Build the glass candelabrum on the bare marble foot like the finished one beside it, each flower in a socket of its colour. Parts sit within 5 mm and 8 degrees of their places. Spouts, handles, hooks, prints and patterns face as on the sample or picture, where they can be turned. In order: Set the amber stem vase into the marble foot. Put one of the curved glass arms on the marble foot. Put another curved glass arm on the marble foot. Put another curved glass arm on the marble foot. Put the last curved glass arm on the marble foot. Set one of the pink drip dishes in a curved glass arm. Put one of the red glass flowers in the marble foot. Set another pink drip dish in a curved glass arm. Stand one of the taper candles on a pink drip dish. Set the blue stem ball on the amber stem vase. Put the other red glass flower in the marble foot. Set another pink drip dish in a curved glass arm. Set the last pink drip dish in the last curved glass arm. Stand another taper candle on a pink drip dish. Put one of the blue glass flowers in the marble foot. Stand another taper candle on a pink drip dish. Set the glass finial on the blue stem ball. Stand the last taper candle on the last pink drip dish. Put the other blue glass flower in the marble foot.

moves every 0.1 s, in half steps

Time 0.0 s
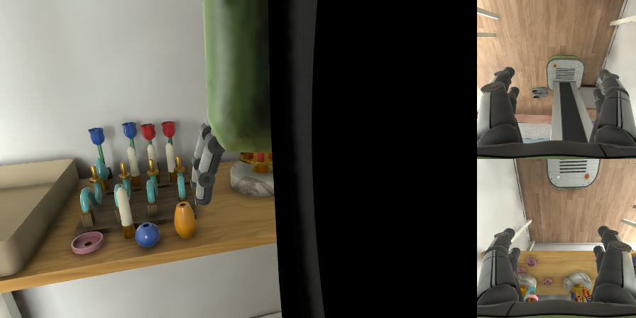C522 R571535333500600500403500475126t518426647i518574647m482574647r482426647e601500268 L507535319500600500597500525126t518574647i518426647m482426647r482574647e505499247

R501500498 L501500498t500499500i500501500m500501500r500499500
R500508500t500506500i500494500m500494500r500506500 L495506506498496499500t500494500i500506500m500506500r500494500
R499520502t500512500i500489500m500489500r500511500 L487518518495492497500t500488500i500512500m500512500r500488500
R498542508500502500500t500511500i500489500m500489500r500511500 L466532530488484492500t500488500i500512500m500512500r500488500
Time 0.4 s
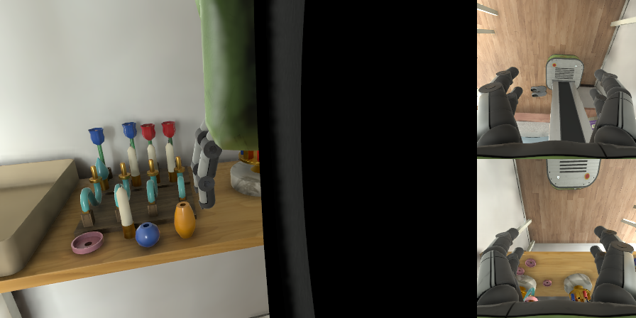C522 R571538333500600500403500475115t518435647i518565647m482565647r482435647e601502268 L505538322502600497596499529114t518565647i518435647m482435647r482565647e505500250

R498568514t500509499i500489499m500489499r500511499e498542504 L440546538484476488500t500491500i500511500m500511500r500489500e495500533
R498584519500502500500t500506500i500489500m500489500r500511500e499522502 L419550530483472485500t500494500i500511500m500511500r500489500e478502556
R496590518500504500500t500505500i500489500m500489500r500511500e502506496 L408548511485470486500t500495500i500511500m500511500r500489500e471506546
R498584514502504501500t500506500i500488500m500488500r500512500 L411546486487466489500t500495500i500511500m500511500r500489500e472504522
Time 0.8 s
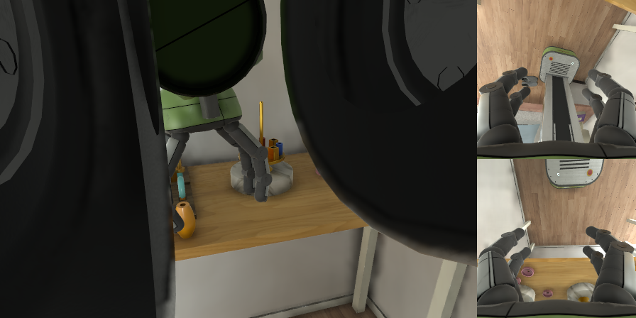C522 R571556338501600499403500477094t518443647i518553647m482553647r482447647e601507269 L489548327514598486587494549092t518556647i518448647m482448647r482552647e501500261

R499576511t500507500i500489500m500489500r500511500e501518498 L422548463488464492500t500494500i500511500m500511500r500489500e479506499
R499558506502502501500t500508500i500489500m500489500r500511500 L429546444490464493500t500492500i500511500m500511500r500489500e485506486
R501538503t500508500i500489500m500489500r500511500 L429542435489464495500t500492500i500511500m500511500r500489500
R502520501t500508500i500495500m500495500r500505500 L428536428488464497500t500491500i500512500m500512500r500488500
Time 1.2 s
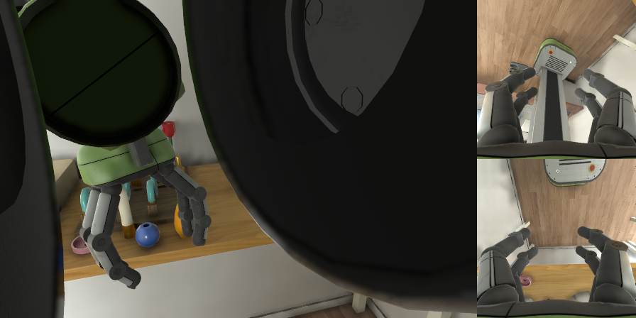C522 R571567339500600499402500478071t518453647i518540647m482540647r482460647e600510269 L473557315524596483571495570071t518548647i518460647m482460647r482540647e497501259

Rt500509500i500495500m500495500r500505500 L426526423487466496500t500491500i500512500m500512500r500488500
Rt500509500 L429514422486468493500t500491500i500505500m500505500r500495500
Rt500502500i500492499m500492499r500508499 L435504422486470491500t500490500i500505500m500505500r500495500
Rt500513498i500476495m500476495r500524495 L449498436489476495500t500488500r500497500
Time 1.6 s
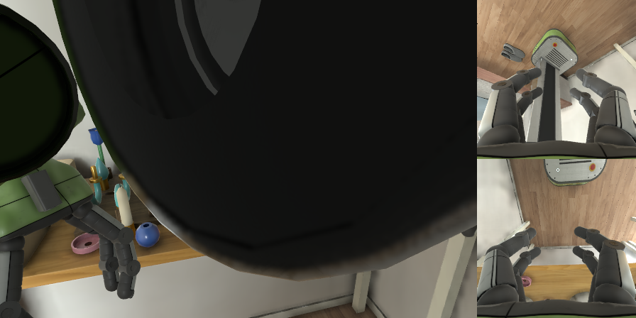C522 R570567339500600499402500478059t518461647i518536647m482536647r482464647e601511269 L461560301533593481554498584053t518538647i518468647m482468647r482532647e493499257

Rt500503500i500497500m500497500r500503500 L466496455492484498500t500496499i500510498m500510498r500490498
Ri500506501m500506501r500494501 L485496475496492500500t500485496i500526492m500526492r500474492
L496498489498496499500t500497499i500503499m500503499r500497499
Rt500498500 Lt500499501i500493502m500493502r500507502
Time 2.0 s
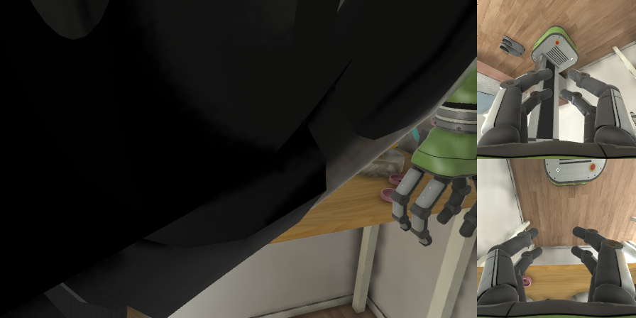C522 R570567339500600500402500478054t518464647i518534647m482534647r482466647e601511269 L456560295536591481547500588026t518525645i518483644m482483644r482517644e491497256

Li500486504m500486504
hold
Ri500501500m500501500r500499500
Re499546502 Lr500501500
R502498496 L502496496
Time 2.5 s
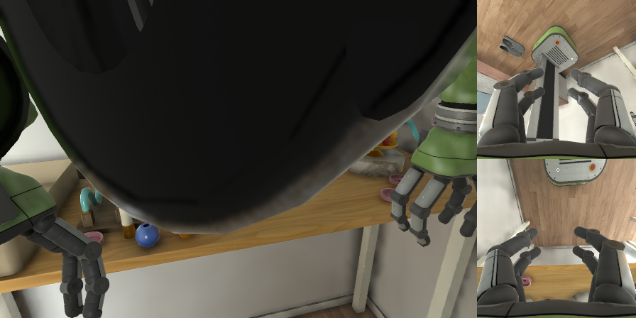C522 R570567339500600500402500478057t518463646i518536647m482536647r482464647e601511269 L456560295536591481547500588041t518529647i518472647m482472647r482528647e491497256

hold
Re499546502
Re499544502
Re499544502
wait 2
B501500500
B506498498
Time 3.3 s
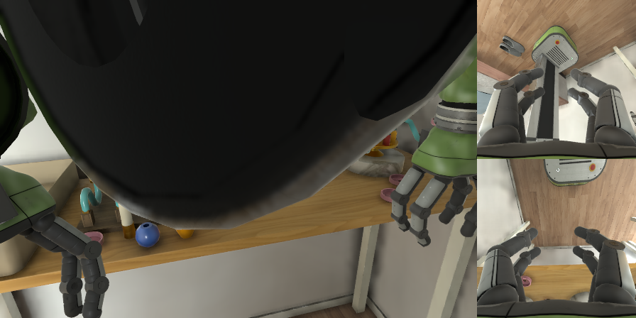C522 R570567339500600500402500478057t518463646i518536647m482536647r482464647e601511269 L456560295536591481547500588041t518529647i518472647m482472647r482528647e491497256

B515495495
B526490492
B536487490
B545484487
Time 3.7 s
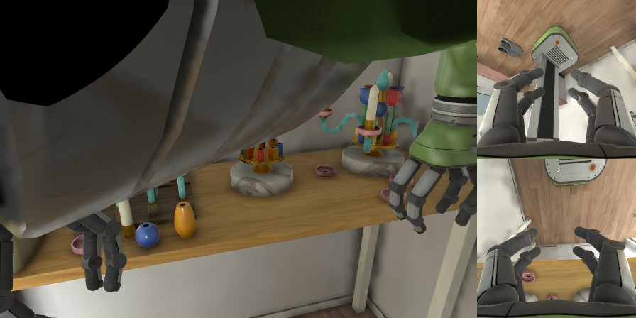C522 R573566348500600500402500480057t518463646i518536647m482536647r482464647e602511278 L458559305536591481549499587041t518529647i518472647m482472647r482528647e493497267

B551482485
R500502504500500500500 B555480484
B557479484
B556480483
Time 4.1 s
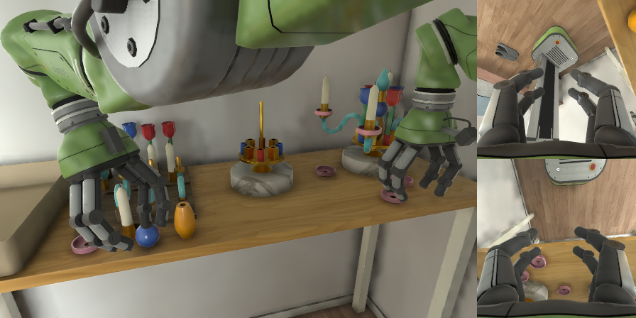C522 R581567372500600500401500484057t518463646i518536647m482536647r482464647e606511300 L464560335535591479553500585041t518529647i518472647m482472647r482528647e496497294

B554481484
R503498495 B550482485
B544484487
B536487489
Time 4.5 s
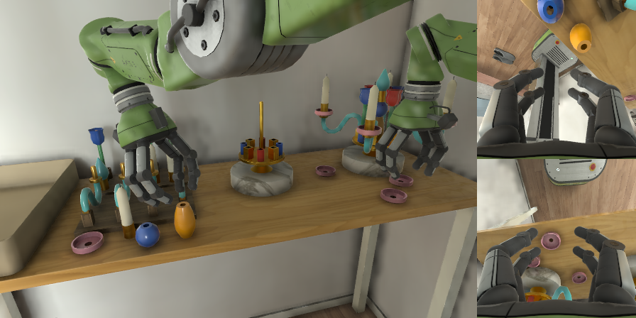C522 R589567394500600500401500489057t518463646i518536647m482536647r482464647e611511320 L470560362534591477557500582041t518529647i518472647m482472647r482528647e501497319

B527490492
B517494495
B507498498
hold
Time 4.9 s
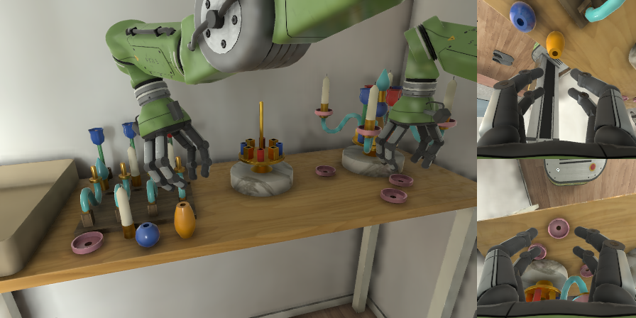C522 R593567402500600500400500491057t518463646i518536647m482536647r482464647e614511327 L474560372533591476558500581041t518529647i518472647m482472647r482528647e504497328

hold
hold
hold
hold
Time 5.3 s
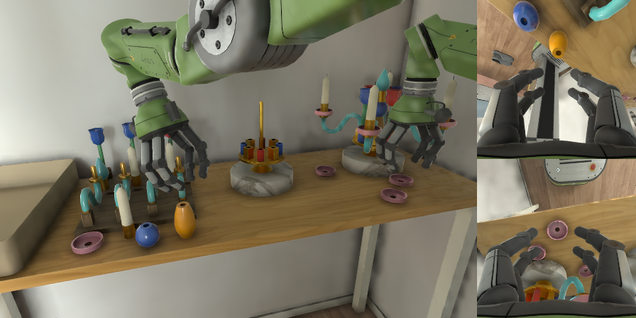C522 R592567400500600500400500490057t518463646i518536647m482536647r482464647e613511327 L473559371533591477558500582041t518529647i518472647m482472647r482528647e503497328

hold
hold
hold
R500500496 L500502496
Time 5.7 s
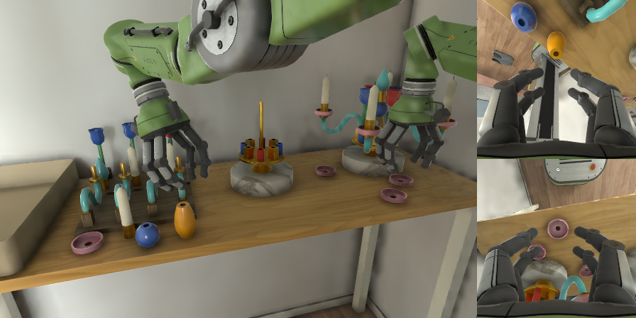C522 R592567401500600500400500491057t518463646i518536647m482536647r482464647e613511327 L473560372533591477558500582041t518529647i518472647m482472647r482528647e503497328

R500514500 L499516497
R500530504502502501500 L499530497
R500548509 L499534497
R499560511 L499530497
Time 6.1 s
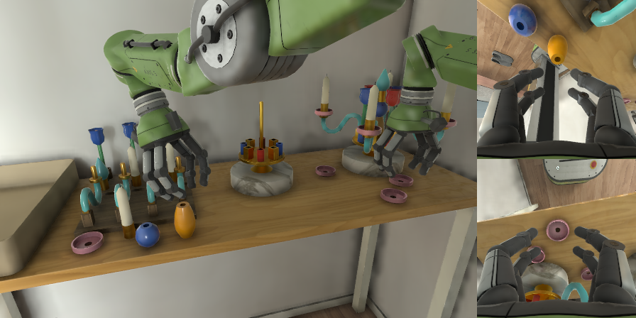C522 R592571402500600500400500491057t518463646i518536647m482536647r482464647e613513328 L473564371533591477558500582041t518529647i518472647m482472647r482528647e503501329

R499550511500502500500 L499518497
R498530508
R499512502
R501504498
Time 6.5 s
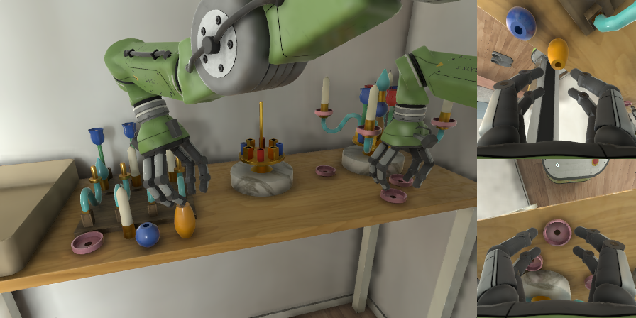C522 R592581404500600500400500492057t518463646i518536647m482536647r482464647e613516330 L472567371533591477558500582041t518529647i518472647m482472647r482528647e503502329

hold
hold
L504512500e499500502
L506526501e498502504
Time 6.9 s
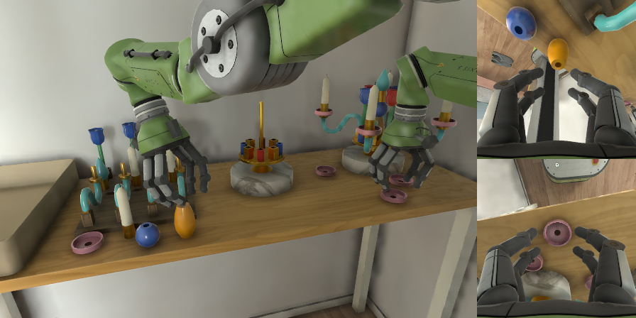C522 R592581404500600500400500492057t518463646i518536647m482536647r482464647e613516330 L473567371533591477558500582041t518529647i518472647m482472647r482528647e503502329

L504534500e498508504
L503534499
L502528496
L501518498
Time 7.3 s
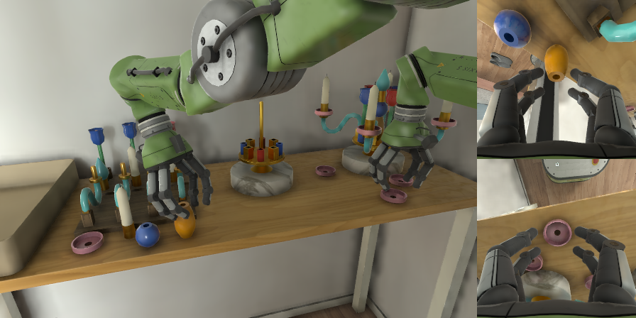C522 R592581404500600500400500492057t518463646i518536647m482536647r482464647e613516330 L473574371533591476558500582041t518529647i518472647m482472647r482528647e503505329

L501510498
hold
hold
hold
Lt500497500i500503500m500503500r500497500
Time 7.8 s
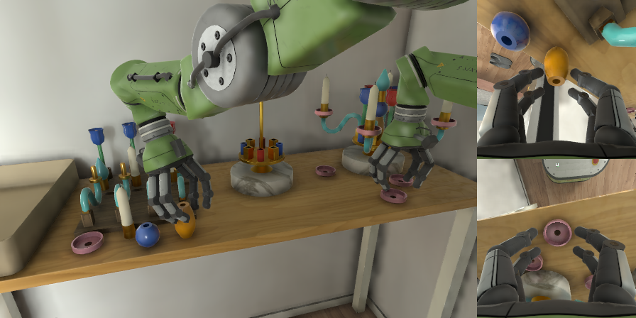C522 R592581404500600500400500492057t518463646i518536647m482536647r482464647e613516330 L473576371533591477558500582041t518529647i518472647m482472647r482528647e503506329

Lt500491500i500509500m500509500r500491500
Lt500487500i500512500m500512500r500487500
L501498498t500493500i500506500m500506500r500494500
Lt500496497i500509496m500505497r500495497
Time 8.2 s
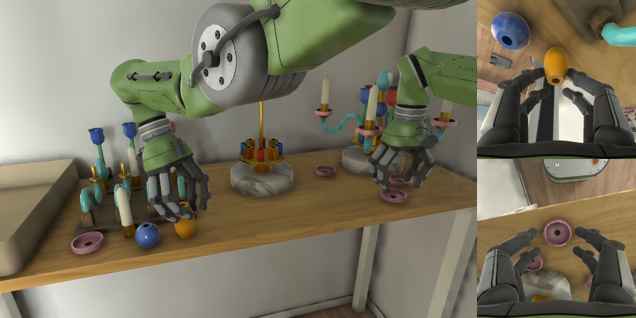C522 R592581404500600500400500492057t518463646i518536647m482536647r482464647e613516330 L473576371533591477558500582032t518523648i518475648m482481647r482519647e503505329

Lt500491495i500518493m500510495r500490495
Lt500486493i500524490m500516492r500484492
L501496498t500484494i500521492
L501484498t500482494i500524491m500511496r500489496
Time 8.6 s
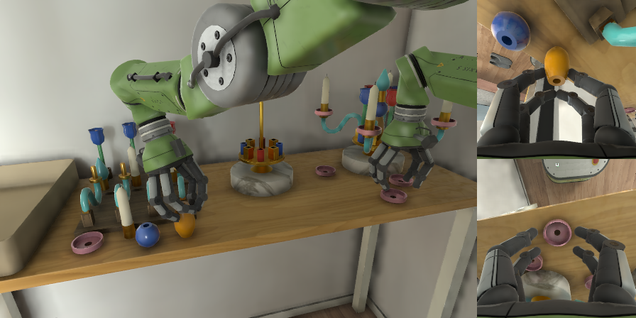C522 R592581404500600500400500492057t518463646i518536647m482536647r482464647e613516330 L473576371533591477558500582030t518523646i518477646m482494640r482506640e503505329

L502470501t500482494i500525491
L504460515502494496500m500507498
L509454531504488491500t500482494i500526490r500493497
L519442553506478487500m500508497
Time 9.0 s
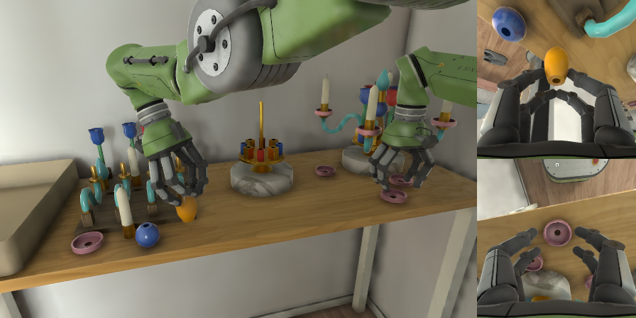C522 R592581404500600500400500492057t518463646i518536647m482536647r482464647e613516330 L474569375537591479554497584029t518522646i518477646m482494641r482506641e502502330

L528436571504472487500
L537436580501468489500e484476534
L545438582497468492500e488480534
L547438582494468495500e493480537
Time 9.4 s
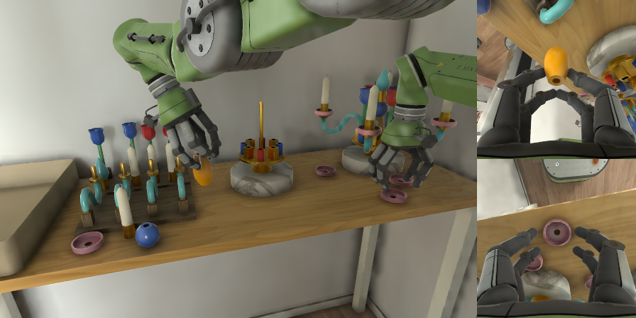C522 R592581404500600500400500492057t518463646i518536647m482536647r482464647e613515330 L483555393548587489532494594029t518522646i518477646m482494641r482506641e499498337

L546438580493470497500e494484539
R501498498 L546436580493472501500e498480541
L544434579492474503500e502476543
L542428578492474507500e503472546
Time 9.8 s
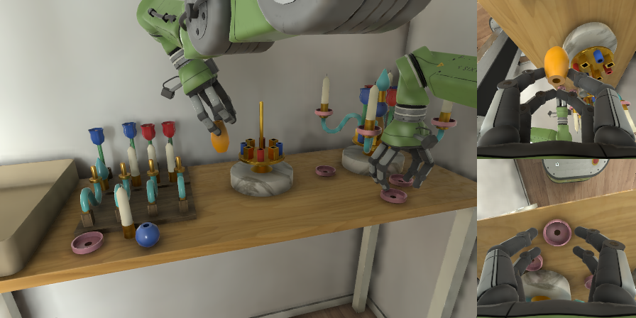C522 R592581404500600500400500492057t518463646i518536647m482536647r482464647e613516330 L492542410548587493513500599029t518522646i518477646m482494641r482506641e498493346

Re499502502 L540426574493476510500e504462546
L540420570495478511500e509460546
Re499502502 L540416566497478512500e511454543
L545418559500476513500e515462538
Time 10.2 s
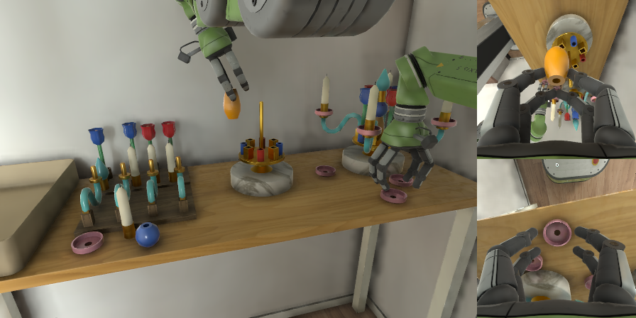C522 R592581404500600500400500492057t518463646i518536647m482536647r482464647e613516330 L500525426542591497496505600029t518522646i518477646m482494641r482506641e500485355

L551424551503476512500e521476530
Re499496502 L562444537506476505500e524504514
Re499492502 L571468523509476500500e526528501
Re499492502 L559490511506480496500e520536494
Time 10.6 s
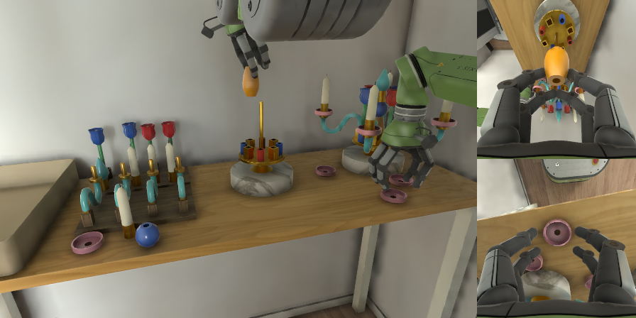C522 R592581404500600500400500492057t518463646i518536647m482536647r482464647e613515330 L513516433538592507479501598029t518522646i518477646m482494641r482506641e505484358

L541502502504486495500
L518502500
L505502498
L501498498501500498500
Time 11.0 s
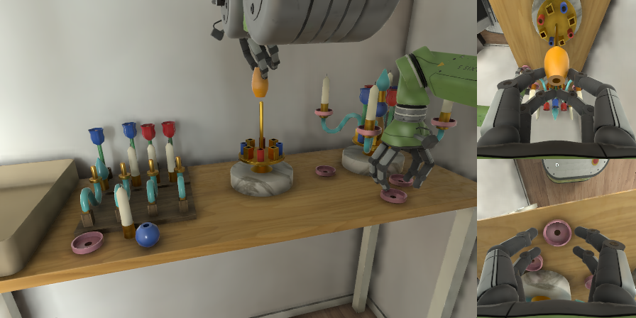C522 R592581404500600500400500492057t518463646i518536647m482536647r482464647e613515330 L517517434539592510475500597029t518522646i518477646m482494641r482506641e507488357

hold
hold
hold
L502502496
L504506495499500502500
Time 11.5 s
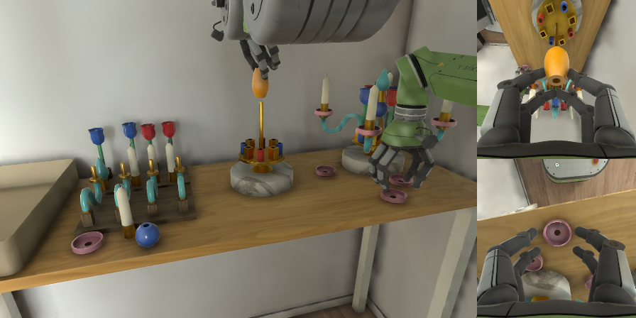C522 R592581404500600500400500492057t518463646i518536647m482536647r482464647e613515330 L517517434539591510475500597029t518522646i518477646m482494641r482506641e507489357

L504508495
L502508496501500503500
L502510496
L502510496
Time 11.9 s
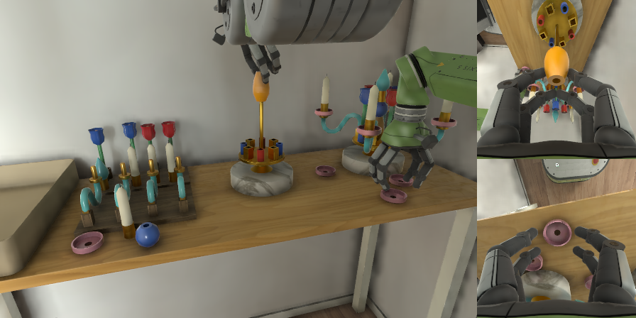C522 R592581404500600500400500492057t518463646i518536647m482536647r482464647e613515330 L518520433538592510475500597029t518522646i518477646m482494641r482506641e507491357

L501510498
L499510497
L499506497
hold
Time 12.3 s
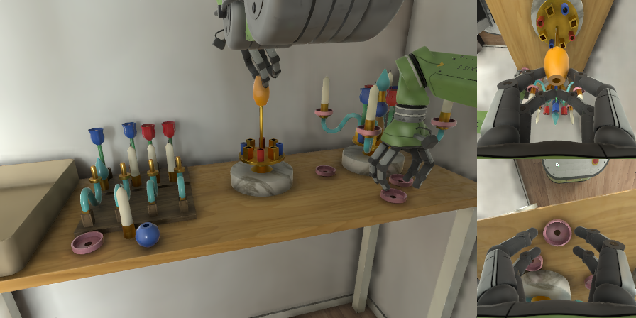C522 R592581404500600500400500492057t518463646i518536647m482536647r482464647e613515330 L517522434538592510475500597029t518522646i518477646m482494641r482506641e507492356

hold
L501514498
L501534498
L501552498
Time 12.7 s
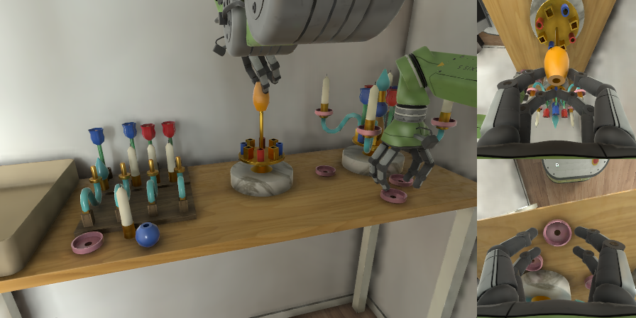C522 R592581404500600500400500492057t518463646i518536647m482536647r482464647e613515330 L517525434538592510475500597029t518522646i518477646m482494641r482506641e507494356

L501558498
L500564496
L500566496
L500566496
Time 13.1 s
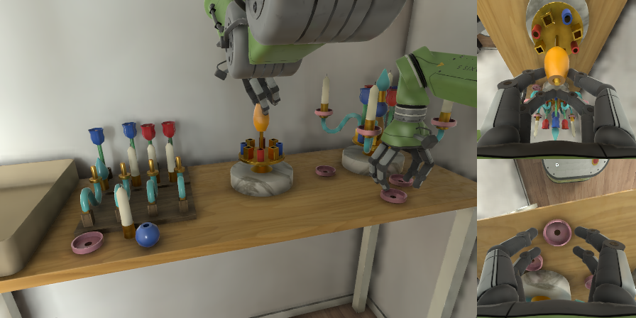C522 R592581404500600500400500492057t518463646i518536647m482536647r482464647e613515330 L517540434538592510475500597029t518522647i518477646m482494641r482506641e508501354

L501562498
L501560498
L499554497
L500540496
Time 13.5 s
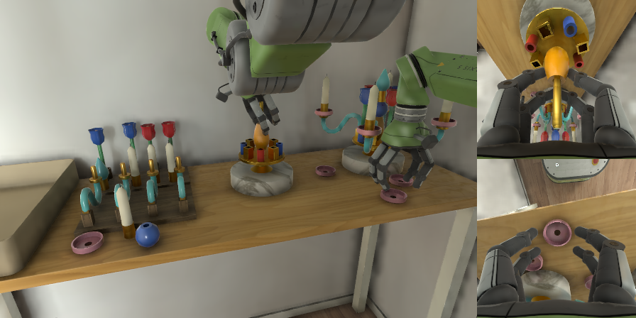C522 R592581404500600500400500492057t518463646i518536647m482536647r482464647e613515330 L517552434538592510475500597029t518522647i518477646m482494641r482506641e508507352

L499524497
L501510498
hold
hold
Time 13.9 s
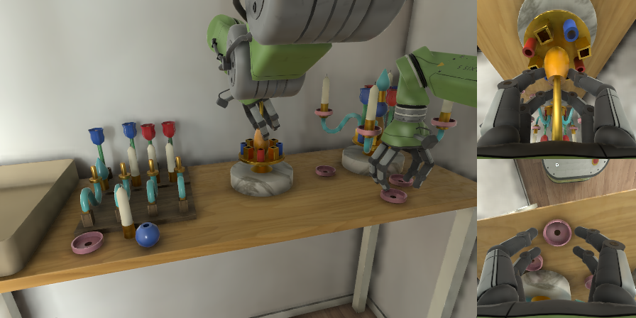C522 R592581404500600500400500492057t518463646i518536647m482536647r482464647e613515330 L517555434538592510475499597029t518522647i518477646m482494641r482506641e508508352

hold
Lt500490497i500514496m500504498r500496498
Lt500501500i500501500m500501500r500499500
Li500499500m500499500r500501500
Lt500501500i500499500m500498500r500502500
Lt500501500i500498500m500498500r500502500
Lt500502500i500498500m500497500r500503500
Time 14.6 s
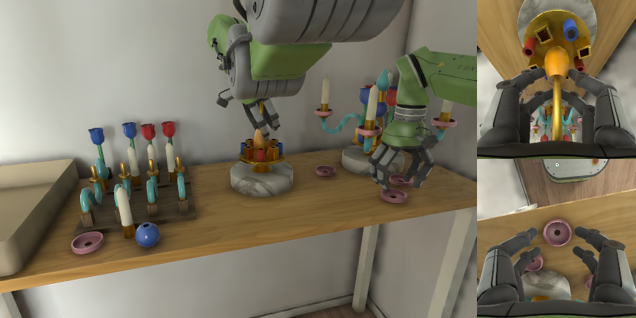C522 R592581404500600500400500492057t518463646i518536647m482536647r482464647e613515330 L517555434538592510475499597034t518525647i518475647m482492642r482508642e508508352

L499490497t500505500i500495500m500487503r500512503
L499480497i500497500m500485504r500515504
L501468498t500501500i500499500m500485504r500514504
L497460496r500509502
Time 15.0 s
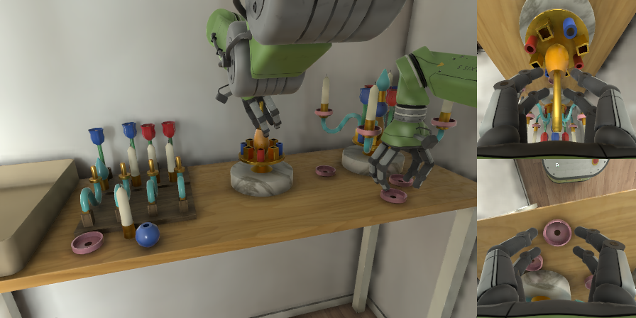C522 R592581404500600500400500492057t518463646i518536647m482536647r482464647e613515330 L517552434538592510475499597042t518529647i518471647m482479645r482521645e508507352

L481464493497496501500t500498500m500494501r500505501
L459478489495490502500
L429486482491480505500
L407486471488472506500r500501500
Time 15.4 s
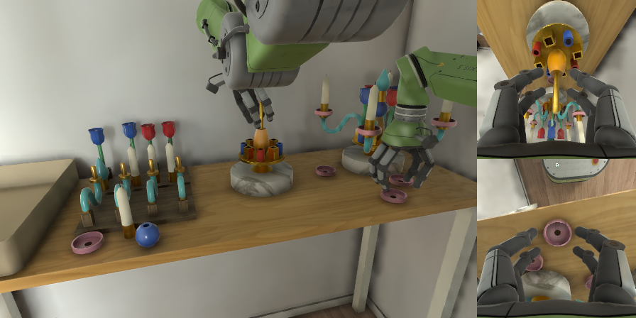C522 R592581404500600500400500492057t518463646i518536647m482536647r482464647e613515330 L509546432536593510468502595039t518527647i518472647m482474646r482526646e506505352

L398488462488468506500e473484487
Re499504502 L398492458488466507500e475484483
L404498454486464507500e476490484
L410502452486464507500e476494486
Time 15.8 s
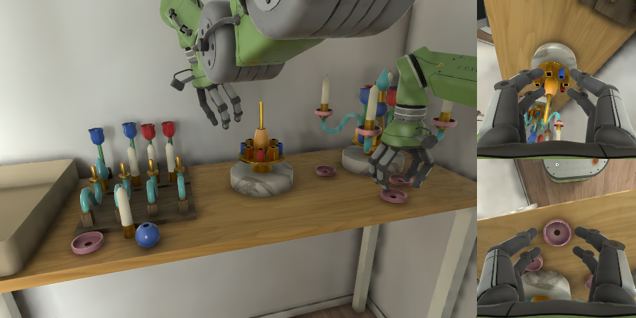C522 R592581404500600500400500492057t518463646i518536647m482536647r482464647e613516330 L490545425530595510448507585039t518527647i518472647m482473646r482527646e500502349

L414504452486464507500e477494487
Re499500502 L417506451486464507500e480494486
L418510450486464507500
L420510449488464506500
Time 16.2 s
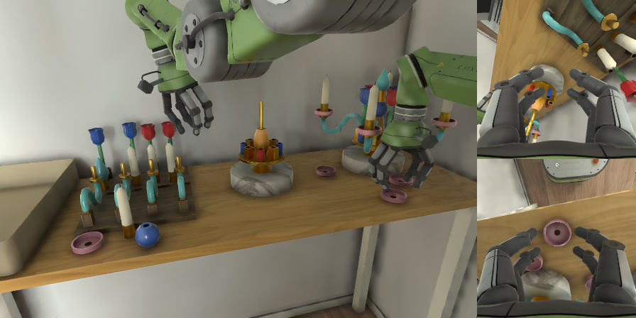C522 R592581404500600500400500492057t518463646i518536647m482536647r482464647e613515330 L470546414524597508425513565039t518527647i518472647m482473646r482527646e496501345

L420514449488462506500
L420516449488464506500
L421518451488464506500
L420522450488464506500
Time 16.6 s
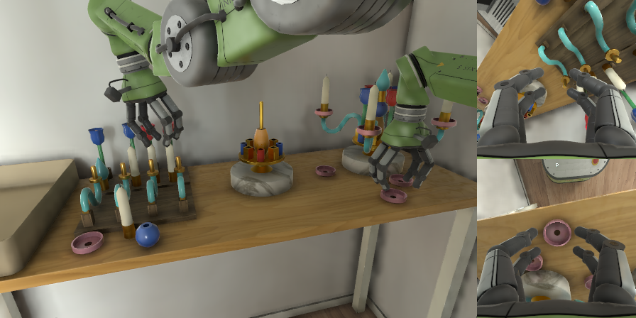C522 R592581404500600500400500492057t518463646i518536647m482536647r482464647e613515330 L455549404520598506412515545039t518527647i518472647m482473646r482527646e491502343

L417524451488464507500
L415526455488464507500
L413530460488462507500
L413532463489462508500
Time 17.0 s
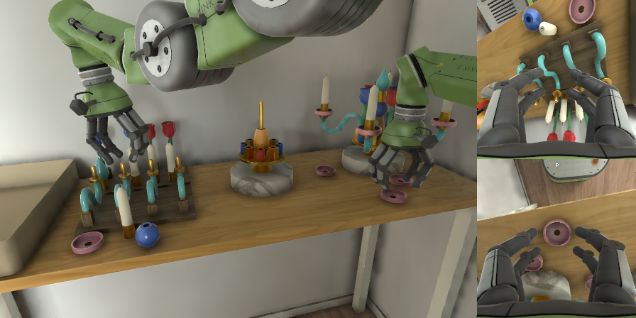C522 R592581404500600500400500492057t518463646i518536647m482536647r482464647e613515330 L434556394515599501402514515039t518527647i518472647m482473646r482527646e483503343

L418530467492464512500
L426528474496466513500
L443524480497466516500
L462518482499470517500
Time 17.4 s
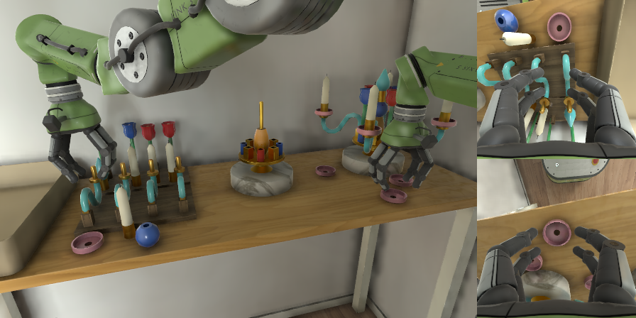C522 R591581404500600500400500492057t518463646i518536647m482536647r482464647e613515330 L418563388507600499401507489039t518527647i518472647m482473646r482527646e476505343

L480512486500478513500
L491506491500486509500
hold
L503500499501498503500
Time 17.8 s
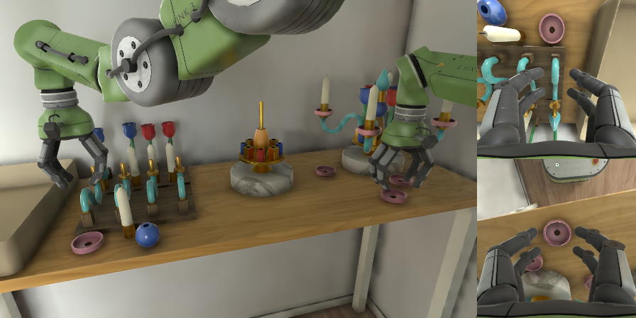C522 R592581404500600500400500492057t518463646i518536647m482536647r482464647e613515330 L415564386500600499403500477039t518527647i518472647m482473646r482527646e477507342

hold
hold
hold
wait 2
L504496497
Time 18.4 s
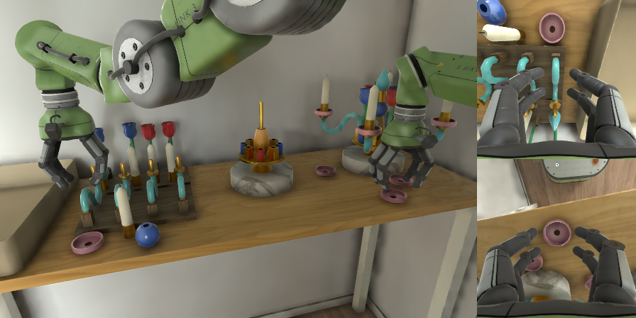C522 R591581404500600500400500492057t518463646i518536647m482536647r482464647e613515330 L415565386500600500403500477039t518527647i518472647m482473646r482527646e478507342

hold
L503498499
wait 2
L503512499t500494499i500506499m500504500r500496500
L503528499
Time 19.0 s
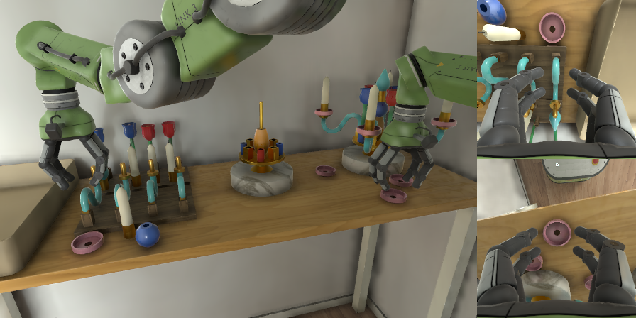C522 R591581404500600500400500492057t518463646i518536647m482536647r482464647e613515330 L415565387500600500403500477039t518527647i518472647m482473646r482527646e478507342

L503538499t500494500i500506500
L501538498t500497500i500505500m500504500r500496500
L501530498i500503500
L503520499t500493498i500511497m500511497r500489497
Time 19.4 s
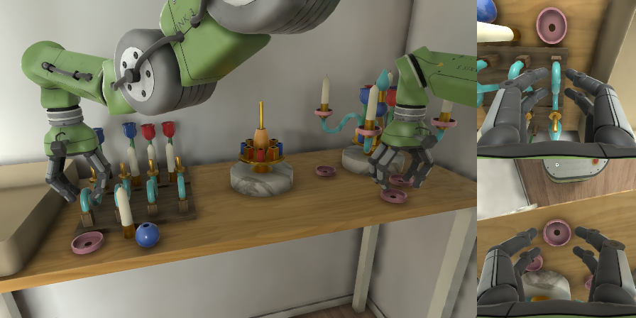C522 R591581404500600500400500492057t518463646i518536647m482536647r482464647e613515330 L415573387500600500403500477025t518521647i518479647m482478646r482522646e478510342

L503510499t500499500i500501500m500500501r500500501
Lt500494498i500508497m500508498r500493498
Lt500503501i500496501m500497501r500503501
Lm500498501r500502501
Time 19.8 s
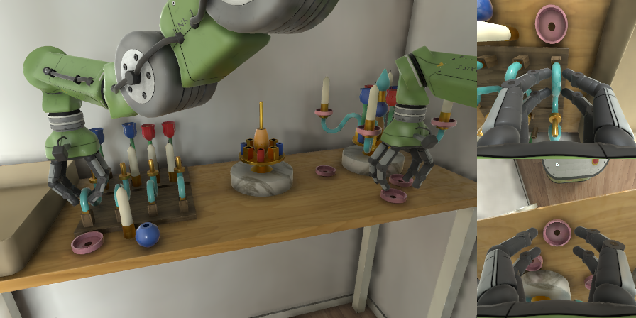C522 R592581404500600500400500492057t518463646i518536647m482536647r482464647e613515330 L415575387500600500403500477015t518516645i518485645m482484645r482517645e478510342

Lt500500502i500496502m500500502r500501502
Lt500496501i500498501m500503501r500497501
Lt500495500m500505500r500495500
Lt500494500m500506500r500494500
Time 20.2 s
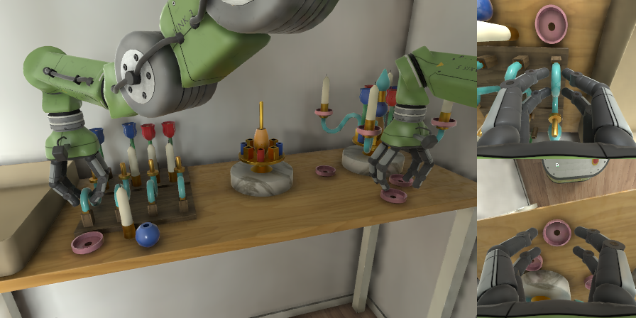C522 R591581404500600500400500492057t518463646i518536647m482536647r482464647e613515330 L415575387500600500403500477018t518515647i518481647m482484647r482516647e478510342

Lt500494500m500506500r500495500
Lm500501500r500495500
Lt500496498i500505499m500506497r500495498
Lt500491495i500514495m500516492r500486493
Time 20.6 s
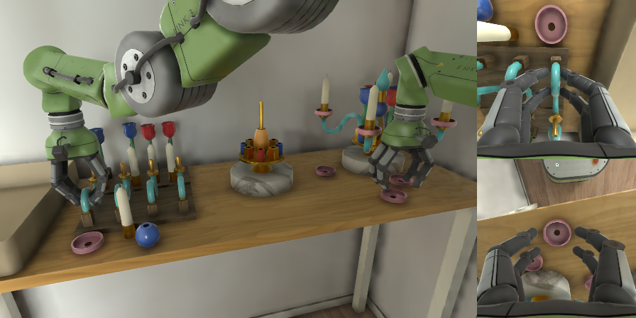C522 R591581404500600500400500492057t518463646i518536647m482536647r482464647e613515330 L415575387500600500403500477014t518511647i518481646m482485648r482512647e478510342

Lt500485492i500522491m500526487r500478489
Lt500484492i500521490m500528486r500476488
L504494497i500520491m500527487r500477488
L503484499
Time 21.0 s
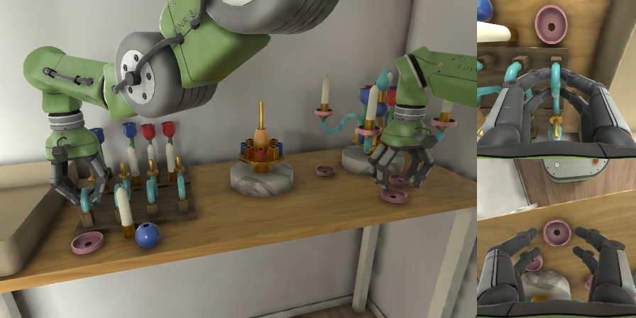C522 R591581404500600500400500492057t518463646i518536647m482536647r482464647e613515330 L415575387500600500403500477008t518510646i518486645m482487646r482511646e478510342

L503468499m500526487
L502450501
L502436501500502500500
L506428501498508499500
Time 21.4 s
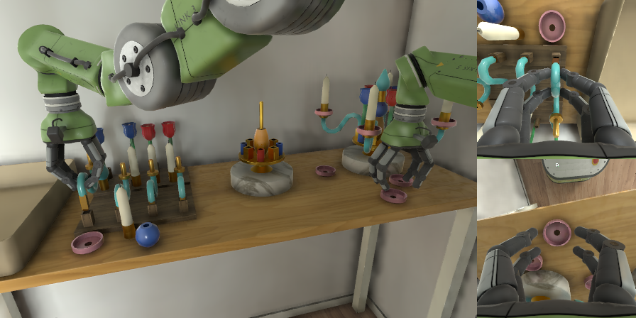C522 R591581404500600500400500492057t518463646i518536647m482536647r482464647e613515330 L415566387500600500402500478008t518510646i518486645m482487646r482511646e478508342

L511426501496518498500
L517434501496528498500
L522442504496536498500
L529454505495540497500
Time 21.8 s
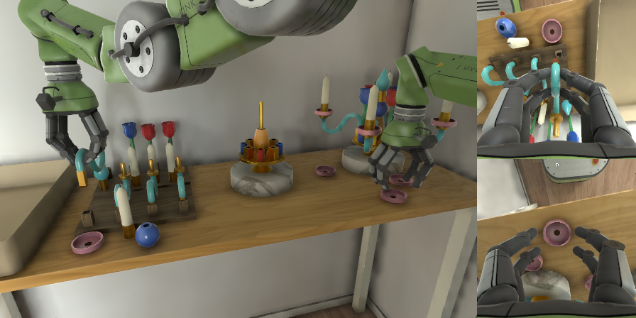C522 R591581404500600500400500492057t518463646i518536647m482536647r482464647e613515330 L419552388500600498400500500008t518510646i518486645m482487646r482511646e479503343

L529460505495540497500
L531468506496538498500
L532470507499540497500
L534474507499540497500
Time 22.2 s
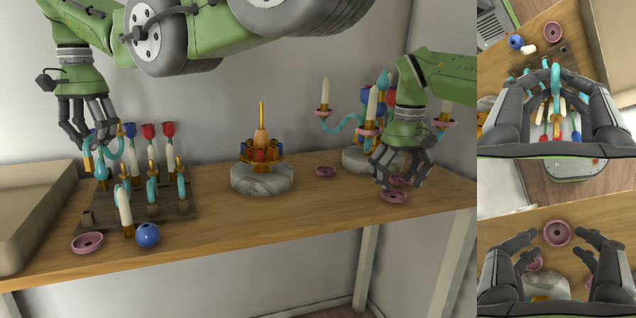C522 R591581404500600500400500492057t518463646i518536647m482536647r482464647e613515330 L424546389500600495403501525008t518510646i518486645m482487646r482511646e482499343

L535476506499538497500
L539480507499538497500
L540482510499540497500
L541484511498540499500
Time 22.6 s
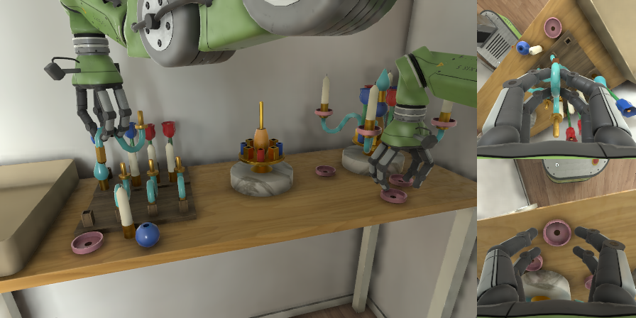C522 R591581404500600500400500492057t518463646i518536647m482536647r482464647e613515330 L432542391500600494416503554008t518510646i518486645m482487646r482511646e486496343

L542486509501540498500
L546486511501540498500
L548488510501538498500
L550490511501538498500
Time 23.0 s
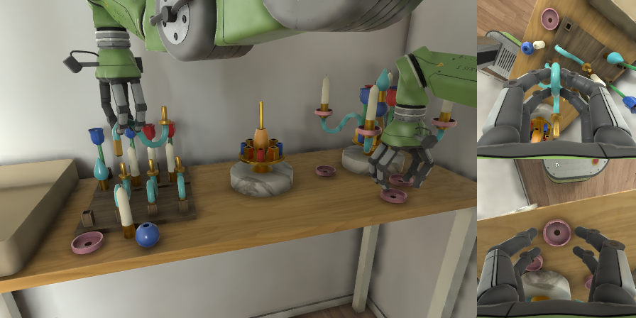C522 R592581404500600500400500492057t518463646i518536647m482536647r482464647e613515330 L442539394499600495435504576008t518510646i518486645m482487646r482511646e491494341

L552492512501540498500
L554492512503540499500
L556494513503538499500
L560494513501538498500
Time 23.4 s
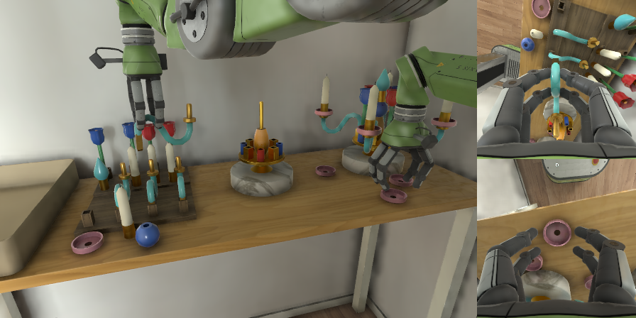C522 R592581404500600500400500492057t518463646i518536647m482536647r482464647e613515330 L451538397498600496456503590008t518510646i518486645m482487646r482511646e497494339

L562494514501540498500e524508492
L564496515501540498500e525510490
L566498514501540498500e524512492
Re499500502 L568498515501538498500e523512493
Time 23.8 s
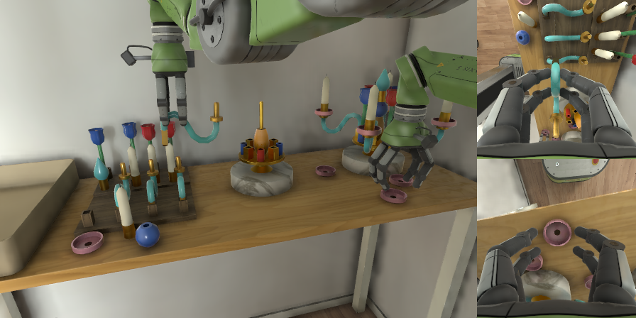C522 R592581404500600500400500492057t518463646i518536647m482536647r482464647e613516330 L466538401497600497487502599008t518510646i518486645m482487646r482511646e503496337

L570500516503538499500
L572498517502540496500
L575500516502540496500
L576502517501540498500
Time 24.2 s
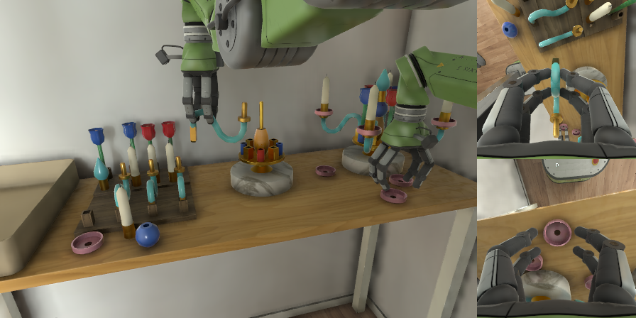C522 R592581404500600500400500492057t518463646i518536647m482536647r482464647e613516330 L481538404498600499516501599008t518510646i518486645m482487646r482511646e507497336

L578504517501540498500
L577502519501538498500
L579504520499538497500
L581506521500540496500
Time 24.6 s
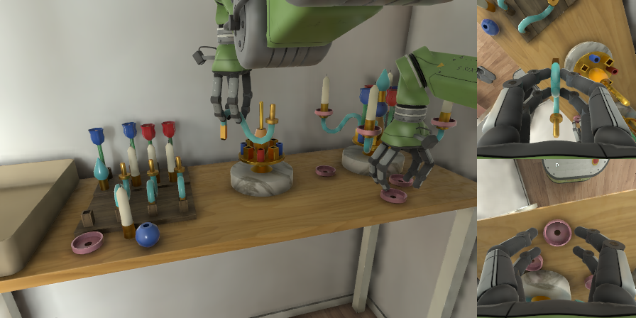C522 R592581404500600500400500492057t518463646i518536647m482536647r482464647e613516330 L496539408498600499540501592008t518510646i518486645m482487646r482511646e511497336

L581508521500540496500
L580510523500538496500
L580514527500538496500
L577518530500538496500
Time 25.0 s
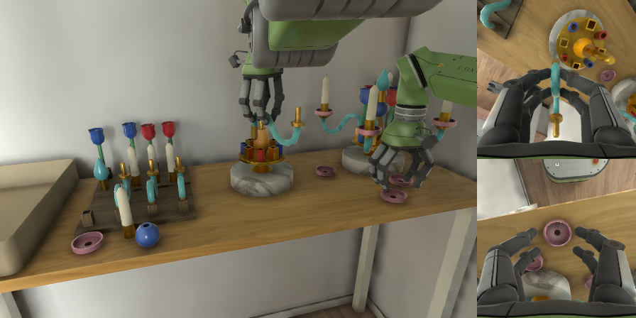C522 R592581404500600500400500492057t518463646i518536647m482536647r482464647e613516330 L515542415500600499567501574008t518510646i518486645m482487646r482511646e515497340

L568520530500534496500
L551518524500526496500
L530512516499516497500
L513506506
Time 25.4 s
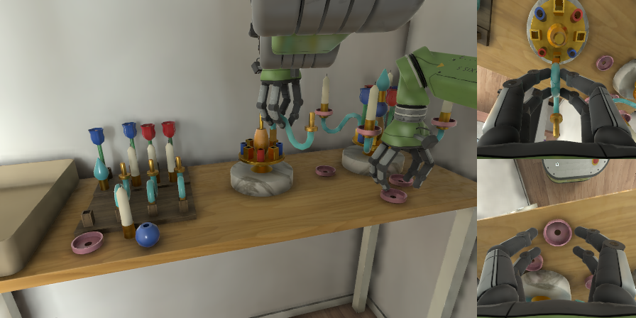C522 R592581404500600500400500492057t518463646i518536647m482536647r482464647e613516330 L524546420502600497578500562008t518510646i518486645m482487646r482511646e518498345

L504500502501502498500
hold
L499498497
hold
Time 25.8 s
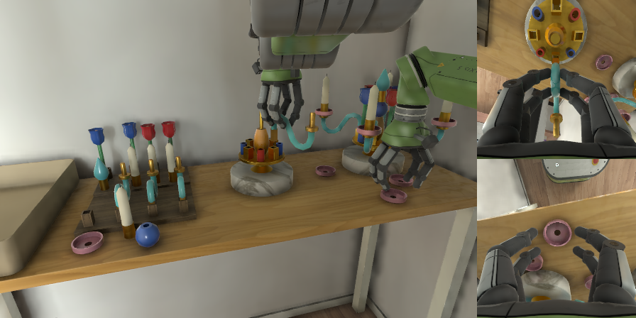C522 R592581404500600500400500492057t518463646i518536647m482536647r482464647e613516330 L524546420502600498578500562008t518510646i518486645m482487646r482511646e518498346

L499504497500502500500
L496508498500504500500
L496510498500506500500
L499508497
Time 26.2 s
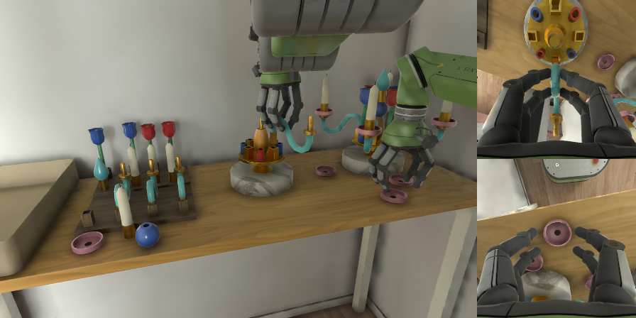C522 R592581404500600500400500492057t518463646i518536647m482536647r482464647e613516330 L524548420502600497580500560008t518510646i518486645m482487646r482511646e517499345

L499508497
L499510497
L501510498
L501510498
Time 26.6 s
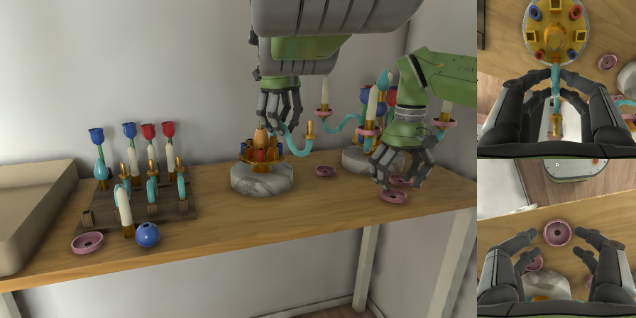C522 R592581404500600500400500492057t518463646i518536647m482536647r482464647e613516330 L524550420502600497580500560008t518510646i518486645m482487646r482511646e517500345

L501510498
L499510497
L499510497
L499510497
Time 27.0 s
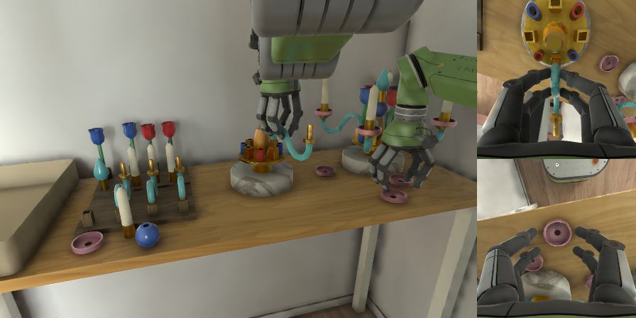C522 R592581404500600500400500492057t518463646i518536647m482536647r482464647e613516330 L524553419502600497580500560008t518510646i518486645m482487646r482511646e517502345

L501510498
L501510498
L499510497
L499510497
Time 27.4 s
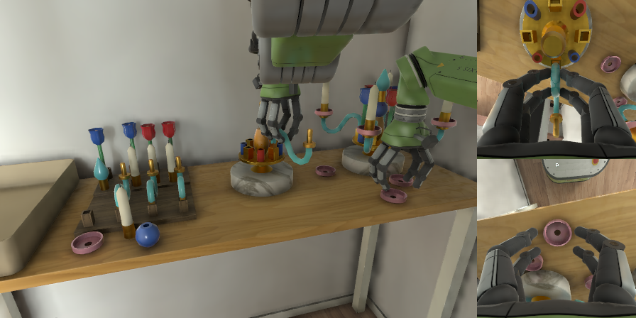C522 R592581404500600500400500492057t518463646i518536647m482536647r482464647e613516330 L524555420502600497580500560008t518510646i518486645m482487646r482511646e517503345

L499510497
L501508498
hold
hold
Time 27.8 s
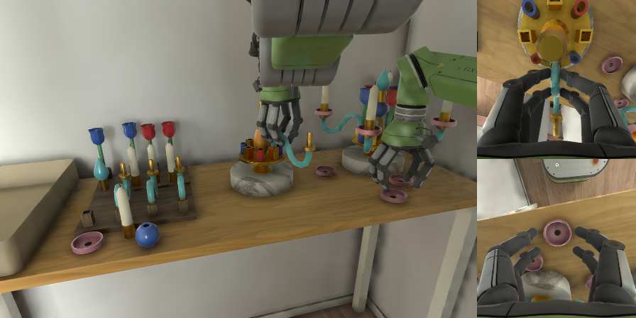C522 R592581404500600500400500492057t518463646i518536647m482536647r482464647e613516330 L524557420502600498580500560008t518510646i518486645m482487646r482511646e517504345

hold
L499498497
hold
L496500498
hold
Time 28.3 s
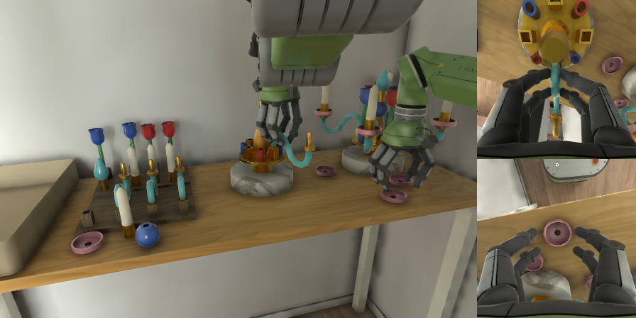C522 R592581404500600500400500492057t518463646i518536647m482536647r482464647e613516330 L524557419502600498580500560008t518510646i518486645m482487646r482511646e517504344

hold
Lt500486493i500518492m500525487
Lt500493497i500509497m500513495r500489495
Lt500501500i500500501m500500501r500500501
Li500499500m500499500r500501500
Lt500501500i500498500m500498500r500501500
Lt500501499i500498499m500498499r500501499
L498498499t500503499i500497499m500497499r500503499
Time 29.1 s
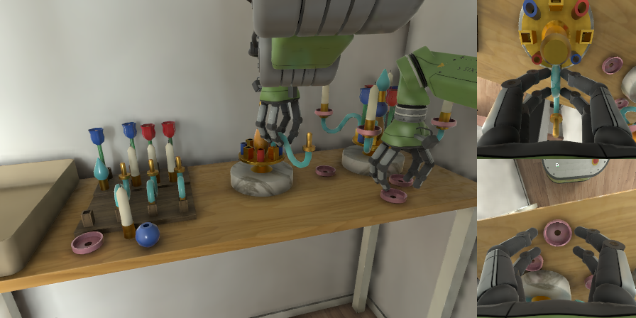C522 R592581404500600500400500492057t518463646i518536647m482536647r482464647e613516330 L524557420502600498580500560013t518513646i518484646m482485647r482514647e517504345

L499488497t500507500i500494501m500496500r500506500
L499476497t500507500i500495501m500496500
L500462496i500498501
L497452496t500501500i500501500
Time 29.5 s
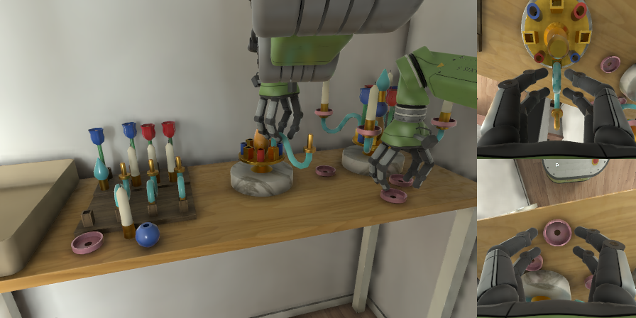C522 R592581404500600500400500492057t518463646i518536647m482536647r482464647e613516330 L523553419502600498580499560025t518520646i518479646m482481647r482519646e517502345

L483456490500504500500
L460466481496510500500t500500501i500501501
L431478469494516499500
L407488462492518498500
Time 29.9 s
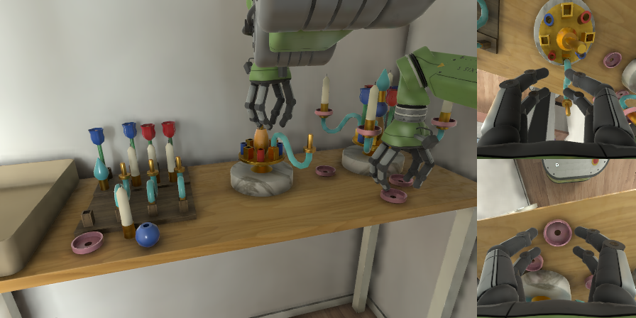C522 R592581404500600500400500492057t518463646i518536647m482536647r482464647e613516330 L518545417502600496583500556024t518520646i518480646m482480646r482520646e515497343

L396508457493520497500
L396526462497520496500
L400542463499518497500
L405552466502518501500
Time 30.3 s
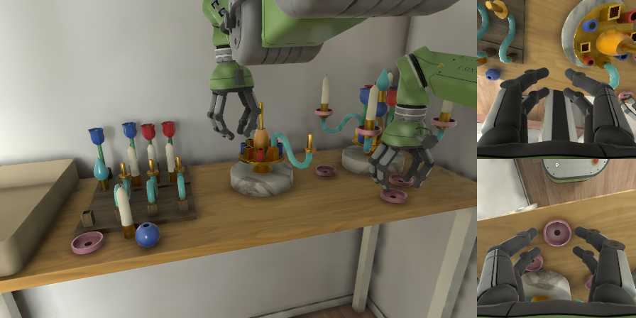C522 R592581404500600500400500492057t518463646i518536647m482536647r482464647e613516330 L494550408505600493591499542024t518520647i518480647m482480646r482520646e510497338

L405552466505520504500
L405548466506520505500
L407540467508520506500
L414536467508518506500
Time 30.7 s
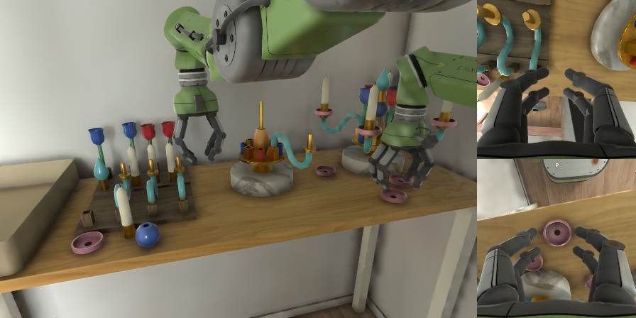C522 R592581404500600500400500492057t518463646i518536647m482536647r482464647e613516330 L477559402502600495595499531024t518520647i518480647m482480646r482520646e506501334

L434526475506512505500
L460518485505506503500
L483508494
hold
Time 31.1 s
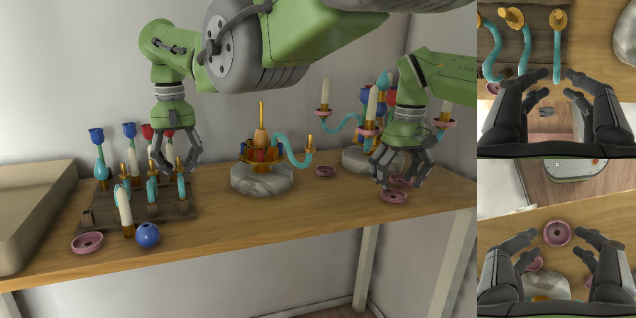C522 R592581404500600500400500492057t518463646i518536647m482536647r482464647e613516330 L464565398501600500597500523024t518520647i518480647m482480646r482520646e504503333

hold
hold
hold
hold
L503500499
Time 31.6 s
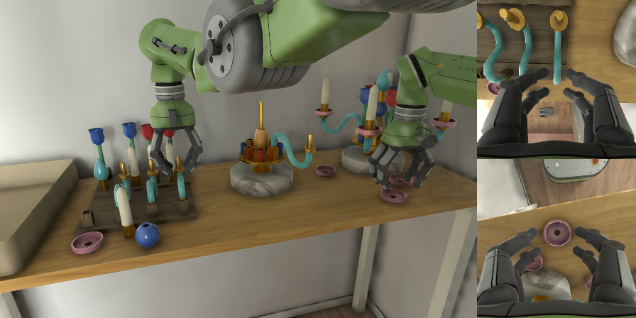C522 R592581404500600500400500492057t518463646i518536647m482536647r482464647e613516330 L464564398500600500597500523024t518520647i518480647m482480646r482520646e504503333

hold
L503498499
hold
hold
L502514496
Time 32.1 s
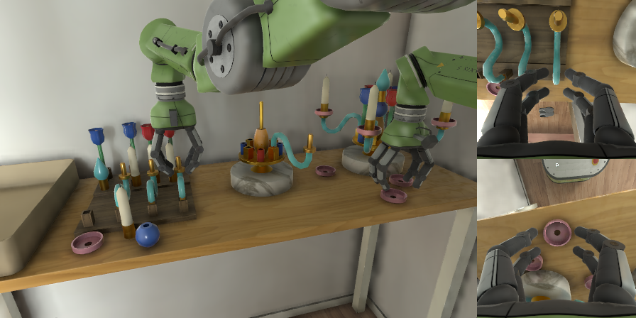C522 R592581404500600500400500492057t518463646i518536647m482536647r482464647e613516330 L464564398500600500597500523024t518520647i518480647m482480646r482520646e505503333

L503530495
L503540495
L501538498502502501500
L501532498
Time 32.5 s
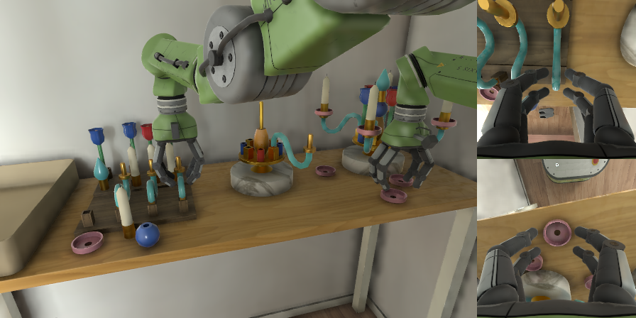C522 R592581404500600500400500492057t518463646i518536647m482536647r482464647e613516330 L465572398500600500597500523024t518520647i518480647m482480646r482520646e505506332

L501522498
L501510498
L501502498
hold
hold
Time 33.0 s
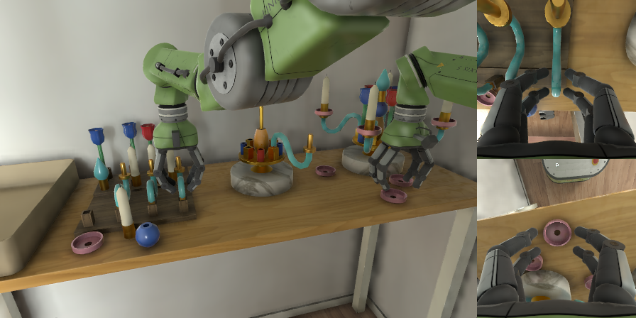C522 R592581404500600500400500492057t518463646i518536647m482536647r482464647e613516330 L465575398500600500597500522024t518520647i518480647m482480646r482520646e505507332

Lt500494500i500506500m500505500r500495500
hold
Lt500494500i500506500r500495500
Lt500494500i500506500m500505500r500495500
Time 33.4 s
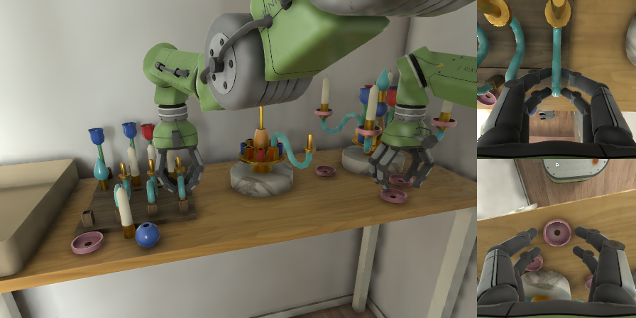C522 R592581404500600500400500492057t518463646i518536647m482536647r482464647e613516330 L465575398500600500597500522013t518514647i518485647m482484647r482516647e505507332

Lt500494500i500506500m500505500r500495500
Lt500499499i500501499m500505500r500495500
Lt500495498i500508497m500505498r500495498
Lt500489494i500517492m500514493r500486493
Lt500482492i500525488m500522489r500478489
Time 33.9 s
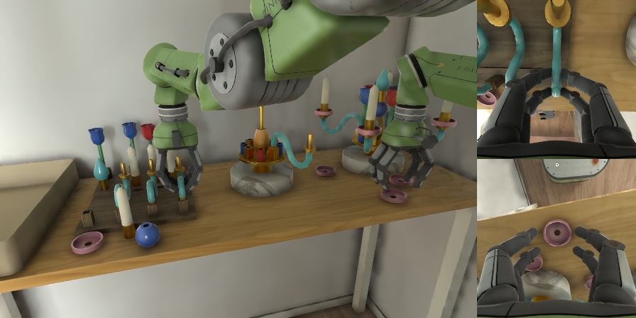C522 R592581404500600500400500492057t518463646i518536647m482536647r482464647e613516330 L465575398500600500597500522009t518512647i518487647m482487647r482513647e505507332

L501496498t500482491i500527486m500524487r500476487
L501484498i500526487m500523488r500477488
Re500498500 L500470500e499498502
L500452500
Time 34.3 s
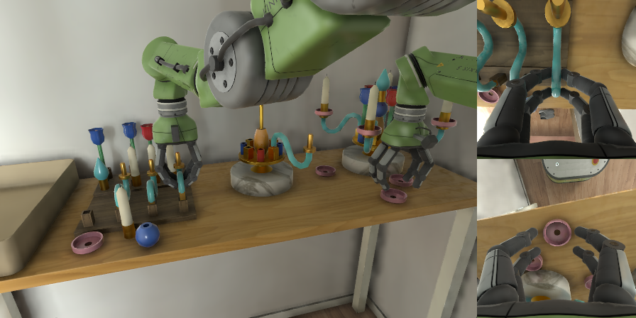C522 R592581404500600500400500492057t518463646i518536647m482536647r482464647e613516330 L464571398500600500597500522008t518511646i518488647m482488646r482512646e505507332

L502442501500498500500
L505446503500490500500
L511458505500482500500
L516464508497472501500
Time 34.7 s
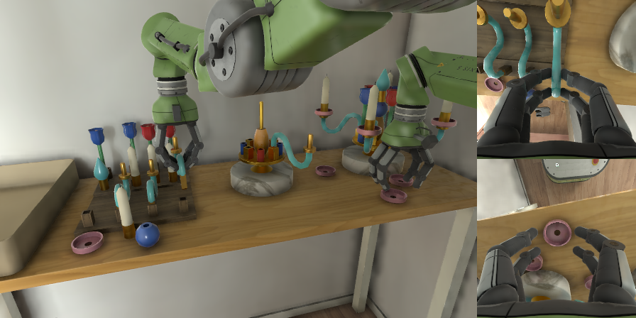C522 R592581404500600500400500492057t518463646i518536647m482536647r482464647e613516330 L466561399500600500595500531008t518511646i518488647m482488646r482512646e505504332

L521462512497464501500
L523462513500460500500
L523464513502460501500
L523468511500460500500
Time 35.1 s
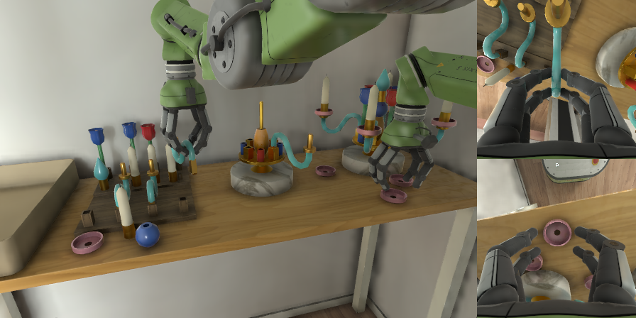C522 R592581404500600500400500492057t518463646i518536647m482536647r482464647e613516330 L470554402499600500582501557008t518511646i518488647m482488646r482512646e506502334

L524470509500460500500
L522470510502460501500
L523472511502460501500
L523474511500460500500
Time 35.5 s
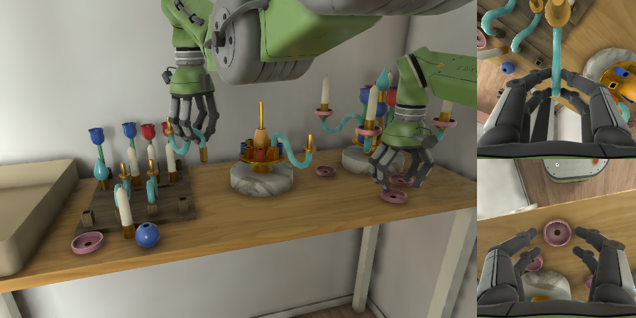C522 R592581404500600500400500492057t518463646i518536647m482536647r482464647e613516330 L475548405499600500562501578008t518511646i518488647m482488646r482512646e506501335

L523478511500460500500
L523480511502460501500
L523482511502460501500
L525482512500460500500
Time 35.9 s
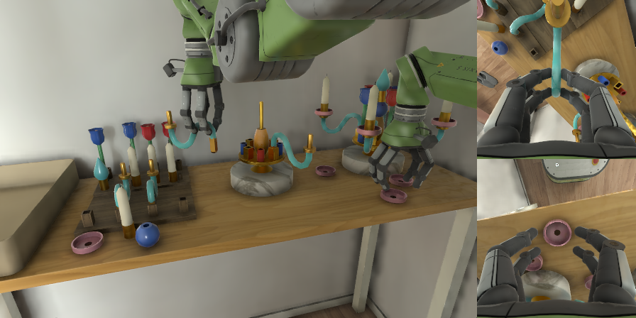C522 R592581404500600500400500492057t518463646i518536647m482536647r482464647e613516330 L480545407498600500537501593008t518511646i518488647m482488646r482512646e507501337

L525484512500462500500
L524486514502462501500
L524486516502460501500
L525488517500460500500
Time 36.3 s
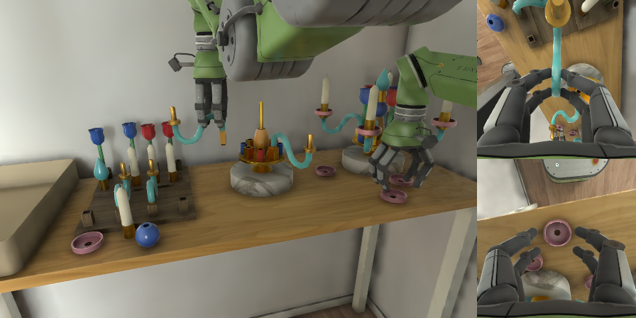C522 R592581404500600500400500492057t518463646i518536647m482536647r482464647e613516330 L485542411498600500509500600008t518511646i518488647m482488646r482512646e508501340

L525490517500460500500
L527494517501460503500e507494514
L525496521501460503500
L527498522499460502500
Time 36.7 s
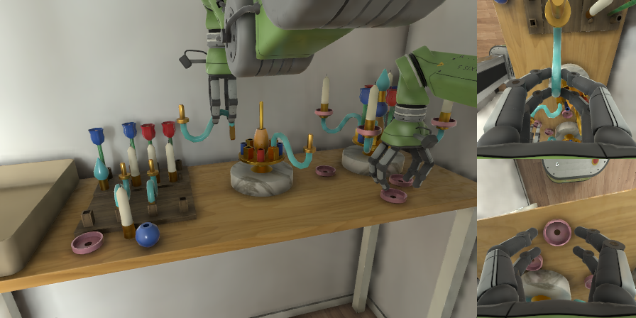C522 R592581404500600500400500492057t518463646i518536647m482536647r482464647e613515330 L490541415497600499480501598008t518511646i518488647m482488646r482512646e509500343

L527502522500460500500
L529504523502460501500e505500522
L529510523502460501500e508498520
L531516519502462501500e509506518
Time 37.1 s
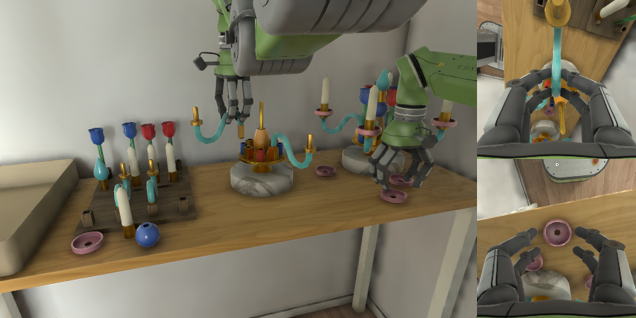C522 R592581404500600500400500492057t518463646i518536647m482536647r482464647e613515330 L496543420497600498453500588008t518511646i518488647m482488646r482512646e510500348

L529520514500466500500
L523516507500474500500
L516510503502484501500
L507506499502492501500
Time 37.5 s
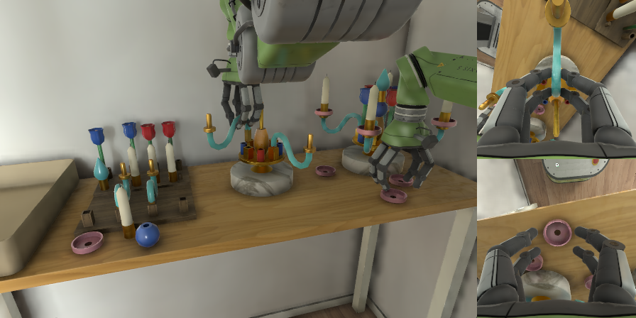C522 R592581404500600500400500492057t518463646i518536647m482536647r482464647e613516330 L500546422497600498439500579008t518511646i518488647m482488646r482512646e511503349

hold
hold
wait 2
L501500498
L501504498498500499500
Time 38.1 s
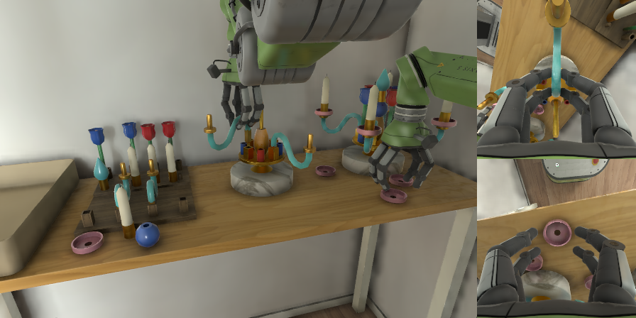C522 R592581404500600500400500492057t518463646i518536647m482536647r482464647e613516330 L500547422497600498438500579008t518511646i518488647m482488646r482512646e511503349

L501508498
L501510498497500501500
L500508500
L501508498
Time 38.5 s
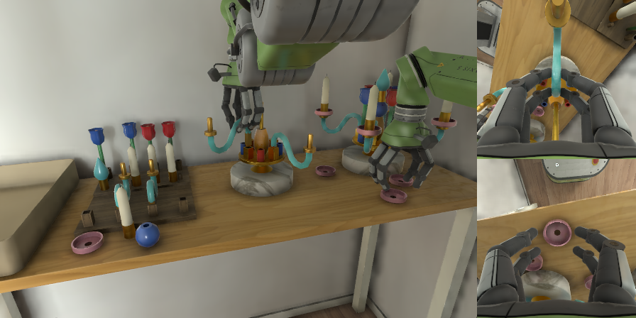C522 R592581404500600500400500492057t518463646i518536647m482536647r482464647e613516330 L500549422497600496438501579008t518511646i518488647m482488646r482512646e511504350

L501510498
L501510498
L501510498
L501510498
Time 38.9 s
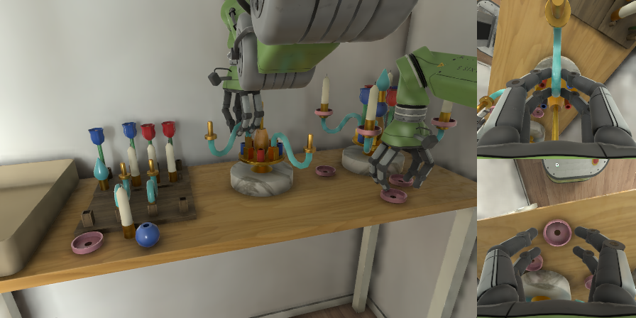C522 R592581404500600500400500492057t518463646i518536647m482536647r482464647e613516330 L500551423497600496438501579008t518511646i518488647m482488646r482512646e511505350

L501510498
L501510498
L502510496
L499510497
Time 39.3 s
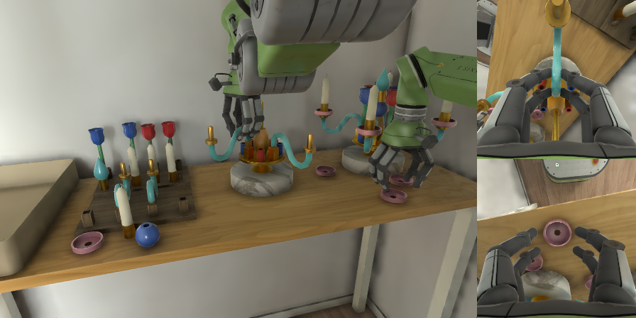C522 R592581404500600500400500492057t518463646i518536647m482536647r482464647e613516330 L500554422497600496438501579008t518511646i518488647m482488646r482512646e511507350

L499510497
L501510498
L501510498
L501508498
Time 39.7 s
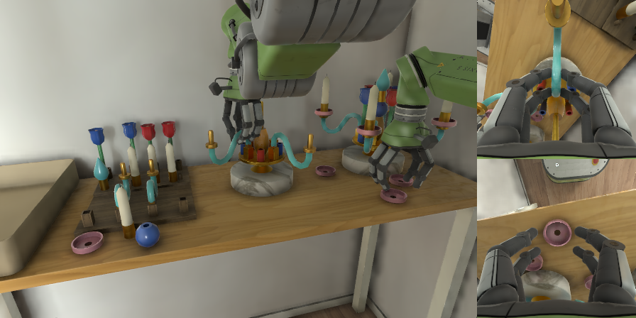C522 R592581404500600500400500492057t518463646i518536647m482536647r482464647e613516330 L500556422497600496438501579007t518511646i518488647m482488646r482512646e511508349

hold
L501500498
hold
hold
Lt501487495i500520491m500518492r500483493
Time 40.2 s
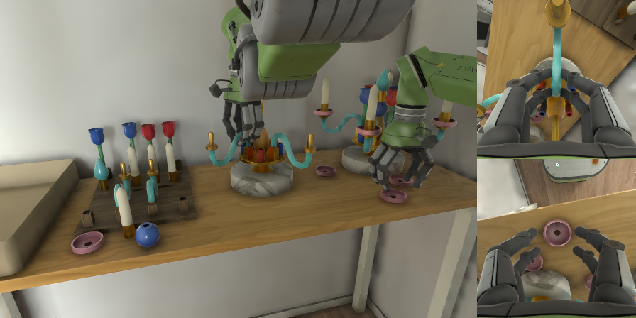C522 R592581404500600500400500492057t518463646i518536647m482536647r482464647e613516330 L500557422497600496438501579008t518511646i518488647m482488646r482512646e511508349

Lt500496499i500507498m500506498r500494498
Lt500501500i500499500m500499500r500501500
Li500499500m500499500
Lt500501499i500498499m500498499r500501499
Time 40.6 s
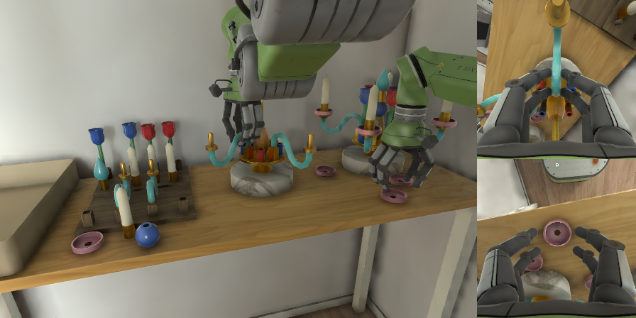C522 R592581404500600500400500492057t518463646i518536647m482536647r482464647e613516330 L500557422497600496438501579012t518513647i518486647m482486646r482514646e511508349

Lt500502499i500498499r500502499
L501488498t500506500i500494500m500495500r500506500
L501476498t500506500i500495500m500494501r500506501
L499462497m500496501r500504501
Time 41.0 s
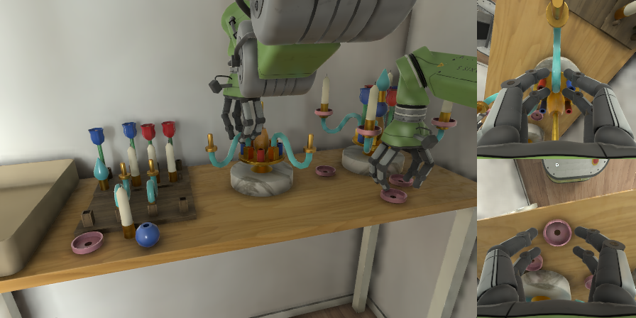C522 R592581404500600500400500492057t518463646i518536647m482536647r482464647e613516330 L500554423497600496438501579022t518519647i518481647m482481646r482519646e511507349

L497452496500498500500
L486452491501490498500
L471460482501482498500
L447464472500472500500
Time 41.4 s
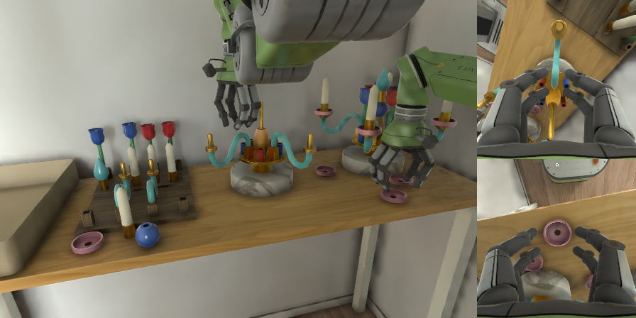C522 R592581404500600500400500492057t518463646i518536647m482536647r482464647e613516330 L496545420498600497431501573024t518520646i518480647m482480647r482519646e510503349

Re499502502 L430468466500464500500e479470483
L418476463501460498500e475474483
L412486462501460498500e472486484
L408500460500460500500e472502489
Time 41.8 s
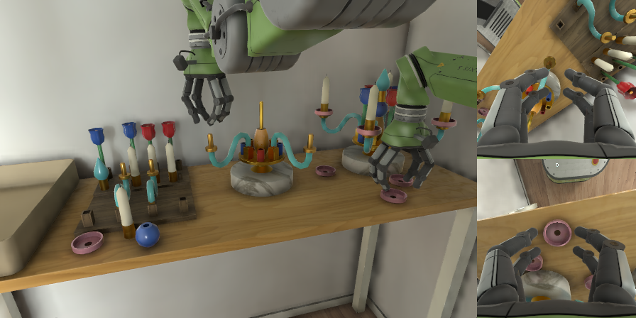C522 R592581404500600500400500492057t518463646i518536647m482536647r482464647e613516330 L479541413500600497414502551024t518520646i518480647m482480647r482519646e505499345

L407510462500460500500e471506491
L405522461500460500500
L406530460500460500500
L409538459501460503500
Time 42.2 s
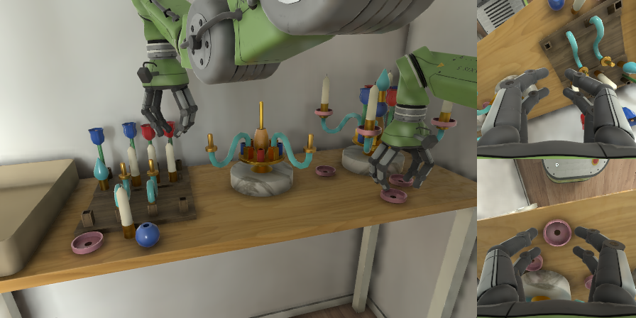C522 R592581404500600500400500492057t518463646i518536647m482536647r482464647e613516330 L459546405502600498403502523024t518520646i518480647m482480647r482519646e498501343

L412544458501460503500
L417550456501460503500
L420554455501460503500
L426554456501462503500
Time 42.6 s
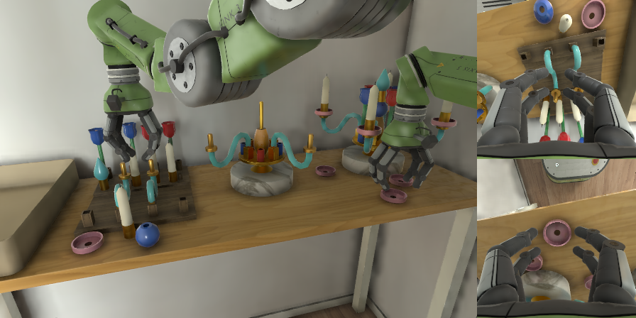C522 R592581404500600500400500492057t518463646i518536647m482536647r482464647e613516330 L441557396502600499400502494024t518520646i518480647m482480647r482519647e492507341

L436550458503466504500
L453538469503476504500
L470524479501484503500
L487510489
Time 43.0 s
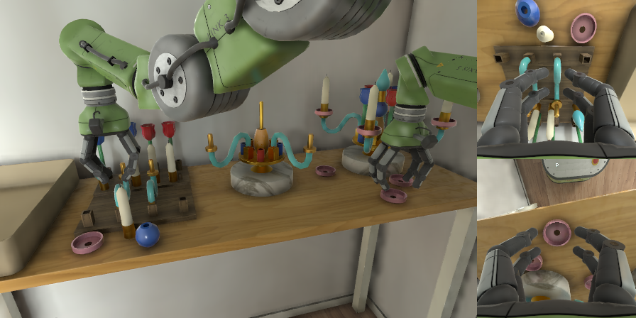C522 R591581404500600500400500492057t518463646i518536647m482536647r482464647e613516330 L431565390501600500402501478024t518520646i518480647m482480647r482519647e488511339

hold
hold
hold
hold
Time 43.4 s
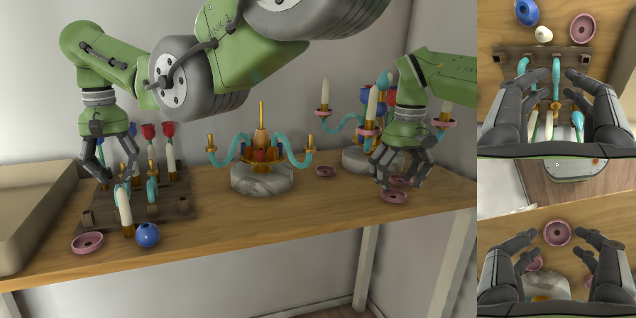C522 R592581404500600500400500492057t518463646i518536647m482536647r482464647e613516330 L431565390500600500402500478024t518520646i518480647m482480647r482519647e488511339

L502512496502498501500
L502528496
L502538496
L501536498
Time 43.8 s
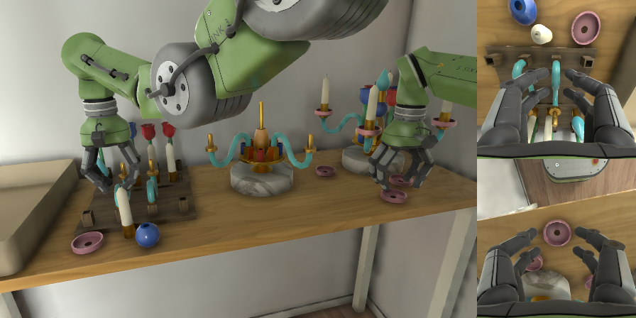C522 R592581404500600500400500492057t518463646i518536647m482536647r482464647e613516330 L431570390500600500403500477024t518520646i518480647m482480647r482519647e489513339

L503532499
L503522499
L503510499
hold
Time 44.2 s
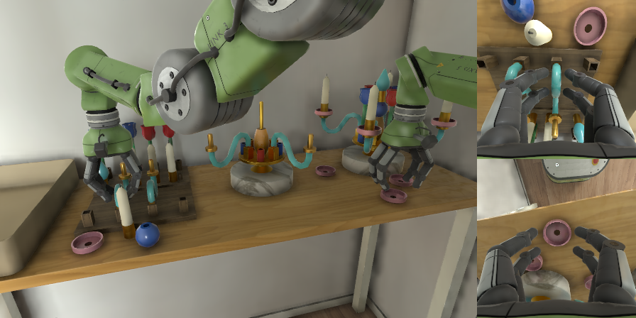C522 R591581404500600500400500492057t518463646i518536647m482536647r482464647e613516330 L432575390500600500403500477024t518520646i518480647m482480647r482519647e489515339

hold
Lt500498500i500503500m500503500r500497500
Lt500496500i500505500m500505500r500495500
Lt500496500i500505500
Lt500496500i500506500m500505500r500495500
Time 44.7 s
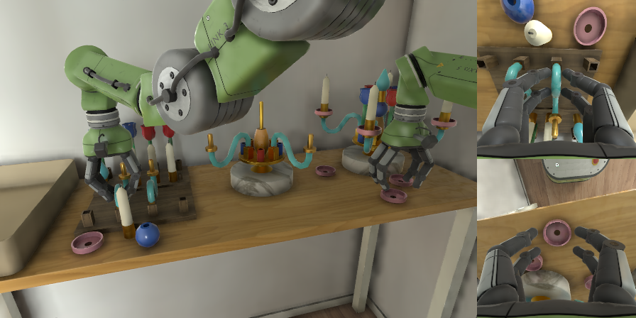C522 R592581404500600500400500492057t518463646i518536647m482536647r482464647e613516330 L431575390500600500403500477016t518516646i518484647m482484647r482515647e489515339

Lt500496500i500506500m500505500r500495500
Lt500496500i500506500m500505500r500495500
Lt500496501i500501500m500501500r500500499
Lt500497498i500507496m500507497r500493497
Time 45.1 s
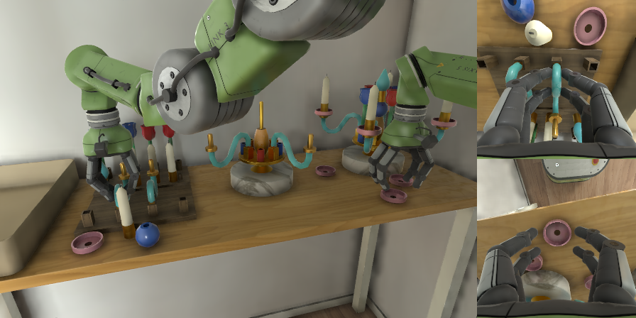C522 R592581404500600500400500492057t518463646i518536647m482536647r482464647e613516330 L432575390500600500403500477011t518513647i518486648m482486647r482514647e489515339

Lt500491495i500517492m500516493r500484493
L501496498t500485492i500526487m500524488r500476489
L501484498t500484493m500524488r500475488
L501470498
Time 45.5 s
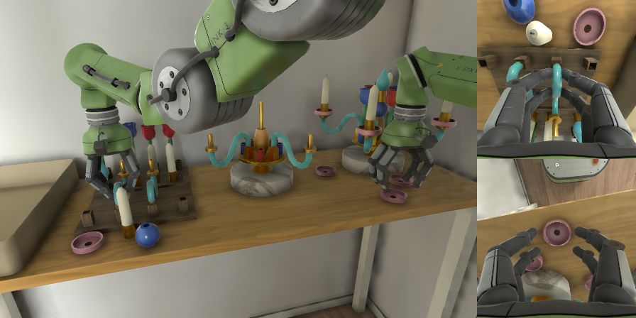C522 R591581404500600500400500492057t518463646i518536647m482536647r482464647e613516330 L431573390500600500403500477008t518512646i518488646m482488646r482512646e489515338

L500450500499500502500
L504436502t501485493
L515426510501496503500
L532424522500490504500
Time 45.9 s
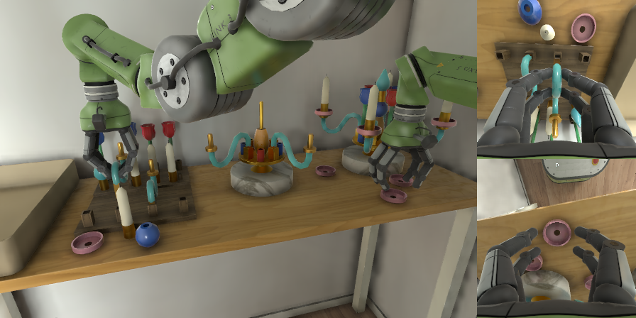C522 R591581404500600500400500492057t518463646i518536647m482536647r482464647e613516330 L433560392498600501403499475008t518512646i518488646m482488646r482512646e489511339

L550428535500486509500
L565434545501482512500
L578444551501482512500
L582452555502482510500
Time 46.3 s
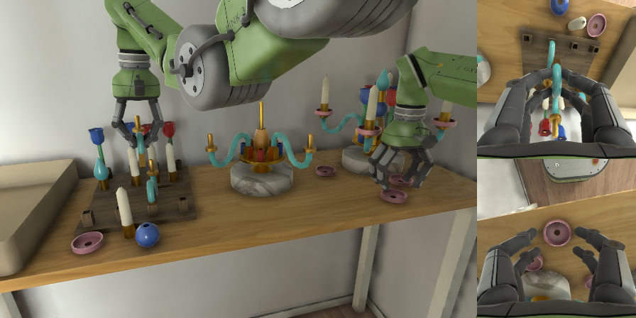C522 R592581404500600500400500492057t518463646i518536647m482536647r482464647e613516330 L444549400491600500407492465008t518512646i518488646m482488646r482512646e495509341

L584462556501484507500
L583470558501486507500
L585476558502488505500
L585482558504490502500
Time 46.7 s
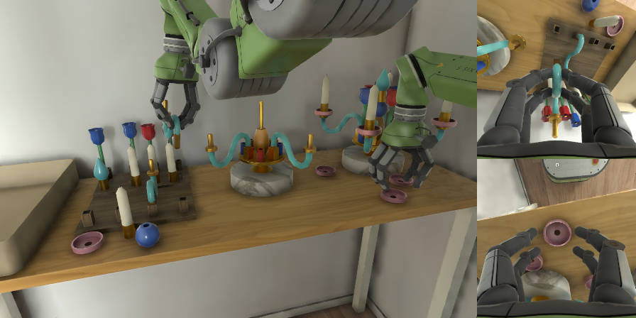C522 R592581404500600500400500492057t518463646i518536647m482536647r482464647e613516330 L464542414485599500412487454008t518512646i518488646m482488646r482512646e501507347

L586488561503490499500
L586492561501490498500
L583494562502490496500
L583500564502488492500
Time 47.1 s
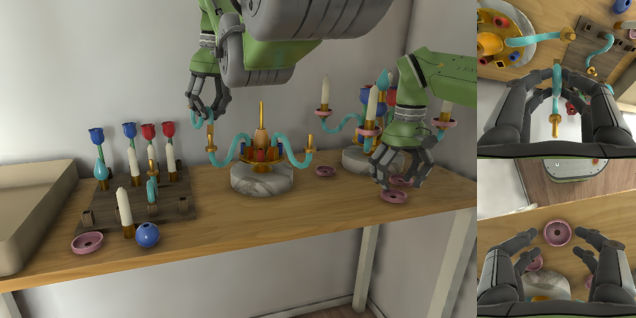C522 R592581404500600500400500492057t518463646i518536647m482536647r482464647e613516330 L479541426486599499415487448008t518512646i518488646m482488646r482512646e505505356

L580504565503486488500e515486552
L577508566505486489500
L573516561506488487500
L564520553508490488500
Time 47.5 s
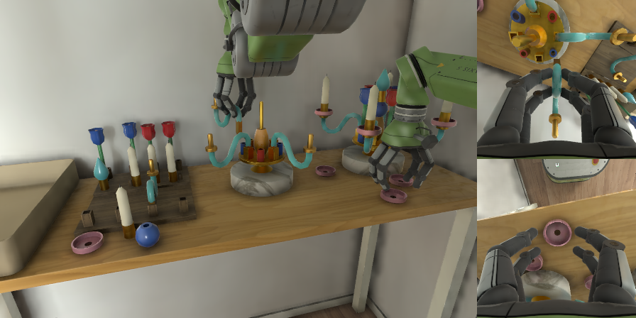C522 R592581404500600500400500492057t518463646i518536647m482536647r482464647e613516329 L498544441495600500421496439008t518512646i518488646m482488646r482512646e509503366

L545518535506494492500
L528512520506496496500
L512504508
hold
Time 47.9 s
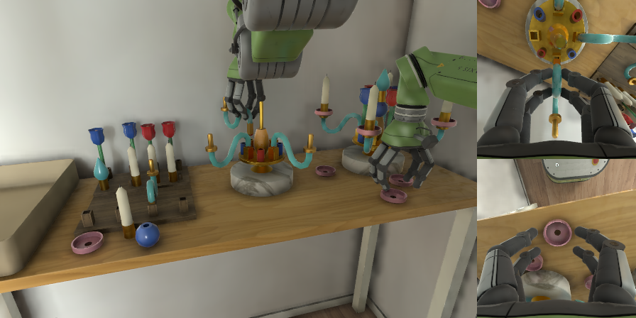C522 R592581404500600500400500492057t518463646i518536647m482536647r482464647e613516329 L503546446497600502422499437008t518512646i518488646m482488646r482512646e511504370

L499498497
L499500497501500498500
hold
hold
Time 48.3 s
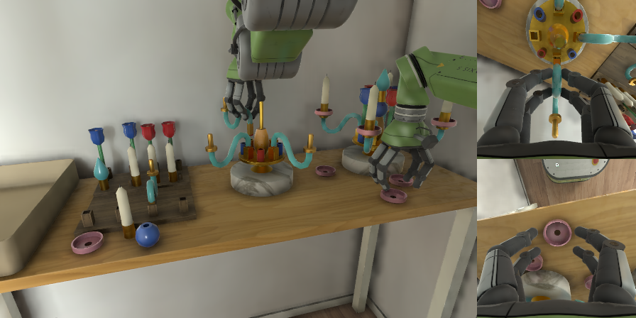C522 R592581404500600500400500492057t518463646i518536647m482536647r482464647e613516329 L503547446498600503422500437008t518512646i518488646m482488646r482512646e511504369

hold
L501502498
L502506496501500503500
L502508496
L502510496
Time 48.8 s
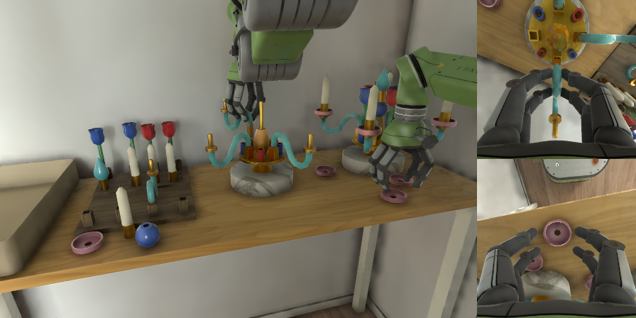C522 R592581404500600500400500492057t518463646i518536647m482536647r482464647e613516329 L503548446497600503422499437008t518512646i518488646m482488646r482512646e511505369

L501510498t500484492i501523489
L501510498
L501510498
L501510498
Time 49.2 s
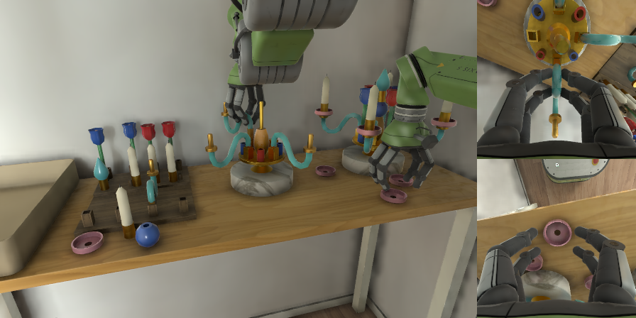C522 R592581404500600500400500492057t518463646i518536647m482536647r482464647e613516329 L503551446497600503422499437008t518512646i518488646m482488646r482512646e511506369

L501510498
L501508498
L501508498
L501510498
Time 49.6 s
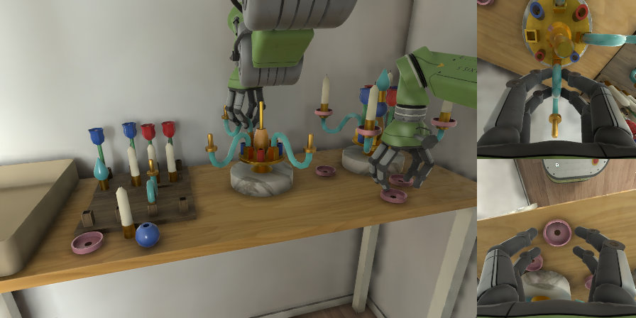C522 R592581404500600500400500492057t518463646i518536647m482536647r482464647e613516329 L503553446497600503422499437008t518512646i518488646m482488646r482512646e511506369

L502510496
L499510497
L499510497
L501510498
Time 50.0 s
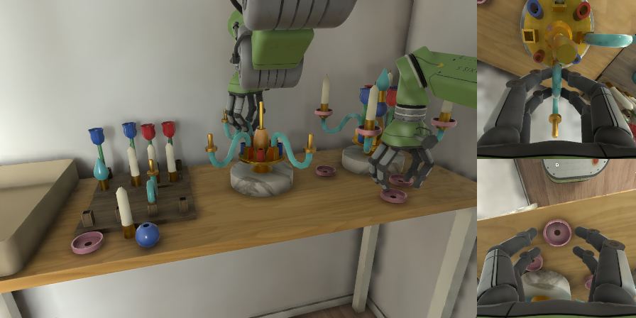C522 R592581404500600500400500492057t518463646i518536647m482536647r482464647e613516329 L503556446497600503422499437008t518512646i518488646m482488646r482512646e511507368

L502508496
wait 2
L501498498
hold
Lt500490496i500514494m500515494r500485494
Lt500498499i500503499m500503499r500497499
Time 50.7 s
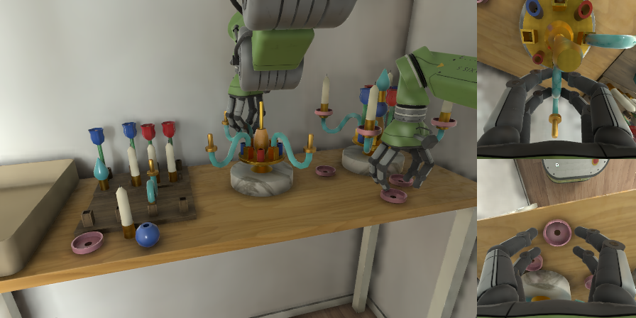C522 R592581404500600500400500492057t518463646i518536647m482536647r482464647e613516329 L503557446497600503422499437008t518512646i518488646m482488646r482512646e511508368

Lt500501500i500499500m500499500r500501500
Lt500501500i500499500m500499500r500501500
Lt500502500i500498500m500499500r500502500
Lt500502500i500498500m500498500r500502500
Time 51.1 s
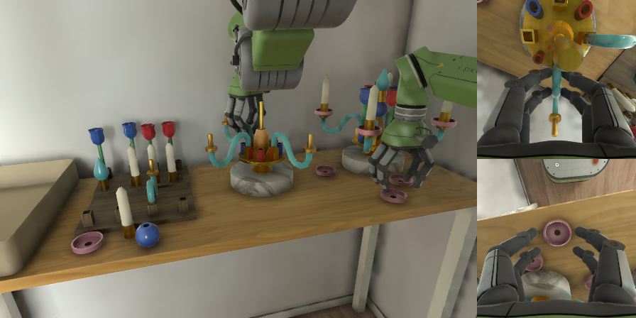C522 R592581404500600500400500492057t518463646i518536647m482536647r482464647e613516329 L503557446497600503422499437013t518515646i518486647m482485647r482514647e511508368

L499494497t500505500i500494500m500495500r500505500
L499484497i500495500
L501472498
L501460498r500502500
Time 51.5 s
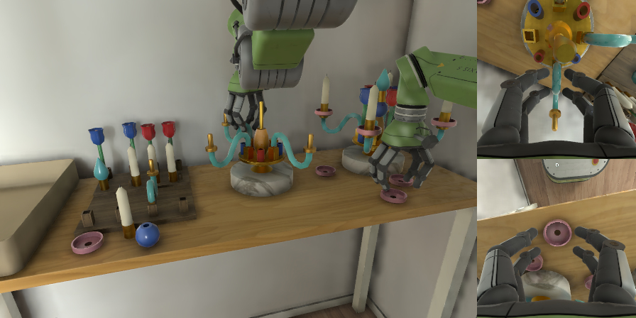C522 R592581404500600500400500492057t518463646i518536647m482536647r482464647e613516329 L503554446497600503422499437022t518519646i518481647m482481647r482519647e511507368

L494452495
L476456484503498499500
L452468470506500496500
L425480453507506495500
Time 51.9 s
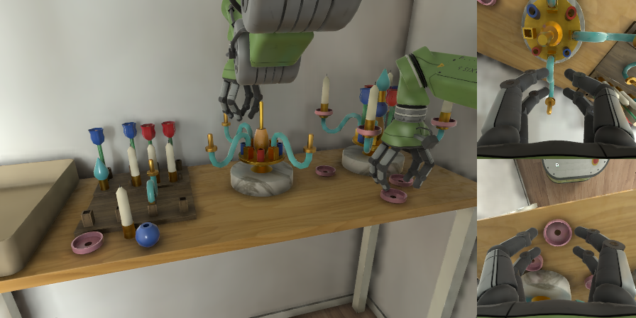C522 R592581404500600500400500492057t518463646i518536647m482536647r482464647e613516329 L498546443498600506423502437023t518520646i518480647m482481647r482520647e509506366

L409492439506512492500
L408508429504516491500
L414522425503520493500
L418530425502522496500
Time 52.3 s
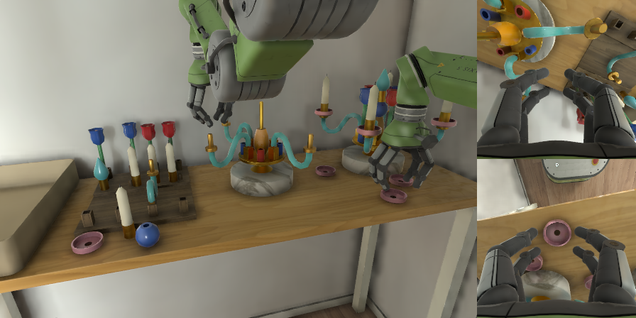C522 R592581404500600500400500492057t518463646i518536647m482536647r482464647e613516330 L480547429505599510416509446023t518520646i518480647m482481647r482520647e501510355

L424534423498522499500
L427536421495522502500
L430536420494522504500
L431538416493520505500
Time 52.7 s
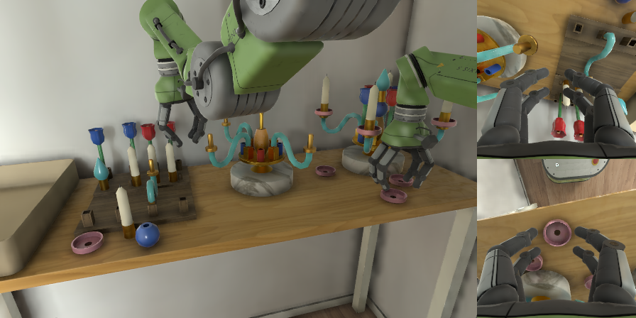C522 R592581404500600500400500492057t518463646i518536647m482536647r482464647e613516330 L464554413506600507409508460023t518520646i518480647m482481647r482520647e498513345

L435538418492520507500
L439538424491520509500
L447534435493518510500
L465526452495514506500
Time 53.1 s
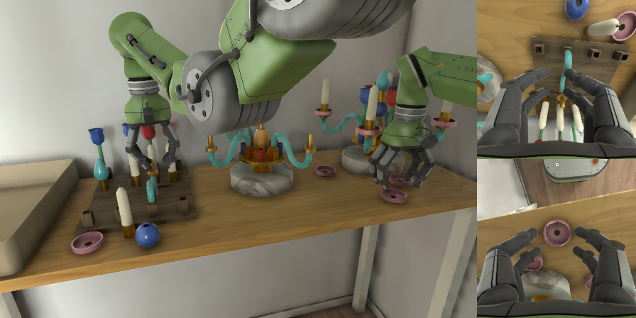C522 R592581404500600500400500492057t518463646i518536647m482536647r482464647e613516330 L451562398502600502404502473023t518520646i518480647m482481647r482520647e497516338

L480514473496508505500
L493506488
hold
hold
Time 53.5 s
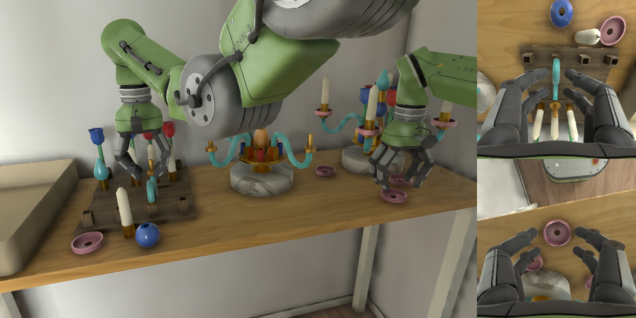C522 R592581404500600500400500492057t518463646i518536647m482536647r482464647e613516330 L448565394500600500403500477023t518520646i518480647m482481647r482520647e497516336

L503514499
L501530498
L500538500503502499500
L500536500
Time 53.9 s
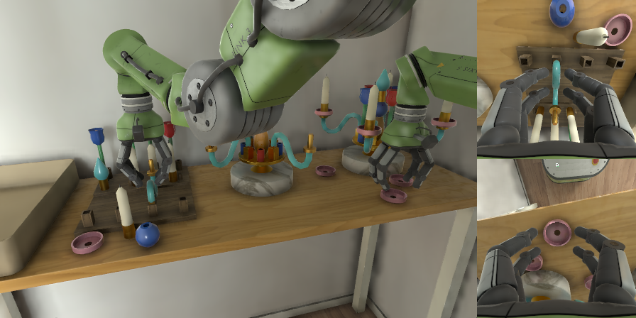C522 R592581404500600500400500492057t518463646i518536647m482536647r482464647e613516330 L448570394500600500403500477023t518520646i518480647m482481647r482520647e497518336

L501530498
L502522496
L503510499
L503502499
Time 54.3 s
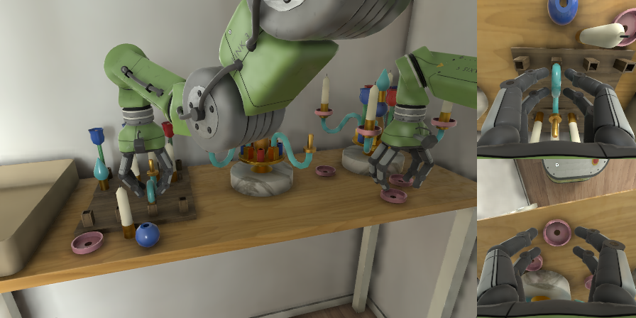C522 R592581404500600500400500492057t518463646i518536647m482536647r482464647e613516330 L448575394500600501403500477023t518520646i518480647m482481647r482520647e498520335

hold
hold
Lt500496501i500505500m500506500r500495500
hold
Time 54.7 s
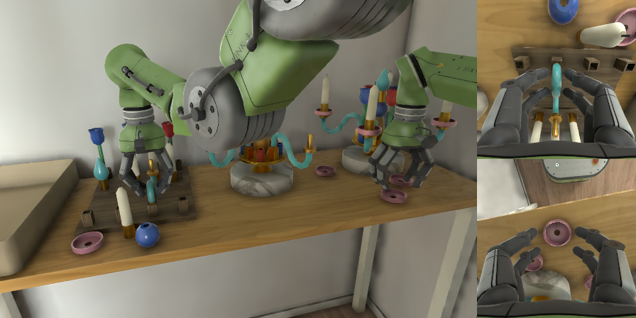C522 R592581404500600500400500492057t518463646i518536647m482536647r482464647e613516330 L448575394500600501403500477020t518518647i518482647m482483647r482518647e498520335

Lt500495500i500505500m500506500r500495500
Lt500494500i500506500m500506500r500494500
Lt500494500i500506500m500506500r500494500
Lt500499500i500506500m500501500r500499500
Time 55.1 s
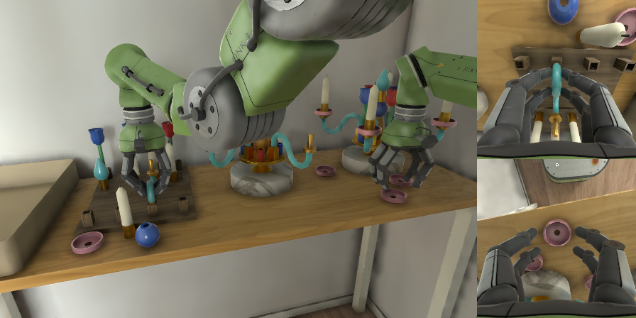C522 R592581404500600500400500492057t518463646i518536647m482536647r482464647e613516330 L448575394500600501403500477011t518513648i518486648m482487648r482514648e498520335

Lt500494497i500509496m500511495r500491496
L501500498t500487494i500518491m500520490r500482491
Lt500482490i500524486m500526485r500474486
L501496498t500482491m500525487r500475487
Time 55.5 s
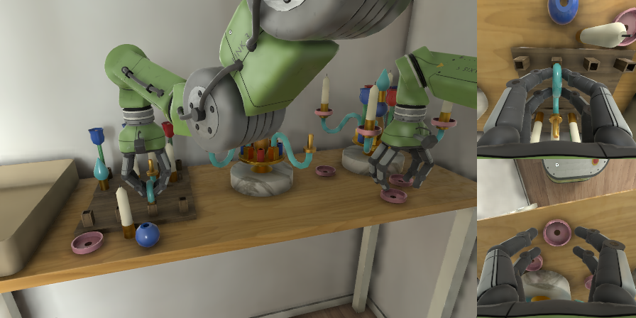C522 R592581404500600500400500492057t518463646i518536647m482536647r482464647e613516330 L448575394500600501403500477008t518512646i518488646m482489646r482513646e498520335

L501484498i500523488
L501470498r500476488
L500452500t501484492
L503438504
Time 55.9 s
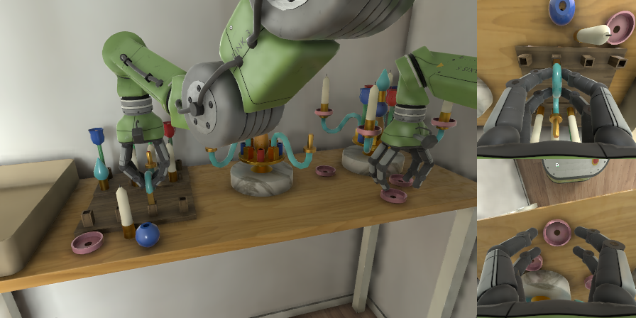C522 R592581404500600500400500492057t518463646i518536647m482536647r482464647e613516330 L448568394500600501403500477008t518512646i518488646m482489646r482513646e498518336

L510432511501508498500
L521434521500518496500
L536430535500528496500
L552424549503534495500
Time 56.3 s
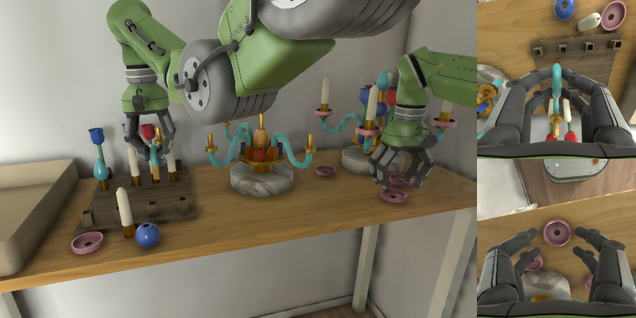C522 R592581404500600500400500492057t518463646i518536647m482536647r482464647e613516330 L452556399502600501401502489008t518512646i518488646m482489646r482513646e496513339

Re500502500 L565426560504536495500e505450531
L569434564504536497500
L574442564503534499500
L577450566503532499500
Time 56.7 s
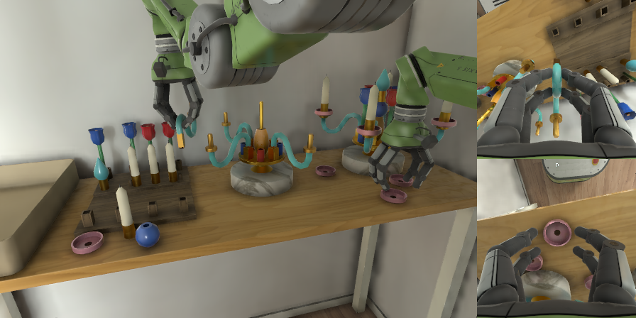C522 R592581404500600500400500492057t518463646i518536647m482536647r482464647e613517330 L468541414504600502402504517008t518512646i518488646m482489646r482513646e498503346

L580454569502532501500
L584460571504532502500
L585466567504530502500
L588472566504530502500
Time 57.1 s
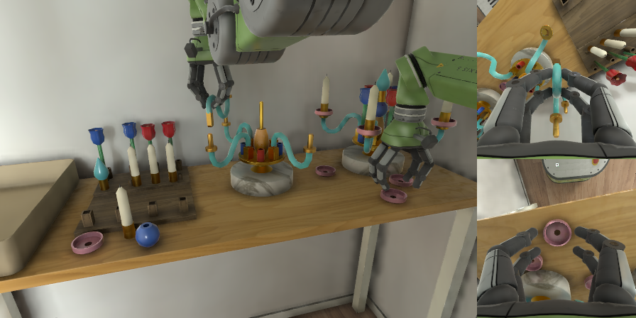C522 R592581404500600500400500492057t518463646i518536647m482536647r482464647e613517330 L483534427503600502407502537008t518512646i518488646m482489646r482513646e503497356

L588478566503530504500
L591486566503530504500
L595494561501532503500
L598504556501532503500
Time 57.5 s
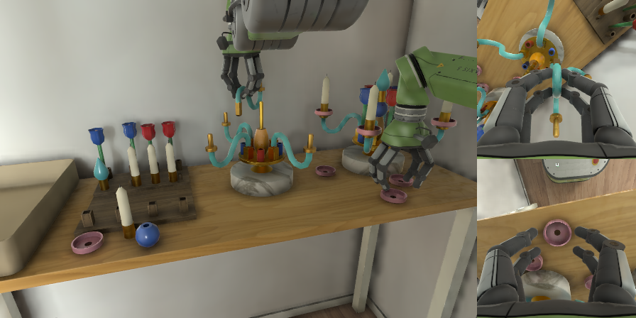C522 R592581404500600500400500492057t518463646i518536647m482536647r482464647e613517330 L504532443501600501419500559008t518512646i518488646m482489646r482513646e509493367

L597518542504534502500
L594534525504532500500
L578552500503528499500
L559560479502522496500
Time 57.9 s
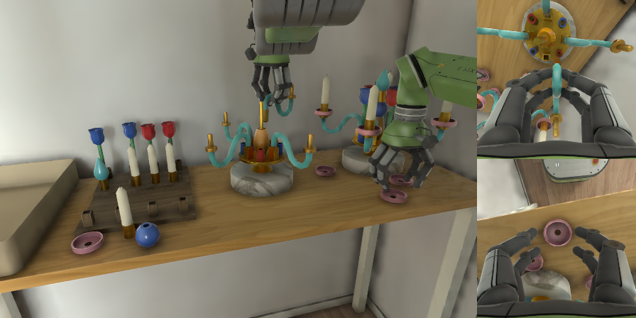C522 R592581404500600500400500492057t518463646i518536647m482536647r482464647e613517329 L521538448501600502433499574008t518512646i518488646m482489646r482513646e518495371

L536552471502514496500
L518532476502508496500
L505516485
hold
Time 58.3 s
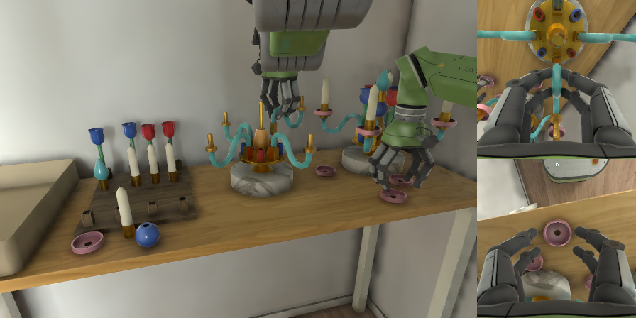C522 R592581404500600500400500492057t518463646i518536647m482536647r482464647e613517329 L526546443503600503438500579008t518512646i518488646m482489646r482513646e519501366

hold
hold
hold
hold
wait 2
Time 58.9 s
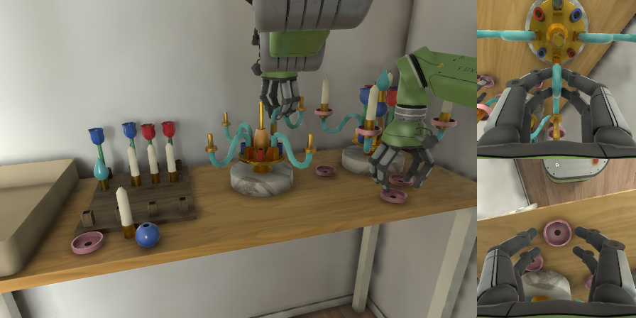C522 R592581404500600500400500492057t518463646i518536647m482536647r482464647e613517329 L526546443503600503438500578008t518512646i518488646m482489646r482513646e519501366

L499498497
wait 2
L500500496
L500504496503500499500
L500508496
L500510496503500499500t500484492i501523488m501524488
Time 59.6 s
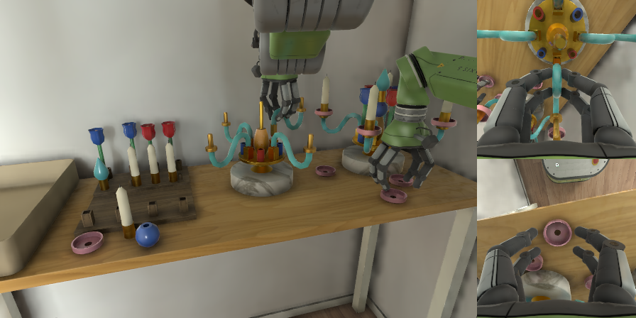C522 R592581404500600500400500492057t518463646i518536647m482536647r482464647e613517329 L526548443503600503438499578008t518512646i518488646m482489646r482513646e519502365

L499510497
L499510497
L498508499
L501510498
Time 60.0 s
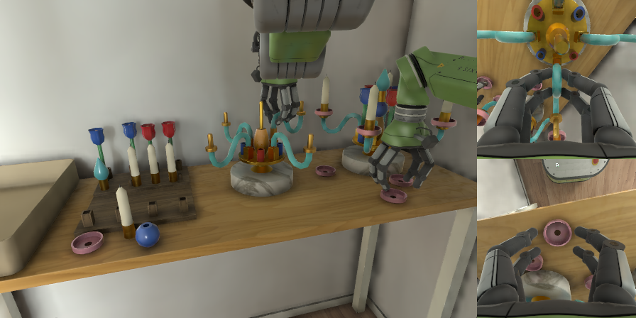C522 R592581404500600500400500492057t518463646i518536647m482536647r482464647e613517330 L526550443503600504438499579008t518512646i518488646m482489646r482513646e519503365

L501510498
L499510497
L499508497
L499510497
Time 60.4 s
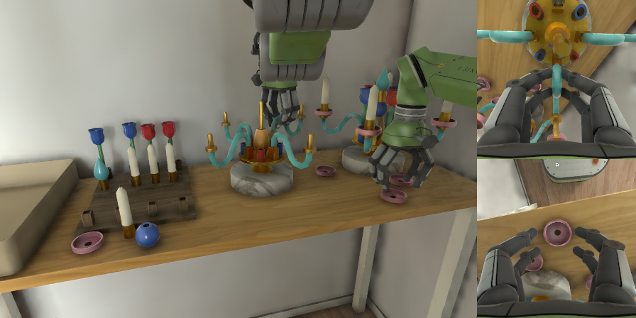C522 R592581404500600500400500492057t518463646i518536647m482536647r482464647e613517329 L526552443503600504438499578008t518512646i518488646m482489646r482513646e519504364

L499510497
L499510497
L499510497
L499510497
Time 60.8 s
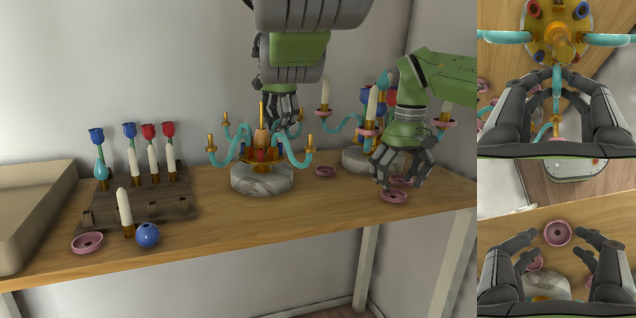C522 R592581404500600500400500492057t518463646i518536647m482536647r482464647e613517329 L526555443503600504438499578008t518512646i518488646m482489646r482513646e519505364

L499510497
L499508497
hold
hold
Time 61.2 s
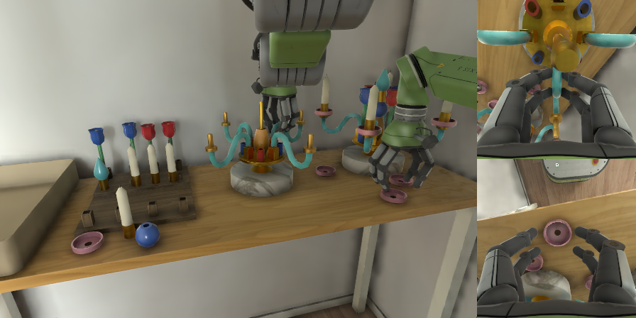C522 R592581404500600500400500492057t518463646i518536647m482536647r482464647e613517329 L526557443503600504438499578008t518512646i518488646m482489646r482513646e519506364

hold
Lt500491496i500513494m500514494r500486494
Lt500499500i500501500m500501500r500498500
L499500497t500501500i500499500m500499500r500501500
Lt500501500i500499500m500499500r500501500
Lt500502499i500499499m500499499r500502499
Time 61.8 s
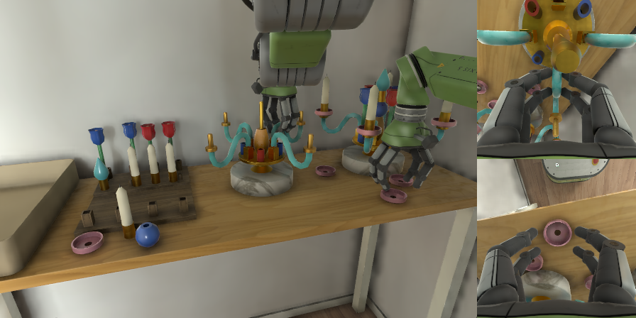C522 R592581404500600500400500492057t518463646i518536647m482536647r482464647e613517329 L526557443503600504438499578012t518514647i518486647m482486647r482515647e519506364

L499496497t500502499i500498499m500498499r500502499
L499488497t500508500i500491500m500491500r500508500
L501476498t500514500i500486500m500486500r500513500
L501462498t500517500i500482500m500482500r500517500
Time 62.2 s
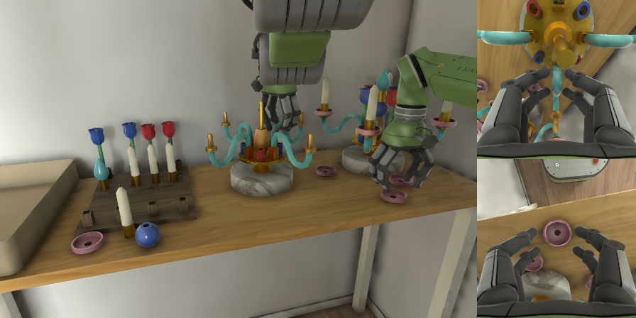C522 R592581404500600500400500492057t518463646i518536647m482536647r482464647e613517330 L526556443503600504438499578021t518519646i518482646m482482647r482519646e519505364

L503452495t500515500i500484500m500484500r500515500
L513456486503494504500
L527468475505486507500
L546488460506478510500
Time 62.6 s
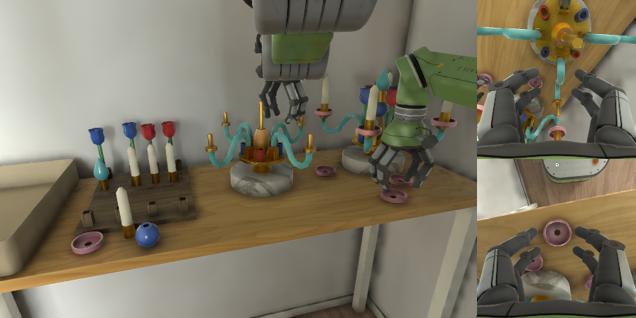C522 R592581404500600500400500492057t518463646i518536647m482536647r482464647e613517330 L529547440501600507435496575056t518536646i518464646m482464647r482535646e521504362

L558508452507472512500
L564536455506468512500r500501500
L565560467505468509500
L561580483503470504500
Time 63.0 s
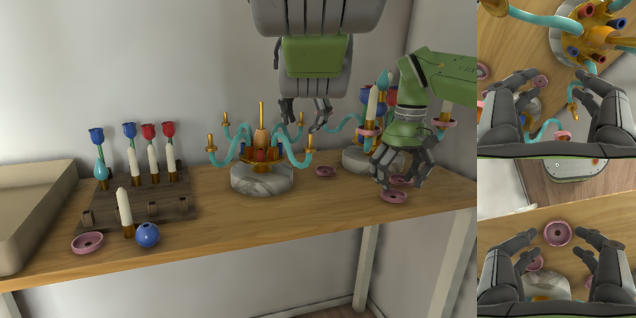C522 R592581404500600500400500492057t518463646i518536647m482536647r482464647e613517330 L541553432491599510420487559057t518537646i518464646m482464647r482536646e527510354

L558588499503472499500
L557588516502472492500
L555582529502472486500
L551570542501472480500
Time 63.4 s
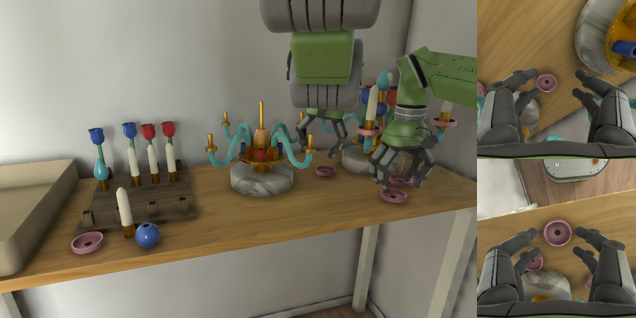C522 R592581404500600500400500492057t518463646i518536647m482536647r482464647e613517330 L552569434491599509411488544057t518537646i518464646m482464647r482536646e531514357

L546556548500474482500
L533534542499480484500
L520518527499488488500
L507506514501494494500
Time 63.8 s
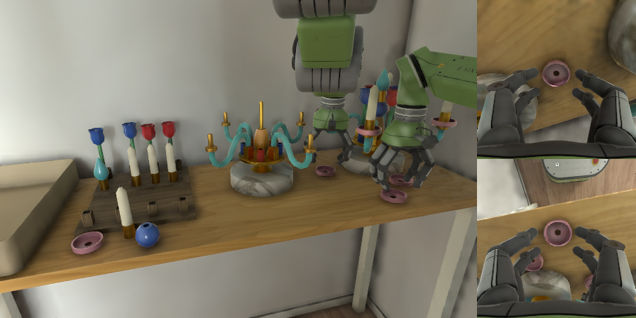C522 R592581404500600500400500492057t518463646i518536647m482536647r482464647e613517330 L561580443501600506404499528057t518537646i518463646m482464647r482536646e534509367

hold
hold
hold
hold
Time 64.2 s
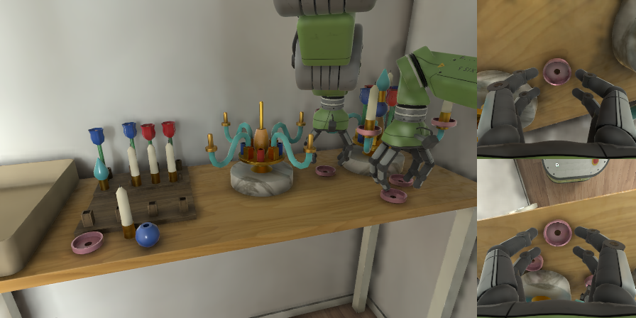C522 R592581404500600500400500492057t518463646i518536647m482536647r482464647e613517329 L562581444502600507404500527057t518537646i518463646m482464647r482536646e534509367

hold
hold
L497498501
hold
hold
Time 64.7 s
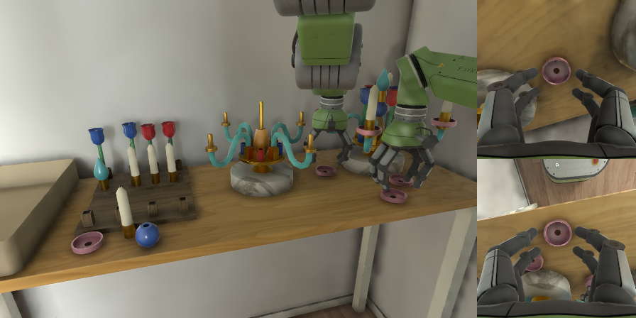C522 R592581404500600500400500492057t518463646i518536647m482536647r482464647e613517330 L561580444502600507404500527057t518537646i518463646m482464647r482536646e534508367

hold
L498512495
L497526492
L497534492
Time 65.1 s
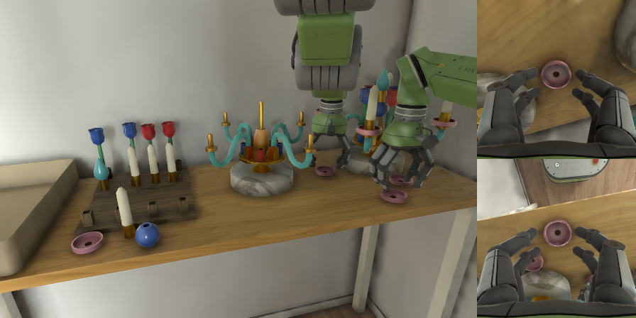C522 R592581404500600500400500492057t518463646i518536647m482536647r482464647e613517330 L561584444502600507404500527057t518537646i518463646m482464647r482536646e534509367

L500532496
L499526497
L499518497
hold
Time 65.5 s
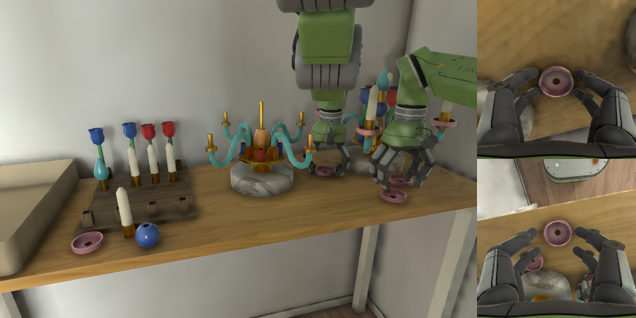C522 R592581404500600500400500492057t518463646i518536647m482536647r482464647e613517330 L561589443502600507404500527057t518537646i518464646m482464647r482536646e535509368

L499502497
Li500500501
hold
Lt500498500i500502501m500503500r500497500
Lt500492500i500508500m500508500r500492500
Lt500488500i500512500m500512500r500488500
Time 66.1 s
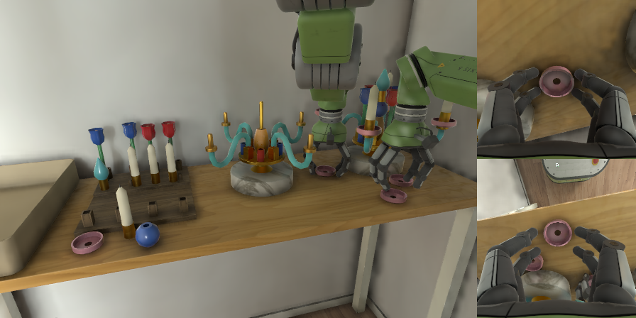C522 R592581404500600500400500492057t518463646i518536647m482536647r482464647e613517330 L561589443502600507404500527054t518534646i518464646m482466647r482534646e535508368

Lt500488500m500512500r500488500
Lt500489500i500512500m500512500r500488500
Lt500497499i500504499m500506498r500496499
Lt500491497i500514497m500517495r500486496
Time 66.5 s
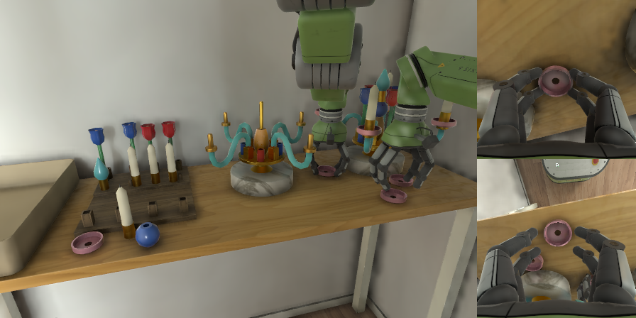C522 R592581404500600500400500492057t518463646i518536647m482536647r482464647e613517330 L561589444502600507404500527040t518527647i518470647m482471648r482527648e535508368

Lt500484494i500524492m500527490r500477491
L496500498t500481493i500527491m500529489r500473489
L496488498r500474490
L497472496
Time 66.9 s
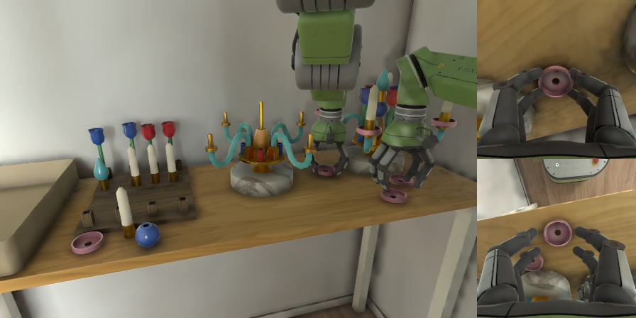C522 R592581404500600500400500492057t518463646i518536647m482536647r482464647e613517330 L561588444502600507404500527038t519526646i518472646m482472647r482526646e534509368

L493444488503498499500
L483422476506494496500
L469406467511490496500
L456400466513488495500
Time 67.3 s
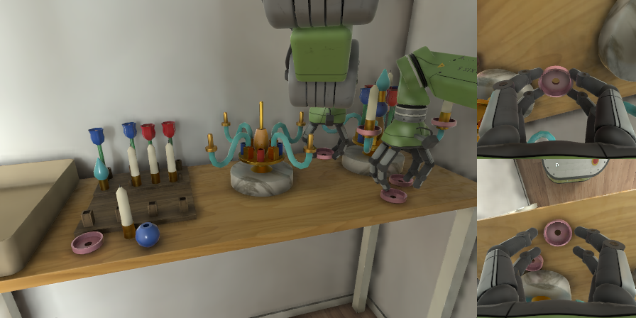C522 R592581404500600500400500492057t518463646i518536647m482536647r482464647e613517329 L558574440504599512403501523038t519526646i518472646m482472647r482526646e531514359

L449398473513486495500
L441402485512484494500
L434406504508484497500
L429412519504486500500
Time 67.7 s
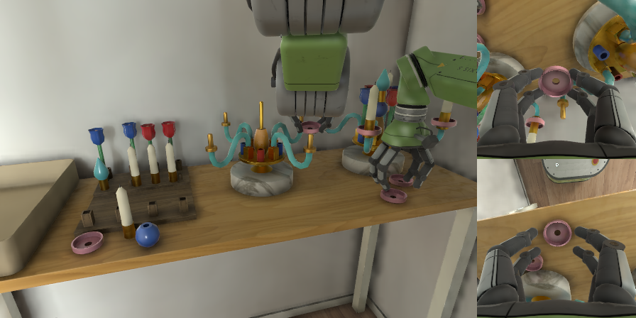C522 R592581404500600500400500492057t518463646i518536647m482536647r482464647e613517330 L544551438505597522401503512038t519526646i518472646m482472647r482526646e525515352

L424422534503488504500
L419432543499490506500
L413444547497492507500
L408452549494492508500
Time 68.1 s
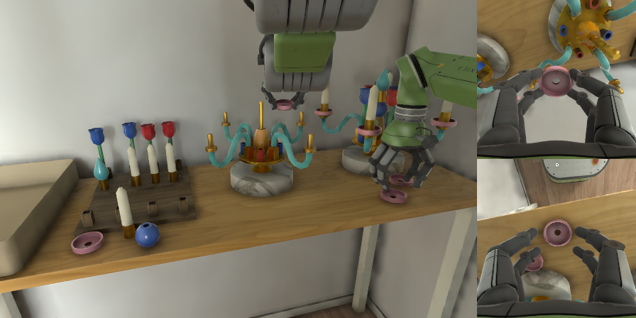C522 R592581404500600500400500492057t518463646i518536647m482536647r482464647e613517330 L527539447500598521400499505038t519526646i518472646m482472647r482526646e521508361

L401468546493492510500
L396480541494494508500
L393498538496492505500
L394510536497490501500
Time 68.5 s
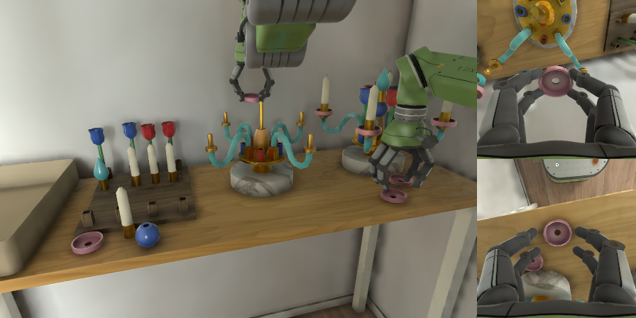C522 R592581404500600500400500492057t518463646i518536647m482536647r482464647e613517329 L505536456495599516400495500038t519526646i518472646m482472647r482526646e513500372

L401524535499490497500
L415532535501490494500
L441528527503492493500
L464520516503494495500
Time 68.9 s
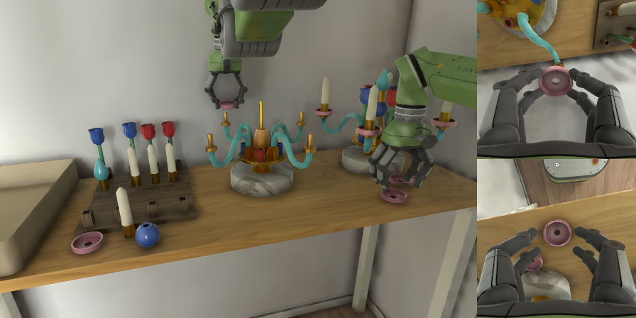C522 R592581404500600500400500492057t518463646i518536647m482536647r482464647e613517329 L490542462498599515400499494038t519526646i518472646m482472647r482526646e504496378

L486510507503496499500
hold
hold
hold
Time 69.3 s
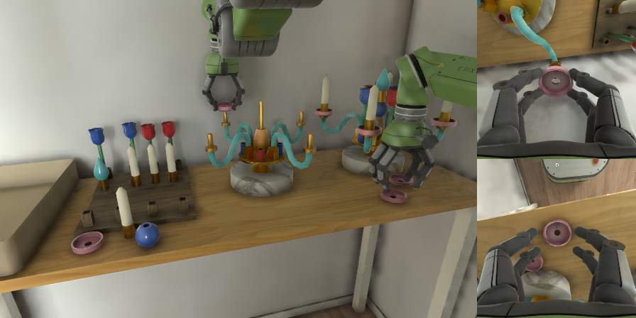C522 R592581404500600500400500492057t518463646i518536647m482536647r482464647e613517329 L488543463498599516400500492038t519526646i518472646m482472647r482526646e503495379

hold
hold
hold
L502498496
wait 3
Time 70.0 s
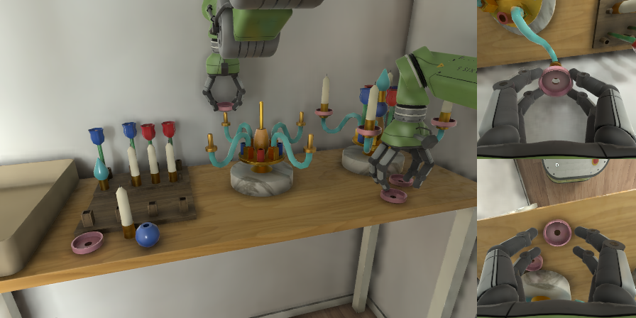C522 R592581404500600500400500492057t518463646i518536647m482536647r482464647e613517329 L488543463498599516400500492038t519526646i518472646m482472647r482526646e503496378

hold
L501502498498500499500
L501508498496500498500
L501510498
L501510498i501526491m501528490r501475490
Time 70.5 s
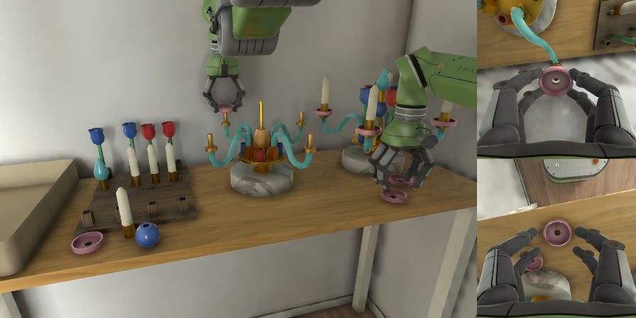C522 R592581404500600500400500492057t518463646i518536647m482536647r482464647e613517329 L488544463499599514400500492038t519526646i518472646m482472647r482526646e503495379

L501510498i501526491m501528490r501475490
L502510496i501526491m501528490r501475490
L502510496i501526491m501528490r501475491
L502510496i501526491m501528490r501475491
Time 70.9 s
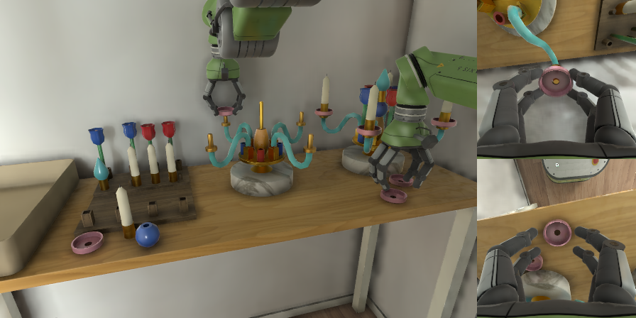C522 R592581404500600500400500492057t518463646i518536647m482536647r482464647e613517329 L488547463499599514400500492038t519526646i518472646m482472647r482526646e503496379

L502510496i501526491m501528490r501475491
L502510496i501526491m501528490r501475491
L502510496i501526491m501528490r501475491
L502510496i501526491m501528490r501475491
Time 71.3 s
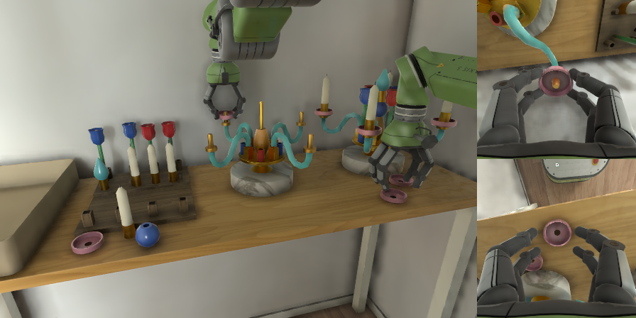C522 R592581404500600500400500492057t518463646i518536647m482536647r482464647e613517329 L488550463499599514400500492038t519526646i518472646m482472647r482526646e503497379

L502510496i501526491m501528490r501475491
L502510496i502526491m502528490r502475491
L502510496i502526491m502528490r502475491
L502510496i502526491m502528490r502475491
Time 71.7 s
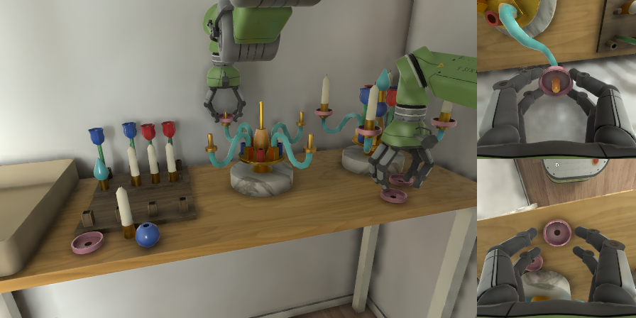C522 R592581404500600500400500492057t518463646i518536647m482536647r482464647e613517329 L488552463499599514400500492038t519526646i518472646m482472647r482526646e503497378

L502508496i502526491m502528490r502475491
Li502526491m502528490r502475491
Li502525491m502528490r502475491
L503500495i502525491m502528490r502475491
Li502525492m502528490r502475491
L501498498i502525492m502528490r502475491
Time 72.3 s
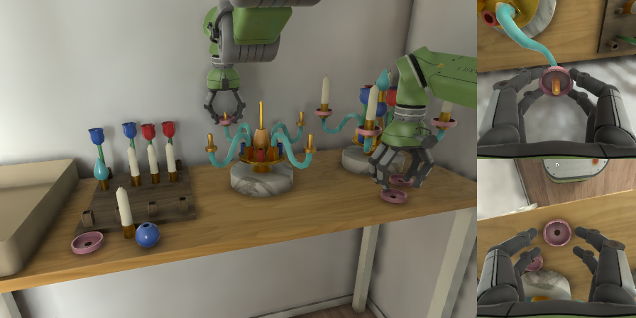C522 R592581404500600500400500492057t518463646i518536647m482536647r482464647e613517329 L488553463499599515400500492038t519526646i518472646m482472647r482526646e503498378

Li502525492m502528490r502475491
Li502525492m502528490r502475491
Li502525492m502528490r502475491
L502498496t499489497i501517496m501519495r501483495
L502500496t500497499i500504499m500505499r500496499
L503500495t500501500i500499500m500499500r500501500
Lt500501500i500499500m500499500r500501500
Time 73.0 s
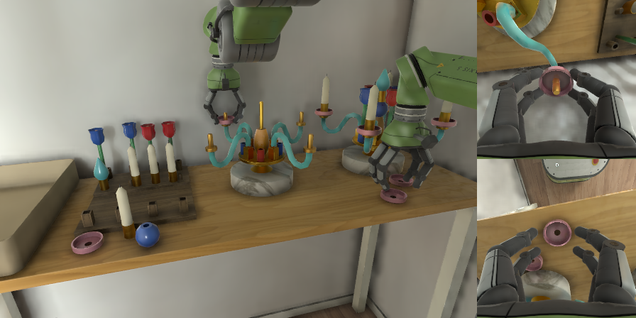C522 R592581404500600500400500492057t518463646i518536647m482536647r482464647e613517329 L488553463499599514400500492040t519527646i518471646m482472647r482527646e503498378

Lt500501500i500498500m500498500r500501500
Lt500502500i500498500m500498500r500501500
L502498496t500506500i500494500m500494500r500506500
L501488498t500506500i500495500m500494500r500506500
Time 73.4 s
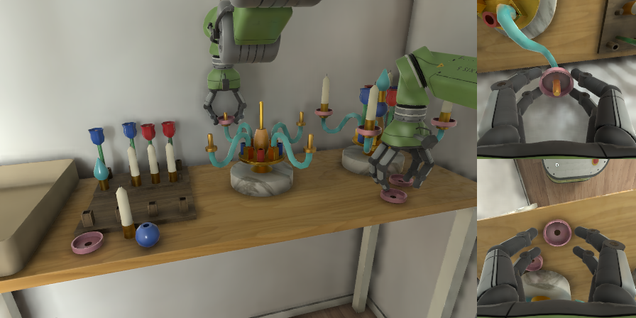C522 R592581404500600500400500492057t518463646i518536647m482536647r482464647e613517329 L489553463499599514400500492044t519529646i518469646m482469647r482530647e503498378

L501476498i500497500m500496500r500506500
L501462498m500499500r500502500
L496456494500502500500
L478454485504510502500
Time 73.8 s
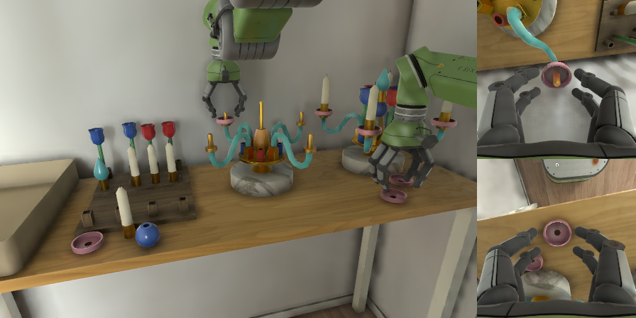C522 R592581404500600500400500492057t518463646i518536647m482536647r482464647e613517329 L489548463499599515400500492053t519535646i518465646m482465647r482535647e503496378

L458456471505520503500
L430456460505530503500
L409460454505536503500
L396476457504538502500
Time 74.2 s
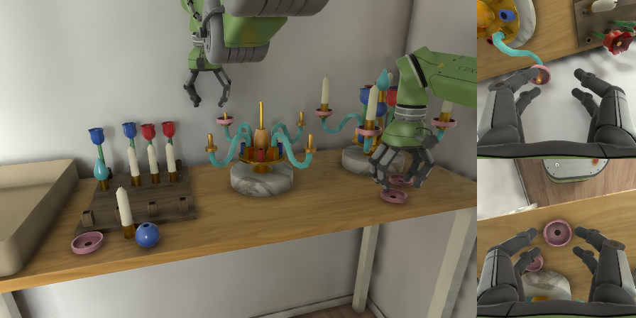C522 R592581404500600500400500492057t518463646i518536647m482536647r482464647e613517329 L475538456501598519401498512053t519535646i518465646m482465647r482535647e497498373

L392496466502538501500
L398520478498536499500
L413536487496532500500
L443536495496524500500
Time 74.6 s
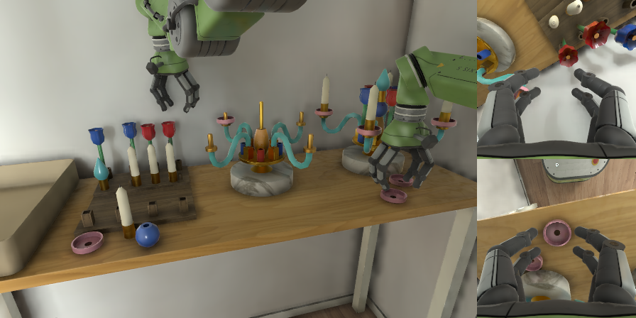C522 R591581404500600500400500492057t518463646i518536647m482536647r482464647e613517330 L454541451506598518407499537053t519535646i518465646m482465647r482535647e485494373

L472526498498514499500
L492512498
hold
L504496497499500502500
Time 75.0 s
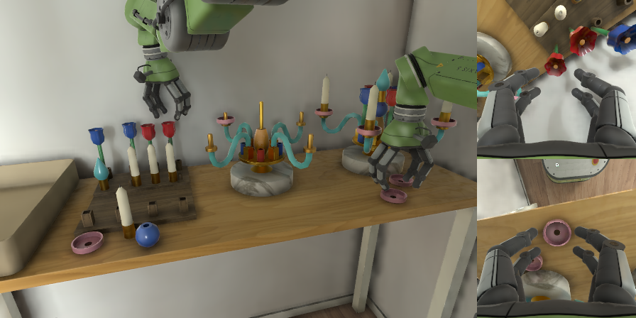C522 R592581404500600500400500492057t518463646i518536647m482536647r482464647e613517329 L450545451508598516410500543053t519535646i518465646m482465647r482535647e483492374

hold
hold
L504512497500506500500t500497500i500503500m500504500r500496500
L505526498502512501500i500504500m500505499r500495499
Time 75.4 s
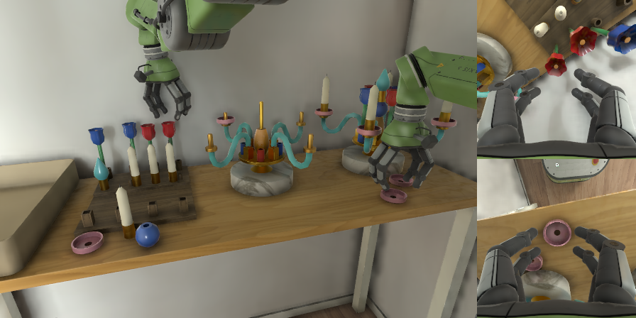C522 R592581404500600500400500492057t518463646i518536647m482536647r482464647e613517329 L450546451508598515410500545053t519534646i518466646m482465647r482535647e483492374

L504536497502510501500t500491498i500513498m500514497r500487497
L504536497500506500500t500499500i500501500m500501500r500499500
L502528496t500493499i500509499m500510499r500490499
L504520497t500502501i500496501m500495501r500504501
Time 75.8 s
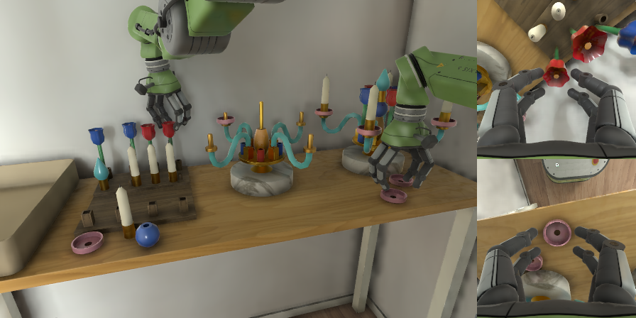C522 R592581404500600500400500492057t518463646i518536647m482536647r482464647e613517329 L451553451509598515413500549041t519529646i518473645m482473646r482528645e483494374

L502510496r500503501
Li500495501m500494501
hold
hold
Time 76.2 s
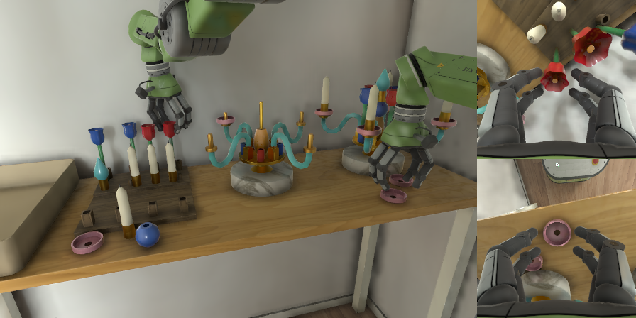C522 R592581404500600500400500492057t518463646i518536647m482536647r482464647e613517329 L451555451509598515413500549044t519530646i518470646m482469647r482530646e483494373

L503498499
hold
L503494499
L502482496
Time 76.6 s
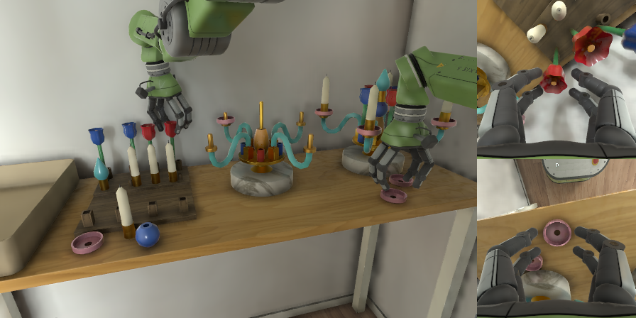C522 R592581404500600500400500492057t518463646i518536647m482536647r482464647e613517329 L451555451509598515413500549044t519530646i518470646m482469647r482530647e483494374

L502468496
L502456496
L501454498
L501464498
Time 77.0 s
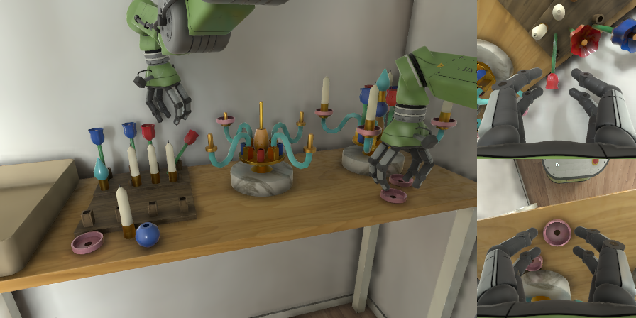C522 R592581404500600500400500492057t518463646i518536647m482536647r482464647e613517329 L451548451509598515413500549045t519530646i518470646m482469647r482530647e483493374

L503478499
hold
hold
hold
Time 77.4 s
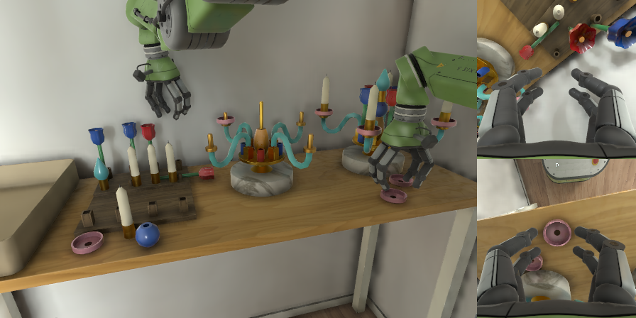C522 R592581404500600500400500492057t518463646i518536647m482536647r482464647e613517329 L451545451509598515413500549045t519530646i518470646m482469647r482530647e483492374

hold
hold
hold
hold
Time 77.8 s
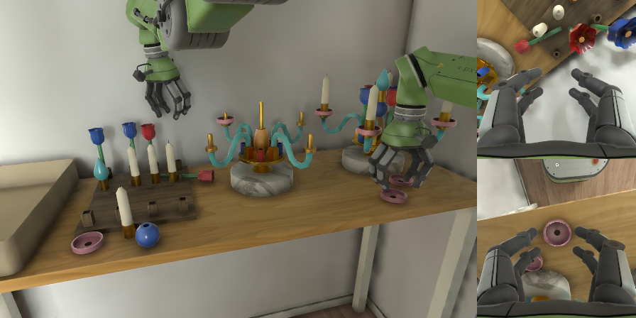C522 R592581404500600500400500492057t518463646i518536647m482536647r482464647e613517329 L451545451509598515413500549045t519530646i518470646m482469647r482530647e483492374

hold
hold
L508502493499506502500t500498500i500503500m500503500r500497500
L518506486499514506500t500494499i500510498m500510498r500490498
L530516479497524510500t500498500i500504499m500504499r500496499
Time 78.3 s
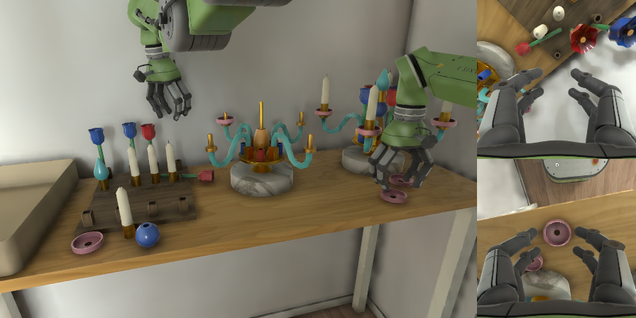C522 R591581404500600500400500492057t518463646i518536647m482536647r482464647e613517329 L452545450508599514415499553040t519528646i518472646m482472646r482528646e484493373

L536526475495530511500t500501500i500498500m500499500r500502500
L541530475494536513500t500503501i500495501r500505501
L541532480493536514500
L539530483493536514500
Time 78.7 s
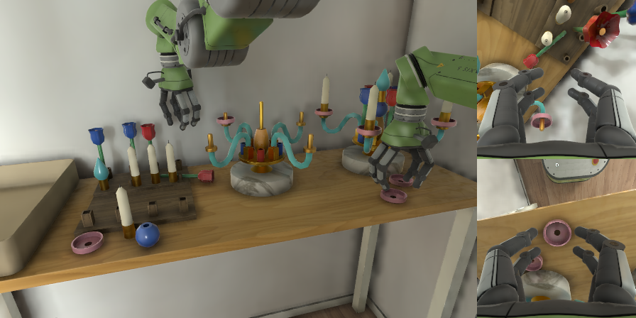C522 R592581404500600500400500492057t518463646i518536647m482536647r482464647e613517329 L459551446502599510429494570041t519529646i518472646m482472646r482528646e491499369

L536530484493536514500
L536530486496536513500
L536532486494536513500
L534534485494536513500
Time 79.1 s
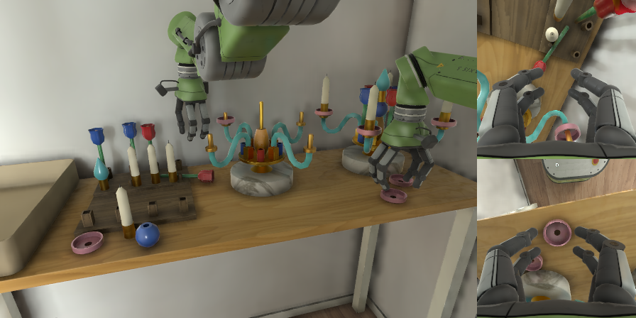C522 R592581404500600500400500492057t518463646i518536647m482536647r482464647e613517329 L466558443494600506450492586042t519529647i518471646m482471646r482529646e497504366

L531534486494536513500
L530538483494536513500
L528540483494536513500
L529544481493536514500
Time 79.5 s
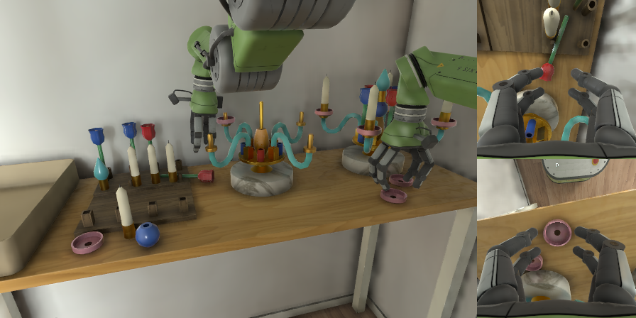C522 R592581404500600500400500492057t518463646i518536647m482536647r482464647e613517330 L472565440486599504475492597042t519529647i518471646m482471646r482529646e502508362

L530546479493536514500
L530546479492534512500
L531542482492530512500
L526530488496522509500
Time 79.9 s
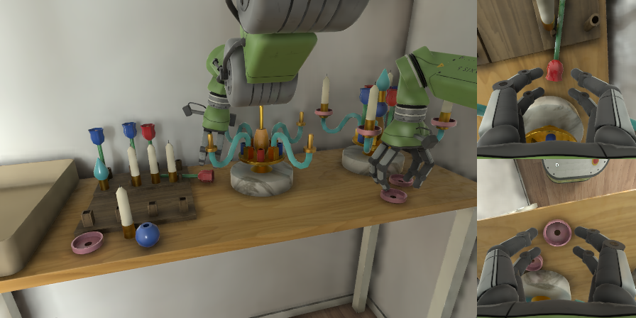C522 R592581404500600500400500492057t518463646i518536647m482536647r482464647e613517330 L479576436477597503503498600042t519529647i518471646m482471646r482529646e507513358

L520518492497514505500
L509508495
hold
L501498498500500500500
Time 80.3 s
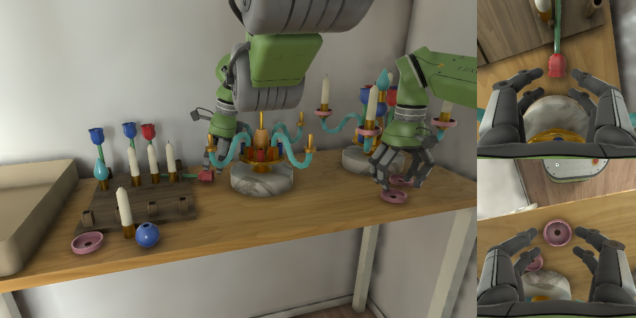C522 R592581404500600500400500492057t518463646i518536647m482536647r482464647e613517330 L481579435475597503510499600042t519529647i518471646m482471646r482529646e509514357

hold
L499500497
L496508498
L494518499
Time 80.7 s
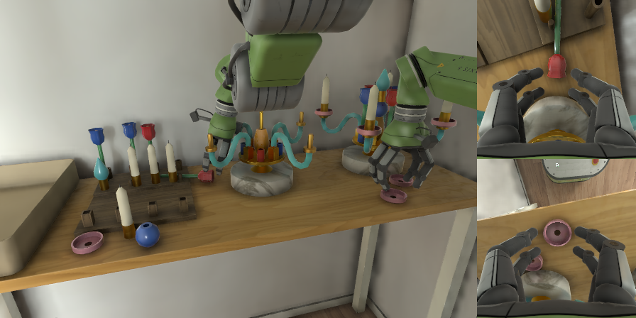C522 R592581404500600500400500492057t518463646i518536647m482536647r482464647e613517330 L481580435475597503510499600042t519529647i518471646m482471646r482529646e509514357

L494526499
L493528501
L494528499
L495526497
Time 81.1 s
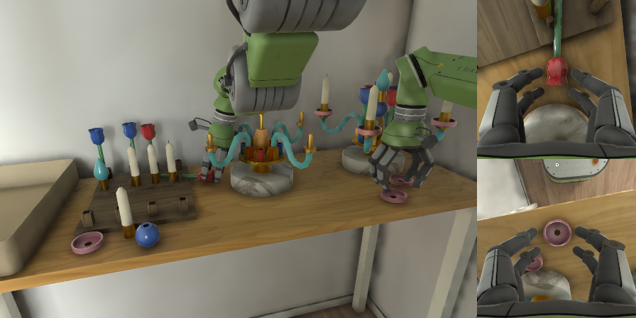C522 R592581404500600500400500492057t518463646i518536647m482536647r482464647e613517330 L479587435475597503510500600042t519529647i518471646m482471646r482529646e508514358

L496518498
L498512499
hold
hold
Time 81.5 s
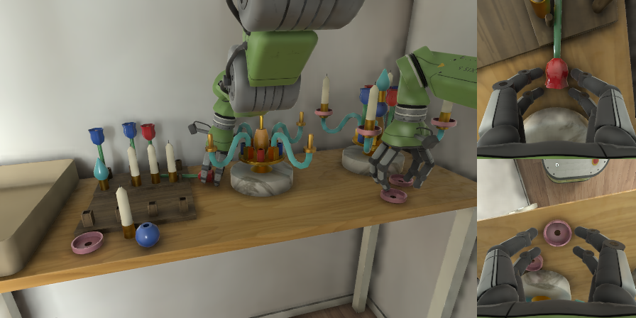C522 R592581404500600500400500492057t518463646i518536647m482536647r482464647e613516330 L479588435475597503510499600042t519529647i518471646m482471646r482529646e508514359

Lm500500501
hold
Lt500497500i500502500m500502501r500498500
L499502497t500491500i500508501m500508501r500492501
L499500497t500488500i500511500m500511500r500489500
Lt500488500i500512500m500512500r500488500
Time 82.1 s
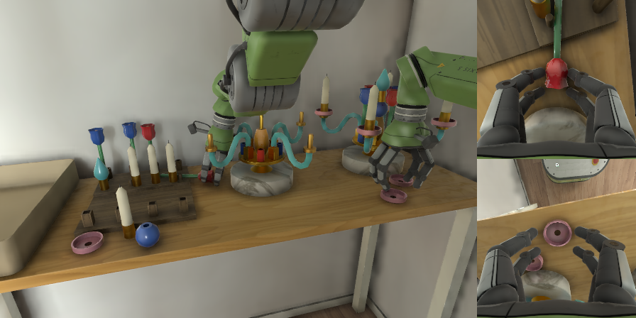C522 R592581404500600500400500492057t518463646i518536647m482536647r482464647e613517330 L479588435475597503510500600031t519523647i518476647m482475647r482523647e508514359

Lt500500499i500501500m500511500r500494500
Lt500501499m500505500r500495500
Lt500495498i500505498m500501499r500499499
Lt500489498i500512497m500504498r500493498
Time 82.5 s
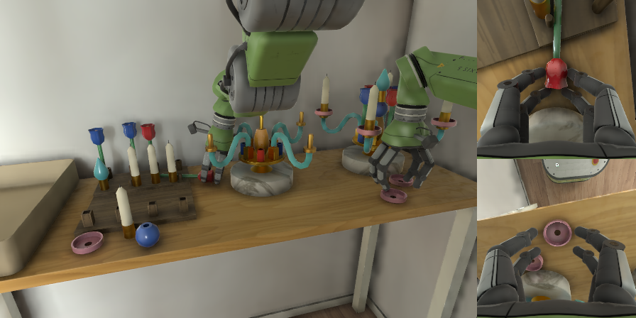C522 R592581404500600500400500492057t518463646i518536647m482536647r482464647e613517330 L478588435475597503510499600031t519523647i518476647m482483646r482516647e508514358

Lt500485496i500518494m500510496r500488495
Lt500484495i500521493m500515494r500485494
L502496496m500512495r500489495
L504486495m500506498r500495498
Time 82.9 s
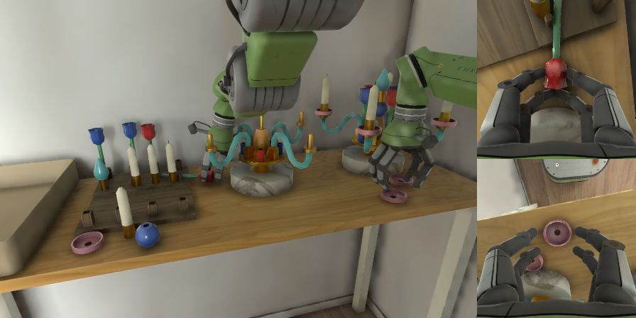C522 R592581404500600500400500492057t518463646i518536647m482536647r482464647e613517330 L479588435475597503510499600028t519520647i518476647m482493642r482505642e508515358

L506470496t500486495
L510452498
L513438500
L510438507505496498500
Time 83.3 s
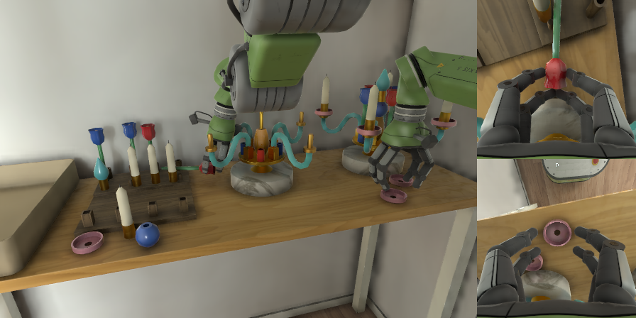C522 R592581404500600500400500492057t518463646i518536647m482536647r482464647e613517330 L480581435475597503510499600028t519520647i518476647m482493643r482505642e509514357

L504438520513490495500
L501428529520484492500
L506414534525480490500
L511410528528478487500
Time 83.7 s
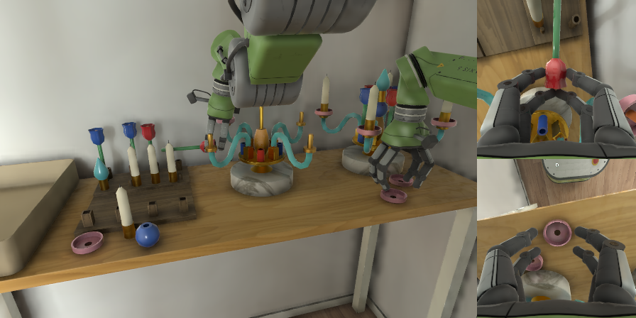C522 R592581404500600500400500492057t518463646i518536647m482536647r482464647e613517330 L481567440478597512501488599028t519520647i518476647m482493643r482505642e508512357

L515414520528476487500
L520416514528474487500
L524422509527474486500
L525428503526474488500
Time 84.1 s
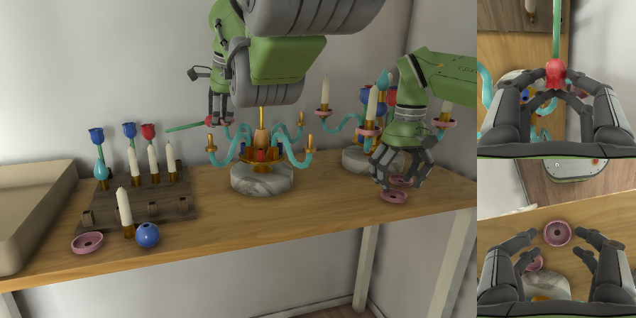C522 R592581404500600500400500492057t518463646i518536647m482536647r482464647e613517330 L486547445484594530480467592028t519520647i518476647m482493643r482505642e509512354

L527432500524474487500
L529438494524472487500
L531442491524472487500
L531444486522472486500
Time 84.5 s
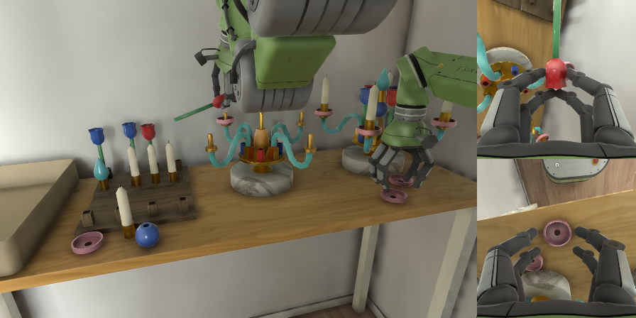C522 R592581404500600500400500492057t518463646i518536647m482536647r482464647e613517330 L491535445485589542461455581028t519520647i518476647m482493643r482505642e511513349

L531450482522472486500
L531454482521470488500
L532458480519470487500
L530462479519470487500
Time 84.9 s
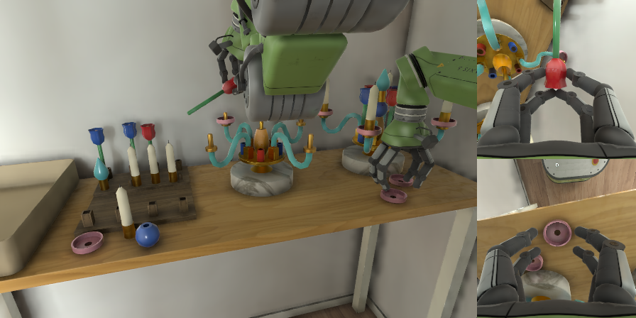C522 R592581404500600500400500492057t518463646i518536647m482536647r482464647e613517330 L498524442483583554439448560028t519520647i518476647m482493643r482505642e513515344

L528466478520470485500
L526470477520470485500
L526472477519468487500
L526476477518470486500
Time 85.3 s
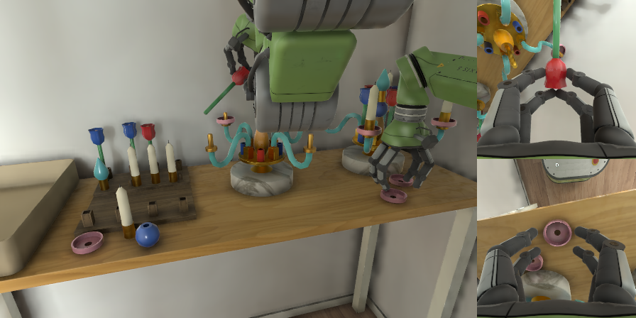C522 R592581404500600500400500492057t518463646i518536647m482536647r482464647e613517330 L503517438478576561423448536028t519520647i518476647m482493643r482505642e516517339

L525478476518470486500
L522482477519470487500
L519484478522470486500
L519488478522470486500
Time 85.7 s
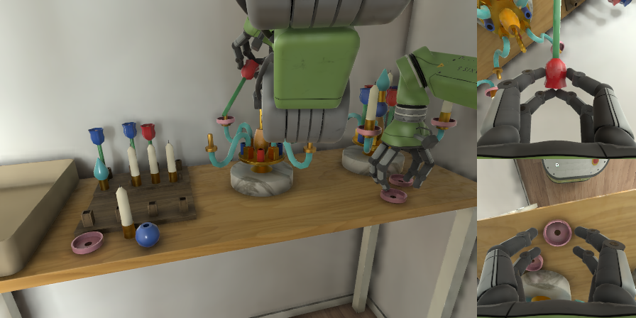C522 R592581404500600500400500492057t518463646i518536647m482536647r482464647e613517330 L508513434471569566412453511028t519520647i518476647m482493643r482505642e518519334

L517488479520470485500
L515492478519470487500
L514494480521470488500
L513498482524472487500
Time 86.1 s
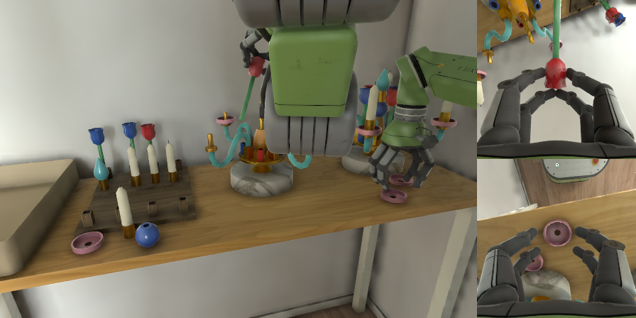C522 R592581404500600500400500492057t518463646i518536647m482536647r482464647e613517330 L511512430464563568409461488028t519520647i518476647m482493643r482505642e519522329

L510500483526472488500
L509502482526472488500
L506504483526474488500
L506508483528474489500
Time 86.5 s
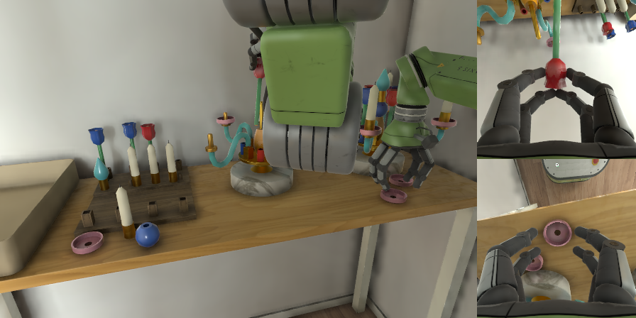C522 R592581404500600500400500492057t518463646i518536647m482536647r482464647e613517330 L513512427454553571411475461028t519520647i518476647m482493643r482505642e519524324

L503514484529476490500
L501520483530478492500
L500526482532478493500
L498534481532482498500
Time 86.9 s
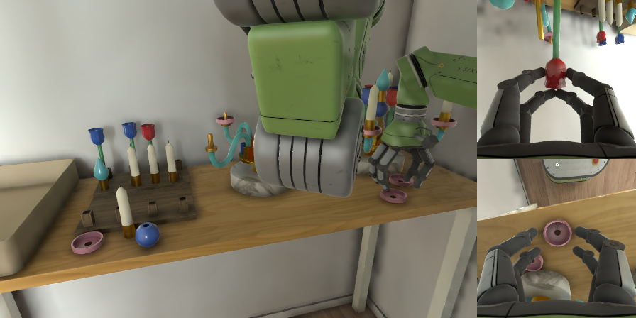C522 R592581404500600500400500492057t518463646i518536647m482536647r482464647e613517330 L513515424446542573417489445028t519520647i518476647m482493643r482505642e517527318

L498542481530486501500
L498538481522492504500
L499528484515496505500
L501516489
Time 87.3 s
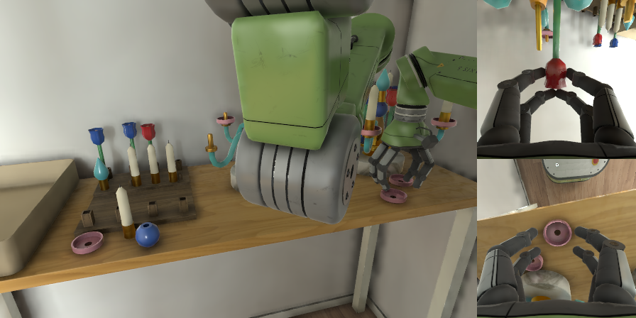C522 R592581404500600500400500492057t518463646i518536647m482536647r482464647e613517330 L512523420439527574423499437028t519520647i518476647m482493643r482505642e513529310

hold
hold
hold
L499500497
L496506498
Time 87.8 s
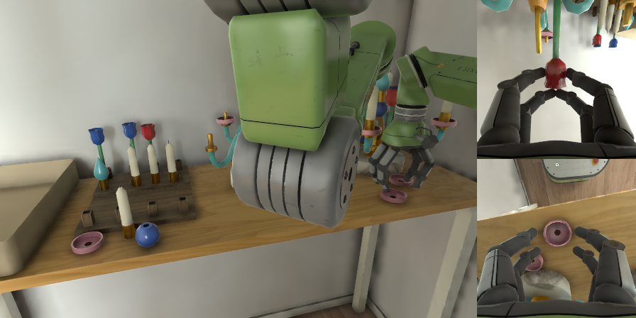C522 R592581404500600500400500492057t518463646i518536647m482536647r482464647e613517330 L513524420438526574423499436028t519520647i518476647m482493643r482505642e512529310

L496510498503500499500
L499510497
L500510496
L499510497
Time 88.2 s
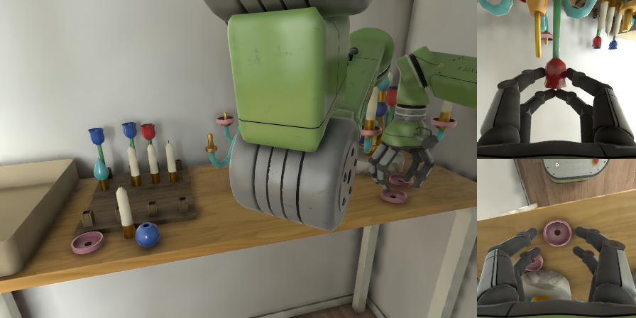C522 R592581404500600500400500492057t518463646i518536647m482536647r482464647e613517330 L512526420439525575423500436028t519520647i518476647m482493643r482505642e512529309

L501510498
L501510498
L501510498
L499512497
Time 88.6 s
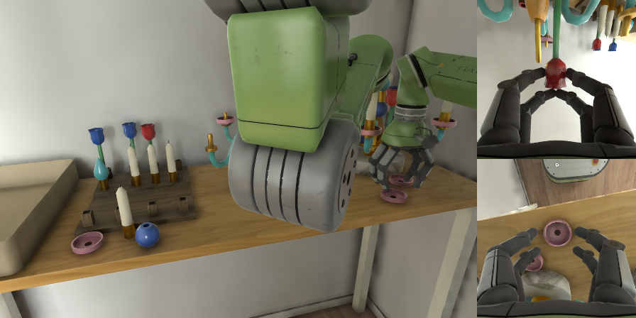C522 R592581404500600500400500492057t518463646i518536647m482536647r482464647e613517330 L512528420439525575423500436028t519520647i518476647m482493643r482505642e512529309

L499510497
L499510497
L501510498
L501510498
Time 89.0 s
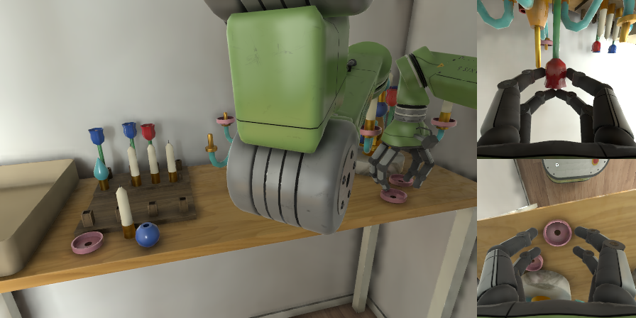C522 R592581404500600500400500492057t518463646i518536647m482536647r482464647e613517330 L512531420439525575423500436028t519520647i518476647m482493643r482505642e511529308

L501510498
L501510498
L499510497
L499508497
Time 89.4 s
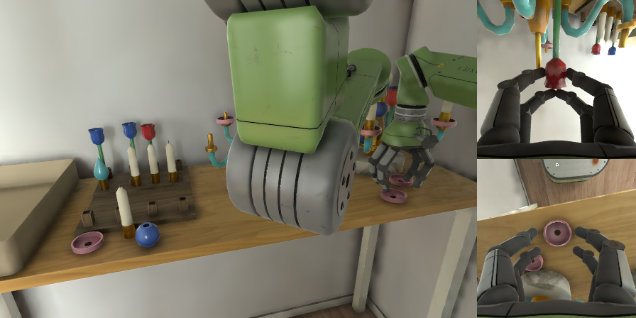C522 R592581404500600500400500492057t518463646i518536647m482536647r482464647e613517330 L512534420439525575423500436028t519520647i518476647m482493643r482505642e511529308

hold
hold
hold
L501498498495488496500
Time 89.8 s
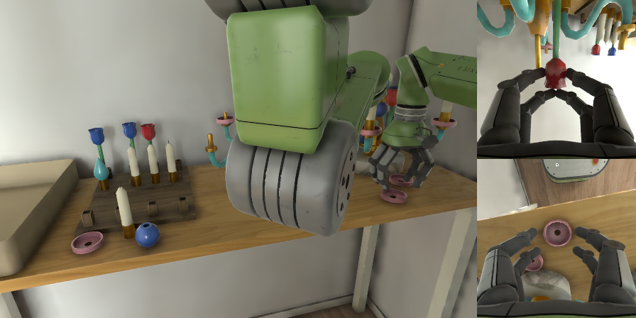C522 R592581404500600500400500492057t518463646i518536647m482536647r482464647e613517330 L512534420439525575423500436028t519520647i518476647m482493643r482505642e511529308

L502498501493476492500
L503498504492470494500
L503498504495470496500
L502498501497480496500
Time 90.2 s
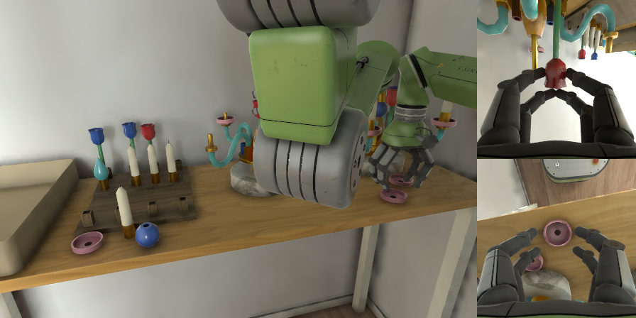C522 R592581404500600500400500492057t518463646i518536647m482536647r482464647e613517330 L512534420427531561436500423028t519520647i518476647m482493643r482505642e517529318

hold
hold
hold
hold
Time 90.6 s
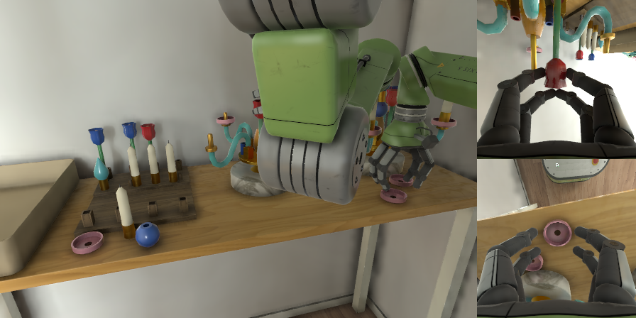C522 R592581404500600500400500492057t518463646i518536647m482536647r482464647e613517330 L512534420425532558439500421028t519520647i518476647m482493643r482505642e519529320

hold
hold
hold
hold
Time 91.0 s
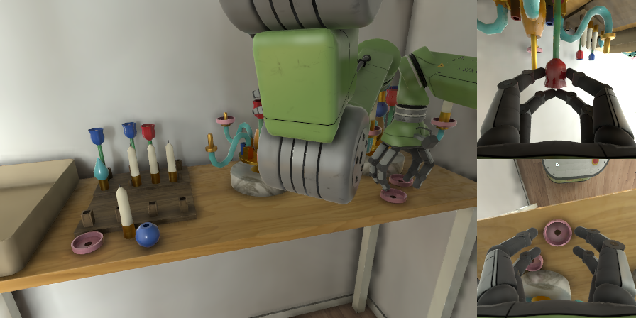C522 R592581404500600500400500492057t518463646i518536647m482536647r482464647e613517330 L512534420425532558439500421028t519520647i518476647m482493643r482505642e519529320

R498512499
R496524498
R496532498
R498532499
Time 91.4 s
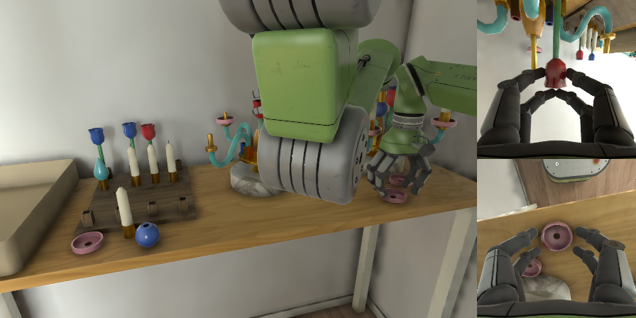C522 R591586404500600500400500492057t518463646i518536647m482536647r482464647e613518330 L512534420425532558439500421028t519520647i518476647m482493643r482505642e519529320

R499528497
R500520496
R501508498
hold
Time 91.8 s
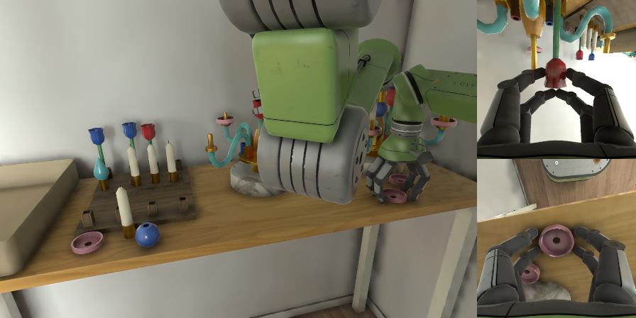C522 R591589404500600500400500492057t518463646i518536647m482536647r482464647e613519330 L512534420425532558439500421028t519520647i518476647m482493643r482505642e519529320

hold
L499500497
Rt500503500i500497500m500497500r500503500 Lt500490497i500516495m500504499r500497499
Rt500508500i500492500m500492500r500508500 Lt500496499i500506499m500501500r500499500
Rt500512500i500488500m500488500r500512500 Lt500501500i500499500m500499500r500501500
R499502497t500512500i500488500m500488500r500512500 Lt500501500r500501500
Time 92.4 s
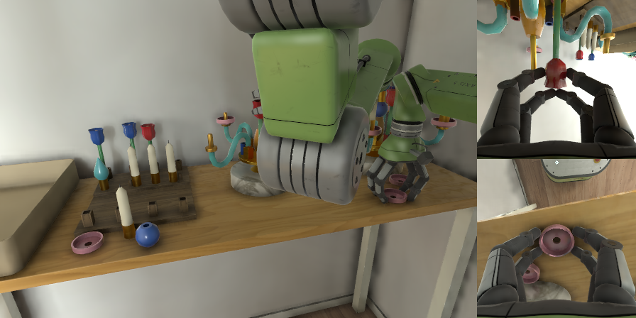C522 R591589404500600500400500492045t518470647i518531647m482531647r482469647e613519330 L512534420425532558439500421030t519521647i518475648m482492643r482506643e518529320

Rt500512500i500488500m500488500r500512500 Lt500502500i500498500m500498500r500502500
Rt500504499i500494499m500494499r500505499 Lt500502500i500498500m500497500r500503500
Rt500511496i500484495m500484495r500515495 Lt500505500i500495500m500491501r500509501
Rt500517493i500474490m500474490r500524491 Lt500508499i500493499m500484502r500517502
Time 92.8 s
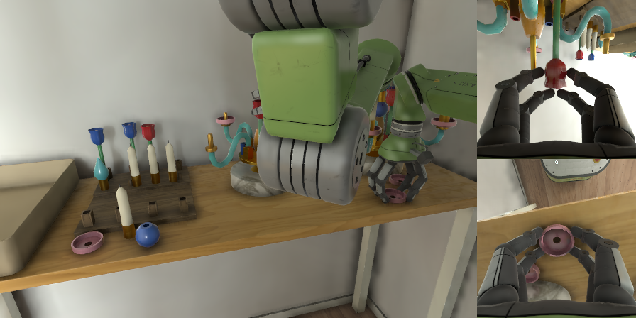C522 R591589404500600500400500492040t519473647i518529647m482528647r482473647e613519330 L512534420425532558439500421036t519524648i518472648m482489643r482510643e518529320

Rt500519493i500472489m500472489r500526490 L501498498t500505499i500496499m500484503r500517503
Ri500473490 L508494493i500499499m500488502r500513502
L519490484i500502500r500508502
L529484476m500496501
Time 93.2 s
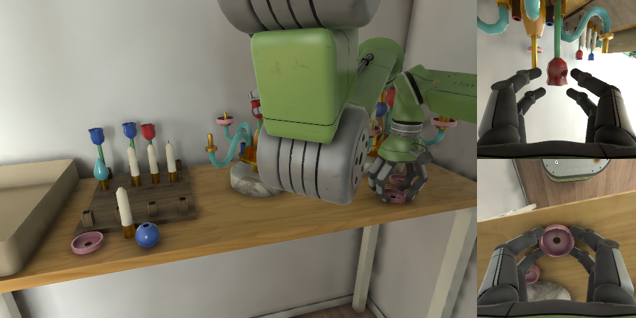C522 R591589404500600500400500492038t519473647i518528646m482527646r482474646e613519330 L513533419425532558439500421044t519529647i518469647m482473646r482526646e519529320

L534480472i500502500
L526474479493500501500
R501498498 L512466493485500499500r500501500
R501488498 L501454507474502499500
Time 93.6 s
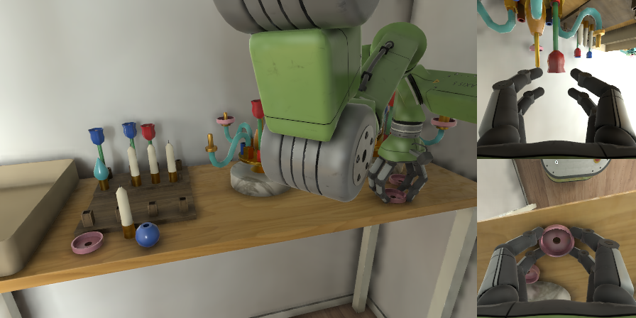C522 R591589404500600500400500492038t519473647i518528646m482527646r482474646e612519330 L519528415425535557438496421042t519529647i518470647m482471647r482528647e520528321

R499470497 L491448514466504497500
R489446490503502499500 L484444515462508495500
R478426481507504499500 L479442516462510495500
R460414468511506501500 L473446514462512495500
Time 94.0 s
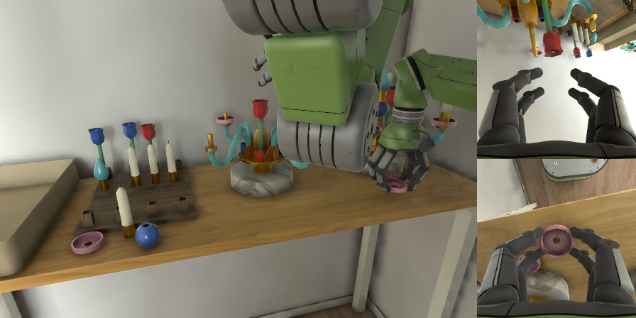C522 R590582403500600502400500493038t519473647i518528646m482527646r482474646e613517328 L517519418429549550435481427042t519529647i518470647m482471647r482529647e525524330

R445414462514506502500 L471448515463512493500
R433418464513508504500 L465452517466514493500
R426422469510506503500 L463454518467518491500
R419424479506504505500 L460460519468520489500
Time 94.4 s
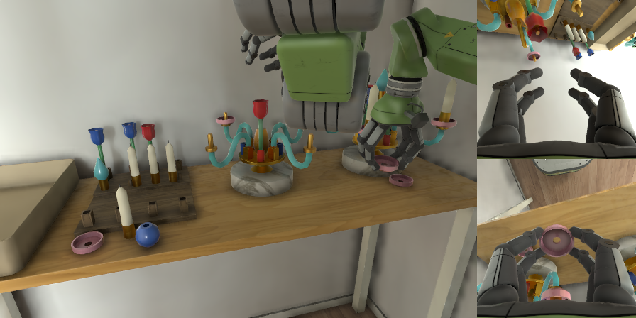C522 R576562396499599512400499498038t519473647i518528646m482527646r482474646e616514323 L510508422438566541426466442042t519529647i518470647m482471647r482529647e526516341

R417426489504504506500 L458462518469520490500
R414426499500502509500 L453466515470522488500
R415428506497498510500 L452468512473524487500
R414434517494496508500 L449472509475526488500
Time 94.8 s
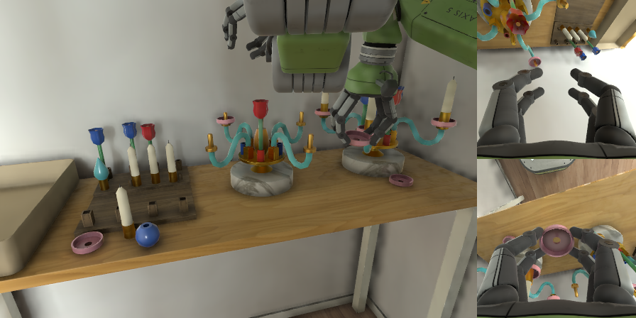C522 R559547395494599514400494500038t519473647i518528646m482527646r482474646e610510331 L501501426450580534415463463042t519529647i518470647m482471647r482529647e522505349

R415446526490494506500 L447478508477528489500
R417472534489492499500 L446486507477530487500
R429496537490490493500 L445490505480532486500
R449512529491492491500 L442498501485532486500
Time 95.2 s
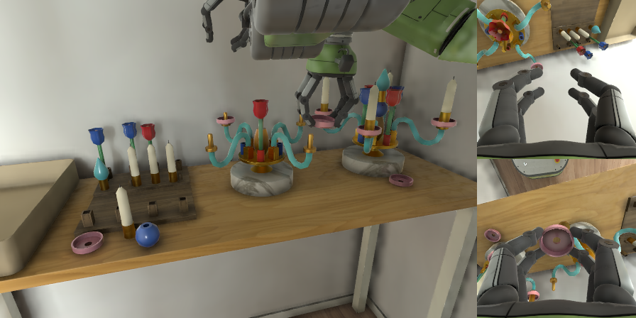C522 R543541401493600507400494496038t519473647i518528646m482527646r482474646e596504346 L491499427463588530407466485042t519529647i518470647m482471647r482529647e514495352

R471514519495494493500 L444502497486532487500
R490512506498496495500i501474491m501474491r501525491e485488513 L445510494488534488500
R500504500 L446514488489536490500
L448522484493536492500
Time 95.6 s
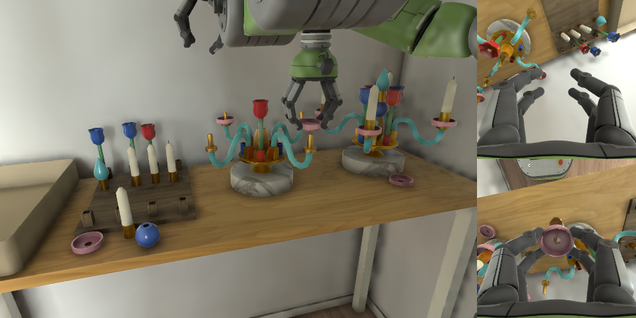C522 R537543405499600503400499492038t519473647i518528646m482527646r482474646e591501350 L478501427481594527404476514042t519529647i518470647m482471647r482529647e505491352

L450532480495538493500
L451540477495538493500
L452546470495538496500
L456554463497538496500
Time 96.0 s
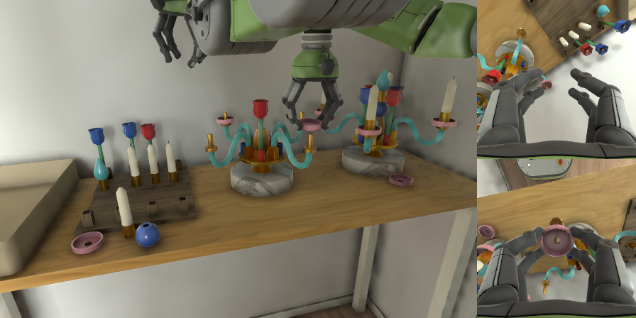C522 R538543405498600503400499492038t519473647i518528646m482527646r482474646e591501350 L467509422493596527411482541042t519529647i518470647m482471647r482529647e499494349

Ri501474491m501474491r501525491 L458558458499538497500
Ri501474491m501474491r501525491 L461566448498538499500
Ri501474491m501474491r501525491 L464572441498538499500
Ri501474491m501474491r501525491 L468576433498534499500
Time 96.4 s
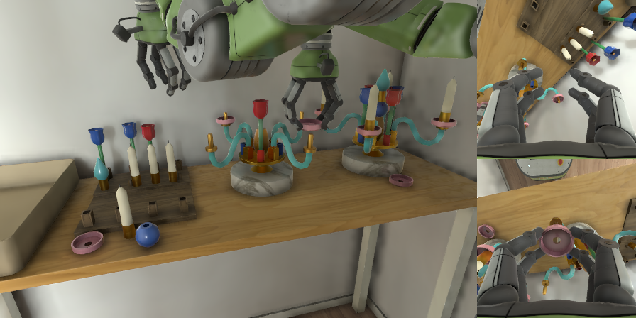C522 R538543404498600503400499492038t519473647i518528646m482527646r482474646e591501350 L459523412503596526425484565042t519529647i518470647m482471647r482529647e496501341

Ri501474491m501474491r501525491 L468578427498532499500
Ri501474491m501474491r501525491 L470578424497528496500
Ri501474491m501474491r501525491 L470574424497522492500
Ri502474491m502474491r502525491 L469572421496518489500
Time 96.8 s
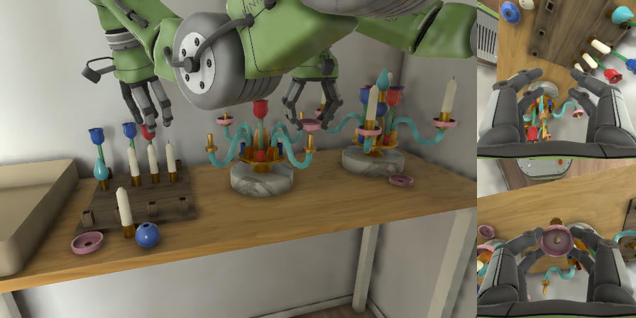C522 R538543404498600503400499492038t519473647i518528646m482527646r482474646e591501350 L452540397511596524440487579042t519529647i518470647m482471647r482529647e497507332

Ri502474491m502474491r502525491 L468568418497514488500
Ri502474491m502474491r502525491 L467562420496508485500
Ri502474491m502474491r502525491 L468554427495502482500
Ri502474491m502474491r502525491 L475538446495500487500
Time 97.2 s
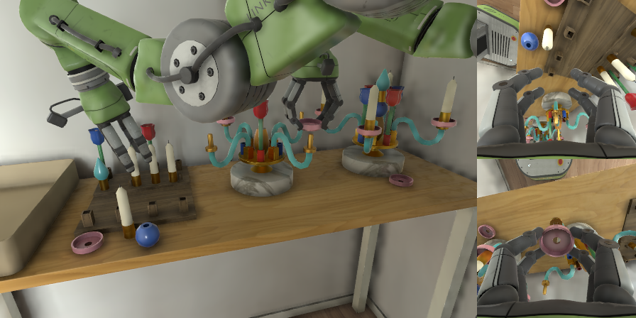C522 R538543404498600503400499492038t519473647i518528646m482527646r482474646e591501350 L445553381524595521444496583042t519529647i518470647m482471647r482529647e495509328

Ri502474491m502474491r502525491 L483522465495498491500
Ri502474491m502474491r502525491 L493508483
Ri502474491m502474491r502525491 L499500493498500499500
Rt499519493i502474491m502474491r502525491 L504498497500500500500
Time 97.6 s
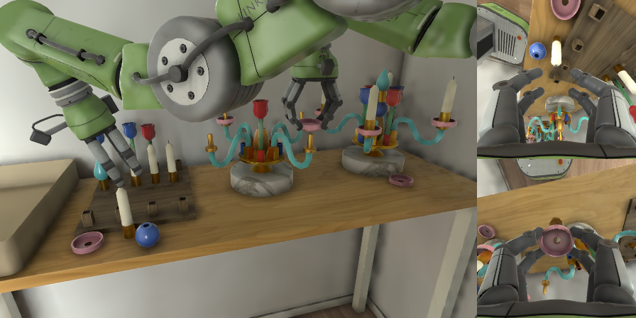C522 R538543405498600503400499492038t519473647i518528646m482527646r482474646e591501350 L443556376528594519444500583042t519529647i518470647m482471647r482529647e492508327

Ri502474491m502474491r502525491
Ri502474491m502474491r502525491
Ri502474491m502474491r502525491
Ri502474491m502474491r502525491
Ri502474491m502474491r502525491
Ri502474491m502474491r502525491 L504496500
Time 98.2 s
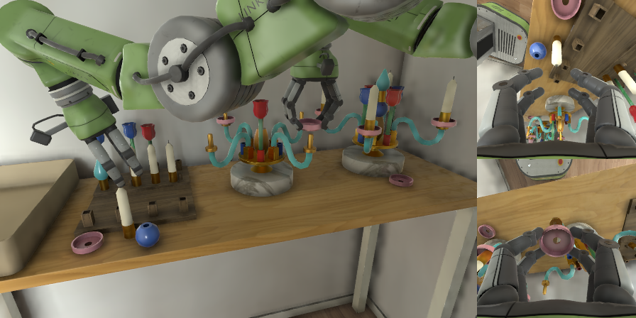C522 R538543405498600503400499492038t519474646i518528646m482527646r482474646e591501350 L443556376528594519443500582042t519529647i518470647m482471647r482529647e493508327

Ri502474491m502474491r502525491
Ri502474491m502474491r502525491
Ri502474491m502474491r502525491
Ri502474491m502474491r502525491
R502500496i502474491m502474491r502525491
R502502492i502474491m502474491r502525491
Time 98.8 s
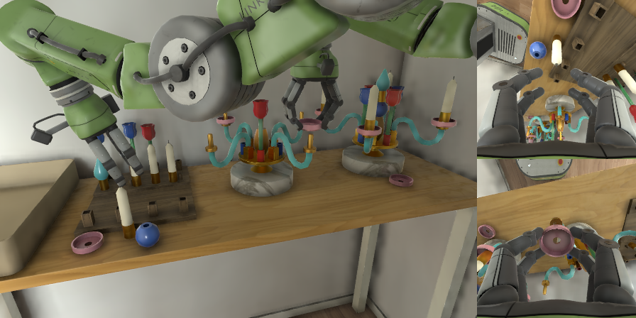C522 R538543404498600503400499492038t519474646i518528646m482527646r482474646e591501350 L443556376528594519443500582042t519529647i518470647m482471647r482529647e493508327

R503502488i502474491m502474491r502525491
R504502487i502474491m502474491r502525491
R504504487i502474491m502474491r502525491
R504504487i502474491m502474491r502525491
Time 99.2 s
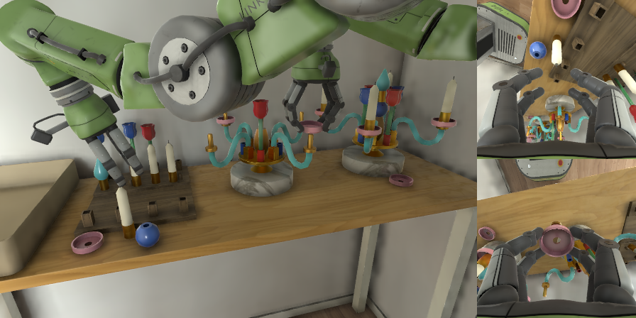C522 R538544402498600503400499492038t519474646i518528646m482527646r482474646e592502348 L443556376528594519443500582042t519529647i518470647m482471647r482529647e493508327

R505506489498500499500i502474491m502474491r502525491
R503506495i502474491m502474491r502525491
R501510498i502474491m502474491r502525491
R500510500i502474491m502474491r502525491
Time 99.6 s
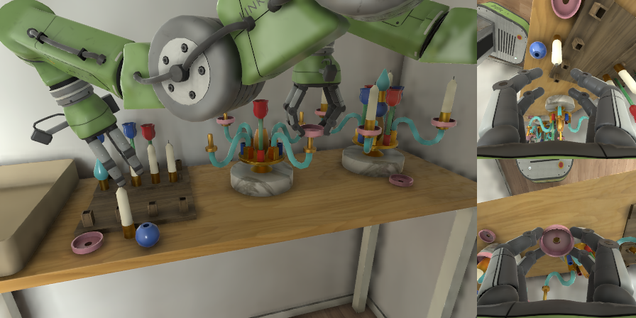C522 R538546401499600502400499492038t519474646i518528646m482527646r482474646e593503348 L443556376528594519443500582042t519529647i518470647m482471647r482529647e493508327

R503510499i502474491m502474491r502525491
R504510497i502474491m502474491r502525491
R504510497i502474491m502474491r502525491
R503510499i503474491m502474491r503525491
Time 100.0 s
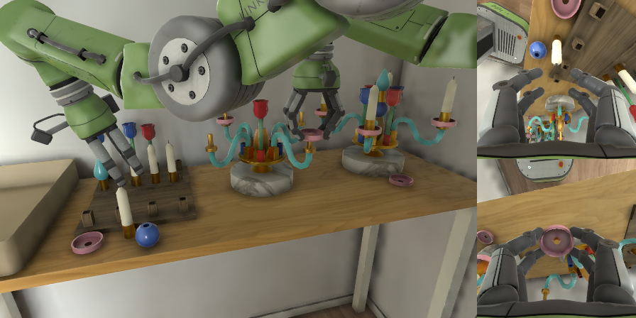C522 R538548401499600502400499492038t519474646i518528646m482527646r482474646e593504347 L443556376528594519443500582042t519529647i518470647m482471647r482529647e493508327

R503512499i503474491m503474491r503525491
R501512498i503474491m503474491r503525491
R501510498i503474491m503474491r503525491
R501510498i503474491m503474491r503525491
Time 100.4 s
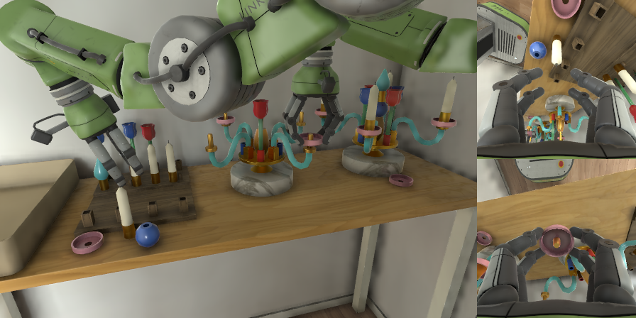C522 R538551401499600502400499492038t519474646i518528646m482527646r482474646e593505347 L443556376528594519443500582042t519529647i518470647m482471647r482529647e493508327

R503510499i503474491m503474491r503525491
R503510499i503474491m503474491r503525491
R503510499i503474491m503474491r503525491
R501508498i503474491m503474491r503525491
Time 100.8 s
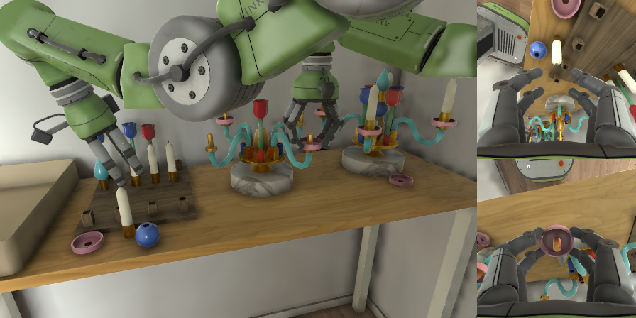C522 R538553401499600502400499492038t519474646i518528646m482527646r482474646e593507347 L443556376528594519443500582042t519529647i518470647m482471647r482529647e493508327

Ri503474491m503474491r503525491
Ri503474491m503474491r503525491
R503500499i503474491m503474491r503525491
Ri503474491m503474491r503525491
Ri503474491m503474491r503525491
Ri503474491m503474491r503525491 L503502499t500497500i500504500m500504500r500496500
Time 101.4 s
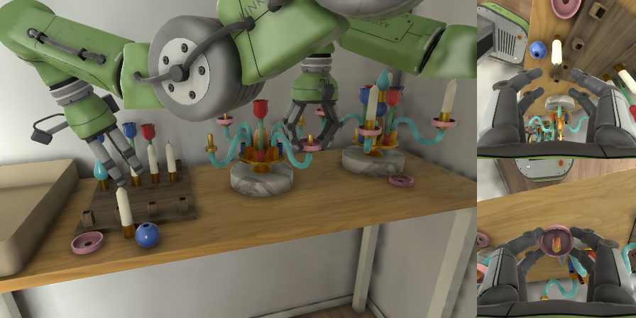C522 R538554401499600502400499492038t519473646i518528646m482527646r482474646e593507347 L443556376528594519443500582042t519529647i518471647m482471647r482529647e493508327

Ri503474491m503474491r503525491 L503518499t500495500i500505500m500506500r500495500
Ri503474491m503474491r503525491 L503532499i500505500r500495500
Ri503474491m503474491r503525491 L503540499t500498500i500502500m500501500r500498500
Ri503474491m503474491r503525491 L503540499t500495499i500508498m500508498r500492498
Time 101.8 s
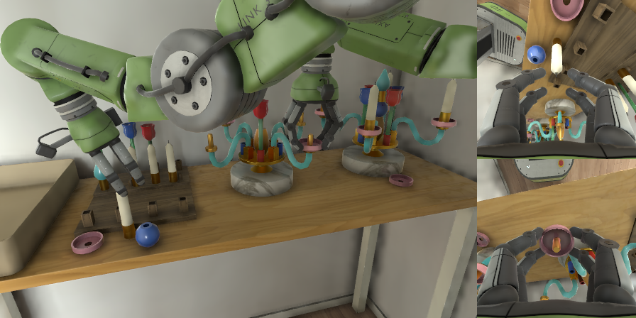C522 R538554401499600502400499492038t519473646i518528646m482527646r482474646e593507347 L443563376528594519444500583033t519524646i518475647m482476647r482524647e493511327

Ri503474491m503474491r503525491 L503534499t500498500i500503500m500502500r500498500
Ri503474491m503474491r503525491 L503522499t500494499i500509498m500510498r500491498
Ri503474491m503474491r503525491 L503510499t500489497i500516495m500516495r500484495
Ri503474491m503474491r503525491 Lt500501501i500498501m500498501r500502501
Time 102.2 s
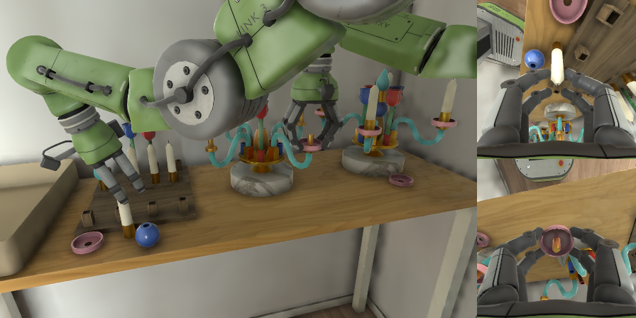C522 R538554401499600502400499492038t519473646i518528646m482527646r482474646e593507347 L443568377528594519443500582016t519517645i518485644m482488644r482512644e493513327

Ri503474491m503474491r503525491 Lm500493502
Ri503474491m503474491r503525491 Lt500506501i500491502m500489503
Rt499514496i502480494m502480494r502519494 Lt500498500i500501501m500502501r500499501
Rt500505499i501493499m501493499r501507499 Lt500495500i500505500m500505500r500495500
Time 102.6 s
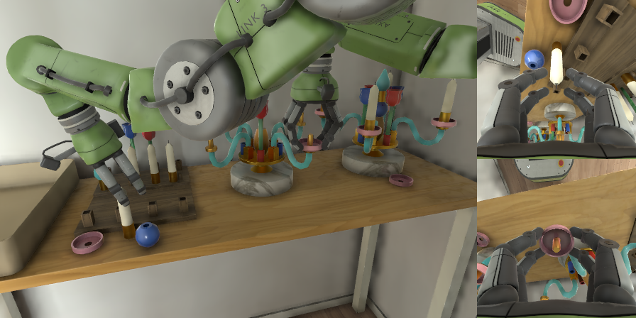C522 R538554401499600502400499492038t519473646i518528646m482527646r482474646e593507347 L443568377528594519443500582028t519522647i518478647m482480647r482521647e493513327

Rt500499500i500501500m500501500r500499500 Li500505500
Rt500499500i500501500m500501500r500499500 Lt500495500i500506500m500506500r500494500
Rt500498500i500501500m500501500r500499500 Lt500495500i500505500m500505500r500495500
Rt500498500i500502500m500502500r500498500 Lt500499500i500501500m500505500r500495500
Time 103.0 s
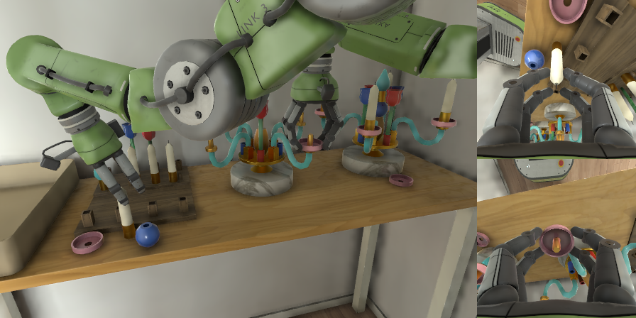C522 R538554401499600502400499492043t519471647i518530647m482529647r482471647e593507347 L443568377528594519443500582017t519516647i518483647m482488647r482513647e493513327

R503498499t500495500i500505500m500505500r500494500 Lm500506500r500495500
R503490499t500492500i500508500m500509500r500491500 Lm500505500r500495500
R501478498t500494500i500506500m500506500r500493500 Lm500506500r500495500
R501466498i500503500r500496500 Lr500494500
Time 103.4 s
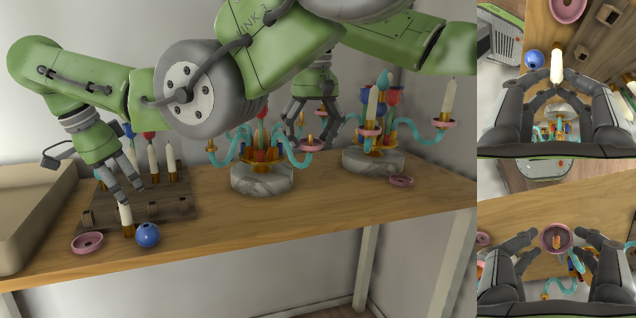C522 R538552401499600502400499492056t519464647i518536647m482536647r482464647e593506347 L443568377528594519443500582018t519517647i518483647m482493647r482508647e493513327

R504458497r500499500 Lt500493497i500510496m500508496r500492496
R515454496t499500500 Lt500482492i500526488m500523486r500478487
R531456495503498499500 Lt500473485i500538477m500535474r500466475
R559472493504498497500 Lt500471484i500540475m500536472r500464473
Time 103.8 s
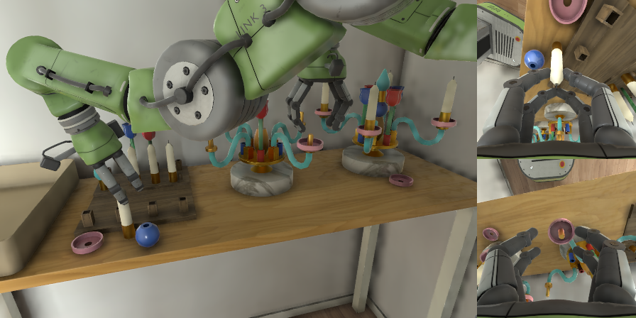C522 R542542401499600504400499491057t518464647i518537647m482536647r482464647e594502347 L443568377528594519443500582013t519514646i518485646m482496645r482505645e493513327

R585492490504498495500 L504494497i500539476m500535474
R602514491504498495500 L504484497r500465475
R605528493504498495500 L504470500t500473485
R605540495504500495500 L516458512496496498500
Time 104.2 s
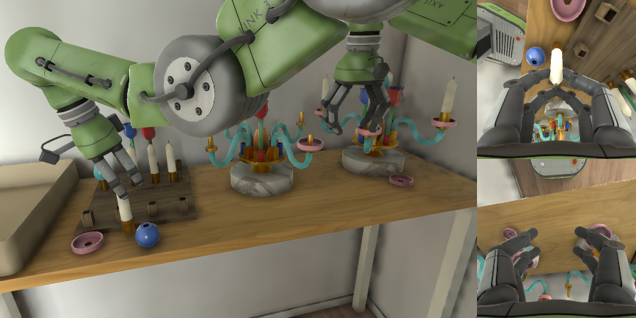C522 R562545400501600507401502490057t518464647i518537647m482536647r482464647e605504338 L444564377528594519443500582013t519514646i518485646m482496645r482505645e493512327

R603546498e543516452 L533450529494492495500
R598552503502502496500 L554444544490488493500
R593558505500502496500 L571440552488486492500
R590566506498502495500 L583442553488486492500
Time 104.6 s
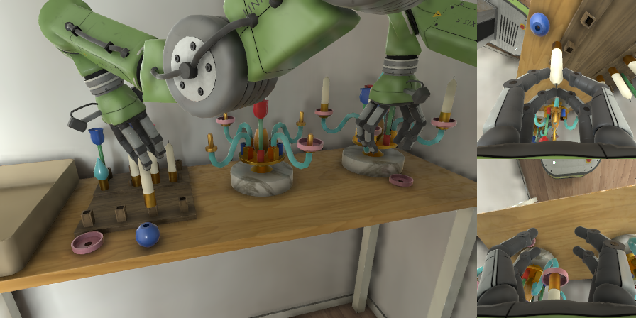C522 R582557401503600507400504491057t518464647i518537647m482536647r482464647e613508329 L456552386531594515436509577013t519514646i518485646m482496645r482505645e496508330

R587568513497500496500 L588444553488486492500
R580572518495498496500 L591448550490486493500
R573574528495494496500 L592450549492486494500
R565570545495492497500 L595452548492488494500
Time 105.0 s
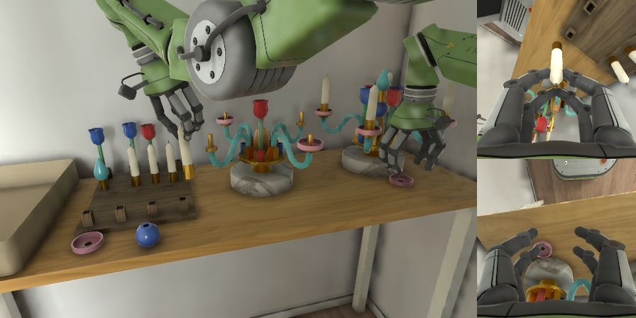C522 R598572405505600503401506488057t518464647i518537647m482536647r482464647e613512328 L475542397533594511429517569013t519514646i518485646m482496645r482505645e500504332

R557562561496492500500 L597454547494488495500
R544544574497500505500 L598456545494488495500
R531524579498508508500 L599458543495488496500
R518508564499510506500 L601458539497490496500
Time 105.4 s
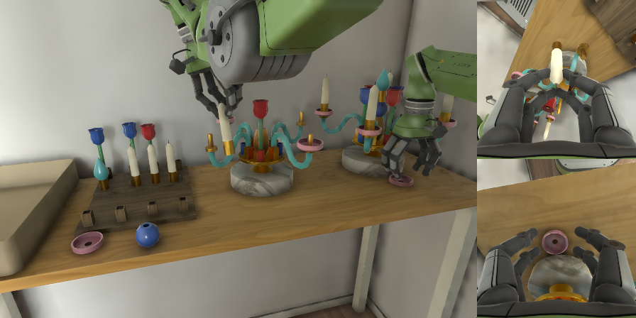C522 R606581421501600500401501490057t518464647i518537647m482536647r482464647e612515342 L495533407534593510424521562013t519514646i518485646m482496645r482505645e505501335

R509500542501508503500 L601460535498490499500
R503498517502504501500 L602460533498490499500
R500496504 L603460531500488500500
L604462528502488501500
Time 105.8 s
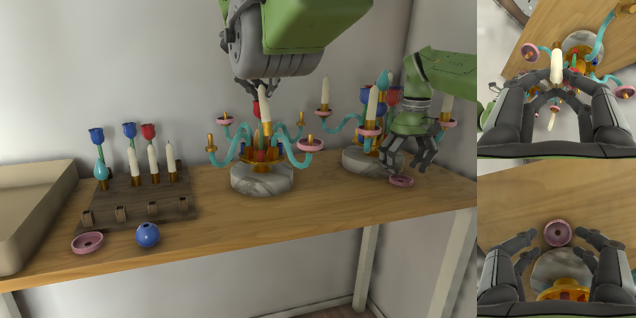C522 R607581425500600500400500492057t518464647i518537647m482536647r482464647e612514348 L517525414533594512419521555013t519514646i518485646m482496645r482505645e510500338

L606464524505490503500
L608468516508488506500
L606472506509488509500
L585480490513488511500
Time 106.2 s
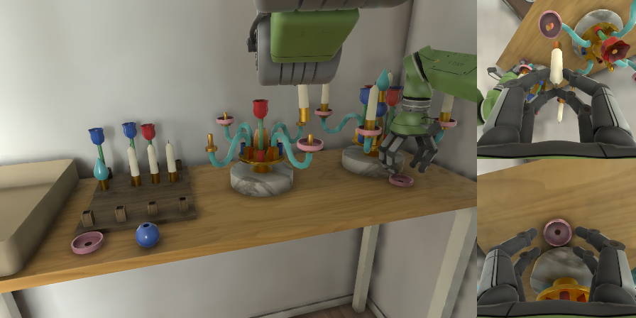C522 R607581425500600500400500492057t518464647i518537647m482536647r482464647e612514348 L536520417527595518414515550013t519514646i518485646m482496645r482505645e517503342

L559490470515490511500
L525502448515490514500
L498512435515492514500
L483512443513496511500
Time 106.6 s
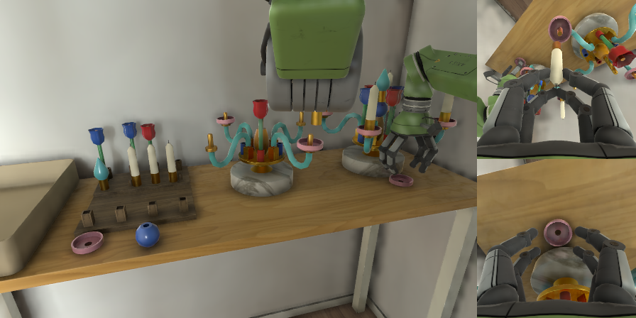C522 R607581425500600500400500492057t518464647i518537647m482536647r482464647e612514348 L543520407514594531410499544013t519514646i518485646m482496645r482505645e519509331

L481510462506498505500
L486506482
hold
hold
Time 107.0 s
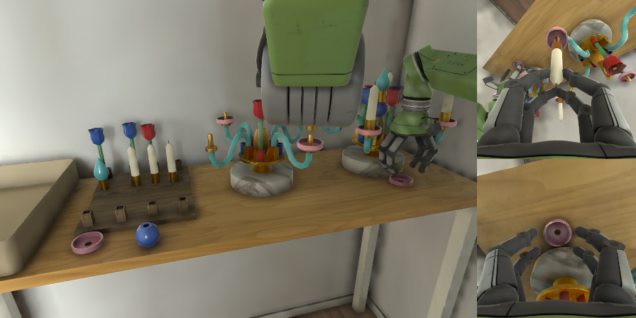C522 R607581425500600500400500492057t518464647i518537647m482536647r482464647e612514348 L540521404513594533410497543013t519514646i518485646m482496645r482505645e518512326

hold
hold
hold
L498500495
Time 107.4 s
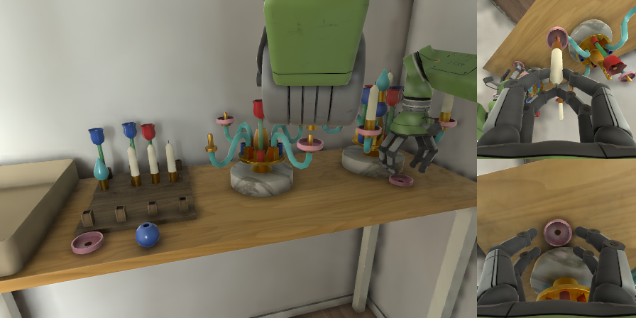C522 R607581425500600500400500492057t518464647i518537647m482536647r482464647e612514348 L540521404513594533410497543013t519514646i518485646m482496645r482505645e518511326

R497498496 L498500495
hold
hold
hold
L499502497502500501500
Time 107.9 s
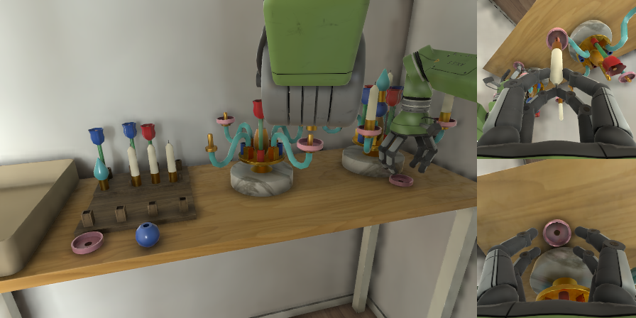C522 R607581424500600500400500492057t518464647i518537647m482536647r482464647e612514347 L540521404513594533410497543013t519514646i518485646m482496645r482505645e518511325

L497506496
L497508496503500499500
L497510496
L499510497e497506492
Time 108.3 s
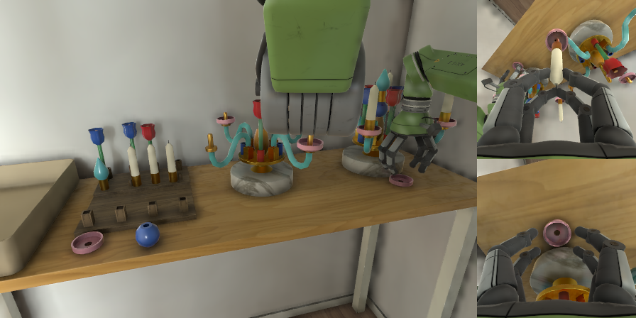C522 R607581424500600500400500492057t518464647i518537647m482536647r482464647e612514347 L540524403513593534410497543013t519514646i518485646m482496645r482505645e518514324

L498510499e496504494
L498510499i501539475e496504494
L499512497e499504493
L499510497
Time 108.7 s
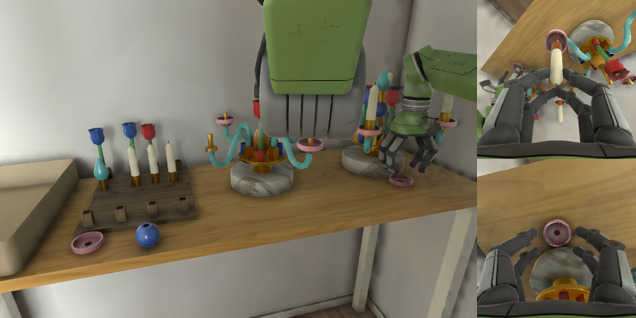C522 R607581424500600500400500492057t518464647i518537647m482536647r482464647e612514347 L540525404513593534410497543013t519514646i518485646m482496645r482505645e517514323

L499514497
L498514499
L498516499
L498518499
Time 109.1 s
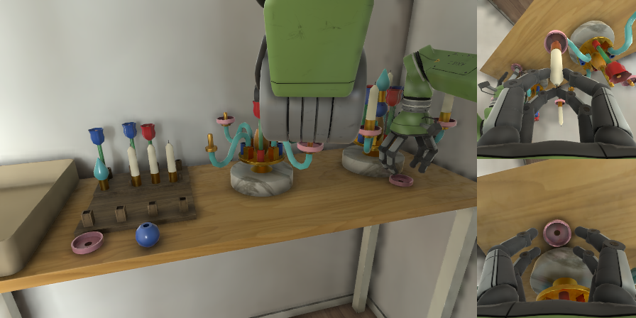C522 R607581424500600500400500492057t518464647i518537647m482536647r482464647e612514348 L540527404513593534410497543012t519514646i518485646m482496645r482505645e517515322

L498520499i501539476
L498520499
L498518499
L498518499
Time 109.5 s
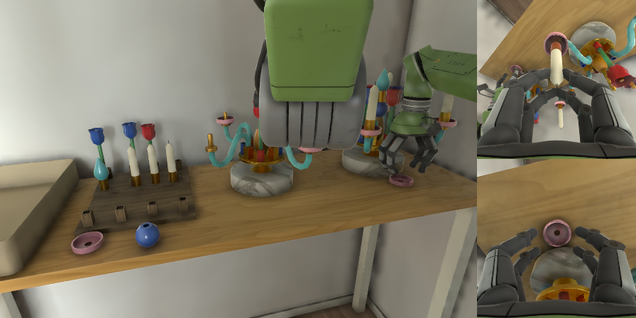C522 R607581424500600500400500492057t518464647i518537647m482536647r482464647e612514348 L540530404513593534410497543012t519514646i518485646m482496645r482505645e517516322

L497518501
L498520499
L498520499
L498516499
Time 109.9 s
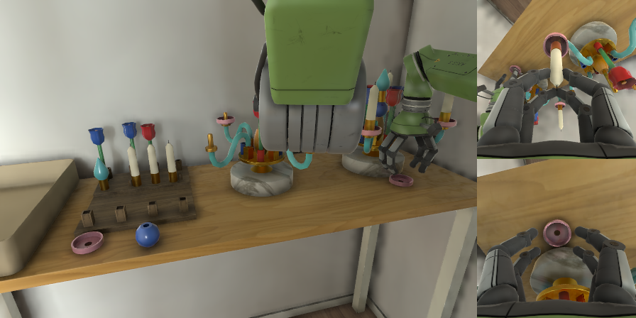C522 R607580424500600500400500492057t518464647i518537647m482536647r482464647e612514348 L539531404513593534410497543012t519514645i518485645m482496645r482505645e517517321

L496516498500500500500t499473486i501539477
L496518498
hold
hold
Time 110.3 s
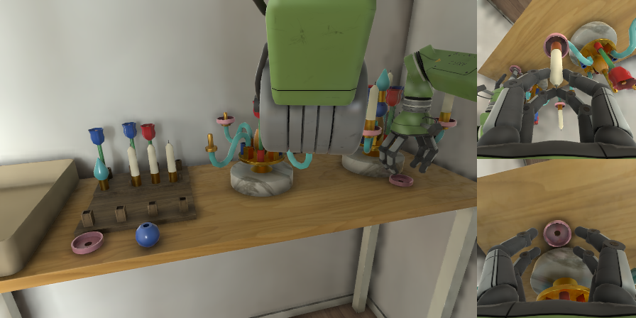C522 R607580424500600500400500492057t518464647i518537647m482536647r482464647e612514348 L540531404514593535410497543012t518514645i518485645m482496645r482505645e517517321

L496508500t500484493i500524490m500521488r500479488
L496502500t500498499i500503499m500502499r500498499
L497502501t500501500i500499500m500499500r500501500
Lt500502500m500499500r500501500
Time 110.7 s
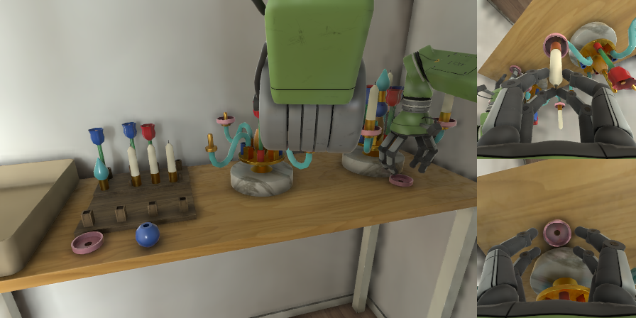C522 R607581424500600500400500492057t518464647i518537647m482536647r482464647e612514348 L539531404513593534410497543016t518515646i518483646m482494646r482507646e517517321

Lt500502500i500500499m500499500r500501500
L499498497t500503500i500499500m500498500r500502500
L499486497t500508500i500493500m500489500r500511500
L499474497t500514500i500485500m500480500r500519500
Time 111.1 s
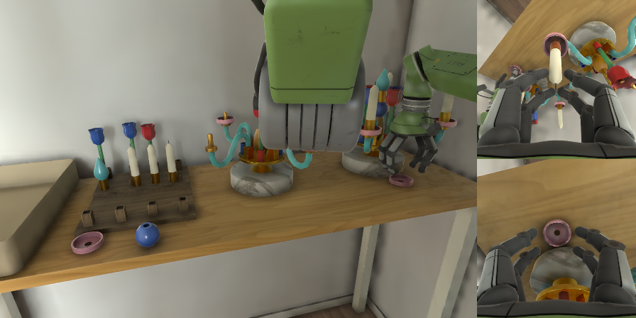C522 R607581424500600500400500492057t518464647i518537647m482536647r482464647e612514347 L539530404513593534410497543026t518521646i518479646m482488646r482513646e517517321

L499460497t500513501m500480501r500519501
L498448499t500507501i500492501
L495440506500502504500t500501500i500499500m500493500r500507500
L488442516500504513500r500503500
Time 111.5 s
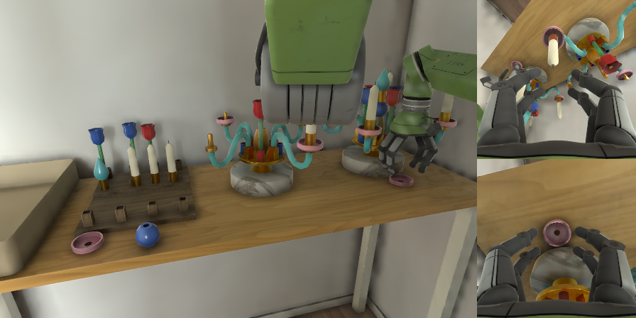C522 R607581424500600500400500492057t518464647i518537647m482536647r482464647e612514347 L539521405513593534410496544046t518530647i518468647m482472647r482528647e518511325

L474454532499508521500i500502500m500498500
L457472544497512530500
L438488546493518532500
L426498542492520531500
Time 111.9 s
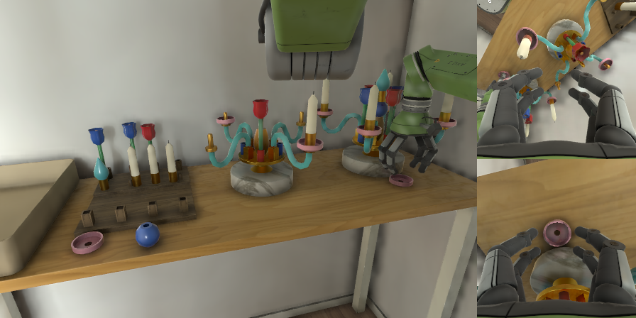C522 R607581424500600500400500492057t518464647i518537647m482536647r482464647e612514347 L528514414496595530418479554043t518529646i518470647m482470647r482529647e519500333

Re500502500 L413506534489522528500e491462523
L402510524486524524500
L396518510484526519500
L392524499481528516500e475500519
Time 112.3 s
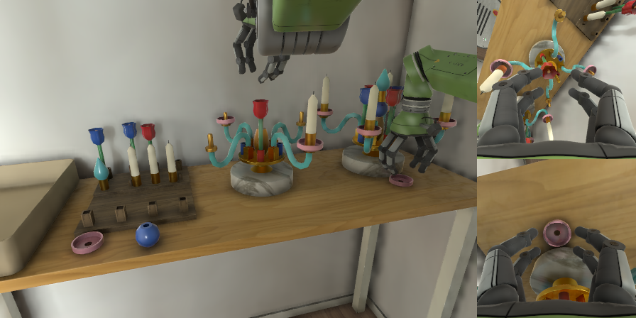C522 R607581424500600500400500492057t518464647i518537647m482536647r482464647e612514347 L510517419486597522431474568043t518529646i518470647m482470647r482529647e516494337

Re499506502 L392530486480526508500e475502510
L395534474481524502500
L402540464483522499500
L409548454485522495500
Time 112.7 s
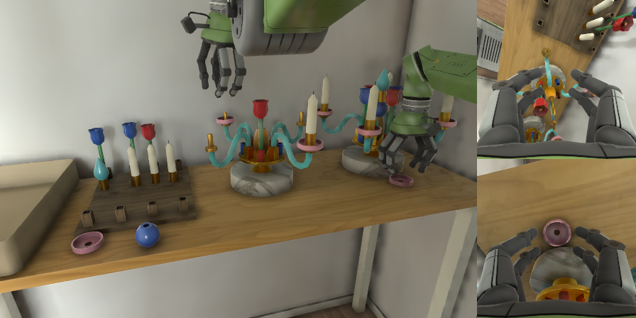C522 R607581425500600500400500492057t518464647i518537647m482536647r482464647e612515347 L486525413488599510447485583043t518529646i518470647m482470647r482529647e511494338

L417554447484520492500
L421556442485518489500
L427560439488516488500
L434566435491514487500
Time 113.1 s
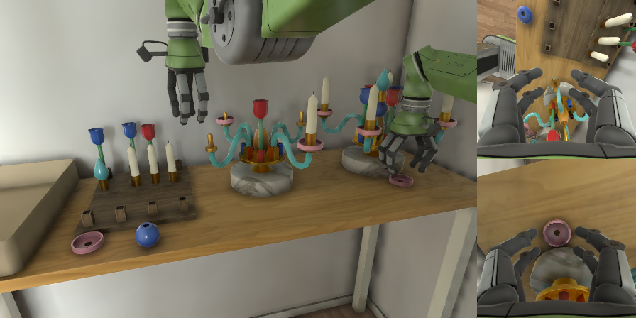C522 R607581424500600500400500492057t518464647i518537647m482536647r482464647e612515347 L470538401498600502457497590043t518529646i518470647m482470647r482529647e506496334

L442570432493514486500
L447572430494514484500
L454574429497512483500
L459576427499510484500
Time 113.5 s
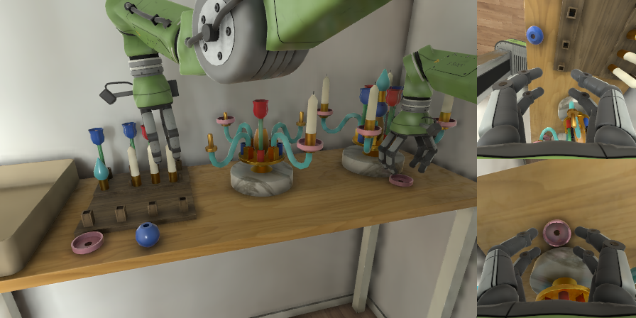C522 R607581424500600500400500492057t518464647i518537647m482536647r482464647e612515347 L460551388509600498465505594043t518529646i518470647m482470647r482529647e503500330

L464578427502510486500
L468580427505508485500
L476576431509508486500
L480570435511508487500
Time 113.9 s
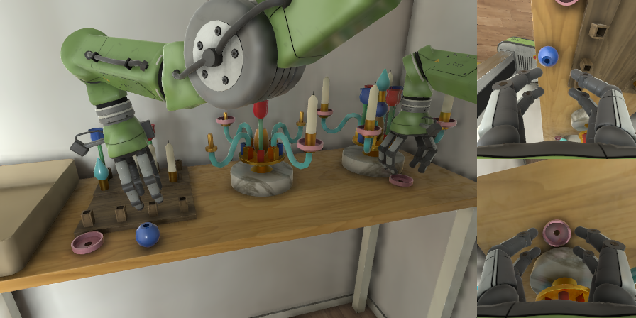C522 R607581424500600500400500492057t518464647i518537647m482536647r482464647e612515347 L453570372521598502473504596043t518529646i518470647m482470647r482529647e502505325

L488552450511506492500
L493532468509504495500
L499514484
hold
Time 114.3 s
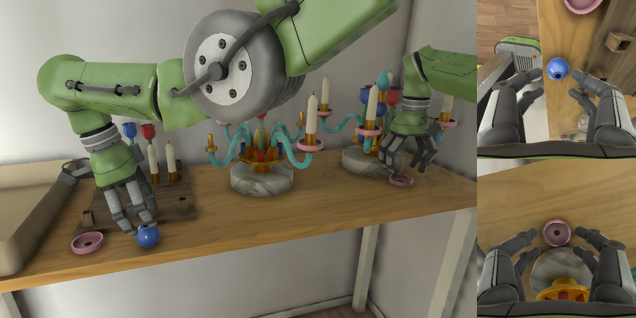C522 R607580424500600500400500492057t518464647i518537647m482536647r482464647e612515347 L452576366525597506475500597043t518529646i518470647m482470647r482529647e502508323

hold
hold
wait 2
L502498501
hold
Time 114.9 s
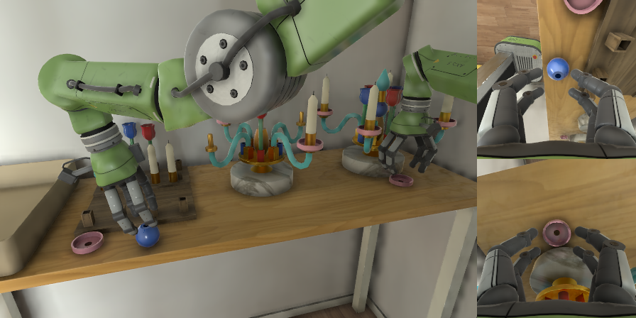C522 R607581424500600500400500492057t518464647i518537647m482536647r482464647e612515347 L452576366525597506475500597043t518529646i518470647m482470647r482529647e502508323

hold
hold
Re500512500 L500514500e500516500
L502530501
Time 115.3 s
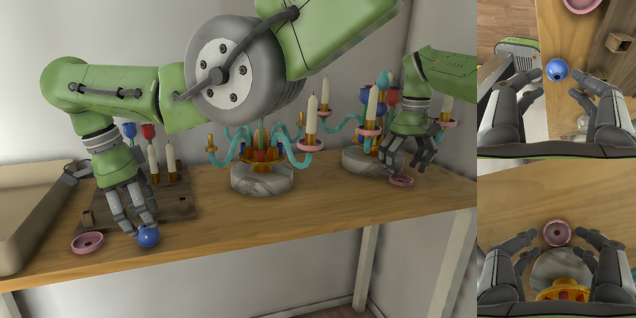C522 R607581424500600500400500492057t518464647i518537647m482536647r482464647e612516347 L452577367525597506475500597043t518529646i518470647m482470647r482529647e502509323

L502540501
L499538502
L501534498
L501522498502500501500
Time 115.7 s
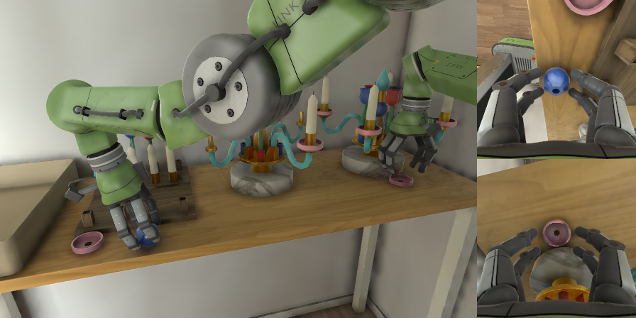C522 R607581424500600500400500492057t518464647i518537647m482536647r482464647e612517347 L452585367525597506475501597043t518529646i518470647m482470647r482529647e501512324

L501512498
hold
hold
hold
L501498498t501496501i500506500m500506500r500494500
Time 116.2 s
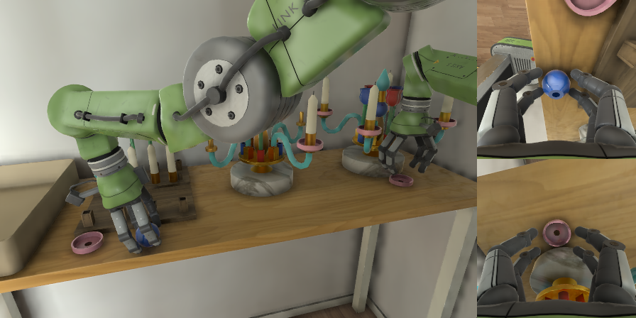C522 R607581424500600500400500492057t518464647i518537647m482536647r482464647e612517347 L452587367525597507475500597043t518529646i518470647m482470647r482529647e501513323

Lt501490501i500511500m500511500r500489500
Lt500489500i500512500m500512500r500488500
Lt500491500r500492500
Lt500496498i500508497m500509497r500491497
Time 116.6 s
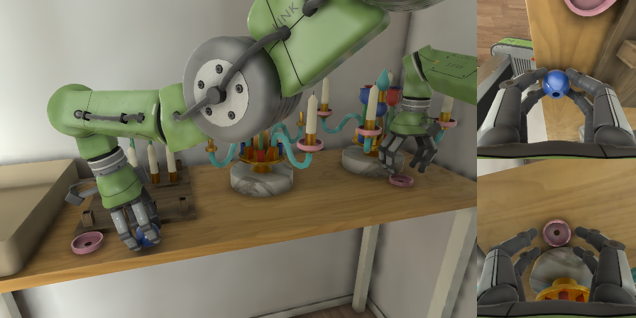C522 R607581424500600500400500492057t518464647i518537647m482536647r482464647e612517347 L452587367525597507475500597026t519521647i518478647m482477648r482522648e501513323

Lt500488494i500519491m500521491r500480491
Lt500486493i500522490m500524489r500477489
L501496498i500520491m500522490r500478490
L501484498i500519493m500521492r500478491
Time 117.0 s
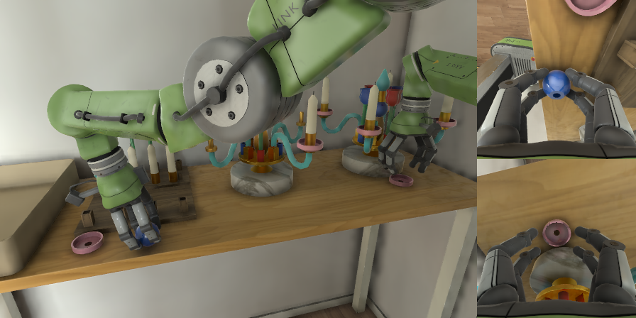C522 R607581424500600500400500492057t518464647i518537647m482536647r482464647e612517347 L452587367525597506475500597024t519520646i518480645m482479646r482521646e501513323

L502470501500498500500
L506456510501494498500m500521492
L514444522501490498500
L521428539500482496500t499485494i500522491m500524490r500475489
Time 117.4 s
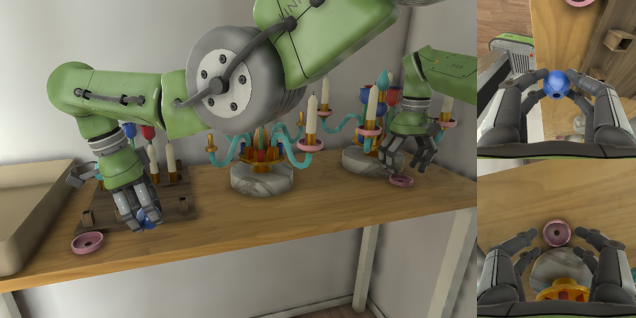C522 R607581424500600500400500492057t518464647i518537647m482536647r482464647e612517347 L454577371525596508470500595024t519520646i518480646m482479646r482521646e502511323

L528416553500476496500t499483493i500525489m500527488r500472488
L532410562501470494500t499480492i500528487m500530486r500469486
L537412566499468493500
L538416569499466493500r500470485
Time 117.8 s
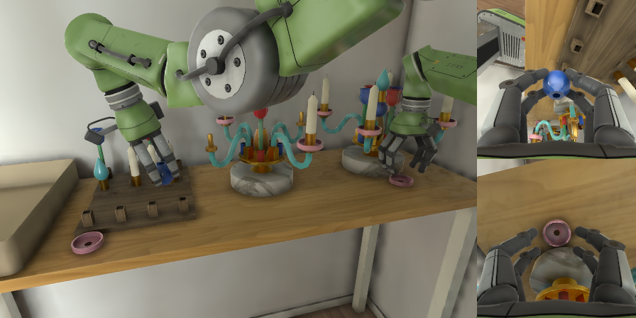C522 R607581424500600500400500492057t518464647i518537647m482536647r482464647e612517347 L460561382526596513453502588023t519520646i518481646m482479646r482521646e503507325

L541420571501464494500t500481492
L543422572501462494500
L547426573502462492500
L550430575501462494500
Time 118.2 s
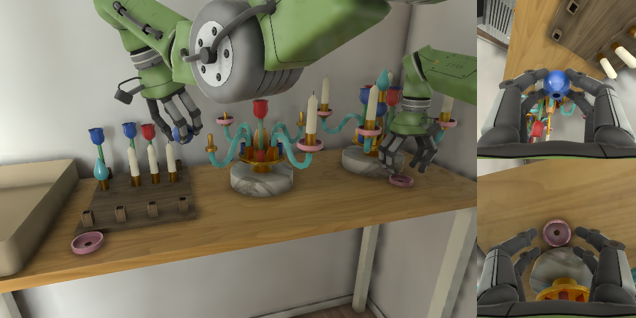C522 R607581424500600500400500492057t518464647i518537647m482536647r482464647e612517347 L469545398526595519431504572023t519520646i518481646m482479646r482521646e502505330

L555436575501462494500
L559438575500462496500
L563442572501462498500
L571444569500464500500
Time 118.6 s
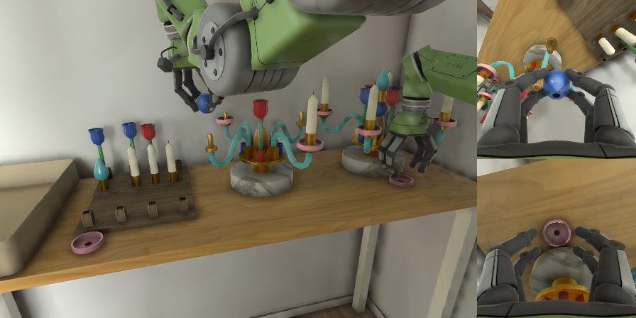C522 R607581424500600500400500492057t518464647i518537647m482536647r482464647e612517347 L482531416521594526412506548023t519520646i518481646m482479646r482521646e503504337

L580450565501464503500
L590456558499466506500
L595468552498466508500
L597488542496468509500e538494532
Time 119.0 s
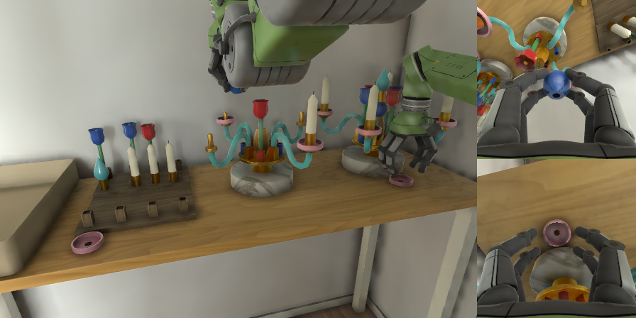C522 R607581424500600500400500492057t518464647i518537647m482536647r482464647e612517347 L498524427511595528404503528023t519520646i518481646m482479646r482521646e508503345

L592508531494470508500e538500523
L567518517496476505500e528504516
L539518506497484501500
L517510501
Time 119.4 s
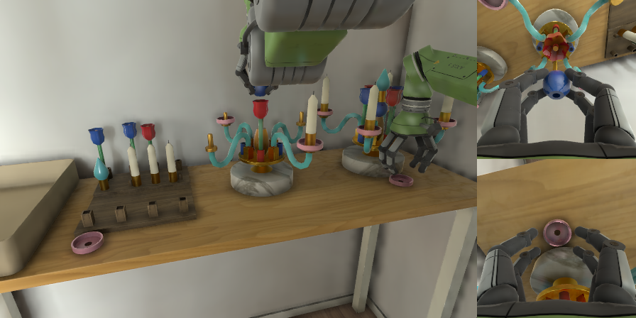C522 R607581425500600500400500492057t518464647i518537647m482536647r482464647e612517347 L513527432502597526401499510023t519520646i518481646m482479646r482521646e514504348

hold
hold
hold
hold
hold
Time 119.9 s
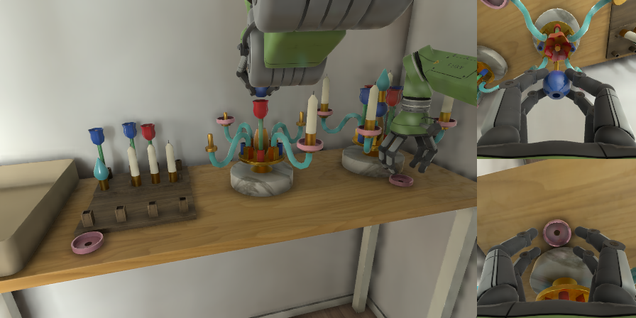C522 R607581424500600500400500492057t518464647i518537647m482536647r482464647e612517347 L513528432502597526401500510023t519520646i518481646m482479646r482521646e514504348

L500500496
L501504494504498497500
L501508494505498498500
L500510496505500498500m501531485
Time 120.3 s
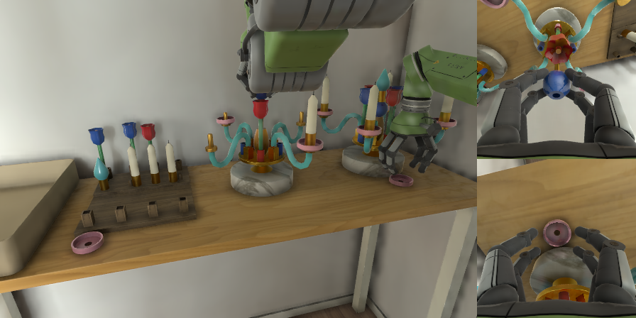C522 R607581424500600500400500492057t518464647i518537647m482536647r482464647e612517347 L513529432503596528400500509023t519520646i518481646m482479646r482521646e514506347

L499510497
L499510497
L501510498
L501510498
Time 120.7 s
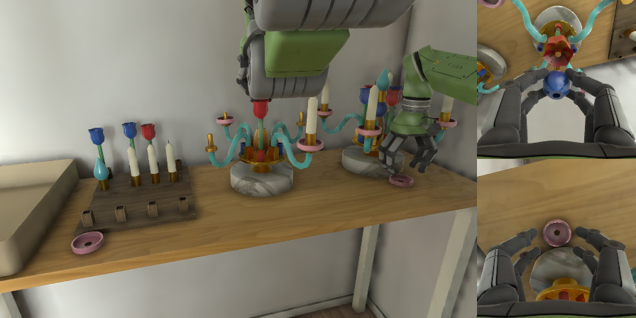C522 R607581424500600500400500492057t518464647i518537647m482536647r482464647e612517347 L513531432503596529400501510023t519520646i518481646m482479646r482521646e514507346

L502508496
R501498498 L500504496
hold
hold
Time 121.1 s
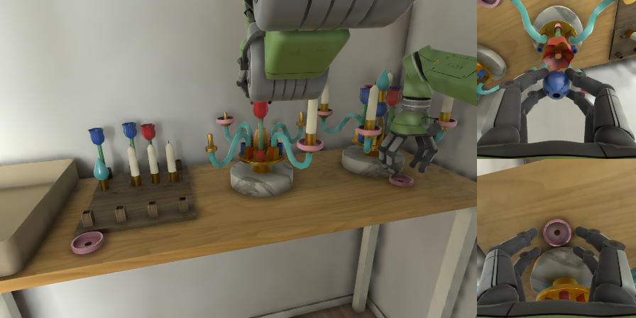C522 R607581425500600500400500492057t518464647i518537647m482536647r482464647e612517347 L513532432504596529400501510023t519520646i518481646m482479646r482521646e514508345

L502512496
L500526496
L500542496
L500550496
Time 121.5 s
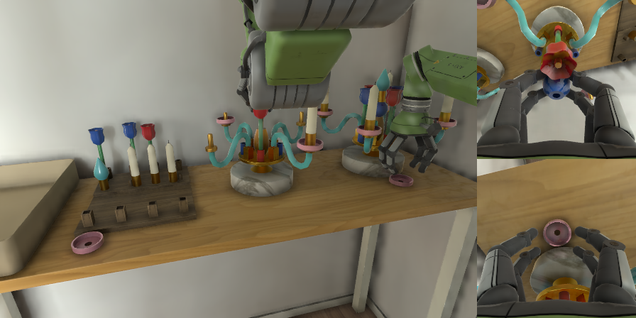C522 R607581425500600500400500492057t518464647i518537647m482536647r482464647e612517347 L513539432503596529400501510023t519520646i518481645m482479646r482521646e514511344

L500550496
L500544496
L500532496
L500520496
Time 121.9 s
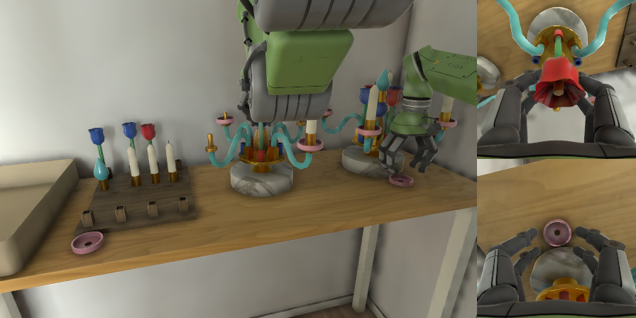C522 R607581425500600500400500492057t518464647i518537647m482536647r482464647e612517347 L513547432503596529400501510023t519520646i518481645m482479646r482521646e514514342

hold
L500502496
hold
hold
L499498497
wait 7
Lt499487495i501520492m501523490r501478491
L500500496t500496499i500506498m500507498r500493498
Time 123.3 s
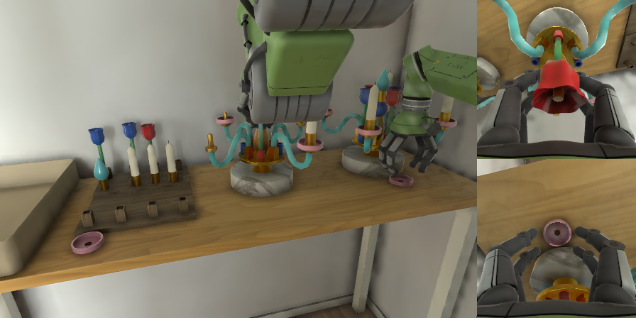C522 R607581425500600500400500492057t518464647i518537647m482536647r482464647e612517347 L513548432503596529400501510023t519520646i518481646m482479646r482521646e514515342

Lt500501500i500499500m500499500r500501500
Lt500501500i500499500m500499500r500501500
Lt500502500i500499500m500499500r500501500
L502496496t500502500i500498500m500498500r500502500
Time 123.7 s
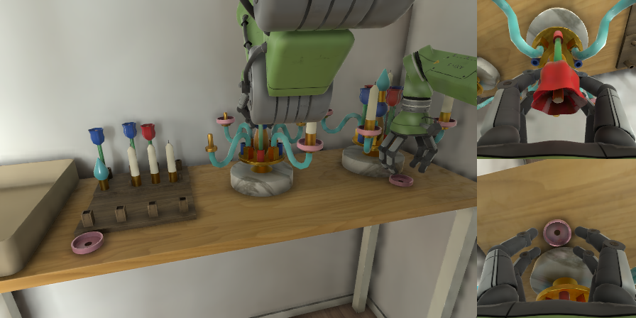C522 R607581425500600500400500492057t518464647i518537647m482536647r482464647e612517347 L513548432503596529400501510028t519522646i518478646m482477646r482523646e514515341

L502486496t500507500i500493500m500494500r500506500
L501474498t500511500i500488500m500488500r500512500
L499460497m500490500
L498448499499502502500t499506500m500494500r500506500
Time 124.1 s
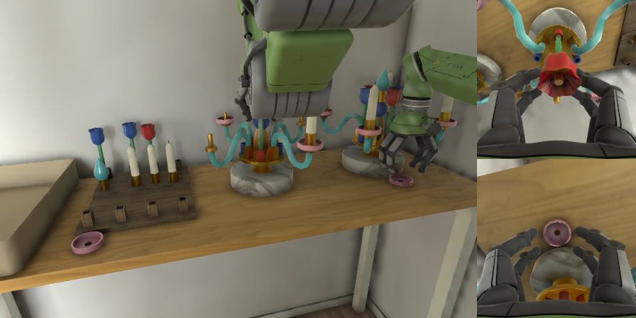C522 R607581424500600500400500492057t518464647i518537647m482536647r482464647e612517347 L513544432504596529400501510047t519532646i518469646m482468647r482533646e514513342

L495432511500508500500
L489420523498516499500
L467416531497526501500
L445424531496534503500
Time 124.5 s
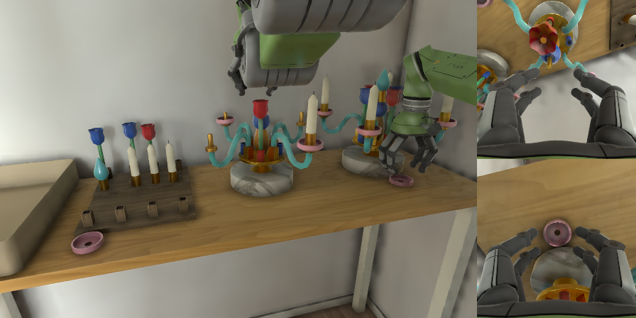C522 R607581424500600500400500492057t518464647i518537647m482536647r482464647e612517347 L510528436506596527402500521052t518534646i518466646m482466647r482534646e512504351

L419446526496538503500
L401466517496538505500
L388488511495538506500
L388506506495538506500
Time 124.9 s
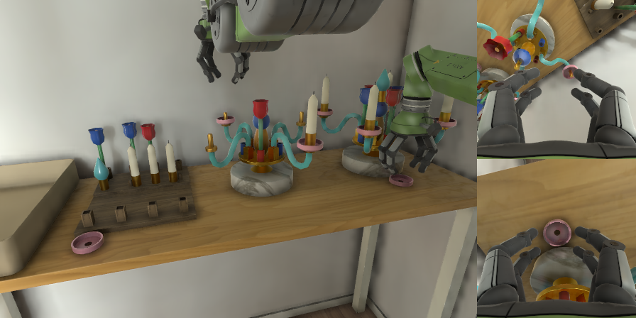C522 R607581425500600500400500492057t518464647i518537647m482536647r482464647e612517347 L488521441511597521413499549052t518534646i518466646m482466647r482534646e503493360

L389522505496540505500
L393528506498540504500
L395536507498538504500
L399544507498538504500
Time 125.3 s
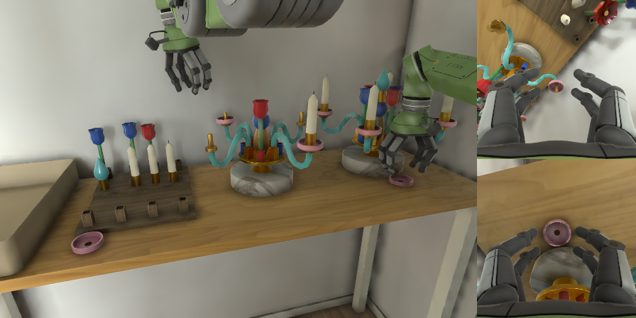C522 R607581425500600500400500492057t518464647i518537647m482536647r482464647e612517347 L468526442514598515428500569052t518534646i518466646m482466647r482534646e491487366

L402550506498540504500
L404554507501538503500
L412558504501534503500
L421556502500530504500
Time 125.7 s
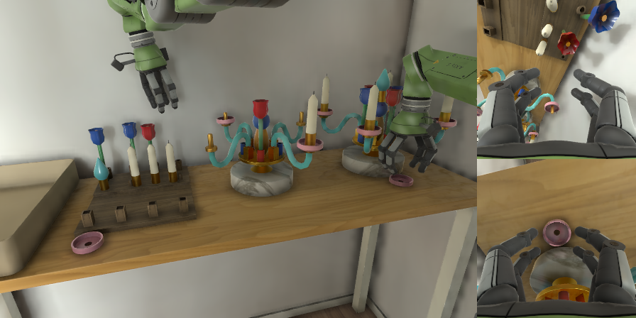C522 R607581425500600500400500492057t518464647i518537647m482536647r482464647e612517347 L448538444517598510449500586052t518534646i518466646m482466647r482534646e479482372

L445544500500520504500
L467528500500512504500
L487514498
L499502497
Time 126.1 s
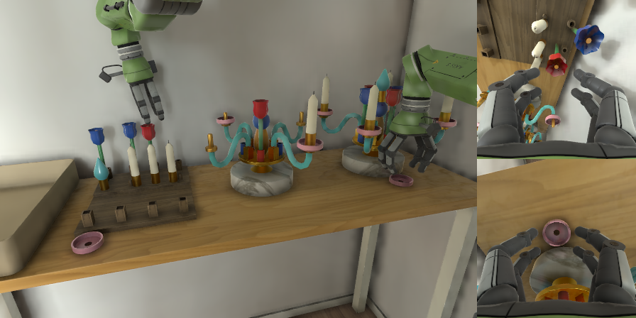C522 R607580425500600500400500492057t518464647i518537647m482536647r482464647e612517347 L439545444516598507459500591052t518534646i518466646m482466647r482534646e473478376

hold
hold
hold
hold
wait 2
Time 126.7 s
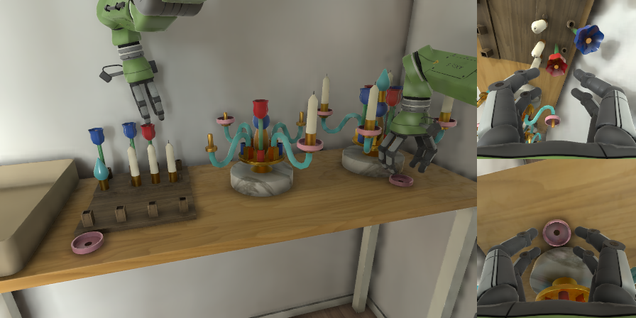C522 R607581425500600500400500492057t518464647i518537647m482536647r482464647e612517347 L439545444516598507459500591052t518534646i518466646m482466647r482534646e474479375

hold
L505512498500492500500
L504526500500486500500
L503536499500490500500
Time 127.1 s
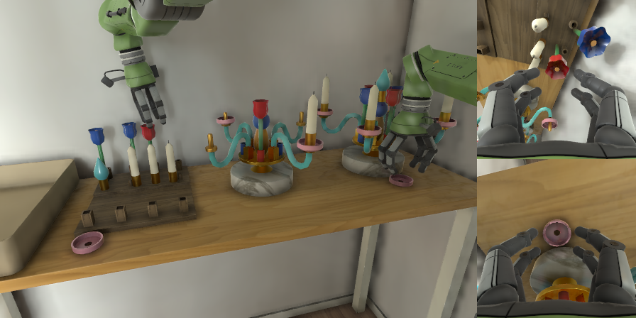C522 R607580424500600500400500492057t518464647i518537647m482536647r482464647e612517347 L440549444515599508453500588052t518534646i518466646m482466647r482534646e474480375

L503536499
L502530496500498500500
L502520496
L502508496
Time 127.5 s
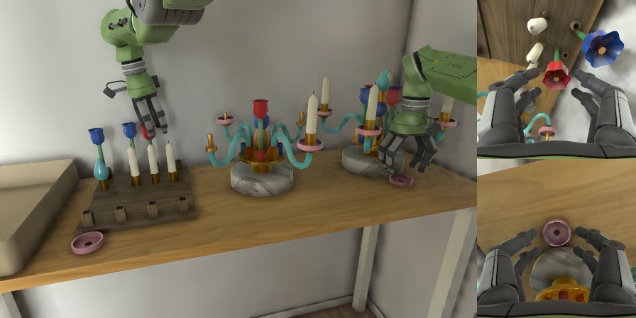C522 R607581425500600500400500492057t518464647i518537647m482536647r482464647e612517347 L439555444516598508452501588052t518534646i518466646m482466647r482534646e473482376

hold
hold
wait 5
Lt500495500i500505500m500506500r500495500
Lt500490500i500511500m500511500r500489500
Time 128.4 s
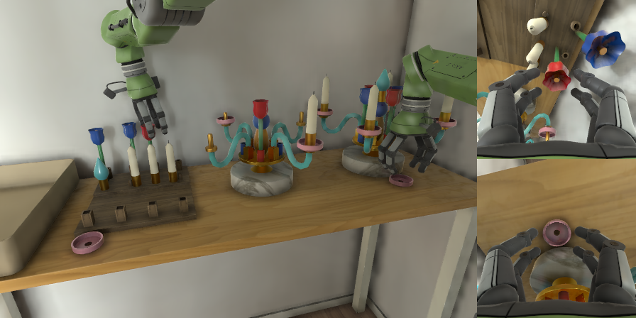C522 R607580424500600500400500492057t518464647i518537647m482536647r482464647e612517347 L439555444515598508452500588048t518532646i518468646m482468647r482532646e473482376

Lt500489500i500511500m500512500r500488500
Lt500489500i500511500m500512500r500488500
Lt500489500i500511500m500511500r500488500
Lt500499500i500502500m500502499r500498499
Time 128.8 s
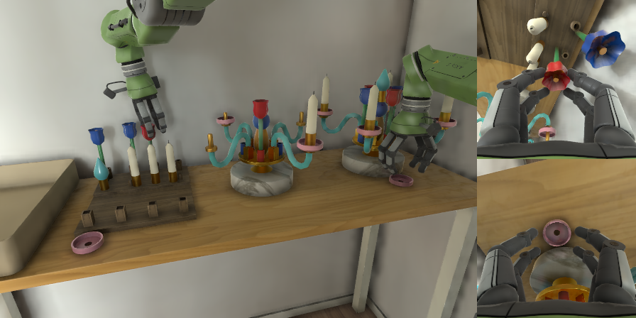C522 R607580424500600500400500492057t518464647i518537647m482536647r482464647e612517347 L439555444515598508452500588029t518521647i518476647m482482647r482518647e473482376

Lt500497498i500509497m500505497r500495497
Lt500493496i500516494m500510495r500491495
Lt500490496m500511495r500489496
Lt500487496i500516495m500510497r500490497
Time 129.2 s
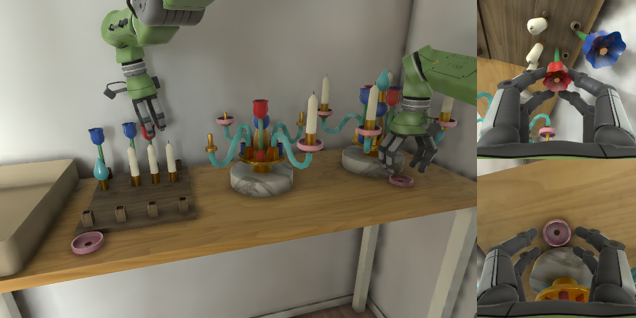C522 R607581425500600500400500492057t518464647i518537647m482536647r482464647e612517347 L439555444515598508452500588029t518523646i518478646m482491642r482510642e473482376

Li500516495
L504494497
L504482497i500517495
L505470498
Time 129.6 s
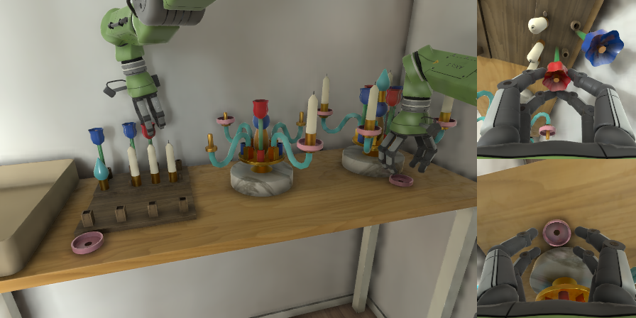C522 R607580425500600500400500492057t518464647i518537647m482536647r482464647e612517347 L440553444515598508452500588028t518522646i518477646m482494642r482507642e474482375

L519462498
L537458498
L560448500
L579434502501502498500
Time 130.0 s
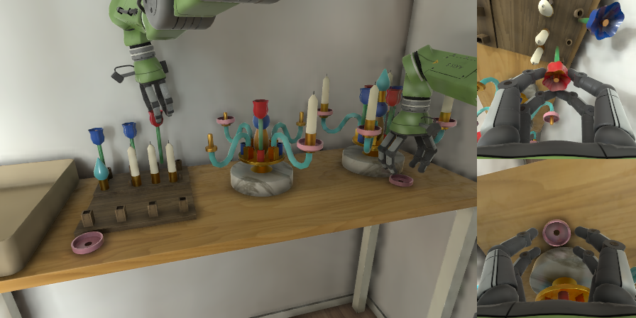C522 R606580424500600500400500492057t518464647i518537647m482536647r482464647e612517347 L448544444515598509452500588028t518522646i518477646m482494642r482507642e478484373

Re500502504 L590430503e546494491
Re500504504 L591430504501502498500e545490490
Re500504504 L591434504504500497500e544490492
L592436502504502497500
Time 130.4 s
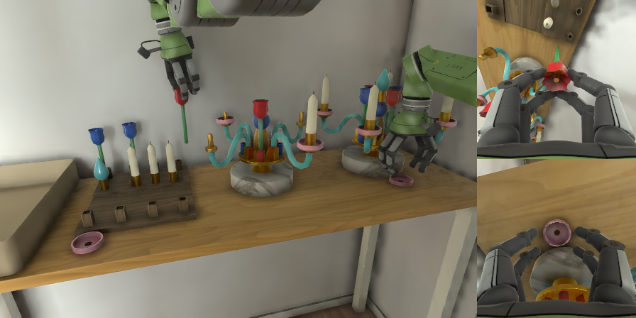C522 R607581424500600500400500492057t518464647i518537647m482536647r482464647e612517347 L467530446516598511453498588028t518522646i518477646m482494642r482507642e488484370

L594436503504502497500
L596438504504502495500
L598442505504500495500
L597448506504500495500
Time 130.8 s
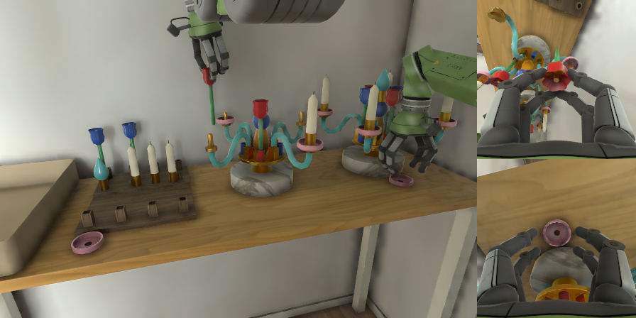C522 R607581424500600500400500492057t518464647i518537647m482536647r482464647e612518347 L487517447518597514453496588028t518522646i518477646m482494642r482507642e497482368

L600456508504500497500
L604470510504500497500
L602496509500500500500
L593520505497500501500
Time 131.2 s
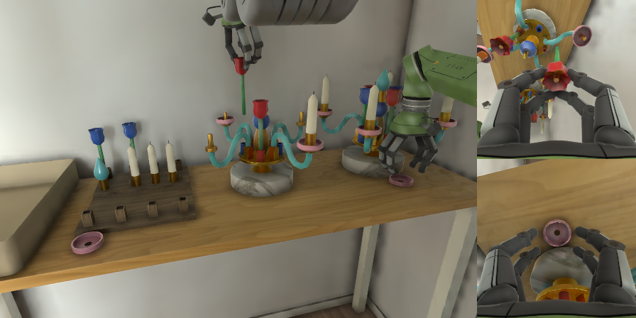C522 R607581424500600500400500492057t518464647i518537647m482536647r482464647e612518347 L508514449518597515453495588028t518522646i518477646m482494642r482507642e506482369

L577546497492500503500
L559560488489500504500
L536554484489500504500
L519534484
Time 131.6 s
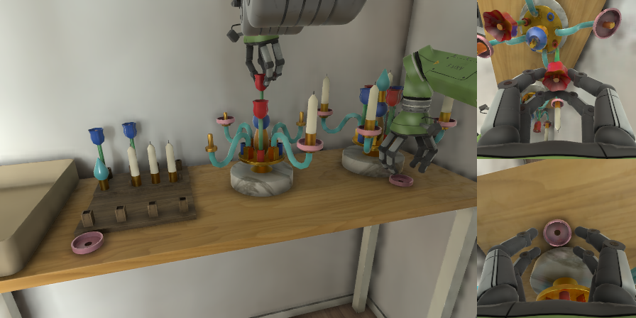C522 R607581425500600500400500492057t518464647i518537647m482536647r482464647e612518347 L518525447516598509453500588028t518522646i518477646m482494642r482507642e512487369

L505514489497500501500
hold
L500498496
hold
hold
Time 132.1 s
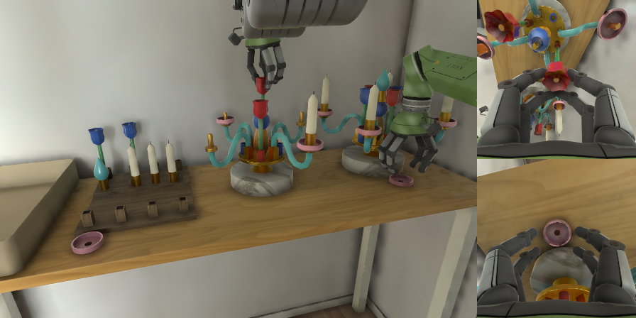C522 R607581424500600500400500492057t518464647i518537647m482536647r482464647e612518347 L519526446515599508453500588028t518522646i518477646m482494642r482507642e513488368

L498502499
L496508498499500497500
L497510496
L497510496
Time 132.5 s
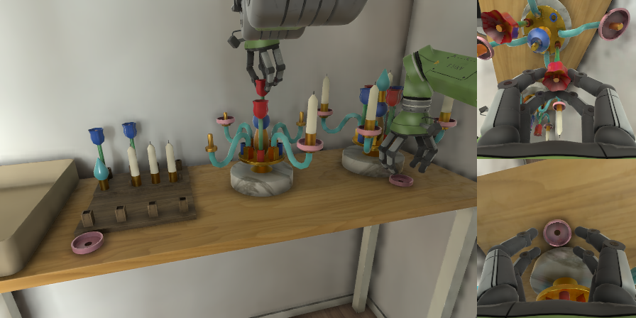C522 R607581425500600500400500492057t518464647i518537647m482536647r482464647e612518347 L519528446517598507453501588028t518522646i518477646m482494642r482507642e512489368

L499510497
L499510497
L499510497
L499510497
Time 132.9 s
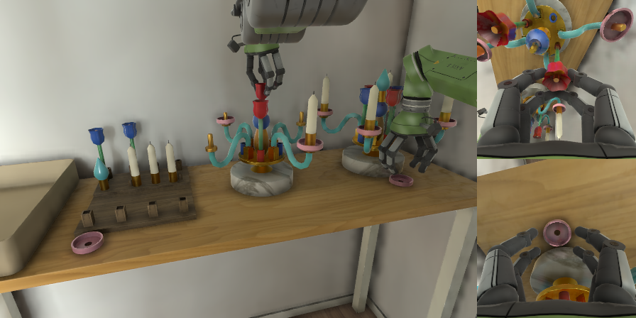C522 R607581425500600500400500492057t518464647i518537647m482536647r482464647e612518347 L518530446516598507453501588028t518522646i518477646m482494642r482507642e512491368

L501510498t500489497i500518494
L501510498
L499510497
L500510496
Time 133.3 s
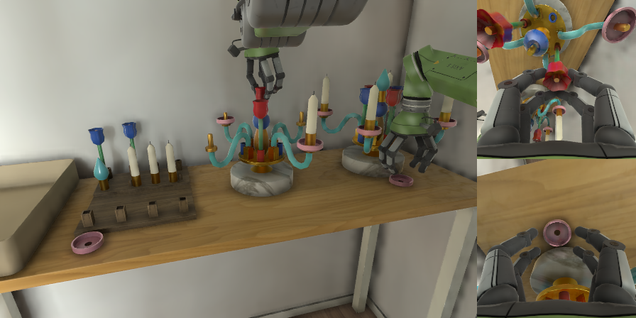C522 R607581425500600500400500492057t518464647i518537647m482536647r482464647e612518347 L518533447517598507453501588028t518522647i518478646m482494642r482507642e512492368

L500510496
L501510498
L501510498
L501508498
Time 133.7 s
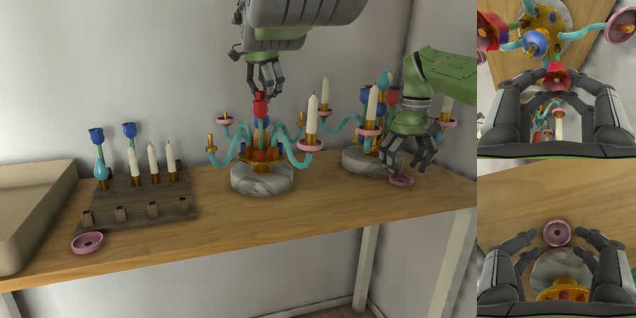C522 R607581425500600500400500492057t518464647i518537647m482536647r482464647e612518347 L518535446516598507453501588028t518522647i518478646m482494642r482507642e512493367

L499508497
L499508497
hold
hold
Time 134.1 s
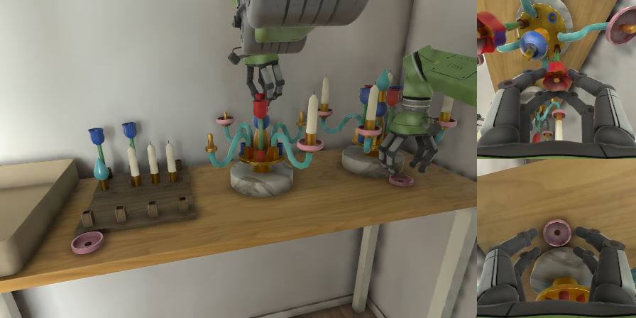C522 R607581424500600500400500492057t518464647i518537647m482536647r482464647e612518347 L518537447516598507453501588028t518522647i518478646m482494642r482507642e512494367

R498512499
R496526500
R496534498499500502500
R498534499
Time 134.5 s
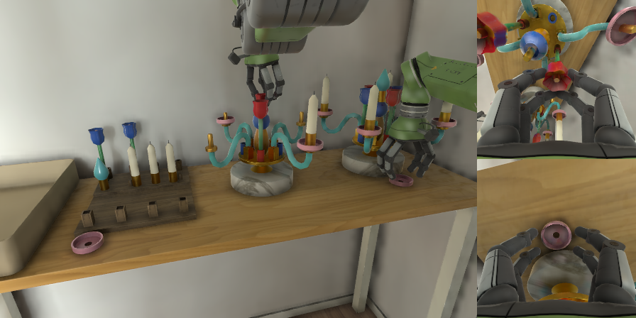C522 R606585425500600500400500492057t518464647i518537647m482536647r482464647e612519348 L518537446516598507453501588028t518522647i518478646m482494642r482507642e512494367

R501528498
R501518498
hold
hold
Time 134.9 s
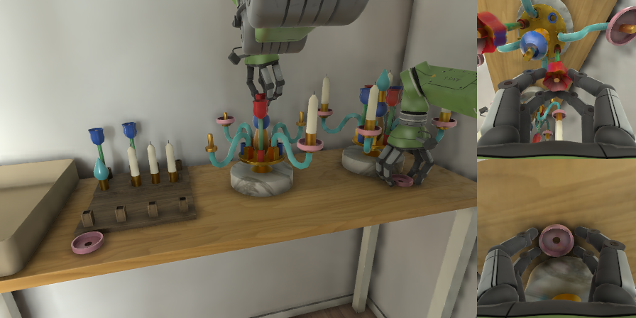C522 R606589425500600500400500492057t518464647i518537647m482536647r482464647e612519348 L518537446516598507453501588028t518522647i518478646m482494642r482507642e512494367

R499502497
hold
Rt500503500i500497500m500497500r500503500 Lt500491498i500513496r500499500
Rt500508500i500491500m500492500r500509500 Lt500497499i500505499m500501500
Rt500512500i500488500m500488500r500512500 Lt500501500i500499500m500499500r500501500
Rt500512500i500488500m500488500r500512500 Lt500501500i500499500m500498500r500501500
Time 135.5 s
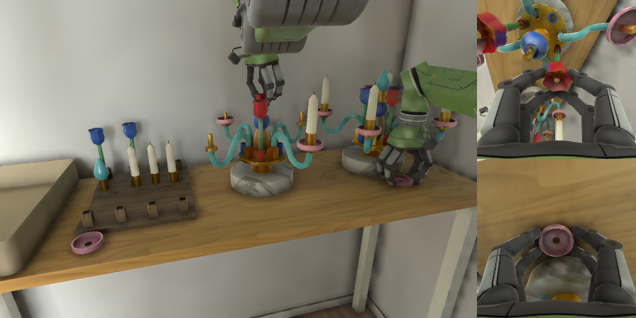C522 R606589425500600500400500492048t518468647i518533647m482533647r482467647e612519348 L518537446516598507453501588029t518523647i518477647m482493642r482508642e512494367

Rt500509500m500487500r500512500 Lt500502500i500498500m500498500r500502500
Rt500504498i500493498m500493498r500505498 Lt500502500i500498500m500497500r500503500
Rt500511496i500483494m500483494r500515495 Lt500506500i500494500m500491502r500509502
Rt500518493i500473490m500473490r500525491 Lt500510500i500490500m500480504r500519504
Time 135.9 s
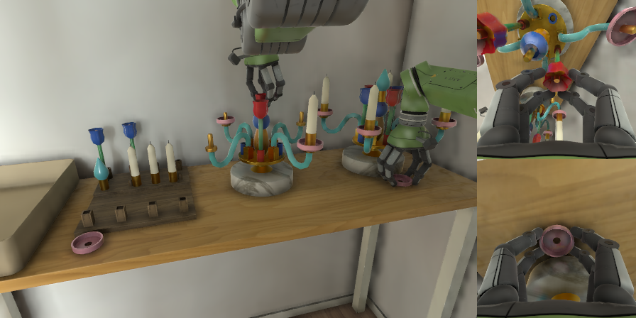C522 R606589425499600500400499492041t518472647i518529647m482529647r482472647e612520348 L518537446516598507453501588034t518525647i518475647m482491642r482510642e512494367

R501498498t500520493i500472490m500472490r500527490 L501496498t500511500i500488500m500476504r500523504
R499486497m500474491 L501488498t500507500i500492500m500481503r500519503
R500472496500502500500r500526491 L499476497i500496500m500488501
R499454488498506504500 L499462497r500506500
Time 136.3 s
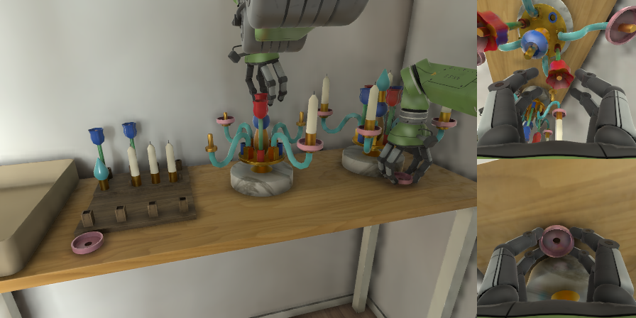C522 R606587425500600500400500492038t519474646i518528646m482527646r482473646e612519347 L518535447516598507453501588056t518536647i518464647m482467646r482534647e512493367

R498440481497512507500 L495452496
R500418476495516511500 L479460488500494500500
R505398476493518514500 L458472477498486499500
R504386482495514515500 L430486462499476497500
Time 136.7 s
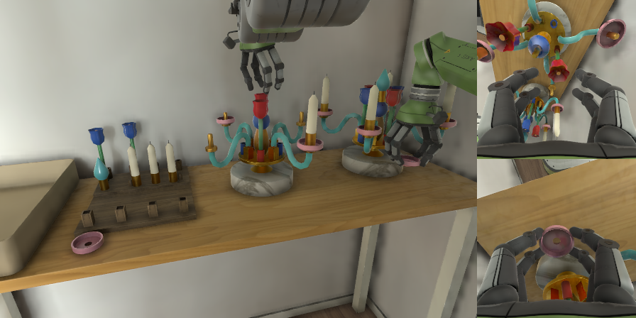C522 R606571420492600497400492503038t519474646i518528646m482527646r482473646e613516345 L514527445516598508449502586057t518536647i518464647m482464646r482536646e511490366

R500382491495510515500 L409494450501470498500
R494384504497504516500 L401506442500468500500
R487384514499500515500 L403516438497468501500
R477392525500496513500 L406524437497470501500
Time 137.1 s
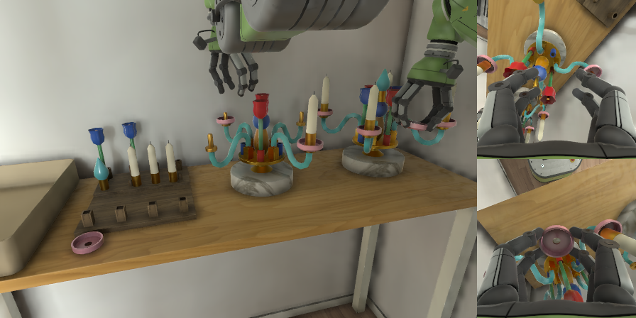C522 R605547421481598497402481507038t519474646i518528646m482527646r482473646e614507348 L495528434515598512431502573057t518536647i518464647m482464646r482536646e504494356

R463398536501492512500 L409530434497470501500
R445414545502490510500 L414532434497470501500
R431428551505488507500e492474536 L416538431496470503500e487520454
R420448555505488503500 L418540430496470503500
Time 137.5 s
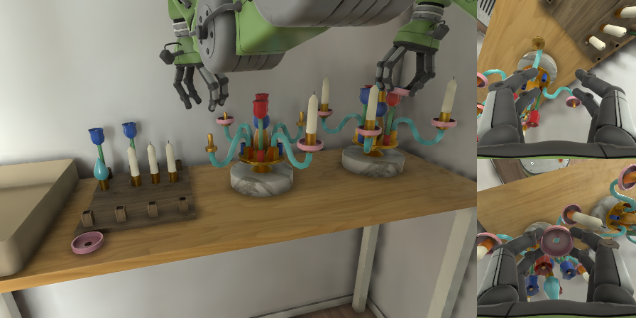C522 R594529430474597497403474500038t519474646i518528646m482527646r482473646e612496359 L476535420512598513417502556057t518536647i518464647m482464646r482536646e500499346

R411466557504488500500 L421542429496470503500
R403484558504490497500 L423546430496470503500
R402500557504492497500 L425550429496470503500
R401514554503494493500 L428550428496470503500
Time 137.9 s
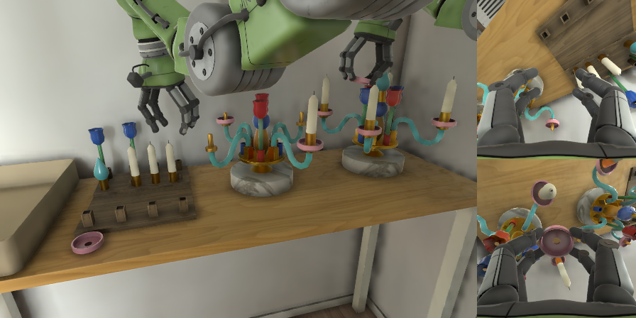C522 R575525442476597497403476492038t519474646i518528646m482527646r482473646e604493374 L459544406508599514407502536057t518536647i518464647m482464646r482536646e499505337

R402526553503496490500 L432552425495468502500
R407538551502498487500 L434554424494468504500
R411546551502500486500 L436556425494470504500
R420556546503502484500 L438558426494470504500
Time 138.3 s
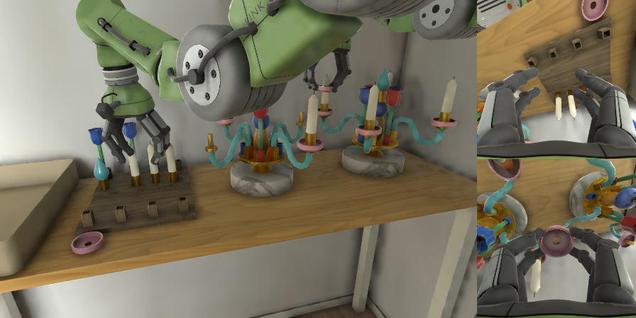C522 R555532453486599496402486490038t519474646i518528646m482527646r482473646e591491386 L445556390504599512401502515057t518536647i518464647m482464646r482536646e498510331

R433560543503504484500 L438560426492468503500
R457552530504504487500 L441562429492468503500
R478534518504504491500 L442562432490468502500
R494518508504502495500 L446564437490470502500
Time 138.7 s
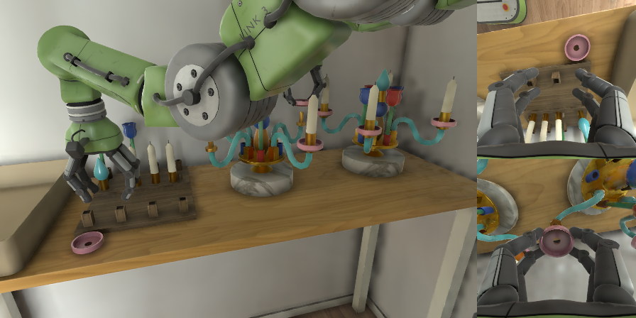C522 R544542460496600497400496492038t519474646i518528646m482527646r482473646e581484393 L431570376501600506400502491057t518536647i518464647m482464646r482536646e495514328

R502506501 L452560444490472502500
L464546460492480503500
L475528477495486502500
L489512490
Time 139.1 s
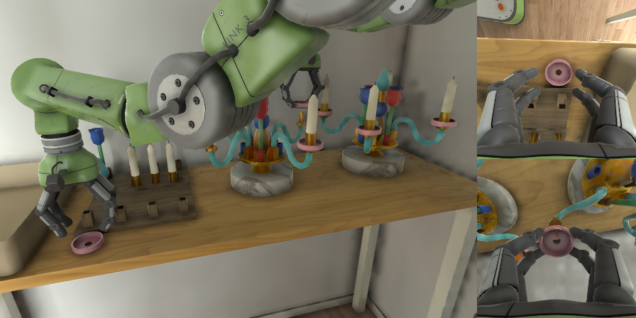C522 R544543461497600498400497492038t519474646i518528646m482527646r482473646e581485393 L423580367500600501403500476057t518536647i518464647m482464646r482536646e491516328

L497502496497498501500
L503498499
hold
hold
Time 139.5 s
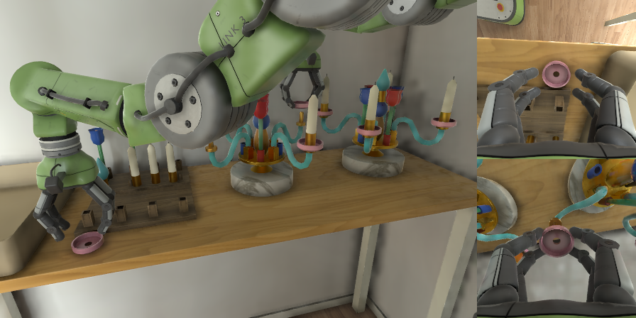C522 R544543461497600498400497492038t519474646i518528646m482527646r482473646e581485393 L422581366500600500403500475057t518536647i518464647m482464646r482536646e490516329

hold
R505498498
hold
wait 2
R504498495
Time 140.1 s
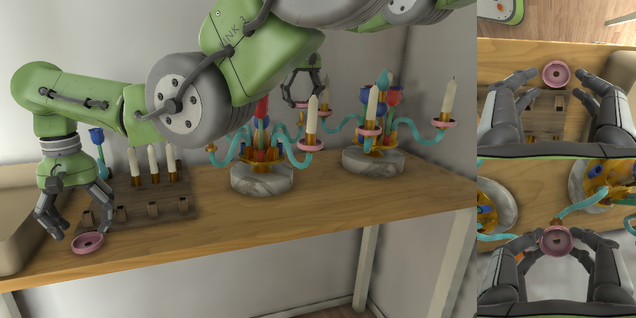C522 R544543461497600498400497492038t519474646i518528646m482527646r482473646e581485393 L422581366500600500403500475057t518536647i518464647m482464646r482536646e490516329

R504500491
R504502487
R504502487
R504502487
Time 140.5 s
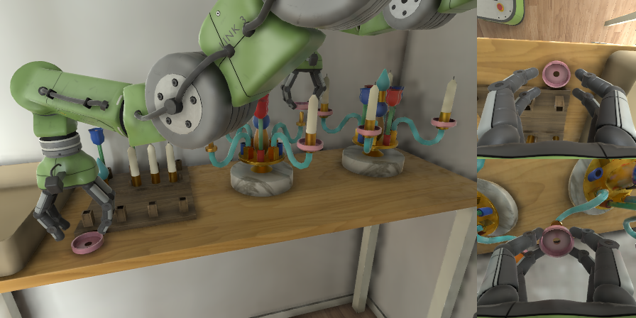C522 R545544459497600498400497492038t519474646i518528646m482527646r482473646e581487391 L422581366500600500403500475057t518536647i518464647m482464646r482536646e490516329

R504504487
R504504487
R503506490i501473491m501474491r501526491
R503508495i501473491m501474491r501526491
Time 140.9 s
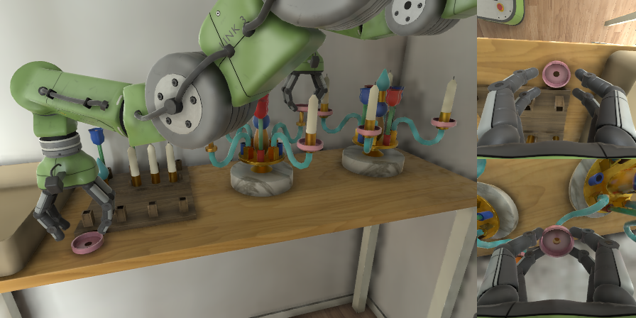C522 R545545457497600498400497492038t519474646i518528646m482527646r482473646e582489390 L422581366500600500403500475057t518536647i518464647m482464646r482536646e490516329

R502510496i501473491m501474491r501526491
R501510498i501473490m501474490r501526491
R501510498i501473490m501474490r501526491
R504510497i501473491m501474491r501526491
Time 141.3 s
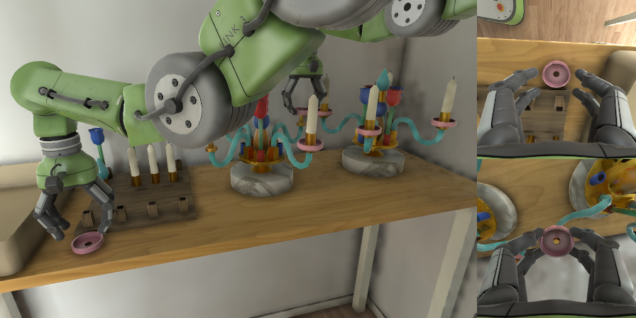C522 R545548457497600498400497492038t519473646i518528646m482527646r482473646e582490390 L422581366500600500403500475057t518536647i518464647m482464646r482536646e490516329

R504510497i501473491m501474491r501526491
R502510496i501473491m501474491r501526491 L504498497
R502510496502500501500i501473491m501474491r501526491
R502510496i501473491m501474491r501526491
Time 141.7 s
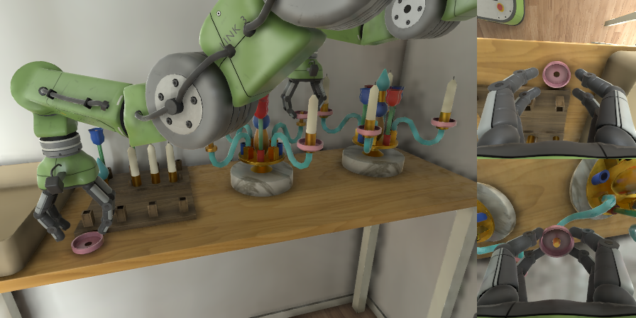C522 R545550457497600498400497492038t519473646i518528646m482527646r482473646e582491389 L423581366500600500403500475057t518536647i518464647m482464646r482536646e490516329

R502510496i501473491m501474491r501526491
R501508498i501473491m501474491r501526491
R504510497i502473491m502474491r502526491
R504510497i502473491m502474491r502526491
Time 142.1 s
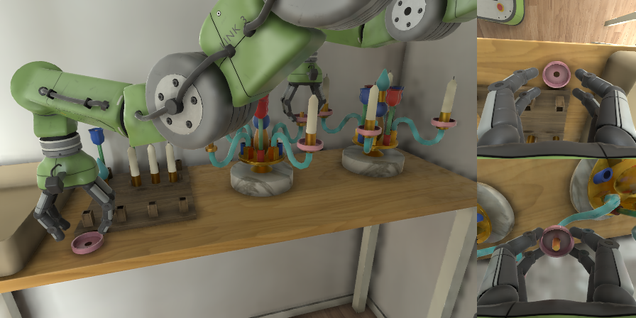C522 R544552457497600499400497492038t519473646i518528646m482527646r482473646e582492389 L423581366500600500403500475057t518536647i518464647m482464646r482536646e490516329

R504508497i502473491m502474491r502526491
Ri502473491m502474491r502526491
Ri502473491m502474491r502526491
Ri502473491m502474491r502526491
Ri502473491m502474491r502526491
Ri502473491m502474491r502526491 L501506498
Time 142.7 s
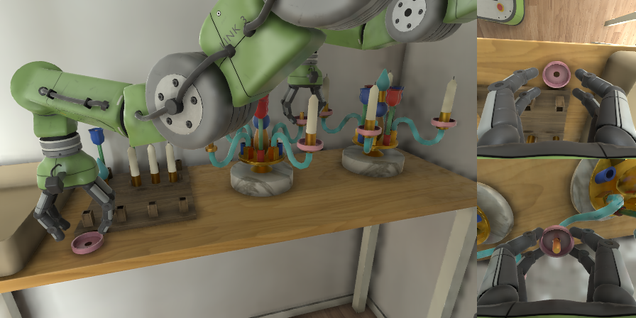C522 R545554457497600499400497492038t519473646i518528646m482527646r482473646e582492389 L423581366500600500403500475057t518536647i518464647m482464646r482536646e490516329

Ri502473491m502474491r502526491 L500518500
Ri502473491m502474491r502526491 L500528500
Ri502473491m502474491r502526491 L500532500
Ri502473491m502474491r502526491 L501530498
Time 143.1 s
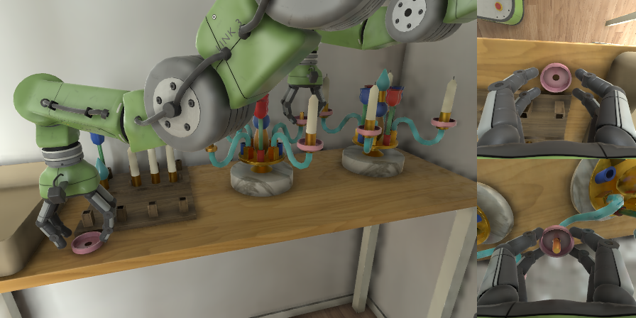C522 R545554457497600499400497492038t519473646i518528646m482527646r482473646e582492389 L422586367500600500403500475057t518536647i518464647m482464646r482536646e490517329

Ri502473491m502474491r502526491 L504524497502500501500
Ri502473491m502474491r502526491 L503512499
Ri502473491m502474491r502526491
Ri502473491m502474491r502526491
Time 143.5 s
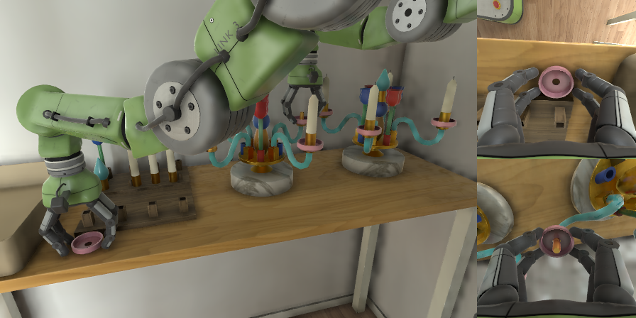C522 R545554457497600499400497492038t519473646i518528646m482527646r482473646e582492389 L422589367500600500403500475056t518536647i518464647m482464646r482536646e490517329

R501498498i502473491m502474491r502526491
Ri502473491m502474491r502526491 L501500498
Rt500510497i501486496m501487496r501514496 Lt500494500i500506500m500505500r500495500
Rt500501500i500499500m500499500r500501500 Lt500489500i500511500m500511500r500489500
Rt500499500i500501500m500501500r500499500 Lt500488500i500512500m500512500r500488500
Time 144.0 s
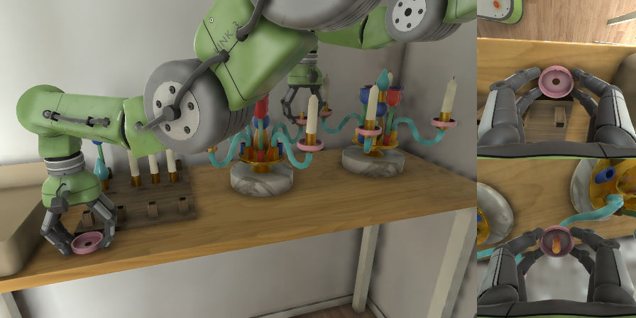C522 R545554457497600499400497492041t519472647i518529647m482529646r482471646e582492389 L422589367500600500403500475045t518529647i518468647m482470647r482531647e489517329

Rt500498500i500501500m500501500r500499500 Lt500487500i500512500m500512500r500488500
Rt500498500i500501500m500501500r500498500 Lt500498499i500502500m500502500r500499500
Rt500498500i500502500m500502500r500498500 Lt500492497i500512497m500512497r500490497
R501494498t500491500i500509500m500508500r500491500 Lt500485494i500523492m500523492r500480493
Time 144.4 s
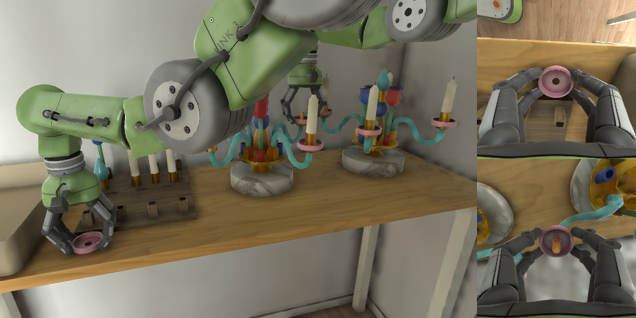C522 R545554457497600499400497492044t519470647i518530647m482530647r482469646e582492389 L422589367500600500403500475042t518528647i518470647m482471647r482528647e489517329

R501486498m500509500 Lt500480493i500529490m500529489r500473490
R503472499i500506500m500507500r500494500 L502494496
R504460497m500503500 L504480497i500527491m500526491
R513456495502500501500 L505456503500500500500r500475491
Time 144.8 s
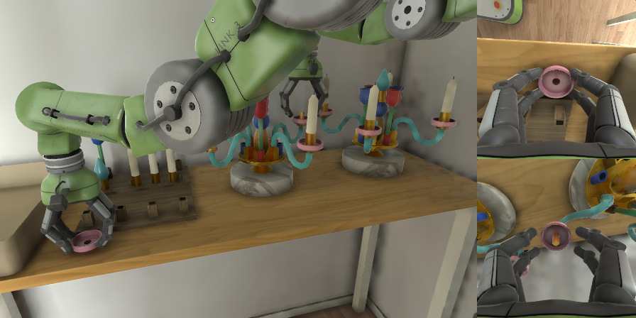C522 R544548457497600499400497492060t519462647i518538647m482538647r482462646e582491389 L422587367500600500403500475039t519527646i518471646m482473646r482527646e490517329

R528456493507502499500 L514432509500498500500
R548450492512502499500 L528420520499496497500
R570440489516502499500 L546416533499492497500
R585434490518500500500 L558418546500488496500
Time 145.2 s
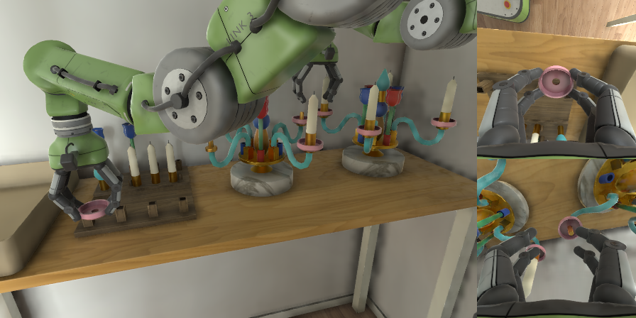C522 R555537456497600509400498493060t519462647i518538647m482538647r482462646e587495384 L429571372501600500404501471039t519527646i518471646m482473646r482527646e492514329

R588432491516500499500 L566426552500486496500
R589432494516500499500 L569432555498484495500
R588434496514500498500 L572438559499482493500
R590436497513500500500 L573442561501480494500
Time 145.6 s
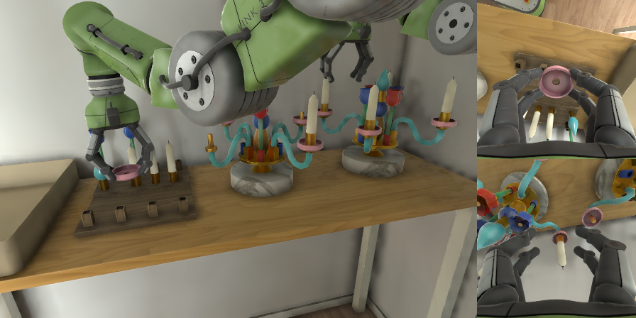C522 R573523455497598520400498493060t519462647i518538647m482538647r482462646e596497378 L443557384504600500409504460039t519527646i518471646m482473646r482527646e496511332

R591436499513500500500 L575446560500476496500
R589440498513500500500e522494495 L575446560500474496500e512472521
R587446499515500501500 L577448561500472496500
R573458500513500502500 L579450562501470498500
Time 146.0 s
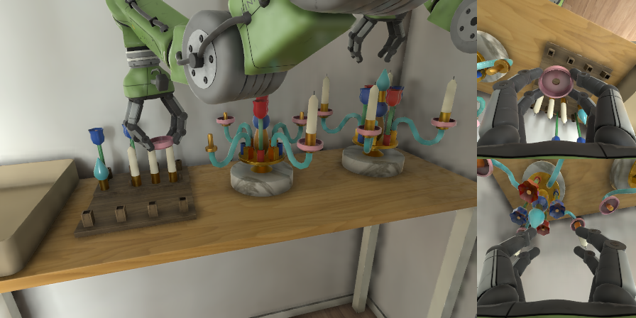C522 R591511456496595531400498492060t519462647i518538647m482538647r482462646e604497375 L459547397506600500418505443039t519527646i518471646m482473646r482527646e499506336

R553476501508498502500 L580454560502468501500
R530486501504498500500 L578466555501472503500
R513496502503500499500 L577484548502482505500
L565500536
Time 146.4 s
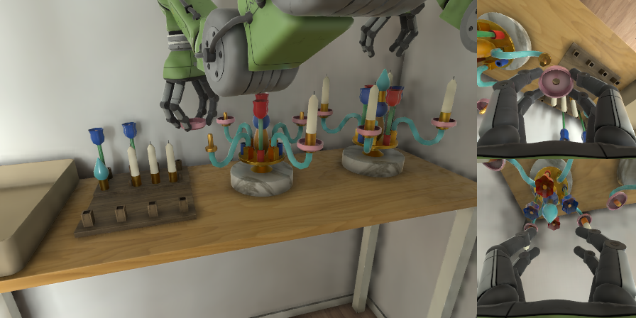C522 R597509457495594534400498492060t519462647i518538647m482538647r482462646e607497375 L475541408502600502429503430039t519527646i518471646m482473646r482527646e503505341

R499498497 L546508520
L525510508
hold
hold
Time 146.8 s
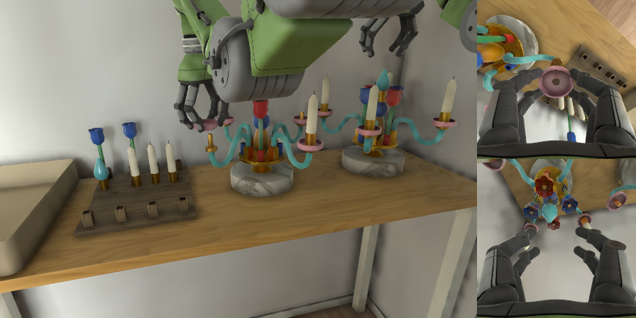C522 R597508456495594534400498492060t519462647i518538647m482538647r482462646e607497375 L479543410502600502429503430039t519527646i518471646m482473646r482527646e505507341

hold
hold
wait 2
R499500497 L499500497
hold
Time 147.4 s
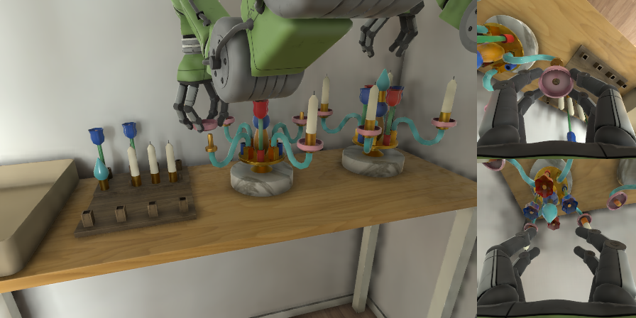C522 R596509456495594534400498492060t519462647i518538647m482538647r482462646e607497375 L479543410503600502429503430039t519527646i518471646m482473646r482527646e505507341

hold
R501498498
hold
hold
L504500495
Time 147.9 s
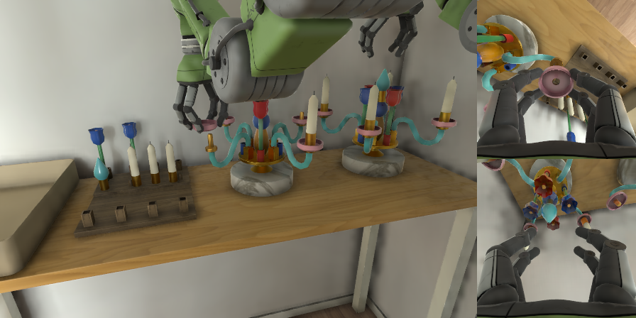C522 R596509457495594534400498492060t519462647i518538647m482538647r482462646e607497375 L479543410503600502429503430039t519527646i518471646m482473646r482527646e505507341

L508502493
L509502491
L509502491i501527491m501526491r501475491
L509502491497500501500i501527491m501526491r501475491
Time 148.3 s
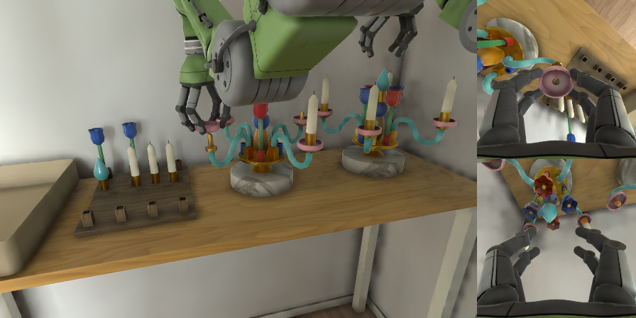C522 R596509457495594534400498492060t519462647i518538647m482538647r482462646e607497375 L480544409503600502429503430039t519527646i518471646m482473646r482527646e505508340

L509504491i501527491m501526491r501475491e504494497
L506506492i501527491m501526491r501475491e502496496
L504508495i501527491m501526491r501475491e501502498
L503510499i501527491m501526491r501475491e499504502
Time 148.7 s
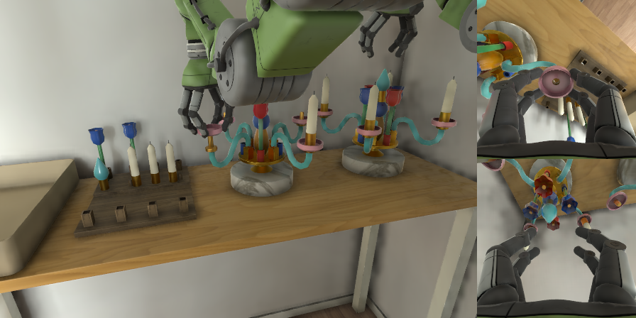C522 R596509457495594534400498492060t519462647i518538647m482538647r482462646e607497375 L482546408502600501429502430039t519527646i518471646m482473646r482527646e506508339

L501510498i502527491m502526491r502475491e499504502
L501510498i502527491m502526491r502475491e499504502
L501510498i502527491m502526491r502475491e500504500
L503510499i502527491m502526491r502475491e500502500
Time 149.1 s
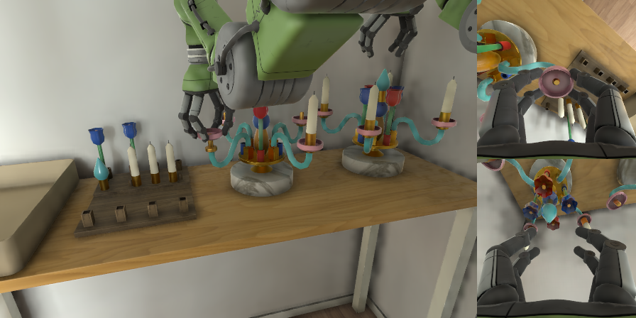C522 R596509457495594534400498492060t519462647i518538647m482538647r482462646e607497375 L482548408502600501429502430039t519527646i518471646m482473646r482527646e506509338

L503510499i502527491m502526491r502475491
L501512498i502527491m502526491r502475491
L503510499i502527491m502526491r502475491
L503510499i502527491m502526491r502475491
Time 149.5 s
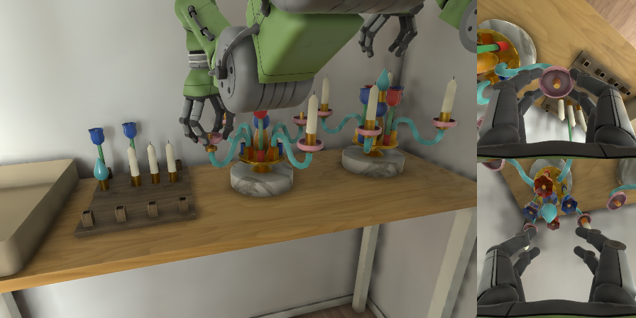C522 R596509456495594534400498492060t519462647i518538647m482538647r482462646e607497375 L482551408502600501429502430039t519527646i518471646m482473646r482527646e507510338

L503510499i502527491m502526491r502475491
L501510498i502527491m502526491r502475491
L503510499i502527491m502526491r502475491
L503510499i502527491m502525491r502475491
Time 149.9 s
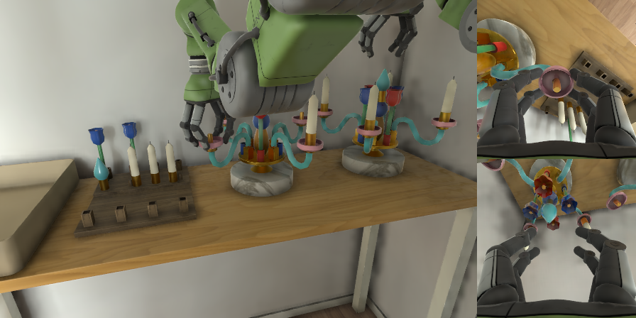C522 R596509456495594534400498492060t519462647i518538647m482538647r482462646e607497375 L482553408502600501429502430039t519527646i518471646m482473646r482527646e507511338

Li502527491m502525491r502475491
Li502527491m502525491r502475491
Li502526491m502525491r502475491
Li502527491m502525491r502475491
Lt499488496i501518495m501517495r501483495
Lt500497499i500504499m500504499r500496499
Lt500501500i500499500m500499500r500501500
Lt500501500i500498500m500499500r500501500
Lt500501500i500498500m500498500r500501500
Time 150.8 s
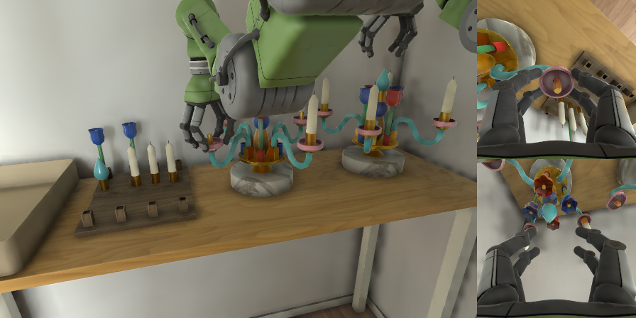C522 R596509457495594534400498492060t519462647i518538647m482538647r482462646e607497375 L482554408502600501429502430044t519530647i518470646m482472646r482530646e507511338

Lt500501500i500498500m500498500r500501500
L501496498t500505500i500495500m500494500r500505500
L501488498t499506500i500496500r500505500
L501478498
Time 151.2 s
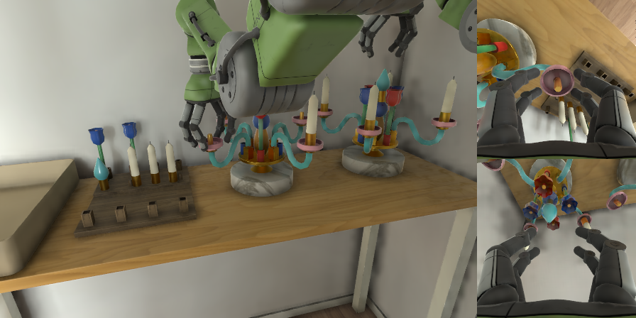C522 R596509457495594534400498492060t519462647i518538647m482538647r482462646e607497375 L482552408502600501429502430053t519535647i518466646m482467646r482534646e507511338

L502466496t500501500r500502500
L494458499502500501500
L476462508505496507500t500499500
L452472517509490513500
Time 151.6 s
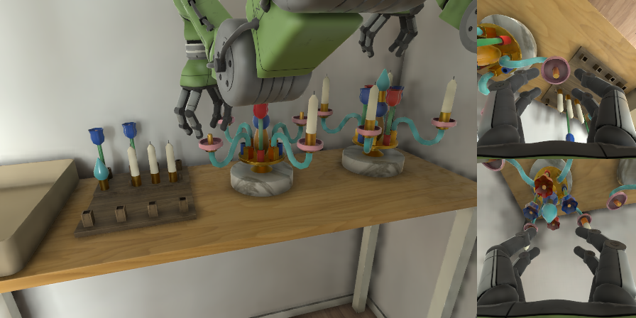C522 R596509456495594534400498492060t519462647i518538647m482538647r482462646e607497375 L479545410499600504430502429054t519535647i518465646m482466646r482535646e506508339

L424482528512484521500
L408490536514480527500
L400498537517478530500
L397508535518478531500
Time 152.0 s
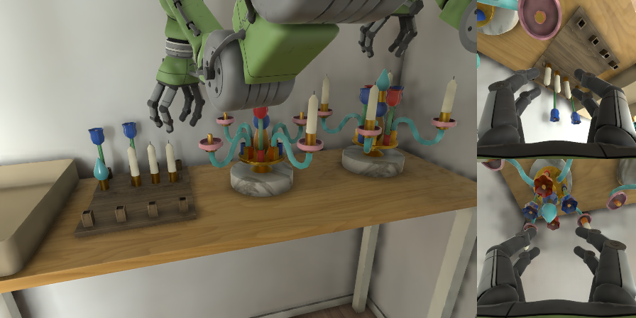C522 R596509457495594534400498492060t519462647i518538647m482538647r482462646e607497375 L462543416483598511439498421054t518535647i518465646m482466646r482535646e502510344

L397516535518480533500
L398522533518480533500
L405528528519482529500
L416530522519486525500
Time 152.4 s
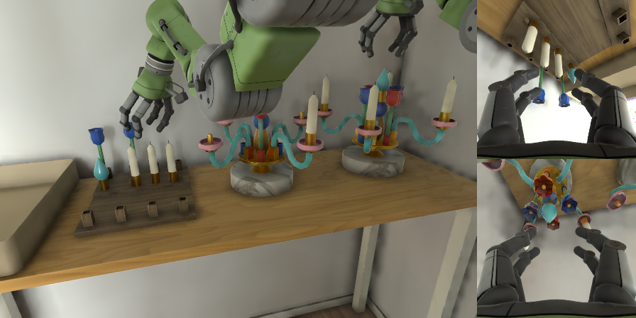C522 R596509457495594534400498492060t519462647i518538647m482538647r482462646e607497375 L440548424461590518452496412054t518535647i518465646m482466646r482535646e499514347

L440526514516490517500
L466520506513494511500
L487510500
hold
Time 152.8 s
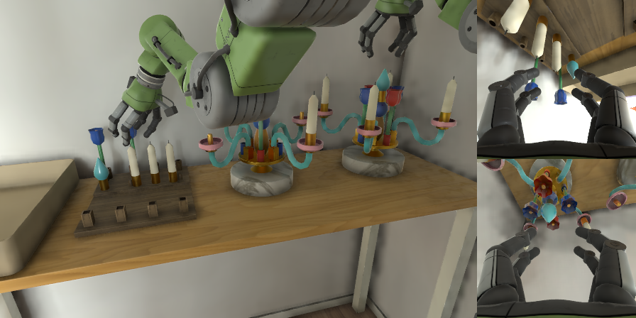C522 R596509457495594534400498492060t519462647i518538647m482538647r482462646e607497375 L430552426452585523457500410054t518535647i518465646m482466646r482535646e498516346

hold
hold
hold
L495510502t500499499i500501500m500501500r500499500e497514507
L488522503t500493499i500506500m500506500r500494500e493512510
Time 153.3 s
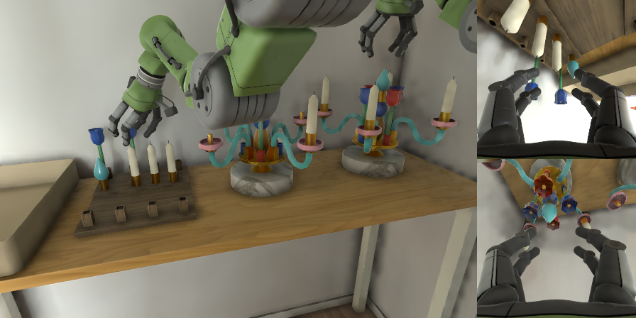C522 R596509457495594534400498492060t519462647i518538647m482538647r482462646e607497375 L430553426452585523457500410053t518535647i518465646m482466646r482535646e498517346

L482532505t500488500i500512500m500511500r500488500
L480530508m500511500r500488500
L481534507t500497500i500507499m500506499r500493499
L484528506t500499500i500501500m500500501r500499500
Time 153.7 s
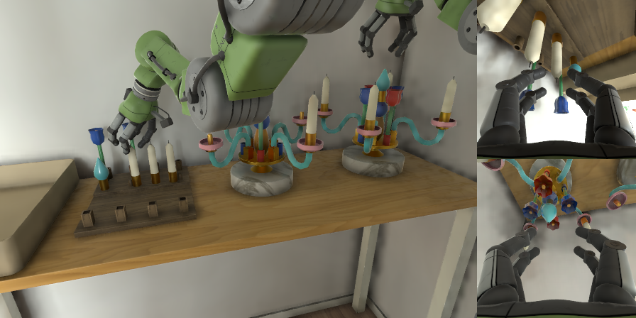C522 R596509457495594534400498492060t519462647i518538647m482538647r482462646e607498375 L427559428452585523457500410032t518524647i518475646m482475646r482524646e496518348

L489522504t500499500i500501500m500501500r500499500
L495514502t500491497i500511497m500511497r500489497
L498506499t500499500i500501500m500502500r500499500
Lt500496499i500505499m500505499r500495499
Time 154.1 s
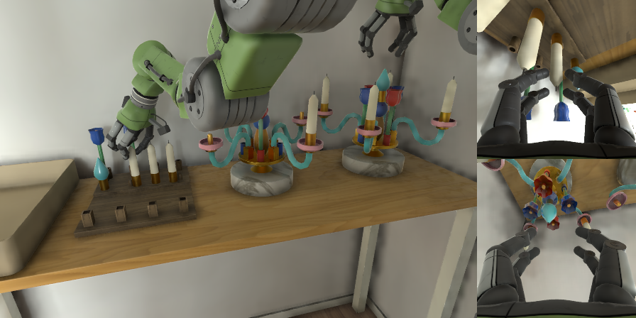C522 R596509457495594534400498492060t519462647i518538647m482538647r482462646e607498375 L424564429452585523457500410021t518519645i518482645m482482645r482518645e495517349

Lt500503502i500496502m500496502r500504502
hold
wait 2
Lt500495500i500505500m500505500r500495500
hold
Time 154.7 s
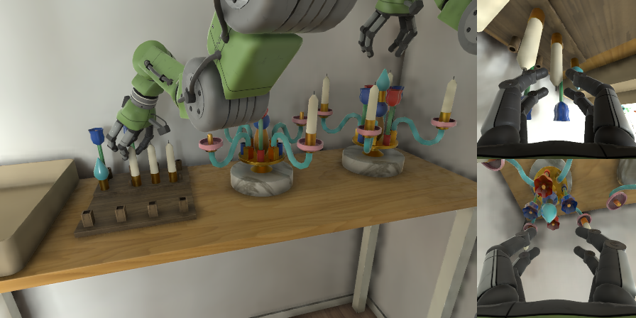C522 R596509457495594534400498492060t519462647i518538647m482538647r482462646e607498375 L424564429452585523457500410023t518520647i518480647m482480647r482520647e495518349

L501498498t500495500i500505500m500505500r500495500
Lt500495500i500505500m500505500r500495500
Lt500495500i500505500m500505500r500495500
Lt500499500i500501500m500505500r500495500
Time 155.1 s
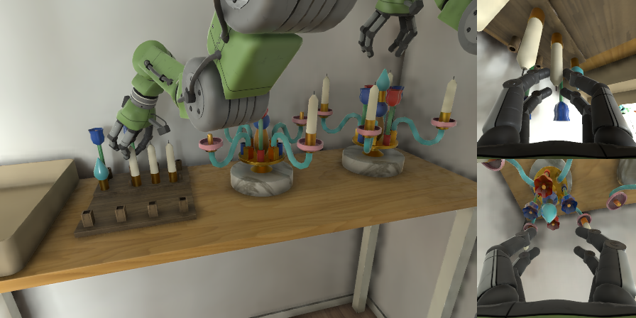C522 R596509457495594534400498492060t519462647i518538647m482538647r482462646e607498375 L424564429452585523457500410016t518515647i518483647m482486647r482514647e495517349

L501498498i500500499m500505500r500495500
Lt500501499m500505500r500495500
Lm500505500r500495500
Lm500505500r500495500
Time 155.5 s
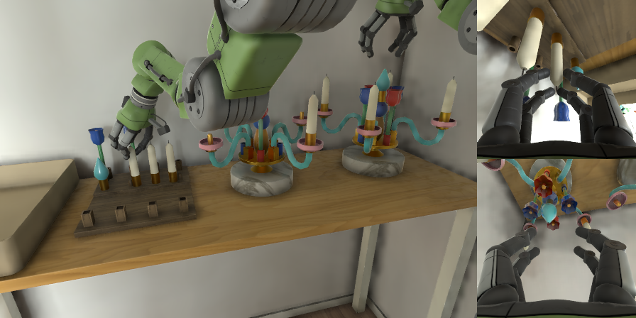C522 R596509457495594534400498492060t519462647i518538647m482538647r482462646e607498375 L424564429452585523457500410018t518517647i518482647m482491647r482509647e495517349

Lm500505500r500495500
Lt500489496i500515494m500514493r500486493
Lt500479491i500529486m500527483r500473483
Lt500471484i500539476m500536472r500464472
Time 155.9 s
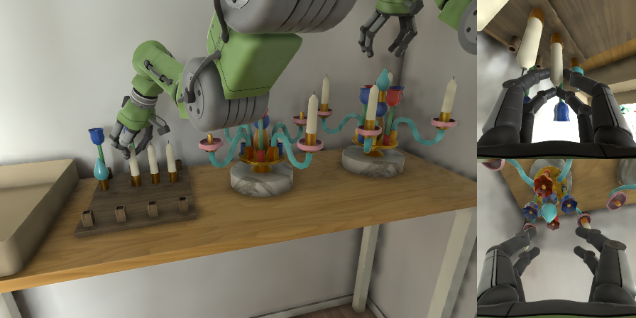C522 R596509457495594534400498492060t519462647i518538647m482538647r482462646e607498375 L424564429452585523457500410013t518514646i518485646m482495646r482505646e495517349

L506490496t500473485i500538477m500535474
L512482494t500473485i500538477m500535474r500465474
L515472492
L519464487499498502500
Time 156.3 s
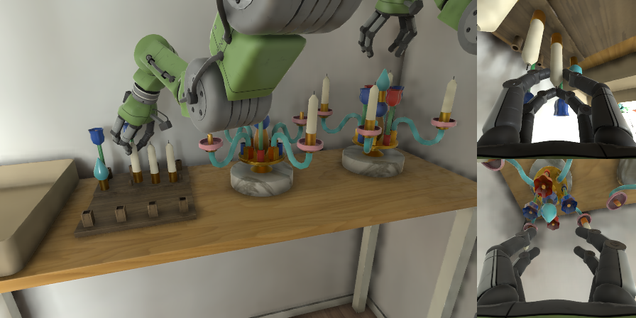C522 R596509457495594534400498492060t519462647i518538647m482538647r482462646e607498375 L426561428452585523457500410013t518514646i518485646m482495645r482504645e496518348

L518456482497498501500
L514450476494496504500
L518432471492492507500
L533418469490486511500
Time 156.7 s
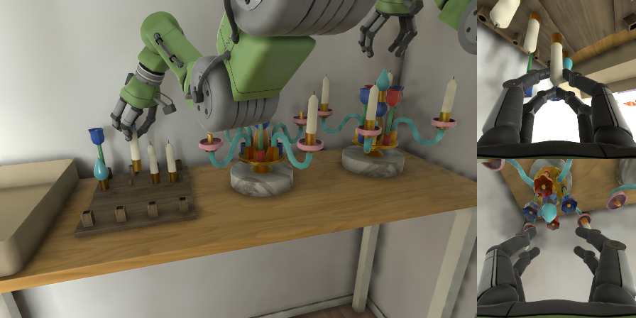C522 R596509457495594534400498492060t519462647i518538647m482538647r482462646e607498375 L430548423448584518460495408013t518514646i518485646m482495645r482504645e498517346

L552416474492480512500
L570424483494478513500
L584436491498480513500
L590446497501482512500
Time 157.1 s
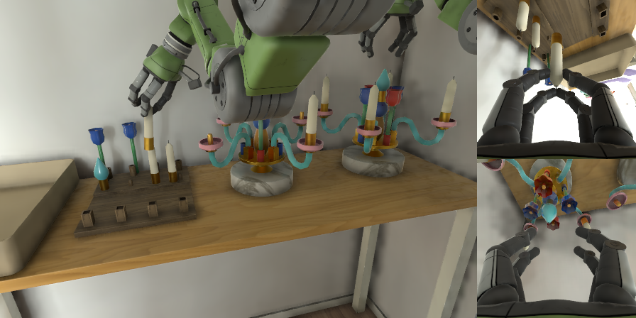C522 R596509457495594534400498492060t519462647i518538647m482538647r482462646e607498375 L442535420440580509473490404013t518514646i518485646m482495645r482504645e504515347

L593450496502488505500
L595452488503494499500
L592456475503500493500
L587460462506504487500
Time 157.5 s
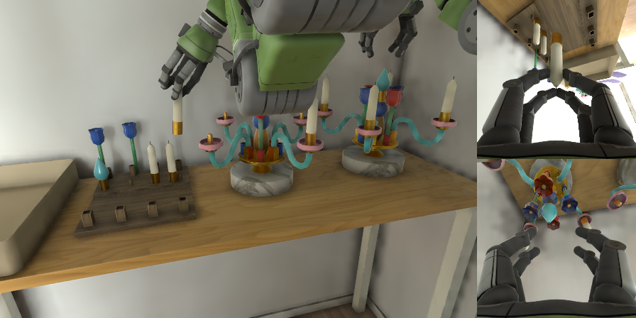C522 R596509457495594534400498492060t519462647i518538647m482538647r482462646e607498375 L464524417440579509477493403013t518514646i518485646m482495645r482504645e510513345

L582470455507506481500
L571480454507504481500
L552490465505502485500
Re499502502 L533498478505502489500e504490473
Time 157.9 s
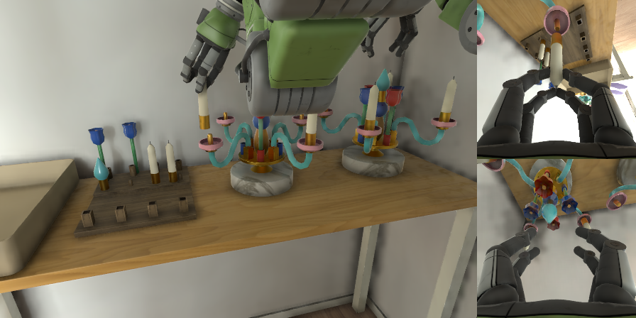C522 R596508456495594534400498492060t519462647i518538647m482538647r482462646e607498375 L476520409449585514474500404013t518514646i518485646m482495645r482504645e514511337

L516502490
hold
hold
hold
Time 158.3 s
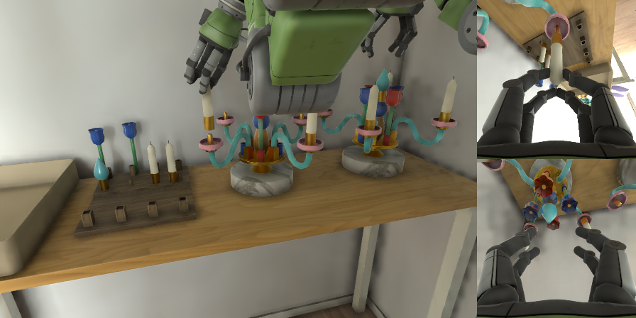C522 R596509457495594534400498492060t519462647i518538647m482538647r482462646e607498375 L478521408451586516473502404013t518514646i518485646m482495645r482504645e514510335

L500498496
L501502494
L503508495
L502512496498500499500
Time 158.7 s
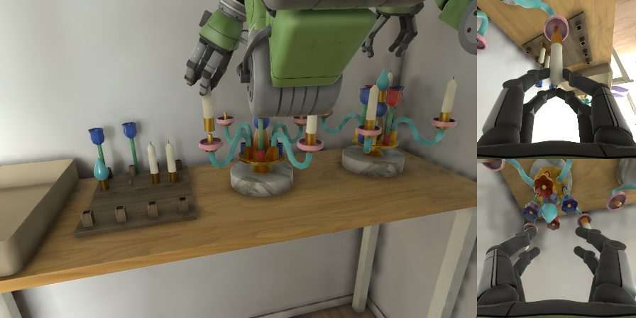C522 R596509456495594534400498492060t519462647i518538647m482538647r482462646e607498375 L478522408451586516473502404013t518514646i518485646m482495645r482504645e514511334

L501512498
L501510498
L503510499
L503510499
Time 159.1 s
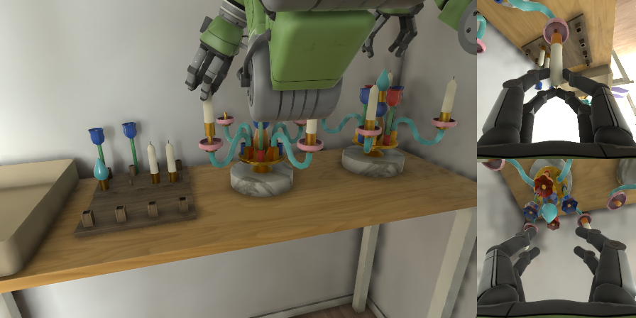C522 R596509457495594534400498492060t519462647i518538647m482538647r482462646e607498375 L478524408451586515473501404013t518514646i518485646m482495645r482504645e514512334

L501510498
L501512498
L501514498
L501516498
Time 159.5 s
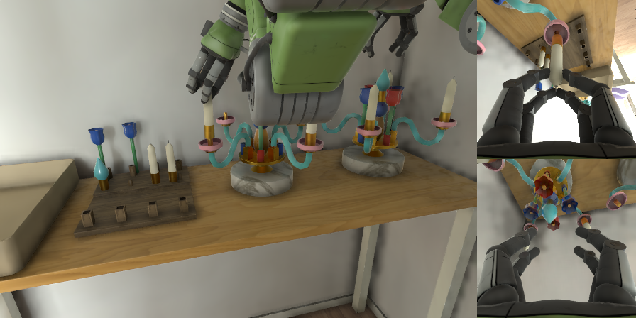C522 R596508456495594534400498492060t519462647i518538647m482538647r482462646e607498375 L479526408451586515473502404013t518513645i518485645m482495645r482504645e514513333

L501518498
L501520498
L501520498
L501520498500500500500
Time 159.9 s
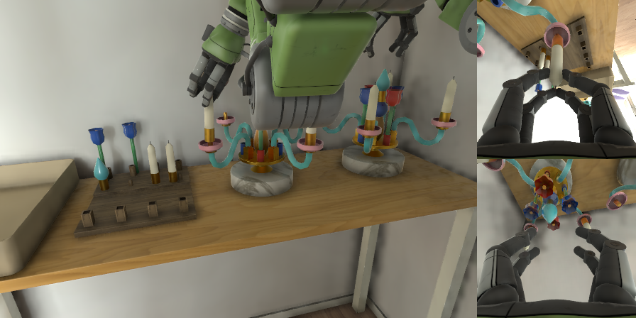C522 R596509456495594534400498492060t519462647i518538647m482538647r482462646e607498375 L479528408451586515473502404012t518513645i518485645m482495645r482504645e514514333

L501522498
L501522498
L498520499
L498520499
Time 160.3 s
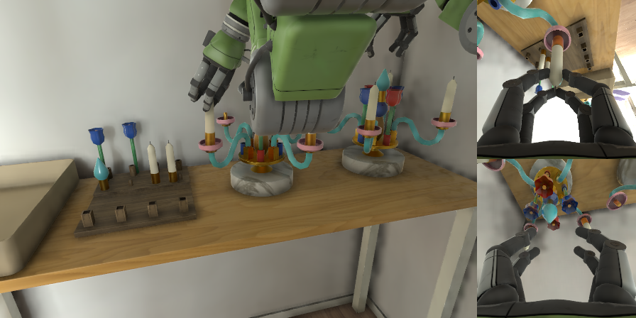C522 R596509456495594534400498492060t519462647i518538647m482538647r482462646e607498375 L479531408451586515473502404012t518513645i518485646m482495645r482504645e514516332

L499520497
L502518496
hold
hold
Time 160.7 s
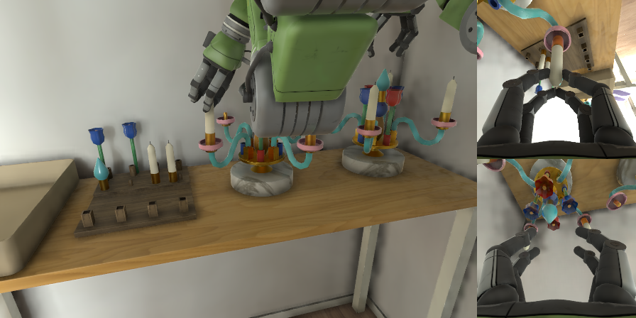C522 R597508456495594534400498492060t519462647i518538647m482538647r482462646e607498376 L479531408451586516473502404012t518513645i518485645m482495645r482504645e514516332

hold
L500508500t501483492i500525488m500523486r500477486
L501502498t500497499i500505499m500504498r500496498
L499500497t500501500i500499500m500499500r500501500
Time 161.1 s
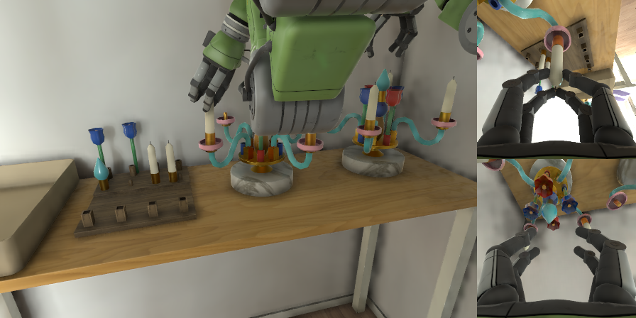C522 R596509457495594534400498492060t519462647i518538647m482538647r482462646e607498376 L479530408451586515473502404015t518514646i518484646m482494646r482506646e514516333

Lt500501500i500499500m500499500r500501500
Lt500501500i500499500m500499500r500501500
L502498496t500502500i500498500m500498500r500502500
L507488495t500508500i500493500m500490500r500510500
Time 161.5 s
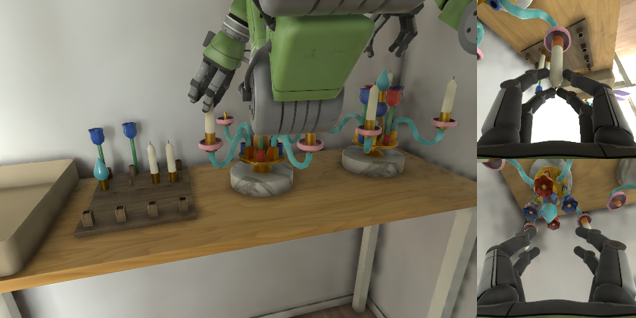C522 R596509457495594534400498492060t519462647i518538647m482538647r482462646e607498375 L479530408451586515473502404019t518517646i518481646m482492646r482508646e514516332

L514474493t501515500i500486500m500481500r500520500
L524458492t501519501i500482501m500476501r500524501
L528448491t501513501i500487501r500519501
L510458503496500498500t500505500i500495500m500489500r500511500
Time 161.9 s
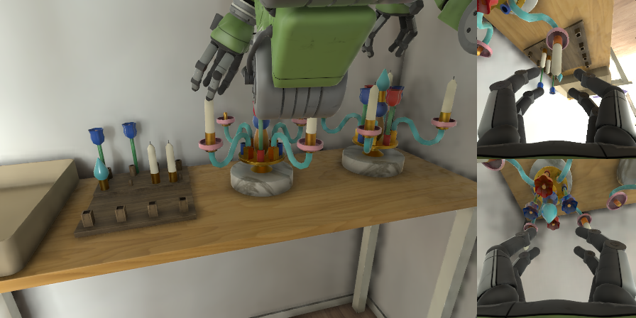C522 R596509457495594534400498492060t519462647i518538647m482538647r482462646e607498375 L484522407451586515473502404054t519535647i518465647m482469647r482531647e515511333

L479474516492502498500
L443490530487504496500t500499500
L417500540486504493500m500499500
L401512539488502492500
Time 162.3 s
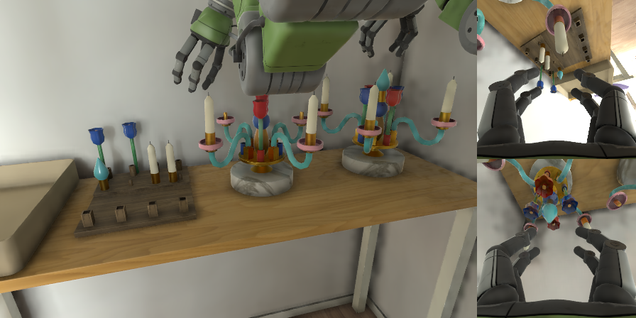C522 R596508456495594534400498492060t519462647i518538647m482538647r482462646e607498375 L474520413454588509471494404053t518534646i518466647m482466646r482534646e512506342

L399518534493502492500
L400524528495502491500
L401526526497502492500
L402526524498502495500
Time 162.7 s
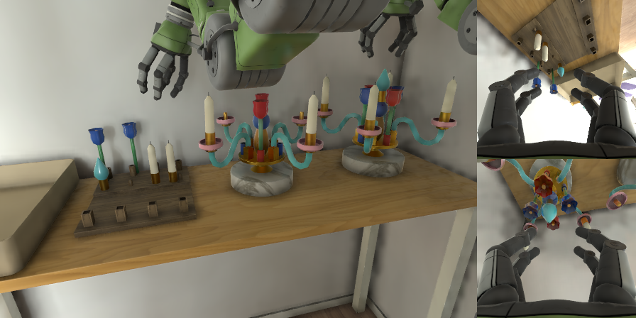C522 R596508457495594534400498492060t519462647i518538647m482538647r482462646e607498375 L451526420461592504470491405053t518534646i518466646m482466646r482534646e502505353

L401526526500502496500
L400528528501504494500
L399528529503504495500
L401526530504506497500
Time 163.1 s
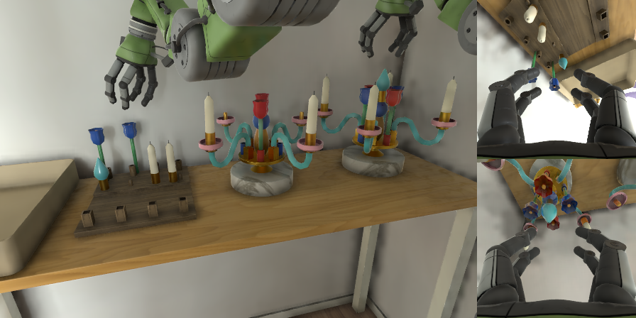C522 R596509457495594534400498492060t519462647i518538647m482538647r482462646e607498375 L430532427465594504467492406053t518534646i518466646m482466646r482534646e489502361

L404524529504508497500
L404526529505510498500
L407528528507510499500
L413532525510510498500
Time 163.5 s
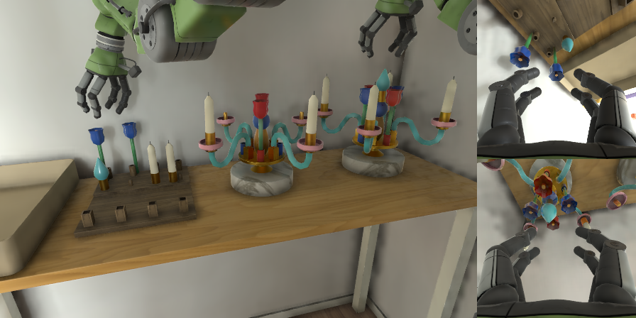C522 R596509457495594534400498492060t519462647i518538647m482538647r482462646e607498375 L410538433468594508461495408053t518534646i518466646m482466646r482534646e477496367

L423534521512508499500
L447530514509506500500
L470520508506506501500
L488508503
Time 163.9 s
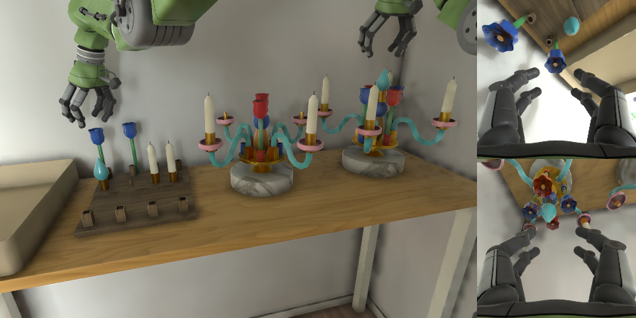C522 R596509457495594534400498492060t519462647i518538647m482538647r482462646e607498375 L399544436469594514457499410053t518534646i518466646m482466646r482534646e469490369

hold
L504498497
L504498497502500501500
hold
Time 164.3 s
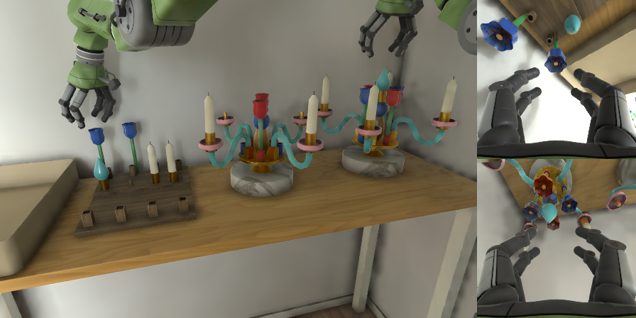C522 R596509457495594534400498492060t519462647i518538647m482538647r482462646e607498375 L399544436469594515457500410053t518534646i518466646m482466646r482534646e469490368

L502498496500498500500
L502498496500488500500
L504500497500478500500
L504510497502474501500
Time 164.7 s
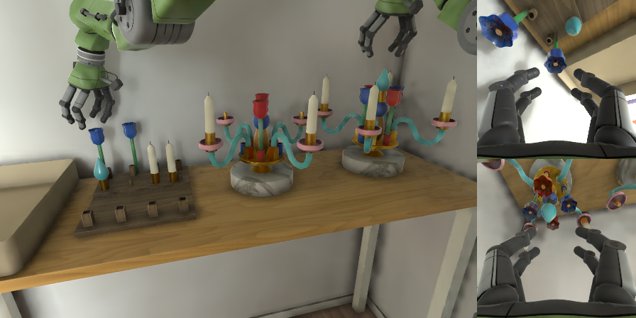C522 R596508457495594534400498492060t519462647i518538647m482538647r482462646e607498375 L399545436468594511466500406053t518534646i518466646m482466646r482534646e469489369

L504524497502474501500
L504536497500482500500
L501536498500492500500
L502528496
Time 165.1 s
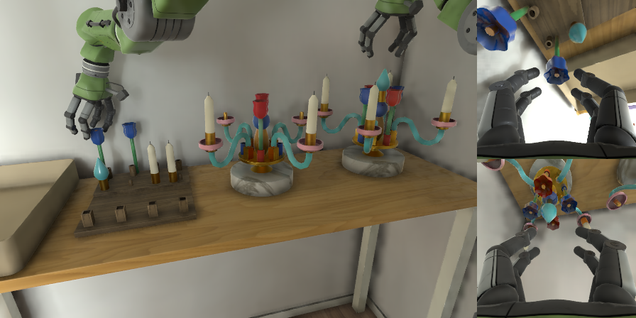C522 R596509457495594534400498492060t519462647i518538647m482538647r482462646e607498375 L399552436467594508477500403053t518534646i518466646m482466646r482534646e469488371

L502518496
L504510495
hold
hold
hold
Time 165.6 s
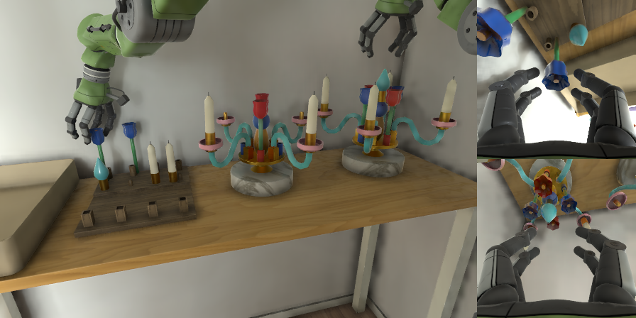C522 R596509457495594534400498492060t519462647i518538647m482538647r482462646e607498375 L399554436467594508477500403053t518534646i518466646m482466646r482534646e469488371

hold
hold
L504496497
L504494495
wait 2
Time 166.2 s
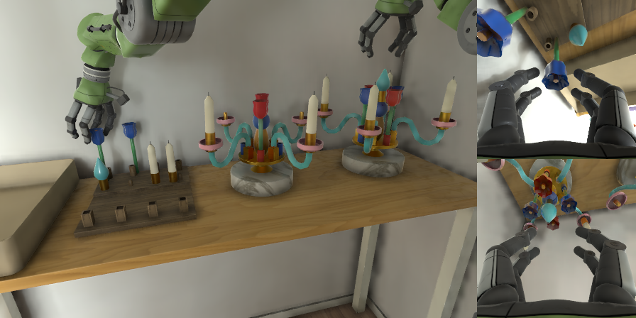C522 R596509457495594534400498492060t519462647i518538647m482538647r482462646e607498375 L399554436467594508477500403053t518534646i518466646m482466646r482534646e469489371

hold
Lt500497500i500503500m500503500r500497500
Lt500492500i500508500m500508500r500492500
Lt500488500i500512500m500512500r500488500
Lt500488500i500512500m500512500r500488500
Lt500488500i500512500m500512500r500488500
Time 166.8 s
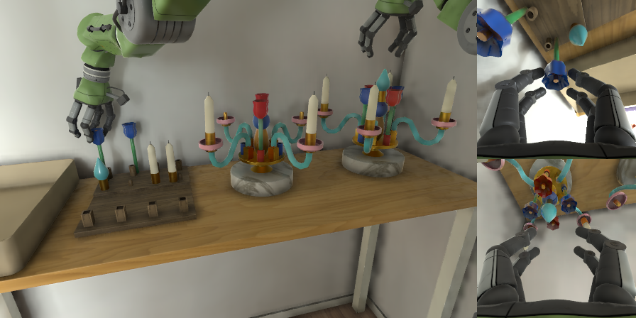C522 R596509457495594534400498492060t519462647i518538647m482538647r482462646e607498375 L399554436467594508477500403035t518525647i518474647m482474647r482526646e469489371

Lt500499500i500502500m500501500r500499500
L504498497t500496498i500508497m500505498r500495498
Lt500492496i500515494m500509496r500491496
Lt500489496i500517494m500513495r500487495
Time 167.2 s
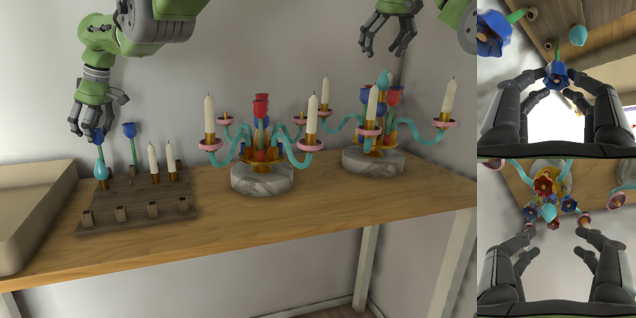C522 R596509457495594534400498492060t519462647i518538647m482538647r482462646e607498375 L399554436467594508477500403029t518522647i518477646m482483645r482517645e469489371

Lt500489496i500515495r500491496
Lt500486496i500517495m500507498r500493498
L504494497
L504482497t500487496
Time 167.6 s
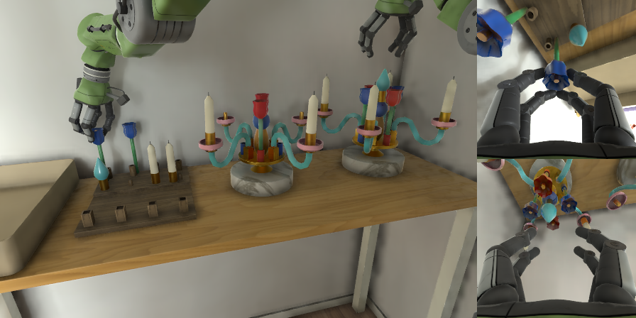C522 R596509457495594534400498492060t519462647i518538647m482538647r482462646e607498375 L399554436467594508477500403028t518521647i518477647m482493642r482507642e469489371

L505468498
L516458499499500502500i500519493
L530450497497500505500
L553436496496498509500
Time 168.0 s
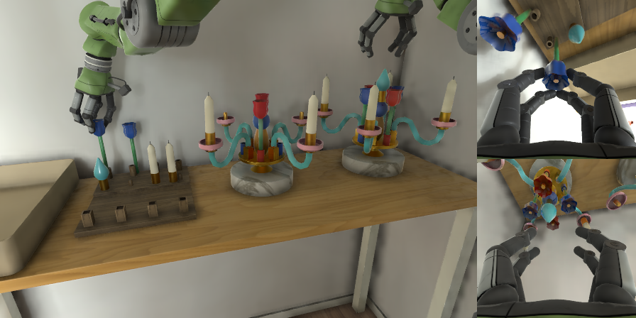C522 R596509457495594534400498492060t519462647i518538647m482538647r482462646e607498375 L402547436465593508476499403028t518521647i518477646m482493642r482507642e472491370

L571422496495498511500
L580418496493498510500
L585424494494498508500
L590432492492498507500
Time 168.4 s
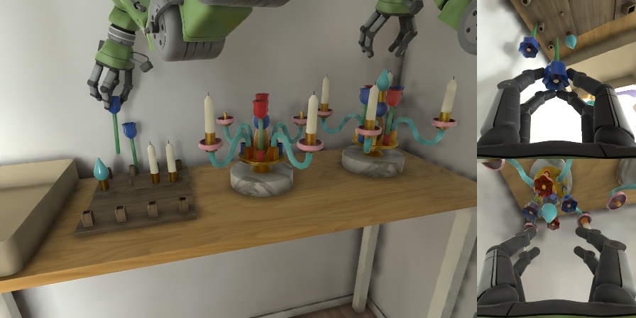C522 R596509457495594534400498492060t519462647i518538647m482538647r482462646e607498375 L417531435459591504478494403028t518521647i518477646m482493642r482507642e482496369

L593440491492498507500
L599448492493498505500
L604460490496498505500
L609472490496496503500
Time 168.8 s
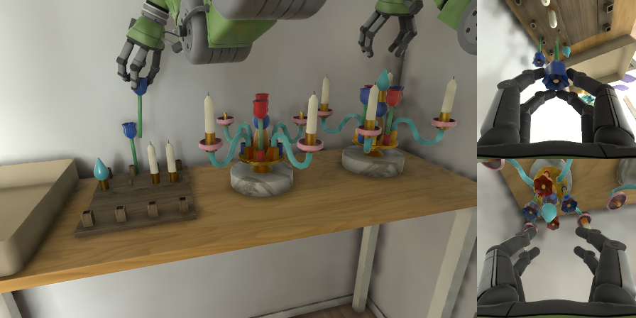C522 R596509457495594534400498492060t519462647i518538647m482538647r482462646e607498375 L437520434454589501479490403028t518521647i518477646m482493642r482507642e493497368

L613486492497494501500
L613498496499494497500
L612506498502494496500
L610512502504494495500
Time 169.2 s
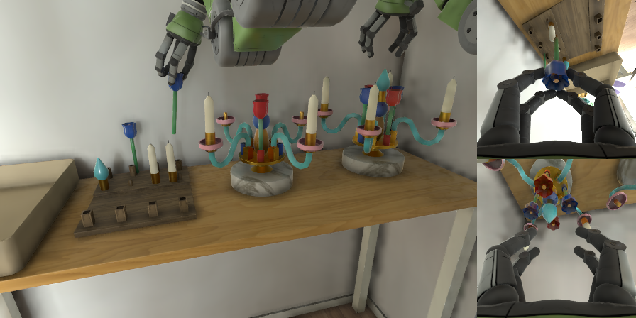C522 R596509457495594534400498492060t519462647i518538647m482538647r482462646e607498375 L457519433454589499482490402028t518521647i518477646m482493642r482507642e504498366

L609516503505494494500
L609518503507494490500
L607516503508494488500
L601512502508494488500
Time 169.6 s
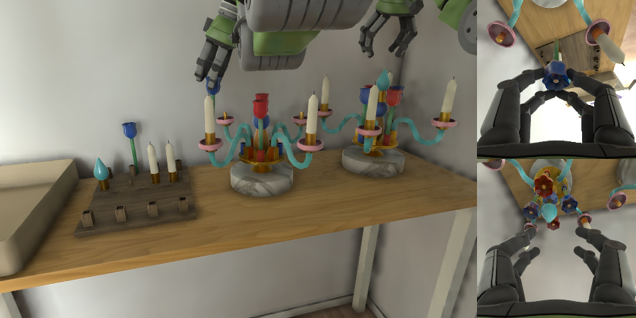C522 R596509457495594534400498492060t519462647i518538647m482538647r482462646e607498375 L482523434459591502486496401028t518521647i518477646m482493642r482507642e512500363

L591512499505496489500
L570508498503498490500
L544506497502498492500
L520500496
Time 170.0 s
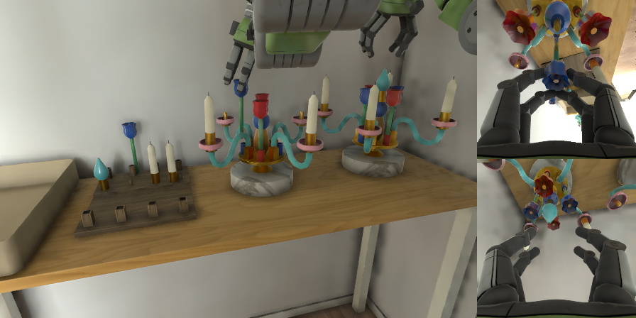C522 R596509457495594534400498492060t519462647i518538647m482538647r482462646e607498375 L497525434465593504488499401028t518521647i518477646m482493642r482507642e517499362

hold
hold
L499500497
hold
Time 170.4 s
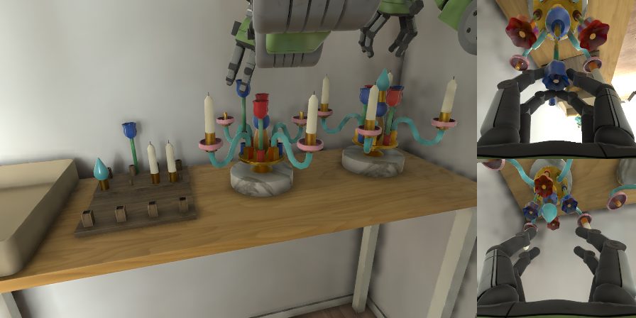C522 R596509457495594534400498492060t519462647i518538647m482538647r482462646e607498375 L498525434466594504488500401028t518521647i518477646m482493642r482507642e517499362

hold
L499502497
L498506499499502497500
L496510498
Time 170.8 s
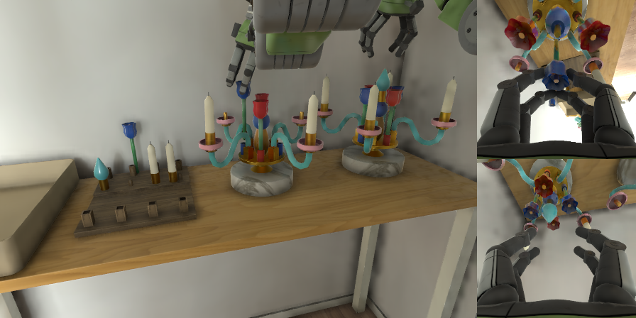C522 R596509457495594534400498492060t519462647i518538647m482538647r482462646e607498375 L498526434466594504488500401028t518521647i518477646m482493642r482507642e517500362

L496510498
L499510497e499502502
L501508498e499500502
L502510496500500500500e499504502
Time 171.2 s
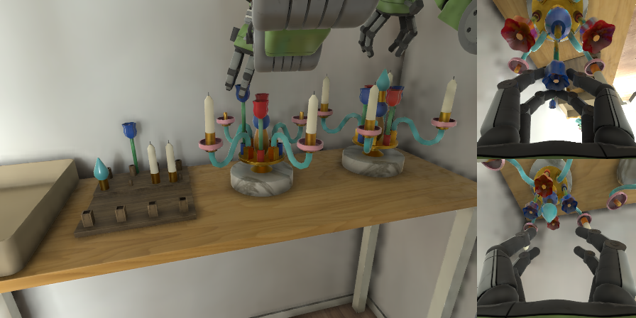C522 R596508457495594534400498492060t519462647i518538647m482538647r482462646e607497375 L498528435467594504488500401028t518521647i518477646m482493642r482507642e517500361

L500512496e499508502
L500516496e500506500
L498498499500500500500i500518495e501500503
L499498497
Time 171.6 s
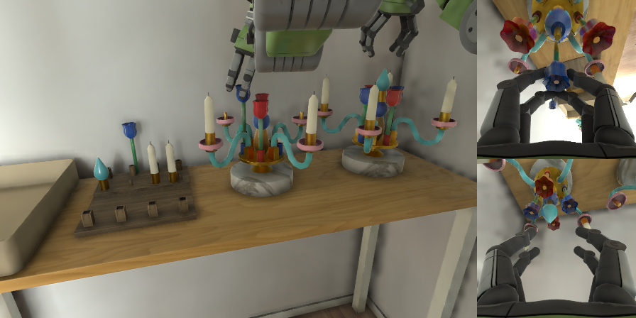C522 R597508456495594534400498492060t519462647i518538647m482538647r482462646e607498375 L498529434467594504488500401028t518521647i518477646m482493642r482507642e517500361

L498500499
hold
hold
hold
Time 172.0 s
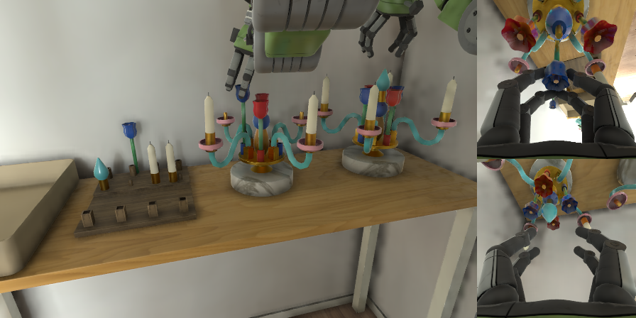C522 R596509457495594534400498492060t519462647i518538647m482538647r482462646e607498375 L498529435467594504488500401028t518521647i518477646m482493642r482507642e517501361

L500494496
L500488496
L501484498
L501486498
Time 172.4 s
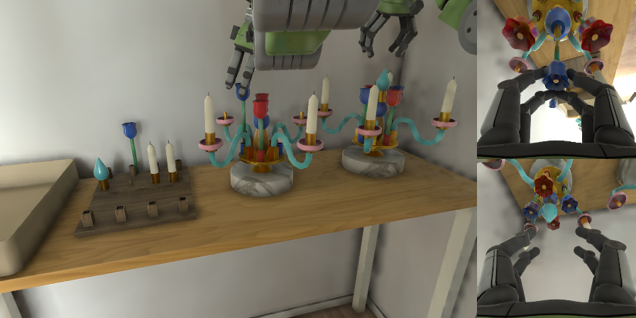C522 R596509457495594534400498492060t519462647i518538647m482538647r482462646e607498375 L498527435467594504488500401028t518521647i518477647m482493642r482507642e517500361

Le501482503
hold
hold
L499496497500500500500
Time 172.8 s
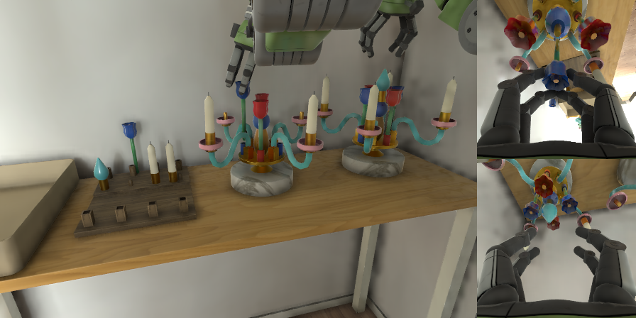C522 R596509457495594534400498492060t519462647i518538647m482538647r482462646e607498375 L498526434467594504488500401028t518521647i518477647m482493642r482507642e517498361

hold
hold
hold
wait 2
L499500497
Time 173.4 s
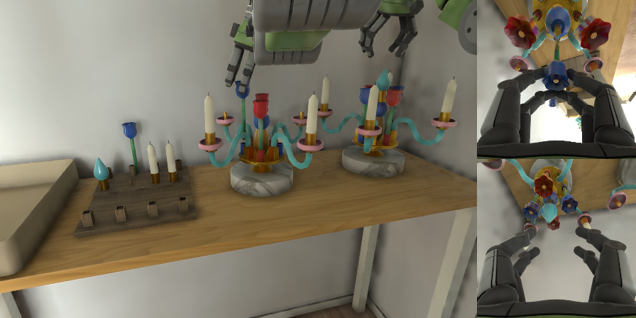C522 R596509457495594534400498492060t519462647i518538647m482538647r482462646e607498375 L498526434467594504488500401028t518521647i518477647m482493642r482507642e517498361

hold
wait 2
L500500496
L502502496503500499500
L502506496e499504497
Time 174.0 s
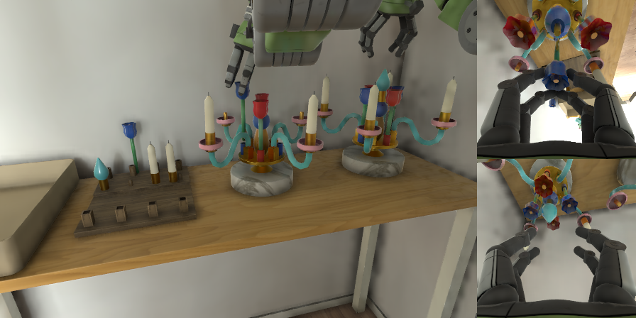C522 R596509457495594534400498492060t519462647i518538647m482538647r482462646e607498375 L498527434467594504488500401028t518521647i518477647m482493642r482507642e517499361

L502508496e498504499
L500510496e498504499
L499512497e497506501
L499510497e498506499
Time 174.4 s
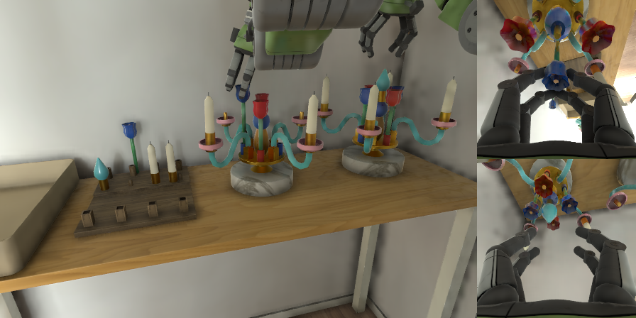C522 R596509457495594534400498492060t519462647i518538647m482538647r482462646e607498375 L498529434467594505488501401028t518521647i518477647m482493642r482507642e517500360

L500512496e500506500
L500518496e500508500
L499498497e500498504
L498496499
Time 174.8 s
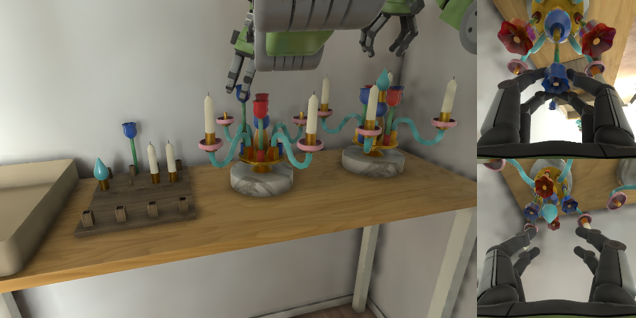C522 R596509456495594534400498492060t519462647i518538647m482538647r482462646e607498375 L498529434467594505488501401027t518521646i518478647m482493642r482507642e517500360

hold
hold
hold
hold
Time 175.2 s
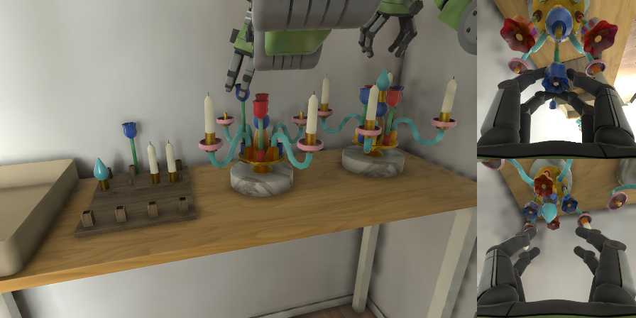C522 R596509457495594534400498492060t519462647i518538647m482538647r482462646e607498375 L498529435467594505488501401027t518521646i518478647m482493642r482507642e517500360

L502488496
L501480498
L499478497
L499484497
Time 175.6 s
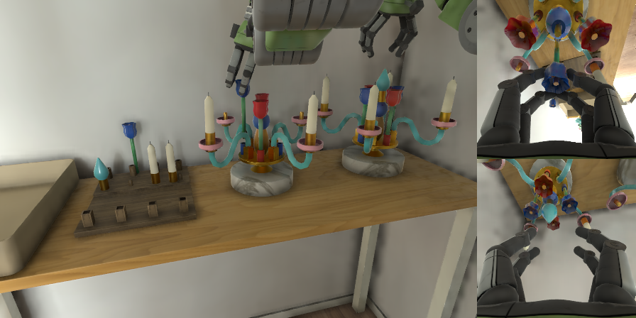C522 R596509457495594534400498492060t519462647i518538647m482538647r482462646e607497375 L498526434467594505488501401027t518521646i518478647m482493642r482507642e517498360

L499490497
Re499502502 Le500488500
hold
hold
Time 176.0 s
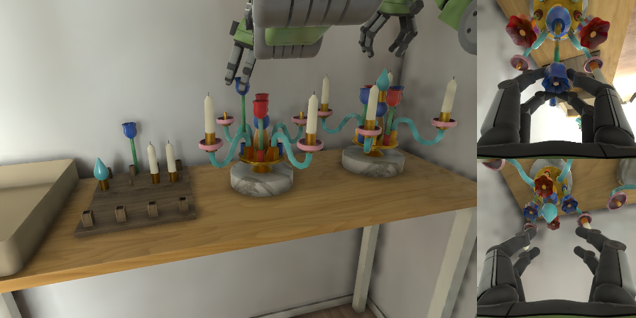C522 R596509457495594534400498492060t519462647i518538647m482538647r482462646e607498375 L498525434467594505488501401027t518521646i518478647m482493642r482507642e517496360

hold
hold
L501502498501500498500
L499506497
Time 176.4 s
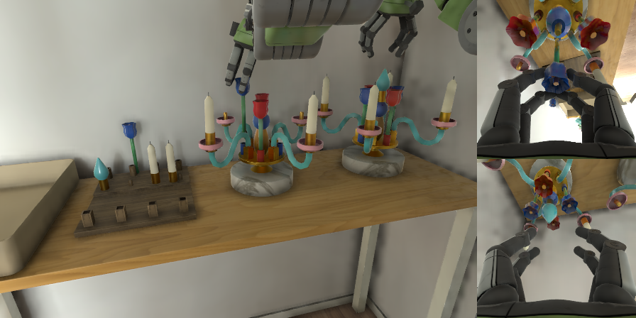C522 R596509457495594534400498492060t519462647i518538647m482538647r482462646e607498375 L498525434468594505488501401027t518521646i518478647m482493642r482507642e517496360

L499510497
L499510497499500497500
L499510497
L499510497
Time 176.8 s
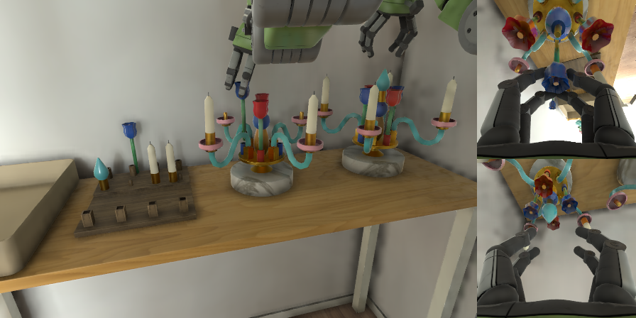C522 R596509457495594534400498492060t519462647i518538647m482538647r482462646e607498375 L497528434469595504488501401027t518521646i518478647m482493642r482507642e516497360

L502510496
L501508498
L499510497
L499510497
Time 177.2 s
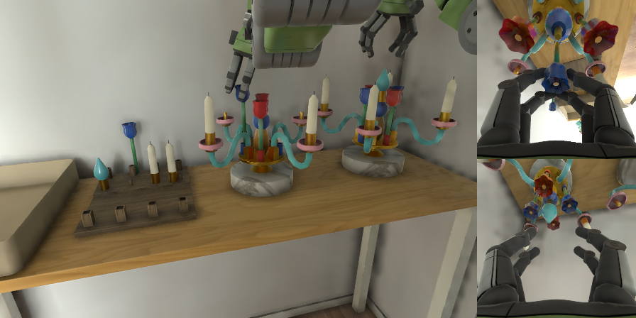C522 R596509457495594534400498492060t519462647i518538647m482538647r482462646e607498375 L497530435469595505488501401027t518521646i518478647m482493642r482507642e516499360

L502514496
L502518496
L499518497
L499516497
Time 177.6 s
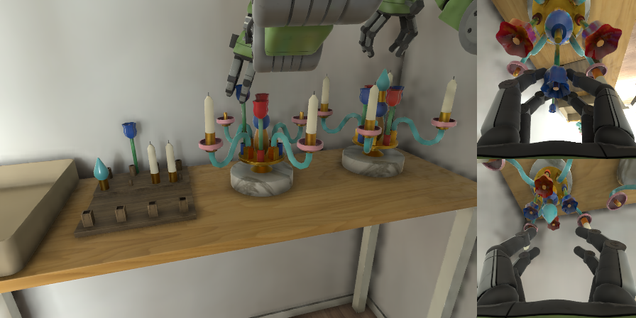C522 R596509456495594534400498492060t519462647i518538647m482538647r482462646e607498375 L498532435469595505488501401025t518520646i518479646m482493642r482507642e516500360

L500518496
L500516496t500488496i500517494m500504499r500496499
L499510497t500493499i500508498m500506499r500495499
L499508497
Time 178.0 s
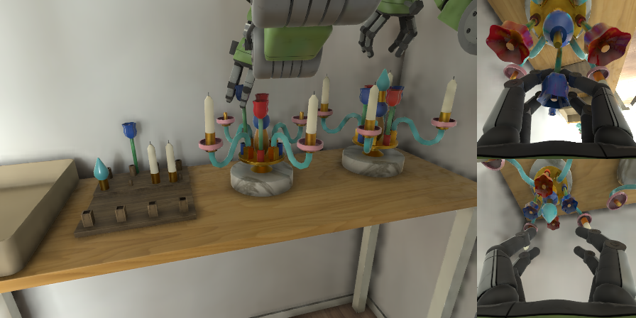C522 R596509457495594534400498492060t519462647i518538647m482538647r482462646e607498375 L497536435469595504488501401006t518511644i518489644m482494643r482506642e516502359

L500508496t500493498i500509497m500506498r500494498
L502510496t500493498i500511497m500507498r500493498
Lt500494498i500510497m500505498r500495498
Lt500496499i500508498m500504499r500496499
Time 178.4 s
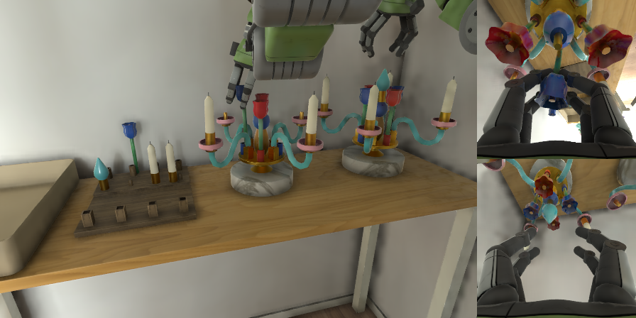C522 R596508456495594534400498492060t519462647i518538647m482538647r482462646e607498375 L498536434469595505488501401005t518510644i518489645m482494643r482506643e516503359

L499498497t500498500i500506499m500501500r500499500
hold
L499500497t500496499i500507498m500503499r500497499
Lt500495499
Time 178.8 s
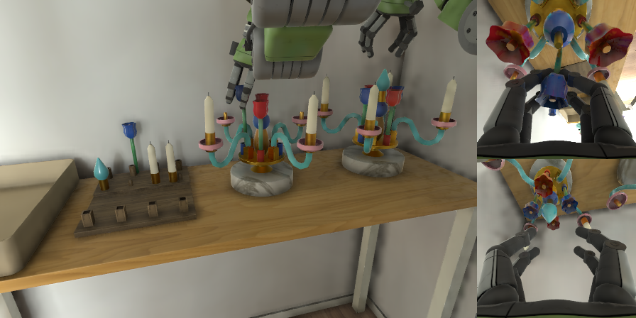C522 R596509457495594534400498492060t519462647i518538647m482538647r482462646e607498375 L498536435469595505488501401006t518511645i518489646m482493644r482507644e516503359

hold
hold
L499504497t500498499i499504498m500500501r500500501
L499508497t500499500i499503499m500498501r500501501
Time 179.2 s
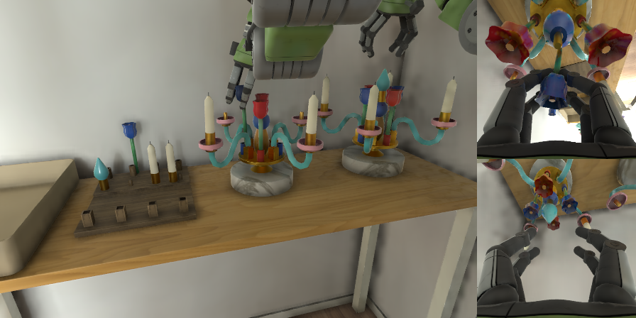C522 R596509456495594534400498492060t519462647i518538647m482538647r482462646e607498375 L498536435469595505488501401006t518510646i518488645m482493645r482507644e516503359

L498512499t501500500i499501500m500497501r500503501
Li499501500m500497501r500503501
L498502499t501500500i499500500m500497501r500503501
Li499501500
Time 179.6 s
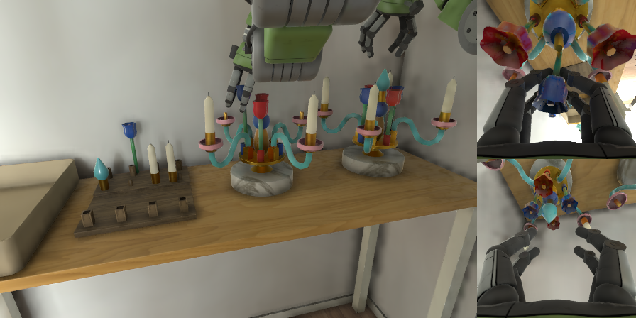C522 R596509457495594534400498492060t519462647i518538647m482538647r482462646e607498375 L497538435469595504488501401007t519511646i518488646m482490646r482510645e516504359

L500498496t499500500
Li499500500
L499500497499500493500
L498502499498500486500
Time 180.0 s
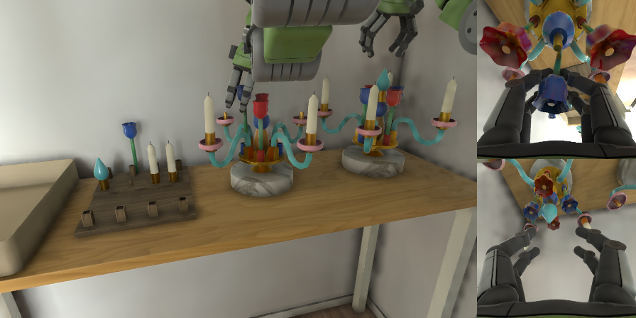C522 R596509456495594534400498492060t519462647i518538647m482538647r482462646e607498375 L497538435472596504488500401008t518511646i518488646m482489646r482511646e516504359

L496502498497500479500t500502500i500499500m500498500r500502500
L496502498497500479500
L497500496498500486500
Lt500502501i500499501m500498501r500502501
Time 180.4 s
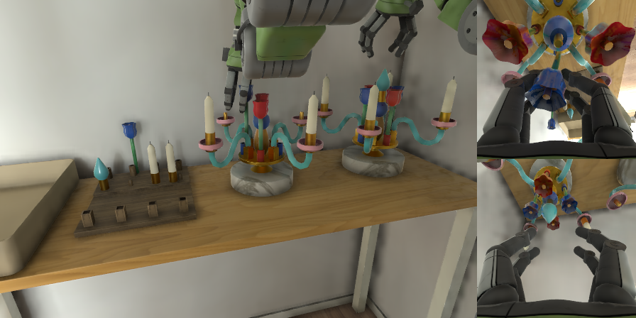C522 R596509457495594534400498492060t519462647i518538647m482538647r482462646e607498375 L497539435484599502488500401010t518513646i518487646m482488646r482512646e513502360

Lm500498501r500502501
hold
L501498498
hold
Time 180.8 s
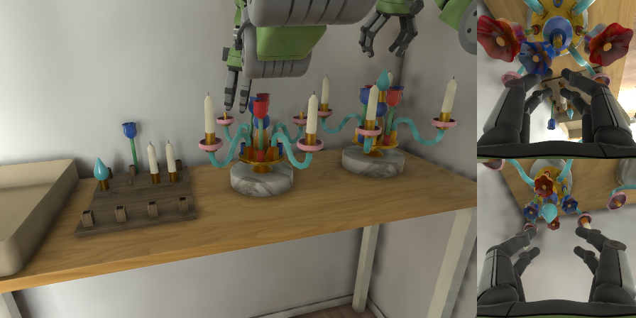C522 R596509457495594534400498492060t519462647i518538647m482538647r482462646e607498375 L497539435484599502488500401013t518515647i518486647m482486647r482514647e512502360

hold
hold
L497498496
L495498497
L494496499
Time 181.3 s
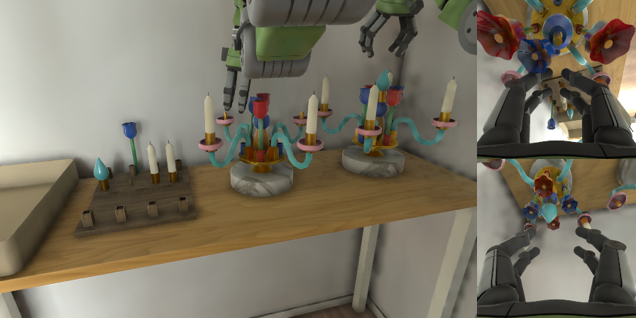C522 R596509457495594534400498492060t519462647i518538647m482538647r482462646e607498375 L496539435484599502488500401013t518515647i518486647m482486647r482514647e512502360

L496494500
L496496498
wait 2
L501498498
Lt500502500i500498500m500497500r500503500
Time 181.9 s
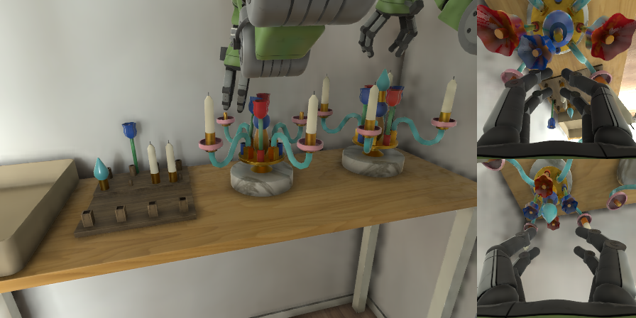C522 R596509457495594534400498492060t519462647i518538647m482538647r482462646e607498375 L496538435484599502488500401013t518515647i518486647m482486647r482514647e512502361

L496494498t500507500i500492500m500492500r500508500
L489488499t500513500i500487500m500487500r500513500
L482480500t500515500i500484500m500485500r500515500
L478476500
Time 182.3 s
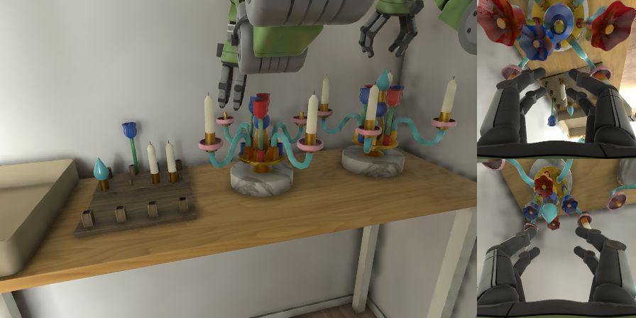C522 R596509457495594534400498492060t519462647i518538647m482538647r482462646e607498375 L494536435484599502488500401035t518526647i518475647m482475647r482525647e511501361

L479476501498508499500
L487478500498518499500r500503500
L491476500496528500500
L494472499494534499500
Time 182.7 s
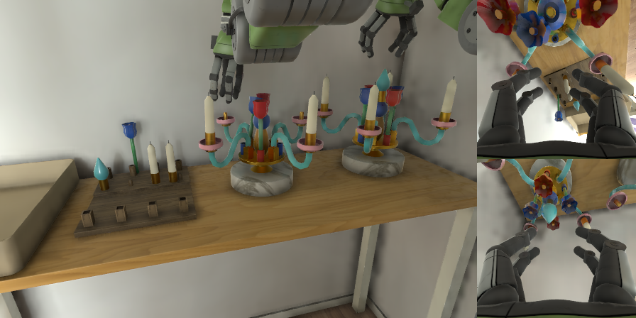C522 R596509457495594534400498492060t519462647i518538647m482538647r482462646e607498375 L490531436484599502473498404047t518532647i518468647m482469647r482531647e510497362

L498472499492538498500
L504474497492538498500
L508478497494540499500
L511480496494540499500
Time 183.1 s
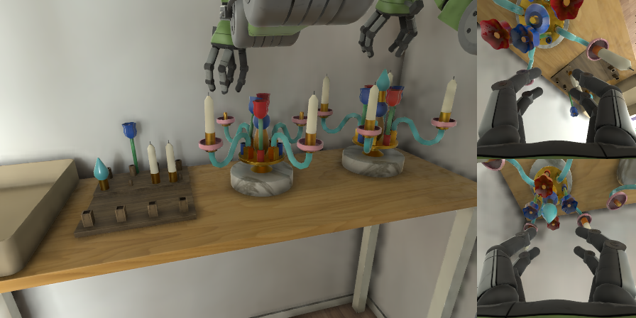C522 R596509457495594534400498492060t519462647i518538647m482538647r482462646e607498375 L491526436486599501447494415047t518532647i518468647m482469647r482531647e509492363

L513482495492538498500
L516482494492538498500
L519486493492538498500
L523488493494540499500
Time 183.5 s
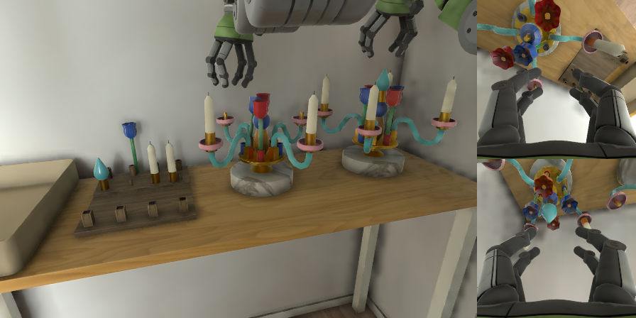C522 R596509457495594534400498492060t519462647i518538647m482538647r482462646e607498375 L495523435487599499426490434047t518532647i518468647m482469647r482531647e510487363

L526490492494538499500
L526492492492538498500
L523494493492538498500
L525496494492540498500
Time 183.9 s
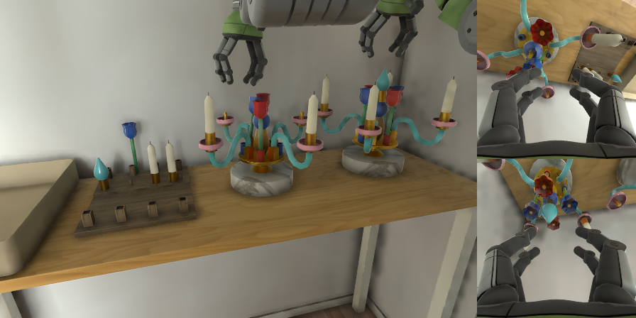C522 R596509457495594534400498492060t519462647i518538647m482538647r482462646e607498375 L500522434488599498410488458047t518532647i518468647m482469647r482531647e512484362

L524500496494540499500
L523500498495538497500
L523502498495538497500
L522504500495538497500
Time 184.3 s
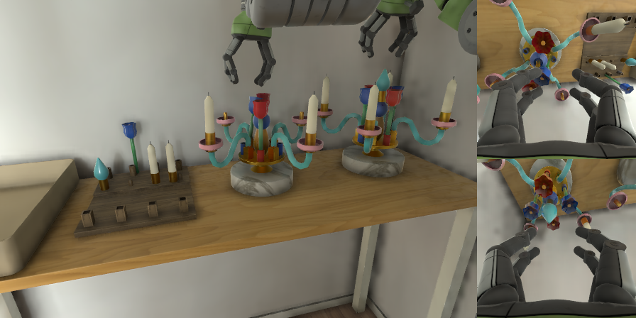C522 R596509457495594534400498492060t519462647i518538647m482538647r482462646e607498375 L504522434488599497402488482047t518532647i518468647m482469647r482531647e514482362

L520508501494540499500
L519510502492540498500
L518514504494538499500
L517516506495532497500
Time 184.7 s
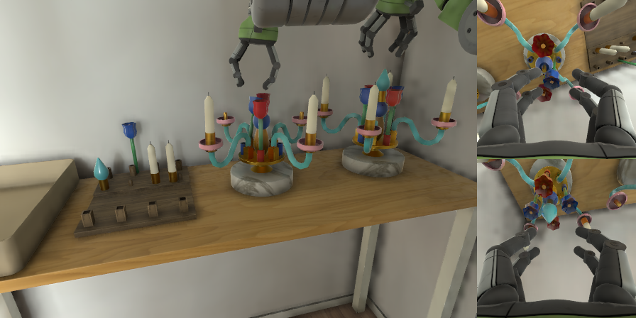C522 R596509457495594534400498492060t519462647i518538647m482538647r482462646e607498375 L509525435488599495402488514047t518532647i518468647m482469647r482531647e516481363

L511516505496524498500
L507512503498516499500
hold
L501500498
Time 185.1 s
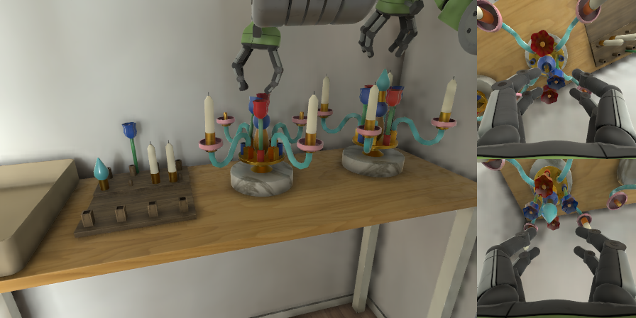C522 R596509457495594534400498492060t519462647i518538647m482538647r482462646e607498375 L510527436488599495403489524047t518532647i518468647m482469647r482531647e516482364

hold
hold
L497506496
L496516494
L495526491
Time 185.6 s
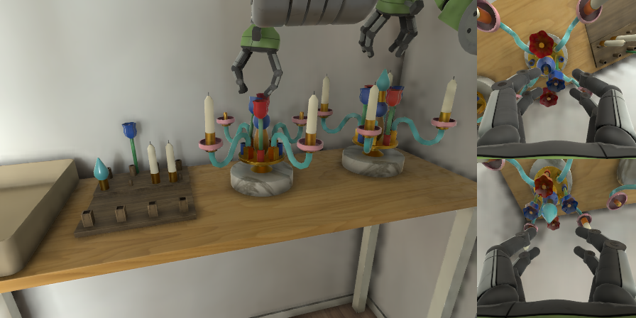C522 R596509457495594534400498492060t519462647i518538647m482538647r482462646e607498375 L510530436488599495403489523047t518532647i518468647m482469647r482531647e516483363

L494530490
L494532490
L494530490
L495524491
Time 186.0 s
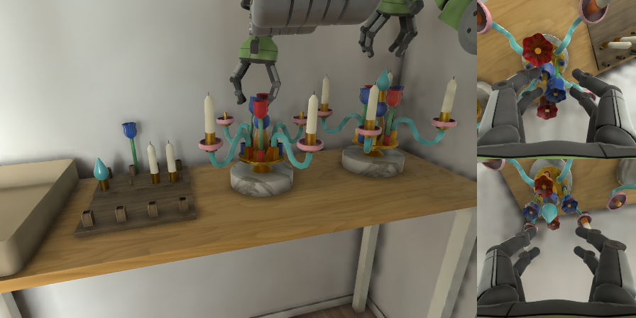C522 R596509457495594534400498492060t519462647i518538647m482538647r482462646e607498375 L509535435488599495403490523047t518532647i518468647m482469647r482531647e516488362

L497516492
L498506495
L499502497
hold
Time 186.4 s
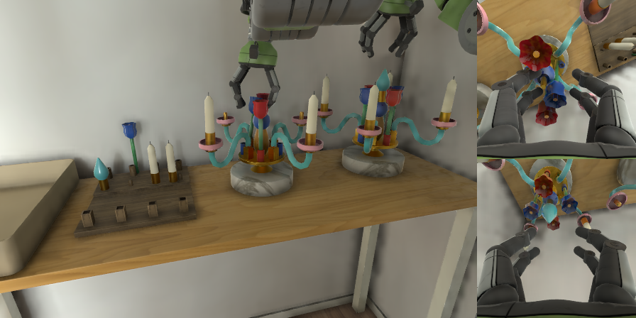C522 R596509457495594534400498492060t519462647i518538647m482538647r482462646e607498375 L508538434488599495403489523047t518532647i518468647m482469647r482531647e516489361

L501498498
Lt500496500i500504500m500503500r500497500
Lt500491500i500509500m500509500r500492500
Lt500487500i500513500m500512500r500488500
Lt500487500i500513500m500512500r500488500
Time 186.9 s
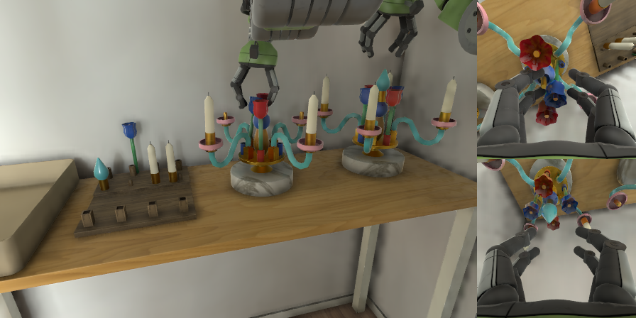C522 R596509457495594534400498492060t519462647i518538647m482538647r482462646e607498375 L508538434488599495403489523032t518524647i518475647m482475647r482525647e516489361

Lt500494500i500506500m500507500r500489500
Lt500495499i500506499m500501499r500501499
Li500505498m500507497r500494497
Lt500494497i500510496m500514495r500488495
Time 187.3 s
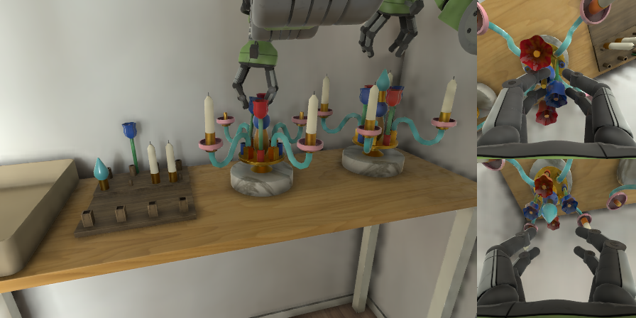C522 R596509457495594534400498492060t519462647i518538647m482538647r482462646e607498375 L508538434488599495403489523015t518515646i518484646m482477647r482524647e516489361

Lt500491496i500514494m500519493r500481494
Lt500491496i500512495m500520493r500481494
L499496497t500495498r500481494
L499486497i500503499
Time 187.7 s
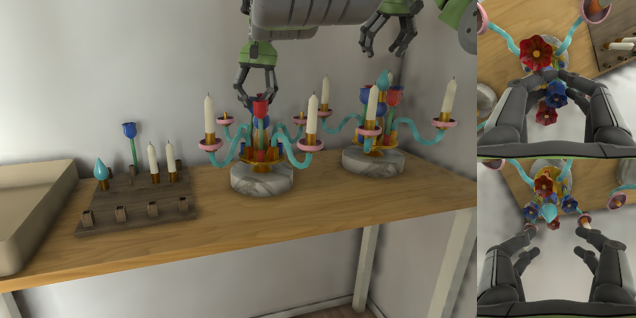C522 R596509457495594534400498492060t519462647i518538647m482538647r482462646e607498375 L508538434488599495403490523000t518508643i518495642m482478647r482522646e516489361

L500472496t500504502i500494503m500510498r500491498
L500454496t500506502i500492503m500507498r500493498
L498442495
L498428495t500499500i500501499m500513496r500487496
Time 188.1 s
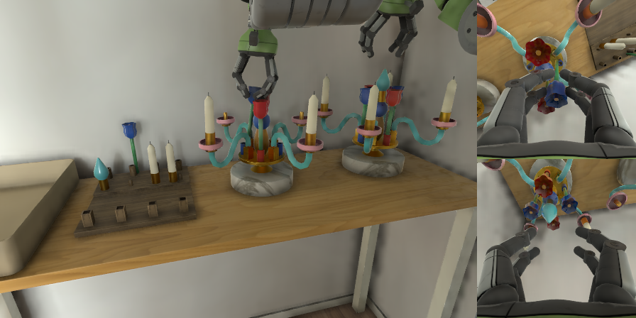C522 R596509457495594534400498492060t519462647i518538647m482538647r482462646e607498375 L508531434488599495403489523006t518512645i518490644m482478647r482523647e516485361

L495424496500502500500t500493497i500509496m500519493r500481493
L487440498499508497500i500510496m500520493
L475468501499516497500
L464482505500526496500
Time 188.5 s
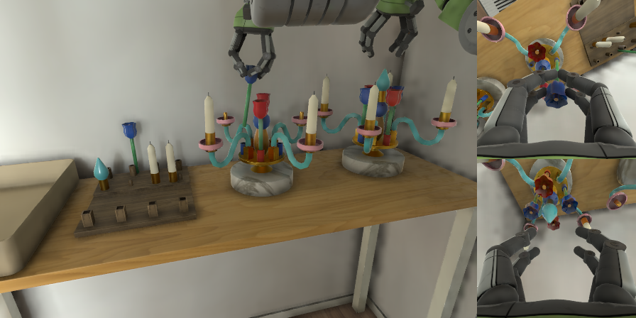C522 R596509456495594534400498492060t519462647i518538647m482538647r482462646e607498375 L506519434489599495404491527000t518508643i518495642m482478647r482522646e514476362

L454486507501534494500t500504502i500494502m500510497r500491498
L453486506501540494500t500506502i500492503m500507498r500494498
L456490503502540492500i500492503
L463494502502540492500t500499500i500501500m500513496r500487496
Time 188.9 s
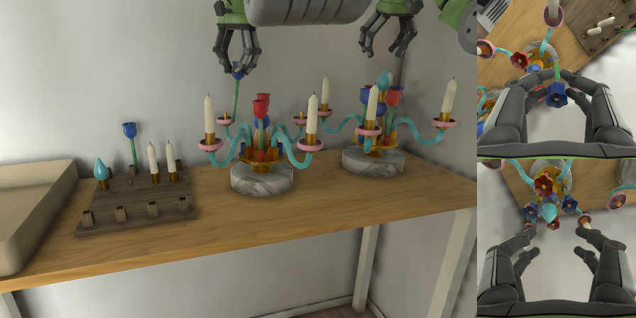C522 R596509457495594534400498492060t519462647i518538647m482538647r482462646e607498375 L497516436492600498414494550006t518512645i518490644m482478647r482523647e510474362

L469498501502538492500t500493497i500509496m500519493r500480493
L474500499502538492500i500510496r500480494
L479504497503538493500
L485506495503538493500t500498500
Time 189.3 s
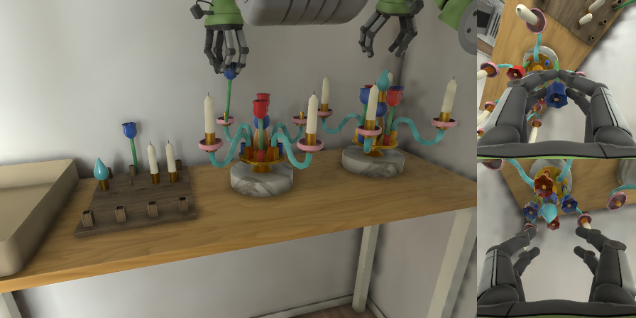C522 R596509457495594534400498492060t519462647i518538647m482538647r482462646e607498375 L491516436499600501433499575000t518508643i518495642m482478647r482522647e506473362

L489510495502538492500t500504502i500494502m500510497r500491497
L495512493502540492500t500506502i500492503m500507498r500494498
L501516494502540492500t500506502
L507518495502538492500t500499500i500501500m500513496r500487496
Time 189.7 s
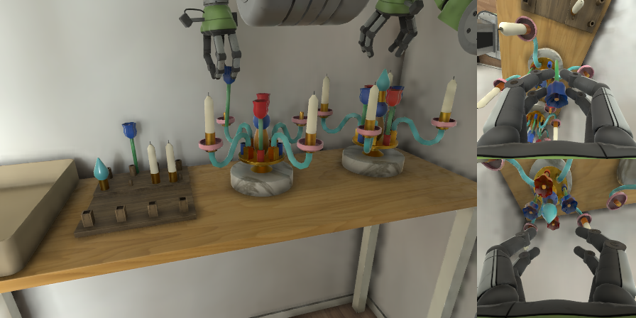C522 R596509457495594534400498492060t519462647i518538647m482538647r482462646e607498375 L489519436505600501454501589006t518512644i518490644m482478647r482524647e504473361

L510520494500538491500t500493497i500509496m500519493r500480493
L515520492501538489500i500510495e496512505
L519520493503538490500i500507497
L520522494503536490500r500481494
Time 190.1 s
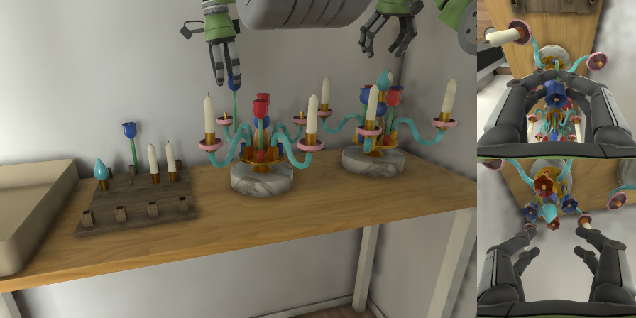C522 R596509457495594534400498492060t519462647i518538647m482538647r482462646e607498375 L493524435513599499484503599000t518508643i518495641m482479647r482523646e504476361

Re499496502 L520522494502532492500t500504503i500494503m500509498r500490498e502516505
L518516495501524494500t500506503i500492504m500507499r500493499
L513510495502516496500
L508502497t500499499i500501499m500513496r500487496
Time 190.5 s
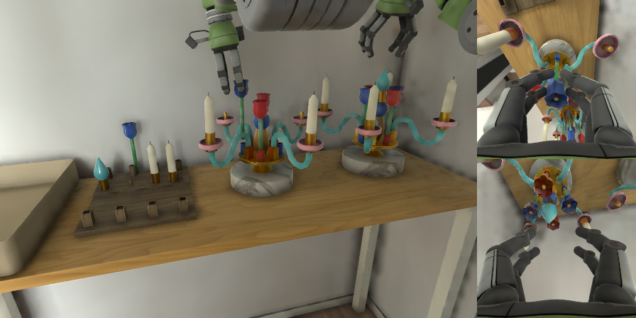C522 R596509457495594534400498492060t519462647i518538647m482538647r482462646e607497375 L496527434517599498503502600008t518513645i518488645m482478647r482523647e504478361

Lt500493497i500510495m500519493r500481493
L501498498m500520493r500480493
Li500507497m500519493r500481493
Li500503499
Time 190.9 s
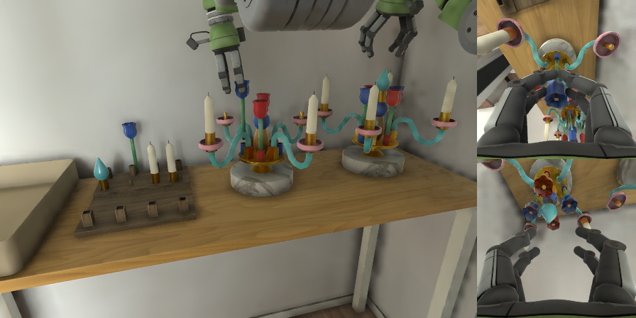C522 R596509457495594534400498492060t519462647i518538647m482538647r482462646e607498375 L497528434517599498503502600000t518508643i518495642m482478647r482523647e504478361

L502504496502500501500t500504501i500494502m500510497r500490497
L500508496t500506502i500492503m500507498r500493498
L501510494502500501500
L500508496t501500500i500500501m500512496r500488496
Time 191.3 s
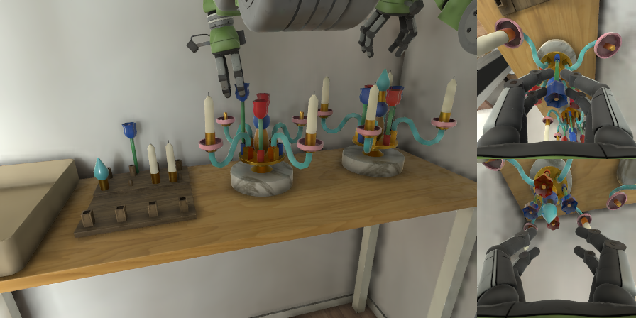C522 R596509457495594534400498492060t519462647i518538647m482538647r482462646e607497375 L497530434516599499503501600009t518513645i518488644m482478647r482523647e504479360

L501510498t500494498i500509497m500519494r500481494
L501512498t500493497i500510496m500520493
L501510498m500519493r500481494
L501510498
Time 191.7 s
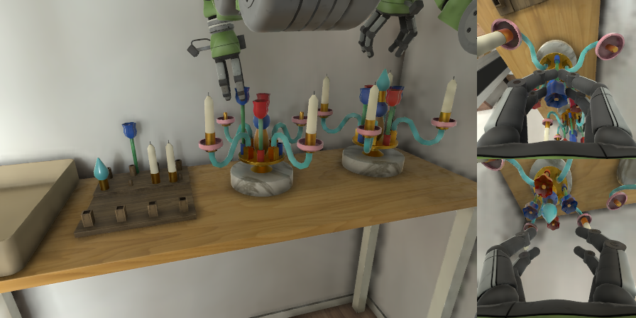C522 R596509457495594534400498492060t519462647i518538647m482538647r482462646e607498375 L497532434516599499503501600000t518508643i518495642m482478647r482523647e504481360

L502510496t500503502i500495502m500511497r500489497
L502510496t500506502i500492503m500507498r500493498
L502510496i500492503
L499510497t500501500i500499500m500512496r500488496
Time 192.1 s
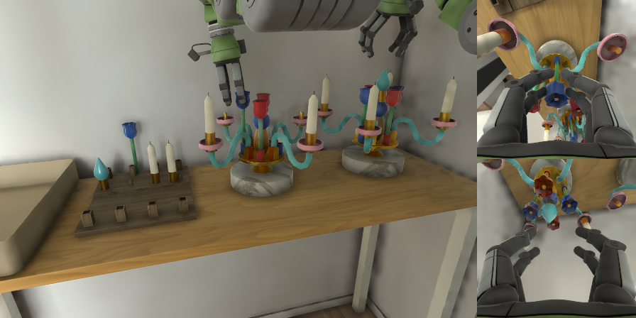C522 R596509457495594534400498492060t519462647i518538647m482538647r482462646e607498375 L497535434516599499503501600009t518513645i518488645m482478647r482523647e505482360

L499510497t500494498i500509497m500519494r500481494
L501510498t500492497i500510495m500519493r500481493
L501510498t500494498i500508497m500519493
L501508498
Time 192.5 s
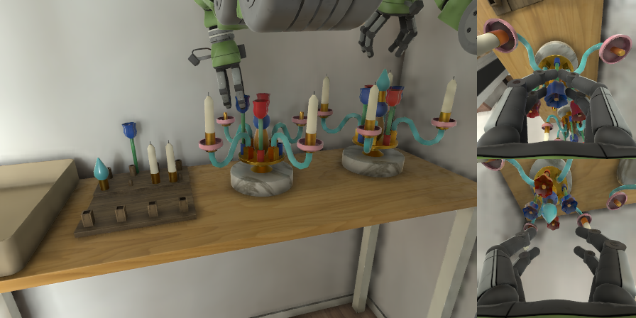C522 R596509457495594534400498492060t519462647i518538647m482538647r482462646e607498375 L497537434516599499504501600000t518508643i518495642m482478647r482522647e505484360

L501508498t500504501i500495502m500511496r500490497
Lt500506502i500492503m500507498r500493498
L500502496
Lt500500501i500499500m500512496r500488496
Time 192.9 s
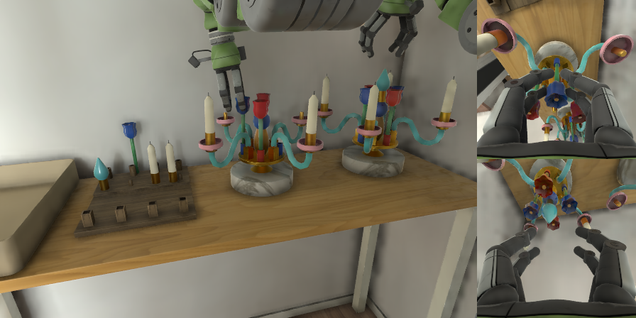C522 R596509456495594534400498492060t519462647i518538647m482538647r482462646e607498375 L497538434517599499503500600009t518513645i518488645m482478647r482523647e504485360

Lt500494497i500509496m500518493r500481494
Lt500493497i500510496m500519493r500481494
Lt500498498i500504498m500515495r500484495
L501500498t500510502i500489503m500505498r500495498
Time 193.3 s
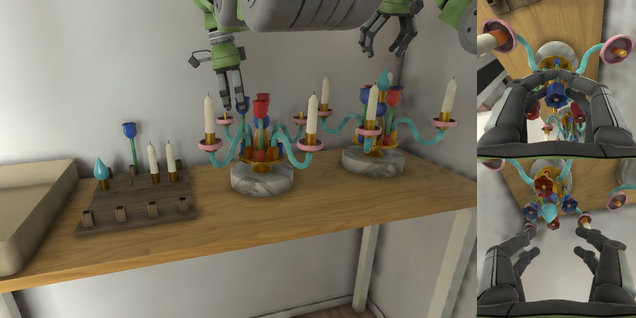C522 R596509457495594534400498492060t519462647i518538647m482538647r482462646e607498375 L497538434517599499503500600000t518508643i518495642m482479646r482523646e504485360

Lt500519504i500479505m500495500r500504500
Lt500519503i500478504m500493500r500507500
Lm500492500r500507500
Lm500495500
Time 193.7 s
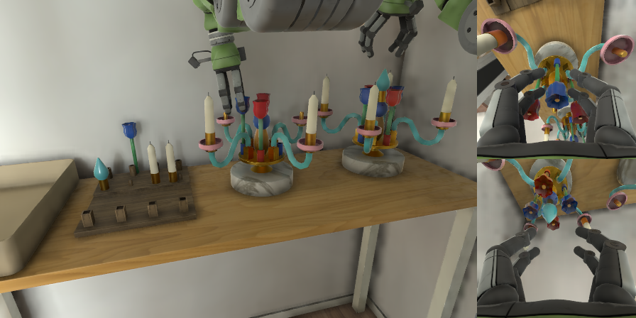C522 R596509457495594534400498492060t519462647i518538647m482538647r482462646e607498375 L497539434516599499503501600038t518528646i518474646m482472646r482528646e505485360

Lm500498500r500501500
hold
L501490498
L501480498
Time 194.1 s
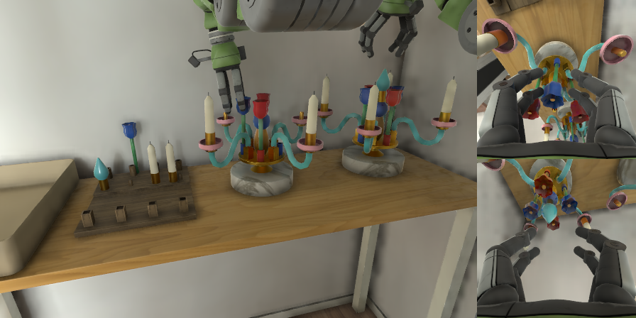C522 R596509457495594534400498492060t519462647i518538647m482538647r482462646e607498375 L497538434516599499503501600042t518529646i518471646m482470646r482529646e505484360

L501466498
L499454497
L488462497502496501500
L471484495503492499500
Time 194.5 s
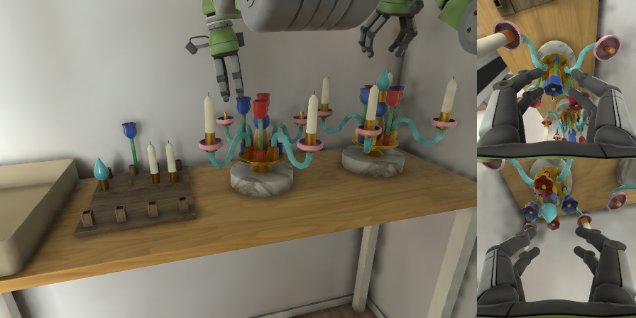C522 R596509457495594534400498492060t519462647i518538647m482538647r482462646e607497375 L496530434516599500502500600042t518529646i518471646m482470646r482529646e504481360

L444506496503484499500
L420522500503476499500
L407536504503472499500
L406546506501470498500
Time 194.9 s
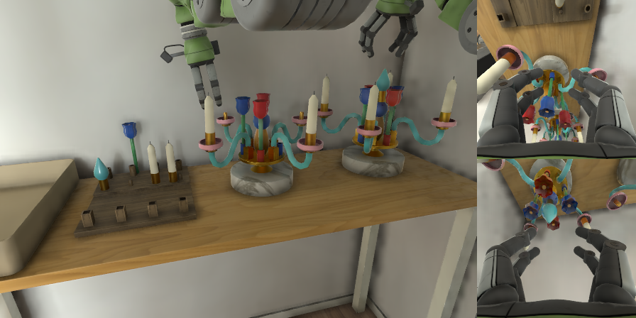C522 R596509456495594534400498492060t519462647i518538647m482538647r482462646e607498375 L481534434517598504487498599042t518529646i518471646m482470646r482529646e498483360

L411554502498472499500
L416558495497472501500
L425558491499474502500
L434556490499476502500
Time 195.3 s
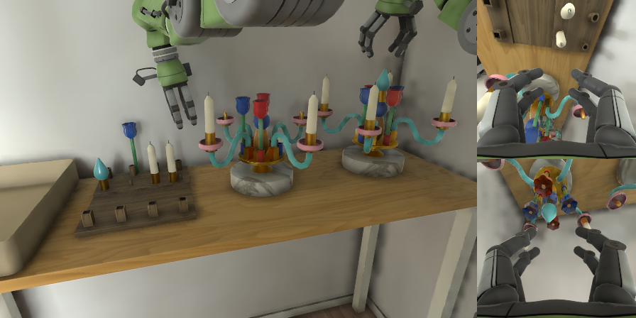C522 R596509457495594534400498492060t519462647i518538647m482538647r482462646e607498375 L461548434517598505466501594042t518529646i518471646m482470646r482529646e489487363

L450544494501482503500e474506508
Re499496502 L466530497502488501500e482502505
L483514499
L496504498502498501500
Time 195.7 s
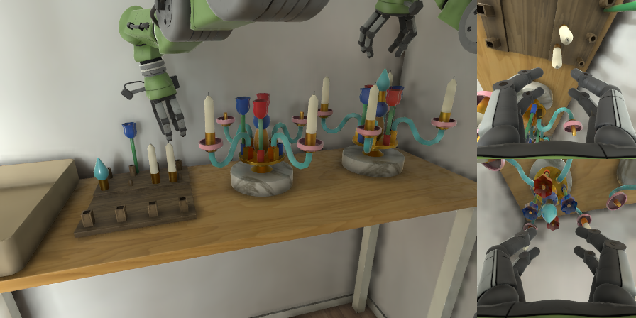C522 R596509457495594534400498492060t519462647i518538647m482538647r482462646e607497375 L455554434517598507459501591042t518529646i518471646m482470646r482529646e485489364

hold
hold
hold
hold
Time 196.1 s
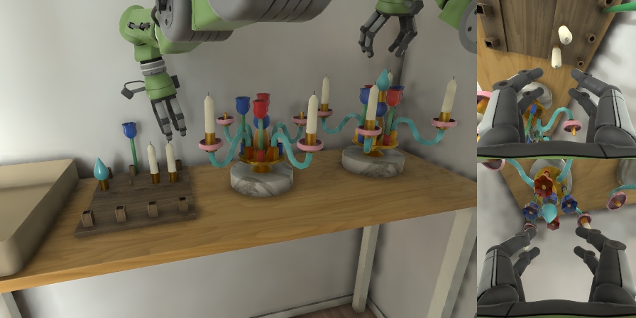C522 R596509457495594534400498492060t519462647i518538647m482538647r482462646e607497375 L455554434516598507459500591042t518529646i518471646m482470646r482529646e485489363

L503516499t500497500i500503500m500504500r500497500
L504534500t500496500i500504500m500505500r500496500
L505544498t500496500i500504500
L503540499t500496500i500504500m500505500r500496500
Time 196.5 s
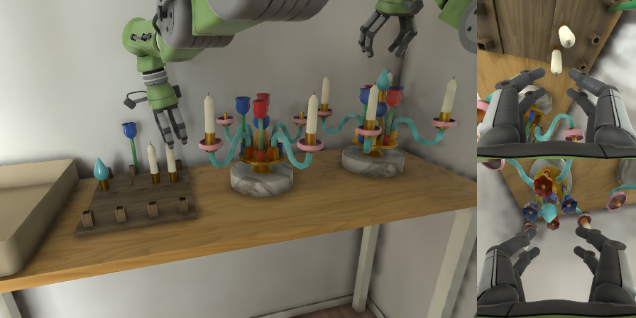C522 R596509457495594534400498492060t519462647i518538647m482538647r482462646e607497375 L455561434516598507459500591034t518525646i518475646m482475646r482526646e485491364

L502532496499500502500t500500501i500501500m500501500r500500501
L502522496t500497499i500506499m500506499r500494499
L502510496t500499500i500501500m500502500r500499500
Lt500497499i500503499m500504499r500496499
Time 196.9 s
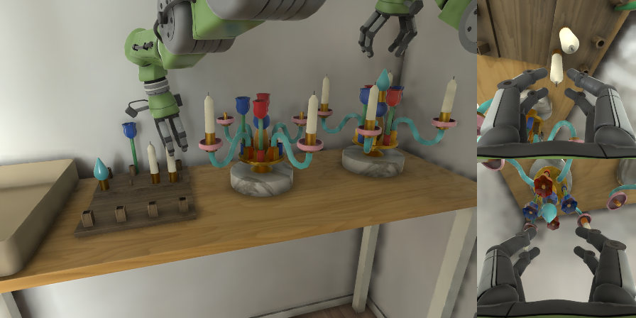C522 R596509457495594534400498492060t519462647i518538647m482538647r482462646e607497375 L455565434516599507459500591029t518523646i518478646m482479646r482522646e485493364

L501498498t500493499i500508498m500509498r500491498
Lt500500501i500501500m500501500r500499500
Lt500496499i500507498m500507498r500493498
Lt500499501i500500502m500500502r500500502
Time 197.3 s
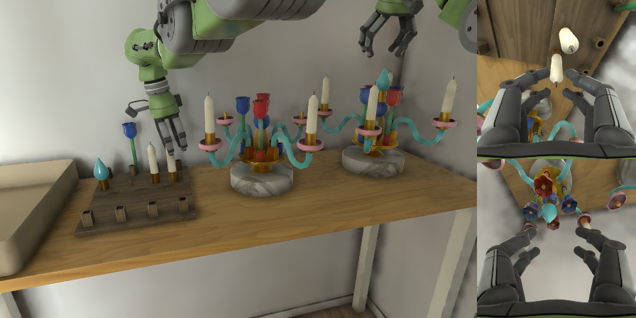C522 R596509457495594534400498492060t519462647i518538647m482538647r482462646e607497375 L455565434516599507459500591020t518519646i518483645m482484645r482517645e485493364

Lt500496500i500502501m500502501r500498501
Lt500497501i500501502m500501502r500499502
Lt500496501i500504501m500504501r500496501
Lt500501500i500499500m500504500r500496500
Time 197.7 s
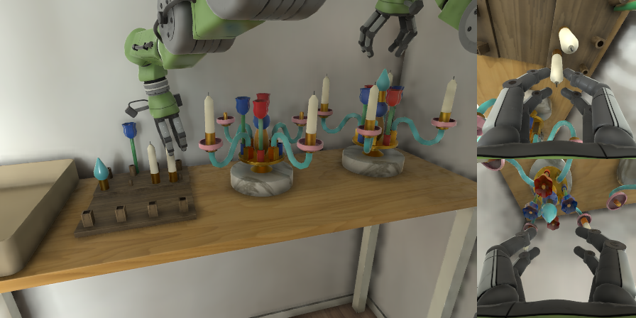C522 R596509457495594534400498492060t519462647i518538647m482538647r482462646e607497375 L455565434516599507459500591017t518517647i518483647m482485647r482516647e485493364

Lt500501500m500505500r500494500
Lm500506500r500494500
Lr500495500
Lm500506500r500494500
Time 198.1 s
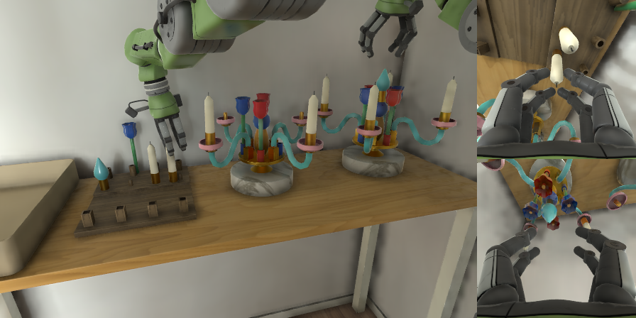C522 R596509457495594534400498492060t519462647i518538647m482538647r482462646e607497375 L455565434516599507459500591019t518518647i518482646m482492647r482509647e485493364

Lt500496499i500504499m500504498r500495498
Lt500485494i500520492m500519490r500481490
Lt500498500i500501501m500503500r500497500
Lt500492497i500511496m500513495r500488495
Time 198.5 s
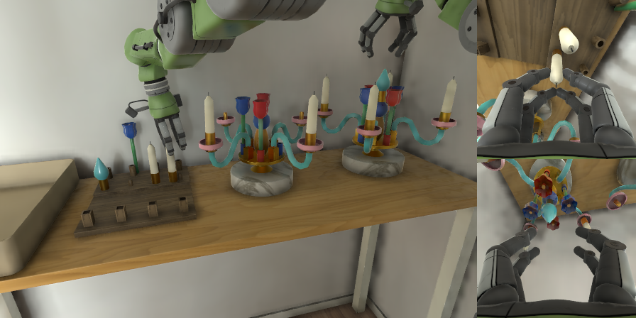C522 R596509457495594534400498492060t519462647i518538647m482538647r482462646e607497375 L455565434516599507459500591016t518516647i518484647m482494647r482507647e485493364

L503496499t500482491i500526487m500526484r500474484
L504488497t500472484i500539475m500538470r500461471
L502476496t500473485i500538477m500537472r500462472
L501462498m500537472
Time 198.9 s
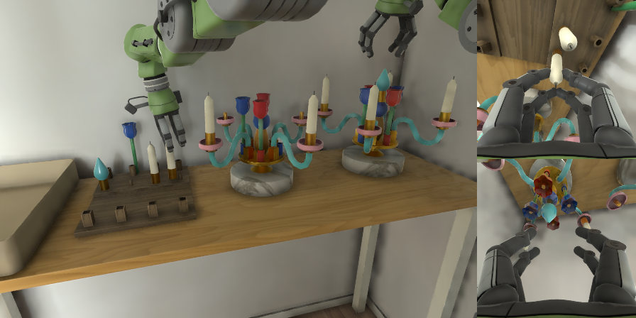C522 R596509457495594534400498492060t519462647i518538647m482538647r482462646e607497375 L455562434515599507459500591013t518514645i518485646m482496646r482505646e485492364

L504452497500498500500
L513448502499494502500
L528446507497488505500
L549438514497478507500
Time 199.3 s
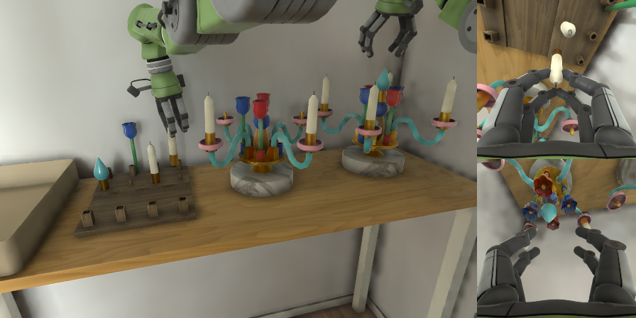C522 R596509456495594534400498492060t519462647i518538647m482538647r482462646e607497375 L458552435512599507453500588013t518514645i518485646m482496646r482505646e488490363

L565428522497470510500
L576426527498466508500
L580430532499464506500
L583438535500464504500
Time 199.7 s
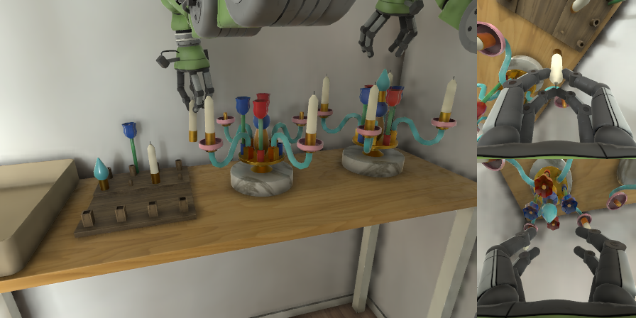C522 R596509457495594534400498492060t519462647i518538647m482538647r482462646e607497375 L474537442505600508433497574013t518514645i518485646m482496646r482505646e496488364

L583446540503464504500
L585452541506464501500
L588456542507464499500
L589460545505464498500
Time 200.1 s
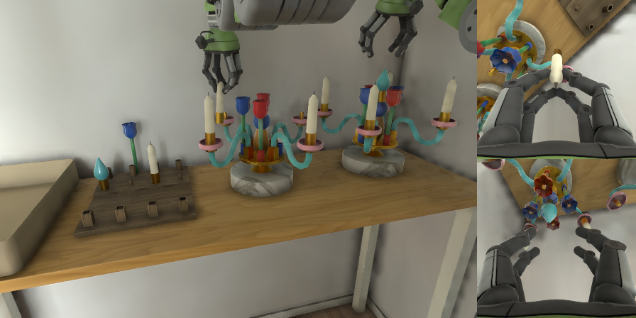C522 R596509457495594534400498492060t519462647i518538647m482538647r482462646e607497375 L492528451501599513416494554013t518514645i518485646m482496646r482505646e504485369

L591464546507464499500
L594472545508464497500e542482529
L596478541509464495500
L597482533506464496500
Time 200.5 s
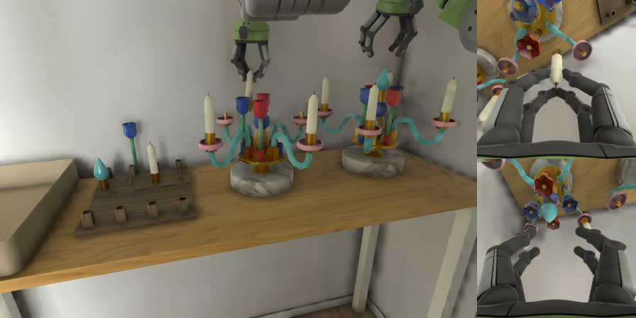C522 R596508457495594534400498492060t519462647i518538647m482538647r482462646e607497375 L509523460499599517406493533013t518514645i518485646m482496646r482505646e513482375

L602486524504466497500
L603492512502466496500
L605496499500466496500
L598500489500468496500
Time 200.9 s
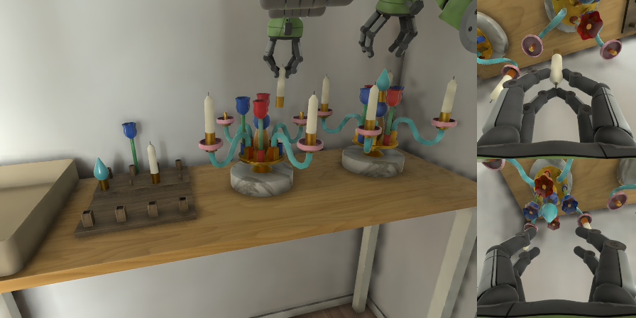C522 R596509457495594534400498492060t519462647i518538647m482538647r482462646e607497375 L530521464496598517400495508013t518514645i518485646m482496646r482505646e523481379

L588502487498474495500
L565502489499480497500
L541500493499488497500
L518500495
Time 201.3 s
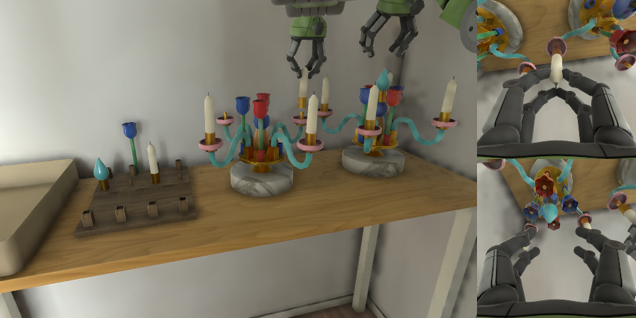C522 R597509457495594534400498492060t519462647i518538647m482538647r482462646e607497375 L545522462496599516400497492013t518514645i518485646m482496646r482505646e531481379

L502498496
hold
hold
hold
hold
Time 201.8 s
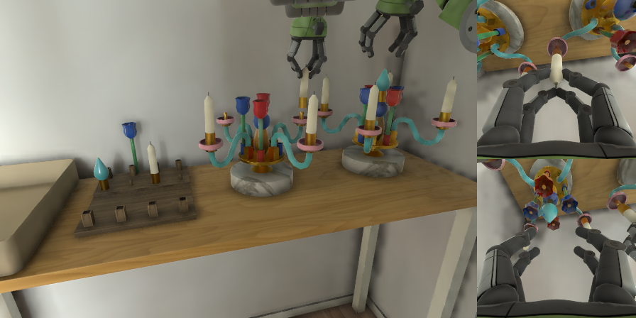C522 R596509457495594534400498492060t519462647i518538647m482538647r482462646e607497375 L545522462496599515400498493013t518514645i518485646m482496646r482505646e531481379

L500500496
L496506494501498498500
L495508493502498496500
L494510495
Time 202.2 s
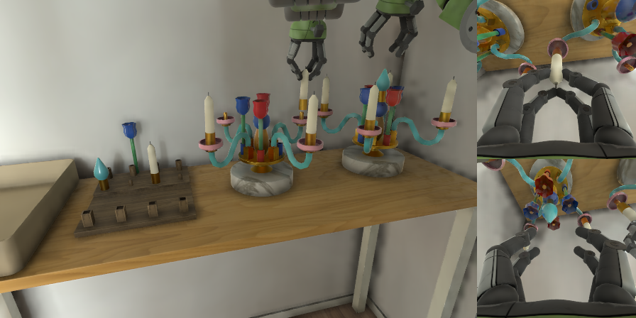C522 R597509457495594534400498492060t519462647i518538647m482538647r482462646e607497375 L545523461498599516400499492013t518514645i518485646m482496646r482505646e530482378

L495510496
L497510496
L499510497
L500510496t500474486i500538476
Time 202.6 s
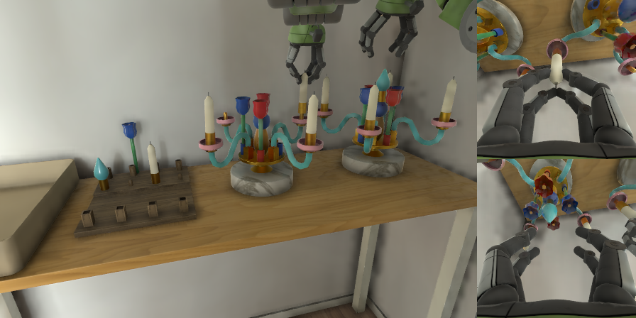C522 R596509457495594534400498492060t519462647i518538647m482538647r482462646e607497375 L545526461498599516400499492013t518514645i518485645m482496646r482505646e530484378

L498510495
L498512495
L497514496
L497516496
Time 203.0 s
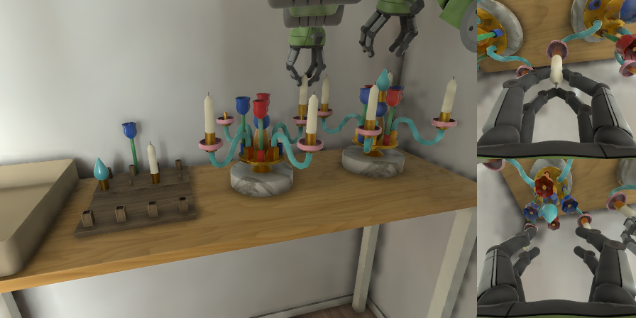C522 R596508456495594534400498492060t519462647i518538647m482538647r482462646e607497375 L545527461498599516400499492013t518514645i518485645m482496646r482505646e530485378

L495518496
L495520496
L497522496
L498522495
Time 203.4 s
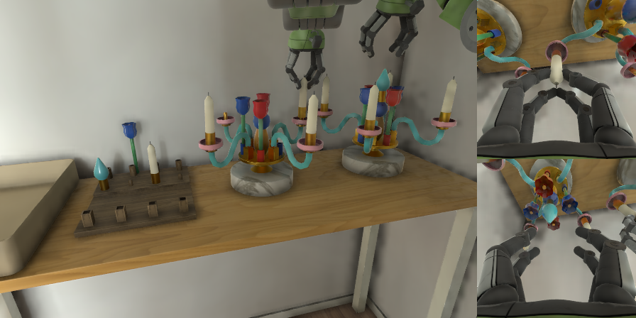C522 R597509456495594534400498492060t519462647i518538647m482538647r482462646e607497375 L544529461498599516400499492012t518514645i518485645m482496646r482505646e529486377

L496522494
L496522494
L495522496
L497522496
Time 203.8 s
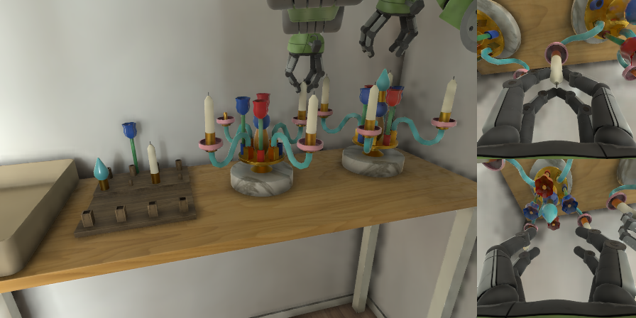C522 R597509456495594534400498492060t519462647i518538647m482538647r482462646e607497375 L544532461498599516400499492012t518514645i518485645m482496646r482505646e529487377

L498520495
hold
hold
hold
L495508496t500483492i500526487m500526484r500473484e498514504
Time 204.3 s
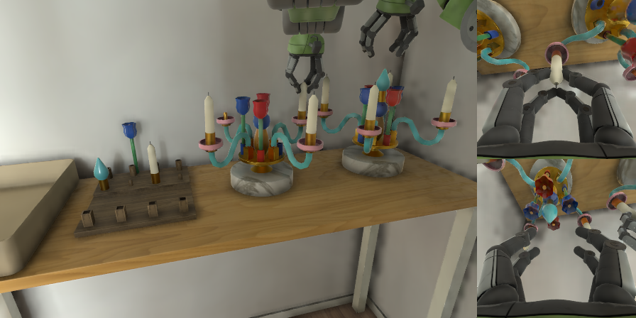C522 R597508456495594534400498492060t519462647i518538647m482538647r482462646e607497375 L544532461498599517400499492012t518514645i518485645m482496646r482505646e529487377

L495502496t500496498i500507498m500507497r500493497
L497502496t500501500i500500501m500499500r500501500
Lt500501500i500499500m500499500r500501500
L498502495t500501500i500499500m500499500r500501500
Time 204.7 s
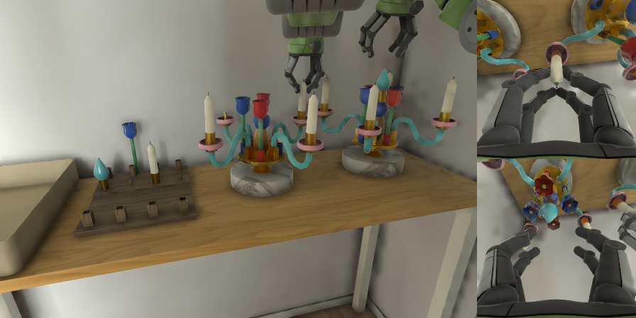C522 R596509457495594534400498492060t519462647i518538647m482538647r482462646e607497375 L544532461498599516400499492017t518516646i518483646m482494647r482507647e529489377

L498498495t500502499i500498499m500499499r500502499
L500486496t500507500i500493500m500491500r500509500
L499474497t500514501i500485500m500480500r500519500
L499458497t500514501i500485501m500478500r500520500
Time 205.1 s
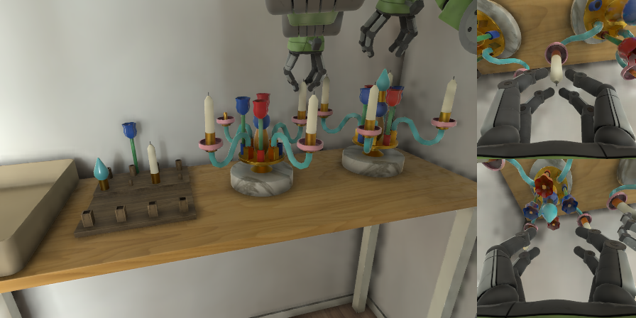C522 R596509457495594534400498492060t519462647i518538647m482538647r482462646e607497375 L544530461498599516400499492030t518523646i518477646m482486646r482515646e529488377

L495448496t500509501i500491501m500484500r500515500
L485444490500496500500t500502500i500498500
L468448483501492498500i500502500
L439464471501484498500
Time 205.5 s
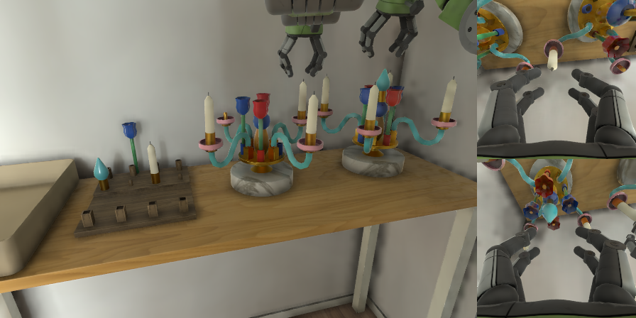C522 R597509457495594534400498492060t519462647i518538647m482538647r482462646e607497375 L541519459498599517401500489046t518531646i518468646m482471646r482529646e528484377

L412484462502478496500m500499500
L393504460504474497500
L388514462503474499500
L386522465503476499500
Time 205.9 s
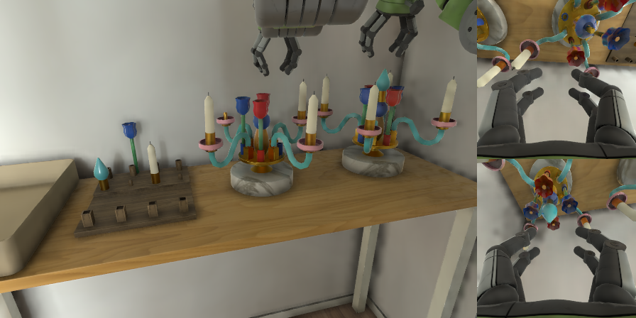C522 R596509457495594534400498492060t519462647i518538647m482538647r482462646e607497375 L524518453497598519403502475044t518530646i518470646m482470646r482530646e519489370

L389526469501476498500
L389526469502478501500
L390526470502478501500
L390528470502478501500
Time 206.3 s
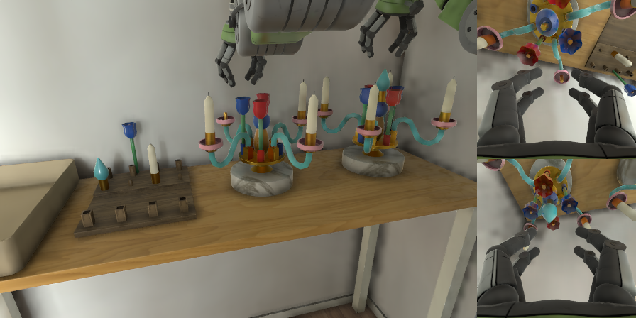C522 R596509457495594534400498492060t519462647i518538647m482538647r482462646e607497375 L498524446495598520410504457044t518530646i518470646m482470646r482530646e509495364

L389528471501478503500
L389530471501478503500
L389528471503478504500
L391530472502478505500
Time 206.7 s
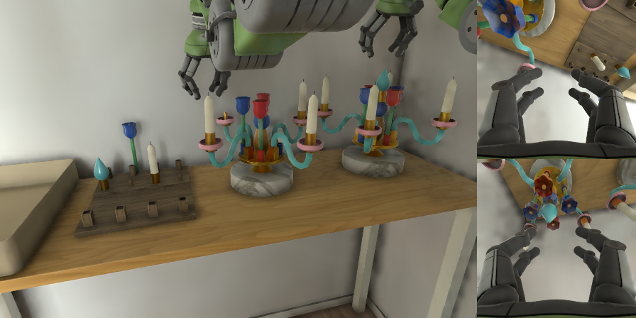C522 R596509457495594534400498492060t519462647i518538647m482538647r482462646e607497375 L474530440491598520418504444044t518530646i518470646m482470646r482530646e501500360

L393530473502478505500
L394530471502478505500
L395532470504478506500
L395534470503478508500
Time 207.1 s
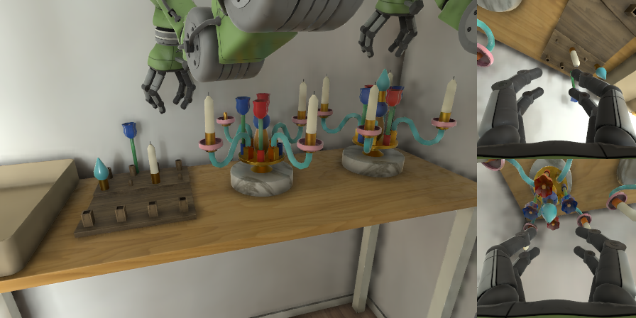C522 R596509457495594534400498492060t519462647i518538647m482538647r482462646e607497375 L451537435485597519427502431044t518530646i518470646m482470646r482530646e494503358

L395536470503478508500
L397538470503476508500
L398542471503476508500
L399546474503476508500
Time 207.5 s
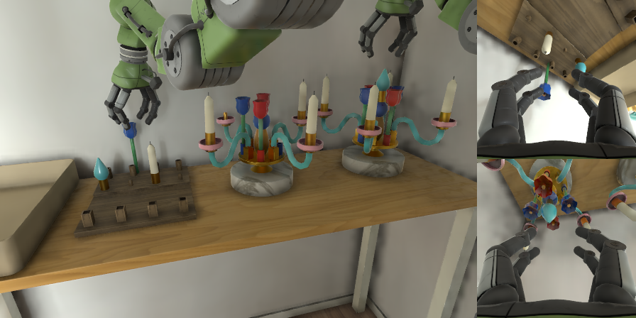C522 R596509456495594534400498492060t519462647i518538647m482538647r482462646e607497375 L429546429477596517440500420044t518530646i518470646m482470646r482530646e486505356

L400548477503476508500
L407550482504478506500
L416548486504482506500
L437536492505486504500
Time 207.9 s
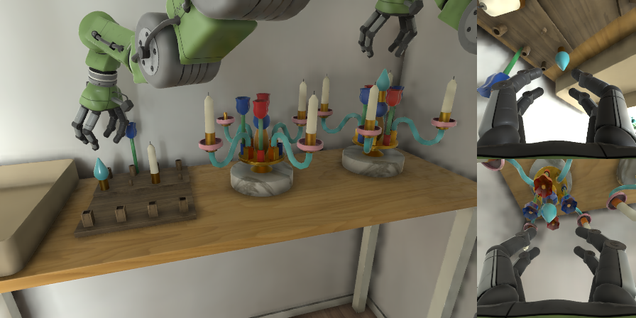C522 R596509457495594534400498492060t519462647i518538647m482538647r482462646e607497375 L408557425471595515453499412044t518530646i518470646m482470646r482530646e478503358

L461522497503492504500
L485508499
L498500499
hold
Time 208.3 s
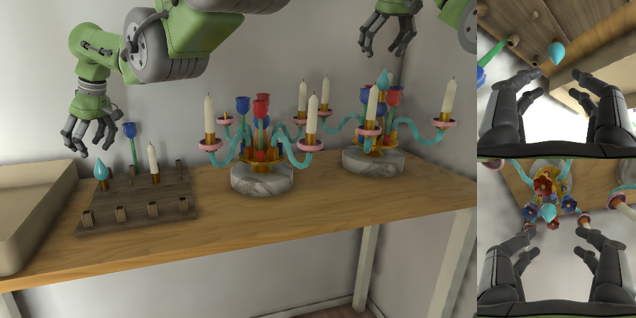C522 R596509457495594534400498492060t519462647i518538647m482538647r482462646e607497375 L403560425470594515456500410044t518530646i518470646m482470646r482530646e475502359

hold
hold
L503498499500498500500
L503506499
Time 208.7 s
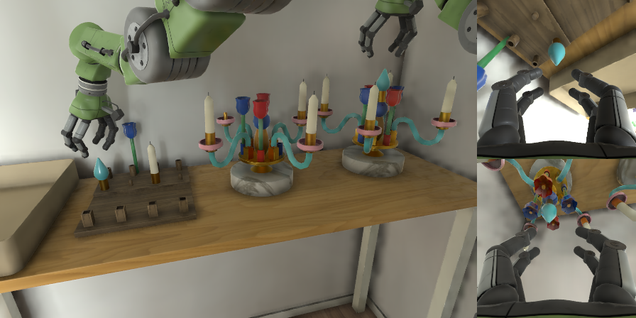C522 R596509457495594534400498492060t519462647i518538647m482538647r482462646e607497375 L403560425469594514457500410044t518530646i518470646m482470646r482530646e475502359

L504522497
L504536497
L504542497
L502544496
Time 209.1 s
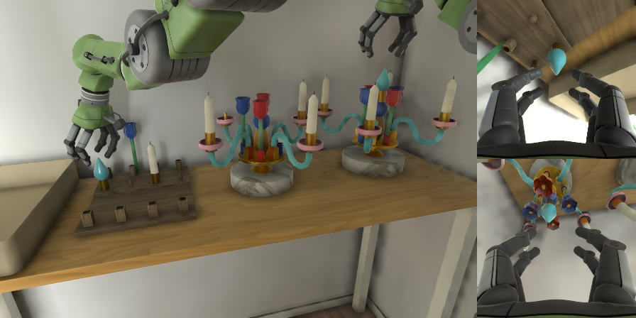C522 R596509457495594534400498492060t519462647i518538647m482538647r482462646e607497375 L403566425469594514457500410044t518530646i518470646m482470646r482530646e475503359

L504544497
L501534498
L503522499
L504512497
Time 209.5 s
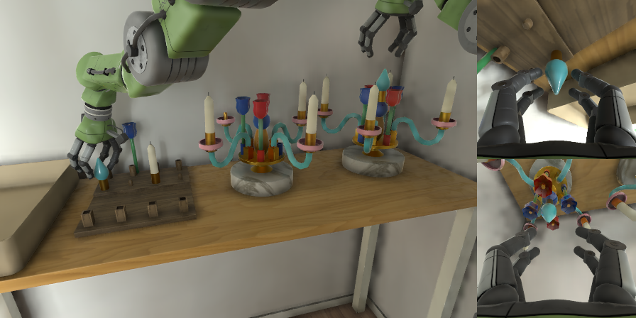C522 R596509457495594534400498492060t519462647i518538647m482538647r482462646e607497375 L403574425469594514457500410044t518530646i518470646m482470646r482530646e474503360

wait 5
L503498499
hold
hold
L504496497
hold
Lt500498500i500502500m500502500r500498500
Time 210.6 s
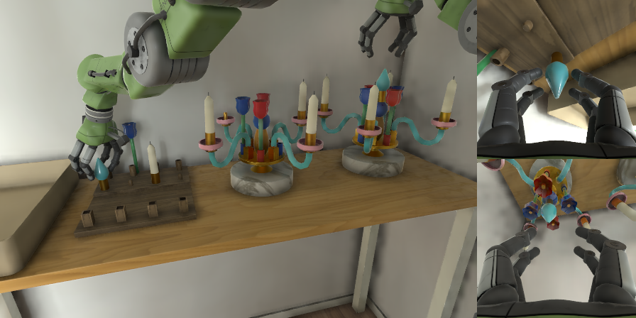C522 R596509457495594534400498492060t519462647i518538647m482538647r482462646e607497375 L403576425469594514457500410044t518530646i518470646m482470646r482530646e474503359

Lt500492500i500508500m500508500r500492500
Lt500489500i500511500m500512500r500488500
Lt500489500i500511500m500512500r500488500
Lt501500500i500501500m500501500r500499500
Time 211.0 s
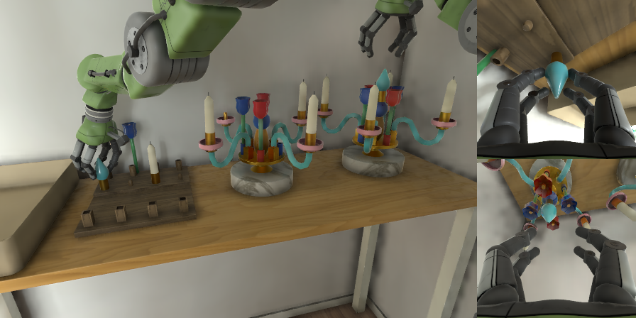C522 R596509456495594534400498492060t519462647i518538647m482538647r482462646e607497375 L403575425469594514457500410032t518523647i518476647m482481646r482519647e474503359

Lt500492496i500513495m500509496r500491496
Lt500483493i500525490m500519491r500481491
Lt500477490i500532485m500527486r500473486
L503494499m500520490r500480490
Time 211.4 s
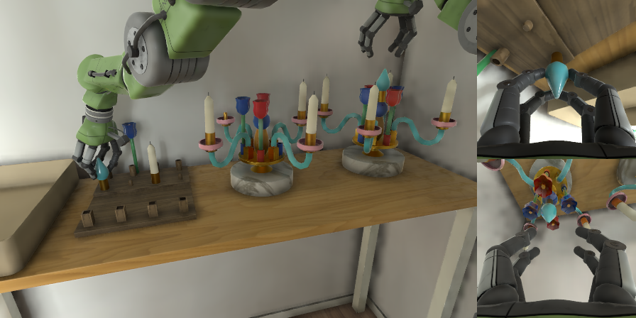C522 R596509457495594534400498492060t519462647i518538647m482538647r482462646e607497375 L403576425469594514457500410030t518523646i518477646m482494640r482505640e474503360

L504484497t500475490i500534485m500514493r500485493
L502470496t500476491m500514494r500486494
L501454498
L505444498
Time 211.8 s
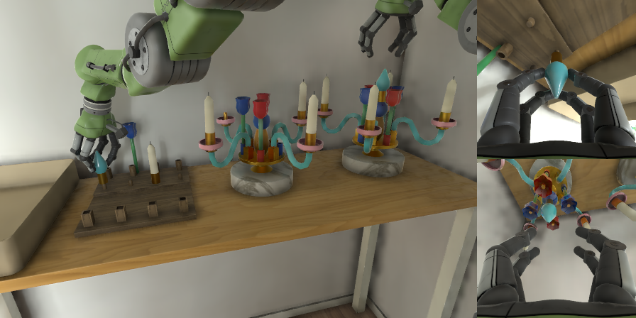C522 R596509457495594534400498492060t519462647i518538647m482538647r482462646e607497375 L403571425469594514457500410029t518522646i518477646m482494641r482505641e475503359

L521444499500502500500
L541454498500504500500
L564450500500508500500
L584440500500512500500
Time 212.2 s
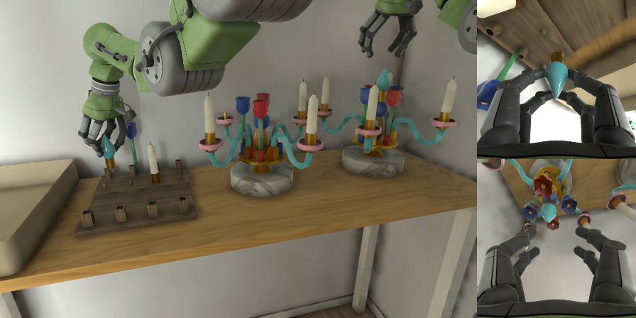C522 R596509457495594534400498492060t519462647i518538647m482538647r482462646e607497375 L413559425470594516453500412029t518522646i518477646m482494641r482505641e480506356

L594436498498514499500
L596436499498514499500
L597436502499514497500
L597438502499516497500
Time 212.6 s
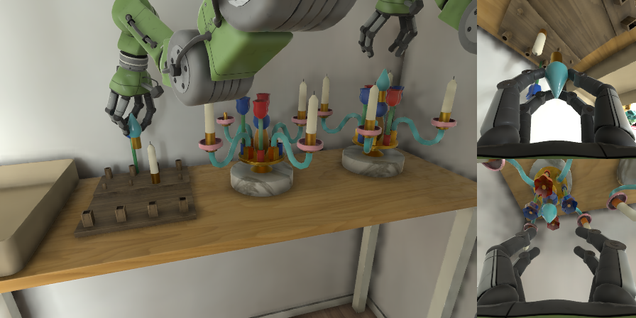C522 R596509456495594534400498492060t519462647i518538647m482538647r482462646e607497375 L432545425472594519444500417029t518522646i518477646m482494641r482505641e490509352

L598440500498516499500
L599440501498514499500
L598440503498514499500
L598440503498516499500
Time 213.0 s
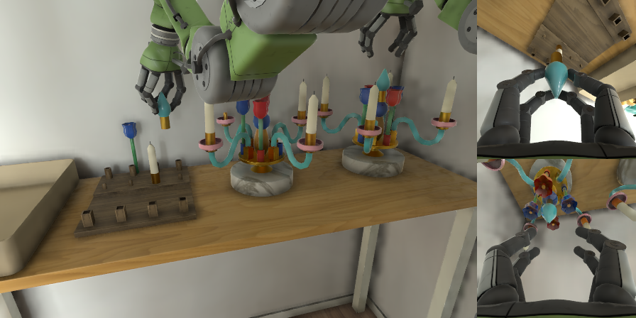C522 R596509457495594534400498492060t519462647i518538647m482538647r482462646e607497375 L450535426473594521437499422029t518522646i518477646m482494641r482505641e498509350

L600442504497516496500
L600444504497514496500
L601444506498514499500
L601448506498514499500
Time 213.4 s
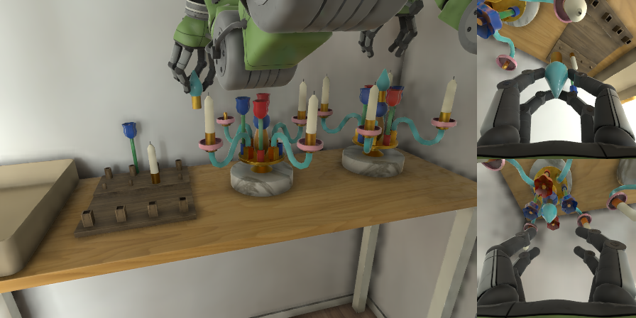C522 R596509457495594534400498492060t519462647i518538647m482538647r482462646e607497375 L470523427476594523429499429029t518522646i518477646m482494641r482505641e505504350

L602450509498514499500
L605456513498514499500
L605466517500512500500
L605480521500510500500
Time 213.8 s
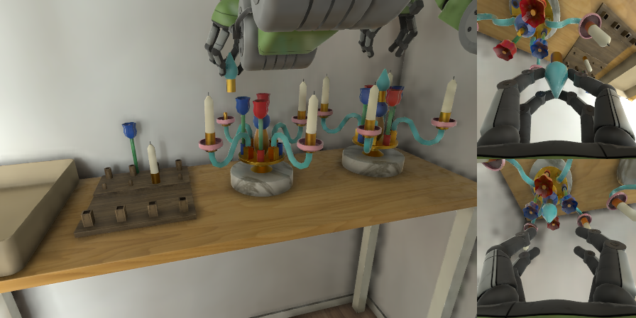C522 R596509457495594534400498492060t519462647i518538647m482538647r482462646e607497375 L492514430478595524423499437029t518522646i518477646m482494641r482505641e512499351

L597502524501510498500
L584520525503510499500
L560528518503508499500
L536520508503506499500
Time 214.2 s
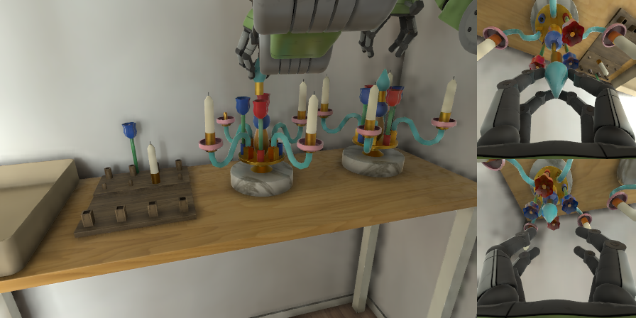C522 R596509457495594534400498492060t519462647i518538647m482538647r482462646e607497375 L510518435480594527419499442029t518522646i518477646m482494641r482505641e518501354

L515510501
L504502497
hold
hold
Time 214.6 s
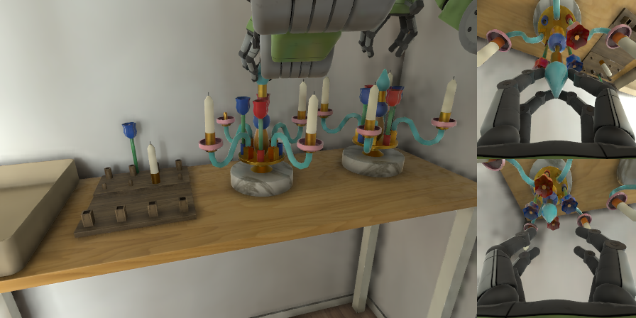C522 R596509456495594534400498492060t519462647i518538647m482538647r482462646e607497375 L511519436480594527418500443029t518522646i518477646m482494641r482505641e519502354

hold
hold
L499500497
hold
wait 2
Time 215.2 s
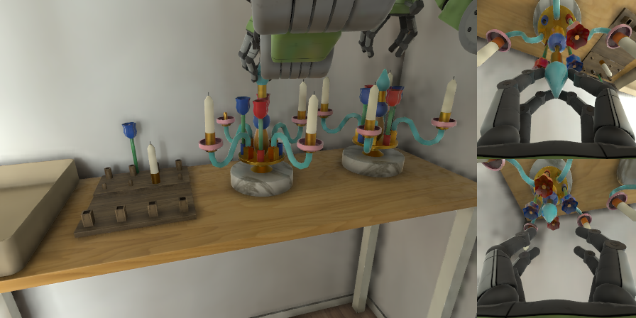C522 R596509457495594534400498492060t519462647i518538647m482538647r482462646e607497375 L511519436480594527418500443029t518522646i518477646m482494641r482505641e519502354

L499500497
L499506497502500501500
L498508495504500502500
L498510495
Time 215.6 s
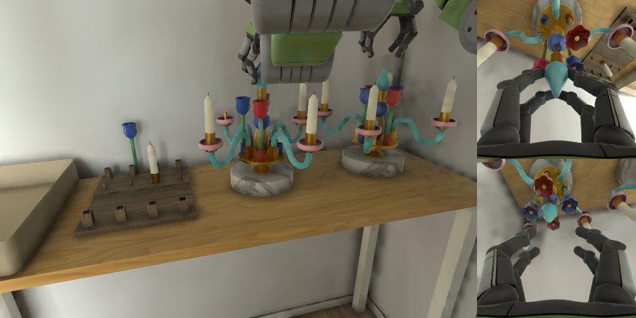C522 R596509457495594534400498492060t519462647i518538647m482538647r482462646e607497375 L511520436480594528418500443029t518522646i518477646m482494641r482505641e519504353

L499510497
L501510498
L501508498
L499510497
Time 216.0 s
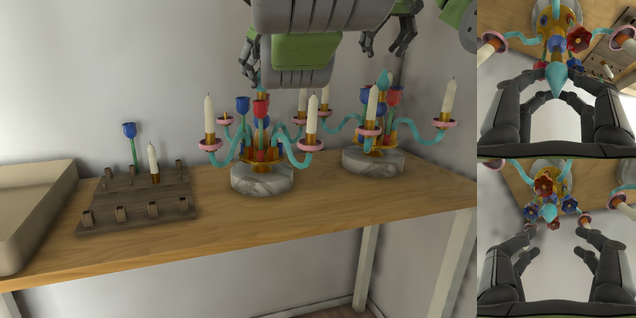C522 R596509457495594534400498492060t519462647i518538647m482538647r482462646e607497375 L511523436480594529418500443029t518522646i518477646m482494641r482505641e519505352

L499510497
L499510497
L502510496i501534484r500486492
L502510496i501534484
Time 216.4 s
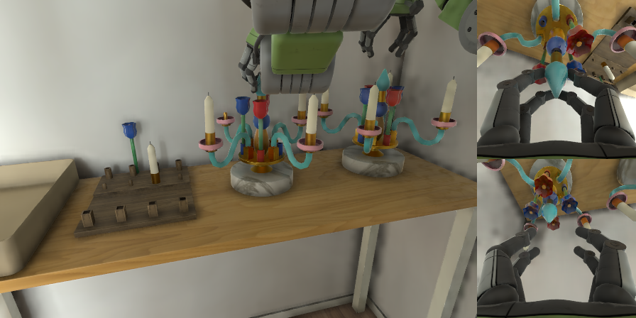C522 R596509457495594534400498492060t519462647i518538647m482538647r482462646e607497375 L511526435480594529418500443029t518522646i518477646m482494641r482505641e518507351

L501508498i501534484
L499510497i501534484
L499510497i501534484
L499510497i501534484
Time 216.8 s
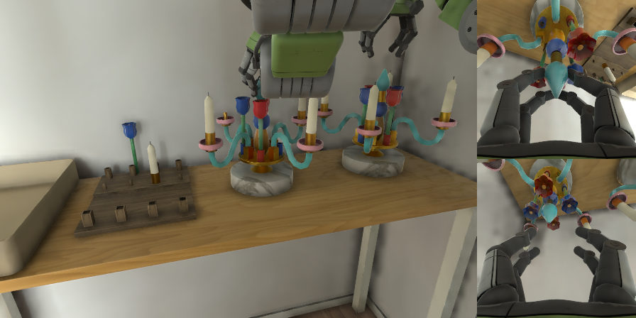C522 R596509457495594534400498492060t519462647i518538647m482538647r482462646e607497375 L511528435480594529418500443029t518522646i518477646m482494641r482505641e518508351

L499506497i501534484
Li501534484
Li501534484
L501500498i501534484
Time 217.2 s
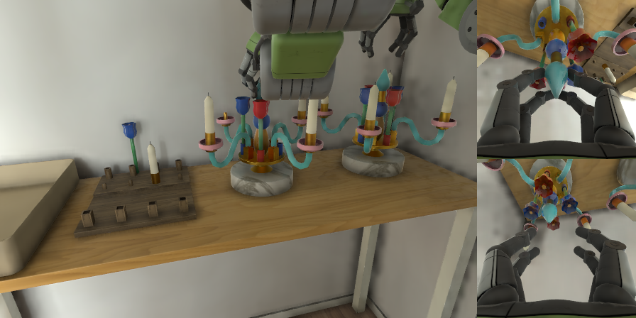C522 R596509457495594534400498492060t519462647i518538647m482538647r482462646e607497375 L511529435480594529418500443029t518522646i518477646m482494641r482505641e518509351

Li501534484
Lt500488496i501519494m500507496r500493496
Lt500500501i500501500m500501500r500499500
Lt500501500i500499500m500499500r500501500
Lt500501500i500499500m500499500r500501500
Lt500502499i500498500m500498500r500502500
L499500497t500502500i500498500m500498500r500502500
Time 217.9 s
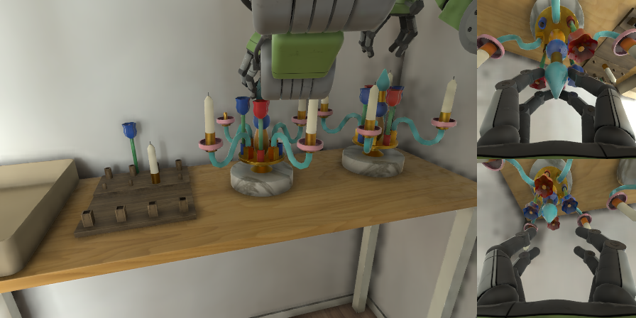C522 R596509457495594534400498492060t519462647i518538647m482538647r482462646e607497375 L511529436480594529418500443034t518525647i518474647m482492642r482507642e518509351

L499490497t500507500i500494500m500486503r500514503
L499474497t500505500m500483504r500517504
L499452497t500502500i500498500m500484504r500516504
L501434498i500501500m500490502r500511502
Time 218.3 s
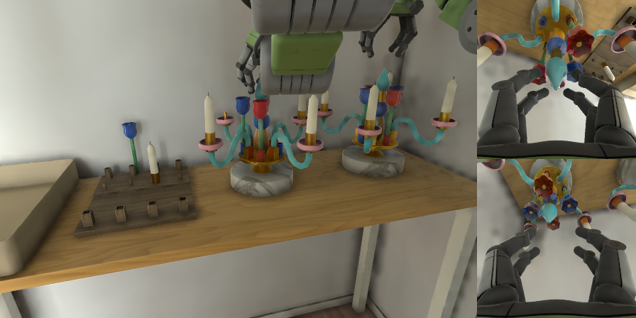C522 R596509457495594534400498492060t519462647i518538647m482538647r482462646e607497375 L511524435480594529418500443045t518530647i518469647m482478645r482522645e518506352

L493438505498498499500i500502500m500494501r500506501
L479464516497494496500
L452494526499490493500
L424514528502486487500
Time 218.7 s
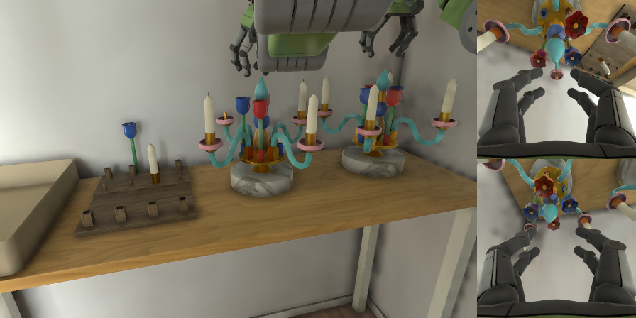C522 R597509456495594534400498492060t519462647i518538647m482538647r482462646e607497375 L507516439481594527420501440042t518529647i518471647m482472646r482528646e517500358

L404526520503488484500
L395532505502494486500
L396536495502500492500
L399540489502502496500
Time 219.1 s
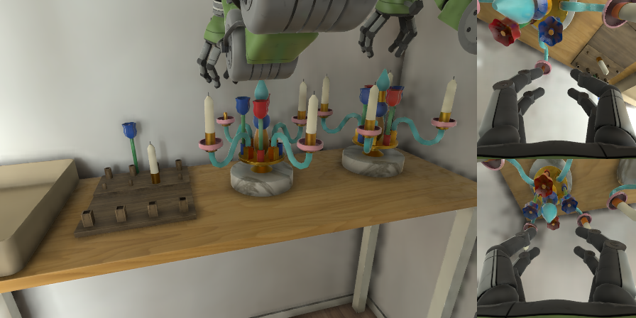C522 R596509457495594534400498492060t519462647i518538647m482538647r482462646e607497375 L489522442488596527424509436042t518529647i518471647m482472646r482528646e506503360

L403544489502504501500
L405546490500506504500
L407550491499508506500
L409552492498508508500
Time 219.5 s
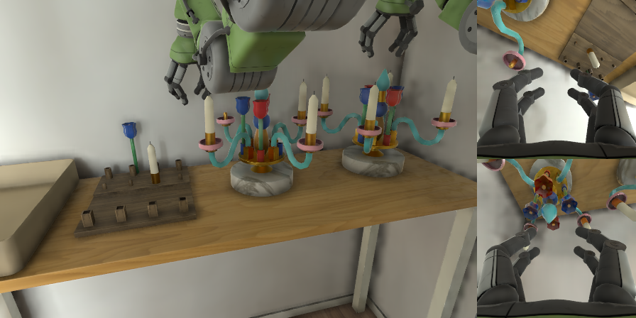C522 R596509456495594534400498492060t519462647i518538647m482538647r482462646e607497375 L466533440489596527421508439042t518529647i518471647m482472646r482528646e498507358

L410554488500506509500
L412558485499506511500
L418558481499504511500
L426556478502502510500
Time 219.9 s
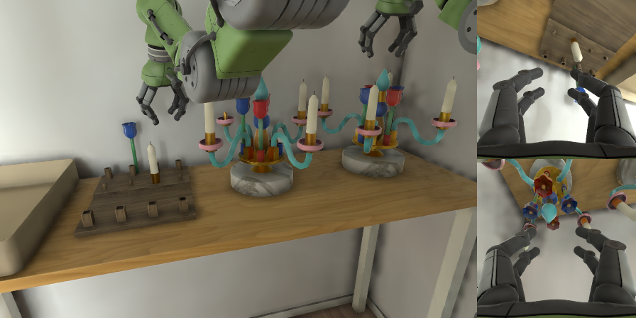C522 R596509457495594534400498492060t519462647i518538647m482538647r482462646e607497375 L447545437484595527418503442042t518529647i518471647m482472646r482528646e492510356

L441546479503502508500
L461532484
L481516489
L495506493501500503500
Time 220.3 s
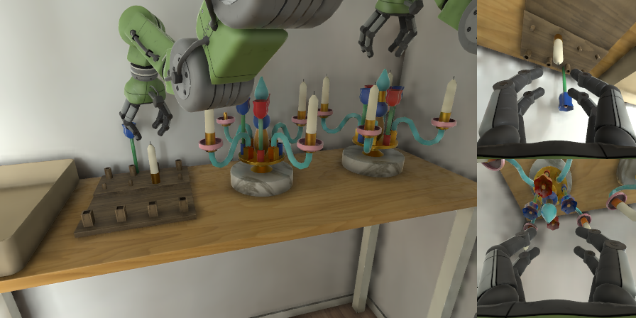C522 R596508456495594534400498492060t519462647i518538647m482538647r482462646e607497375 L437553434482594528418501443042t518529647i518471647m482472646r482528646e490512354

hold
hold
hold
hold
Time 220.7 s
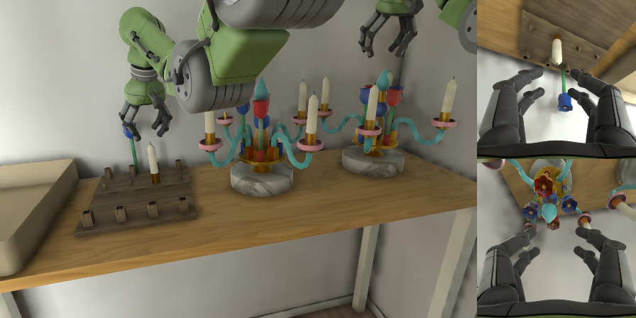C522 R596509457495594534400498492060t519462647i518538647m482538647r482462646e607497375 L437553434481594528418500443042t518529647i518471647m482472646r482528646e490512353

hold
L503498499
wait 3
L502514496t500495500i500505500m500504501r500496501
L502530496
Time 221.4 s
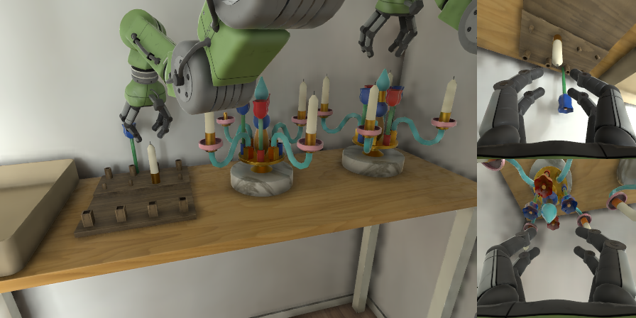C522 R596509457495594534400498492060t519462647i518538647m482538647r482462646e607497375 L437555434481594528418500443038t518527647i518473647m482473647r482527647e490512353

L502540496t500495500i500505500m500504500r500496500
L501540498i500504499m500504499r500496499
L501534498t500490497i500514496m500514496r500486496
L502524496t500497499i500504499m500504499r500496499
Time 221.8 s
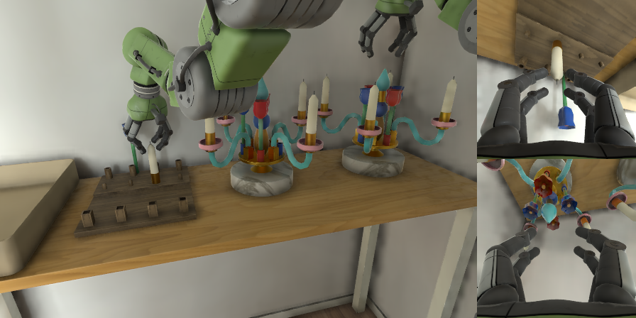C522 R596509457495594534400498492060t519462647i518538647m482538647r482462646e607497375 L437563434481594528418500443021t518519645i518482645m482482645r482518645e491514352

L502510496t500491498i500512497m500512497r500488497
Lt500504502i500494502m500494502r500506502
hold
Lt500506501i500492502
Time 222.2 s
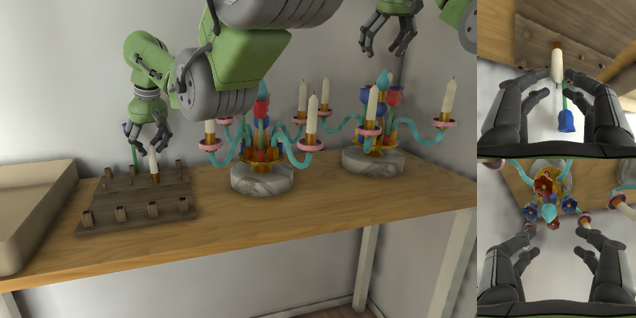C522 R596509456495594534400498492060t519462647i518538647m482538647r482462646e607497375 L437564434481594528418500443025t518521647i518479646m482480646r482520646e491515352

Lt500499500i500500501m500501501r500499501
Lt500495500i500504500m500504500r500496500
Lt500495500i500505500m500505500r500495500
L501498498t500495500i500505500m500505500r500495500
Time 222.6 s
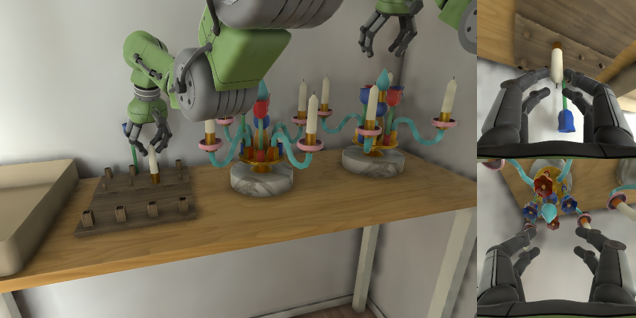C522 R596509457495594534400498492060t519462647i518538647m482538647r482462646e607497375 L437564434481594528418500443019t518517647i518482647m482483646r482517647e491515352

Lt500495500i500505500m500505500r500495500
Lt500495500i500505500m500505500r500495500
Lt500501500i500500499m500505500r500495500
Li500500499m500505500r500495500
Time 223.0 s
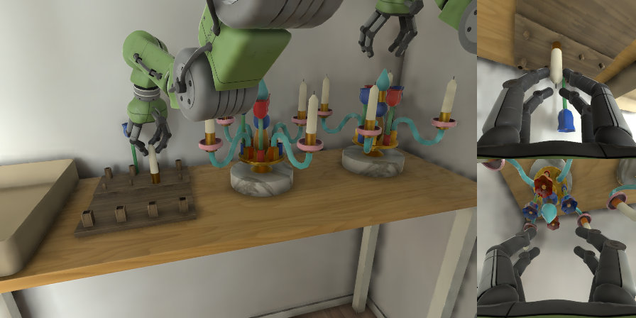C522 R596509456495594534400498492060t519462647i518538647m482538647r482462646e607497375 L437564434481594528418500443018t518516647i518483647m482488647r482512647e491515352

Lm500505500r500495500
Lm500505500r500495500
Lm500505500r500495500
Lt500495498i500506498m500506497r500494497
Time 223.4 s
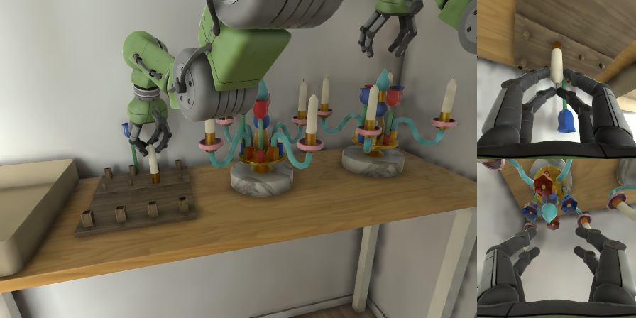C522 R596509457495594534400498492060t519462647i518538647m482538647r482462646e607497375 L437564434481594528418500443019t518517647i518482646m482493647r482507647e491515352

Lt500483493i500522490m500520488r500479488
Lt500474487i500535481m500533477r500467477
Lt500472485i500539477m500536474r500464474
L503486499i500538477
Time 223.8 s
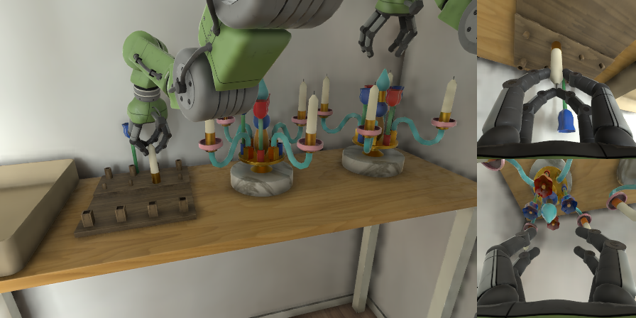C522 R596509457495594534400498492060t519462647i518538647m482538647r482462646e607497375 L437564434481594528418500443013t518514646i518485645m482495645r482505645e491515352

L503474499
L501456498
L503444499
L516444508498502499500
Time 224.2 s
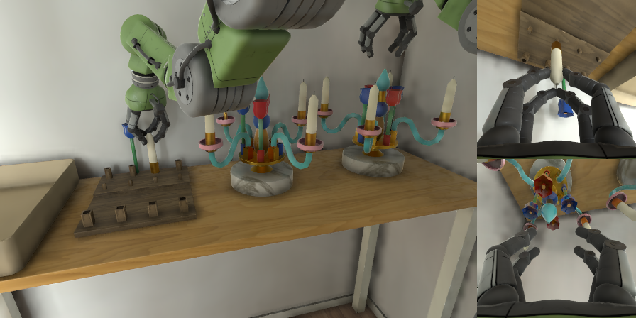C522 R596509457495594534400498492060t519462647i518538647m482538647r482462646e607497375 L438555434481594528418500443013t518514646i518485645m482495645r482505645e491513352

L533450520499506497500
L552446536500510496500
L569438546500512496500
L581434554499514497500
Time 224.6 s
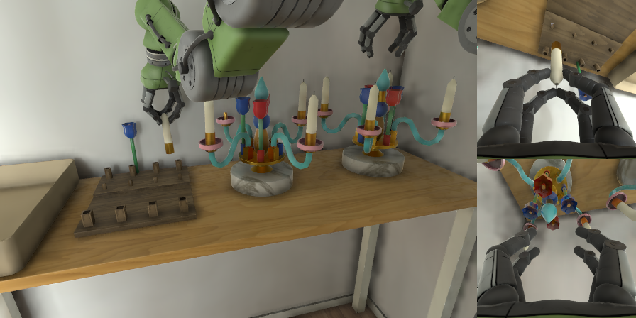C522 R596509457495594534400498492060t519462647i518538647m482538647r482462646e607497375 L449544442485594529414502449013t518514646i518485645m482495645r482505645e492509358

L582436555498516499500
L584436556498516499500
L583438553500514500500
L582436555499516502500
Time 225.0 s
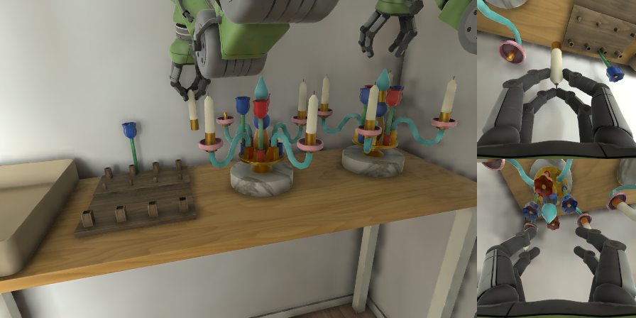C522 R596509457495594534400498492060t519462647i518538647m482538647r482462646e607497375 L464533453488595530409502458013t518514646i518485645m482495645r482505645e497502367

L581440557496518503500
L582446555497518501500
L580460551499518497500
L564476537501516498500
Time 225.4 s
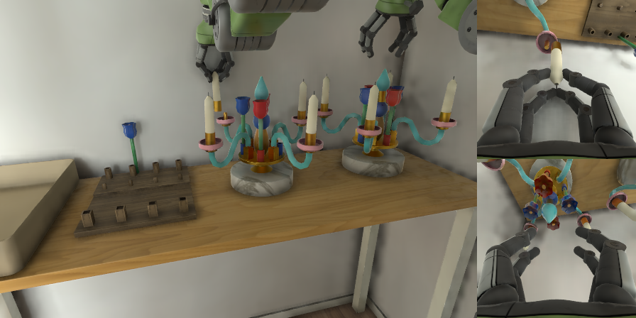C522 R596509457495594534400498492060t519462647i518538647m482538647r482462646e607497375 L481522465491595529405500470013t518514646i518485645m482495645r482505645e502493377

L542488523503510499500
L521496508
L506498501501502498500
hold
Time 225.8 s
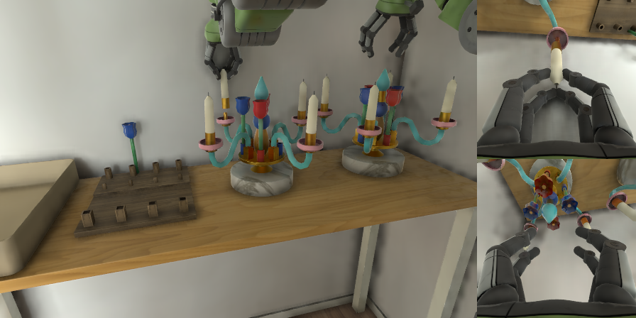C522 R596509456495594534400498492060t519462647i518538647m482538647r482462646e607497375 L487521469493595530403501475013t518514646i518485645m482495645r482505645e504491379

hold
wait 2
L500498496
hold
hold
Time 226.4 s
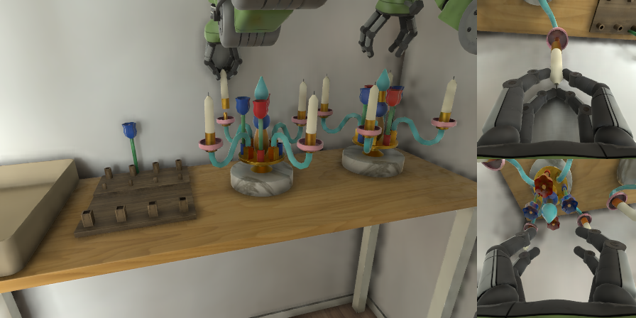C522 R596509457495594534400498492060t519462647i518538647m482538647r482462646e607497375 L487521469493595530403501475013t518514646i518485645m482495645r482505645e504491379

hold
L500500496
L498504495502500501500
L499508493503500504500
L499510493
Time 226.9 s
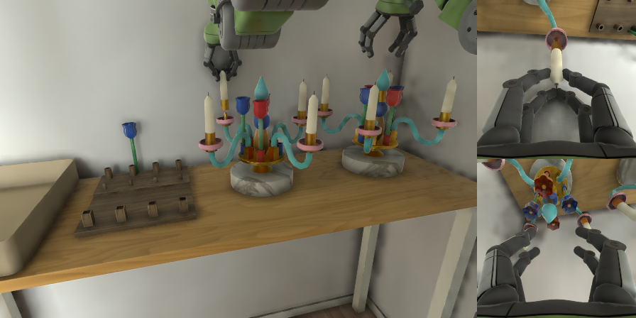C522 R596509457495594534400498492060t519462647i518538647m482538647r482462646e607497375 L487522468492595531403500475013t518514646i518485645m482495645r482505645e504493378

L501510494502500501500
L502510496
L502510496
L502510496
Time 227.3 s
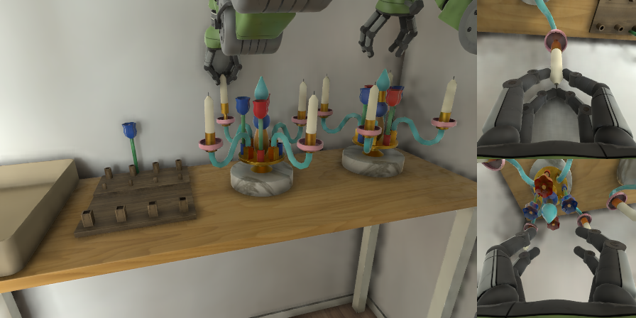C522 R596509457495594534400498492060t519462647i518538647m482538647r482462646e607497375 L487525468492594532403500475013t518514646i518485645m482495645r482505645e504495377

L502510496
L502512496
L502514496
L502518496
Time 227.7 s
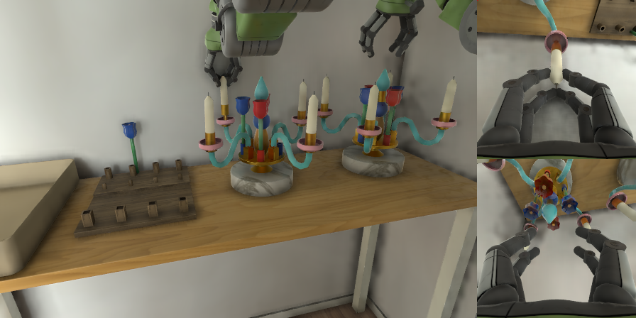C522 R596508456495594534400498492060t519462647i518538647m482538647r482462646e607497375 L487526467492594532403500475013t518514646i518485645m482495645r482505645e505495376

L500520496
L500522496
L500524496
L503526495
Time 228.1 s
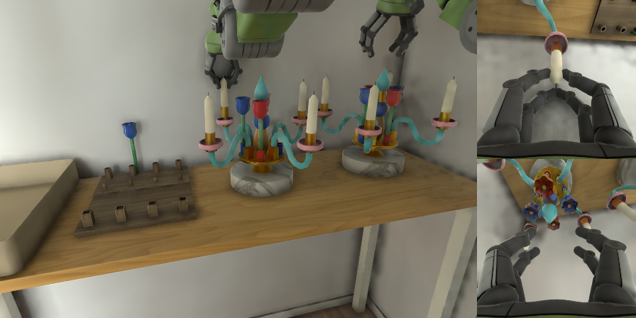C522 R596508456495594534400498492060t519462647i518538647m482538647r482462646e607497375 L487527467492594532403500475012t518513646i518485645m482495645r482505645e505496376

L503526495
L500526496
L500526496
L503526495
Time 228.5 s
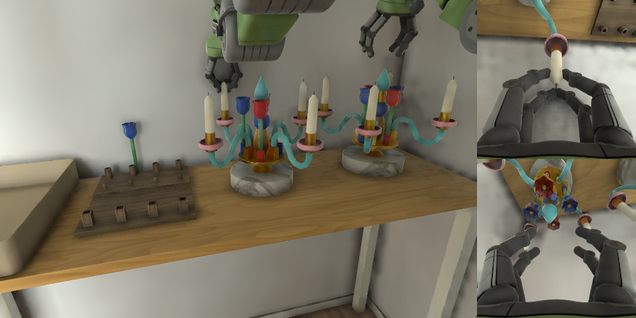C522 R596509456495594534400498492060t519462647i518538647m482538647r482462646e607497375 L487530467492594532403500475012t518513645i518485645m482495645r482505645e505497375

L503524495
hold
L500520496
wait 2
L500510496t501481491i499528487m500526484r500474484
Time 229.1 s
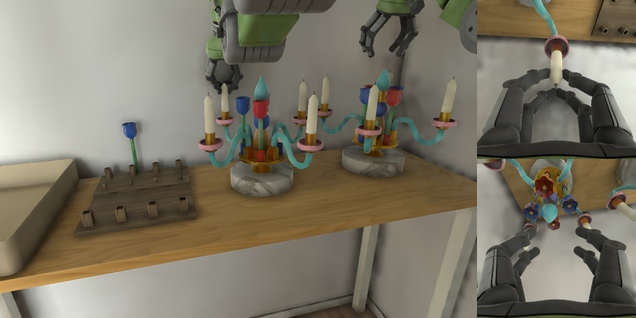C522 R597508456495594534400498492060t519462647i518538647m482538647r482462646e607497375 L487531467492594532403500475012t518513645i518485645m482495645r482505645e505498375

L500502496t500494498i500509497m500508496r500492496
L500500496t500501500i500500501m500499500r500501500
Lt500501500i500499500m500499500r500501500
Lt500502500i500499500m500499500r500501500
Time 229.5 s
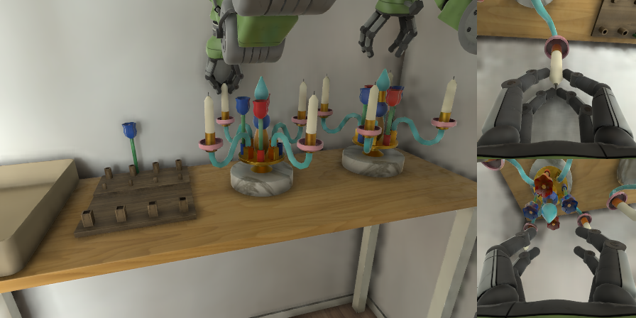C522 R596509457495594534400498492060t519462647i518538647m482538647r482462646e607497375 L487531467492595532403500475017t518515646i518483646m482493646r482507646e505498375

L502498496i500499499m500498499r500502499
L501488498t500507500i500494500m500492500r500508500
L501474498t500513500i500486500m500482501r500518501
L499458497t501517500i500482500m500477501r500523501
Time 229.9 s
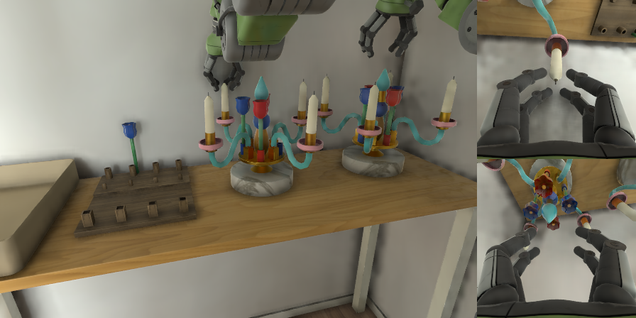C522 R596509457495594534400498492060t519462647i518538647m482538647r482462646e607497375 L487528467492594532403500475035t518525646i518474646m482482646r482518646e505497375

L498448495t501513501i500486501m500480501r500520501
L489456481502496501500t501506500i500494500
L475472464503488499500
L448486451505478498500i500501500
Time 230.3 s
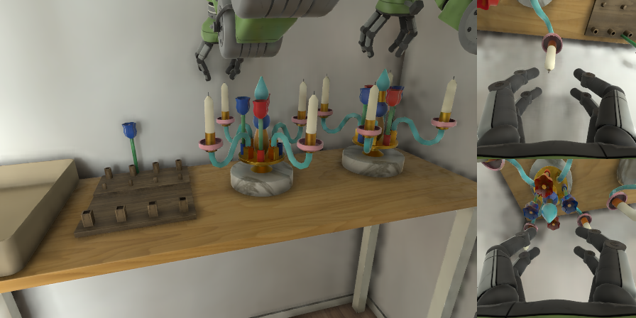C522 R596509457495594534400498492060t519462647i518538647m482538647r482462646e607497375 L484520462490594533405501469053t519534646i518465646m482467646r482533647e504496374

L422494445506470496500
L407512453502468496500r500501500
L401528466497468496500
L404540474495470497500
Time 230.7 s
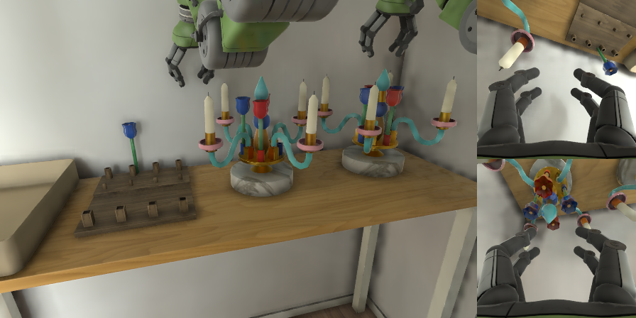C522 R596508456495594534400498492060t519462647i518538647m482538647r482462646e607497375 L467522454486594532413504451052t519534646i518466646m482466646r482534647e497499369

L408546474494472499500
L410550470493474501500
L411550468495476502500
L411552468496474503500
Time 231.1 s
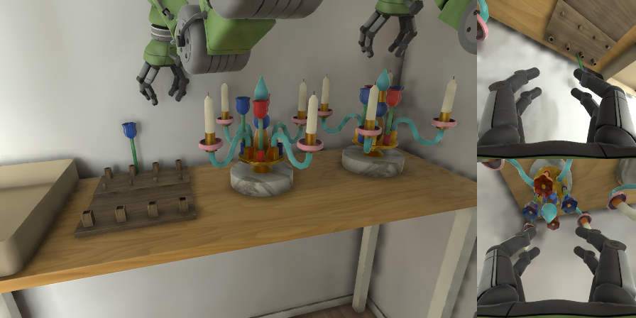C522 R596509457495594534400498492060t519462647i518538647m482538647r482462646e607497375 L445535448481595524425501434052t519534646i518466646m482466646r482534647e490500368

L410552475498474504500
L417550484502474505500
L425546491504474506500
L444534496504480506500
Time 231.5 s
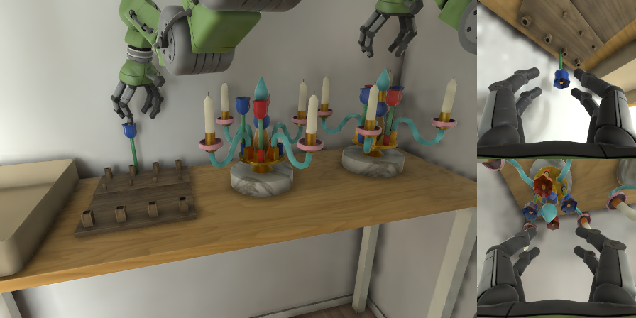C522 R596509457495594534400498492060t519462647i518538647m482538647r482462646e607497375 L427545445474595520439500421052t519534646i518466646m482466646r482534647e484501367

L467518500503488504500
L487506500503494504500
hold
hold
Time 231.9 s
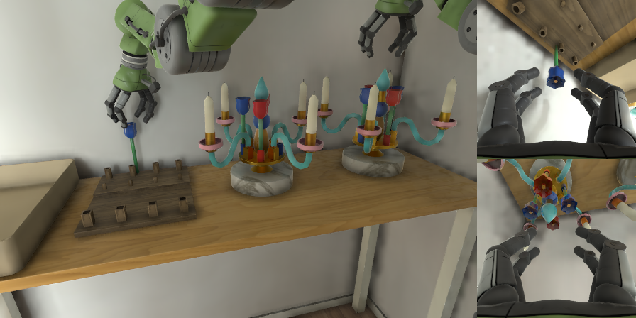C522 R596509457495594534400498492060t519462647i518538647m482538647r482462646e607497375 L424547445472594520442500418052t519534646i518466646m482466646r482534647e482500368

hold
hold
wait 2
L503496499
L504496497
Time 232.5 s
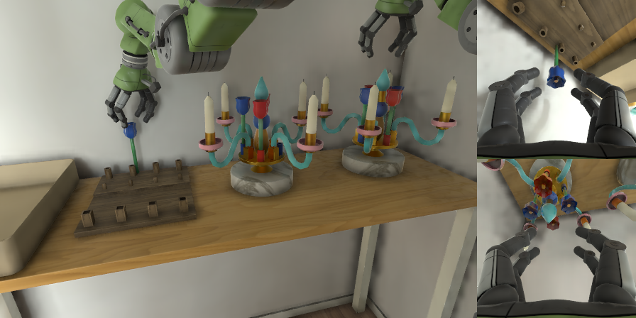C522 R596509457495594534400498492060t519462647i518538647m482538647r482462646e607497375 L424547445472594520442500418052t519534646i518466646m482466646r482534647e482500368

hold
hold
hold
L501498498500508500500
L499500497500516500500
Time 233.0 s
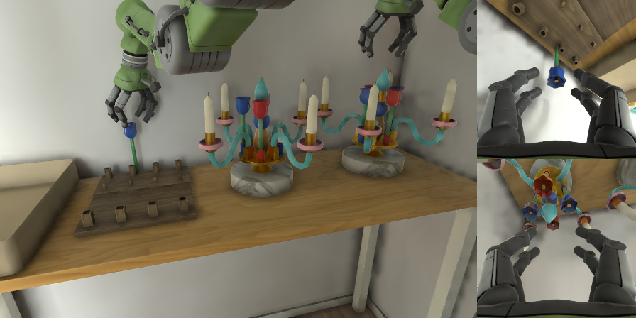C522 R596509457495594534400498492060t519462647i518538647m482538647r482462646e607497375 L424547445472594520441500420052t519534646i518466646m482466646r482534647e482500367

L498514495500518500500
L499528493500516500500
L500536496500512500500
L501536498
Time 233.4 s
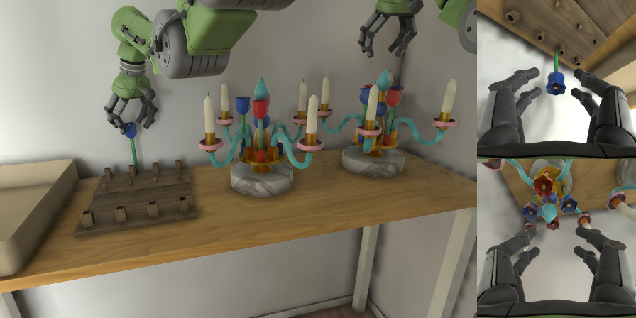C522 R596508456495594534400498492060t519462647i518538647m482538647r482462646e607497375 L424552445475594523432500427052t519534646i518466646m482466646r482534647e482502366

L501528498500502500500
L502520496
L502508496
hold
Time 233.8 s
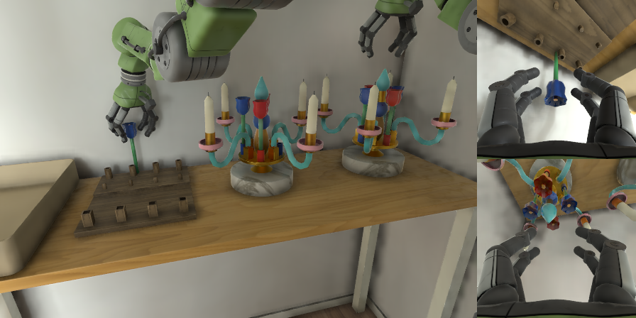C522 R596509457495594534400498492060t519462647i518538647m482538647r482462646e607497375 L424557445475594523431500428052t519534646i518466646m482466646r482534647e482503365

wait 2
L503498499
Lt500495500i500505500m500505500r500494500
Lt500490500i500511500m500511500r500489500
Lt500489500i500512500m500512500r500488500
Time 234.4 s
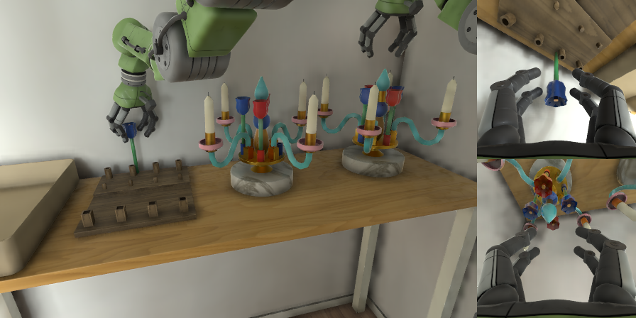C522 R596509457495594534400498492060t519462647i518538647m482538647r482462646e607497375 L424557445475594523431500428044t519530646i518469647m482470647r482530647e482503366

Lt500489500i500512500m500512500r500488500
Lt500489500i500512500m500511500r500489500
Lt499500500i500502499m500503499r500496499
Lt500500498i500504497m500508496r500491496
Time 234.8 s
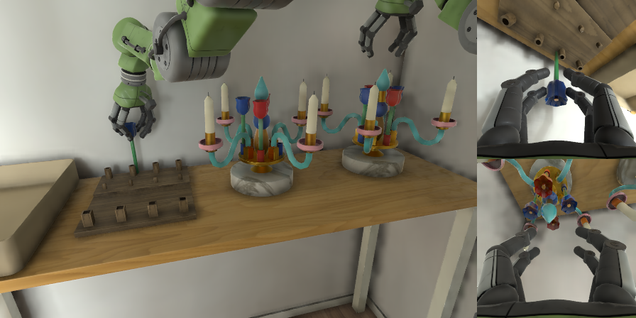C522 R596508456495594534400498492060t519462647i518538647m482538647r482462646e607497375 L424557445475594523431500428019t519517646i518482647m482477648r482523648e482503365

Lt500497497i500508495m500515493r500485493
Lt500493497i500510496m500517494r500483494
Lr500484494
Lt500498500m500516495
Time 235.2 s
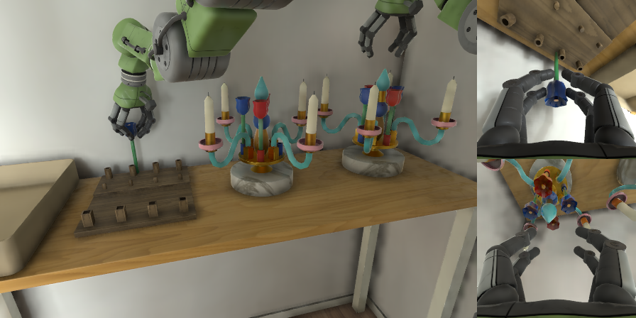C522 R596509457495594534400498492060t519462647i518538647m482538647r482462646e607497375 L424557445475594523431500428009t519515643i518489642m482477646r482522646e482503365

Li500501500
L502490496
L502476496
L501458498
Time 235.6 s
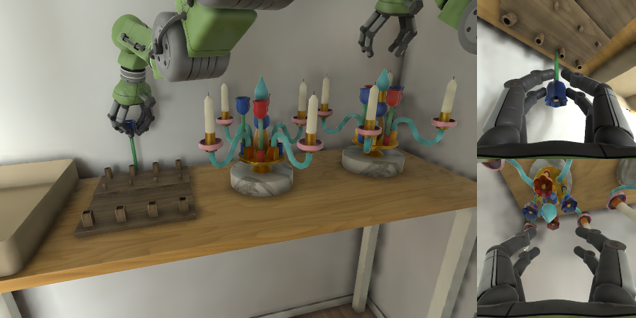C522 R596509457495594534400498492060t519462647i518538647m482538647r482462646e607497375 L424555445475594523431500427007t519514644i518491642m482477646r482522646e482503365

L501440498
L511430501501498498500
L525430503502496496500
L546430506502494492500
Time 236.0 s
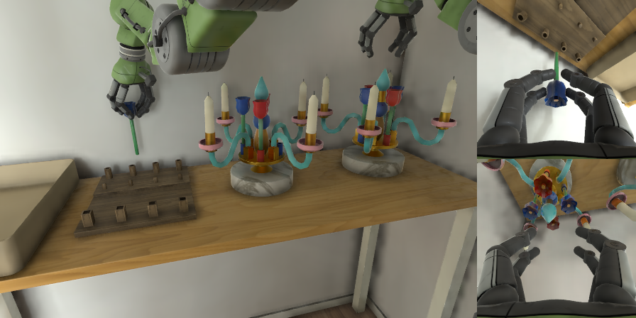C522 R596509457495594534400498492060t519462647i518538647m482538647r482462646e607497375 L427541445477594524432502426007t519514644i518491642m482477646r482522646e482500367

L565424509501490489500
L579418511502488487500
L586420510502488487500
L590424507502486487500
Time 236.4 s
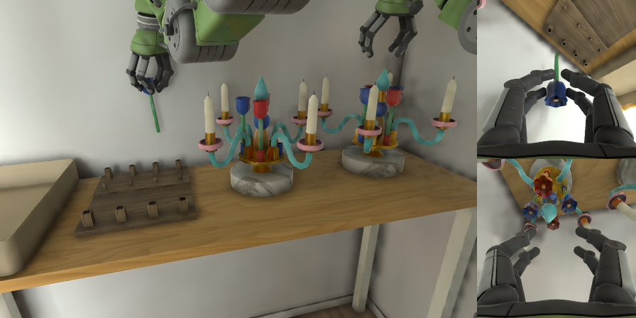C522 R596509457495594534400498492060t519462647i518538647m482538647r482462646e607497375 L443525448482596524439508421007t519514644i518491642m482477646r482522646e486496369

L593428505500486487500
L596432504500486487500
L597436502500486487500
L600440499499484488500
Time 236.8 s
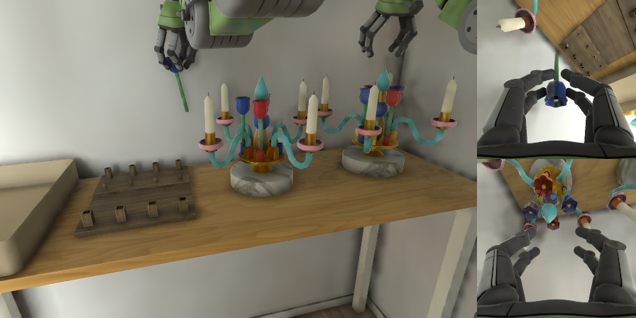C522 R596509457495594534400498492060t519462647i518538647m482538647r482462646e607497375 L463511449489597523449514415007t519514644i518491642m482477646r482522646e493491372

L603442498499484488500
L606448497499484488500
L607452494498484490500
L608456492495482491500
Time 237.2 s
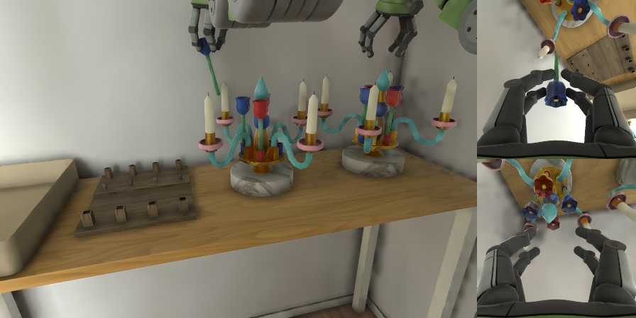C522 R596509457495594534400498492060t519462647i518538647m482538647r482462646e607497375 L481502448492597521459516410007t519514644i518491642m482477646r482522646e502484373

L609460490495480491500
L611468486495480491500
L612478485495478493500
L612488483493476497500
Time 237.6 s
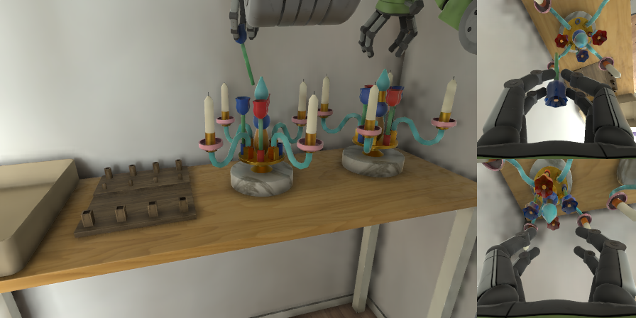C522 R596509457495594534400498492060t519462647i518538647m482538647r482462646e607497375 L508496446494599516476514404007t519514644i518491642m482477646r482522646e512474370

L612502478491474500500
L605524475491472505500
L592548471489468508500
L569572467487468514500
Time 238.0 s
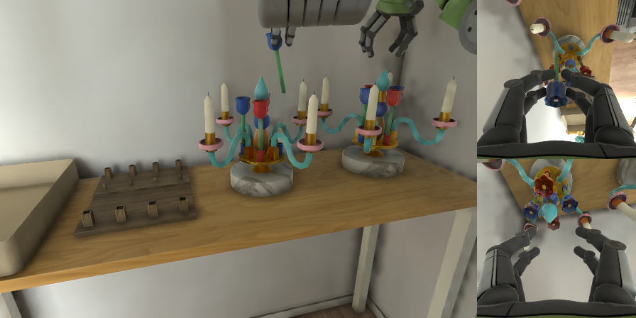C522 R596509457495594534400498492060t519462647i518538647m482538647r482462646e607497375 L526501442489599509494508401007t519514644i518491642m482477646r482522646e523472367

Re501502503 L541590464489472519500e532514484
L517598464490476522500
L500598467493478523500
L491584472495484520500
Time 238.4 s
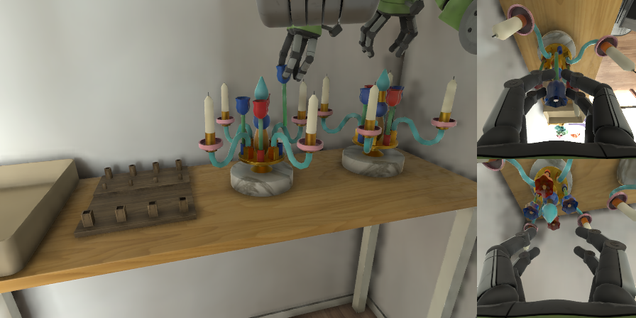C522 R596509457495594534400498492060t519462647i518538647m482538647r482462646e607497375 L531523434471596496513500401007t519514644i518491642m482477646r482522646e529478363

L492554480498490513500
L494528488499496506500
L496510494
hold
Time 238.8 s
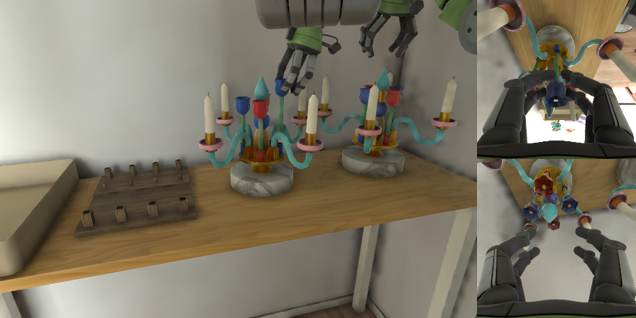C522 R596509457495594534400498492060t519462647i518538647m482538647r482462646e607497375 L530529432467594495516500401007t519514644i518491642m482477646r482522646e529483362

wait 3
L497498496
hold
L497498496
hold
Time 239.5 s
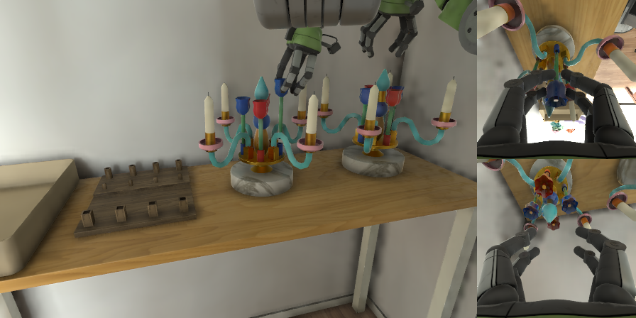C522 R596509457495594534400498492060t519462647i518538647m482538647r482462646e607497375 L530528432467594495516500401007t519514644i518491642m482477646r482522646e529483362

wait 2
L499500497
L499504497
L497508496
L497510496
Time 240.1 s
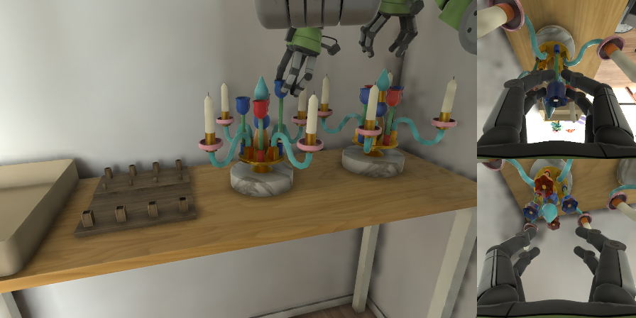C522 R596509457495594534400498492060t519462647i518538647m482538647r482462646e607497375 L530529432467594495516500401007t519514644i518491642m482477646r482522646e529484362

L496510498
L499510497
L499510497
L499510497
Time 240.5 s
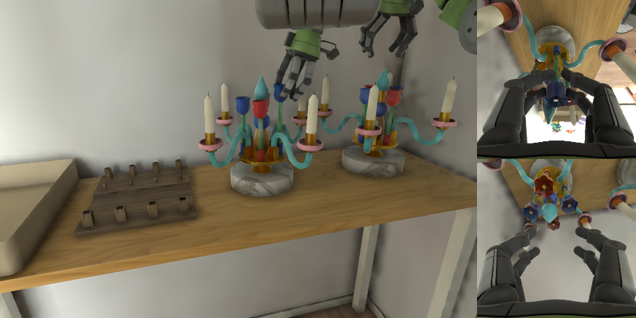C522 R596509457495594534400498492060t519462647i518538647m482538647r482462646e607497375 L529532432467594495516500401007t519514644i518491642m482477646r482522646e529486362

L499510497
L499510497
L499510497
L499510497500500500500
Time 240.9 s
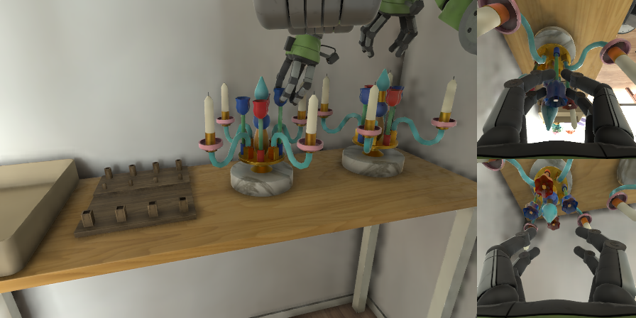C522 R596509457495594534400498492060t519462647i518538647m482538647r482462646e607497375 L529534432467594494516500401007t519514644i518491642m482477646r482522646e529488362

L499510497
L499510497
L499510497
L499510497
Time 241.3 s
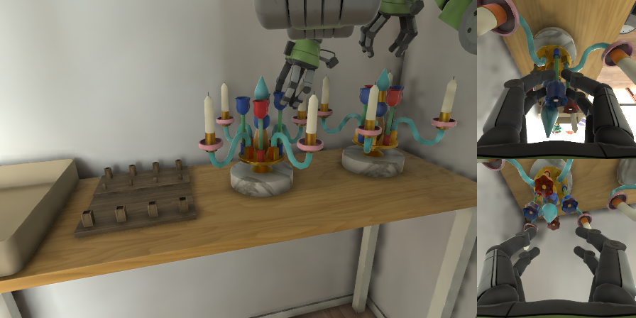C522 R596509457495594534400498492060t519462647i518538647m482538647r482462646e607497375 L529537432467594494516500401007t519514644i518491642m482477646r482522646e529490362

L499510497
L499508497
hold
hold
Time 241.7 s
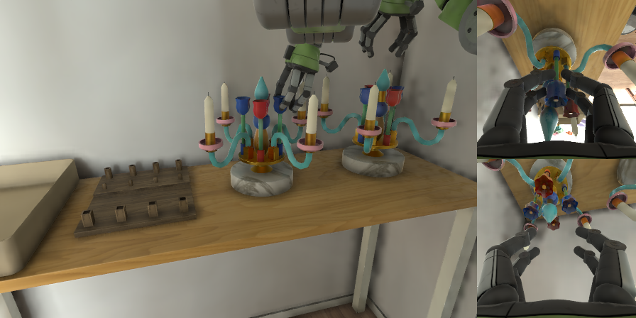C522 R596509457495594534400498492060t519462647i518538647m482538647r482462646e607497375 L529539432467594494516500401007t519514644i518491642m482477646r482522646e529491362

hold
Lt500501500i500499500m500514495r500486495
Lt500509501i500490502m500505498r500496498
Lt500519502i500477504m500491500r500509500
Lt500522503i500473505m500485501r500516501
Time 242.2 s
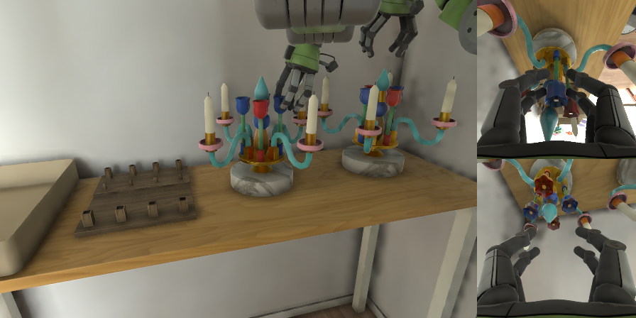C522 R596509457495594534400498492060t519462647i518538647m482538647r482462646e607497375 L529539432467594494516500401032t519526645i518478645m482474646r482525646e529491362

Li500479503m500484501r500517501
Lm500490501r500511501
Lm500496500r500504500
L499496497
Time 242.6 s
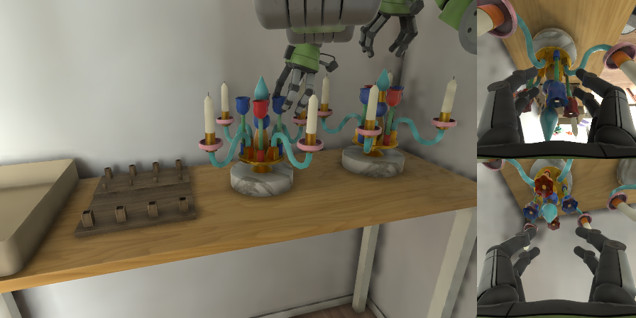C522 R596509457495594534400498492060t519462647i518538647m482538647r482462646e607497375 L529539432467594494516500401059t519538647i518463647m482462647r482539647e529491362

L499488497
L499478497
L499464497
L496450498
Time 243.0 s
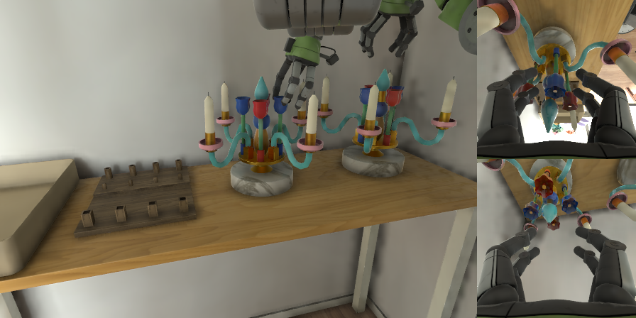C522 R596509457495594534400498492060t519462647i518538647m482538647r482462646e607497375 L529534432467594495516500401059t519538647i518462647m482462647r482538647e529488362

L485440499
L469438501498502499500
L444442502498504499500
L420446504498506499500
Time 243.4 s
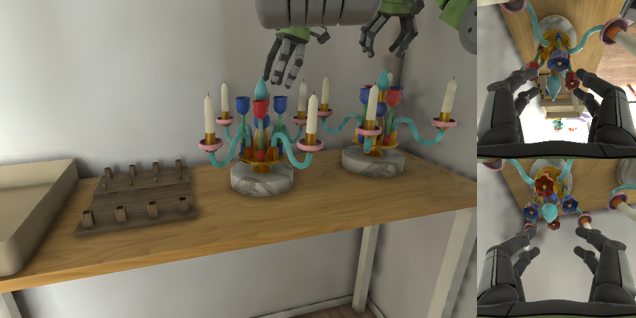C522 R597509457495594534400498492060t519462647i518538647m482538647r482462646e607497375 L521521433468594495514499401059t519538647i518462647m482462647r482538647e526480362

L407460500497502501500
L402470495498498504500
L400482486500496504500
L402490478500494504500
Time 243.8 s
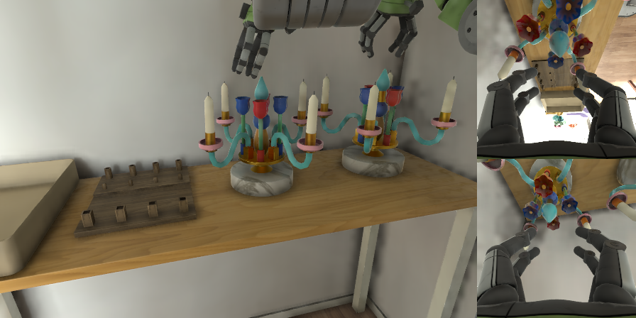C522 R596509457495594534400498492060t519462647i518538647m482538647r482462646e607497375 L501516431466594494515499401059t519538647i518462647m482462647r482538647e519477361

L409496472
L421496471501498498500
L443498475
L464500483503500499500
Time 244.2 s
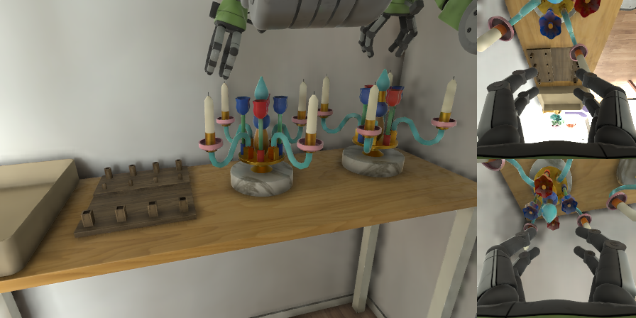C522 R596508456495594534400498492060t519462647i518538647m482538647r482462646e607497375 L486516426467594494516499401059t519538647i518462647m482462647r482538647e512479357

L485500490
hold
hold
hold
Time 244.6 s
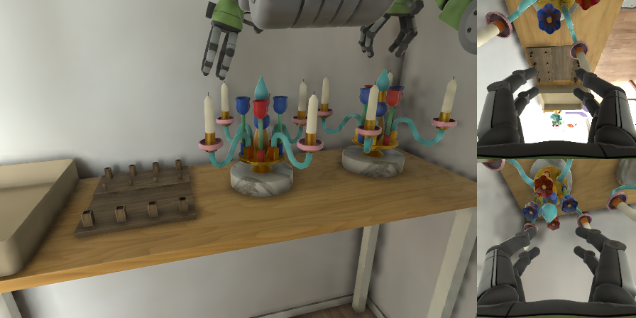C522 R596509457495594534400498492060t519462647i518538647m482538647r482462646e607497375 L485516426467594494516500401059t519538647i518462647m482462647r482538647e512480356

hold
hold
hold
hold
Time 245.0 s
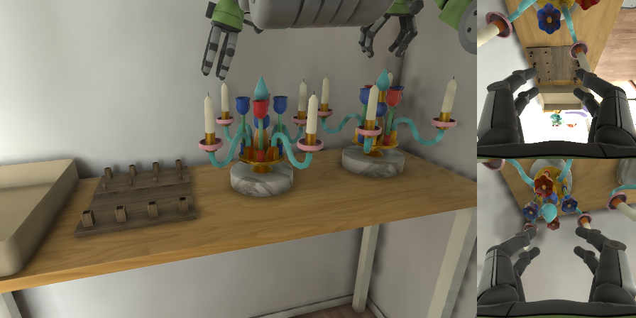C522 R596509457495594534400498492060t519462647i518538647m482538647r482462646e607497375 L485516426467594494516500401059t519538647i518462647m482462647r482538647e512480356

hold
hold
hold
hold
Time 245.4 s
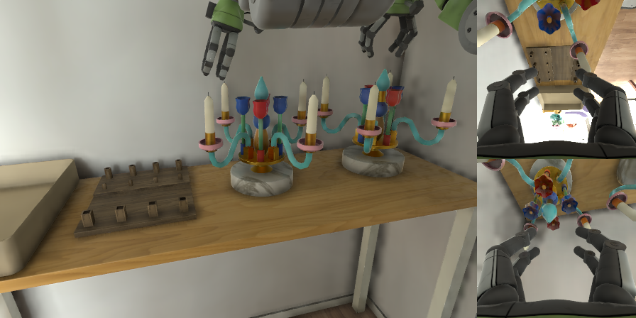C522 R596509457495594534400498492060t519462647i518538647m482538647r482462646e607497375 L485516426467594494516500401059t519538647i518462647m482462647r482538647e512480356

done
